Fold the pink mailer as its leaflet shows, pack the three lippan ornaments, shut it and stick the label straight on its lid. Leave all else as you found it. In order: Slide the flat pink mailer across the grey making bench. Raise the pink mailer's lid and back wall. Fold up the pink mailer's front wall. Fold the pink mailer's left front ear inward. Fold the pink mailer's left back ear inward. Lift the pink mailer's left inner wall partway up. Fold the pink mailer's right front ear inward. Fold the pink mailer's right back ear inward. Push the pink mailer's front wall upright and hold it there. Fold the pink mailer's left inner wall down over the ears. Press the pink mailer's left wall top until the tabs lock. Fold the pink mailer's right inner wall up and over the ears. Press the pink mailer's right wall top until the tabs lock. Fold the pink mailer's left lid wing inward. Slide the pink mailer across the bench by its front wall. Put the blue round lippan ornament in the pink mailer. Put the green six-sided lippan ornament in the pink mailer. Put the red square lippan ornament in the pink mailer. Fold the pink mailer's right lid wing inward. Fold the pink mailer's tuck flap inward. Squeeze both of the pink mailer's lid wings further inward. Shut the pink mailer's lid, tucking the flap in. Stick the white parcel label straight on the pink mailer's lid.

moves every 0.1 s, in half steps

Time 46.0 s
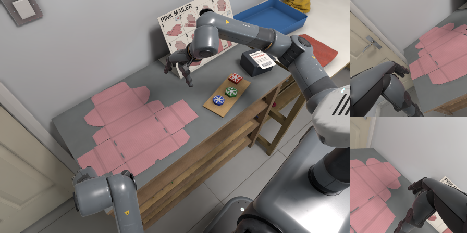C555 R491657407500600500429500571096t517487622i529606624m506607625r482607621e592636410 L428676308499600501571501430096t517513622i529394623m506393625r482393621e477688231

hold
R500496500 L500496500
R500486500e500486500 L500486500e500486500
R500470500e500470500 L500470500e502470500
R502458500e500458500 L500458500e502458500
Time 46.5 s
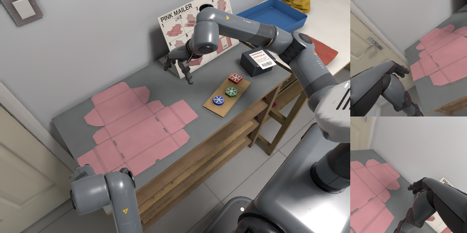C555 R491652407500600499429500571096t517487622i529606624m506607625r482607621e592633410 L428671308499600501571501430096t517513622i529394623m506393625r482393621e476685231

R502450500e500452500 L502450500e498454500
R500446500e498452500 L502446500e494452503
R500452500e498454500 L500452500e496456500
R500458500e500458500 L498458500e498458500
R500460500e500462500 L500460500e500462500
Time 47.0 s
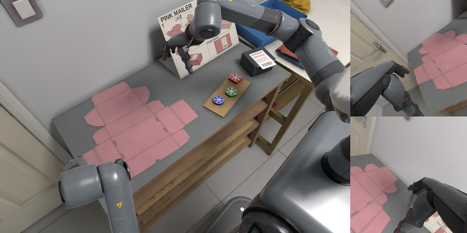C555 R491639407500600500429500571096t517487622i529606624m506607625r482607621e592620410 L428658308500600501571501430096t517513622i529394623m506393625r482393621e475672231

R500462500e500462500 L500460500e502462500
R500460500e500460500 L500460500e502460500
R500460500e500458500 L500460500e502460498
R500460500e500458500 L502460500e500460498
R502460500e500460500 L502460500e500460500
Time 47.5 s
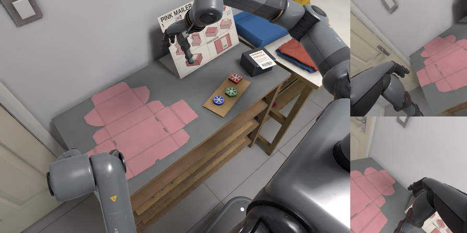C555 R491628407500600500429500571096t517487622i529606624m506607625r482607621e592609409 L428647308500600501571501430096t517513622i529394623m506393625r482393621e476661231

R502468500e502464500 L500468500e506464497
R500482500e502474500 L500482500e507474495
hold
R500500500
hold
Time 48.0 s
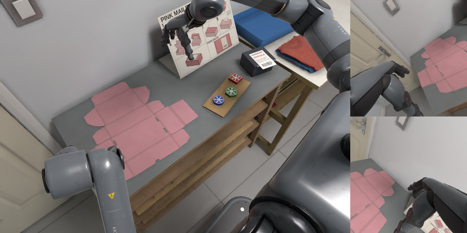C555 R491625407500600500429500571096t517487622i529606623m506607625r482607621e592604410 L428644308500600501571501430096t517513622i529394623m506393625r482393621e477656231

hold
hold
B500500498
B500500491
B500500479
B500500466
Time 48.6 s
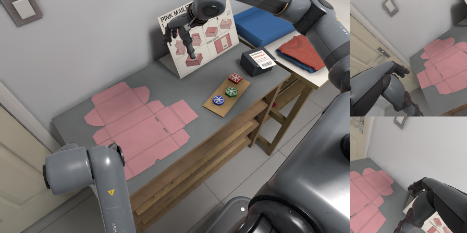C555 R494624409500600500431500572096t517487622i529606624m506607625r482607621e596604409 L428643312500600501569501428096t517513622i529394623m506393625r482393621e475656233

R504500504 L502498504 B500500456
B501500448
B501500440
L500500502 B500500433
R502498500 B500500428
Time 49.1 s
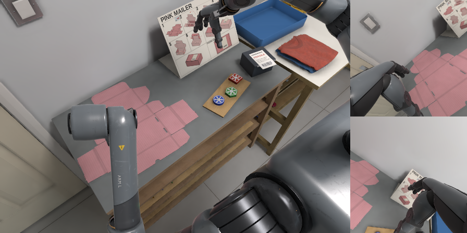C555 R522624424500600500447500585096t517487622i529606623m506607625r482607621e621604403 L438644342500600501553501415096t517513622i529394623m506393625r482393621e467655256

R504498500 B501500424
B501500421
B500500420
B500500422
B501500426
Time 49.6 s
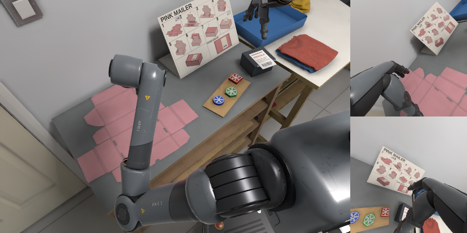C555 R565624434500600500474500597096t517487622i529606623m506607625r482607621e654604385 L461643381500600501526501404096t517513622i529394623m506393625r482393621e464655289

B501500430
B500500437
B500500444
B501500453
R498498498 B501500464
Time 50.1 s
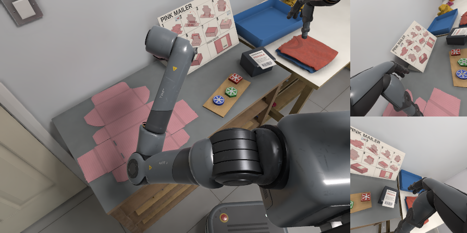C555 R601624433499600500497500600096t517487622i529606624m506607625r482607621e676604365 L487643405500600501503501400096t517513622i529394623m506393625r482393621e468655316

R496500500 L498500498 B500500475
L496500498 B500500486
R496498498 L496500496 B498500497
B489500505
B476500513
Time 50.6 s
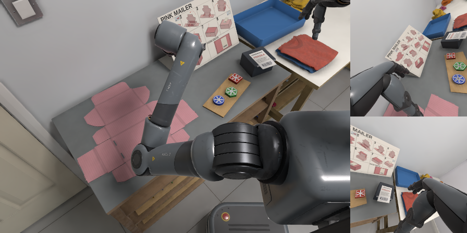C555 R607625431499600499502501600096t517487622i529606623m506607625r482607621e679604359 L492644408500600500499500400096t517513622i529394623m506393625r482393621e470655319

R499496492 B463499520
B452499526
R497494490 L497494490 B444498528
B440498529
B440498529
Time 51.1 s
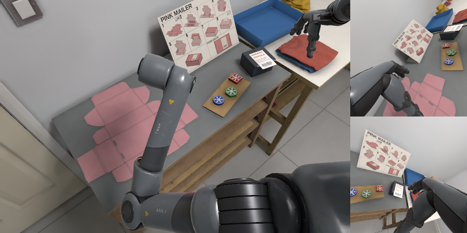C555 R593624405500600500492500600096t517487622i529606623m506607625r482607621e672604342 L481643371500600501508501400096t517513622i529394623m506393625r482393621e467655282

B443499526
B449499524
B458499520
B469499515
R501504506 B483500507
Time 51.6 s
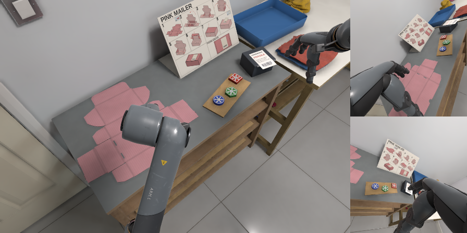C555 R583624380500600500484500599096t517487622i529606623m506607625r482607621e667604324 L474643336500600501517501401096t517513622i529394623m506393625r482393621e469656246

L501504508 B496500504
B506500511
B512500525
B517500541
R492498499 L494500497 B522501554
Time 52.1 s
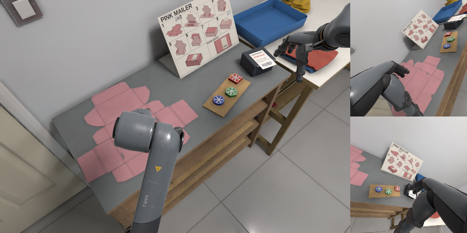C555 R573624384499600500477500597096t517487622i529606623m506607625r482607621e660604333 L467643333500600501523501403096t517513622i529394623m506393625r482393621e467655242

B526502564
L496502500 B529502569
R498502502 B531502571
B532502573
L500500498 B531502573
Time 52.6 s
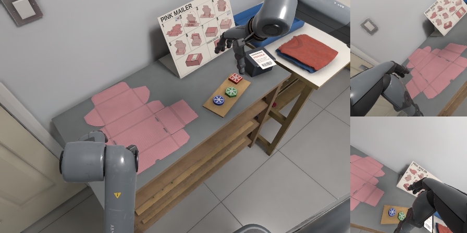C555 R528624392500600499453500588096t517487622i529606623m506607625r482607621e626604365 L439643315500600501548501412096t517513622i529394623m506393625r482393621e463656227

B530502569
B527502562
B523502552
L504498500 B518501540
B512501526
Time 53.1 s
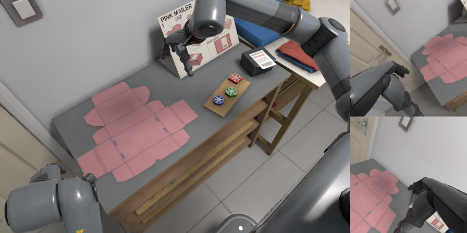C555 R489624389500600499435500576096t517487622i529606623m506607625r482607621e591604385 L419644295500600501566501425096t517513622i529394623m506393625r482393621e463656214

R506498499 L504496502 B506501512
R508498501 L504496504
L504498502
hold
hold
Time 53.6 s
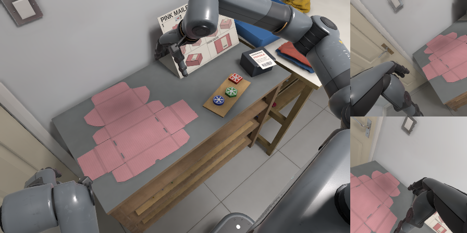C555 R487624389500600500433500574096t517487622i529606623m506607625r482607621e588604386 L418643293499600501567501426096t517513622i529394623m506393625r482393621e462655214

hold
B500500500
R500502498498500502500
R495504491495500505500
R486508484491500509500
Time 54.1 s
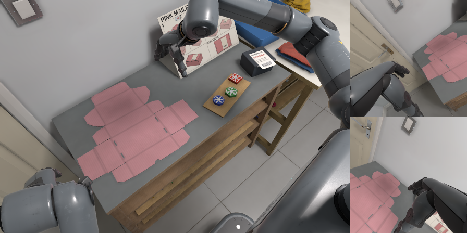C555 R486625388498600498433501574096t517487622i529606623m506607625r482607621e588604386 L418643293499600501567501426096t517513622i529394623m506393625r482393621e462655214

R477512475486500514500e500510500
R473518463478500517500e502510500
R470518453472500521500e504514500
R465518446465500524500e504518500
R462514438457502529500e508520499
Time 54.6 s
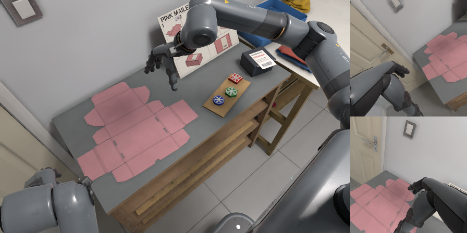C555 R477629376481595476433506574096t517487622i529606623m506607625r482607621e588608386 L418643293500600501567501426096t517513622i529394623m506393625r482393621e462656214

R462510432449506530500e510526499
R461502426441510531500e506530497
R463494426431512532500e510532497
R465482430423516533500e516536496
R471470439415520530500e513540494
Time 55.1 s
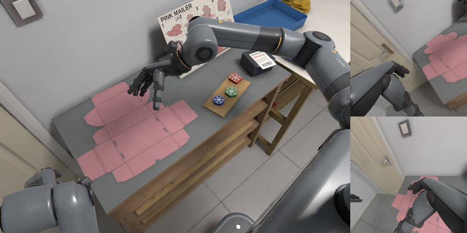C555 R466627355452557433436529571096t517487622i529606623m506607625r482607621e590616385 L418643293500600501567501426096t517513622i529394623m506393625r482393621e462656214

R474462451407522529500e513540492
R478456468400526526500e513542490
R483452492392530525500e519542490
R488456520386534522500e519544488
R493466547381536518500e518544486
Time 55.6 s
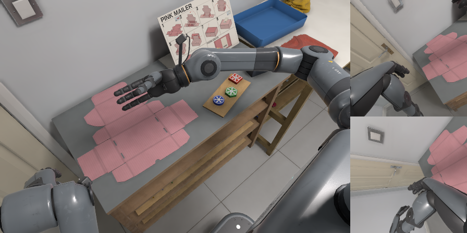C555 R459612350428472436439569538096t517487622i529606623m506607625r482607621e595627383 L418643293500600501567501426096t517513622i529394623m506393625r482393621e462656214

R501484572377538517500e520544484
R512502585377538515500
R524508566382528510500
R531512539388514503500e528534483
R533522526391508499500e530532482
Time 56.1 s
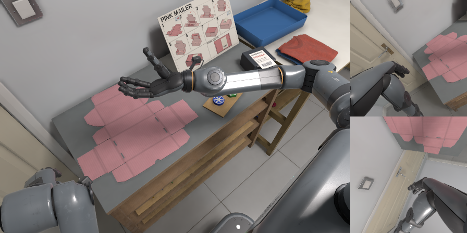C555 R463611370425436518434569471096t517487622i529606623m506607625r482607621e601637379 L418643293500600501567501426096t517513622i529394623m506393625r482393621e462655214

R527526539389514501500e518532482
R512512585381532512500
R506508618374548521500e461544480
R510524618372552523500e453540479
R518542599374552525500e453540475
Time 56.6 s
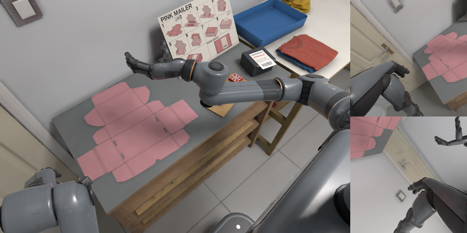C555 R469619396450492586414503450096t517487622i529606623m506607625r482607621e597647374 L418643293500600501567501426096t517513622i529394623m506393625r482393621e462656214

R523560574378552526500e453538473
R524570550386550524500e457536473
R524576529394548521500e459532473
R528588519401546512500e467526474
R534596514410544503500e477522477
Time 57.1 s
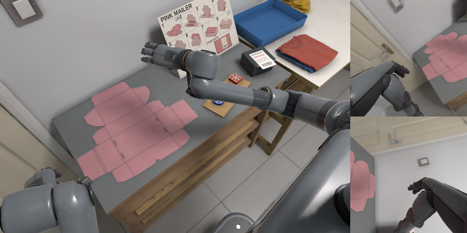C555 R477642407483574564408464517096t517487622i529606623m506607625r482607621e587656366 L418643293500600501567501426096t517513622i529394623m506393625r482393621e462655214

R539596503417540498500e484518480
R537586492427536495500e486516484
R532572482437530491500e488512485
R527558477446524490500e488510487
R523544475455520491500e491508489
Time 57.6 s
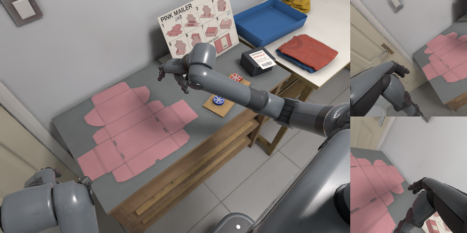C555 R487665402500600507421496561096t517487622i529606623m506607625r482607621e583660361 L418643293499600501567501426096t517513622i529394623m506393625r482393621e462655214

R520534478465518492500e493508491
R514524484473512495500e495504493
R509514489483506496500
R505506495492504497500
R502502498
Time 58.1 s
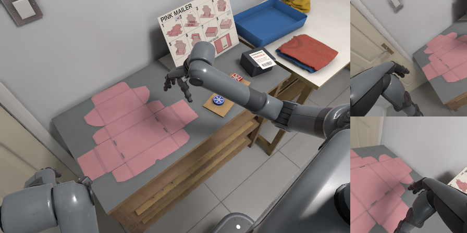C555 R490671397504599484428514568096t517487622i529606623m506607625r482607621e582661360 L418643293500600501567501426096t517513622i529394623m506393625r482393621e462655214

hold
hold
R495522509 L492528537498506498500
R488544516 L486558572497514494500
R484556520 L482570587497516492500
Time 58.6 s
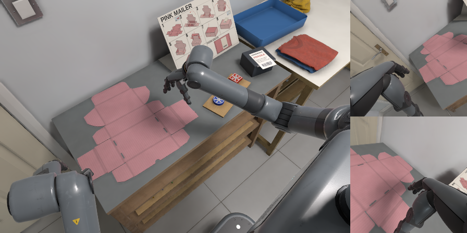C555 R489677399504599484428514568096t517487622i529606623m506607625r482607621e582662359 L416651303503600499562497422096t517513622i529394623m506393625r482393621e461655217

R486554520 L480570589497516492500
R488550516 L482568585497516494500
R489548511502500502500 L484568584497516494500
R489546509 L484568586497516494500
R491544509 L484570586499516494500
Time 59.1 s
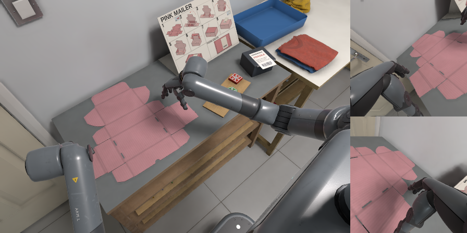C555 R485691402504599485428514568096t517487622i529606623m506607625r482607621e582663357 L411670326509599494550490414096t517513622i529394623m506393625r482393621e457655232

R493542507 L484570588499518494500
R494538503 L484568584497516494500
R494534503 L485566576498514496500
R496530500 L488568568500512496500
R498522500 L494570549502508498500
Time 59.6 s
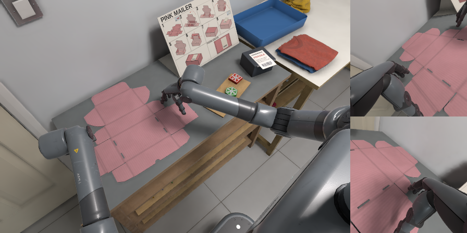C555 R484701403504599485428514568096t517487622i529606623m506607625r482607621e581664356 L407689347514599490537485408096t517513622i529394623m506393625r482393621e455651252

R500514500 L497568529
R500510500 L500556514500502502500
R500510498 L501540506
R500512500 L500530502
R500510500 L500524500
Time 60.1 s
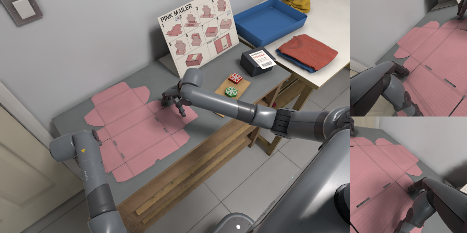C555 R484704403504599485428513568096t517487622i529606623m506607625r482607621e581665355 L407701350513599490536486408096t517513622i529394623m506393625r482393621e458652257

R500506500 L500512500
hold
hold
R500502500 L500504500
R500502498 L502504500
R499502488 L514504496
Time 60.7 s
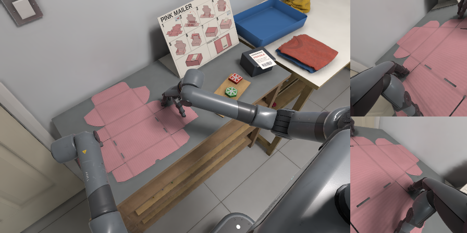C555 R484704403504599485428513568096t517487622i529606623m506608624r482607621e581665355 L407702350513599491536487408096t517513622i529394623m506393624r482393621e458653257

R499502476 L527504493
R507502473 L532504484
R515502474498498500500 L533502476500498498500
R527502473m500498501 L540502467m500502501
R539502471498496498500 L548502462498496498500
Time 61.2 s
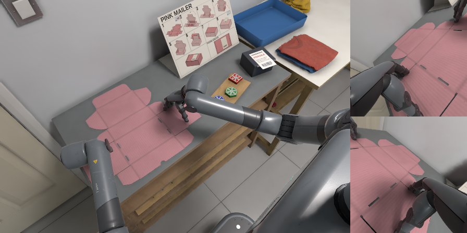C555 R488704396503599485427513567096t517487622i529606623m506609624r482607621e585668351 L417702344513599492538487408096t517513622i529394623m506391624r482393621e461659248

R545502469500496498500m500497501 L551502458
R548502466500496498500 L553502457498496498500m500503501
R548502466m500497501 L551502458
R548502466498496498500m500497500 L551502458498496498500m500503501
R548502464e552506484 L551502456m500503501
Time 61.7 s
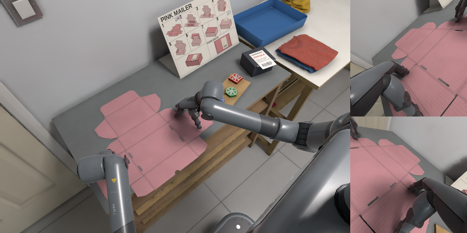C555 R501704387504599485425513564096t517487622i529606623m506607625r482607621e598672346 L431702333513599492541487410096t517513622i529394623m506392625r482393621e468665234

R548502464498496498500 L551502458498498498500m500503500
R540500467 L544502463498498498500
R533500472500498498500 L534502466498498498500
R525502475500498500500 L525502469498498498500
R518502478m500500501 L519502474
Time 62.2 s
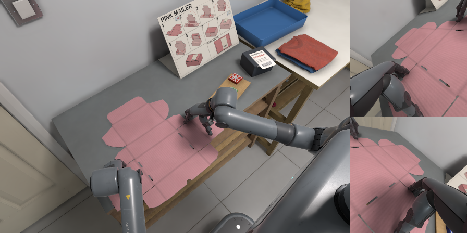C555 R510704379504599485423513563096t517487622i529606623m506606624r482607621e610673341 L440702323513599492543487410096t517513622i529394623m506394624r482393621e474668223

R511500487498498498500 L512500484
hold
Rm500499500
R500502500500500500500 Lm500499500
R500502500
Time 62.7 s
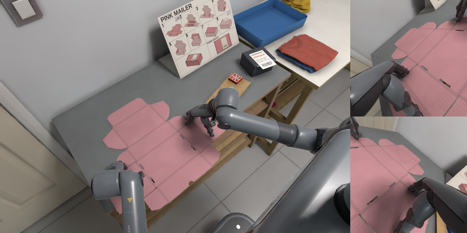C555 R511704377505599485423513562096t517487622i529606623m506607625r482607621e611673340 L442702322514599491542486411096t517513622i529394623m506395625r482393621e475668221

hold
R498500500 L498498500m500498500
R498490504 L493482505
R497478508 L485464512500498500500
R497472506 L477450529502494502500
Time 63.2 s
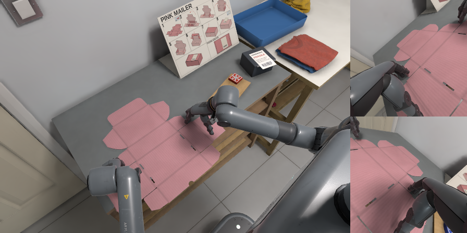C555 R511701378505599485423513562096t517487622i529606623m506607625r482607621e611673341 L439697324514599492544486411096t517513622i529394623m506393625r482393621e473667223

R498476498500498500500 L474446549503490506500
R493486477502492502500 L469444564503488508500
R491494455504486504500 L468444572503486510500
R489500441506482503500 L467442574505486511500
R489502437506482503500 L467442574505486511500
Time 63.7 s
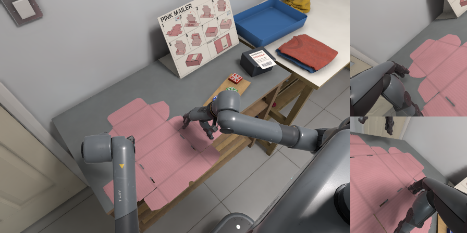C555 R508699368504599489416509554096t517487622i529606623m506607625r482607621e611673340 L430681343506600496555493417096t517513622i529394623m506393625r482393621e465663241

R488504435506482503500 L468444574505486509500
R489502437506482503500 L473446576505486509500
R489504437504482504500 L481452581507490511500
R489504439504484504500m500501500 L492462584511494511500
R489502437504482504500 L505470590514496512500
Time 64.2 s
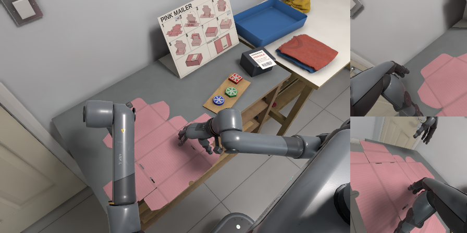C555 R505700351502600496408504539096t517487622i529606623m506607625r482607621e613674336 L425668365498600503563504422096t517513622i529394623m506393625r482393621e462655261

R488502435504482504500 L513474593514498512500
R491504437506482503500 L517478595514500512500
R491504443506484503500 L519482588514500512500
R494502464502490504500 L513490555511500507500
L504498518
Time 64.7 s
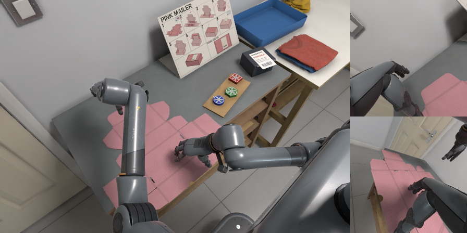C555 R503701338499600500404499527096t517487622i529606623m506607625r482607621e614675333 L428663386489599513563517424096t517513622i529394623m506393625r482393621e465649276

hold
hold
R500500500
hold
Rt505503501i500502499
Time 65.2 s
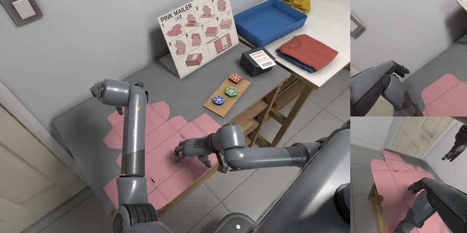C555 R503701338499600500404499527096t517487622i529606623m506607625r482607621e614675333 L428664385489598514563517424096t517513622i529394623m506393625r482393621e465649276

Rt533523502i501509496m500508499r500503499
Rt557553490i503525486m500518495r499512495
Rt553579470i504534476m500532487r498524488
Rt516588454i503527478m500532483r497527484
Rt488565462i502514486m500522486r498523482
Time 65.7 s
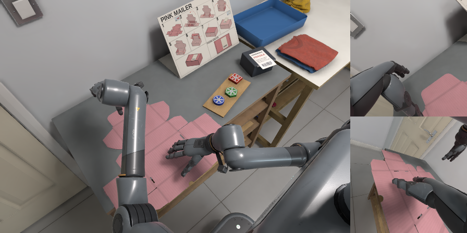C555 R503701338499600500404499527046t581580586i533640600m506644610r479634607e614675333 L428664385489598514563517424096t517513622i529394623m506393625r482393621e465649276

Rt479534480i501505493m500510491r499513488
Rt485512494m500506493r499507493
Rt491506498
Rm500503497 Lt505497501i500498499
Ri500502497 Lt534477502i501491496m500492499r500497499
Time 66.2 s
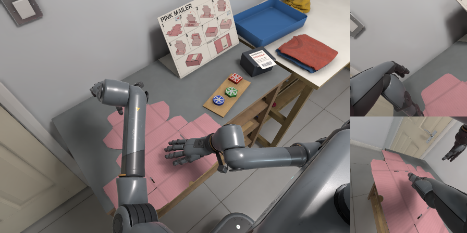C555 R503701338499600500404499527028t559603574i533641599m506653601r478644597e614675333 L428664385489598514563517424096t521511623i529394623m506392625r482393621e465649276

Lt557447490i503475486m500479495r499488495
Lt552421470i504466476m500466486r498476488
Lt515412454i503473478m500470484r497474484
Lt487435462i502486486m500481487r498477482
Li501495493m500490491
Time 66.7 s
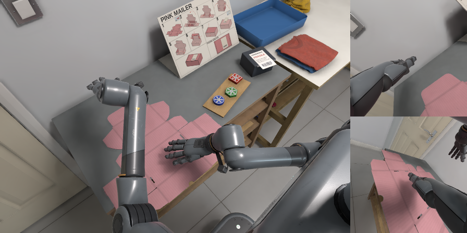C555 R503701338499600500404499527027t559603574i533640600m506653601r478644597e614675333 L428664385489598514563517424034t570405578i533358598m506353607r479360602e465649276

Lt489490495i500499498
Lt496498500i498516511m500507505r500502502
Lt501502502i496540514m500532514r502520513
Lt503504503i495551506m500553510r504544515
Li496539496m500547500r505553504
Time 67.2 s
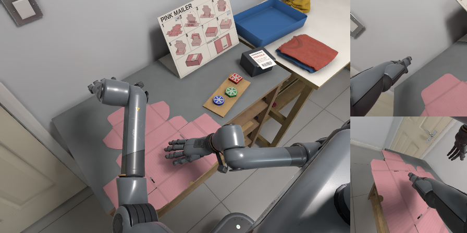C555 R503701338499600500404499527027t559603574i533640600m506653601r478644597e614675333 L428664385489598514563517424000t565403578i528406611m506394618r482391614e465649276

Lt502503502m500529495r503540494
Li499507497r502520492
Li500504497m500507497
hold
R507506491
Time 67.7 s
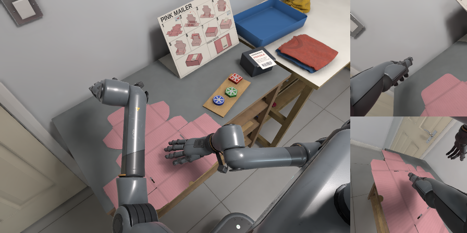C555 R503701338499600500404499527027t559603574i533640600m506653601r478644597e614675333 L428664385489598514563517424000t566405579i527419605m506415611r484421605e465649276

R520518478
R528528468
R532530464 L502498500
R532530464500500498500
R530530466
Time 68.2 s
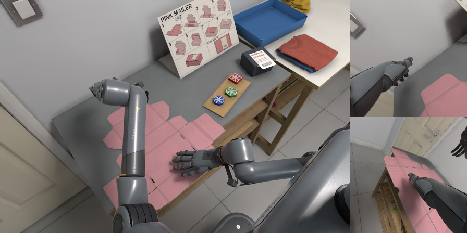C555 R511708329500600500404500527027t559603574i533640600m506653601r478644597e622674327 L428663385489598514563517424000t566405579i527419605m506415611r484421605e465649276

R521526475
R509518489
R502514498
R500514500
R502512498
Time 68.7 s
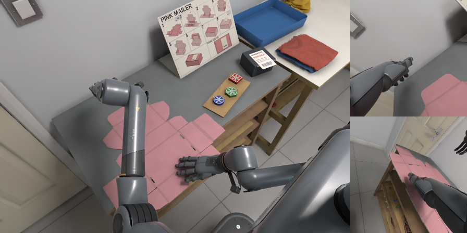C555 R513713327500600500404500527027t559603574i533640600m506653601r478644597e626673324 L428664385489598514563517424000t566405579i527419605m506415611r484421605e465649276

R502510498
R502510498i500502497
Ri500502497m500498502
Ri500500499m500498503
R500504500
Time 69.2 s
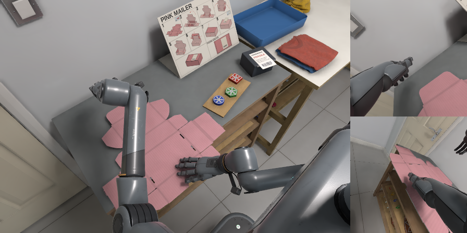C555 R513714326499600501404499527027t559603574i533640601m506654600r478644597e627673323 L428664385489598514563517424000t566405579i527419605m506415611r484421605e465649276

Ri500502497m500497504
Ri500504495
Ri500504496
hold
Ri500503496
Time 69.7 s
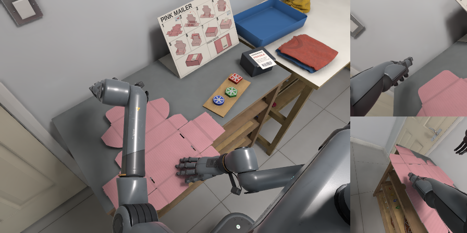C555 R513714326499600501404499527029t559603574i533642598m506654600r478644597e627673323 L428663385489598514563517424000t566405579i527419605m506415611r484421605e465649276

R500506498i500503497
R502508498i500501499m500497504
hold
Ri500501499m500496504
R500504500m500495505
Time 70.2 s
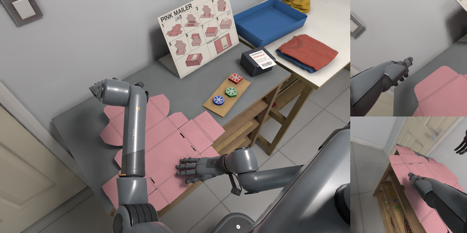C555 R513715326499600501404499527029t559603574i533644595m506654601r478644597e627673323 L428663385489598514563517424000t566405579i527419605m506415611r484421605e465649276

Rm500496504
hold
hold
L491526523
L481552547
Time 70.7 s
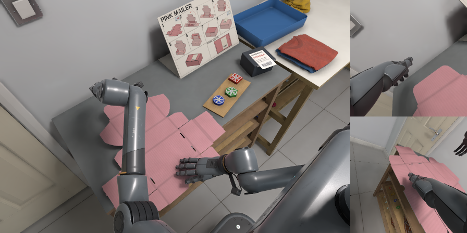C555 R513715326499600501404499527029t559603574i534645595m506653601r478644597e627673323 L427667388489599513563517424000t566405579i527419605m506415611r484421605e466648277

L481562557
L481562559500500502500
L482562554
L483562546500502502500
L489558529
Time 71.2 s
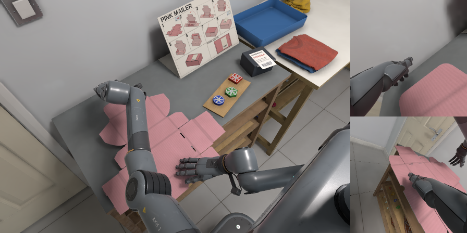C555 R513715326499600501404499527029t559603574i534645595m506653601r478644597e627673323 L422684402489599512562517423000t566405579i527419605m506415611r484421605e473639292

L495554513
L498556504
L500552500
L507540491
L512526484
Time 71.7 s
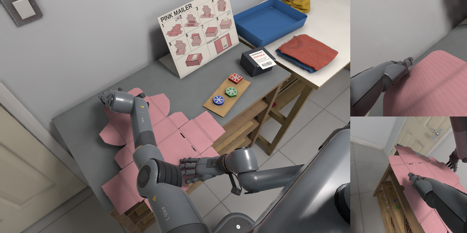C555 R513715326499600501404499527029t559603574i534645595m506653601r478644597e627673323 L423697402489599513562517423000t566405579i527419605m506415611r484421605e480636298

L515512476
R500500500 L519500476
R500490502 L514496482
R500480504 L507496493
R500474504
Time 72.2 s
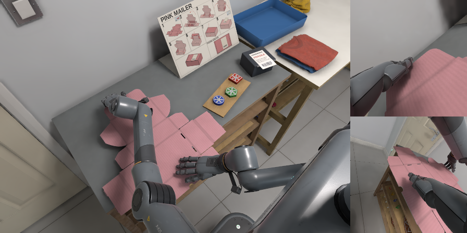C555 R513712326500600500404500527028t559603574i534645595m506650604r478644597e626673324 L426697398489598513562517423000t566405579i527419605m506415611r484421605e476647288

R497474506500500502500m500502498 L500498500
R486486520503500510500 L500496498
R476498535504500520500m500502497 L502496498
R469506544507500525500 L502498498
R465510548507500527500
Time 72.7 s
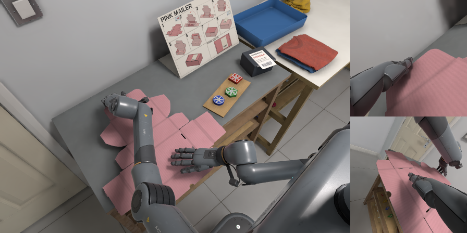C555 R507710335485599504405484526029t559603574i534645594m506652601r478644597e627672325 L426696398489598513562517423000t566405579i527419605m506415611r484421605e475647287

R464512551509500527500 L500498498
R467514546509500525500 L502498498
R479522529504500516500
R493530511
R498532500500502502500e499504490
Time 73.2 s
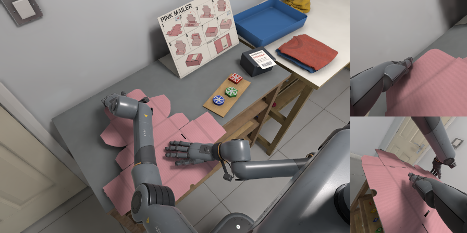C555 R500716343471595508408470526029t559603574i534645594m506653601r478644597e626673324 L426696397489599513562517423000t566405579i527419605m506415611r484421605e475648287

R500530498
R502526498
R502522500m500499502r500500499
R502522500m500499502r500499501
R500522500m500499502
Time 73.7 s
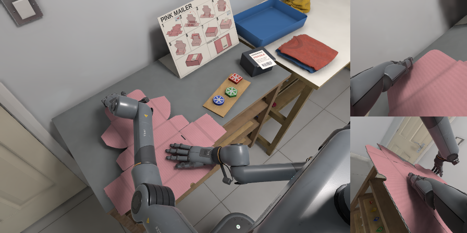C555 R500722343469595509409468526030t559603574i534645594m506655599r478646595e625674322 L427696397489599513562517423000t566405579i527419605m506415611r484421605e475648287

R500516500m500497503
Ri500499502m500497504
R502508500m500496505r500497503
Rr500497504
Rr500496504
R502516500m500495506
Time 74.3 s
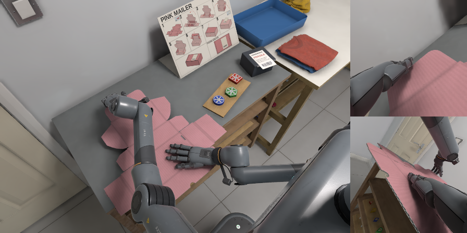C555 R500722343468594509409467526031t559603574i534645594m506655599r478646595e625674321 L427696397489598513562517423000t566405579i527419605m506415611r484421605e475648287

R502524500r500496504 L502494498
R504524500i500498502 L513470488500498498500e481510476
Rm500494507 L523444477e465512460
Ri500496503m500493508 L531432472498500496500e467510460
R504518498497500490500t499500500i499494506m500492509 L533428470496500496500e476506469
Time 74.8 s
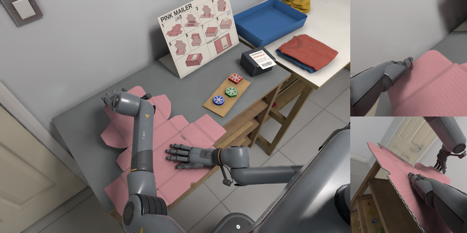C555 R500723343466594510410465525031t559603574i534645593m506656598r478646594e625674319 L431686393490599513563516424000t566405579i527419605m506415611r484420605e470650280

Ri499495505m500491510 L537426469496500496500
R504518500m500490511r501495506 L538426465496500496500
Rm500490511 L540430463495500495500
Rm500490511r501495506 L542434461493500495500
Ri499496505m500489511r501494507 L543440459494500497500r500501500
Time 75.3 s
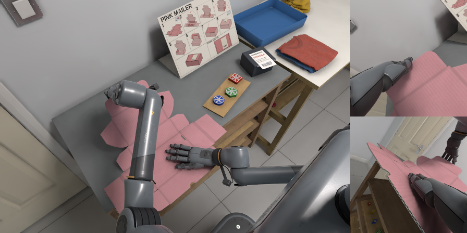C555 R500723343466593510410465525030t558603574i534644594m506655599r478646595e625674319 L442666383493599509563511423000t566405579i527419605m506415611r484421606e467652274

Rm500489512r501494507 L547442454496500496500
Ri499495506m500489512r501494508 L550450450496500496500
Rm500488512 L552456448494500497500r500501500
Ri499495506 L554464445494502497500
Ri499495506m500488512r501491509 L558470443496504496500e502512482
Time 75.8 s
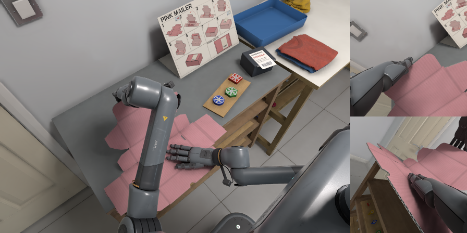C555 R499723343465593510410464525029t558603574i533643596m506653601r478644597e625674318 L457653368496600505563507423000t566405579i527419605m506415611r484421606e467655270

Ri499495506r501494506 L558476443496506496500
Ri499493507r501491508 L559482439496506498500r500502500
Ri499494507r501494505 L557490437498506498500
Rr501495505 L555496437498508498500
L553506435496514496500
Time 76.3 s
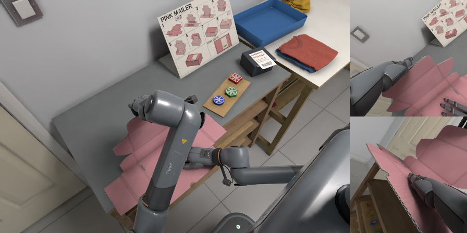C555 R499722343465593510410464525028t558603574i533642597m506653601r478643598e625674319 L473649350497600504558505419000t566405579i527419605m506415611r484422606e470661263

Ri499495506 L549518436494518497500
L538538445491518495500r500499500
Ri499495505r501496505 L529556458489516493500
L519570476487508491500
L509578489487502491500
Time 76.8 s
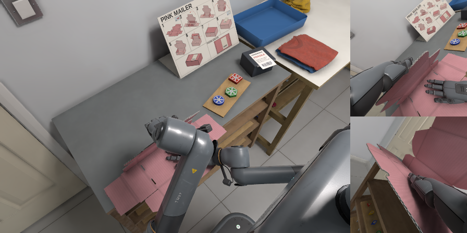C555 R499722343465593510410464525028t558603574i533643597m506653601r478644597e625674319 L483660337502600496546496412000t566405579i527419604m506415611r484421606e474668249

Rr501496504 L500578500485500492500
Rr500497504 L495572507485500494500
L491568511483500492500
Rr500497503 L488564516481500490500e497498508
Rr501493507 L488560516485500492500
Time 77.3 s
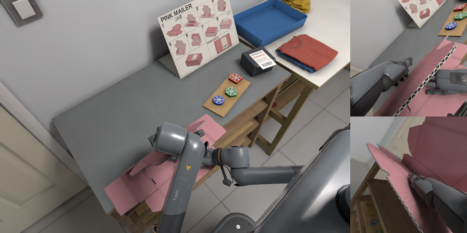C555 R499722343465593510410464525028t558603574i533643597m506653601r478644598e625674318 L482680338510598481545478414000t566405579i527419604m506415611r484421606e476670247

Rr501492508 L491556511491500495500
Rr500497502 L498548502i500500501
Rr500497501 L500538498
Rr500498501 L500522500
Rr500497501 Lm500499500
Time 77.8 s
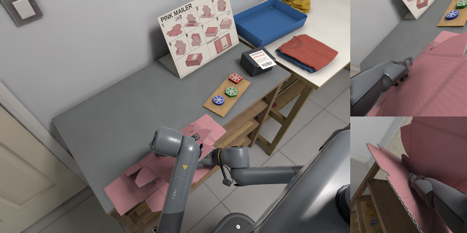C555 R499722343465593510410464525028t558603574i533642597m506653601r478644597e625674318 L481691338512597477545474414000t566405579i527419605m506416610r484421606e477671245

Rr500496502 L500504500
Ri499496505r501495503
Rr501496503 L498496502500500500500i500500499m500499501
Rr500498502 L489468509504500504500
Rr500497504 L484434516511500505500
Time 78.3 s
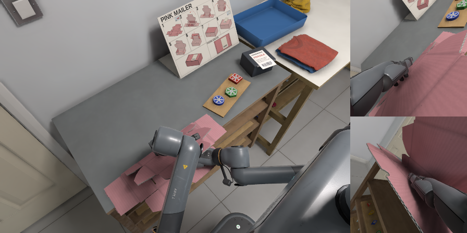C555 R499723343465593510410464525029t558603574i533643596m506653601r478643596e625674319 L480688339511597479545476414000t566405579i527419604m506415611r484421606e476670245

Ri499495505r500498503 L493410507515500506500
Rr500497504 L504398496515500508500
Ri499495504r501497504 L498398500515500508500m500501500
Rr501496505 L486400516515500508500
Rr501496505 L475406529515500508500
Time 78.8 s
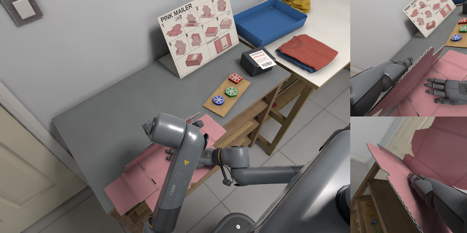C555 R499722343465593510410464525028t558603574i533643596m506653601r478643597e625674319 L479661341504600493546493412000t566405579i527419604m506415611r484421606e472666253

Ri499494506m500488512r501497505 L467416542513500507500
Rr501496505 L452444558506500503500
Ri499495506r501496505 L442472571504502502500
Rr500497504 L437492578
L435504578
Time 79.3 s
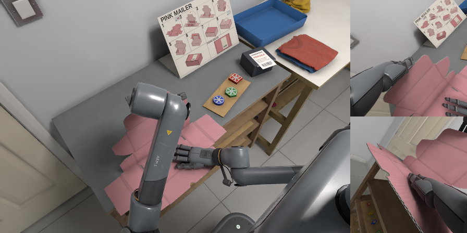C555 R499722343465593510410464525028t558603574i533642596m506653601r478644597e625674318 L466647357500600500546500411000t566405579i527419604m506415611r484421606e467657267

Rr500497503 L438512574
R506520499i499495505 L445512563
R506506499r500498503 L462484535
R504488500r501497503 L476454505e481472512
R502476502497494488500 L479456474504506504500
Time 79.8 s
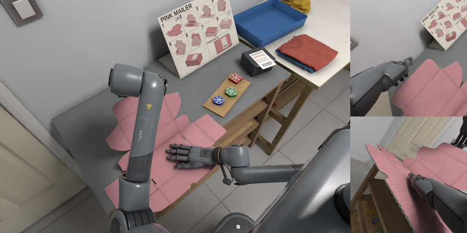C555 R500721343467594509409466526025t558603574i533640599m506650605r478642599e626674320 L453644369501600500546500411000t566405579i527419604m506415611r484421606e463648274

R496468504499486488500i500499502m500490508r500500499 L473478455506512503500
R489466509500478486500i500503498m500495504r500503497 L464506438508516503500
R484466514502472484500i501504496m500503497 L457524427512520503500
R482468514502468484500m500508493 L457530423512522503500
R484468514500466486500m500509492 L461532422512522503500
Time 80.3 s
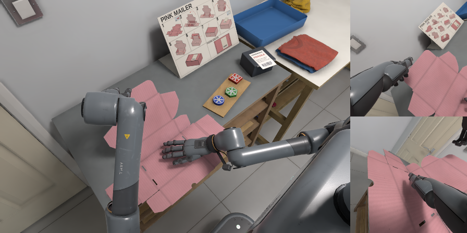C555 R497712346478597505403478505024t558603574i533642598m506646608r478644597e621666347 L444645353498599510531510405000t566405579i527419604m506415611r484421606e460656256

R486468516500466486500i500501499m500507493 L473536429513520505500
R486470518502468486500 L486542435515520504500
R484470518503468488500 L503550443516518502500
R484470516500468486500 L518556450518514502500
R484468518500468486500 L533564456520512502500
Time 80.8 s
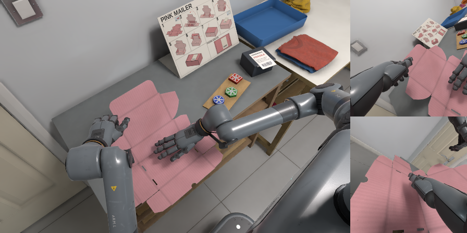C555 R494704352490599503404491474028t558603574i533643597m506653602r478644597e610649370 L442657336497597526513526404000t566405579i527419604m506415611r484421606e470667231

R484470518502468486500 L544568461520512502500
R486472518502468486500 L550570464520512502500
R484470516502468486500 L552572466522512499500e594520428
R484470516502468486500 L552572466522510499500
R486472516501470488500 L548566466520510502500
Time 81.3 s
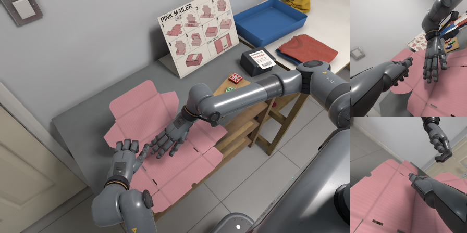C555 R490695357503600504416504446028t558603574i533643597m506653602r478644597e596635380 L455676327500589545502545411000t566405579i527419604m506415611r484421606e494673210

R493482509499482492500 L528542479512506501500
L509516493
hold
hold
R500500500 B499500500
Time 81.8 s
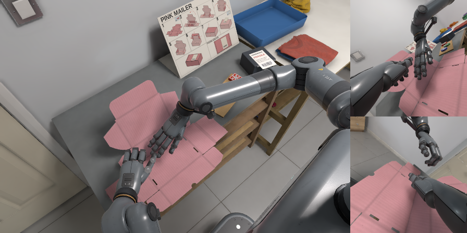C555 R489693358506600504421507439028t558603574i533643597m506653602r478644597e592633381 L459681324501586550500550414000t566405579i527419604m506415611r484421606e500673205

B490500500
B476500500
B464500500
R507494493502500502500 B461500500
R504496496 B468500500
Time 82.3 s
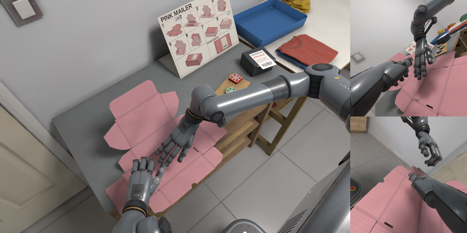C555 R498693348506600504421507439028t558603574i533643597m506653602r478644597e602633371 L468681314501586550500550414000t566405579i527419604m506415611r484421606e509673195

B483500500
hold
hold
hold
hold
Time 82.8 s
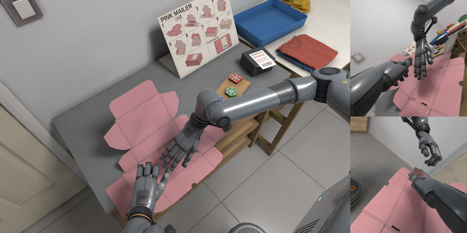C555 R500693346506600504421507440028t558603574i533643597m506653602r478644597e604633368 L470681312501587550500550413000t566405579i527419604m506415611r484421606e511673192

hold
hold
hold
hold
hold
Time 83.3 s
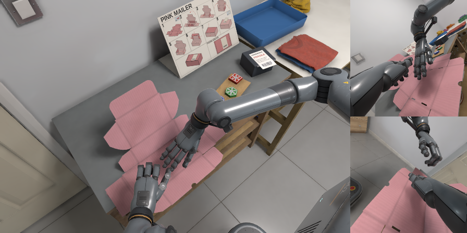C555 R501693345506600504421507440028t558603574i533643597m506653602r478644597e604633368 L471681311501587550500550413000t566405579i527419604m506415611r484421606e512673192

hold
Rt508495502i500497503m500499501
Rt522473517i498487513m500490509r500496504
Rt518444535i497476521m500479517r501488511
Rt488419545i497475519m500465519r503476518
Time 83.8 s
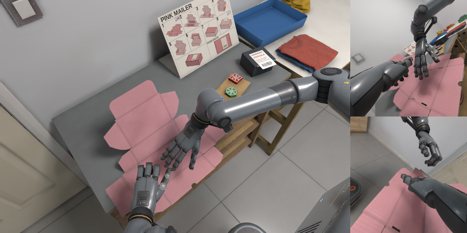C555 R501693345506600504421507440042t578578590i532631609m506642611r479639602e604633368 L471681311501587550500550413000t566405579i527419604m506415611r484421606e512673192

Rt442411532i497476514m500468513r503474517
Rt447438515m500478506r502479511
Rt463466500m500489502r501486506
Rt485487497
Rt492495498
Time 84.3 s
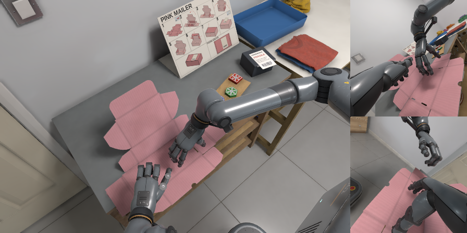C555 R501693345506600504421507440096t521489623i529607623m506608625r482609621e604633368 L471681311501587550500550413000t566405579i527419604m506415611r484421606e512673192

hold
Rr500499500 Lt505506504i500499505m500499501
Lt512531520i500492514m500496504r500497503
Lt500562537i501481518m500490509r499489510
Lt466585540i501481513m500483511r499483513
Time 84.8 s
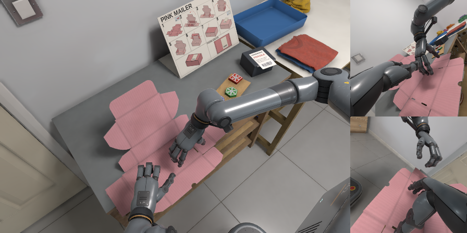C555 R501693345506600504421507440096t517487622i529607623m506607625r482607621e604633368 L471681311501587550500550413008t577434599i528408619m506410616r484417611e512673192

Lt447576524i501488505m500484508r498480510
Lt452548507i500497501r499483505
Lt474523497i500498499m500495501
Lt488510497
hold
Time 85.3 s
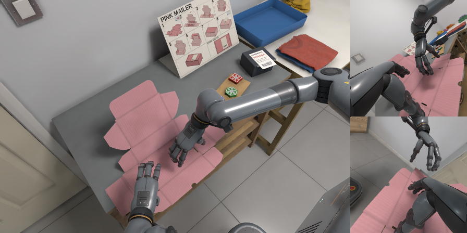C555 R501693345506600504421507440096t517487622i529607623m506607625r482607621e604633368 L471681311501587550500550413096t520511623i529397625m506393624r482393621e512673192

hold
Lt499500500
hold
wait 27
R467504526 L534508494508500501500t500497501i500501500m500504500r500504500
R437510550498500502500 L565514490516500500500t499492502i499507500m500510500r501509500
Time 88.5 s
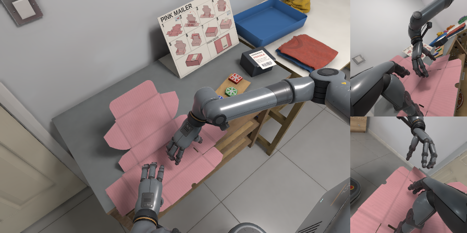C555 R496694349505600504421507440096t517487622i529607623m506607625r482607621e602634367 L476682311501584553500553416096t517511622i528401626m506395624r482395621e514672190

R441522547 L577516489518500500500t500489501i499510499m500513500r501512500
R461536531 L573518489516500500500t500489501m500513501r501512500
R482544516500500502500 L562526493514500500500t500489500i499507499m500512500r501512500
R495546505 L544532497510502501500t500496500m500505500r500505500
R500540500 L524540501506502499500t500496500m500504500r500504500e509494491
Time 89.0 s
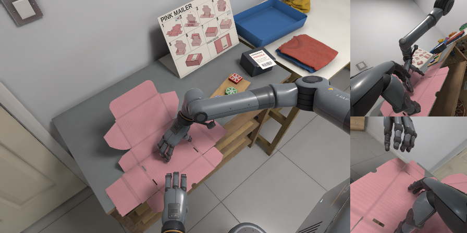C555 R489704355504600503421505439096t517487622i529607623m506607625r482607621e592638364 L492689309500577564499564423068t517497624i527413625m506412624r484411621e529668181

R500530500 L509542505t500501500m500501500r500502500e498500500
R500524500 L501544508t500493500i500504500m500502500
R502532502 L499544508t500499500i500501500m500501500
Rm500501501 L497530506t500497500i500502500m500502500
L495512505i500499500m500501500
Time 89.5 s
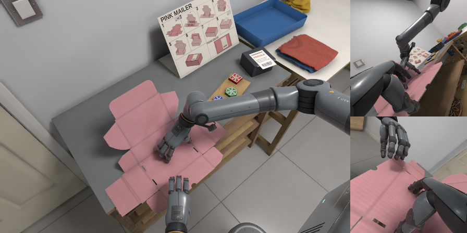C555 R489706354500600502421501439096t517487622i529607623m506606623r482607621e592640363 L492698310501577564499564423062t517493624i527415625m506414625r484413621e527669181

R502528502 Lm500499500
Rm500502502 Lm500499500
Li500499500
Rm500502503
L494502503
L493504505
Rm500503502
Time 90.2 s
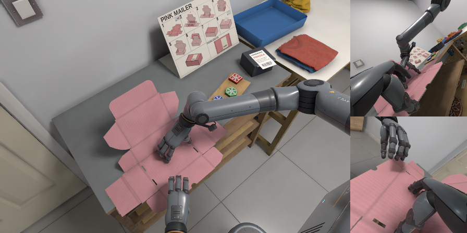C555 R489706354499600501421500439096t517487622i529607623m506606624r482607621e593640363 L492698311501577564499564423062t517493624i527414625m506414625r484413621e527669182

Rm500504502
L494502503
hold
Rm500505501
hold
Rm500505500
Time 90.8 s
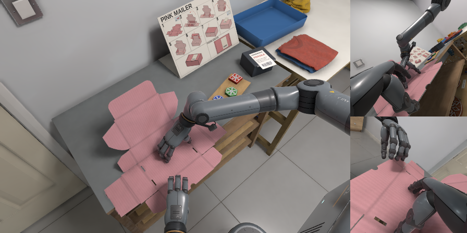C555 R488706354499600501421500439096t517487622i529607623m506609625r482607621e593640363 L492698311501577564499564423062t517493624i527414625m506414625r484413621e526669182

hold
hold
Rm500500501
Rm500499501
Rm500498501
Rt501500500
Rm500497502
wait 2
Rm500496503
hold
Rm500495503
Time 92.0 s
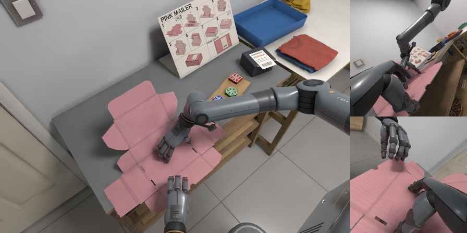C555 R488706354499600501421500439096t517487622i529607623m506609624r482607621e593640363 L492698311501577564499564423062t517493624i527414625m506414625r484413621e526669182

Rm500495503
hold
Rm500494502
Rm500494502
L495508505
Rm500494503 L493520509
R506530501 L488522516
R506532501m500493503 L482512522
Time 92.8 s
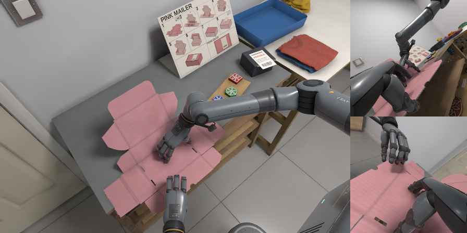C555 R488706354499600501421500439096t517487622i529607623m506608624r482607621e593640363 L490701313501577564499564423062t517493624i527414625m506414625r484413621e524670183

L481502526
R506534501t499500500 L477498527t499499500
R506534501 L477486527t497495500
R506534501m500492503 L482466520t497493500
L482452518t496492500e504510520
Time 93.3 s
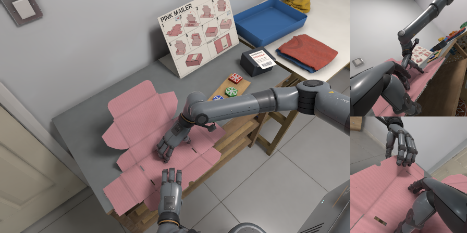C555 R488706354498600501420499440096t517487622i529607623m506608624r482607621e593641363 L487696317501577564500564423068t519499623i527414625m506414625r484413621e523673189

Rt500501500 L479450525t496490500e499514528
L473456531t496490500e488516536
Rm500491503 L468466538496500500500t497490500
L465476542494500501500
L463486545494500501500t498491500
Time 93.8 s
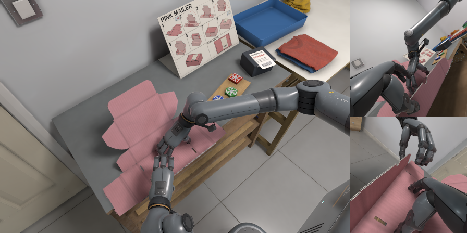C555 R488706354498600501420499440096t517487621i529607623m506608624r482607621e593641363 L480687326501579562499562421063t516493623i527414625m506414625r484413621e520677199

L463496547494500501500
Rt500502500m500490503 L461508547494500501500
L465516542494500501500
Rt500503500 L472518536496500500500
Rt500504501 L491508509500500500500t498495500
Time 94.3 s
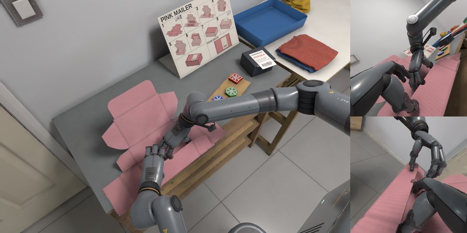C555 R488706354498600501420499440096t517489621i529607623m506608624r482607621e593641363 L473689335501582558499558418059t516489623i527414625m506414625r484413621e511678210

Rm500490503 L521488471506500501500e528498466
Rt500505501m500489503 L542488445510500501500t499498500e551492436
Rt500505501 L549506436512500499500t500501500e553484421
Rt500504501 L537512441502506500500t501503501e526478430
L519496453486516502500t501504500
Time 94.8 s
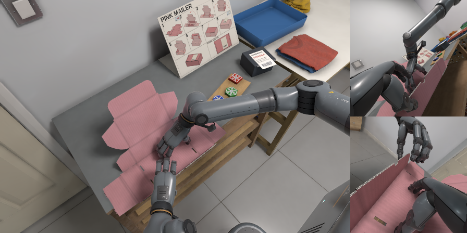C555 R488706354498600502420500440096t517491622i529607623m506608624r482607621e592641363 L484688320502579561497561421059t515489624i527414625m506414625r484413621e521676195

L504482463476522501500t502504500
Rm500488504 L494480466472524501500t501503500
L488488465472524501500
L480496466470524504500
L474502465470524504500
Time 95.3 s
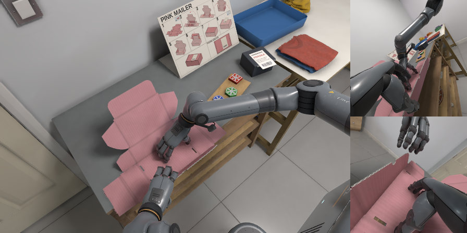C555 R488706354498600501420499439096t517491622i529607623m506608625r482607621e593640363 L482684309510592537476539411062t516492624i527414625m506414625r484413621e504670191

Rt501502500m500488503 L470506465470524504500
L470510465472524503500
Rt501502501 L470510465472524503500
L470512465470522506500
L470512465470522506500
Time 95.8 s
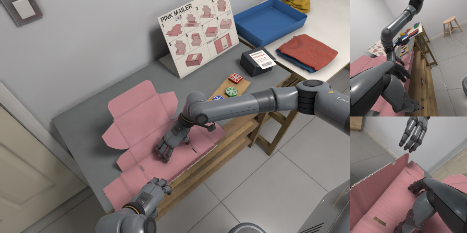C555 R487706354498600502420499439096t517491622i529607623m506607625r482607621e593640363 L474687297510599509455513411062t516492624i527414625m506414625r484413621e487661191

L470512465470524504500e456476517
L470510465472524503500
Rt501501500 L470510465472524503500
L472512465470522504500
Rm500488502 L477510475476518505500
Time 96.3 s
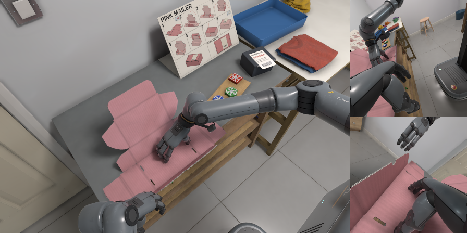C555 R487706354498600501421499439096t518491622i529607623m506607625r482607621e593640363 L467689286505598481437488423062t516492624i527414625m506414625r484413621e476654196

L487506491
hold
Rm500488503
Rt500501500
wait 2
Rt500502500 L500504504
hold
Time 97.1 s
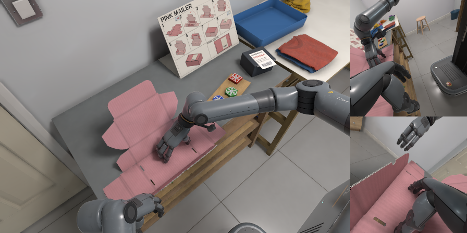C555 R487706354498600502420500439096t518491622i529607623m506607624r482607621e592640363 L467689285504598479436486425062t516492624i527414625m506414625r484413621e474653197

hold
hold
Rm500487504
hold
hold
hold
hold
hold
Rm500487503
hold
hold
hold
Rm500487503
hold
hold
hold
hold
Rt501502501m500487503
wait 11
Rt500502500
Rm500487502
hold
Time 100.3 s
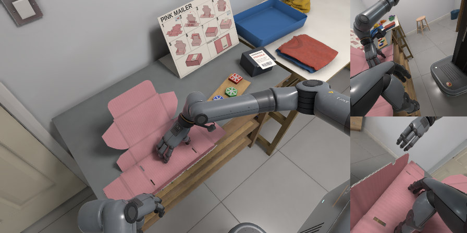C555 R487706354498600502421499439096t518491622i529607623m506607625r482607621e592640363 L467690285504598479436486425062t516492624i527414625m506414625r484413621e474653197

L492508501t500504500i500496500m500496500r500497500
Rm500487503 L479524494500502500500t500510500i501491500m500491500r499491500
L467538490500504500500t500515500i501486500m500486500r499488500
L462536500502504504500t501516498i502484499m500484500r499487500
L462526517505502507500m500488500
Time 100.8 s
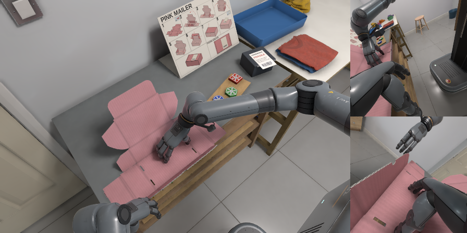C555 R487706354498600502420500439096t517491622i529607623m506607624r482607621e592640363 L461695284503598480434486426092t517507623i529399624m506399625r483401621e474653197

L464516536507502511500r499495500
Rm500487504 L466508550509502511500r500495500
L473504560511502511500r499494499
L479504561509502509500t500501500r499494499
L485504564507502505500
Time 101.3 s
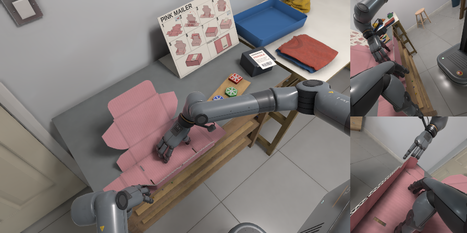C555 R487706354498600502420499439096t517491622i529607623m506607625r482607621e592640363 L453697297493599488434486426096t517513622i529394623m506393625r482392621e472655206

L491504563504500502500
L501508560507500495500
L513510555513500490500r500502500
L530512547514500486500r500503500
L540514535514500486500
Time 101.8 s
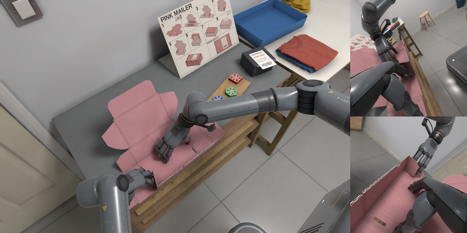C555 R487706354498600502420499439096t517491622i529607623m506607625r482607621e593640363 L456699311498600497433497425096t517513622i529398625m506393625r482392621e472658216

L545512521511500489500
L537508510507500493500i500496499
L521504504i500496499
L496502500500500500500
L457500495493500505500
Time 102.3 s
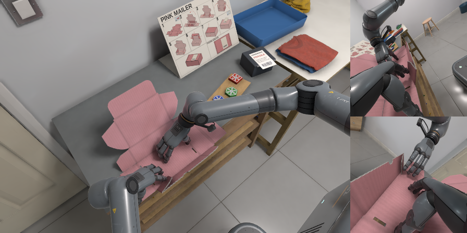C555 R487706354498600502420499439096t517492622i529607623m506607625r482607621e592640363 L464700314503600503433505425096t517513622i529392623m506393625r482393621e475660215

Rt501501501m500487503 L426496489485500512500
L413492482482496516500
L415492478482492516500i500501501
L426496487487482510500i500502501
L436500500494472503500
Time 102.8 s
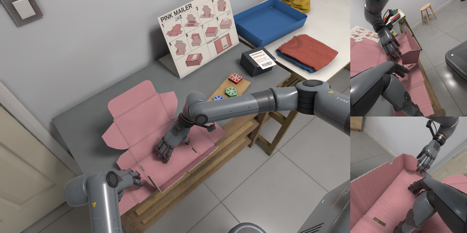C555 R487706354498600502421500439096t518492623i529607623m506607625r482607621e592640363 L443698309492599489440487421096t517513622i529393623m506393625r482393621e468654218

L440504507498468500500
Rm500488502 L441504511498466502500
Rt500500499 L446504520498466502500
L451504532500466500500
Rt501501500 L455504546500468500500
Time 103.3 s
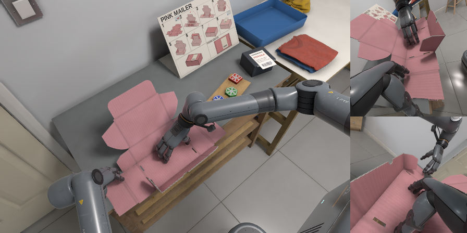C555 R487706354498600502421500439096t517491622i529607623m506607624r482607621e592640363 L428698312496599487468486406096t517513622i529394623m506393625r482393621e466652223

L460504555500474502500
Rm500488503 L467504560500484502500
L481504559
Rm500489504 L507502545500502500500
L531502527500510500500
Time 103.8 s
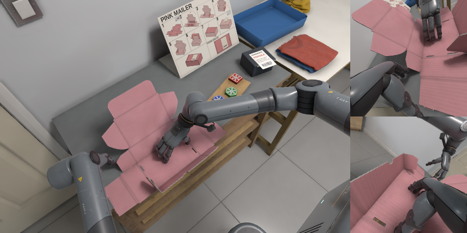C555 R487706354499600502421500439096t518491622i529607623m506607624r482607621e592640363 L423698326498599486480486403096t517513622i529394623m506393625r482393621e465649237

L542502495500520500500
L545504471500530500500
L543506469500534500500
L540504479500536498500
L543504487500536498500
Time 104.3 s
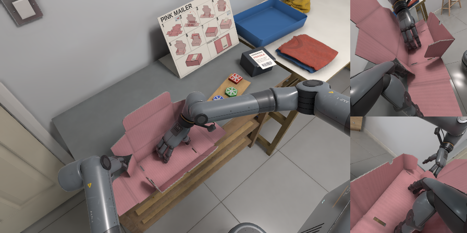C555 R487706354498600502421499439096t518492622i529607623m506607625r482607621e592640363 L435698321494599488455486412096t517513622i529394624m506393625r482393621e466652230

L545506489502536498500
Rt500501501 L546508497507532493500
L547512507513524488500
Rt500501500 L545514525514514486500
L541514539514504486500
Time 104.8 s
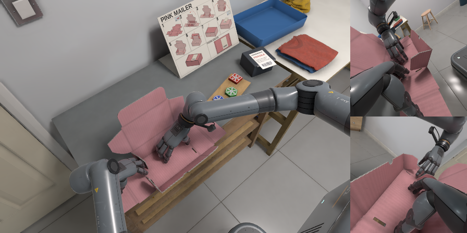C555 R487706354498600502420500439096t518492623i529607623m506607625r482607621e592640363 L448699321498600498434497425096t517513622i529394624m506393625r482393621e469655228

L528512547511500489500
Rt500500499 L513508543505500493500r500498500
Rt500501500m500489502 L501506528
Rt500501500 L495502505r500498500
L479496474496500502500r500498500
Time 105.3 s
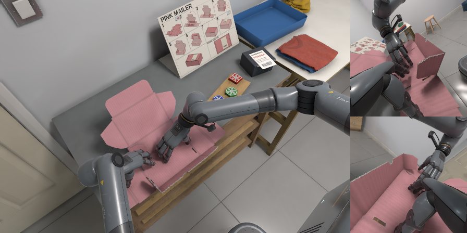C555 R487706354498600501420500439096t518491622i529607623m506607624r482607621e592640363 L453700329503600503433505426096t517513622i529394624m506393625r482393621e471657233

Rt500501501 L464490454491500507500
L454482453487500510500
L449478460485500512500
Rm500489503 L447476464485500512500r500501500
L450478470487500510500
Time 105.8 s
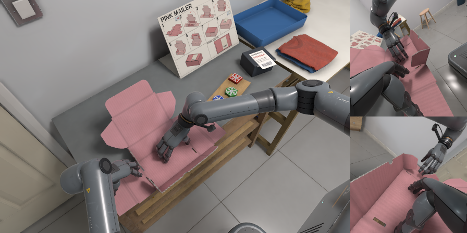C555 R487706354499600502420500439096t517492622i529607623m506607624r482607621e592640363 L441695316494600493434490426096t517513622i529394624m506393625r482392621e466652227

L470488483493500505500
L489498495496500502500
hold
Rm500489504
L496504504
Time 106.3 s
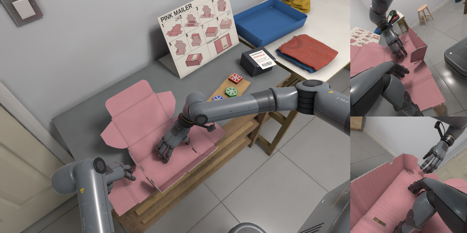C555 R487706354499600502420500439096t518492622i529607623m506607624r482607621e592640363 L437693314491599489434486426096t517513622i529394624m506393625r482393621e465650226

hold
hold
hold
Rm500489503
hold
hold
hold
hold
hold
Rm500489502
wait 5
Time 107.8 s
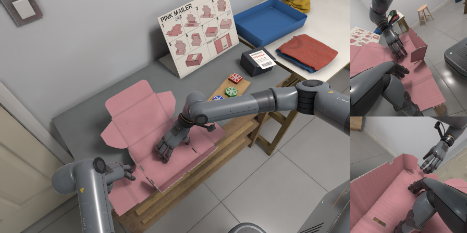C555 R487706354498600502420500439096t518492623i529607623m506607624r482607621e592640363 L437693314491599489434486426096t517513622i529394624m506393625r482393621e464650226

hold
hold
Rm500490503
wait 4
Rm500490504
hold
hold
Rm500489503
hold
hold
hold
L498502496502500498500
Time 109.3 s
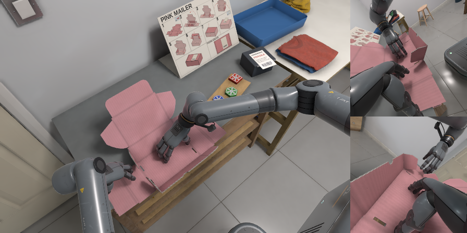C555 R487706354498600501420499439096t518492623i529607623m506607625r482607621e593640363 L437693314491599489434486426096t517513622i529394624m506393625r482393621e464650226

L497504458509504489500
L494504418518510480500
L494504398523512475500
L494504398523512473500
L494506400523512473500
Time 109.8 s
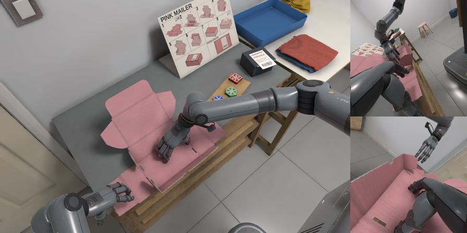C555 R487706354498600502420499439096t518492623i529607623m506607625r482607621e593640363 L437693293507600506428509432096t517513622i529394624m506393625r482393621e468652208

Rm500490502 L493510404523512473500
L492524418523514477500
L489542441524512481500
L484562466524510485500
L482574482523510489500
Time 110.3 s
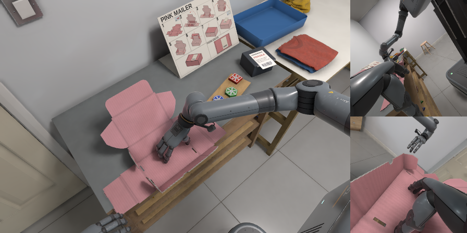C555 R487706354498600502420500439096t517492623i529607623m506607624r482607621e592640363 L436701274527592527425538446096t517513622i529394624m506393625r482393621e473654202

Rm500490503 L485576492521510493500
L488574497518508496500
L492566501508504497500
L495556505
L493544511
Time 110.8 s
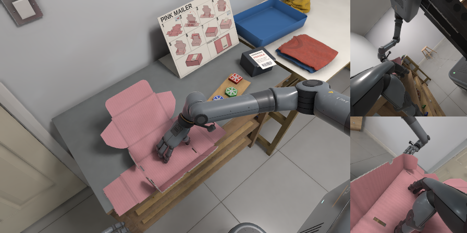C555 R487706354498600502420500439096t518492623i529607623m506607624r482607621e592640363 L434718274533587537424548456096t517513622i529394623m506393625r482393621e471656215

L490534519
L485518528
R510532503 L484508534
L482500534
L486492532500500500500
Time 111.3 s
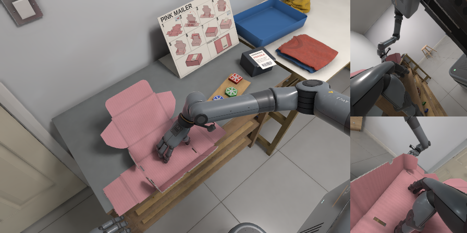C555 R487706354499600502420500439096t518492623i529607623m506607624r482607621e592640363 L431722280533587537424547455096t517513622i529394624m506393625r482393621e466652229

L490480521
Rm500489504 L497468510
L501458506
L505452507
L507446511
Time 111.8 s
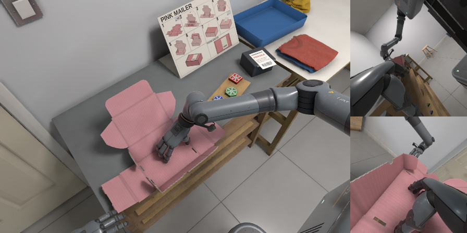C555 R487706354498600501420500439096t518492623i529607623m506607625r482607621e593640363 L431712283532587537424547455096t517513622i529394623m506393625r482393621e468654222

L512442515
Rm500489503 L516442518r500500499
L519444522500500500500
L514450535496502504500r500499499
Rm500489502 L507454545493504509500e490488501
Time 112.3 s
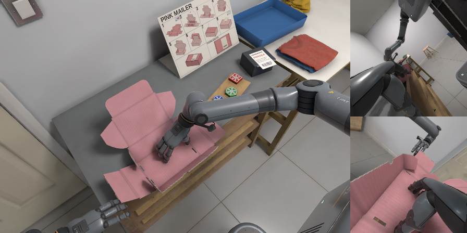C555 R487706354498600501420499439096t518492623i529607623m506607625r482607621e593640363 L435697288531588535423545455096t517513622i529394624m506393625r482394621e470656214

L506454552491502511500r500498500
L506456554487500512500
L509458555485496512500
L511460555483494512500r500501500
L517462556480492514500m500499499
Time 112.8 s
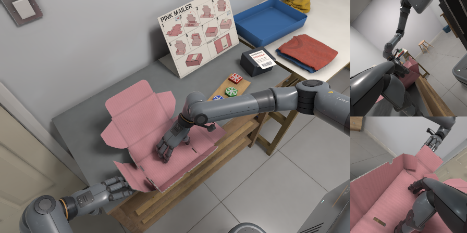C555 R487706354498600502420500439096t518492623i529607623m506607624r482607621e592640363 L438684302520595524419530450096t517513622i529394624m506393625r482393621e466652218

L521466556480492514500
L529472555481492510500
L534480552483490506500
L538488550486492504500
L540494546489494505500
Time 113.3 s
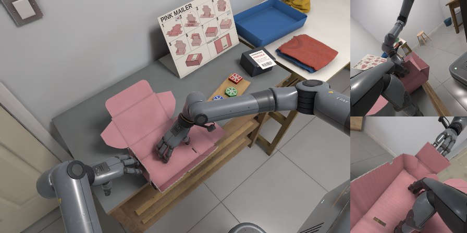C555 R487706354498600502420500439096t518492623i529607623m506607624r482607621e592640363 L447677315510599508421513440096t517513622i529394624m506393624r482393621e464650225

R510530503 L539500542491496507500
L536506534493498507500
L521506522496500504500m500499500
hold
Rm500489503 L498504502500500500500
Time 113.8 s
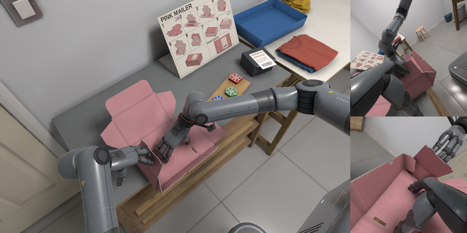C555 R487706354499600502420500439096t518492623i529607623m506607624r482607621e592640363 L454677321504600503422505438096t517513622i529395624m506393624r482393621e465650229

hold
Li500499500
Lm500499501
hold
L492502499t500498501i500503501m500503500r500504500
L470490481502500498500t500492502i499508501m500509500r501509500
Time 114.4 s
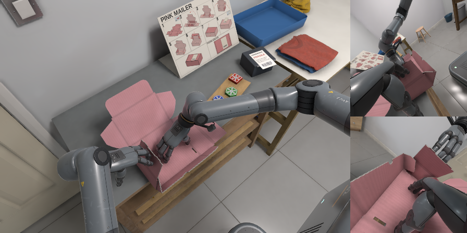C555 R487706354499600502420500439096t518492623i529607623m506608624r482607621e592640363 L453677321504600503422505437096t517513622i529396624m506394625r482395621e465650229

L445476462502500496500t500488502i499511501m500511500r501512500
R510530501 L432472452t500487501i499509500m500511500r501512500
L434476455498500500500i500505498m500511499r501513500
L459480475496500502500i499506499m500511500r501512500
L492482501495500505500i499509499m500512500r501512500
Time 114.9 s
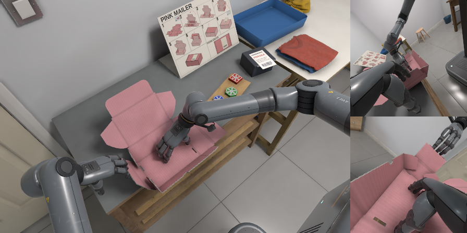C555 R487706354499600502420500439096t518492623i529607623m506607624r482607621e593640363 L439670310505600504422506437069t517496625i527411625m506412625r484414621e461645224

L533482536495498505500t499497498i499511500m500512500r501512500
L564482565496496504500t499492499i499511500m500511500r500505500
L577482575496496504500t500489500i500505500m500505500r500505500
R510528503 L579486575496496504500t500488500i500505500m500503500
R512508503 L569514572495498507500t500498500m500502500
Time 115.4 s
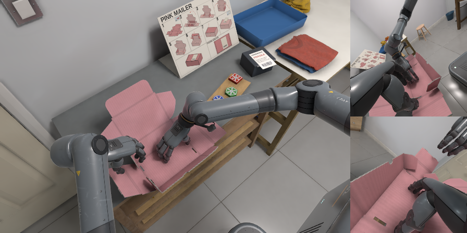C555 R488706354499600502420500439096t518492623i529607623m506608624r482607621e592640363 L456664325500600500424500435045t517486624i526424625m506425625r485426621e462646233

R519484504m500488503 L560542567495500507500t501488499i499510499m500505499
R540458515505502489500t500497500 L556552566495500507500t500497500i500502500m500501500
R566436526503504494500t500495499m500499500e562456527 L558552562495500507500i500501500
R582430531502504496500m500508498 L550552548t499500500i500497500m500498500
R586432532502506496500m500510497 L536556534498500504500i500498500
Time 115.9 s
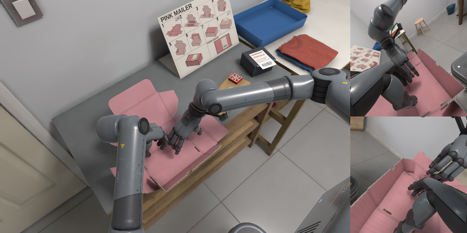C555 R501694360504600503419505442096t517488622i529607623m506600627r482607621e605632368 L471678342495600494424492435036t517481624i526428625m506427625r485427621e467649246

R586436528502506496500m500507498 L518562518t500499500
R585442520500506496500 L505566505
R586460496495506493500m500501500 L500566500
R589478471493508489500 L502562498
R593494451490508487500e573454483 L500560498
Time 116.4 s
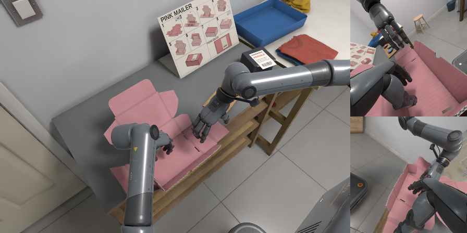C555 R525681361509600501415508447096t517487622i529607623m506607625r482607621e628620368 L473695344494600493424491435036t517480624i526427625m506427624r485427621e471653247

R592504441490508485500 L500552498
R587512439490508485500 L500540498
R578520442488508487500 L500530500
R550544464491506491500 L500524500
R522564485 L498530498
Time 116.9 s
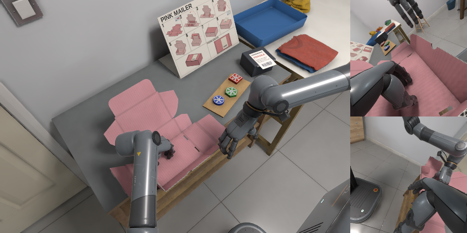C555 R546686346519598492413513453096t517487622i529607623m506607625r482607621e642611362 L474703344494600495424492435035t517480624i526429624m506428624r485427621e473655247

R504548498 L496532498i500497501m500499501
Li500495502
Li501493502m500496502
Lm500495502
Li501492502m500495502
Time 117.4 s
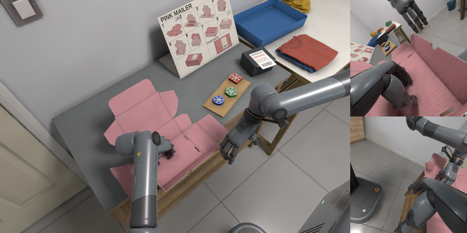C555 R547692346520598492413514453096t517487622i529607623m506607625r482607621e642614362 L474704344495600496424494435033t517480624i526431623m506429623r485427621e474655248

R496502504 Li501491503m500494503
R495502507 Li501490503
R493504509 Li501489503m500493503
Li501489502
Li501488502m500493502
hold
Li501487502m500493502
Lm500493502
Li501487502m500493502
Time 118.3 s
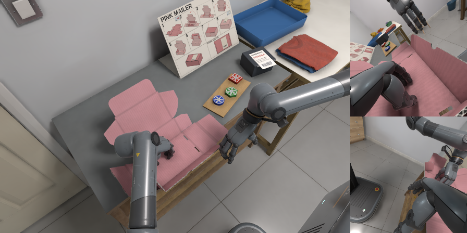C555 R547692346520598492413514453096t517487622i529607623m506607625r482607621e642615362 L473703344495600496424494435035t517480624i526429625m506427625r485427621e473655247

Li501486501
Lm500493502
L498532498i501486501
Li501485501
hold
hold
hold
Li501485502
Li501484502
hold
hold
Li502484501
Li502483501
Lm500495502
hold
hold
Li502482501
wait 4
Li502481501m500496502
hold
Li502481500
hold
Li502480500
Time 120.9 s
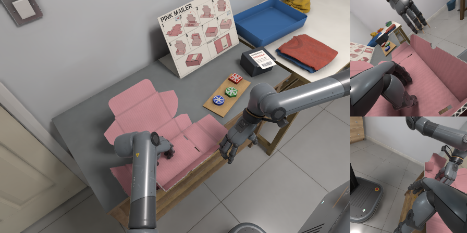C555 R547692346520598492413514453096t517487622i529607623m506607625r482607621e642615362 L473703344495600496424494435037t517480624i526426624m506426624r485427621e473655247

Lm500496502
Li502483501
hold
hold
Li501484501
hold
hold
hold
Li501485502m500497502
hold
hold
Li501485501
hold
Li501486501
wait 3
Lm500497501
Li501486500
hold
Lm500497500
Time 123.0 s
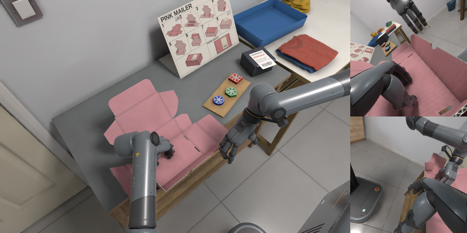C555 R547692346520598492413514453096t517487622i529607623m506607625r482607621e642615362 L473703344496600496424494435037t517480624i526426625m506427625r485427621e473655247

Li501487501m500496501
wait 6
R497508506
R502532518500500498500
R506552530500498498500 L498534498i501488502
R487540542504498504500
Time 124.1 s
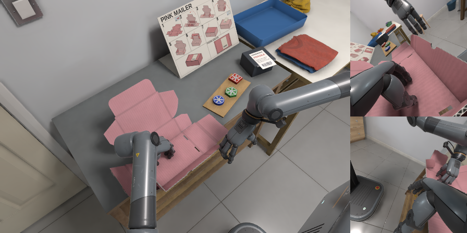C555 R548697349521597492413514452096t517487622i529607623m506607625r482607621e641618362 L473703344495600496424494435037t517480624i526426624m506427624r485427621e473655247

R462516551513498507500
R446504551515498508500 L498534498
R441504543515498508500
R436504538513498507500
R434506534507498507500e453522514
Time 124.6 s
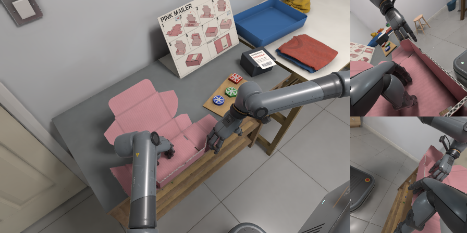C555 R535699360514599504413514452096t517487622i529607623m506607625r482606621e633625364 L473703344496600496424494435037t517480624i526427625m506426625r485427621e473655247

R431506526501500510500r500501499
R433508514495500513500
R439512493492500517500m500502499
R446514472488502520500
R463512458490500515500
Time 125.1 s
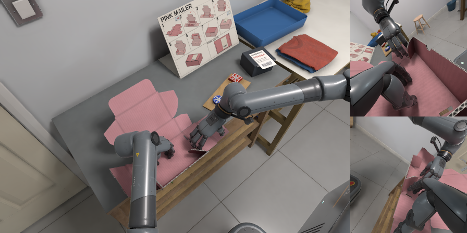C555 R518701360501600500412501452096t517487622i529603624m506607624r482607620e624632365 L473703344496600496424494435037t517480624i526427625m506426625r485427621e473655247

R479510458493500509500i500504498r500500501
R491508475496500504500i500503499
R498504500i500503499
R509500539503500494500
R521498574508500485500 Lm500497501
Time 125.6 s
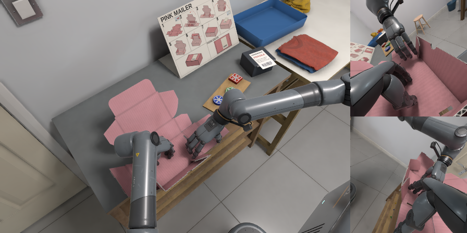C555 R517702357498600499413497452096t517487622i529608622m506608624r482607621e624633365 L473703344496600496424494435037t517480624i526427625m506426625r485427621e473655247

R532494587510502479500i500499500
R538492582511508477500i500498500
R529496573508518483500i500498501 Lm500498501
R514502567501528492500
R506506564500536498500 Li501487501
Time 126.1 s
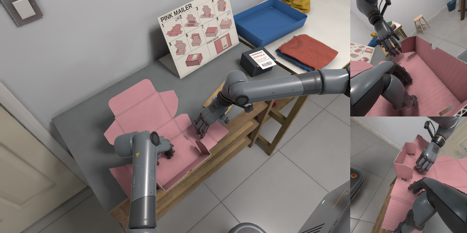C555 R526699377513599505408514464096t517487622i529607623m506608624r482607621e625628367 L473703344496600496424494435037t517480624i526427625m506426625r485427621e473655247

R502506564500538500500
R487506562500534500500
R473506560500530500500
R458506557500528500500
R450506554500526500500e449508510
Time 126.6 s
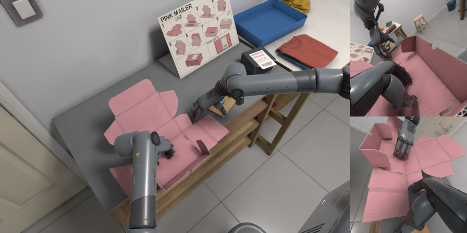C555 R522700393514599501401514494096t517487622i529606623m506608624r482607621e621630367 L474703344496600496424494435036t517480624i526427625m506427625r485427621e473655247

R446504551500516500500e443506509
R445504545500506500500
R449506514500500500500
R460504483500494500500 Li501486501
R492504463500484500500
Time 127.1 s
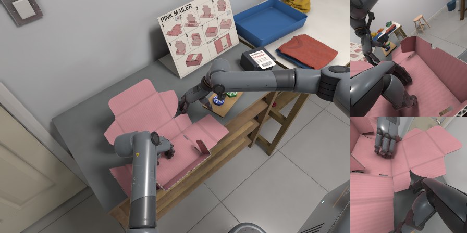C555 R509700398514599499401514500096t517487622i529606623m506608624r482607621e607632368 L473703344496600496424494435037t517480624i526427625m506426625r485427621e473655247

R518504452500474500500 Lm500498501
R526506449500468500500
R518506450500464500500
R510506450500462500500
R504506449498464500500
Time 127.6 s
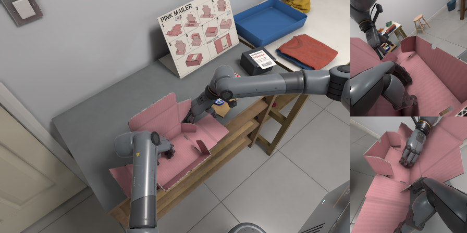C555 R514700384513599505405513471096t517487622i529606624m506608624r482607621e614631368 L474703344496600496424494435036t517480624i526427624m506427624r485427621e473655247

R498508448495466507500
R488512451493472513500i500502499
R469514457490482517500
R452514467488494518500i500501500
R446512484491500513500r500502499
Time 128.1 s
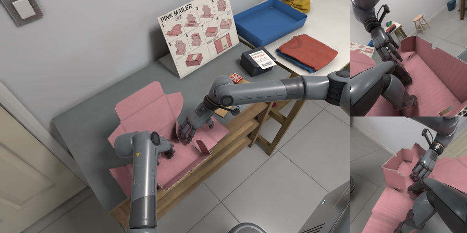C555 R509702370499600500413499452096t517487622i529604624m506607624r482604622e613636366 L474703344495600496424494435037t517480624i526427624m506427624r485427621e473655247

R452510500495500507500
R468508506r500503499
Rr500503499
Lm500499501
R498504504
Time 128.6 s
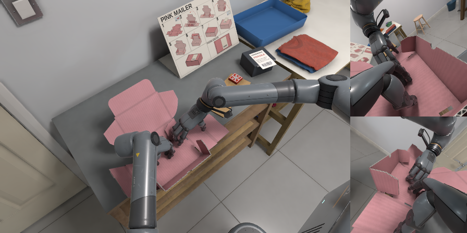C555 R502703369496600498413496451096t517487622i529606623m506607624r482608621e608638365 L473703344495600496424494435037t517480624i526427624m506426624r485427621e473655247

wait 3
Li501486502
R497506506r500500499 Lm500499502
hold
Rr500499500 Lm500499501
R496506504
Rr500499501
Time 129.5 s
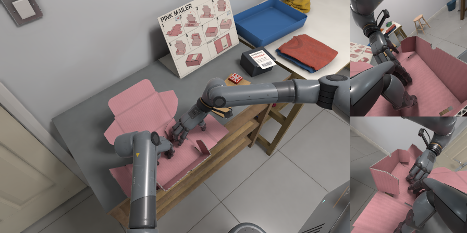C555 R502703369496600498413496451096t517487622i529606623m506607624r482608620e608638365 L473703344496600496424494435036t517480624i526427625m506427625r485427621e473655247

hold
Rr500499501 Li501485501
hold
hold
L496504504500500500500i501485500m500499500
hold
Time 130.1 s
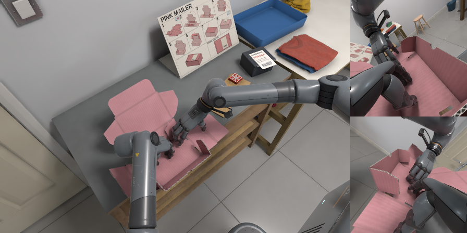C555 R502703370496600498413495451096t517487622i529606623m506607624r482607621e608638365 L473703344497600497424495435040t517480624i526421626m506426625r485427621e473655247

Rr500499500 Li501493500
Li500503500m500501500
Li499506500
Li499508499
Li499509499
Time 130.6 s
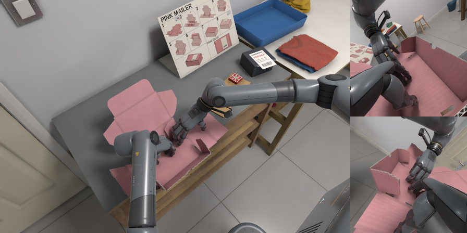C555 R502703370496600497413496452096t517487622i529606623m506607624r482606621e609638365 L473703345496600497424495435040t517480624i527419625m506427625r485427621e473655247

L500500500500500500500i499509499
L500500500i499507500
Li500503500m500500499
Li500500501
Rr500501500 Li500499500
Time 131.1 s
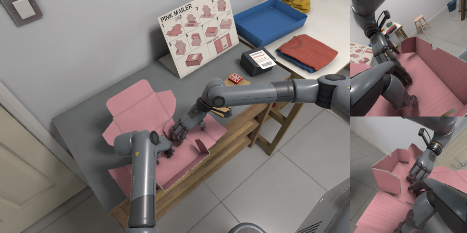C555 R502703370496600497413496452096t517487622i529606623m506607624r482606621e608638365 L473703345496600497424495435036t517480624i526428625m506427624r485427621e473655247

R512498503 Lt500505500i501494500m500495500r500495500
R539492509503500494500 Lt500511500i501488500m500489501r499490500
R559486519507500489500 Lt500515500i502483500m500485501r499486500
R560480531508500485500 Lt500517500i502478499m500483500r498483500
R553476538508500483500 Lt500517500i502482499m500481500r498482500
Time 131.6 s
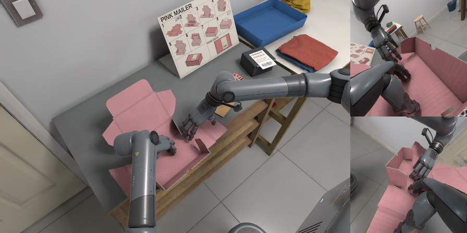C555 R514700376505600502413506452096t517487622i529606623m506607624r482607621e616633367 L473703345496600497424495435074t517497624i528405625m506409625r483408621e473655247

R547472541508500483500 Lt500518498i501488499m500476498r499484500
R536476534503504488500 L500500498496500502500i501494500m500477498r499491500
R514480518488512497500 L499492494493500505500i500496499m500483497r499493500
R498486504474518505500 L499478494i500497499m500491498
R492490499471520507500 L498462496498498502500m500505501
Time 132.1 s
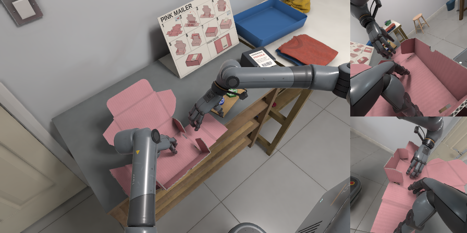C555 R520694381508599492409504460096t517487622i529606623m506607624r482607621e619629367 L473700344494600494424491435096t517512622i529397625m506383622r482393621e473654247

R492490497471522507500 L502456498498494502500t500501500m500509502
R492490497471522507500 L507462495496484500500m500509502
R490488497473520509500 L509474495496478500500
R492490497471522509500 L509486495496478500500
R492490497471522507500e507506495 L510492497496476500500
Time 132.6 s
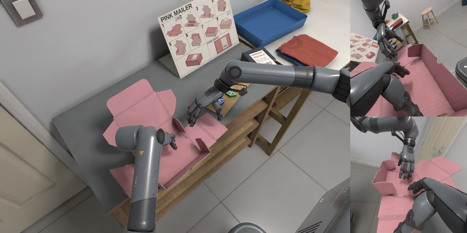C555 R517691379496593464403488481096t517487622i529606623m506607624r482607621e621632366 L475692343494599490436488424096t517513622i529397625m506393624r482393621e471654245

R492490497471520507500 L512494497494474501500
R492490497473520507500 L511496495494472501500
R494492497473522509500 L513496494494472501500
R496492496471522509500 L513496494494470501500
R494490497471522507500 L514494496494470501500
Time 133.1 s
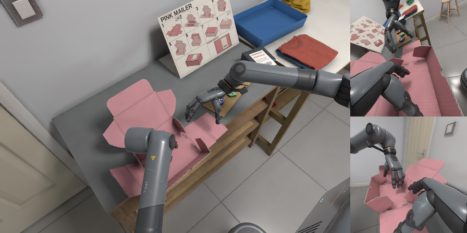C555 R514688377479580443402479505096t517487622i529606623m506607624r482607621e623636364 L479690341498598483459483410096t517513622i529397625m506393624r482393621e473657242

R491490495471520507500 L514494496494472501500
R491492495473520509500 L513496494492472501500
R493492495473522509500 L513496492492470501500
R496490496471522507500 L513496494494470503500
R495490495471522507500 L514496496494470503500
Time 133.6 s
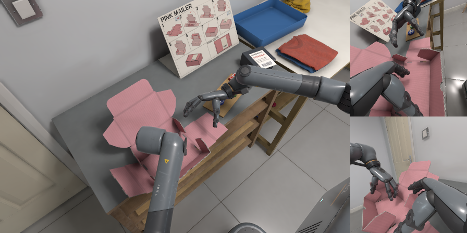C555 R511684376461560430408476531096t517487622i529606623m506607624r482607621e627641360 L482689340502597477486477404096t517513622i529397625m506393624r482393621e475659241

R493492495471522509500 L514496496494470501500
R493492493471520509500e514516486 L513496494494472501500
R493492493473520509500 L511496495492472501500
R493492493473520507500 L511494495492470501500
R491492493473520507500 L513494494494470501500
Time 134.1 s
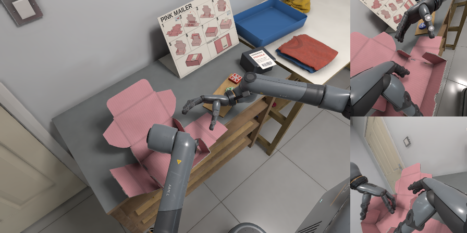C555 R509681374443537427418481554096t517487622i529606623m506607624r482607621e631645356 L486688338509596473514471405096t517513622i529397625m506393624r482393621e478661243

R491492493475518507500 L513496492494470501500
R491494493477516507500e507528477 L511496493494470501500
R489494493479516507500e505530473 L511494495494472503500
R489496493481514506500e504522479 L511494495492472503500
R473498493481514506500 L513496494492470501500
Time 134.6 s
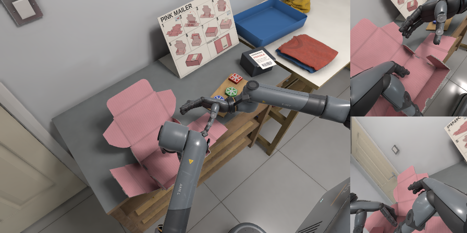C555 R505679372430518431428489569096t517487622i529606623m506607624r482607621e633651350 L490686336516594470540466415096t517513622i529397625m506393624r482393621e482663245

R440500489478516505500 L513496494494470501500
R434502490482514502500 L509496495494478501500
R461502493 L504498498496488500500
R490500499498502500500
hold
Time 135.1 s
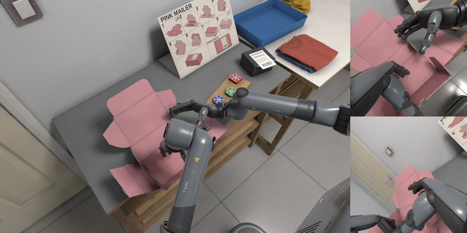C555 R494679370425510435434495575096t517487622i529606623m506607624r482607621e626655350 L491686336520593470552464423096t517513622i529397625m506393624r482393621e484664247

R504500502
R502500500
hold
R502498496 L500498498
R503496494 L502498496
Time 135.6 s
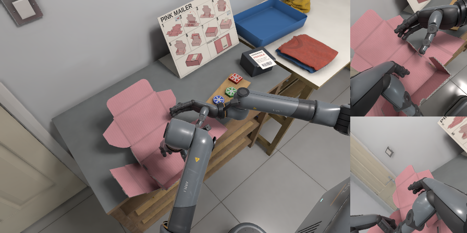C555 R495679370425510435434495575096t517487622i529606623m506607624r482607621e627655350 L491686336520593470552464422096t517513622i529397625m506393624r482393621e484664247

hold
hold
hold
hold
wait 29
L504524498
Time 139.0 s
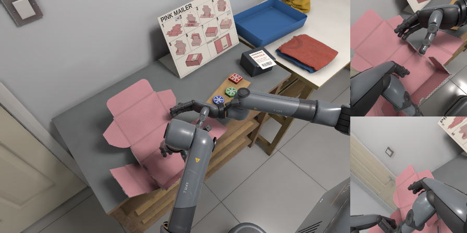C555 R495679370425510435434495575096t517487622i529606623m506607624r482607621e627655350 L492686335520593470552464422096t517513622i529397625m506393624r482393621e484664246

L506548497502498500500
L504552498
L502544500
L502536498
L502528498
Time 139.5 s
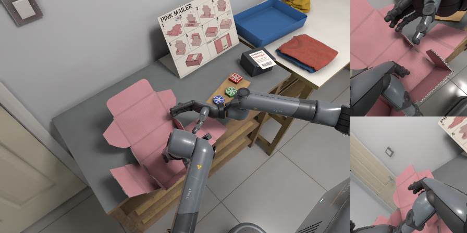C555 R495679370425510435434495575096t517487622i529606623m506607624r482607621e627655350 L493698335521593471552464423096t517513622i529397625m506393624r482393621e486667243

L502524498
L504526496
R500500500 L505526495
Lm500497501
hold
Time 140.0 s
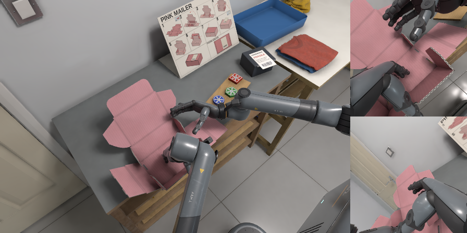C555 R495678369425510435434495575096t517487622i529606623m506607624r482607621e627655350 L492700335518595474554468422096t517513622i529397625m506396623r482393621e487668241

Lm500496502
Lm500495502
Lm500494502
R498502504 L503522494491500493500
Lm500493501
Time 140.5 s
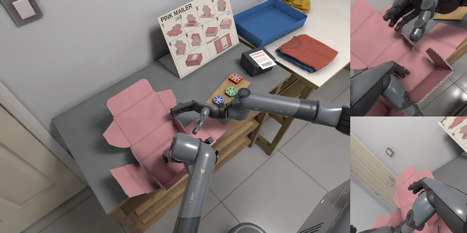C555 R495678369425510435434495575096t517487622i529606623m506607624r482607621e627655350 L492699335517595475554469422096t517513622i529397625m506395625r482393621e487668241

Lm500493500
Lm500492500
hold
Lm500492500
Lm500491499
hold
R496502502 Lm500490499
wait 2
Lm500490499
hold
Lm500489499
hold
Lm500489499
hold
R498504504 L502524496491502493500m500488499
R495514507500498500500 L497524494491512493500
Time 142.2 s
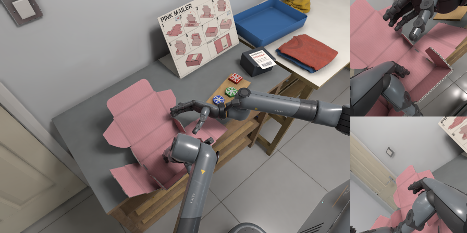C555 R495678369425510435434495575096t517487622i529606623m506607624r482607621e627655350 L493699335517595474554469421096t517513622i529397625m506394625r482393621e487668241

R489526509 L493524491491526493500
R489528507500496500500 L488524487491534491500m500488498
R496526502 L486524488489534491500m500488498
R505516495 L487524489489534493500m500488498
R512506486 L487526489491536495500
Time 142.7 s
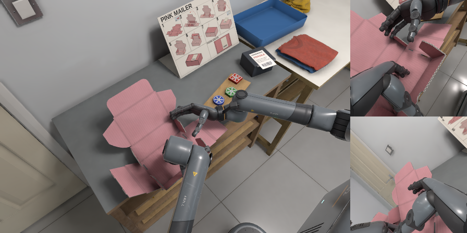C555 R495684369427510433432494573096t517487622i529606623m506607624r482608621e625658348 L490699333509595470530469410096t518515621i529397625m506393625r482393621e482666238

R516502480r500499500 L486526488491536495500t499497501m500488498
R520502478498500498500 L485526490489536495500
R520504478e530490496 L483526492489536495500t497495502
R519508476r500498501 L483526494491536495500t496494502
R519512476r500498501 L483526494491536495500t495492503m500491499
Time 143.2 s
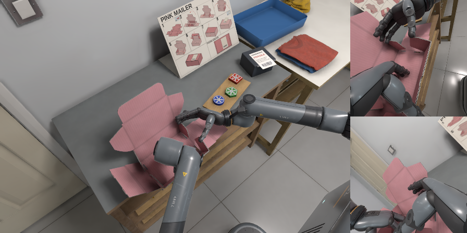C555 R501683362426510433432494573096t517487622i529606623m506607624r482608621e632657346 L486699331498595468502468405096t520518620i529397625m506390624r482393621e477662236

R520514478 L481528494491536495500t494490503m500493499
R511514487r500498500 L485526494491526495500t496492502m500493500
R502510496 Lm500494500
Rr500499500
Lt499500500m500495500
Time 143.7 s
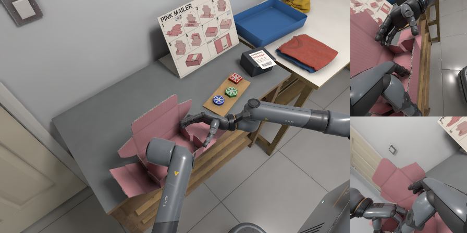C555 R504684359426510433432494573096t517487622i529606623m506607624r482607621e635658343 L483699331494595470485469406096t515508623i529397624m506390624r482393621e475660236

L497526494t500501500m500496500
Lt500502499
Lt500502499m500497500
Lt501502499
Lm500497501
Lm500498501
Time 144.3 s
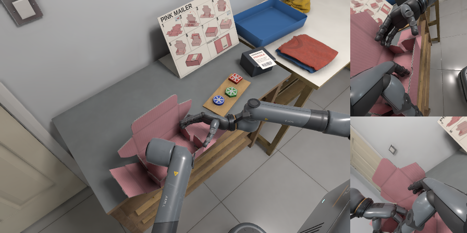C555 R504684359426510433432494573096t517487622i529606623m506607624r482607621e635658343 L483699331494595470484470406096t517512622i529397624m506391624r482393621e475660235

Lt500501499
Rr500500501 Lm500499501
hold
Lt500499500
Lt501497501m500500502
Rr500499500 Lt501496502
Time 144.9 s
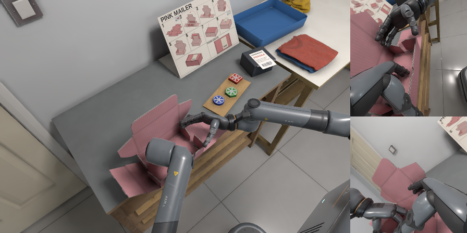C555 R504684359426510433432494573096t517487622i529606623m506607624r482607622e635658343 L483699331494595470484470406096t517511621i529397624m506391624r482393621e475660235

Lt501495502m500501502
Lt500495501
hold
Rr500499500 Lt499498500m500502501
Lt499500500m500502502
hold
Lm500503502
hold
hold
Lm500503502
hold
Lm500504502
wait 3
Lm500505502
hold
hold
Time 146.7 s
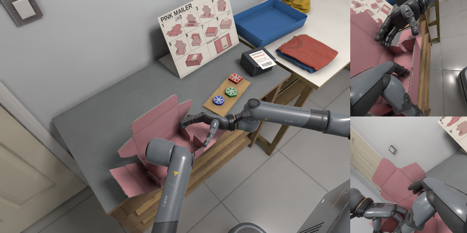C555 R504684359426510433432494573096t517487622i529606623m506607624r482607621e635658343 L483699331494595471484470406096t518509622i529396624m506392624r482393621e475660235

R498508500500500500500r500500499 Lm500505502
R500514498507500505500 L499524492486498500500t499499500
R504520498514500512500 L501524492486494500500m500506502
R506524497518500516500
R504528500520502518500r500500501
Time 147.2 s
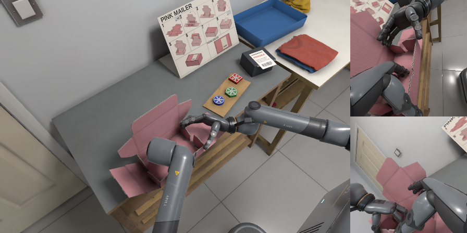C555 R505686357426510434433480572096t517487622i529606623m506607624r482607620e633665335 L484699332495595470487470406096t517508622i529396624m506392624r482393621e475661236

R502530500520502518500
R502530502520502518500e472530465
R498526504516500514500e473520479
R497522506509500509500r500498501
R495520507507500505500 Lm500506503
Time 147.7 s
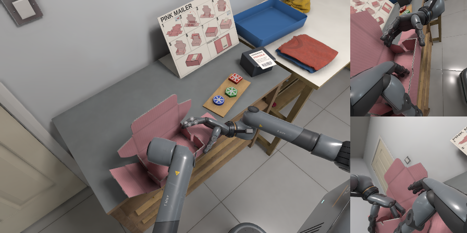C555 R505690357424509436439456566096t517487622i529606623m506607624r482608621e626672326 L484699332494595470487470406096t517508622i529396624m506392624r482393621e475661236

R495518507507500505500
R495516507
R497514506498502498500r500498501 Lt501500500
Rt499500500r500497501 Lm500507502
R496512504
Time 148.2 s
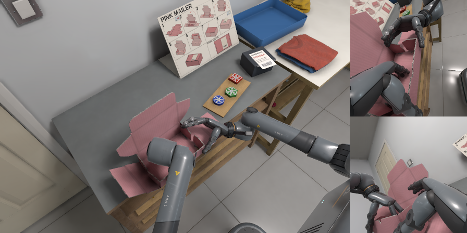C555 R505691357423508436442450564096t518487621i529606623m506607624r482609621e623674325 L484699332494595470487470406096t518508622i529395624m506392625r482393621e475661236

Lt499503500
Rr500496501 Lt499504500
Rt499502500 Lt499504500
hold
Rr500496501
Rt499501500
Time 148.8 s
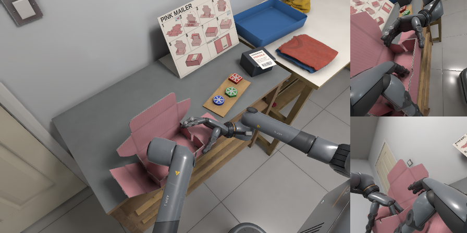C555 R505691357423508437442450564096t517488621i529606623m506607624r482607621e623674325 L484699332494595470487470406096t517514621i529395624m506392624r482393621e475661236

Rt499502500
Rt499503501 Lm500508503
Rt499504501 Lt500498501
Rt500505501
Rt500505501
Rr500497500
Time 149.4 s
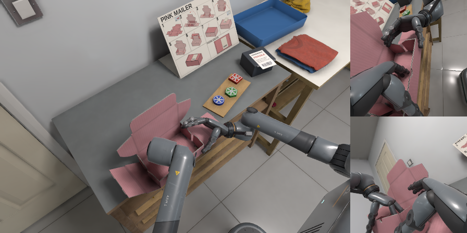C555 R505691357423508437442450564096t517490622i529606623m506607624r482607621e623674325 L484699332494595470487470406096t517513622i529395624m506392625r482393621e475661236

Rt500502500
hold
Lt500501500
Rr500497501
hold
Lm500508502
Rr500497502
hold
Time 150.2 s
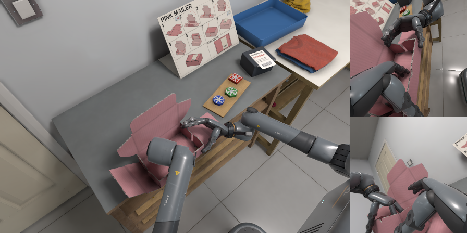C555 R505691357423508437442450564096t517491622i529606623m506607624r482607621e623674325 L484699332494595470487470406096t517513622i529395624m506393624r482393621e475661236

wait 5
Rt501501500
hold
hold
Rr500497500 Lm500509502
hold
Lm500509503
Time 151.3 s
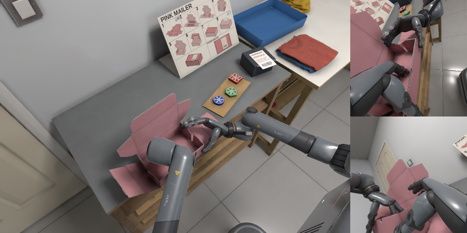C555 R505691357423508437442450564096t518491621i529606623m506607624r482607621e623674325 L484699332494595470487470406096t517513622i529395624m506393624r482393621e475661236

L497516488t500490502i500504501m500508502r500504500
Rt499501500 L499490488t500484502i499509501m500511501r501510500
Rr500498501 L499462490t500483501i499510500m500512500r501511500
L498438500t500488500i499509499m500510499r501511500
R500510504t499501501 L500434502t500489500i499508499m500511500r501511500
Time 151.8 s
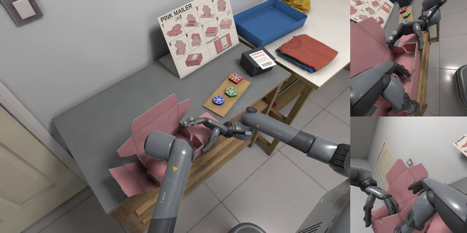C555 R504691357423509437441450564096t518491621i529606623m506607624r482608621e623674325 L484690330495594466487465407069t517494624i528409625m506407625r483407621e474659237

L500434500498502498500t500487500i499511500m500512500r501511500
L494440497502504498500t500485500i499512500m500512500r501511500
L481454492507510495500t500488500i499512500m500512500r501511500
R500510502 L466466486513516492500t500492500i499512500m500512500r501512500
Rr501496502 L455476479519522490500t500499500i499507500m500511500r501512500
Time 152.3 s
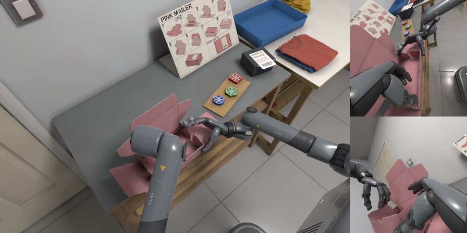C555 R505691357423508436441451564096t518491622i529606623m506607624r482608621e623674325 L479676327496596473476473407033t517477624i526427625m506427625r485425621e470655236

Rt499501500 L449484476521526489500t500498500i499505500m500506500r501506500
L447486474521526489500t500497499i500503499m500501499r500504500
L447486476521526487500t500501500i500501500m500501500
L447486476523526487500t500498500i500502500
Rr501495501 L447486476523526489500t500490498i500506499m500504499
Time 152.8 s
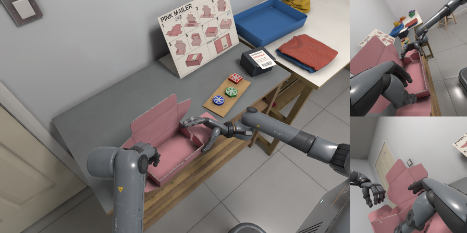C555 R505691358423509437441451564096t518491622i529606623m506607624r482608621e623674325 L465672321502600495452496413027t517475624i526431625m506431625r485431621e468655224

R498510502 L447486474521526489500t499500500i500501500m500501500
L445488474521526487500t500502500
L447494474521524487500t500505501
L446500472521522487500m500499500
Rr501495501 L440512467520520486500
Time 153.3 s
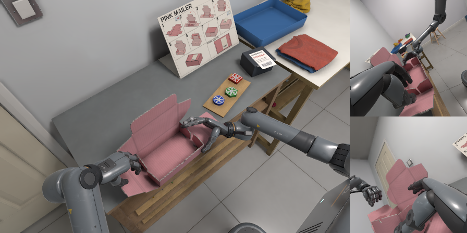C555 R505691358423509437441451564096t517491622i529606623m506607624r482607621e623674325 L451669314514598514434520427027t517475624i525432625m506432625r485431621e468653219

L431526458522518483500
L426544450522516481500
L430560450518512480500
L447564462516508482500
Rt499502500 L470564481514506486500
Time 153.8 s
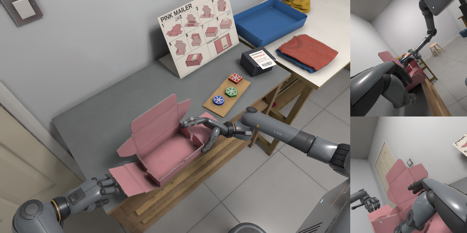C555 R505691358423509436441451564096t517491622i529606623m506607624r482607621e623674325 L435683302533590529432544442027t517475624i525432625m506431624r485431621e467653220

L496566500509504489500
L512560513505500491500
L509534511
L502510504500500500500
hold
hold
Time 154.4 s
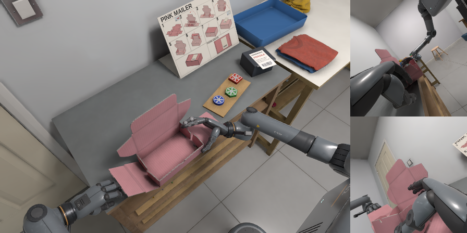C555 R505691357423509437441451564096t517491622i529606623m506607624r482607621e623674325 L436692304538587532434550444027t517475624i525432625m506431624r485431621e469655225

hold
Rr501496501
hold
L498502502
hold
hold
Rr501496502
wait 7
Rr501495501
hold
hold
hold
Rt500502501m500506499
Rm500515495
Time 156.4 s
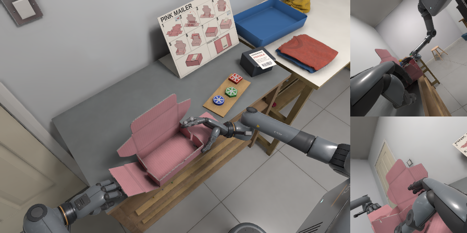C555 R505691358423509437441451564096t517491622i529606623m506609624r482607621e623674325 L436692304538587532434550444027t517475624i525432625m506431624r485431621e469655225

Rm500515495
Rm500515494
Rm500513494
Rm500511495
Rm500508496
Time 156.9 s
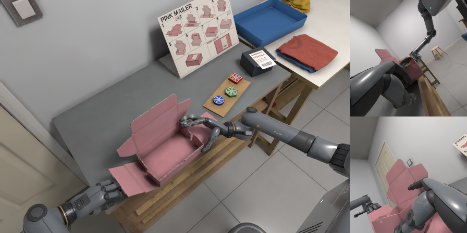C555 R505691358423509436441450564096t518491622i529606623m506632615r482607621e623674325 L436692304538587532434550444027t517475624i525432625m506431624r485431621e469655225

Rm500506497
hold
hold
Rm500507495
Rm500510492
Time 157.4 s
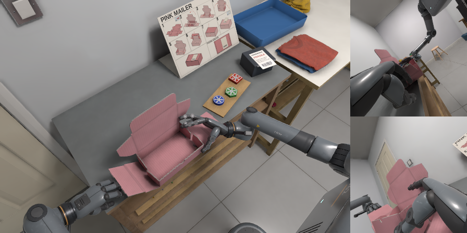C555 R505692357423509436441450564096t518492622i529606623m506640611r482607621e623674325 L436692304538587532434550444027t517475624i525432625m506431624r485431621e469655225

Rm500512490
Rm500512489
Rt500501500m500510490r501494502
Rm500508492r501493502
Rm500505495r501492502
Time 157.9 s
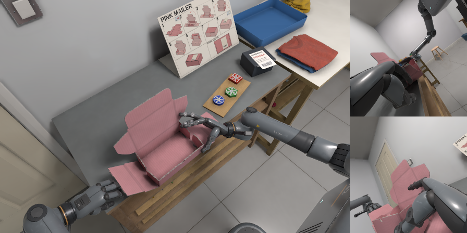C555 R505692357423509436441450564096t518492622i529606623m506650603r482609620e623674325 L436692304538587532434550444027t517475624i525432625m506431624r485431621e469655225

hold
hold
hold
Rt499493499m500497505
Rt499494499m500496506
Rt499496499m500495506
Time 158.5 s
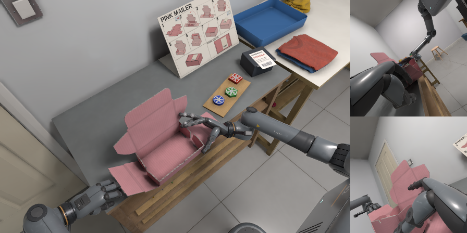C555 R505691358423509437442450564096t517486621i529606623m506649606r482608620e623674325 L436692304538587532434550444027t517475624i525432625m506431624r485431621e469655225

Rt500501500m500500501
Rt500501501m500506494
Rt500500501m500511487r501493502
Rt500499500m500505494r501492502
hold
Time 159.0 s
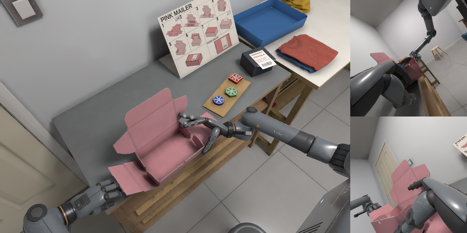C555 R505691357423509436441450564096t517485621i529606623m506650605r482608620e623674325 L436692304538587532434550444027t517475624i525432625m506431624r485431621e469655225

hold
hold
hold
Rt500504501i500497501m500466517r500498500
R498510502t500506502i499494502m500458518r501494500
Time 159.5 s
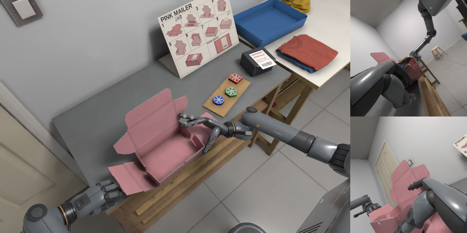C555 R505691358423509437442450564096t517484621i529606624m506642613r482607621e623674325 L436692304538587532434550444027t517475624i525432625m506431624r485431621e469655225

Rt500511503i499492502m500463512r501492500
Rt500512504i499493502m500484502
Rt500508503i500497501
R498510504t500506502i500497500m500496500r501491501
Rt500503501i500498499
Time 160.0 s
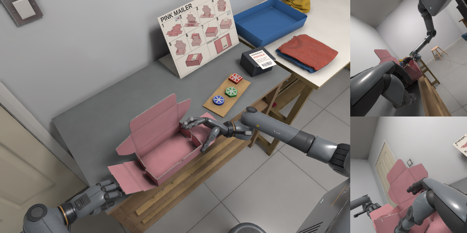C555 R504691358423509436441450564092t517492623i528597626m506604625r482603620e623674325 L436692304538587532434550444027t517475624i525432625m506431624r485431621e469655225

R496510504t500502501i500500499
Rt500501500
Rt500501500
R498508504t500501500i500501500m500501500
hold
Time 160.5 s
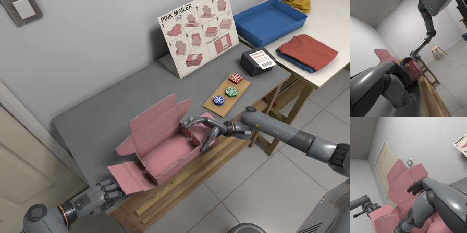C555 R504691358423509437441450564092t517491623i528597625m506602625r483600620e623674325 L436692304538587532434550444027t517475624i525432625m506431624r485431621e469655225

hold
Rt500501501
hold
hold
R498510502i500501500
Rt500502501
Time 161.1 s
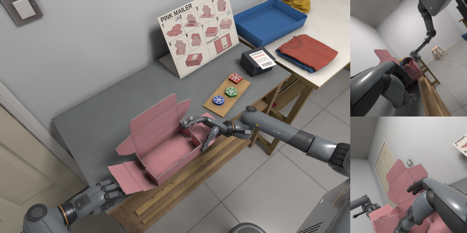C555 R504691358423509437441450564095t517489623i528598625m506603625r483600620e623674325 L436692304538587532434550444027t517475624i525432625m506431624r485431621e469655225

Rm500514497
Rm500515497
R498510502m500515496
Rt500501500m500515494
Rm500515493
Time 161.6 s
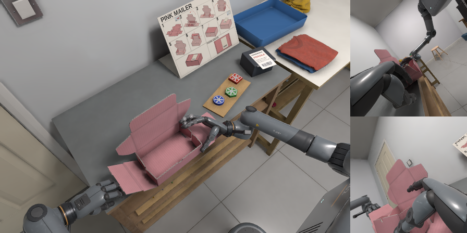C555 R504691358423509437441450564096t517490623i528598625m506625619r483600620e623674325 L436692304538587532434550444027t517475624i525432625m506431624r485431621e469655225

Rm500514492
Rm500512493
Rm500509495
hold
hold
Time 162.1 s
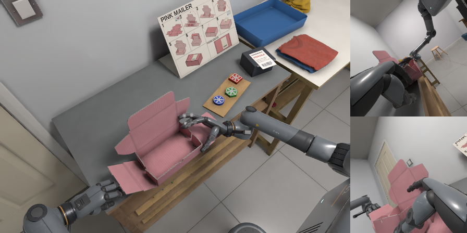C555 R504691358423509437441450564096t517489622i528598625m506638612r483600620e623674325 L436692304538587532434550444027t517475624i525432625m506431624r485431621e469655225

hold
Rm500510492
Rm500513489
Rm500513489
R500510504m500512488
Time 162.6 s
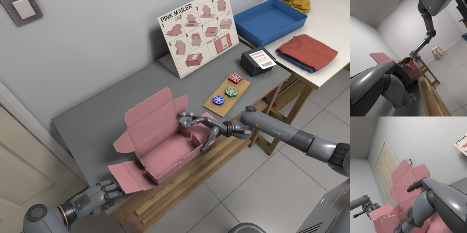C555 R504691358423509436441450564096t517489622i528598625m506647606r482601619e622674325 L436692304538587532434550444027t517475624i525432625m506431624r485431621e469655225

Rm500511487r501493501
Rm500510488
hold
hold
hold
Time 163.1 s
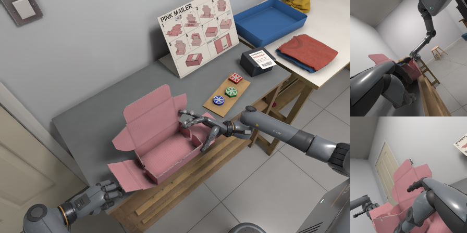C555 R504691358423509436441450564096t517489622i528598625m506654598r482602619e622674325 L436692304538587532434550444027t517475624i525432625m506431624r485431621e469655225

L499492524500502500500
L499482542500504500500
L509476543498504500500
L520472536496502502500
L526468531496502504500
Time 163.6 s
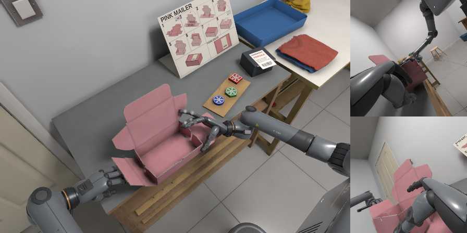C555 R504691358423509437441450564096t518489622i528598625m506655597r482602619e623674325 L439686313538588530432548445027t517475624i525432625m506431624r485431621e468654230

R498510502 L527466527496500504500
L529466525496500504500
L529468527496500504500
L532476528495500507500
L534486530493500509500
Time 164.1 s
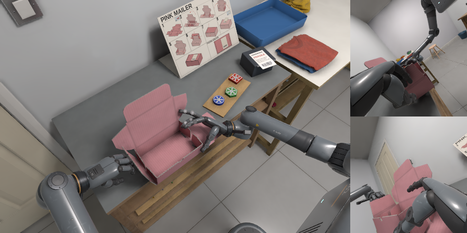C555 R504691358423509437442450564096t518489622i528598625m506655596r482602619e622674325 L447678319532591526429542443027t517475624i525432625m506431624r485431621e469655230

L534492532493500509500
L536494530493500509500
L536492530493500509500
L534494530493500509500
L530508529493500507500
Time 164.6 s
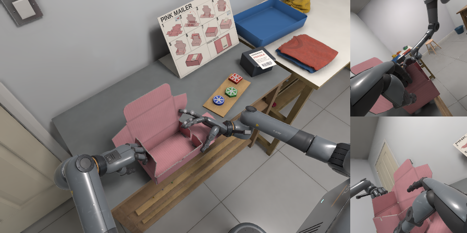C555 R504691358423509437442450564096t518489622i528598625m506656596r482602619e622674325 L457676327524595520426531441027t517475624i525432625m506432624r485431621e470656232

L525524525493500507500
L518536518493500509500m500499501
R500510504 L514542512493500511500
L511542511488500516500m500498501
L509540509484500518500
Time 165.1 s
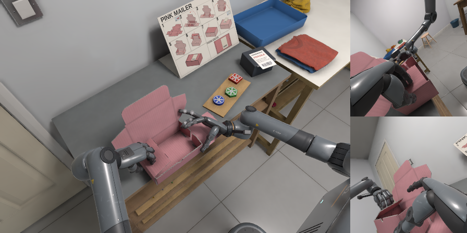C555 R504691358423509436441450564096t517489622i528598625m506656596r482601619e622674326 L461685330514598511423518438027t517475624i525432624m506432625r485431621e471657234

L503526506489500513500
hold
hold
L498506500498500500500m500498501
hold
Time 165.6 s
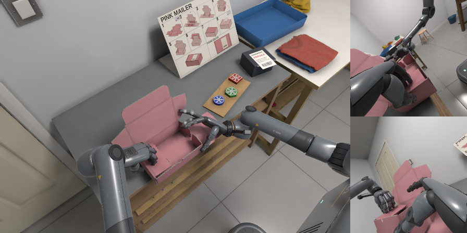C555 R504691358423509436441450564096t517489622i528598625m506656596r482601619e622674325 L461687331510599509422513438027t517475624i525432625m506432624r485431621e471656235

L495514507496500502500
L493524513495500505500
L493532513493500505500
Rm500491511 L495540511493500507500
R498510502m500490511 L495544505493500509500
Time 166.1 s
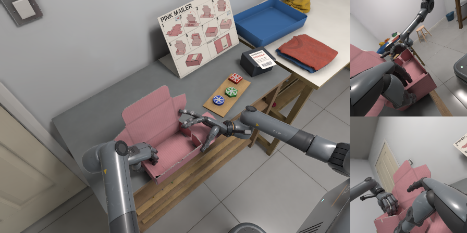C555 R504691359423509437441450564096t517490622i528598625m506652601r483601619e622674325 L461694334505600504422507438029t517475624i526431625m506429625r485431621e471656238

Rm500488512 L496546500493500509500m500501500
Rm500487511 L496546500495500507500m500502500
R498510502m500492507r500496501 L496542500495498505500
Rm500500501r500496501 L498526500i500502500m500502499
L496512498498500502500
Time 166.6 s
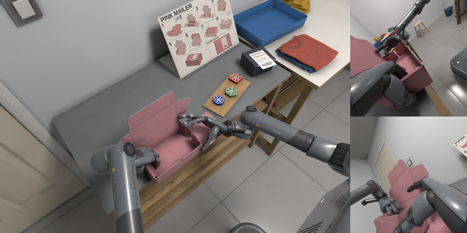C555 R504691359423509437442450564096t517490623i528598625m506639613r483599620e623674325 L461702334501600501422501437029t517475624i526430625m506430625r485431621e472657240

Lr500501499
Li500503500m500503500
Rm500510491 Lt500497500i500502500m500501500
Rm500510490 L493506495t500495500
Rm500510490 L491506493t500495500r500499500
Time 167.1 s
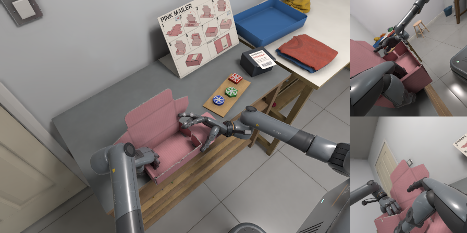C555 R504691358423509436441450564096t517490623i528598625m506645608r483600620e623674325 L461702333500600501422501438026t517472624i526430625m506430625r485431621e472657239

Rm500510489 L491506493t500495500
Rm500511488 L491506493t500499499i500504499
Rm500511488 L491506493t501486496i499512497m500506498r500502500
Rm500508491 Lt503474490i498520494m500511496r500504499
Rm500503497 Lt504467486i498524493m500513496r500505499
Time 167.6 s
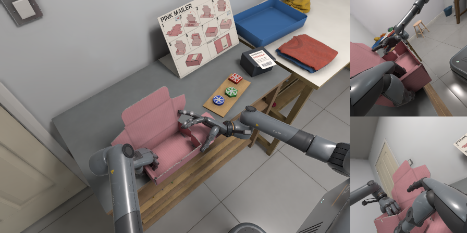C555 R504691358423509436441450564096t517490623i528598625m506654599r483601620e622674326 L460702332500600501422501437017t517466622i525433624m506432624r486432620e472657239

Rm500496504 Lt504470486i498522493r500505499
Rm500490510 L500502504t504473488m500508498
R500510502m500488512 Li499516494m500506499r500502500
R500502502500500500500m500487511 L500500502i499517494m500506498r500502500 B500500500
Rm500492506 Lt504476489i499518494m500507498r500502500
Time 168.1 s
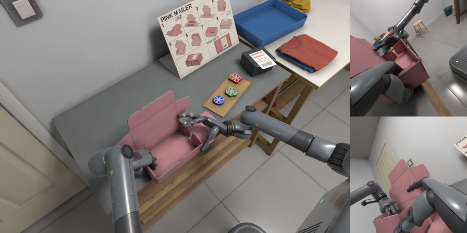C555 R504691359423509437442449563096t517490623i528598625m506640612r483598620e622674325 L459703332500600500422500437004t517459621i525439624m506438623r486437620e472657238

Rm500501499 Lt504476488r500502500
Rm500508493r500498500 Lt504475488i498519493m500508497r500502500
Rm500509493
Li498520492m500509496r500503500
R500504500496500496500m500508493r500497501 L498504498
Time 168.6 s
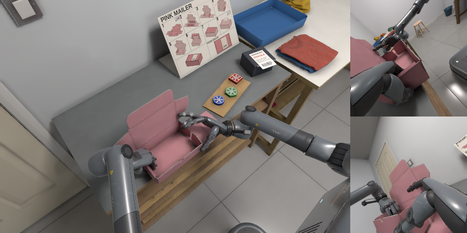C555 R504691358423509436441450564096t517490623i528598625m506646608r483598620e622674325 L459703332500600500422501437004t517459621i525439624m506439623r486438620e472657238

R500508500493502495500m500509490
R500510502493502495500m500509489 L498504496r500503499
Rm500508490
Rm500505494 L498504498
Rm500501499
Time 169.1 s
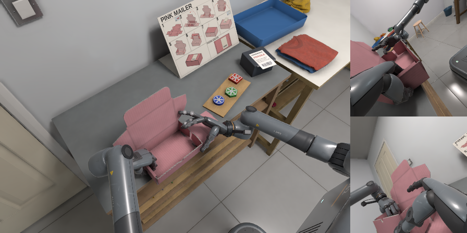C555 R504691358423509437441451564096t517491623i528598625m506652600r483600620e623673325 L459703332500600501422501437004t517459621i525439624m506439623r486439620e472657238

R498502502500500500500m500498504 L498502502500500500500
Rm500494507
R498502500m500493508
Rm500491508
hold
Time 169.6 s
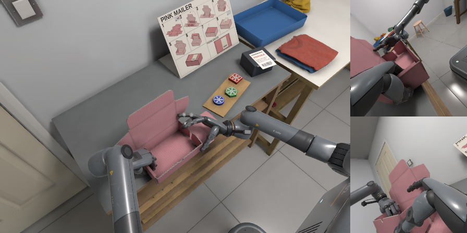C555 R504691358423509437441450564096t517490623i528598625m506643611r483597621e623674325 L459703332501600501422501437004t517459621i525439624m506439623r486439620e472657238

Rm500501498
Rm500505495
R500508500496500496500m500506494 L498502498
R500512502493500495500m500506494 L498502496498500502500t504475488i499519492m500510495r500504499
R500512502m500509491
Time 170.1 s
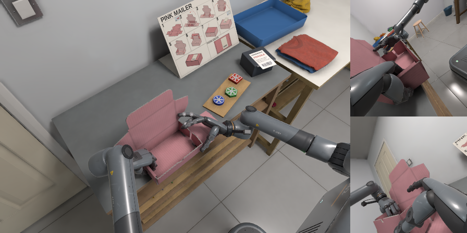C555 R504691358424509436441451564096t517491623i528598625m506646607r483599620e623673325 L459703332500600500422500437004t517459621i525439624m506439623r486439620e472657238

Rm500510490
R500512502496502496500m500509490
hold
Rm500503496
Rm500499501
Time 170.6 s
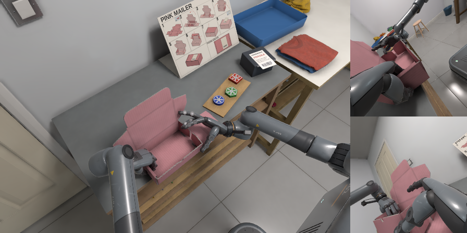C555 R504691358423509437441451564096t517491623i528598625m506652600r483600620e623674325 L459703332500600500422500437004t517459621i525439624m506439623r486439620e472657238

R498510504m500495506 Lt505476488r500504498
Rm500492509
Rm500491509
Rm500493507
Rm500498501
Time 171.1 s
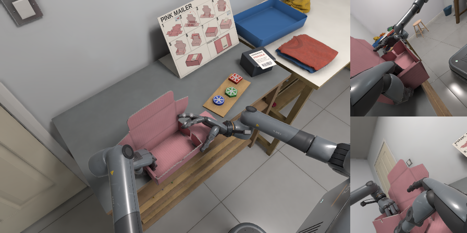C555 R504691358423509437441451565096t517491623i528598625m506642612r483599620e623674325 L459703332500600500422500437004t517459621i525439624m506439623r486440620e472657238

Rm500504496
Rm500506494
Rm500505495 Lt504476489i499518493m500510495
Rm500507493
Rm500509490
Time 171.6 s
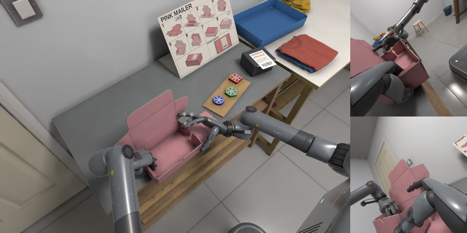C555 R504691358423509437441451564096t517491623i528598625m506647606r483599620e623674325 L459703332500600500422500437004t517459622i525439624m506439623r486440620e472657238

Rm500511488
Rm500510489 Lt503479491i499516494r500503499
Rm500507493 Lt502487495i499511496m500508496r500502499
Rm500501499 Lt502491497i500509497m500506497
Rm500495505 Lt502493498i500507498r500501499
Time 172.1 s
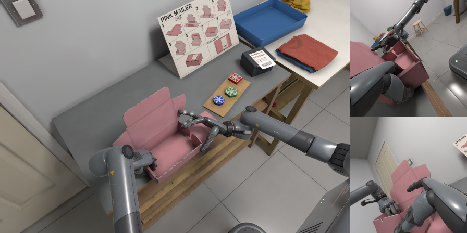C555 R504691358423509437441451564096t517491623i528598625m506654599r483600620e623674325 L459703332500600500422500437005t517460622i525439624m506439623r486439620e472657238

Rm500491509 Lt501495498i500505498m500505498
Rm500488511 Lt501495499i500504499m500503499r499500500
Rm500488510 Lt501496499i500505499r500499500
Rm500493505 Lt501497499m500502499
Rm500504497 Li500505499r500499500
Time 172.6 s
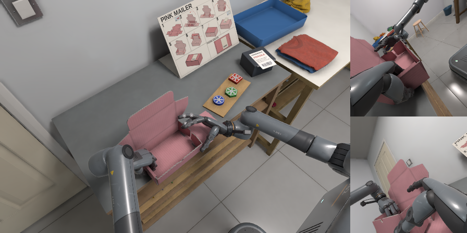C555 R504691358423509437441451565096t517491623i528598625m506638613r483599620e623674325 L459703332500600500422500437006t517461622i525439625m506439623r486438620e472657238

Rm500508493 L498504500t500498499i500503499m500502499r500499501
Rm500508494 L500504500t500499500i500501500m500501500
Rm500505495 L502504502500498498500t500501500i500499500m500499500r500500499
Rm500508493 Li500498500r500499499
Rm500509491 L504502504500498500500t500502500i500498500m500498500r500498500
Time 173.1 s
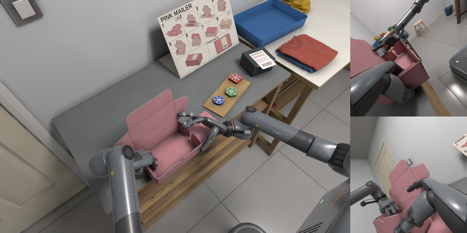C555 R504691358423509437441451564096t517491623i528598625m506648606r483599620e623674325 L460703332500600500423500437009t517463623i525437625m506437623r486437619e472657238

Rm500510489 L505502505t500502500i500497500m500497500r500497500
L505502505500498500500t500508500i501495500m500494500r499494501
R502510504m500504494 L505500507t500512501i501495500m500493501r499493501
Rm500499499 L505500505500498500500t500512501m500496501r500496501
Rm500495504 Lt500506501m500499501
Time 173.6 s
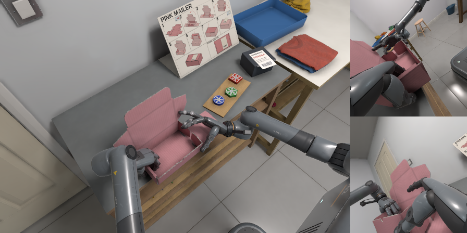C555 R504691358423509437441451564096t517491623i528598625m506651600r483600620e623674325 L461703333500600500424500435029t517476624i526431625m506430624r485430621e473658238

Rm500491509 L500502502r500501500
Rm500494508
R498510500m500496506 L498502500
Rm500500502
Rm500503497
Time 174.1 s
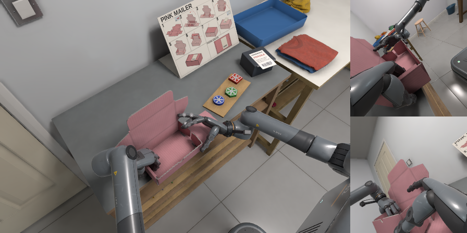C555 R504691358423509437441451565096t517491623i528598625m506644609r483600620e623674325 L461703333500600500424500435029t517476624i526431625m506431625r485431621e473658238

Rm500504495 L498498502
Rm500505493 L498472502
Rm500506492 L496436500
Rm500508491 L494418501500498500500
Rm500509491 L494418501
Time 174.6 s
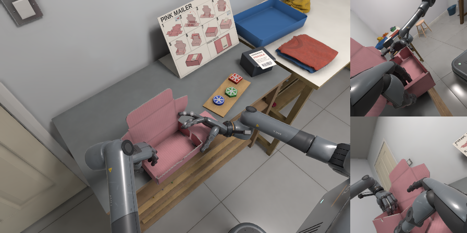C555 R504691358423509437441451564096t517491623i528598625m506649602r483600620e623674325 L460689332500600500424500435029t517476624i526431625m506431625r485431621e471656237

Rm500505496 L487442491
Rm500501500 L476474483
Rm500498504 L478502484498500498500
Rm500495507 L487516491
Rm500493507 L496522498
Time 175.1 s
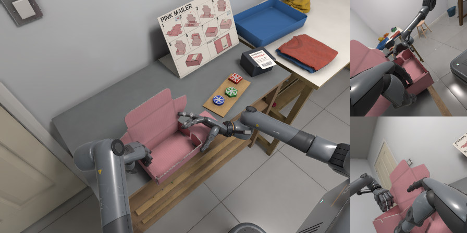C555 R504691358423509437441451564096t517491623i528598625m506648607r483600620e623674325 L456685329500600500424500434029t517476624i526431625m506431624r485431621e468653236

Rm500493506 L500522502
Rm500500499 L500520500
Rm500503496 L498520500m500498501
Rm500504496 Li500498501m500497502
Rm500504495 Li500497501
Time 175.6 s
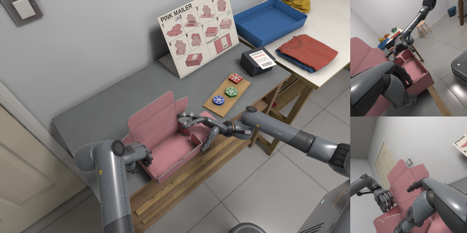C555 R504691358423509437441451565096t517491623i528598625m506645607r483600620e623674325 L457685329501600501424501434027t517476624i525433624m506433624r485431621e469654236

Rm500507493 Lm500496502
Rm500508491
Rm500508491 Li500496501m500495503
hold
Rm500503497 Lm500494503
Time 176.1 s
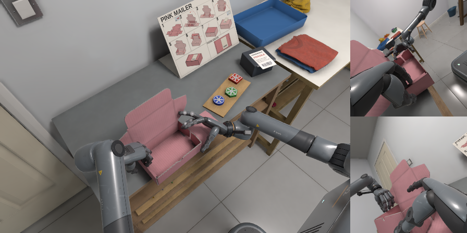C555 R504691358423509437441451564096t517491623i528598625m506651601r483600620e623674325 L457685329501600501424501435028t517476624i525432625m506432624r485431621e469654236

Rm500500502 Li500496501
Rm500496506
Rm500494508 L496512500m500494503
Rm500491508 L496496500i500496501
R500502502m500496503 L498492500i500496500m500494502
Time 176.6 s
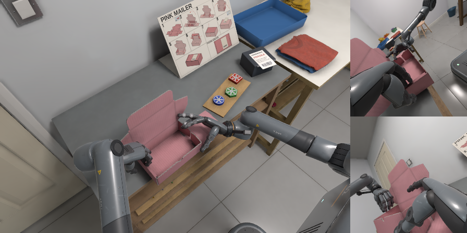C555 R504691358423509437441451565096t517491623i528598625m506643610r483599620e623674325 L456684329500600500424500434032t517476624i526428626m506428626r485431621e468653236

R504488498m500504494 L500494502i500501499
R507476495m500504495 L502498502i500503499m500502499
R509464495m500504496 L502500500m500504499
R507468495 L500502500m500504499
R504486498m500501500
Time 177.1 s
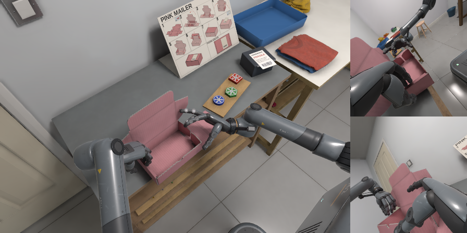C555 R506684357423509437441453566096t517491623i528598625m506648605r483595621e628672325 L456684329500600499424500435030t517476624i526431625m506430625r485431621e468653236

Rm500500501 Lm500501499
hold
Rm500499501
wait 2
L502500498
hold
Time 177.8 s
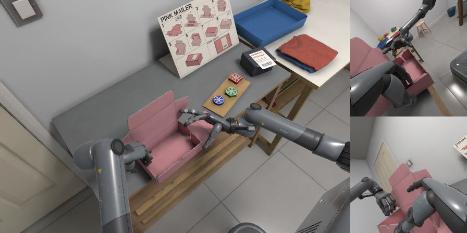C555 R506685358423509437441454566096t517491623i528598625m506648606r483595621e628672325 L457684329500600499424500435029t517476624i526431625m506430624r485431621e468653236

hold
hold
R533484510502498500500t500496499i501508498m500467517r499512500 Lt500504500i500496500m500496500r500496500
R567472518504498500500m500468517e553476508 L502498500
R569478520512494499500m500473512
R554490518520488496500m500485504
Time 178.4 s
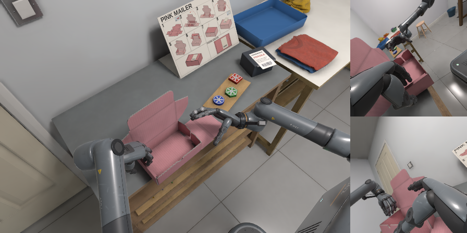C555 R516681361424512436439451562096t517487622i529606623m506616623r482607621e637668327 L457684329500600500424500435037t517480624i526427625m506427625r485427621e468653236

R540500515524486495500 L507498507500500502500
R532506514528484495500 L516496516500500504500
R530510515532484494500 L534492530501498508500
R532512514534482494500 L547488541501496512500
R532510512534482494500 L554486546501496512500
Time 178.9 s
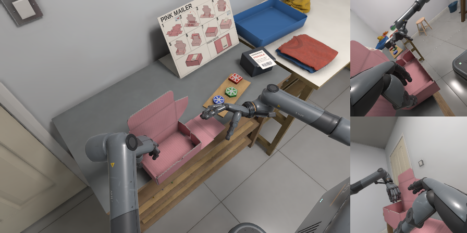C555 R527683365436534432429441538096t517487622i529606623m506608625r482607621e639663333 L463682335495600500426496433037t517480624i526427625m506426625r485427621e469654239

R530510513532482494500 L552490544501498512500
R529512511534482494500 L536504534501498508500
R529510511534482494500 L521518522502498504500
R529510511534482494500e507474525 L509532511502500502500
R529512511534482494500 L501542506
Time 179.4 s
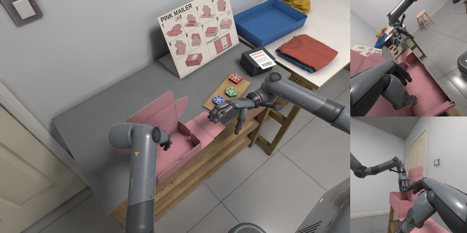C555 R536687368449558437422438506096t517487622i529606623m506608625r482607621e640657340 L472685343488599501427492432037t517480624i526427625m506426625r485427621e472655244

R529512511534482494500 L496544504
R529512509533482492500 L496546504
R531512508533482492500 L496546502
R531512508532482494500 L496544502
R529512509532482494500 L498538502
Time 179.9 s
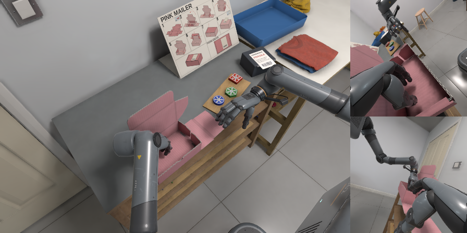C555 R545691372463579451420446474096t517487622i529606623m506608625r482607621e643652344 L471697344488599501427492432037t517480624i526427625m506426625r485427621e474657244

R529512509534482494500 L500532502
R531512508534482494500 L500524500
R531512508534482494500 L500518500
R531512508534482494500 L500516500
R529512507530482494500 L500518498
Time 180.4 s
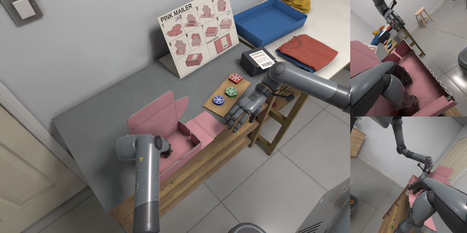C555 R554695375474593473425463445096t517487622i529606623m506608625r482607621e647646345 L471703345488599502427493432037t517480624i526428624m506426625r485427621e476658244

R515508506518490496500 L498518496
R502504504
L496518496i500497502
Li500496502
hold
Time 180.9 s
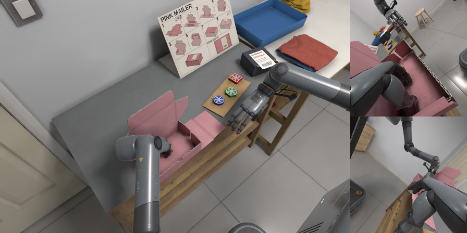C555 R556696376476595480427469439096t517487622i529606623m506608625r482607621e648645345 L471703345489599502427494432036t517480624i526430624m506426625r485427621e476658244

Li500495501
R496502502 Li501494501
R495502505
Li501494502
Li501493502
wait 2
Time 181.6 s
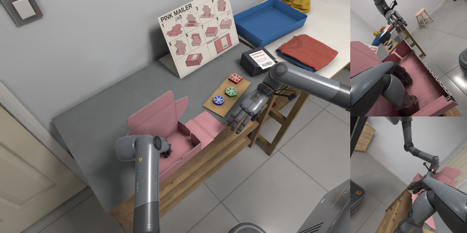C555 R556696376476595480427469439096t517487622i529606623m506608625r482607621e648645345 L471703345489599502427494432036t517480624i526429625m506426625r485427621e476658244

Li501492501
hold
hold
Li501492501
Li501491501
hold
hold
Li501491501
hold
hold
Li501491501
hold
hold
hold
Li501490502
hold
hold
R498502502
Li501490501
hold
hold
hold
Li501489501
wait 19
L507520491
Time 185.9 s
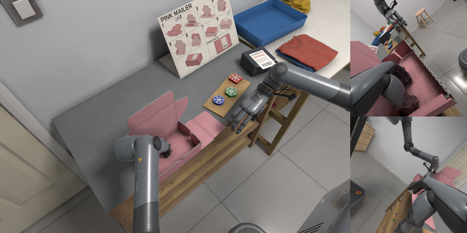C555 R556696376476595480427469439096t517487622i529606623m506608625r482607621e648645345 L471703345489599502427494432037t517480624i526427625m506426625r485427621e476658244

L512520484
L512520484
L509520489
hold
hold
Li501492502
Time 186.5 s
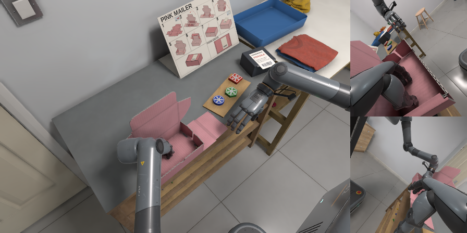C555 R556696376476595480427469439096t517487622i529606623m506608625r482607621e648645345 L472703343489599503427494432038t517480624i526425625m506426625r485427621e476660242

hold
hold
Li501492501
Li501493501
Li501493500
hold
hold
Li501494501
hold
hold
hold
Li500495501
hold
hold
L501520492i500495500
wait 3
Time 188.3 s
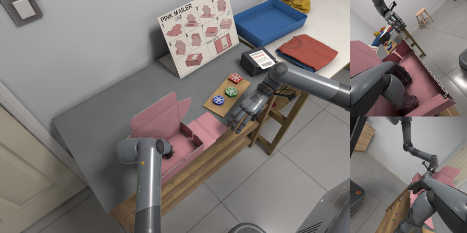C555 R556696376476595480427469439096t517487622i529606623m506608625r482607621e648645345 L472703343489599503427494432038t517480624i526425624m506426625r485427621e476660242

R510534503501498512500e503510490 Li500496501
R523566503501498522500 Li500497501
R527578503499498526500
R525576507499498526500 L501520494
R517572504500498518500 Li500497502
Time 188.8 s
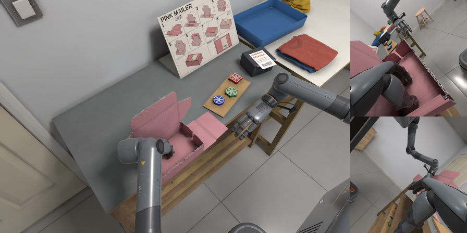C555 R561713377458588479436454438096t517487622i529606623m506608625r482607621e647653340 L473703343489599503427494432038t517480624i526426624m506426625r485427621e476660242

R506564503501498508500
R498556504
R493548507500500500500
R483530512
R476516517
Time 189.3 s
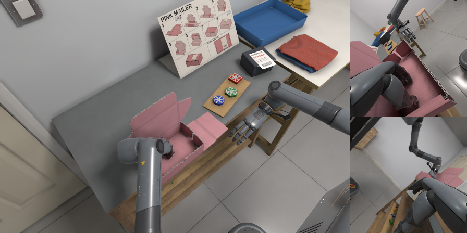C555 R559725378456587478438453438096t517487622i529606623m506608625r482607621e639658340 L473703343489599503427494432037t517480624i526427625m506426625r485427621e476660242

R468506522 Li500496500
R468498522
R477482513
R490466501 L499522492i500497501
R496454496e526484501
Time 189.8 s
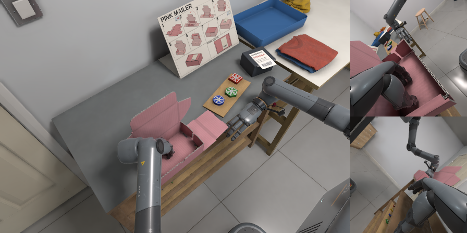C555 R554720381456587479437453438096t517487622i529606623m506608625r482607621e634658343 L473703343489599503427494432037t517480624i526426625m506426625r485427621e476660242

R493448495e529482503
R487442491e526482501
R485436490
R480434484
R478444480
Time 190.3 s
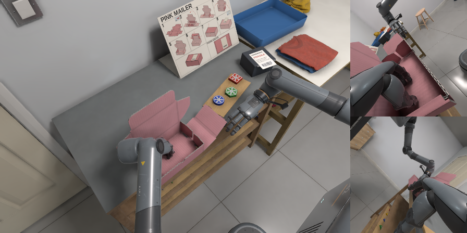C555 R550704378456587479437453438096t517487622i529606623m506608625r482606621e641653343 L473703343489599503427494432037t517480624i526427625m506426625r485427621e476660242

R482466488
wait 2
Rr500501500
hold
R498500500
Rr500501499
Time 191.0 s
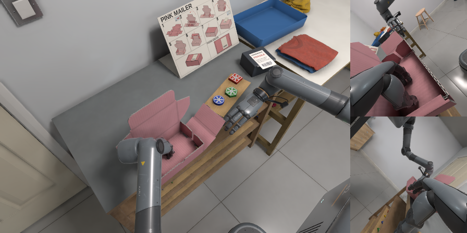C555 R549701377456587479437453438096t517487622i529606623m506608625r482606621e642653343 L473703343489599503427494432037t517480624i526427625m506426625r485427621e476660242

R492496503t500509502i499492502m500496500r500498499
R474480505504498496500t500515502i499486502m500491500r501492500
R454462505509496491500t500516501i499485501m500489500r501488500
R446454504509496487500t500512500i499489500m500489500r501488500
R444456503508496485500t499511500i499490500m500488500r501489500
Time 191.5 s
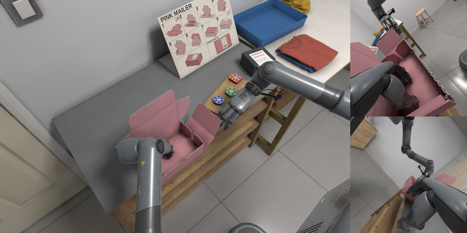C555 R540693378463591482436461434069t517506624i527588625m506593625r483592621e639651348 L473703343489599503427494432037t517480624i526427625m506426625r485427621e476660242

R444458503508496485500t499513500i499489500m500488500r501488500
R442458501508496483500t500514500i499490500m500488500r501488500
R441462493510502479500t500511500i499489500m500488500r501488500
R438466485510506479500t500509500i499489500m500488500r501488500
R437470479508508481500t500501500i499494500m500489500r501490500
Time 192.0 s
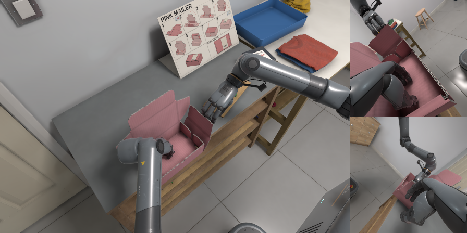C555 R525682376481598491430479432033t517522624i526571625m506573625r485573621e627645357 L473703343489599503427494432037t517480624i526427625m506426625r485427621e476660242

R438476473504508483500t500502500i500496500m500494500r500495500
R440482469500510486500t500502499i500496499m500499499r500497500
R446486470499508488500t501511498i499493498m500498499
R463492480498504496500t501517496i499490498m500496499
R481498490495502505500
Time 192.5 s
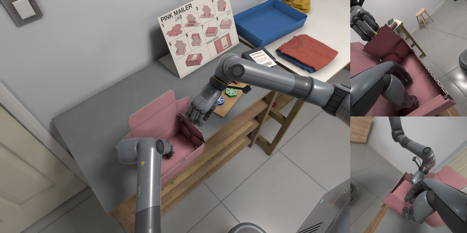C555 R512678369489599491424486436012t517535621i525561623m506566624r485569621e616644361 L473703343489599503427494432038t517480624i526426625m506426625r485427621e476660242

R491502495493502509500t499493502i500505501m500502501
R492502497493500509500t499488503
R489502495493500507500m500504501
R489502493493500507500m500503501
R489502493495500507500i500501500
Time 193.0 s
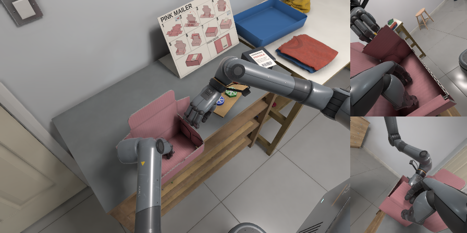C555 R510678367482597485425476438026t516525624i525568624m506568625r485569621e616647359 L473703343489599503427494432037t517480624i526427625m506426625r485427621e476660242

R489502495495500509500
R489502495493500509500
R491502495493500507500m500502500
Re500498502
hold
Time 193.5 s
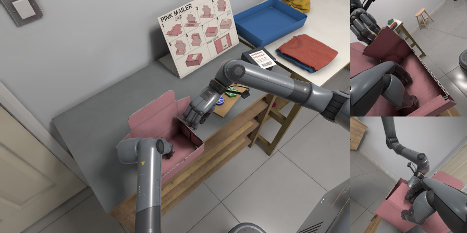C555 R508678366476595481427469439027t516525624i525568624m506569625r485569621e616649358 L473703343489599503427494432037t517480624i526427625m506426625r485427621e476660242

R496500500
hold
R494504499
R487516489502500498500
R480528484505500493500
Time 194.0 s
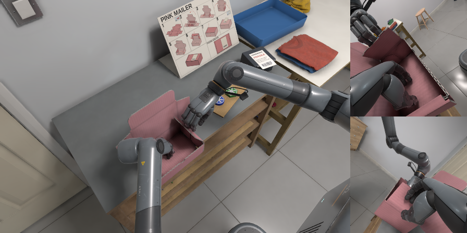C555 R507680365477596482427471439027t516525624i525568624m506569625r485569621e616649358 L473703343489599503427494432037t517480624i526427625m506426625r485427621e476660242

R482538484507500491500
R485544490509500489500
R487544493512500484500
R489538495516500482500m500499500
R494524499511500487500
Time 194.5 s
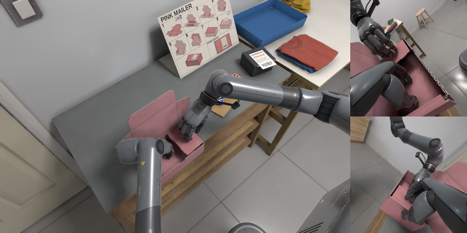C555 R504689362490599492424487436027t516525624i525568624m506569624r485569621e611649359 L473703343489599503427494432037t517480624i526427625m506426625r485427621e476660242

Li500497500
hold
hold
R495514507502500498500 Li500498501
R489524507504500496500
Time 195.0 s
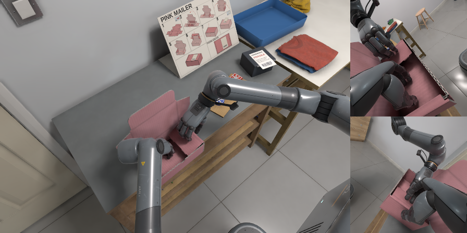C555 R503691363491599493424489436027t516525624i525568624m506569624r485569621e609649359 L473703343489599503427494432038t517480624i526426624m506426625r485427621e476660242

R487532508505500493500m500499501
R491536507507502491500
R495540505507502491500
R496544502505500491500
R498546502505500493500 Li500498502
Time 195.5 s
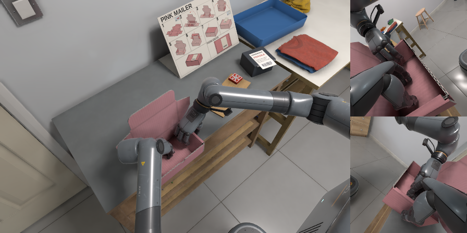C555 R502701363499600498423498436027t516525624i526569624m506569625r485569621e605650358 L473703343489599503427494432037t517480624i526426624m506426625r485427621e476660242

R498542502505500495500
R500526502m500499499
Li500498501
Rm500498499
Ri500499501 Li500498500
Rt500503500i500500501m500499500r500497500
R500504504t500505500r500495500
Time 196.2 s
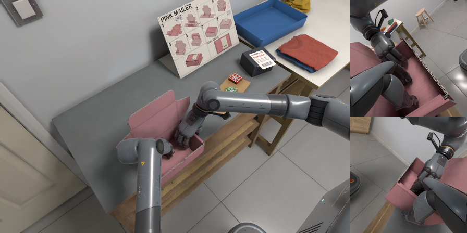C555 R502705363500600501424500435028t516526624i526570626m506570625r486568621e604651358 L473703343489599503427494432037t517480624i526427625m506426625r485427621e476660242

R505504505t500502500i500500499r500499500
R507504507t501512497i499489497m500496499r500497499
R507506507t503524492i498481495m500491497r500495498
R507506507t504533486i498476492m500487495r501493498
R507504507t504531487m500489496
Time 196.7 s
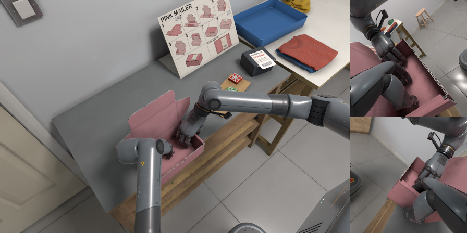C555 R503705364500600501423501436008t516537621i525560623m506562622r486563620e605651358 L473703343489599503427494432037t517480624i526427625m506426625r485427621e476660242

R502502504t504528487i498481493m500491497
Rt504522490m500495499r500498500
Rt504522490i499484495r500498500
Rt505523489i499483494m500494498
Rt505525489i499483494m500493498r500498500 Li500496501
hold
Rt505526488i499482493m500492498r500497499 Li500495501
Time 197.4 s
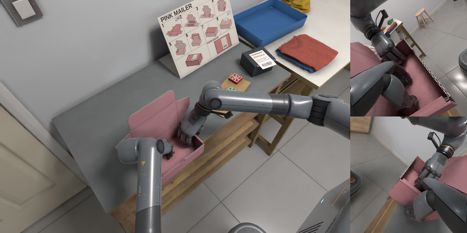C555 R504705364500600500423500436003t516539621i525558624m506559623r486560620e605651358 L473703343489599503427494432037t517480624i526428624m506426625r485427621e476660242

hold
hold
Li500495501
hold
Rt505527487m500492496
Li500494501
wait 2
Rt504521491i499488495m500494497r500499500
Rt503515495i499491497m500496498
Rt503511497i500493498r500500501
Rt502508497i500495498m500497498
Rt502507498i500496499
Rt501505499i500497499m500498499r500499500
Rt501504499m500499499
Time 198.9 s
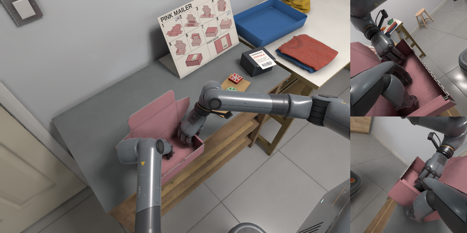C555 R503705364500600500423500436006t516536623i525559624m506559623r486559621e605651358 L473703343489599503427494432037t517480624i526427624m506426625r485427621e476660242

hold
Rm500498500
hold
R500504502
hold
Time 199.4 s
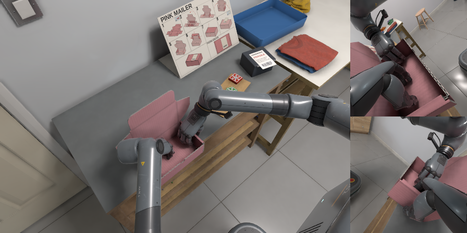C555 R503705364500600501424500436006t516536623i525559624m506559623r486559621e605651358 L473703343489599503427494432037t517480624i526427624m506426625r485427621e476660242

Rt501504499m500499499r500499500
Li500494502
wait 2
Rt500502500i500499500m500499500
R498504500t500499500i500499500m500499500r500500499
R496504498i500501500m500501500r500501500
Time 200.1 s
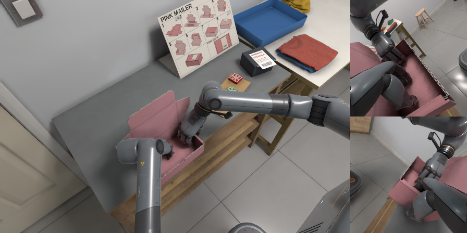C555 R503705364500600501423500436007t516535623i525559624m506559623r486559621e605651358 L473703343489599503427494432037t517480624i526427625m506426625r485427621e476660242

Rt500498500i500502500m500502500r500502500
R496502498t500498500i500503500m500503500r500503501 Li501494500
R496502498t500498500i500504500m500503500r500504500
R494502499t501492500i501510500m500508501r499509500
Rt501490500i501511500m500506501
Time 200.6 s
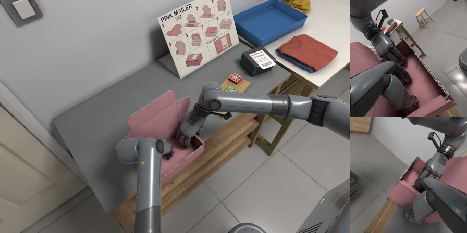C555 R503705364500600500423500436021t516529623i525566624m506566624r486567621e605651357 L473703343489599503427494432037t517480624i526427624m506426625r485427621e476660242

Rt501492500i501510500m500505501
R498502500t500497500i501506500 Li501494501
Ri500500501
Ri500497500
R498496502i500496500
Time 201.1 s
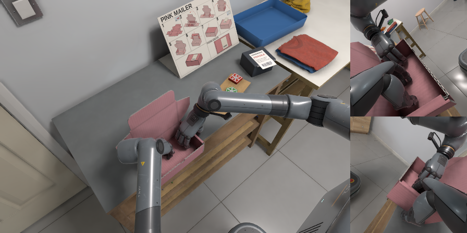C555 R503705363500600500423500436030t517524623i526571624m506569624r485570621e605651357 L473703343489599503427494432037t517480624i526427624m506426625r485427621e476660242

R500466502i500497500
R500432502 Li501494502
R500416502
R502420504
R514448514
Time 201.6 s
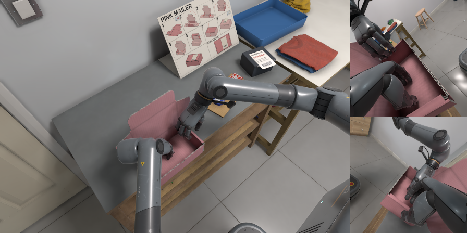C555 R503687364500600501423500436029t517524623i526569625m506569624r485570621e606646361 L473703343489599503427494432037t517480624i526427625m506426625r485427621e476660242

R523482521
R518506518
R507518511
R500522504
R498524502
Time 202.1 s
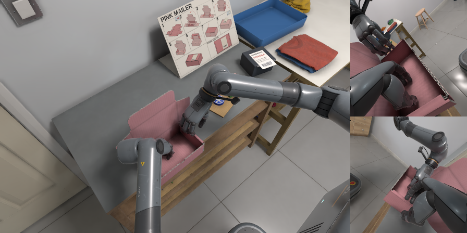C555 R507687366499600500423499436027t517524623i525568624m506567623r485570621e609645361 L473703343489599503427494432037t517480624i526427625m506426625r485427621e476660242

Ri500501500
R501522506i500502501m500503503
Ri500503501m500504503
Li501494500
R501518506i500504501m500505504
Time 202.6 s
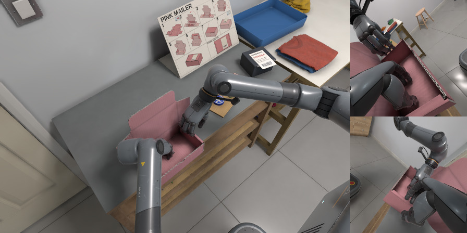C555 R506688366498600500424499435028t517524623i526569625m506567622r485570621e609646361 L473703343489599503427494432038t517480624i526426625m506426625r485427621e476660242

R501506506m500506504
R501494506i500501500 L500518496i500495501
R500494504i500499499m500506503 L500500496
L501476494
R498500498i500499500m500499499 L505442495i500497501
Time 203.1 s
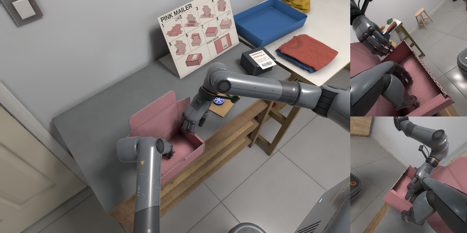C555 R507687367500600500423500436031t517524623i526570624m506573627r485570621e609645361 L473700342489599501427493432040t517480624i526422625m506426625r485427621e475659241

R500500498m500497498 L510416497i500503500
Rm500497498 L514410496498502502500i500505499
R500502500 L512420497
L506452497500502500500
L502484498i500501500
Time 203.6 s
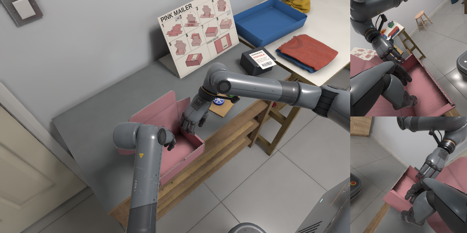C555 R507687367500600500423500436030t517524623i526570625m506570624r485570621e609645361 L475681341487599501426492433038t517480624i526426625m506426625r485427621e471655242

L500498500
hold
L500502500
hold
R502500500
R502498498 L500502500
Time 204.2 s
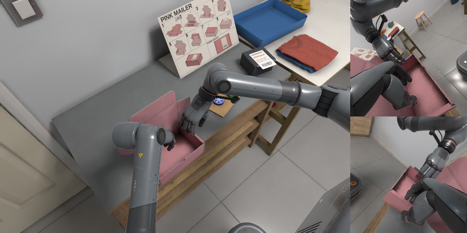C555 R507687367500600500423500436030t517524623i526570625m506570624r485570621e609645361 L475681341488599501426492433037t517480624i526427625m506426625r485427621e471655242

hold
hold
hold
R482496486504502500500t500496501i500503500m500503500r500503500 L488488481500488498500t500505500i501495500m500495500r500494500
R466492472506502499500 L474476465499476494500t500510500i501489500m500489500r499489500
R460488465508502499500t500497500i500503500m500503500r500503500 L469472455501472494500t500515500i501485500m500485500r499485500
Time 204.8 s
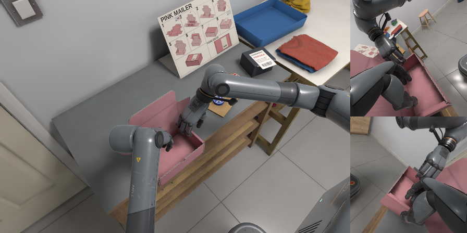C555 R503686364500600502423502437034t517521624i526572625m506572624r485572621e607645361 L473678338490599500432493427047t517485624i526422625m506421625r485421621e471656238

R460488465508504499500 L469472455501474494500t500517500i502483500m500483500r499484500
R460490468508504499500 L469472457501474494500t500518500i502483500m500483500r499483500
R462492470508502499500 L471472459501474494500t500518498i502484499m500483500r499486500e504508463
R467500476506502499500 L471472459499474494500m500488500
R471506479506502501500 L469472459499472494500i501495499r499494500
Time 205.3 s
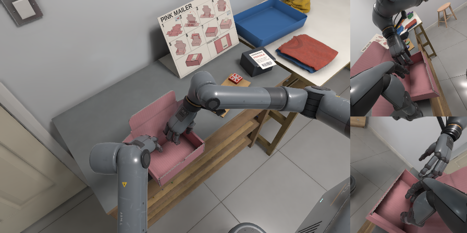C555 R493684356502599510421508439037t517520623i526573625m506573624r485574621e597645361 L465671326496600500452498412096t517511623i529395624m506395625r482398621e471657227

R480514486 L469472463500470496500r500495500
R489520495502502500500 L470474471502470496500
R496528500 L472476481502468496500
R496532502 L477478491500468498500
R496534502 L480482500500472498500
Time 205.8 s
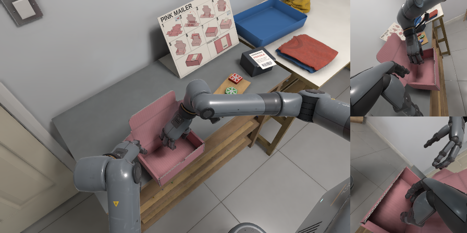C555 R490690355502599512421509440037t517520623i526573625m506573624r485574621e595647359 L457664319500600500480500402096t517513622i529395624m506393625r482393621e471658221

R498534502 L482486504500476498500
R498532504 L485488506500478500500
R498532504 L485486510500478500500
R498532502 L486486514500476500500
R498532502 L484488514500474500500
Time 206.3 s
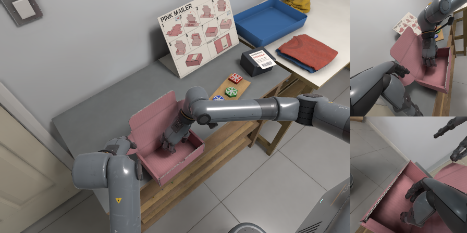C555 R489699355502599512421509440037t517520623i526573625m506573624r485574621e594650357 L452660321501600500503500400096t517513622i529395624m506393625r482393621e471657223

R498528502 L484488516500474502500
R498522502 L484488518500472502500
R498516500 L484488518500472500500
R500514500 L484488518500472500500
R502514500 L484488516500472500500
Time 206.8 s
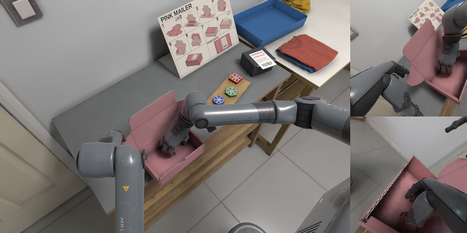C555 R488704356502599512421509440036t517520623i526573625m506573624r485574621e594651356 L448656326501600500529500404096t517513622i529395624m506393625r482393621e470656228

R502516500 L484488516500474502500
R502520502i500501500 L484488518500474502500
R504524502 L484490518500474500500
Ri500503501 L489496513498484500500
Ri500505501
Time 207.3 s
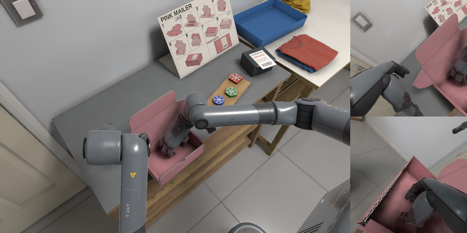C555 R488705355500599511420507440035t517520623i526570624m506573624r485574621e593652356 L444653330500600500550500413096t517513622i529395624m506393625r482393621e469654234

L496500502500500500500
Ri501506502
L498502502
Ri501507502
hold
Ri501508502
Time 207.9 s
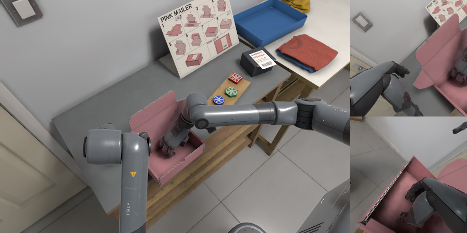C555 R488705355500599511420507440035t517520623i526571624m506573624r485574621e594652356 L444653330500600500550500413096t517513622i529395624m506393625r482393621e469654234

hold
Ri501509502
R504524504
Ri501510502
hold
hold
Ri501511501
hold
hold
Ri501511502
Ri501512502
hold
hold
Ri501512502
Ri501513502
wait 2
L498534500
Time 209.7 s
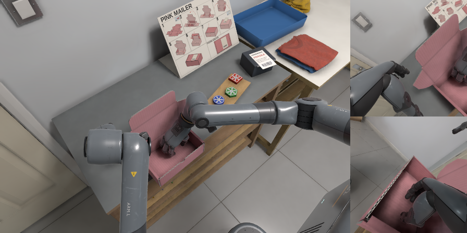C555 R488705356500599511421507440036t517520623i526572625m506573624r485574621e594652356 L444653330500600500550500413096t517513622i529395624m506393625r482393621e469654234

R502528502i501514501 L502566500
R502530502 L506578497
R502532502 L505570495
L516544484
Ri501515501 L529518470502500502500
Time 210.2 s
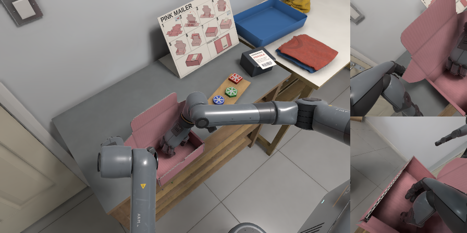C555 R488705356500599511421506439036t517520623i526571625m506573624r485574621e594652356 L447669327500600501550500413096t517513622i529395624m506393625r482393621e474661227

L534508464504500504500
Ri501516501 L538512467506500503500
L544514479509500505500
Ri502516501 L547514492511500505500i500499500
L546510513511502505500
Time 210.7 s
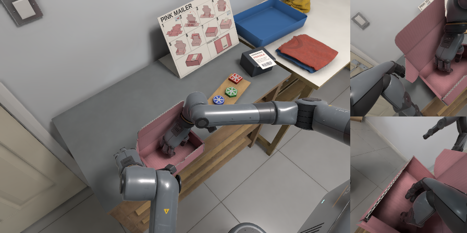C555 R488705356500599511421506439036t517520623i526572624m506573624r485574621e594652356 L459671320495600508550509414096t517513622i529393623m506393625r482393621e482666215

Ri502517502 L540504534513502507500
L530502547513502507500
L522504554511502507500
Ri502518502 L511508557511502507500
L504508550509504505500
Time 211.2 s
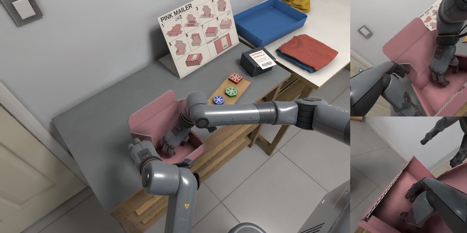C555 R488705356500599511421506439036t517520623i526572624m506573624r485574621e594652356 L466672331489598519549522416096t517513622i529395624m506393625r482393621e485669220

L505504505500506500500
R502532500 L513500458491508495500
Ri502518501 L518494431487510491500
L518490431487508491500
L507494459491504495500
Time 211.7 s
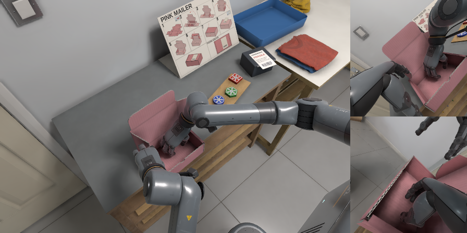C555 R488705356500599511421506440036t517520623i526573625m506573624r485574621e594652356 L471670321493599514544516412096t517513622i529394623m506393625r482393621e486668213

L499500488
hold
hold
L494504503
hold
L491506505
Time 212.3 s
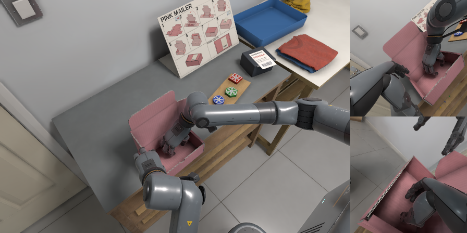C555 R488705356499599511421506440036t517520623i526573625m506573624r485574621e594652356 L472670319494599513543514411096t517513622i529393623m506393625r482393621e486668211

L489506505
Ri502519500 Lm500499499
hold
hold
hold
hold
Ri502518502
hold
Lm500499500
hold
Ri502519501
hold
hold
hold
hold
hold
Ri502520501
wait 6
Lm500499501
hold
hold
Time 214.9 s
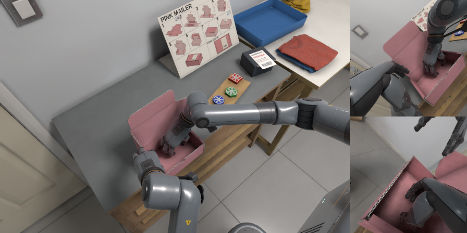C555 R488705356500599511421506440037t517520623i526573625m506573624r485574621e594652356 L471670319494599513544514411096t517513622i529393623m506393625r482393621e486668212

hold
Lm500501499
hold
hold
Ri502520501
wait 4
L496506504t500497501i500503501m500501500r500501500
L503510508502498500500t500488502i499511502m500506500r501506500
L510514513504496502500t500483501i498516501m500512500r501512500
L512516517504496504500t500486500i499513500m500512500r501512500
L514516516504496504500t500489500i499510500m500512500r501511500
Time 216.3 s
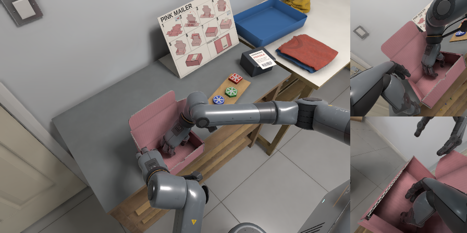C555 R488705356500599511421506440037t517520623i526573625m506573624r485574621e594652356 L473672321492599515545517412074t517497623i528409625m506404624r483404621e488669212

L514516514506496503500t500489500i499511500m500512500r501512500
L512516515506496501500t500485500i499512500m500512500r501512500
L512516515504496502500t500487500i499511500m500512500r501512500
L514516516504494504500t500490500i499511500m500512500r501512500
L514516514504496504500t500497500i500505500m500511500r501512500
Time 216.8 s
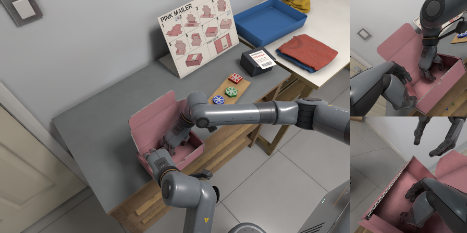C555 R488705356500599511421506440037t517520623i526573625m506573624r485574621e594652356 L478675324488597519548523416039t517479624i526426625m506423625r485422621e492672213

L512516513504496502500t500499500i500505500m500505500r500505500
L507516511504496502500t500498500m500504500r500504500
L507516511504498502500i500503500m500501500
Ri502520500 L503516510t501489498i499507498m500504499
L501518508502498500500t500499500i500501500m500501500
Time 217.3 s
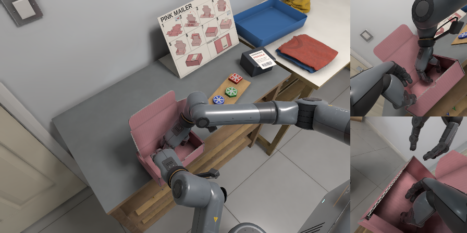C555 R489705356499599511421506440037t517520623i526573625m506573624r485574621e594652356 L482679327486596523550527418027t517475623i525433624m506430624r485430621e495674213

L498520504i500498500
L498518504
L496518502
L494518503
L494512503
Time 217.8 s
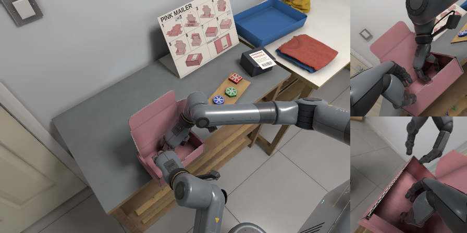C555 R488705356500599511421506440037t517520623i526574624m506573624r485574621e594652356 L482683327485596523551528418029t517476624i526431624m506431624r485430621e497674212

L496506502
Ri502519501
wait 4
L496502502
hold
Ri502519502
Ri502518502
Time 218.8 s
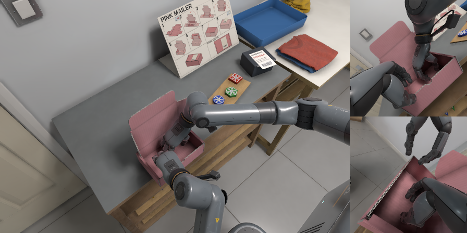C555 R488705356499599511421506440037t517520623i526573625m506573624r485574621e594652356 L482683327485596523551528418029t517476624i526431624m506431624r485430621e497674211

hold
L496514502t500495500i500504500m500505500r500506500
L496534502
L498548500t500495500i500504500m500505500r501506500
Ri502519500 L498550500t500496500i500504500m500505500r501506500
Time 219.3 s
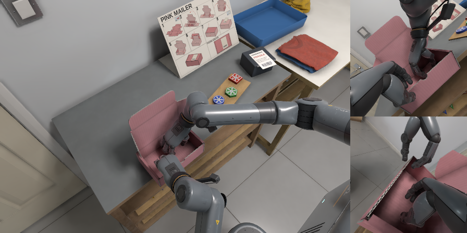C555 R488705356499599511421506440036t517520623i526573625m506573624r485574621e594652356 L483690327485596523551528418019t517471624i525435625m506436625r486437621e499674210

L498540500t500496500i500504500m500505500r501506500
L496520502t500496500i500504500m500505500r501506500
Lt500496500i500505500m500505500r501506500
Ri502519501 Lt500496500i500505500m500505500r501506500
Lt500495500i500505500m500505500r500505499
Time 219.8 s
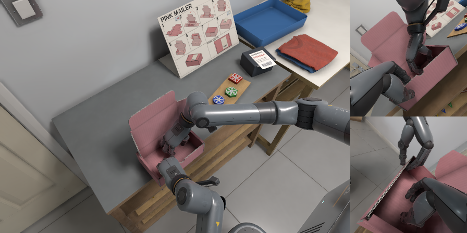C555 R488705356499599511421506440037t517520623i526573625m506573624r485574621e594652356 L483693327485596523551528418005t517465624i524442625m506444625r487447621e500675208

Lt500495500i500505500m500505500
Lt500495500i500505500r500501500
Ri502520501 Lt500498499i500501499m500501499r500502500
Lt501488495i500506497m500503498r500503500
Lt503477490i499512494m500506496
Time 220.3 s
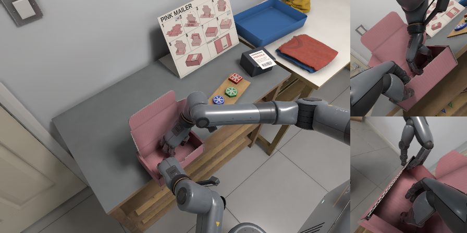C555 R488705356499599511421506440037t517520623i526573625m506573624r485574621e594652356 L483693327485596523551528418000t517462623i524445624m506447624r487449621e500675208

Lt504470485i499517492m500509495r500505498
Lt504472487i499516493r500506497
hold
L494502503
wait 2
R502490500
R502446500
R496410500i500499499
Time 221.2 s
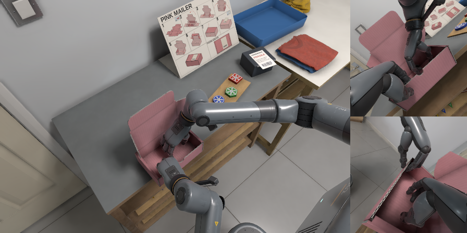C555 R488700356501599511421508440046t517520623i528591626m506573624r485574621e594650357 L482694327486596523551527418000t517460623i524445624m506448624r487450621e500675208

R502406498i499485499
R504438502i498484499 L504500500
R502480502i499489499
hold
hold
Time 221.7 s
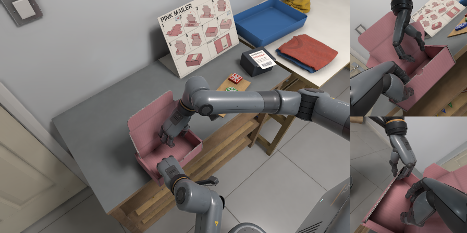C555 R489687356502599512421509440037t517520623i526574624m506573624r485574621e594646360 L482694327486596523551527418000t517460623i524445624m506448624r487450621e500675208

hold
Re502494504
hold
R498500498
B504500500
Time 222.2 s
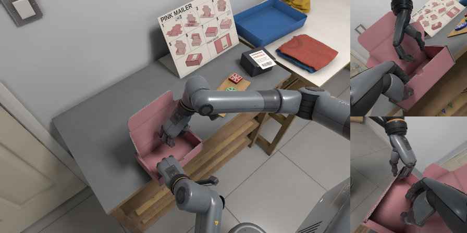C555 R489687356502599512420509440037t517520623i526573624m506573624r485574621e594645360 L483694327486596523551527418000t517460623i524445624m506448624r487450621e500675208

B513500500
L498502500 B522500500
R497506506 B521500500
hold
hold
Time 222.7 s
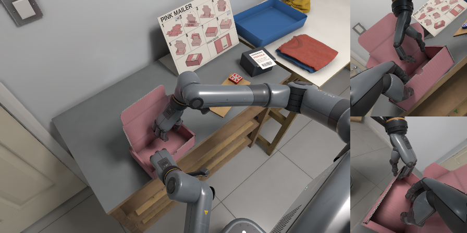C555 R482688363502599512421509440037t517520623i526573624m506573624r485574621e589645366 L476694334486596523551527418000t517460623i524445624m506448624r487451620e495675214

hold
hold
hold
hold
hold
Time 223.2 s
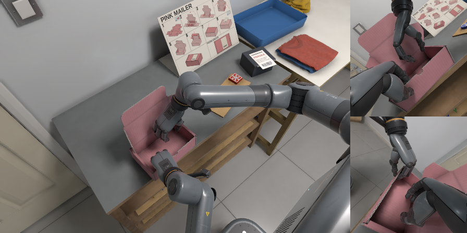C555 R483687362502599512420509440037t517520623i526573624m506573624r485574621e589645366 L477694333486596523551527418000t517460623i524445624m506448624r487451620e495675214

hold
hold
hold
R534490514496514500500t500496500i500505500m500504500r500504500 L498502502
R570480526492528503500t500490500i501510500m500510500r499510500 L496502504
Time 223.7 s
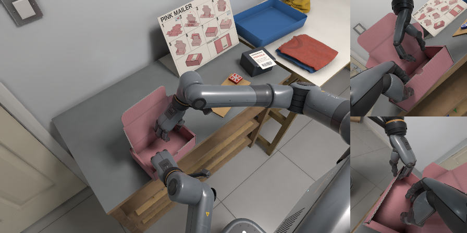C555 R486686362502599511418508443039t517519623i526574624m506574625r485574621e592646366 L477694333486596523551527418000t517460623i524445624m506448624r487451620e495675214

R586476530491534505500t500485500i501515500m500515500r499514500 L497502506
R584478530490534503500t500483500i502516500m500517500r499516500 L497502506
R577482535490534501500t500487500i501512500m500512500r499512500 L495504507500502500500i499517492m500507497
R569484538492534501500m500507500r499507500 L493504505
R557488540494534501500 L495504505
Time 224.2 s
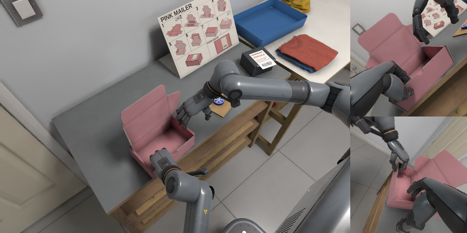C555 R508680371501600502404501473079t516499623i528594625m506594625r483594621e618645365 L476694335486596523550527418000t517460623i524445624m506448624r487451620e494675215

R545494541496534500500 L495504505
R535500544498532500500 L495504507
R530502547498532500500 L495506507
R526504551500534500500 L495506507500502500500
R526506551500536500500 L495506505
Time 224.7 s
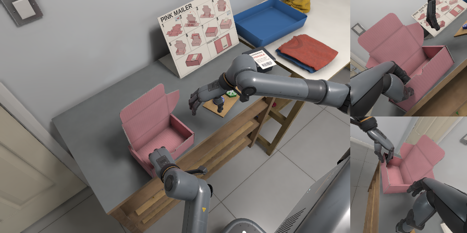C555 R518680384500600500400500504081t516498623i528595625m506595625r483595621e628644361 L475694336486596524550527418000t517460623i524445624m506448624r487451620e493675217

R526506551500536500500 L493506505
R526504551500534500500 L493506507
R524504552500534500500 L495508507
R524504552500534500500 L495508505
R526506549500532498500 L495508505
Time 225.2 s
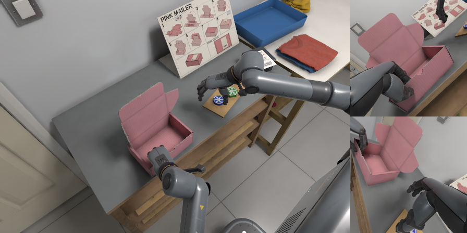C555 R526681398499600500407500537081t516498623i528595625m506595625r483595621e633644359 L474694337486596524549528417000t517460623i524445624m506448624r487451620e492674218

R526508549500532498500 L495508507
R524514550500528500500 L493508507500502500500
R524522550500524500500 L493510505
R524534550502516500500 L495510505
R522544546 L495510505
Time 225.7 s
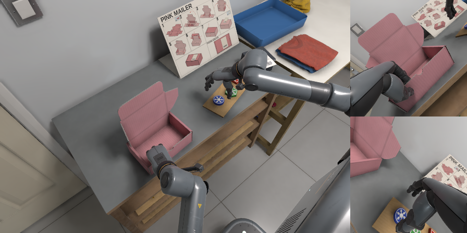C555 R533686411500600500419500558081t516498623i528595625m506595625r483595621e634646357 L473694339486596524549528417000t517460623i524445624m506448624r487451620e492674219

R511534527500502500500 L495510505
R503514510
hold
hold
hold
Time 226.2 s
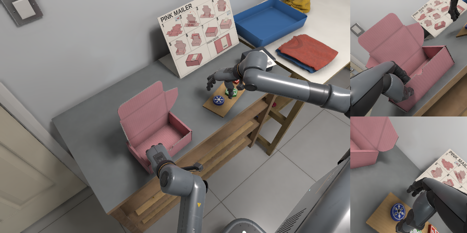C555 R535690414500600500419500559081t516498623i528595625m506595625r483595621e634647356 L473694339486596524548528417000t517460623i524445624m506448624r487451620e491674219

L498510500498500500500
R496500500
R494500501
hold
hold
hold
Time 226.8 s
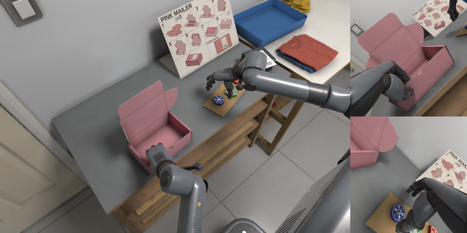C555 R534690414500600500419500559081t516498623i528595625m506595625r483595621e633647357 L473694339486596524548528417000t517460623i524445624m506448624r487451620e491674220

R500524504t500506500i499494500m500495500r500496500
R503544506
R503552506t500505500i499495500m500495500r500496500
R500548504t500505500i499495500m500495500r500496500
R500542502t500505500i499495500m500495500r500496500
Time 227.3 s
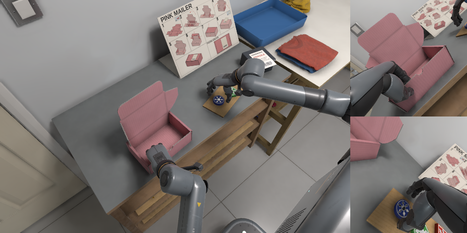C555 R535700415500600500419500559068t517504623i527588625m506589625r484590621e632650355 L473694339486596524548528417000t517460623i524445624m506448624r487451620e491674220

R500532502t500505500i499495500m500495500r500496500
R498516502t500505500i500495500m500495500r500495500
Rt500505500i500495500m500495500r500495500
Rt500504500i500495500m500495500r500495500
Rt500504500i500495500m500495500r500495500
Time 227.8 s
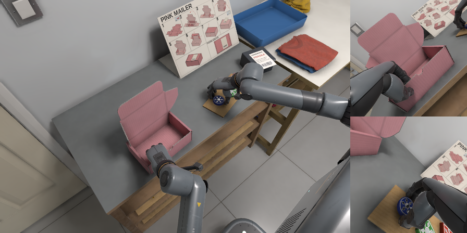C555 R535704415500600500419500559052t517512623i527580625m506581625r484583621e632651354 L473694339486596524548528417000t517460623i524445624m506448624r487451620e491674220

Rt500504500i500495500m500495500r500495500
Rt500504500i500495500m500495500r500495500
Rt500499500i500501500m500495500r500495500
Rt501500500i500499500m500499500r501494500
Rt501506500i500497500r501494500
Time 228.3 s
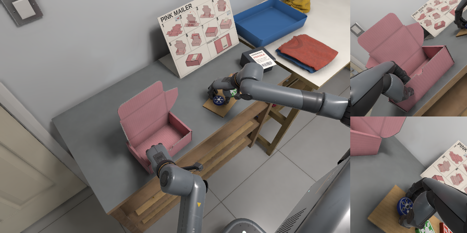C555 R535704415500600500419500559048t517512624i526577625m506576625r485575621e632651354 L473694339486596524548528417000t517460623i524445624m506448624r487451620e491674220

R498502500t501511499i500494499m500499499
Rt500514499i499493499m500497499
Rt500512499
Rt501513499i499492499m500495499r500499500
hold
hold
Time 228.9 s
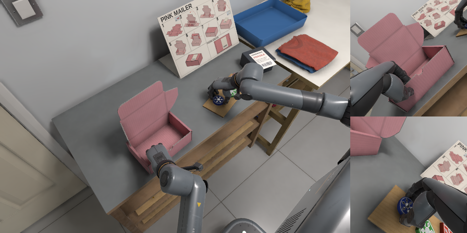C555 R535704415500600500419500559045t516515624i526576625m506576625r485570621e632651354 L473694339486596524548528417000t517460623i524445624m506448624r487451620e491674220

R498478500
R496454496 Lt503474488i499518492m500507496
R484430482500498498500
R470418465500496498500
R463430456500486500500
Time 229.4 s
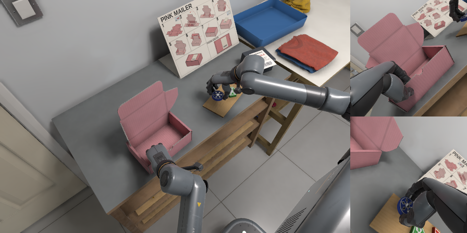C555 R532690411500600500418500558045t516515624i526576625m506576625r485570621e632648356 L473694339486596524548528417000t517460623i524445624m506448624r487451620e491674220

R460452452500476500500
R465470458500472500500
R469484463500472500500
R470492465500470500500
R467494462500466500500
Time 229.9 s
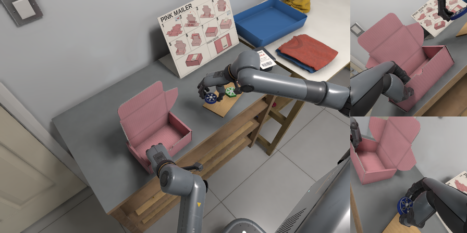C555 R522682400500600501406500535045t516515624i526576625m506576625r485570621e629645360 L473694339486596524548528417000t517460623i524445624m506448624r487451620e491674220

R465494462498464500500
R465496460498464500500
R465496462500464500500
R465496462500462500500
R465494462500464500500
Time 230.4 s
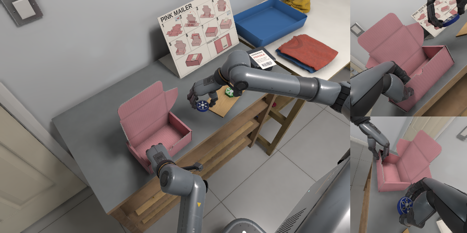C555 R513680389500600500400500501045t516515624i526576625m506576625r485570621e622644364 L473694339486596524548528417000t517460623i524445624m506448624r487451620e491674220

R463494460500466500500
R459496461500470500500
R451498461500472500500
R432500456500476500500
R413500448498480500500
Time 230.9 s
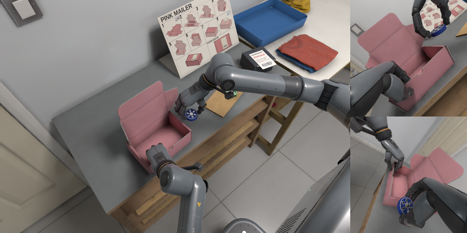C555 R500679377500600501404500472045t516515624i526576625m506576625r485570621e609645367 L473694339486596524548528417000t517460623i524445624m506448624r487451620e491674220

R403500447498484500500
R401502447500488500500
R408508451500490500500
R419518459500492502500
R449540474500494502500
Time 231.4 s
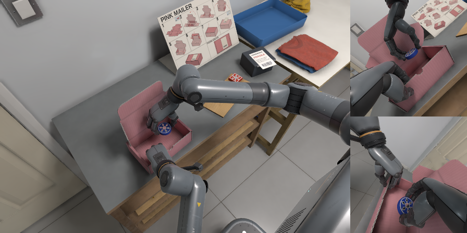C555 R475681363501600500408501461045t516515624i526576625m506576625r485570621e584645365 L473694339486596524548528417000t517460623i524445624m506448624r487451620e491674220

R479562490
R494576501
R498578502
R500568500
R498552500
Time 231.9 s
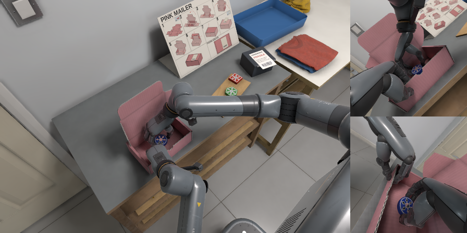C555 R472699362500600500409500460045t516515624i526576625m506576625r485570621e582651360 L473694339486596524548528417000t517460623i524445624m506448624r487451620e491674220

R500538502
R498526502
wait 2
R500502502
hold
Rt501509499i500494499m500497499
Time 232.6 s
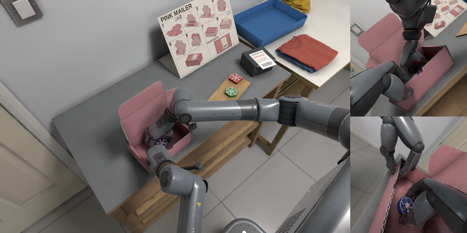C555 R472705362500600501409500460046t516514624i526577625m506577625r485570621e581652359 L473694339486596524548528417000t517460623i524445624m506448624r487451620e491674220

Rt500503500i500498500m500499500
Rt500499500i500501500m500501500r500501500
Rt500499500i500501500m500501500r500502500
Rt500498500i500502500m500502500r500503500
Rt500498500i500502500m500502500r500503500
Rt500495500i501505500m500506500r499507500
R498502500t501491500i501510500m500511500r499514500
Rt501487500i501514500m500515500r499516501
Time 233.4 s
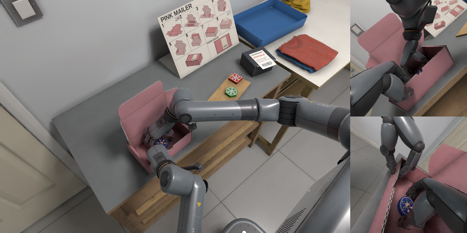C555 R472705362500600501408500460064t517506624i527586625m506587625r484582622e581652359 L473694339486596524548528417000t517460623i524445624m506448624r487451620e491674220

Ri501511500r499516500
Rr499510499
hold
hold
hold
R500498500
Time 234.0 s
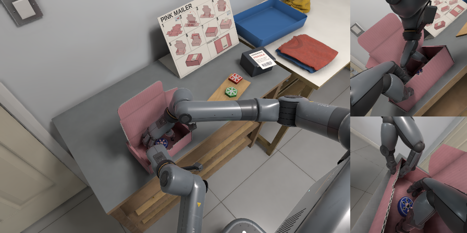C555 R472705362500600501408500460081t517498624i528594625m506595625r483595621e581652359 L473694339486596524548528417000t517460623i524445624m506448624r487451620e491674220

R500478500
R498452500
R498422500
R502406502
R513410509
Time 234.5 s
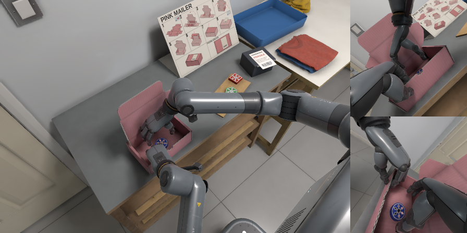C555 R473689361500600501408500460081t517498624i528595625m506595625r483595621e582648363 L473694339486596524548528417000t517460623i524445624m506448624r487451620e491674220

R530426517500502498500 Lt503475488i498519491m500506497
R558458533500508498500
R582488547498510500500
R593500553498510500500
R593502553500512498500
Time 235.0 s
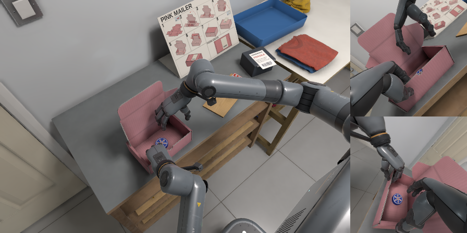C555 R490679371499600500406499466081t517498624i528595625m506595625r483595621e599646367 L473694339486596524548528417000t517460623i524445624m506448624r487451620e491674220

R591502556500514498500
R588502560500518498500e588482498
R582504567500524498500
R579506573500530498500
R575508576500534500500
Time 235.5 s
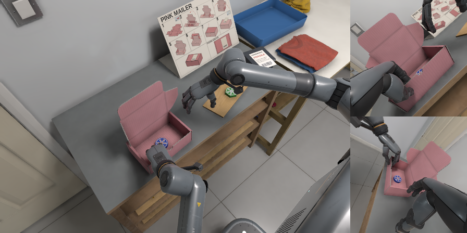C555 R514679388500600500401500486081t517498624i528595625m506595625r483595621e621642365 L473694339486596524548528417000t517460623i524445624m506448624r487451620e491674220

R572506578500536500500
R572506578500536498500
R572506578500534498500
R572508578500534500500
R571510576500534500500
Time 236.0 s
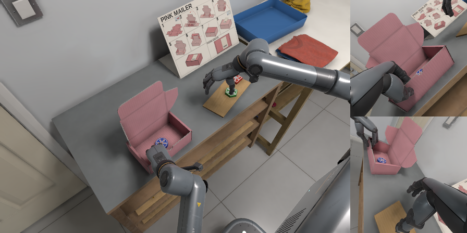C555 R534681409500600500402500520081t517498624i528595625m506595625r483595621e635638361 L473694339486596524548528417000t517460623i524445624m506448624r487451620e491674219

R565516571500530498500
R558526566500522498500
R549538557502512500500
R542542545
R523528525
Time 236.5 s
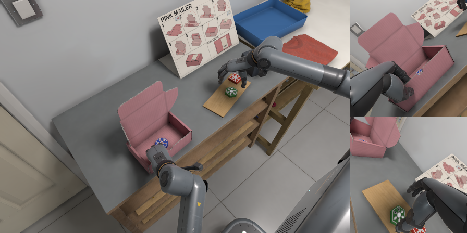C555 R550688425500600500407500536081t517498624i528595625m506595625r483595621e639638358 L473694339486596524548528417000t517460623i524445624m506448624r487451620e491674220

R507512509
hold
R498500500
R498504500t500502500i500498500m500498500r500497500
R500522502500496498500t500504500i500496500m500495500r500495500
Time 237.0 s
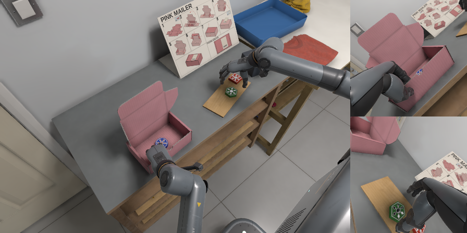C555 R551691427500600501407500536078t517499624i528593625m506594625r483594621e639638358 L473694339486596524548528417000t517460623i524445624m506448624r487451620e491674220

R502542504498494498500i500496500r501494500
R502550504498492500500t500503500i500496500m500495500r501495500 Lt502476489
R502548504500494500500t500503500i500496500m500495500r500495500
R500540502500496500500t500503500i500496500m500495500r500495500
R498530500t500503500i500496500m500495500r500495500
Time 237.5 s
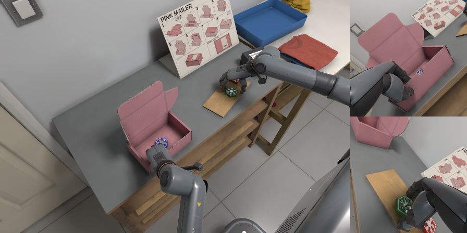C555 R552702427500600499405500531066t517504624i527587625m506586625r484585621e636642358 L473694339486596524548528417000t517460623i524445624m506448624r487451620e491674219

R498516500t500503500i500496500m500495500r500495500
Rt500503500i500496500m500495500r500495500
Rt500503500i500495500m500495500r500495500
Rt500504500i500495500m500495500r500495500
Ri500495500m500494500r500495500
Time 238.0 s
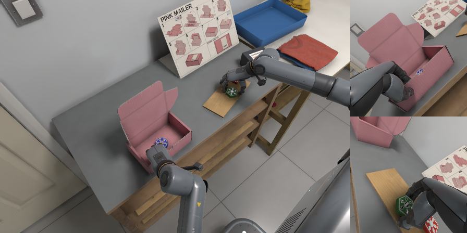C555 R552704427500600500405500531054t517509624i527580625m506578625r485578621e636643358 L473694339486596524548528417000t517460623i524445624m506448624r487451620e491674220

Rt499504500i500495500m500494500r500495500
Rt499504500i500495500m500494500r500495500
Rt499500500i500495500m500500499r500495500
Rt500503500i500499500m500499499
Rt501509499i500498499m500497499
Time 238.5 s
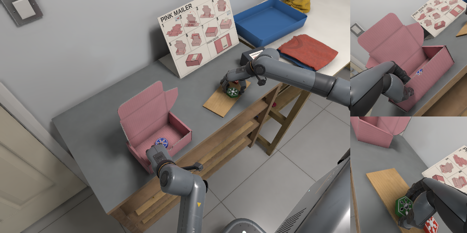C555 R552704427500600500405500531050t516509624i526576625m506575625r485571621e636643358 L473694339486596524548528417000t517460623i524445624m506448624r487451620e491674220

Rt502514499i500496499m500496499
Ri500494499
Rt501513499i499492499m500493499r500498500
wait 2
R498478500m500494499
R495454495
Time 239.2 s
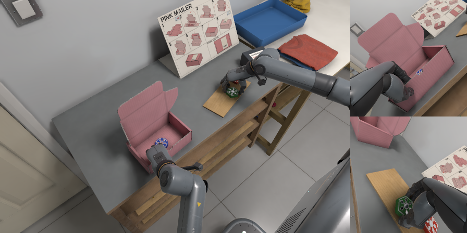C555 R552702427500600500405500531048t517511624i526576625m506575625r485568621e636642358 L473694339486596524548528417000t517460623i524445624m506448624r487451620e491674220

R477434479
R461426460
R445430446500494500500
R438444439500486500500
R434464433500478500500
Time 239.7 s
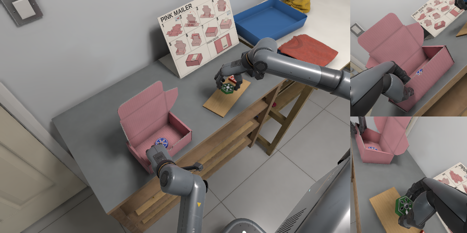C555 R541684416500600500403500526048t517511624i526576625m506575625r485568621e638638360 L473694339486596524548528417000t517460623i524445624m506448624r487451620e491674220

R429480428498472500500
R427488426498470500500
R425492424500468500500
R422494423500466500500
R422492423500464500500
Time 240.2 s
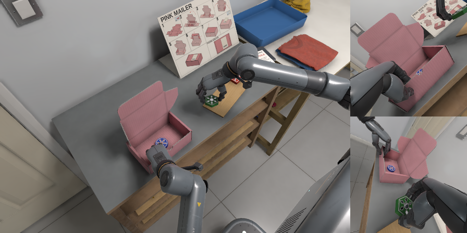C555 R521680395501600500400501497048t517511624i526576625m506575625r485568621e627641364 L473694339486596524548528417000t517460623i524445624m506448624r487451620e491674220

R423492427500466500500
R421494429498470500500 Li498520490
R414496434498474500500
R410498438500480502500
R407500443500484502500
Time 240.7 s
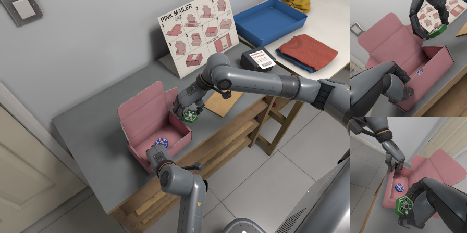C555 R498679376501600500405501470048t517511624i526576625m506575625r485568621e607644367 L473694339486596524548528417000t517460623i524445624m506448624r487451620e491674220

R403502447498488500500
R404502451498490500500
R408506452500490502500
R433524466500492502500
R459546479
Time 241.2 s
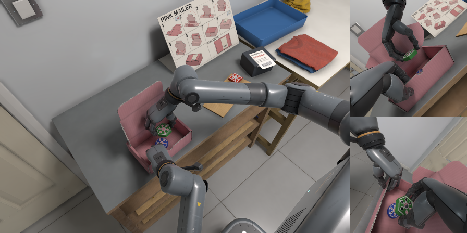C555 R474681362501600500408501460048t517511624i526576625m506575625r485568621e583645365 L473694339486596524548528417000t517460623i524445624m506448624r487451620e491674220

R481566492
R494574499500500502500
R500568502
R500552502
R500534502
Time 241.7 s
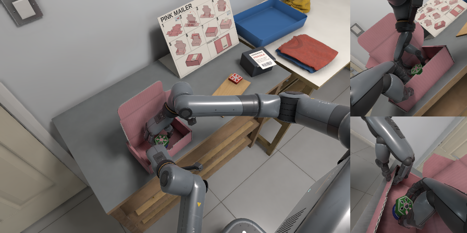C555 R472698361500600500408500460048t517511624i526576625m506575625r485568621e581650361 L473694339486596524548528417000t517460623i524445624m506448624r487451620e491674220

R500524500
hold
R498504500
hold
hold
Rt501510499i500495499m500495499
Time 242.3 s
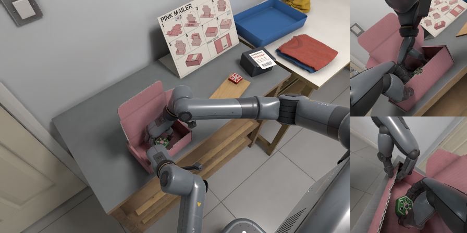C555 R472701361500600500408500460048t517511624i526576625m506575625r485568621e581651360 L473694339486596524548528417000t517460623i524445624m506448624r487451620e491674220

Rt500503500i500498500m500498500
Rt500499500i500501500m500501500r500501500
Rt500499500r500502500
Rt500499500i500502500m500502500r500503500
Rt500498500i500503500m500503500r500503500
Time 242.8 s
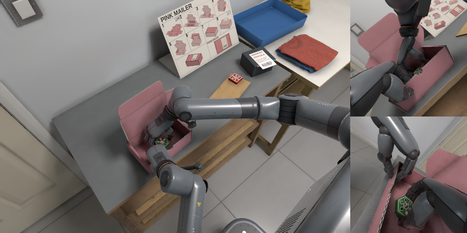C555 R472701361500600500408500460052t517509624i526578625m506577625r485571621e581651360 L473694339486596524548528417000t517460623i524445624m506448624r487451620e491674220

Rt500495500i501507500m500507500r499507500
Rt500491500i501512500m500513499r499514501
Rt500488500i501514500m500516499r498522500
Rt500493500i501510500r499517500
Rt500498500r499510499
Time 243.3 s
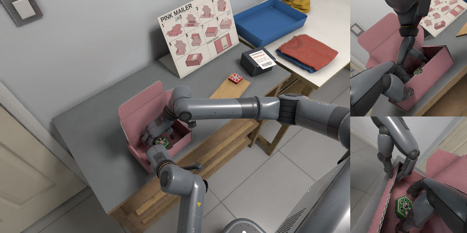C555 R472701361500600500408500460081t516497624i528594625m506594624r483593621e581651360 L473694339486596524548528417000t517460623i524445624m506448624r487451620e491674220

Ri500502500
hold
hold
R500498502
R498478502
R498452500 Lt502477490m500506498
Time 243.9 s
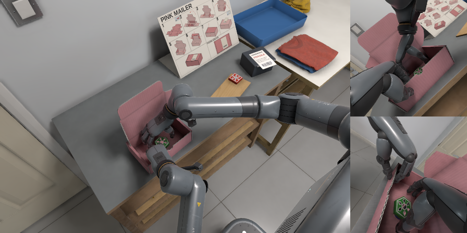C555 R472698361500600500408500460081t517498624i528595625m506595624r483595621e581651360 L473694339486596524548528417000t517460623i524445624m506448624r487451620e491674220

R500424500
R504410504
R524422515500502498500
R550450528500506498500
R573478542500510500500
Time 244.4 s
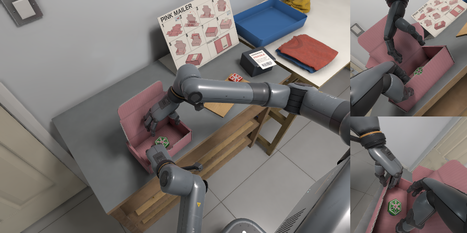C555 R479679365500600501407501463081t517498624i528595625m506595624r483595621e587645366 L473694339486596524548528417000t517460623i524445624m506448625r487451620e491674220

R588494550500510500500
R595500551498512498500
R593500551498512498500
R585502556500516498500e585484500
R576504560500522498500
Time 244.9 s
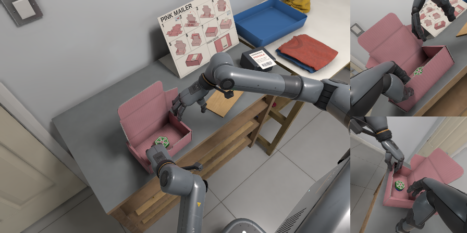C555 R504679380500600500403500476081t517498624i528595625m506595624r483595621e611644367 L473694339486596524548528417000t517460623i524445624m506448625r487451620e491674220

R564504563500528500500
R556504566500532500500
R552504568500534498500
R553504570500534498500
R553504570500536500500
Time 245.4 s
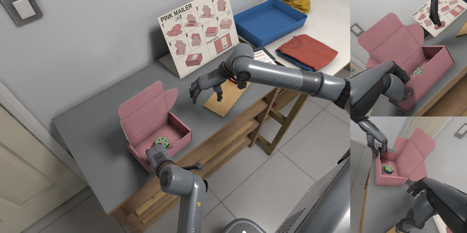C555 R520680398500600500400500507081t517498624i528595625m506595624r483595621e625641364 L473694339486596524548528417000t517460623i524445624m506448625r487451620e491674220

R553504570500536500500
R550504569500534498500
R553504570500536498500
R553504570500536500500
R551504571502536500500
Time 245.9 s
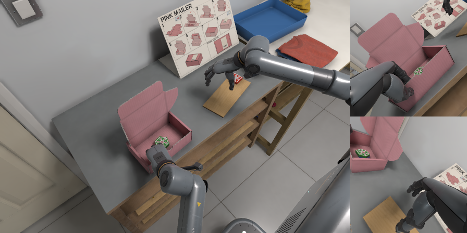C555 R535680417500600499409500540081t517498624i528595625m506595624r483595621e633639362 L473694339486596524548528417000t517460623i524445624m506448625r487451620e491674220

R550504569502536500500
R553504570500536500500
R552508568500534500500
R548510567500530500500
R546518563500522498500
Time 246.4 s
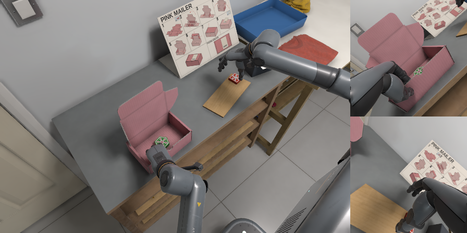C555 R549682436500600499425501567081t517498624i528595625m506595624r483595621e635638360 L473694339486596524548528417000t517460623i524445624m506448625r487451620e491674220

R543526561502514498500
R541534558502508500500
R538538550
R522526530
R505508511
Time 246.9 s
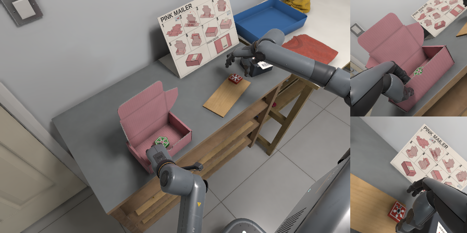C555 R559690448500600499429500570081t517498624i528595625m506595624r483595621e633639361 L473694339486596524548528417000t517460623i524445624m506448625r487451620e491674220

hold
hold
R500522500t500502500i500498500m500497500r500497500 Lm500506496
R500544502t500504500i500496500m500495500r501494500
R500552502i500496500m500495500
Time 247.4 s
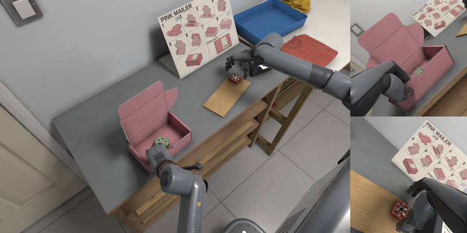C555 R559696448500600499429500570075t517501624i528592625m506592624r483591621e632641361 L473694339486596524548528417000t517460623i524445624m506448624r487451620e491674220

R500546504t500504500i500496500m500495500r501494500
R500540502t500504500i500495500m500495500r501495500
R498532500m500495500r500495500
Rt500503500i500495500m500495500r500495500
R498506500t500503500i500495500m500495500r500495500
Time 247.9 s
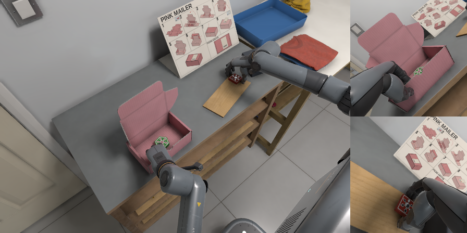C555 R559704448500600500429500570063t517505624i527586625m506584624r484583621e630644360 L473694339486596524548528417000t517460623i524445624m506448624r487451620e491674220

Rt500504500i500495500m500495500r500495500
Ri500495500m500495500r500495500
Rt500504500i500495500m500495500r500495500
Rt500504500i500495500m500495500r500495500
Rt500504500i500495500m500495500r500495500
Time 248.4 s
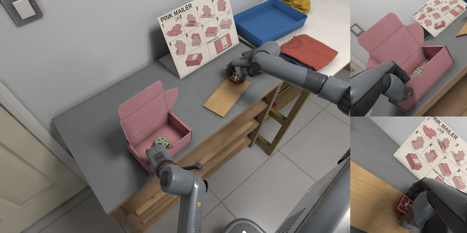C555 R559704448500600500429500570050t517511624i526578625m506577624r485576621e629644360 L473694339486596524548528417000t517460623i524445624m506448624r487451620e491674220

Rt500504500i500495500m500495500r500495500
Rt500505500i500495500m500495500r500495500
Rt500500499i500498500m500501500r500495500
Rt500505500i500498500m500500499r500498500
Rt500510499i500496499m500498499r500499500
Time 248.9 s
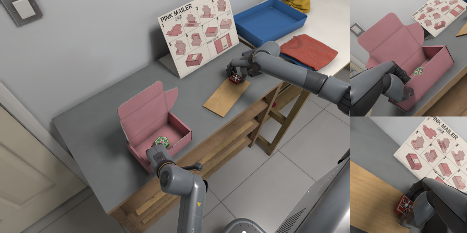C555 R559704448500600500429500570046t517512624i526575625m506575624r485569621e630644360 L473694339486596524548528417000t517460623i524445624m506448624r487451620e491674220

Rt501514499i500494499m500496499
Rt501512499
Rt501513499i499492499m500494500r500498500
hold
R500496500m500494499
R498478500
R493458495
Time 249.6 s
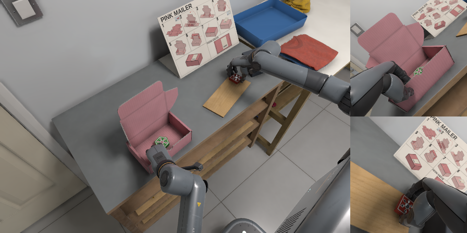C555 R559702448500600500429500570044t516514624i526574625m506574625r486567621e630644360 L473694339486596524548528417000t517460623i524445624m506448624r487451620e491674220

R479440474e522478501
R462432450
R450436435500494500500
R443444430500488500500
R448460436500482500500
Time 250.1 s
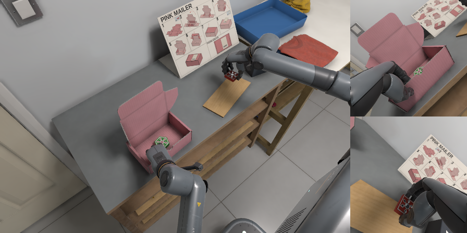C555 R549685435500600501426500567044t516514624i526574625m506574625r486567621e635640360 L473694339486596524548528417000t517460623i524445624m506448624r487451620e491674220

R450476437498476500500
R450488437498470498500
R448492436500466500500
R448496434500464500500
R448496434500464500500
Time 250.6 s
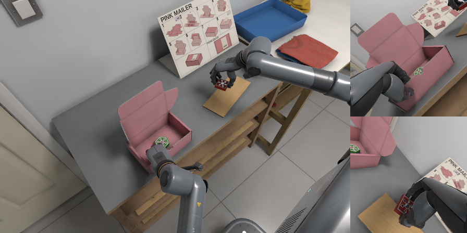C555 R535681417500600501410500544044t516514624i526574625m506574625r486567621e634639361 L473694339486596524548528417000t517460623i524445624m506448624r487451620e491674220

R448496434498464500500t502513498
R448496434498464500500
R448494436500464500500
R448494436500464500500
R448496436500464500500
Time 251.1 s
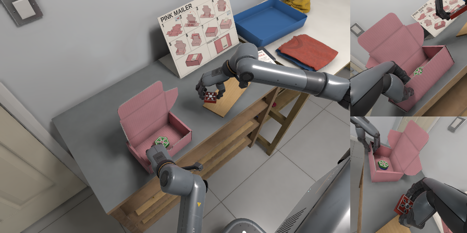C555 R521680399500600501401500510044t517514623i526574625m506574625r486567621e627641364 L473694339486596524548528417000t517460623i524445624m506448624r487451620e491674220

R448496436500464500500
R448496436498466500500
R444496438498466500500
R439498441500470500500
R431498442500476500500
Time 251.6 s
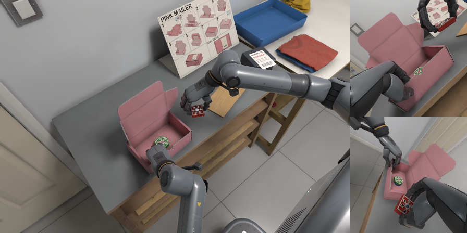C555 R506679381500600501402500478044t517514623i526574625m506574625r486567621e614643367 L473694339486596524548528417000t517460623i524445624m506448624r487451620e491674220

R419500443498480500500
R409500448498484500500
R403500449500488502500 Li498520489m500506497
R406502451500490502500
R416512456500492500500
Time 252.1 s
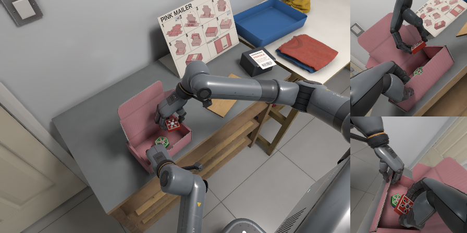C555 R481679366500600500407500463044t517514623i526574625m506574625r486567621e591645367 L473694339486596524549528417000t517460623i524445624m506448624r487451620e491674220

R433526464500492500500 Lt503478491
R459548479
R485564494
R498564500
R500550502
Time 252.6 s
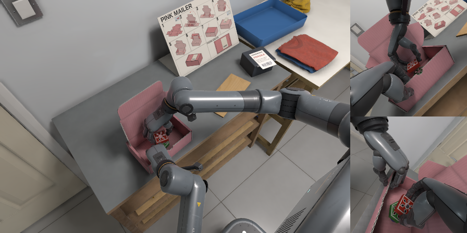C555 R472692361501600500408501460044t517514623i526574625m506574625r486567621e581648362 L473694339486596524548528417000t517461623i524446624m506448624r487451620e491674220

R500534502
R500522502
R500512502
hold
hold
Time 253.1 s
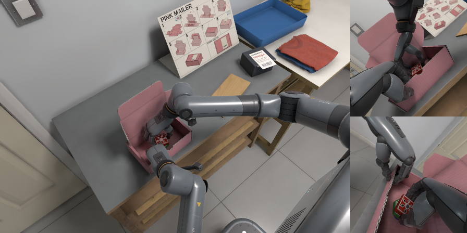C555 R472697361500600501408501460044t517513623i526574625m506574625r486567621e582650361 L473694339486596524548528417000t517461623i524446624m506448624r487451620e491674220

hold
Rt501507499i500496499m500497499
Rt500499500i500499500m500499500
Ri500501500m500501500r500501500
Rt500499500i500502500m500502500r500502500
Rt500499500i500503500m500503500r500503500
Rt500498500i500503500m500503500r500504500
Rt500493500i501510500m500510500r499512500
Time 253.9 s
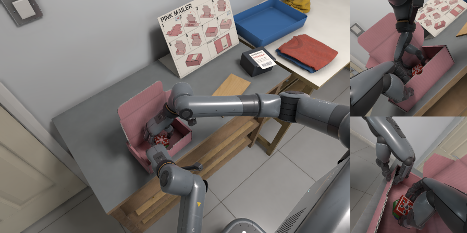C555 R472697361500600501408500460050t517511623i526577625m506577625r485570621e582650361 L473694339486596524548528417000t517461623i524446624m506448624r487451620e491674220

Rt500489500i501514500m500514500r498520500
Rt500486500i502517500m500517500r498518501
Rt500485499i502516499m500517499r498518500
Rt500487498i501515498m500517499r498518500
hold
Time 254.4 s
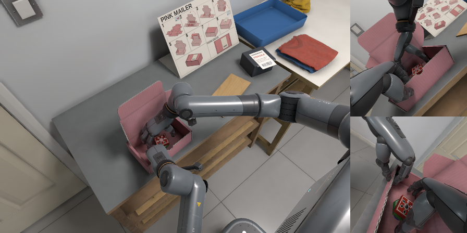C555 R472697361500600501408501460094t517491623i529601624m506601625r483599622e582650361 L473694339486596524548528417000t517461623i524446624m506448624r487451620e491674220

Rr499508499
hold
hold
hold
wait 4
R498490500
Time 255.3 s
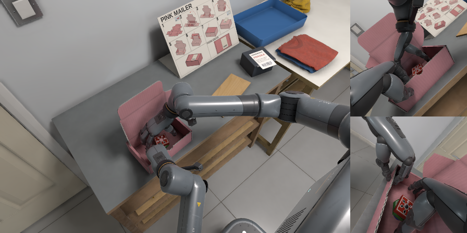C555 R472697361500600501408501460096t517487622i529606623m506607624r482607621e582650361 L473694339486596524548528417000t517461623i524446624m506448624r487451620e491674220

R498468500
R500438502 Lt502477490i498520490
R504416504500502500500
R517412510500510500500
R537430520500520500500
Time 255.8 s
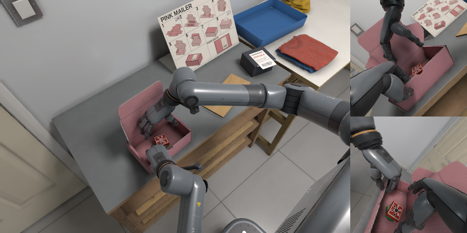C555 R475678363500600501406500465096t517487622i529606623m506607624r482607621e584645365 L473694339486596524548528417000t517461623i524445624m506448624r487451620e491674220

R552444528498528500500
R560452531498534498500
R562454533500536498500
R562456533500534500500
R563456535500534500500
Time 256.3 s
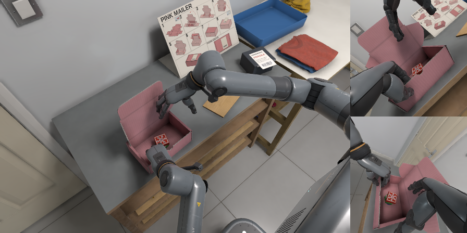C555 R492665371499600500400499497096t517487622i529606623m506607624r482607621e600644368 L473694339486596524548528417000t517461623i524445624m506448624r487451620e491674220

R560456533500534498500
R550460534500536498500
R537468540498538498500
R519478542498536498500
R499488542500534500500
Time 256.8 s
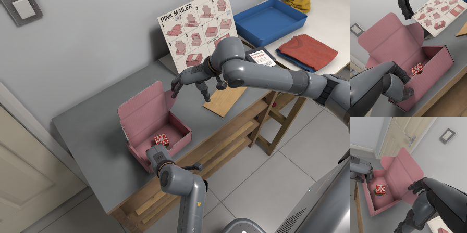C555 R502656382500600500405500531096t517487622i529606623m506607624r482607621e610641369 L473694339486596524548528417000t517461623i524445624m506448624r487451620e491674220

R487496544500534500500
R479500545500534498500
R475500545500534500500
R475500545500534500500
R482500534500528500500
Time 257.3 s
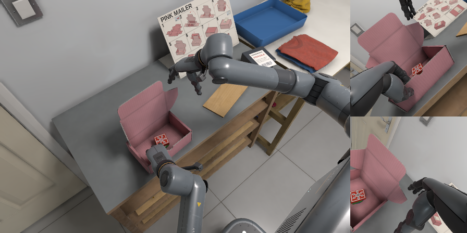C555 R497655394500600499420501560096t517487622i529606623m506607624r482607621e602640370 L473694339486596524548528417000t517461623i524445624m506448624r487451620e491674220

R492500517
hold
hold
hold
hold
hold
hold
hold
hold
hold
hold
hold
hold
hold
hold
hold
hold
hold
hold
Lt501477491i498519491r500505497
hold
hold
hold
hold
hold
hold
hold
hold
hold
hold
hold
hold
hold
hold
hold
hold
hold
Lt502477490i498520490r500504498
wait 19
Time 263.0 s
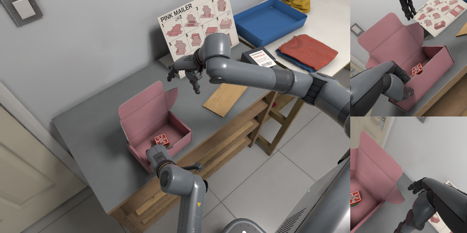C555 R496655395500600500422500562096t517487622i529606623m506607624r482607621e600640370 L473694339486596524548528417000t517460623i524445624m506448624r487451620e491674220

R498530500 L498516500
R498562498e515516492 L498522500
R500574498 L498526500
R502568500 L498532500
R512546484500500500500 Lt504472486i499516493m500508496r500502499
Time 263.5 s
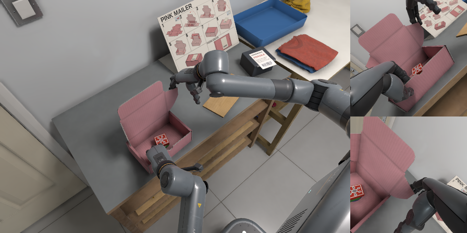C555 R497670393500600500422500562096t517487622i529606623m506607624r482607621e603644367 L473694339485596525548529417000t517460623i524445624m506448624r487451620e492674219

R527518469
R534508464502500502500
R534512464 L498530500
R528518460502498504500
R517520458505498507500
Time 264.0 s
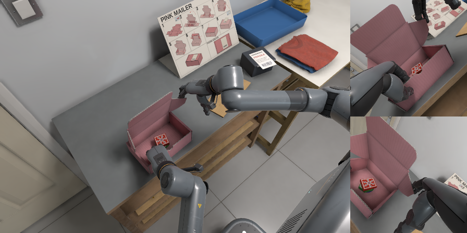C555 R506673382497600503421495562096t517487622i529608622m506607624r482607621e614648363 L473694339486596525548529417000t517458622i524444625m506447624r487450621e492674219

R497516458507500511500
R477508460507500511500i500497501
R458500469507500511500i500497501
R447496480507498509500i500497501
R443496493507498509500
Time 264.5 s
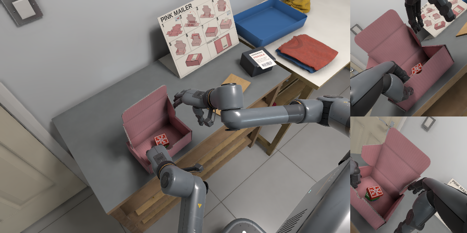C555 R498673374487599511423483561096t517487622i529604624m506607624r482607621e612654359 L473694339485596525548529417000t517458622i524444625m506447624r487449621e492674219

R442498501507498509500
R446504506507498507500i500499500
R461506507505496505500i500499500
R501504492500494500500e510494503
R541500475495492495500i500499500
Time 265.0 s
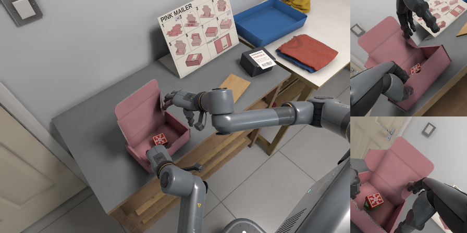C555 R492673373483598514422478558096t517487622i529601624m506607624r482607621e606655359 L472694339486596525548529417000t517457621i524442625m506447625r487450620e492674219

R564494466493492491500
R567490468490492487500i500498500
R540494483i500502500
R512500497498498496500i500504500
Ri501505499
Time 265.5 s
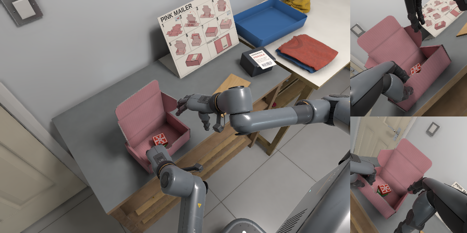C555 R503672367488599508418485556096t517487622i529603624m506607624r482607621e616653359 L473694339485596525548529417000t517457621i524442625m506446625r487450620e492674219

Ri500503499
Ri500502499
hold
R496502504i500501500
R497504506
hold
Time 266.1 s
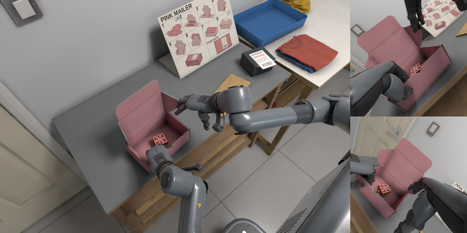C555 R503672367488599508418486556096t517487622i529607623m506607624r482607621e616653359 L473694339485596525548529417000t517457621i524442625m506446625r487450621e492674219

hold
hold
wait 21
R482458500500500502500
R466416498502498504500
R457402495502498504500
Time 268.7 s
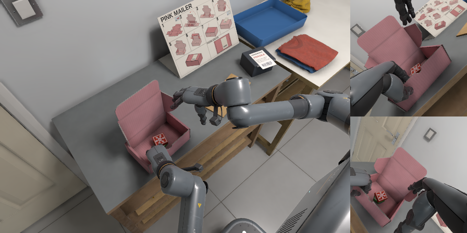C555 R499660367486599509418483555096t517487622i529606623m506607624r482607621e611651362 L473694339485596525548529417000t517457621i524442625m506446625r487450621e492674219

R457402495502498504500e433468532
R456404499502498504500
R453412510502498504500
R443440531
R434468552500500502500
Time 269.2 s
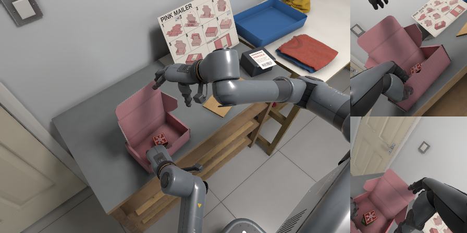C555 R485637370484598511418480553096t517487622i529606623m506607624r482607621e592642369 L473694339485596525548529417000t517457621i524442625m506446625r487450621e492675219

R433496562
R439518560
R464542536
R488558514
R498546504
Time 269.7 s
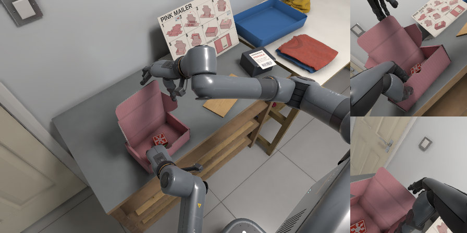C555 R475645379483598511418480553096t517487622i529606623m506607624r482607621e586641368 L473694339485596525548529417000t517457621i524442625m506446625r487450621e492675219

hold
R498506502
hold
hold
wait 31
R513504490
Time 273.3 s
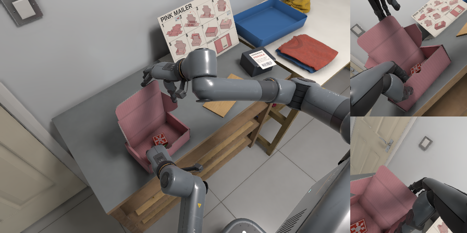C555 R476646379483598511418479553096t517487622i529606623m506607624r482607621e587642368 L473694339485596525548529417000t517457621i524442625m506446625r487450620e492675219

R527504477
R533506472500500500500e530508500
R531506470
R529508470
R529508470
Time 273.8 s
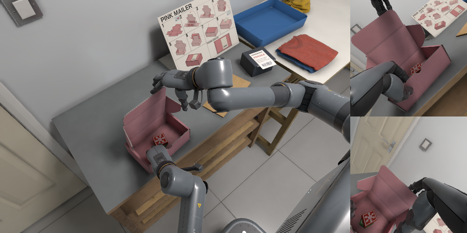C555 R485647370482598512418479553096t517487622i529607623m506607624r482607621e594645367 L473694339485596525548529417000t517457621i524442625m506446625r487450620e492675219

R529512472
R525516475
R520522480
R518528482i500497501
R516534484
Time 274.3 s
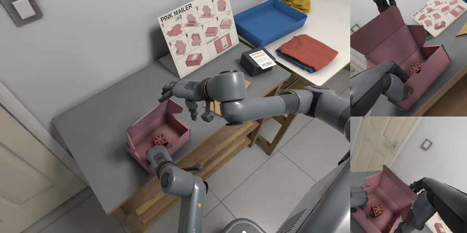C555 R492651363482598512418478553096t517487622i529610622m506608624r482607621e600649365 L473694339485596525548529417000t517457621i524442625m506446625r487450620e492675219

R512534486
R505526493i499494502
Ri499493503
Ri499493503m500498501
hold
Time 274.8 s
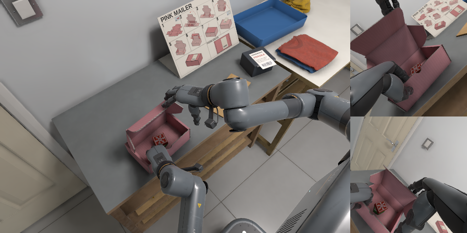C555 R494654361481598512418478553096t517487622i529607623m506607624r482607621e603650363 L473694339485596525548529417000t517457621i524442625m506446625r487450621e492675219

Ri499493502
hold
hold
Rm500501500
hold
Ri500499500
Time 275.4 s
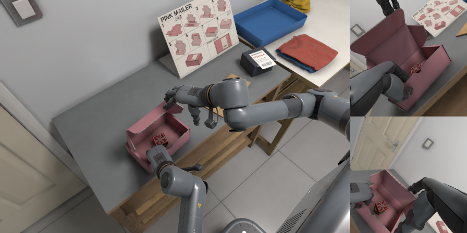C555 R493654361482598512418478553096t517487622i529603625m506607625r482607621e603650364 L473694339485596525548529417000t517457621i524442625m506446625r487450621e492675219

Ri500501500
hold
Ri500501499
R498506504
Ri500499500
hold
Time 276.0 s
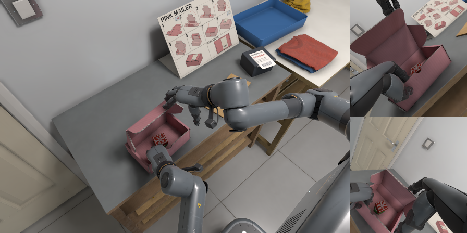C555 R494654361482598512418478553096t517487622i529605624m506607625r482607621e603650364 L473694339485596525548529417000t517457621i524442625m506446625r487450621e492675219

hold
Ri500501500
hold
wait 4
Ri500498501
hold
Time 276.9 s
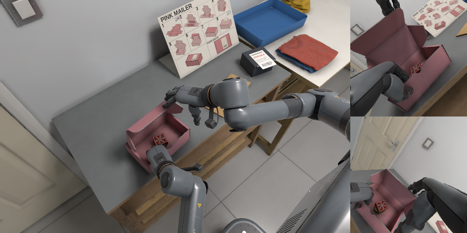C555 R494654361482598512418478553096t517487622i529607623m506608625r482607621e603650363 L473694339485596525548529417000t517457621i524442625m506446625r487450621e492675219

R498518500i500497501
R504538496
R502552498m500499500
R493554507i500496501
R484548516498502496500
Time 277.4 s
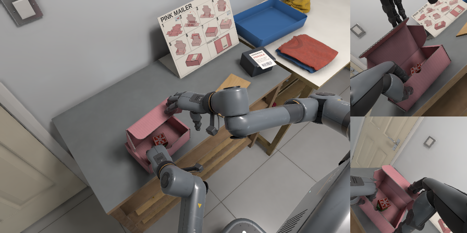C555 R494662360481597512418477553096t517487622i529605624m506608624r482607621e606653361 L473694339485596525548529417000t517457621i524442625m506446625r487450621e492675219

R480540520i500501500
R482528518m500498500e496496502
R489518513i500502500m500497501
hold
hold
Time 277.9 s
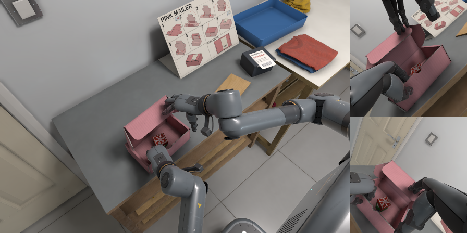C555 R492666363482598512419478554096t517487622i529605624m506607624r482607621e606653361 L473694339485596525548529417000t517457621i524442625m506446625r487450621e492674219

hold
hold
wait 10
Rm500499501
hold
hold
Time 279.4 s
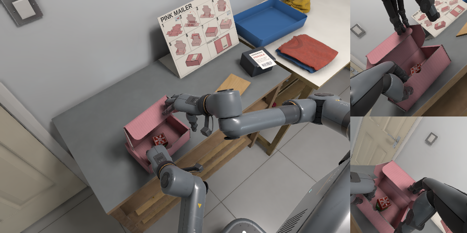C555 R492666363482598512419478554096t517487622i529604624m506607625r482607621e606653361 L473694339485596525548529417000t517457621i524442625m506446625r487450621e492674219

hold
hold
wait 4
Rm500499500
hold
hold
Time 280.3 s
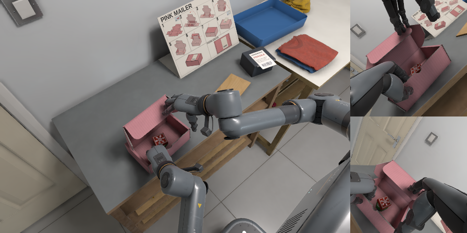C555 R492666363482598512419478554096t517487622i529604624m506607625r482607621e606653361 L473694339485596525548529417000t517457621i524442625m506446625r487450621e492674219

hold
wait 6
R504490498t500511502i500496501m500496500r500495500 L498520500496496498500t502484493i499513495m500506497r500502499
R509472493t500516502i499491501m500490500r501490500 L498514502496492498500t500496499i500503499m500502499r500501500
R502458500t500517501i499490500m500488500r501487500 L498508502498490498500t500501500i500499500m500499500r500499500
R491454507t500513500i499492499m500488500r501487500 L498500504498490498500t500501500i500499500m500499500r500499500
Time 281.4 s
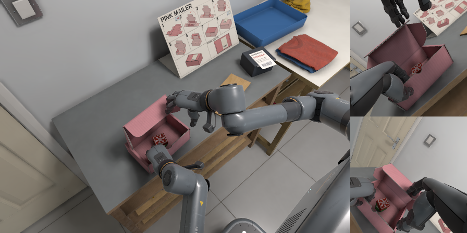C555 R493659362482598512419479554074t517504624i528593625m506597624r483595621e605652362 L473694339485596523553528420000t517459622i525441625m506445625r487448621e493675221

R487452512t500512500i499492499m500488500r501487500 L496494504498490498500t500502500i500498500m500498500r500498499
R490454515498500500500i499489500m500488500r501488500 L498484504500490500500t500502500i500497500m500498500r500498499
R499472526489500505500t500507500i499488500m500488500r501489500 L500464502t500507500i501494500m500492500r499492500
R507490539479500511500t500505500i500499500m500501500r500497500 L500446500502498500500t500516501i501490500m500487500r499489500
R512498549473500513500t501516498i500496500m500499500r500499500 L491446493503500494500t500520501i501486499m500487499r499485500
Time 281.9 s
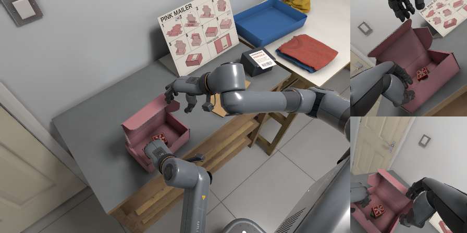C555 R492651369478598500419481556050t517516624i527582625m506584625r484580621e603649364 L472686340485596523558528423022t517471623i525432625m506434625r486438621e494676224

R510500549473500513500t500501500i500496500m500495500r500497500 L482458486506500485500t500516501i501488500m500486500r499484500e485494490
R508500547473502513500m500495500 L471472477512500478500m500491500
R508502547473502513500m500495500 L462482468515500472500r499493500
R510500547473502513500 L460486465517500470500
R512500547473502513500 L462488466517500470500
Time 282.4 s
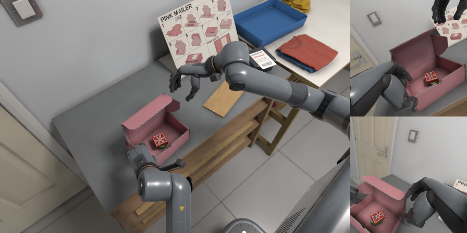C555 R494651381466591475422487561044t517517624i526577625m506578625r485577621e610651362 L464679333507593535563522426044t517483623i526423625m506423625r485423621e492674217

R512502547474502515500 L462488466517500470500
R509504545474502515500 L460488466517500470500
R507510541474502515500 L460488466516500468500
R504514538474500517500 L462488468517500470500
R502520530476500519500 L463490474517500470500
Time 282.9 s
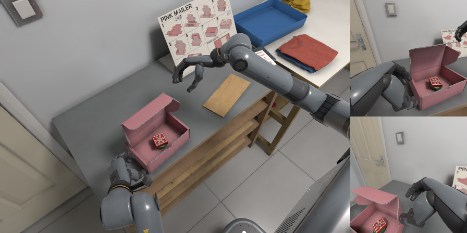C555 R495653392452575454424491565044t517516624i526577625m506578625r485577621e612654359 L454675325533581549569515429044t517483623i526423625m506423625r485423621e492672207

R499526524478502519500 L461490480519500472500
R496530521480502518500 L463492492519500472500
R496534517480502520500 L460492505521502471500
R493538513479502523500 L460494523523504473500
R493540513479502523500 L462494535525504475500
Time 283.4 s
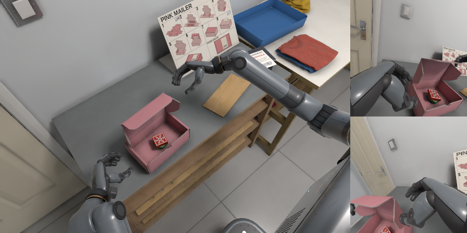C555 R494661396439553442427490568044t517516624i526577625m506578625r485577621e611660353 L444672326553558561570510429044t517483623i526423625m506423625r485423621e488670208

R493542513480502522500 L463496545525504475500
R493540513480502522500 L461496549525504477500
R491538509480500520500 L464498551525504477500
R489534505482500518500 L470498550524502479500
R481526494488502514500 L488498550518502484500
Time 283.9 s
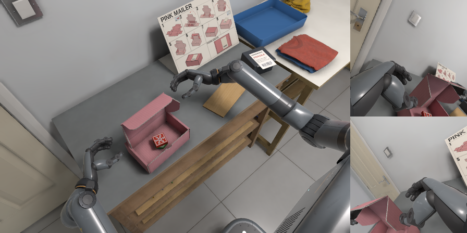C555 R490670397430530435430488570044t517516624i526577625m506578625r485577621e605666347 L435670340565530569570512429044t517483623i526423625m506423625r485423621e483671224

R474516485493502509500 L505498546511502491500
R480508486496500504500 L509498527
hold
R500500498500500500500
L502500500
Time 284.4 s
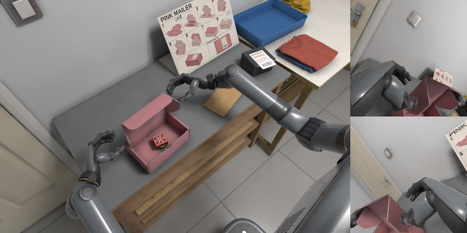C555 R487672395429526434430488571044t517516624i526577625m506578625r485577621e601668345 L436669345567526570569512429044t517483623i526423625m506423625r485423621e483671229

hold
hold
R502498500 L502498498
R504496498 L504496498
hold
L502500498
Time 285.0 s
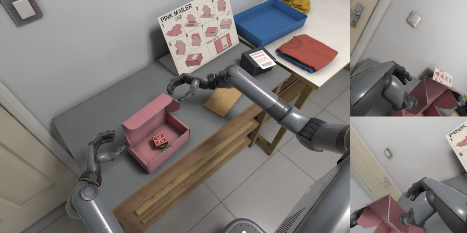C555 R487671395429526434430488571044t517516624i526577625m506578625r485577621e602668345 L437669345567526570569512429044t517483623i526423625m506423625r485423621e483671229

hold
hold
R484500486t500502500i500497500m500498500r500498500 L510500517500500498500t500496500i500503500m500503500r500502500
R469500473498500498500t500505500i499494500m500495500r500495500 L522500532498500496500t500494500i499506500m500505500r500505500
R464498470496500496500m500495500 L527500537498500496500t500494500i499506500m500505500
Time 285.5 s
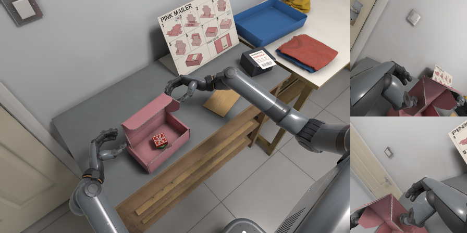C555 R484671392429526434430489571040t517518624i526574625m506575625r485575621e601668345 L439669348567526570570511429038t517480623i526426625m506426625r485425621e484671230

R464498472t500504500i499494500m500495500r500495500 L526500535t500496500i499507500m500505500r500504500
R469498475t500504500i499494500m500495500r500495500 L522500532t500496500i499507500m500505500r500504500
R473498479t500504500i499494500m500495500r500495500 L519500526i499507500m500505500r500504500
R476500481t500505500i499494500m500495500r500495500 L519500524t500496500i499507499m500505500r500504500
R476500483t501505500i499494500m500495500r500495500e492500501 L519500524t500502500i500501499m500505500r500504500
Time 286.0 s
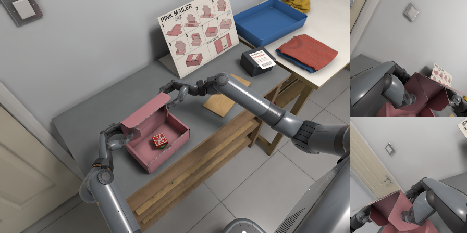C555 R476671386430526434430490571026t516524624i525565625m506567625r486567621e597669343 L445669356567525569570510429024t517475623i525435625m506434625r486432621e485672235

R480500488t501500500i499493500m500495500r500495500 L514498518m500505500r500504500
R487500491i500498499m500495500r500495500 L507498511t500502500m500506500r500504500
Ri500499499m500495500r500495500 L503500506m500506500r500504500
R496498498m500495500r500495500 L500500502500500498500t501488498i500505499m500502499r501506500
R496498500m500495500r500495500 L500500502t502477494i499511497m500503497
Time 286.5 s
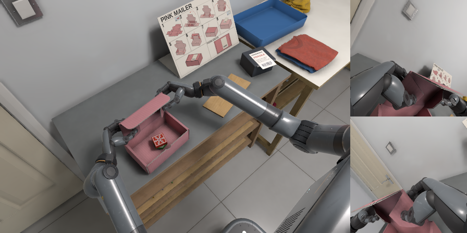C555 R473671384430526434430490571021t516523624i525562625m506560625r486559621e596668344 L447669359568525569570509429022t517476623i525436624m506440625r486438621e485672236

Rt501508499i500497499m500499499 L498500502t503470490i499515495m500506496
Rt501510498 Lt502479493m500507497r500504498
Rt501511498i500496499m500499499 Li499512496m500509497r500503499
Ri500496499m500497499r500498499 Li499513495m500509497
Rt501508499i500495499r500497499 Lt502485495i499514496m500510497
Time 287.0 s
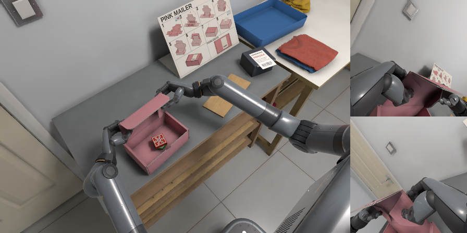C555 R473671384430526434430490571014t517528623i525559624m506559624r487557621e596668344 L446669359568525569570509429003t517462621i524443623m506443623r486443620e485672237

Rt501508499i500495499m500497499 Lt502483494
Rt500509498i500495499m500497499 Lt502482493i499514495m500510496
Rt500510498i500494499m500496499r500497499 Lt502480492i499514494m500511496
Rt501510497i499493498m500496499
R500500500t501510498i499493498m500495499r500497499
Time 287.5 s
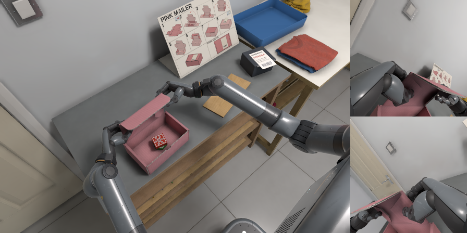C555 R473671384430526434430490571006t517533623i524556624m506556624r487555620e596668344 L446669359568525569570509429002t517463622i524445623m506445624r487443620e485671237

Rt501511497i499492497
Rt501511497m500495499r500498499
Rt501512496i499491497m500495498r500499500
R500500500498500498500t501513496m500495498
R498500498t501514496i499490497m500494498
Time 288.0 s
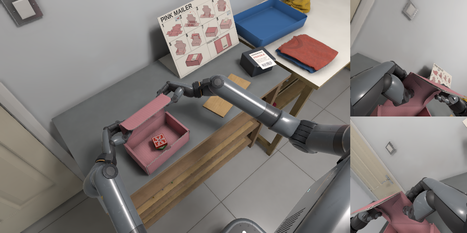C555 R473671384430526434430491571001t517535622i524553624m506553624r487553620e596668344 L447669359568525569570509429002t517464622i524445623m506445625r487443620e485672237

R496500496498500498500t502516495i499490496r500498499
R495500495498500496500t502518494i499489496m500493498
R495500495498500498500t502520493i499488495m500493497
hold
Rt503522492i499488495m500492497
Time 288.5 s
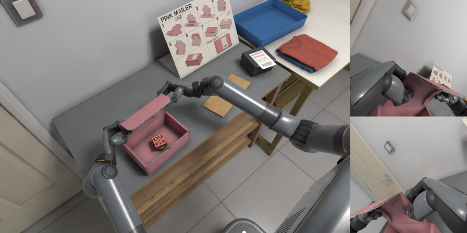C555 R472671384430526434430493571000t516535623i524552624m506552625r487553620e596668344 L446669359567525569570509429002t517464622i524445623m506445625r487443620e485671237

hold
Rt503524491i499487494m500492496
Rt504524490i499486494
Rt504525489i499485493m500491495r500498499
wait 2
R505502489509500507500 L509502493509500507500t502480493m500510495r500501500
R516504482518502518500 L516504484518500518500
R523508477525502523500 L521508477523502523500
R525512477527500525500 L523510477525502523500
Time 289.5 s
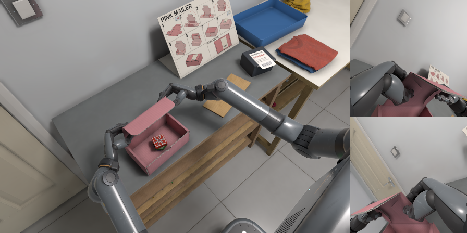C555 R475671381426525437433477570000t516535623i524552624m506552625r487553620e598671339 L449669356565525572567525430002t517463622i524445623m506445625r487444620e489674234

R525516477527500523500 L521514477525500523500i499514494m500511494r500502499
R523522477525500523500 L521518477525500523500
R524528479525500523500 L521522477525500523500e530510494
R522530481525500521500e498512468 L518524482523500521500e517506492
R507518495509500507500e507502495 L505512495507500507500e495500489
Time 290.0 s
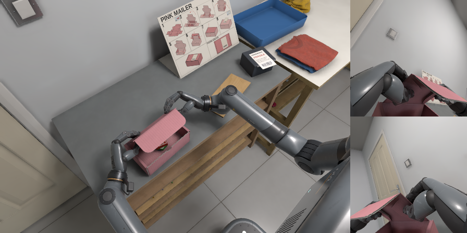C555 R481674375421522443442446561000t516536623i524551624m506553625r487554620e599676329 L455673350560521577559554440003t516464622i524446623m506444625r486442620e497677232

R491500511487500489500 L489496511486500488500
R480490520477500479500 L479488523477500479500i499511495
R477488523475500475500 L477486525475500477500
R484494518482500482500 L482492518482500482500
hold
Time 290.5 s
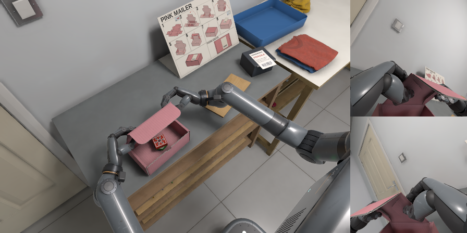C555 R477672379424524440435465567000t516535623i524552624m506552625r487553620e601672337 L451670354564523573565535432003t516464623i524446623m506445624r487443620e488673230

R500502502498500498500
R500504500
Rt503521492i499488495m500492496 Lt502482493i499510495m500509495
R502504502t501509497i500495498m500497498r500499500 L498502498t501492497i500504498m500504498r500501500
R504504502t500499500i500501500m500501500r500501500 L498502496t500501500i500499500m500499500r500499500
R506504501t500499500m500501500r500501500 L497502494t500501500i500499500m500499500r500499500
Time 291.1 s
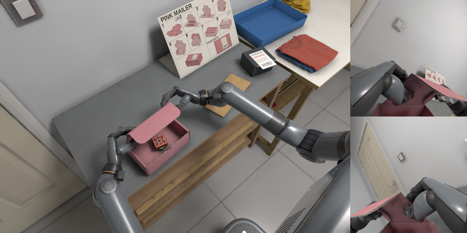C555 R478672379424524439435466568003t516534623i524553624m506554625r487554620e601672337 L451670354564523573565534432006t516466623i524444623m506443625r486442620e488673230

R508504503t500499500i500501500m500501500r500502500 L497502494t500502500i500499500m500499500r500498500
R508504503t500499500i500501500m500502500r500502500 L499502494t500502500i500498500m500498500r500498500
R506502501t500497499i500504499m500504499r500505500 L497502492t500503500i500496500m500496499r500496500
R513502507t500492499i501513499m500514499r499509500 L490502485t500510500i501488500m500490499r499492500
R520502514t501485500i502516499m500521500r499515500 L481502476t501517500i502480500m500482499r499486500
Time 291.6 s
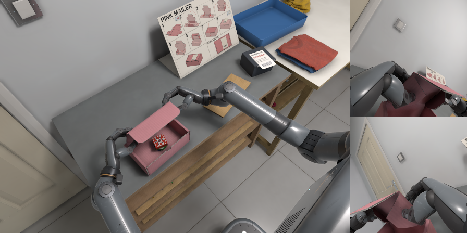C555 R481673380424524439435466568022t516526623i525563624m506565625r486563621e602673337 L449671351564524573565534432024t516475623i525435624m506435624r486435621e488674228

R527500521t501483500i502523499m500516499r499516500 L474500471t501519500i502480500m500481499
R531500527t500491500i501512500m500509499 L470500469t500509500i501491501m500490500r499490500
R536502530t500499500i500504501m500502500 L461500462t500500501i500499500m500498500
R538500536r500502500 L456500455i500503501m500502501
R527500525 L468500468t500497500i500502500
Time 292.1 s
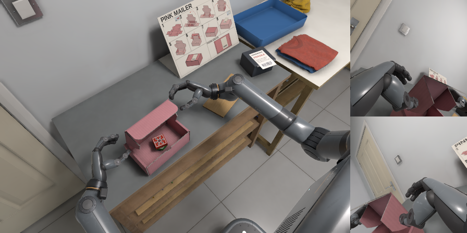C555 R490673389424524440435466568045t517516623i526577625m506577625r485577621e606672339 L439671341564524573565534432046t517485624i526422625m506422624r485423621e486672225

L486500486
hold
hold
R500498504510494497500t500498500i500502500m500502500r500502500 L498480496t500502500i500498500m500498500r500498500
R501498506519488494500t500493500i501507500m500507500r499508500 L495460489t500503500i500497500m500497500r500497500
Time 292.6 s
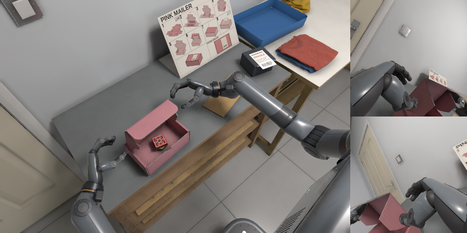C555 R490673389426528438432464564047t517515623i526578625m506578625r485578621e606671340 L438668339564523573565534432046t517485623i526422624m506422625r485421621e485672224

R501498508523488491500t500487500i501512500m500513500r499513500 L496450486498498502500
R501498506523488491500t500484500i501516500m500516500r499516500 L503452488499496506500
R501498506523486493500t500484501i502517500m500517500r499516500 L507452489501496510500
R499498506523486493500t500483499i501513500m500517500r499514500 L511454491502494514500
R499498506523486493500i501507499 L513456492500494516500
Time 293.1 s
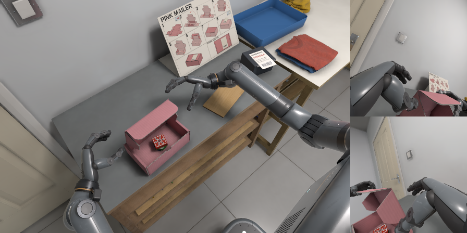C555 R491673391437547438423456546095t517491623i529602625m506604625r482602621e603666347 L440656336558529576565539435050t517487623i527420624m506420625r484420621e484670218

R501500506523486491500t500494498i501505498r499506500 L515456492500492518500
R501498506523488491500r500504500 L517456494500492518500
R501496506523488493500 L520460498498494518500e493490479
R498498504521486493500 L521464504494494521500
R498498504521486493500 L521470508492494519500
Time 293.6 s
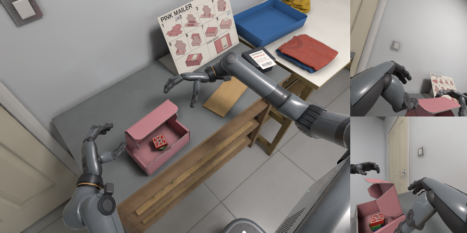C555 R491673393448563442415454526096t517487622i529606623m506607625r482607621e601661354 L444645336547542578561549438050t517487623i527420624m506420625r484420621e483668212

R499500506521488493500 L520478512492496517500
R499500506521488493500 L518484514492496515500
R498500504520488496500 L518488514491498513500
R498500504520490496500 L516490514489498513500
R496500504520490496500 L518494518488498514500
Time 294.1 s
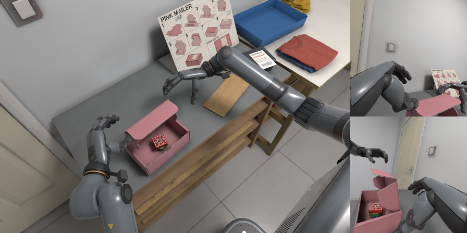C555 R491674395458576451411455507096t517487622i529606623m506607625r482607621e598657358 L449642339538554575556551435050t517487623i527420624m506420625r484420621e480667214

R496502504518488496500 L518494520488496514500
R495502507520486496500 L519496522486496514500
R493504509524484495500 L521496524486498514500
R489506509528482497500 L521496524486498514500
R485508512530482498500 L519496524486498514500
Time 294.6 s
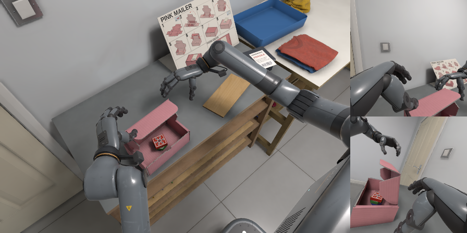C555 R489676397467587464410459484096t517487622i529606623m506607625r482607621e593652362 L454641346528568567551549429050t517487623i527420624m506420625r484420621e478667221

R483510510526482499500 L519498524486498514500
R483512512522482501500 L521500524486498514500
R481514512522482501500 L521498524486498514500
R481514510520482502500 L521496524484498514500
R481514510521482504500 L519496522484498514500
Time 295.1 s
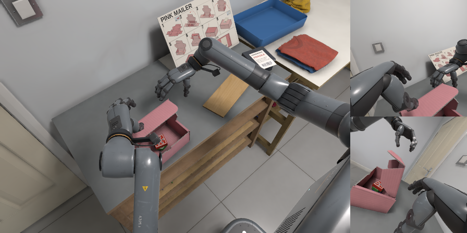C555 R485679401471593477416464460096t517487622i529606623m506607625r482607621e584646365 L459641352516581557546545423050t517487623i527420624m506420625r484420621e473664230

R481514510521482504500 L519498524486498516500
R481512510520484502500 L521498524486498514500
R481512508518486502500 L521498524486498514500
R482512504516488502500 L521498524486500514500
R480514498514488502500 L521498524486500514500
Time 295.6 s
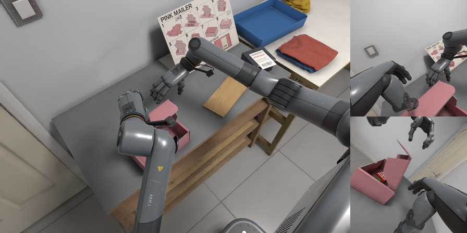C555 R480683404471595489424470443096t517487622i529606623m506607625r482607621e575641365 L464641358504589545542539418050t517487623i527420624m506420625r484420621e469660240

R472520487512490501500 L521498524486498514500
R465526474510492501500 L521498524486498514500
R462530464506496501500 L521498524486498514500
R463528456 L521498524486498514500
R469528459 L516504520485498512500
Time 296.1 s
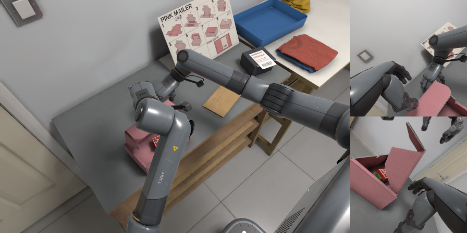C555 R470690395470595493427473437096t517487622i529606623m506607625r482607621e569641361 L469641364491594532539533414050t517487623i527420624m506420625r484420621e467654252

R475528463 L514510516487498510500
R482530468 L509520511491500505500
R489526473 L505528505492500501500
R494514483 L500520502
R499504494
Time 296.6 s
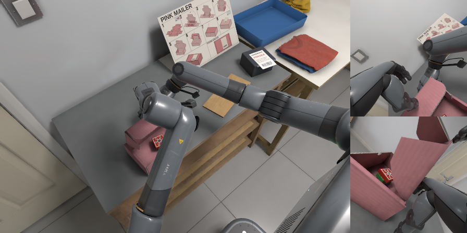C555 R467697388470595494427473437096t517487622i529606623m506607625r482607621e567645358 L470646366488596525539528412050t517487623i527420624m506420625r484420621e468653256

hold
hold
hold
hold
R500500500
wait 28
R504500496 L500508500498500498500
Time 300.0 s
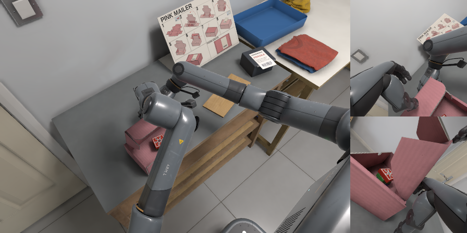C555 R467697388470595494427473437096t517487622i529606623m506607625r482607621e568645358 L470646366488596525539528412050t517487623i527420624m506420625r484420621e468653256

R505500491 L500518500496500496500
R507500491500498500500 L502522500496500496500
R507500491 L502520500496500496500
L507522493494500497500
Ri500499501 L514526486492500497500
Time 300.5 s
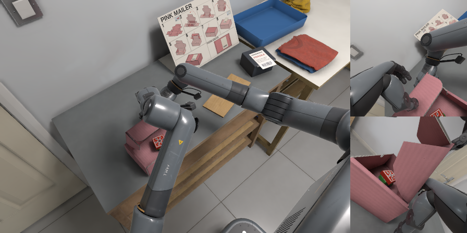C555 R468697387470595493427473437096t517487622i529606623m506607625r482607621e570648358 L472653365492598520539521411050t517487623i527420624m506420625r484420621e469654255

L516528484489500495500
Ri500500501 L516528484489500495500
L516530484489500495500e499504492
L514532486489500495500
R500498500 L512532486489500495500
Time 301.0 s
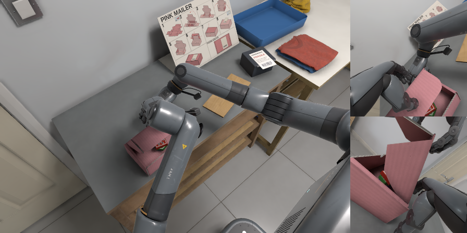C555 R468697387470595493427473437096t517487622i529604624m506607625r482607621e570648358 L476661361496599510540511409050t517487623i527420624m506420625r484420621e469655254

Ri500502499 L513532488491500495500
L507520493
L502508498498500500500
L500502500
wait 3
Li500500501
hold
hold
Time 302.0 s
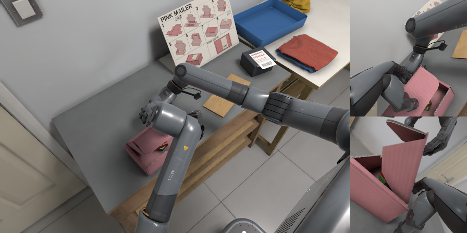C555 R468697387470595493427473437096t517487622i529603625m506607625r482607621e570648358 L477664359497600507540507409052t517487623i527419625m506420625r484420621e470657253

Lt500499501
hold
hold
Lt500499500i500501499
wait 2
Lt500499499
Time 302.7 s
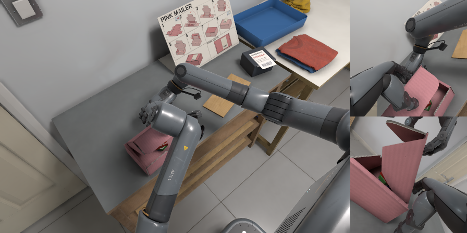C555 R468697387470595493427473437096t517487622i529603625m506607625r482607621e570648358 L477664359497600506540507409051t517487624i527420624m506420625r484420621e470657253

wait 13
Li500502501
hold
hold
Lt499498501i500502500
hold
hold
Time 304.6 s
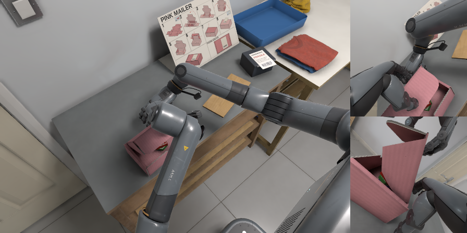C555 R468697387470595493427473437096t517487622i529603624m506607625r482607621e570648358 L477664359497600507540507409050t516487624i527420625m506420625r484420621e470657253

Li500501499
L500508500
L500524500500502500500t500499499
L500534500502502502500
L500538500508502503500
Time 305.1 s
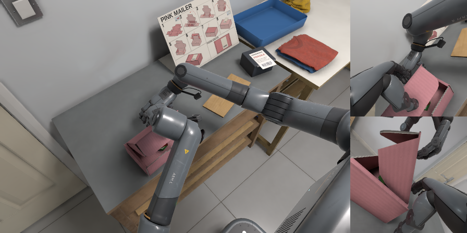C555 R468697387470595493427473437096t517487622i529603624m506607625r482607621e570648358 L477669359497600508540509409052t517488624i527420624m506420625r484420621e471658252

L498530500508500503500
L498518500
Ri500504498 Lt500496500
Ri501505498
hold
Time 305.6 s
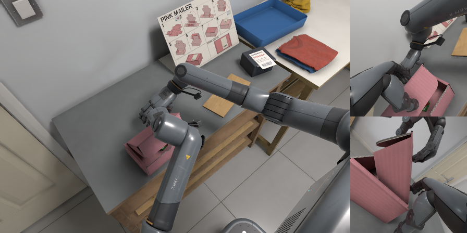C555 R468697387470595493427473437096t517487622i529604624m506607625r482607621e570648358 L477672359496599511540512409052t517488624i527420624m506420625r484420621e472660249

Ri501506498 Lt500495500
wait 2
Lt500495500i500502501
hold
Ri500499500
hold
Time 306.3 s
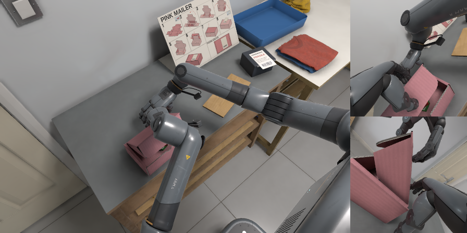C555 R468696387470595493427473437096t517487622i529608623m506607625r482607621e570648358 L477671359496599511540512409052t517488624i527420625m506420625r484420621e472660249

Lt500495500
Ri500502499
Lt500494500
Lt500494499
hold
Ri500505498 Li500502499
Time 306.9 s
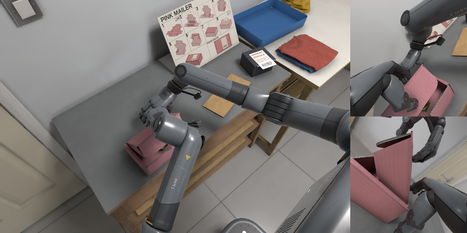C555 R468696386470595493427473437096t517487622i529604624m506607625r482607621e570648358 L477671359496599511540512409051t517487623i527419625m506420625r484420621e472660249

hold
hold
Li500503500
Ri500504498
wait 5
Lt501496501
hold
Ri501505497 Li500504501
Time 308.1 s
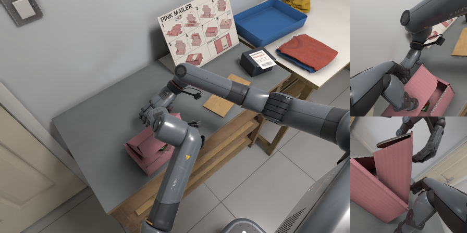C555 R468697387470595493427473437096t517487622i529605624m506607625r482607621e570648358 L477672359496599511540512409051t517487624i527420624m506420625r484420621e472660249

Lt500496500
hold
Ri501505497 Lt500496499
Li500502500
Ri501505497
Ri501505497 Li500502499
hold
Ri501505497
Ri501505497
Li500502500
hold
hold
Lt499496500
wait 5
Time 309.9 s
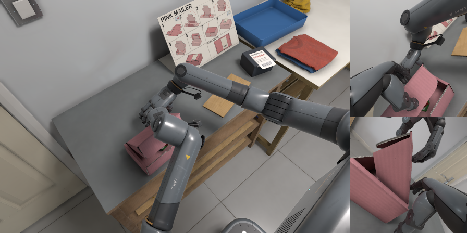C555 R468697387470595493427473437096t517487622i529608623m506607625r482607621e570648358 L477672359496599511540512409050t517486624i527420624m506420625r484420621e472660249

L500512496515500506500
L503524492530500513500
Ri500502499 L505532487534500514500i500501501
Ri500501500 L509538487530502513500
Ri500501500 L509540489t500498499i500499500
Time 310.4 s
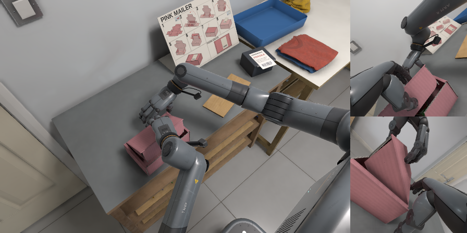C555 R468696387470595493427473437096t517487622i529607623m506607625r482607621e570648358 L479678357487593533537536414049t517486624i526421625m506420625r484420621e476666236

Ri500501499 L505540493502500502500
L502528498
Ri500500499 Lt500497500
Lt500496500
Lt500495500
Li500502500
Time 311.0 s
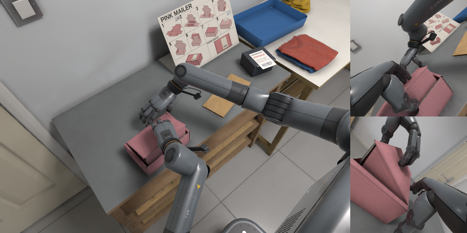C555 R468696386470595493427473437096t517487622i529604624m506607625r482607621e570648358 L479682356486593534537536414053t517488623i527419625m506419625r484420621e478668233

hold
Ri500504498
Lt499494500
Li500503500
Ri500505498
Lt500493500m500501499
hold
Ri500504498
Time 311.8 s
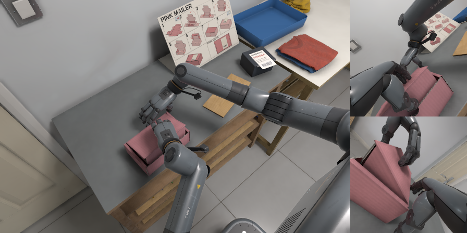C555 R468697387470595493427473437096t517487622i529606623m506607625r482607621e570648358 L479682356486593534537536414051t517487624i527419625m506420624r484420621e478668233

hold
Lm500500501
Li500503500
Ri501505497
Lt499493500i500504500
hold
Ri501505497
Ri501506497
Lt500493499
hold
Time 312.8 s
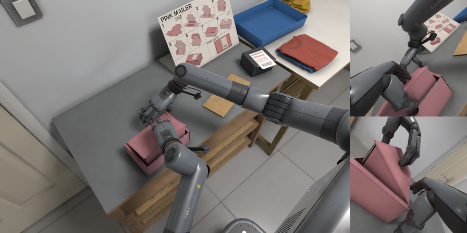C555 R468697387470595493427473437096t517487622i529608623m506607625r482607621e570648358 L479682356486593534537536415051t516487624i527420625m506420625r484420621e478668233

Ri501506497
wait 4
Li500504500
Lm500500499
hold
hold
Lt501494499
Li500505500m500500501
hold
L500500498492500497500
L503494490477502493500
L505494487468502488500
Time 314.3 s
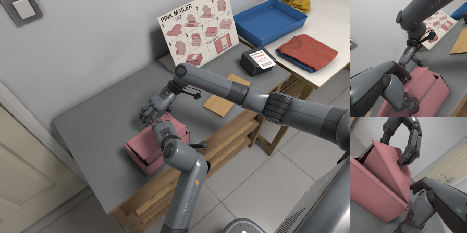C555 R468697387470595493427473437096t517487622i529609622m506607625r482607621e570648358 L480681355490597524538526411048t518484623i527419625m506419625r484420621e477667235

Ri500503498 L503504494466502486500e477478543
Ri500499500 L500510502466500486500t499498500
Ri500498501 L498514504468500488500
L498516504475500491500t499499501
Ri500501500 L498516502483500494500t499500501
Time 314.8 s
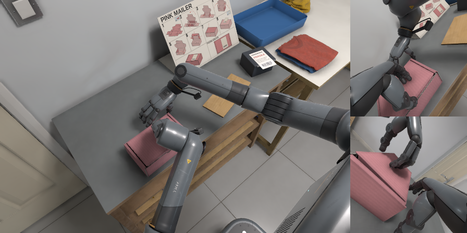C555 R468697387470595493427473437096t517487622i529606623m506607625r482607621e570648358 L481685354501600497539497408045t517483624i526423625m506420625r484420621e473662247

L500510500492500497500t500503500i500502500
Lt500504500i500498500
Li500496500
L500502500
hold
hold
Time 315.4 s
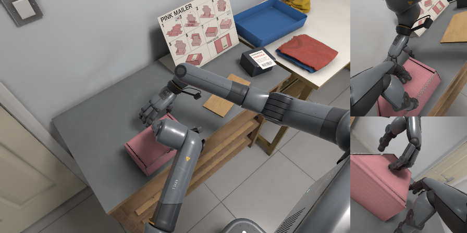C555 R468697387470595493427473437096t517487622i529606623m506607625r482607621e570648358 L481685354502600495539495408050t516487624i527420625m506420625r484420621e473662248

hold
hold
hold
Lm500501500
hold
hold
hold
hold
Li500499500
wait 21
R497482508t500509502i499494502m500498500r500498500 L500496500
R496460517500502500500t500515502i499488502m500493500r501492500e500478516 L500490500
R510438517500504498500t500517502i499485501m500489500r501488500 L500484500
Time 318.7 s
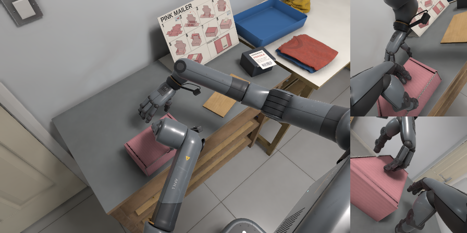C555 R468691389471595494427473438085t517498624i528596626m506602625r483601621e570646359 L480684354502600495539495408050t516487624i527420625m506420625r484420621e473661248

R528426515502506500500t500513500m500489499r501488500 L500484500m500499500
R540424513504508502500t500511500i499492499m500489500r501488500 L500484500
R548436512504512504500t500512500i499490500m500488500r501488500 L500484500500502500500
R556458516511516507500t500514500i499489500m500488500r501488500 L498486498
R567474518516520512500t500511500i499488500m500488500r501488500 L494490497500502500500
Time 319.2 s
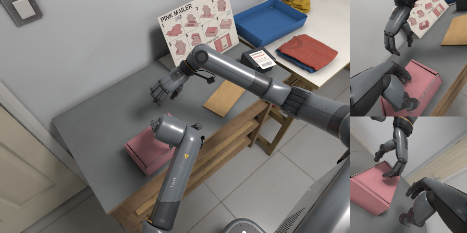C555 R480675394467594504421475445047t517518624i527580625m506583625r484582621e587649363 L480680354502600495538495408051t517487624i527420625m506419625r484420621e472660249

R575484517520524514500t500502500i499489500m500488500r501488500 L491490495502506500500
R577488517522524516500t500501500i499495500m500489500r500495500 L489490493502508500500
R576488515522524516500t500502500i500496500m500495500r500495500 L485492492502510500500
R574488515522524514500m500497500 L481496490500512500500
R575490517522526514500t500505499i500495499 L479496490502512500500
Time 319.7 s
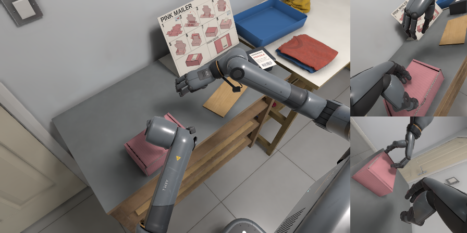C555 R501671400458585532413473459033t517522624i526571625m506571625r485571621e614657356 L476678352502600496529496405051t517487624i527420625m506419625r484420621e470659246

R575490517522526516500t500501500i500499500 L481494490502512500500
R577490517522524516500i500501500 L480496488502512500500
R575490519522524516500t500499500 L481496490502510500500
R573492520522526514500 L481496490502510500500
R573492520522526514500 L481494490502512500500
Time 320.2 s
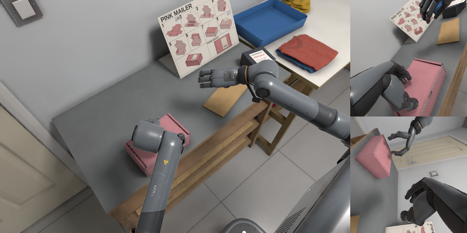C555 R521668406458570558409466475031t517523624i526571625m506571625r485571621e633663339 L471677349502600498519498402051t517487624i527420625m506419625r484420621e467658242

R573494520520524516500 L480496488500512500500
R575496519518524518500 L481496490502512500500
R573500520516524520500 L479494490502512500500
R571504520513524523500 L481496490502512500500
R571508520509522525500 L481496490502510502500
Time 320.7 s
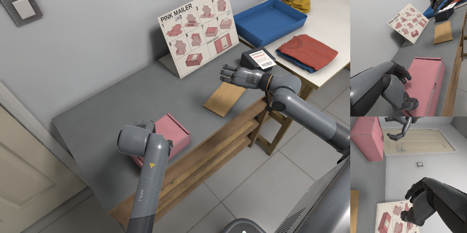C555 R541667412461552576413452489031t517523623i526571625m506571625r485571621e642667318 L465676347502600499507499400051t517487624i527420625m506419625r484420621e465655238

R569512520507520525500 L481496490502510500500
R567516520503518528500 L481496490500512500500
R565516521502516532500 L479496490500512500500
R565518521502516532500 L481494490502512500500
R567518520502516532500 L481494490502512500500
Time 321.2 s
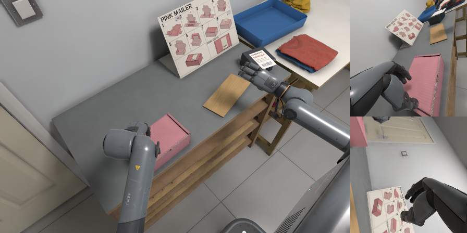C555 R560671418462539584430429501032t517523623i526571625m506571625r485571621e650663308 L460674344501600501496501400051t517487624i527420625m506419625r484420621e462653234

R567518520502516534500e530474496 L481496490502512500500
R565518519500516534500e520482500 L481496490502512500500
R567518520500516532500e510490497 L481496490502510500500
R567516520502516532500e502498496 L481496490502510500500
R565518521502518532500e496506496 L481496490502512500500
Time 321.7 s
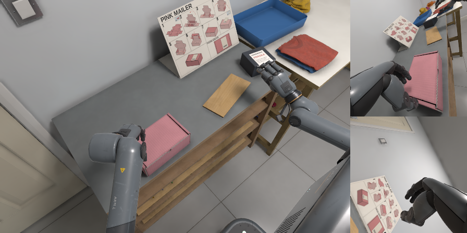C555 R579676423465527590456411509032t517523623i526571625m506571625r485571621e655658307 L455673341501600502485503401051t517487624i527420625m506419625r484420621e460651232

R565518521500518532500 L481496490500512500500
R565518521500516532500 L481494490500512500500
R565518521502516532500 L481494490502512500500
R561520521502516532500 L481496490502512500500
R553522524503514528500 L481496490502512500500
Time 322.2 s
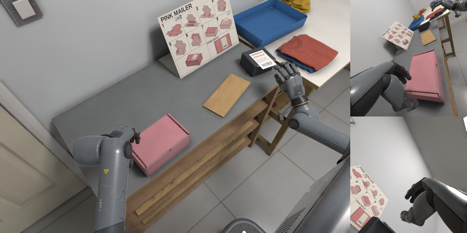C555 R597680429472516595487402513032t517523623i526571625m506571625r485571621e652662307 L450672339502600503474504404051t517487624i527420625m506419625r484420621e459649230

R534530532505510522500 L479494490502510500500
R515538539506508515500 L479494490502510500500
R499544544509504509500 L481496490500512500500
R491544543511502505500 L483498490500512500500
R491526527 L489498495
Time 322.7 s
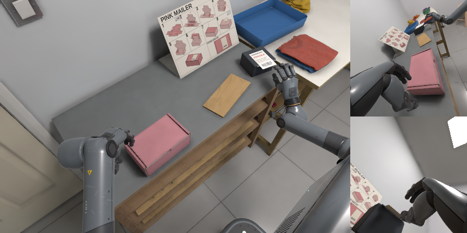C555 R598690440475506597498400505032t517523623i526571625m506571625r485571621e641667320 L444671336502600505464505407051t517487624i527420625m506419625r484420621e457646230

hold
R500500498500500500500
hold
L500500500
hold
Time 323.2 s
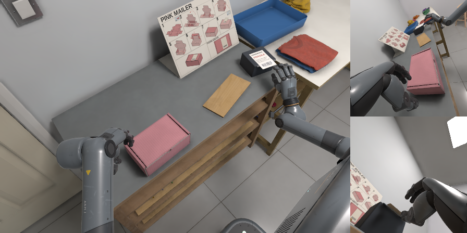C555 R598691440475505597498400505032t517523623i526571625m506571625r485571621e639668321 L444671336502600504464505407051t517487624i527420625m506419625r484420621e457646230

hold
R498504520498488500500
R497508539498476500500
R495508545500478502500
R495508539500484502500
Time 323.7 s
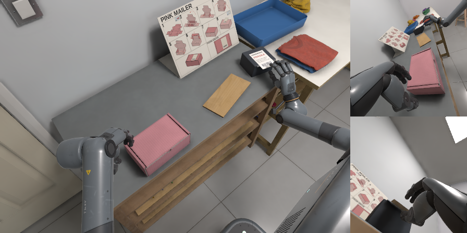C555 R597692447462505592498400505032t517523623i526571625m506571625r485571621e637666331 L444671336502600504464505407051t517487624i527420625m506419625r484420621e457646230

R491502529
R492498521
R495500511
hold
hold
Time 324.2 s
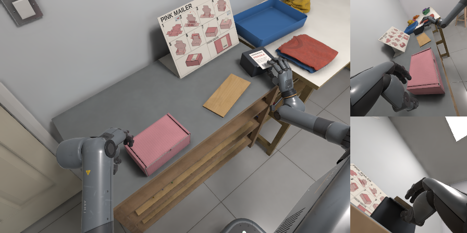C555 R596692451460505592498400505032t517523623i526571625m506571625r485571621e633665336 L444671336502600504464505407051t517487624i527420625m506419625r484420621e457646230

R500500500
Rt500503500i500497500m500497500r500497500
Rt500505500i500495500m500495500r500495500
Ri500495500m500495500r500495500
Rt500504500i499495500m500495500r500495500
Rt500504500i499495500m500495500r500495500
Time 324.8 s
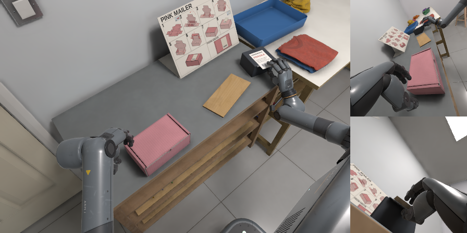C555 R596692451460505592498400505021t517528623i525565625m506565625r486565621e633665336 L444671336502600504464505407051t517487624i527420625m506419625r484420621e457646230

Ri499495500m500495500r500495500
Rt500504500i499494500m500495500r501494500
Rt500504500i499494500m500495500r501494500
Rt500504500i499494500m500494500r501494500
Rt500504500i499494500m500494500r501494500
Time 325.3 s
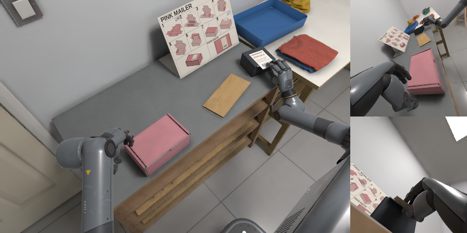C555 R596692451460505592498400505007t517533624i524556625m506557625r487556621e633665336 L444671336502600504464505407051t517487624i527420625m506419625r484420621e457646230

Rt500504500i500495500m500494500r500495500
Rt500504500i500498499m500499499r500498499
Rt500505500m500500499
Rt500505500
Rt500502499i500497499m500498499
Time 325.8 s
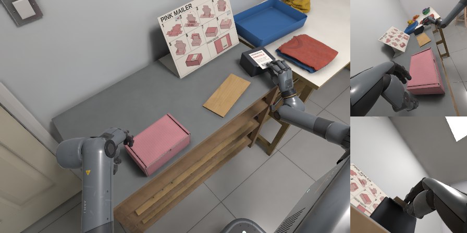C555 R596692451460505592498400505000t517539624i524555625m506555625r487554621e633665336 L444671336502600504464505407051t517487624i527420625m506419625r484420621e457646230

R500500500t501509496i499492497m500496498
Rt502516493i499488496m500494497r500497499
Rt502519492
Rt502518493i499489496
Rm500495498
Ri499489495r500497499
hold
hold
Rt503516493
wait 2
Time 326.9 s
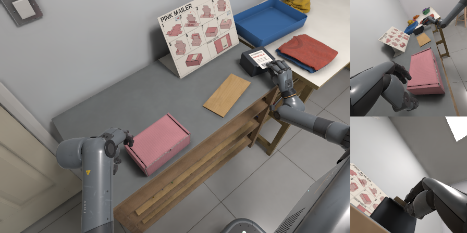C555 R596692452460505592498400505000t517541623i524553625m506553624r487553621e633665337 L444671336502600504464505407051t517487624i527420625m506419625r484420621e457646230

R502490498498500498500
R502476496496500498500
R503460494492500497500e551482474
R503446490487500493500e562476464
R494436483491498495500
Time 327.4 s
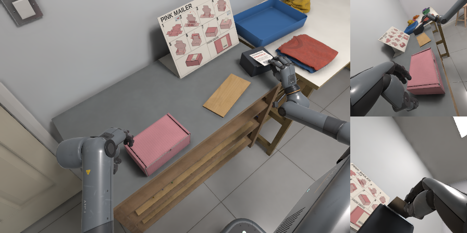C555 R596685451461513591495401512000t517541622i524552624m506554624r487551620e643662331 L444671336502600504464505407051t517487624i527420625m506419625r484420621e457646230

R485434476
R464448464500496500500
R444464448500492500500
R430478438502488502500
R422484433504488502500e501508474
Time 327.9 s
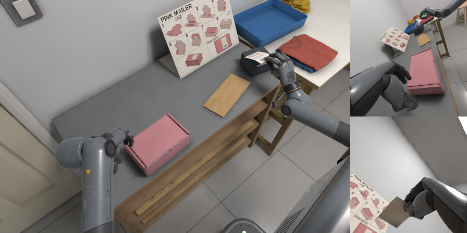C555 R584673439456514589494401513000t517541622i524552624m506554624r487551620e648662320 L444671336502600504464505407051t517487624i527420625m506419625r484420621e457646230

R420488433502488502500
R420490433502486502500t502515494m500494497
R419490431502486502500
R420488433502486502500
R420490433502486502500
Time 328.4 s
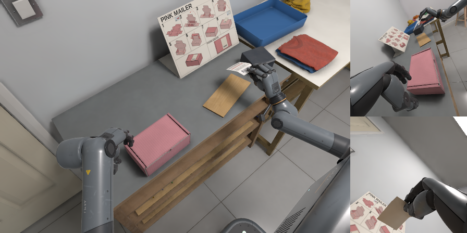C555 R561669420445511583494401510000t517541622i524552624m506553624r487551620e646665313 L444671336502600504464505407051t517487624i527420625m506419625r484420621e457646230

R420490433502486502500e489510491
R420492433502488500500e487512491
R420494433502490500500e478516486
R422498433500492502500e472520485
R420500433500492502500e466522484
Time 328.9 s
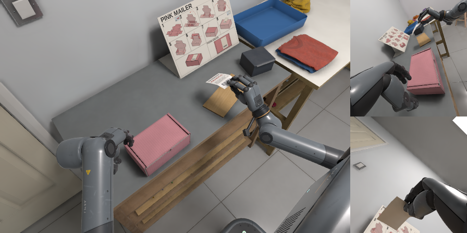C555 R539668401437510577494400508000t517541622i524552624m506553624r487551620e640670309 L444671336502600504464505407051t517487624i527420625m506419625r484420621e457646230

R418504433e459524481
R420506433
R420510433
R420512435
R418512433
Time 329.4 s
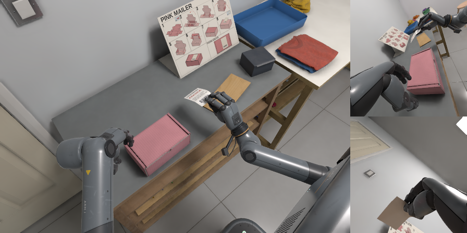C555 R516669382435509576494400507000t517541622i524552624m506553624r487551620e627676302 L444671336502600504464505407051t517487624i527420625m506419625r484420621e457646230

R418512433e448516486
R418512433e455512509
R418512433e459508531
R418512433498498500500e455508542
R418512435t503514495i499489496m500493497e447506547
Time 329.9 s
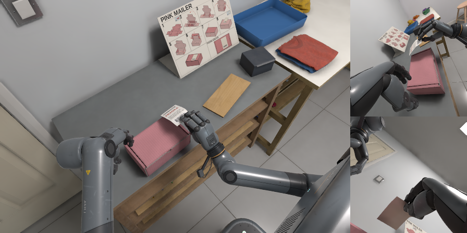C555 R493672363435509575494400507000t517541622i524552624m506553624r487551620e614680306 L444671336502600504464505407051t517487624i527420625m506419625r484420621e457646230

R427514448e445502547
R441518465e451498544
R468512484e471498528
R491504495498500500500e491500509
hold
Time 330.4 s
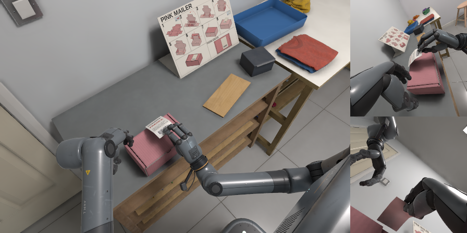C555 R480675354435509575494400507000t517540623i524552625m506553624r487551620e603680314 L444671336502600504464505407051t517487624i527420625m506419625r484420621e457646230

R502498500
hold
hold
R498508498498496496500 L505500511498508502500
R495518495493494495500e506498513 L511502525498516502500
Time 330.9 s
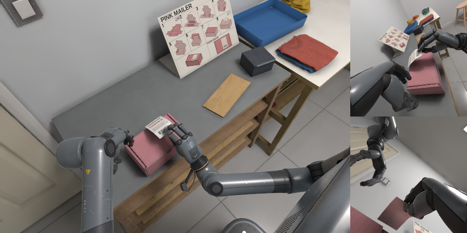C555 R480676354434510575493401508000t517540623i524552625m506553624r487551620e604680314 L444671337502600504462504408051t517487624i527420625m506419625r484420621e457646231

R498522496491496493500e508498515 L516500530496518502500
R502522498489498489500e513498505 L516502530496518502500
R503520494486498488500 L514500531496518502500
R505516493486498488500 L513500525496518502500
R504510496 L508498515
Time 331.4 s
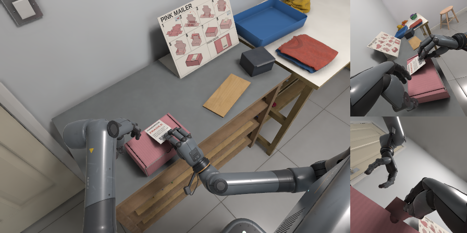C555 R480682353434525571483403518000t517540623i524552625m506553624r487551620e607680314 L448671345500600500447500415051t517487624i527420625m506419625r484420621e456643243

L503500506500504500500
hold
hold
hold
hold
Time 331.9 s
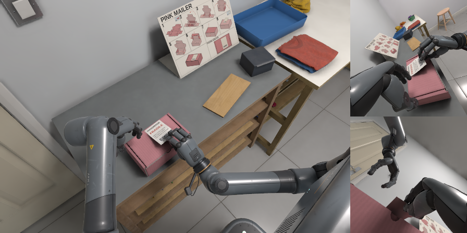C555 R481683352434526571483403519000t517540623i524552625m506553624r487551620e607680313 L449671346500600500445500416051t517487624i527420625m506419625r484420621e456643244

R500500500500502500500 L527510527496504498500
L555520556492510497500
R500500500498502498500 L567524569491512495500
R502500500498504500500 L562526561494510497500
R500498496e496500502 L543534537496508498500
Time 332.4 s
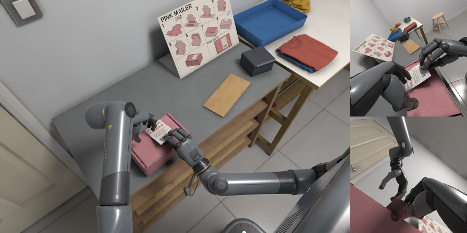C555 R481683352436527572483404520000t517540623i524552625m506553624r487551620e607680312 L461676358503600494439497421051t517487624i527420625m506419625r484420621e460642258

Re497498512 L518538514498504498500
L504526504
R500500498500502498500
Ri499489495
R502500500500500500500
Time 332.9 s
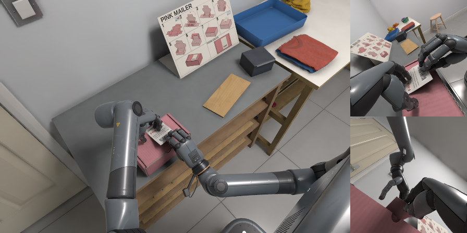C555 R480682352437527573482404520000t517540623i524551625m506553624r487551620e606680313 L464682360503600493437497422051t517487624i527420625m506419625r484420621e462643261

R500500500
L500502500
L500512502
L500522502
L500524500
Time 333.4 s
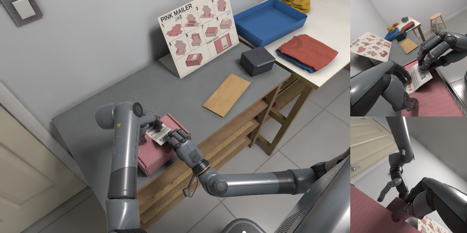C555 R480682352437527573483404520000t517540623i524551624m506553624r487551620e606680313 L464684360503600493437497422051t517487624i527420625m506419625r484420621e463644261

L500520500
L502516498
hold
hold
R498498502498500498500t501508498i500494498m500497499 L500516496
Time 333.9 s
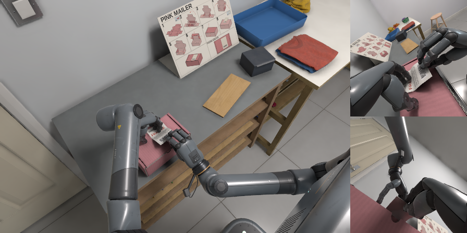C555 R481682351437527573483404520000t517540623i524552625m506552624r487551620e606680313 L464685361504600495438498422050t517487624i527420625m506421624r484420621e463644261

R498494504496500496500t500499500i500499500m500499500 L500520496m500498502
R496492504496500496500i500501500m500501500r500501500 L500522498m500497502
R497494506496500496500t500499500i500502500m500502500r500502500 L500524498
Rt500499500i500503500m500503500r500503500 L500524496
R498500502498500498500t500498500i500503500m500503500r500504500 Lm500495503
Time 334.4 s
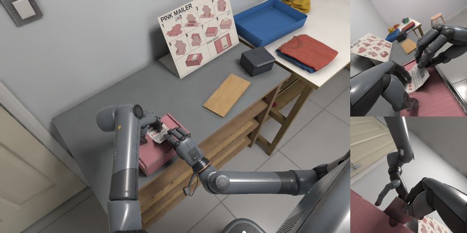C555 R480681352437531572480405523000t517537624i524554625m506554625r487552620e607680312 L464685361504600496437499422049t517487624i527420624m506422623r484420621e463645260

Rt500491500i501510500m500509500r499509500
R498502502t500485499i501513500m500513500r499514501 Lm500494503
Rt500484499r499510501
Rt500488499r499507501 Lm500493503
R500502502t500493500
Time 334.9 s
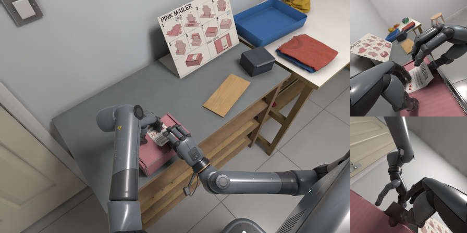C555 R480681352437531572480405524031t517520623i525567625m506568625r486566621e607680311 L464685361503600496437499422050t517487624i527420625m506422623r484420621e463645260

R502502500 Lm500492504
R502502498t499499500 Lm500492504
R502502498t499501500 Lm500491504
R502502498t499503500
R504502498t499505500 Lm500490504
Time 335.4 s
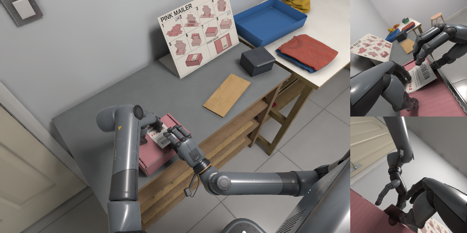C555 R481681351438531572480405524034t517517623i525568625m506568625r486568621e608680311 L464685361503600496437499422050t517487624i527420625m506422624r484420621e463645260

R504500496t499506500
R504500496t499506500 Lm500489504
R505500493t499506500
R505500493
R505498493t499505499 Lm500488504
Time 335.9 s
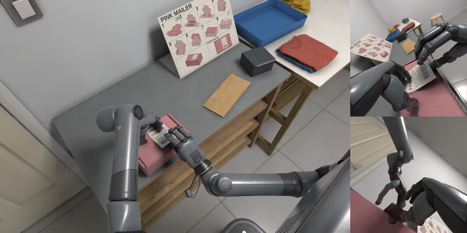C555 R482681350438531572480405523029t517522624i525568625m506568625r486568621e609680310 L464685361504600496437499422050t517487624i527420625m506422624r484420621e463645260

R507498491
R511498487t499505499 Lm500487504
R516498480
R519498476e522498495
R516500478t500503499 Lm500488503
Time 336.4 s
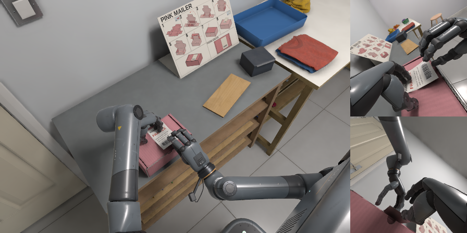C555 R485681346437531572480405523025t516526623i525568625m506568625r486568621e612680309 L464685361504600496437499422051t517487624i527420625m506419625r484420621e463645260

R505504493 L498526498492500501500
Rt501499500 Lm500490503
hold
hold
Lm500491502
hold
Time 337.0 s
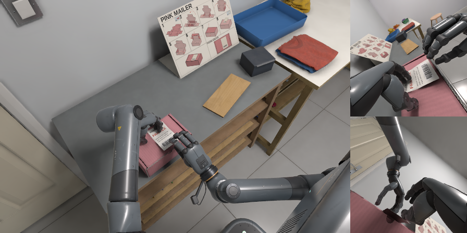C555 R486681345437531572480405524026t517526623i525568625m506568625r486568621e613679309 L464685361503600496437499422051t517487624i527420625m506418625r484420621e463645260

R496504504
R495506507 Lm500492503
Lm500492503
hold
R496502504
Lm500492503
R500502504t500497500i500503500m500503500r500503500 L498522500490500501500m500493503
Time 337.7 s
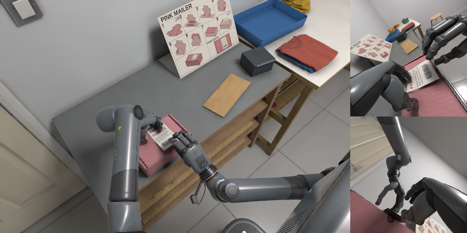C555 R486681345437531572480405524026t517526623i525568625m506568625r486568621e612680309 L464685361503600496437499422051t517487624i527420625m506419625r484420621e463645260

R514496500t500491500i501509500m500508500r499509500 L498508504481500506500
R534488498t500486500i501514500m500513500r499512500 L502492504471500509500
R555482506t500483500i502516500m500516500r499513500 L513492490479500509500m500494502
R570478512t500484500i501515500m500515500r499515500 L525498475490500503500
R572476512502500500500 L519508476m500498500
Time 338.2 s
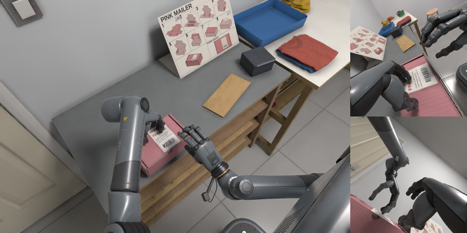C555 R497678347438532571479405524063t517507623i527587625m506587625r484585621e624677308 L466683359499599483437486423054t517487624i527420625m506414627r484420621e463642263

R564480515r499507500 L507518489m500501499
R561482521e560474513 L502526498m500502499
R555484520 L500528498m500503500e500502500
R532492512500500500500 L498512496m500503501e496494498
R509498505 L497496490
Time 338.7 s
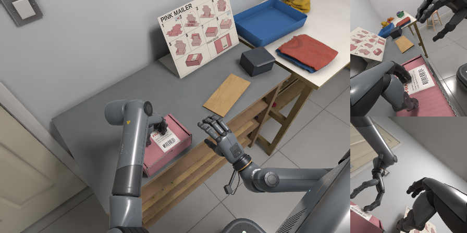C555 R513673351437532571479405524072t517502623i528591625m506591625r483591621e639670310 L468684358499599484437487423052t517487624i527420625m506417625r484420621e463642262

L513494472m500502501
L531496458m500502500
R500500498 L528504468m500502499
L511514489m500501499
L500522500
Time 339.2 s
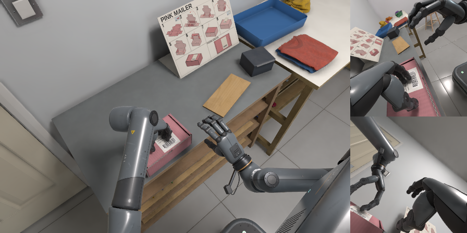C555 R513673350438531572479405524072t517502623i528591625m506591625r483591621e639670310 L472684351498598483437486423051t517487624i527420625m506420624r484420621e461645255

L498520502
L496506498r500499501
L497490494m500496502
L514488480
L530492466
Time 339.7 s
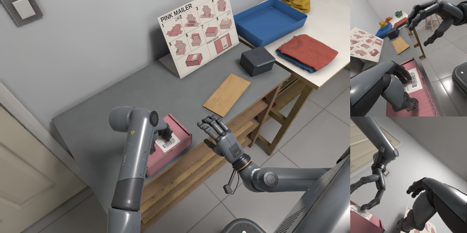C555 R512673351438532571479405524072t517502623i528591625m506591625r483591621e639670310 L473683350499598482437486424051t517487624i527420625m506419625r484419621e461646254

L523504473m500501500
L509514491
L500522500
L498522502
L496522498
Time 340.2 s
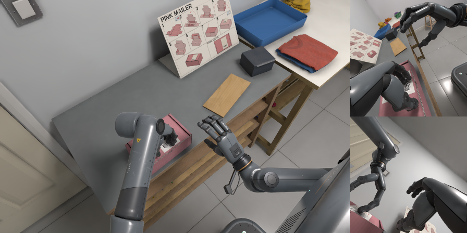C555 R513673351438531572480405524072t517502623i528591625m506591625r483591621e639670310 L477685347498599484437486424049t517487624i527420625m506422624r485421621e461648250

Lm500497501
Lm500496501
Lm500495502r500497501
hold
Lm500494502r500496501
R498500502
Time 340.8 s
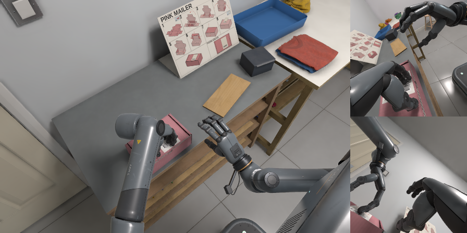C555 R513673350438531572480405524072t517502623i528591625m506591625r483591621e639670310 L477685347498599485437487424049t517487624i527420625m506422623r485421621e461648250

R498500500 Lm500493503r500496501
Lr500495501
R498502502 Lm500492503
hold
L496520498m500492503
L496508498t500505500i500495500m500485502r499489501
L496488498t500511500i501489500m500477501r499484500
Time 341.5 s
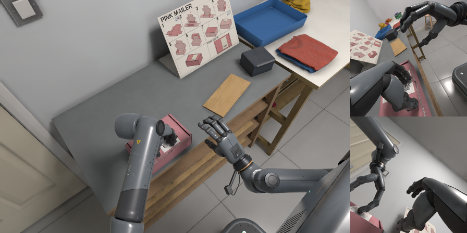C555 R513673350438531572479405524072t517502623i528591625m506591625r483591621e639670310 L477685346498599484437487423052t517488624i527418625m506420624r484418621e461648250

L483470494496496500500t500513500i501488500m500473500r498482499
L461460480502492502500r499491499
L441458465508486501500m500502499r500499500
L424462453510480501500m500510500r500504500
L414466450512478501500m500510500
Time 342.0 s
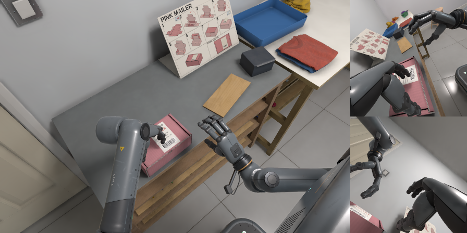C555 R513673350438531572479405524072t517502623i528591625m506591625r483591621e640670310 L465675340499599488446490417080t516501624i528407625m506401625r483404621e457645241

L410468450512478501500
L412468450512478501500
L414468450512478501500
L435476461508484501500
L470488481
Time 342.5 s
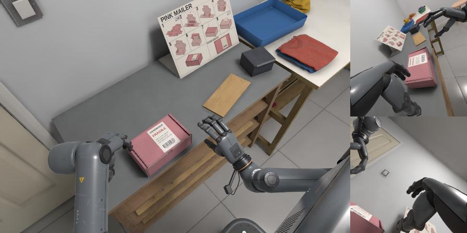C555 R513673350438531571479405524072t517502623i528591625m506591625r483591621e639670310 L442667327500600500463500407078t516501624i528407625m506406625r483406621e455643224

L494498497
L500500502500500500500
hold
hold
hold
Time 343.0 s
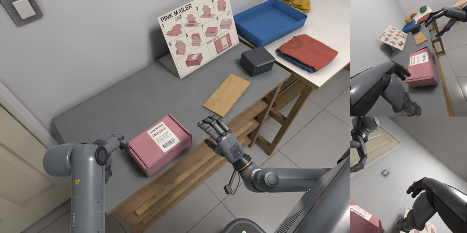C555 R513673350438531572479405524072t517502623i528591625m506591625r483591621e639670310 L441666326500600500463500407078t516501624i528407625m506406625r483406621e455642223

L500502500
hold
hold
hold
hold
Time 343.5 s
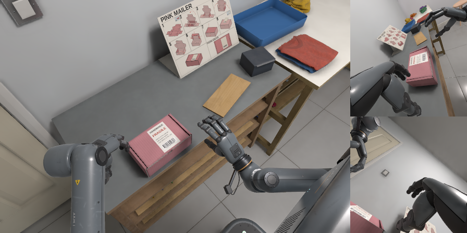C555 R513673350438531572479405524072t517502623i528591625m506591625r483591621e639670310 L441667326500600500463500407078t516501624i528407625m506406625r483406621e455643223

hold
hold
hold
hold
hold
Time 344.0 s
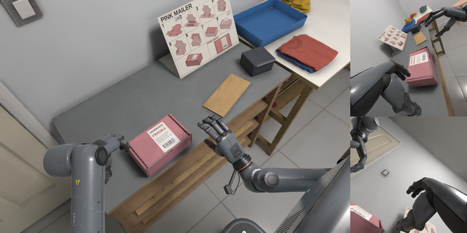C555 R513673350438531572479405524072t517502623i528591625m506591625r483591621e639670310 L441667326500600500463500407078t516501624i528407625m506406625r483406621e455643223

done
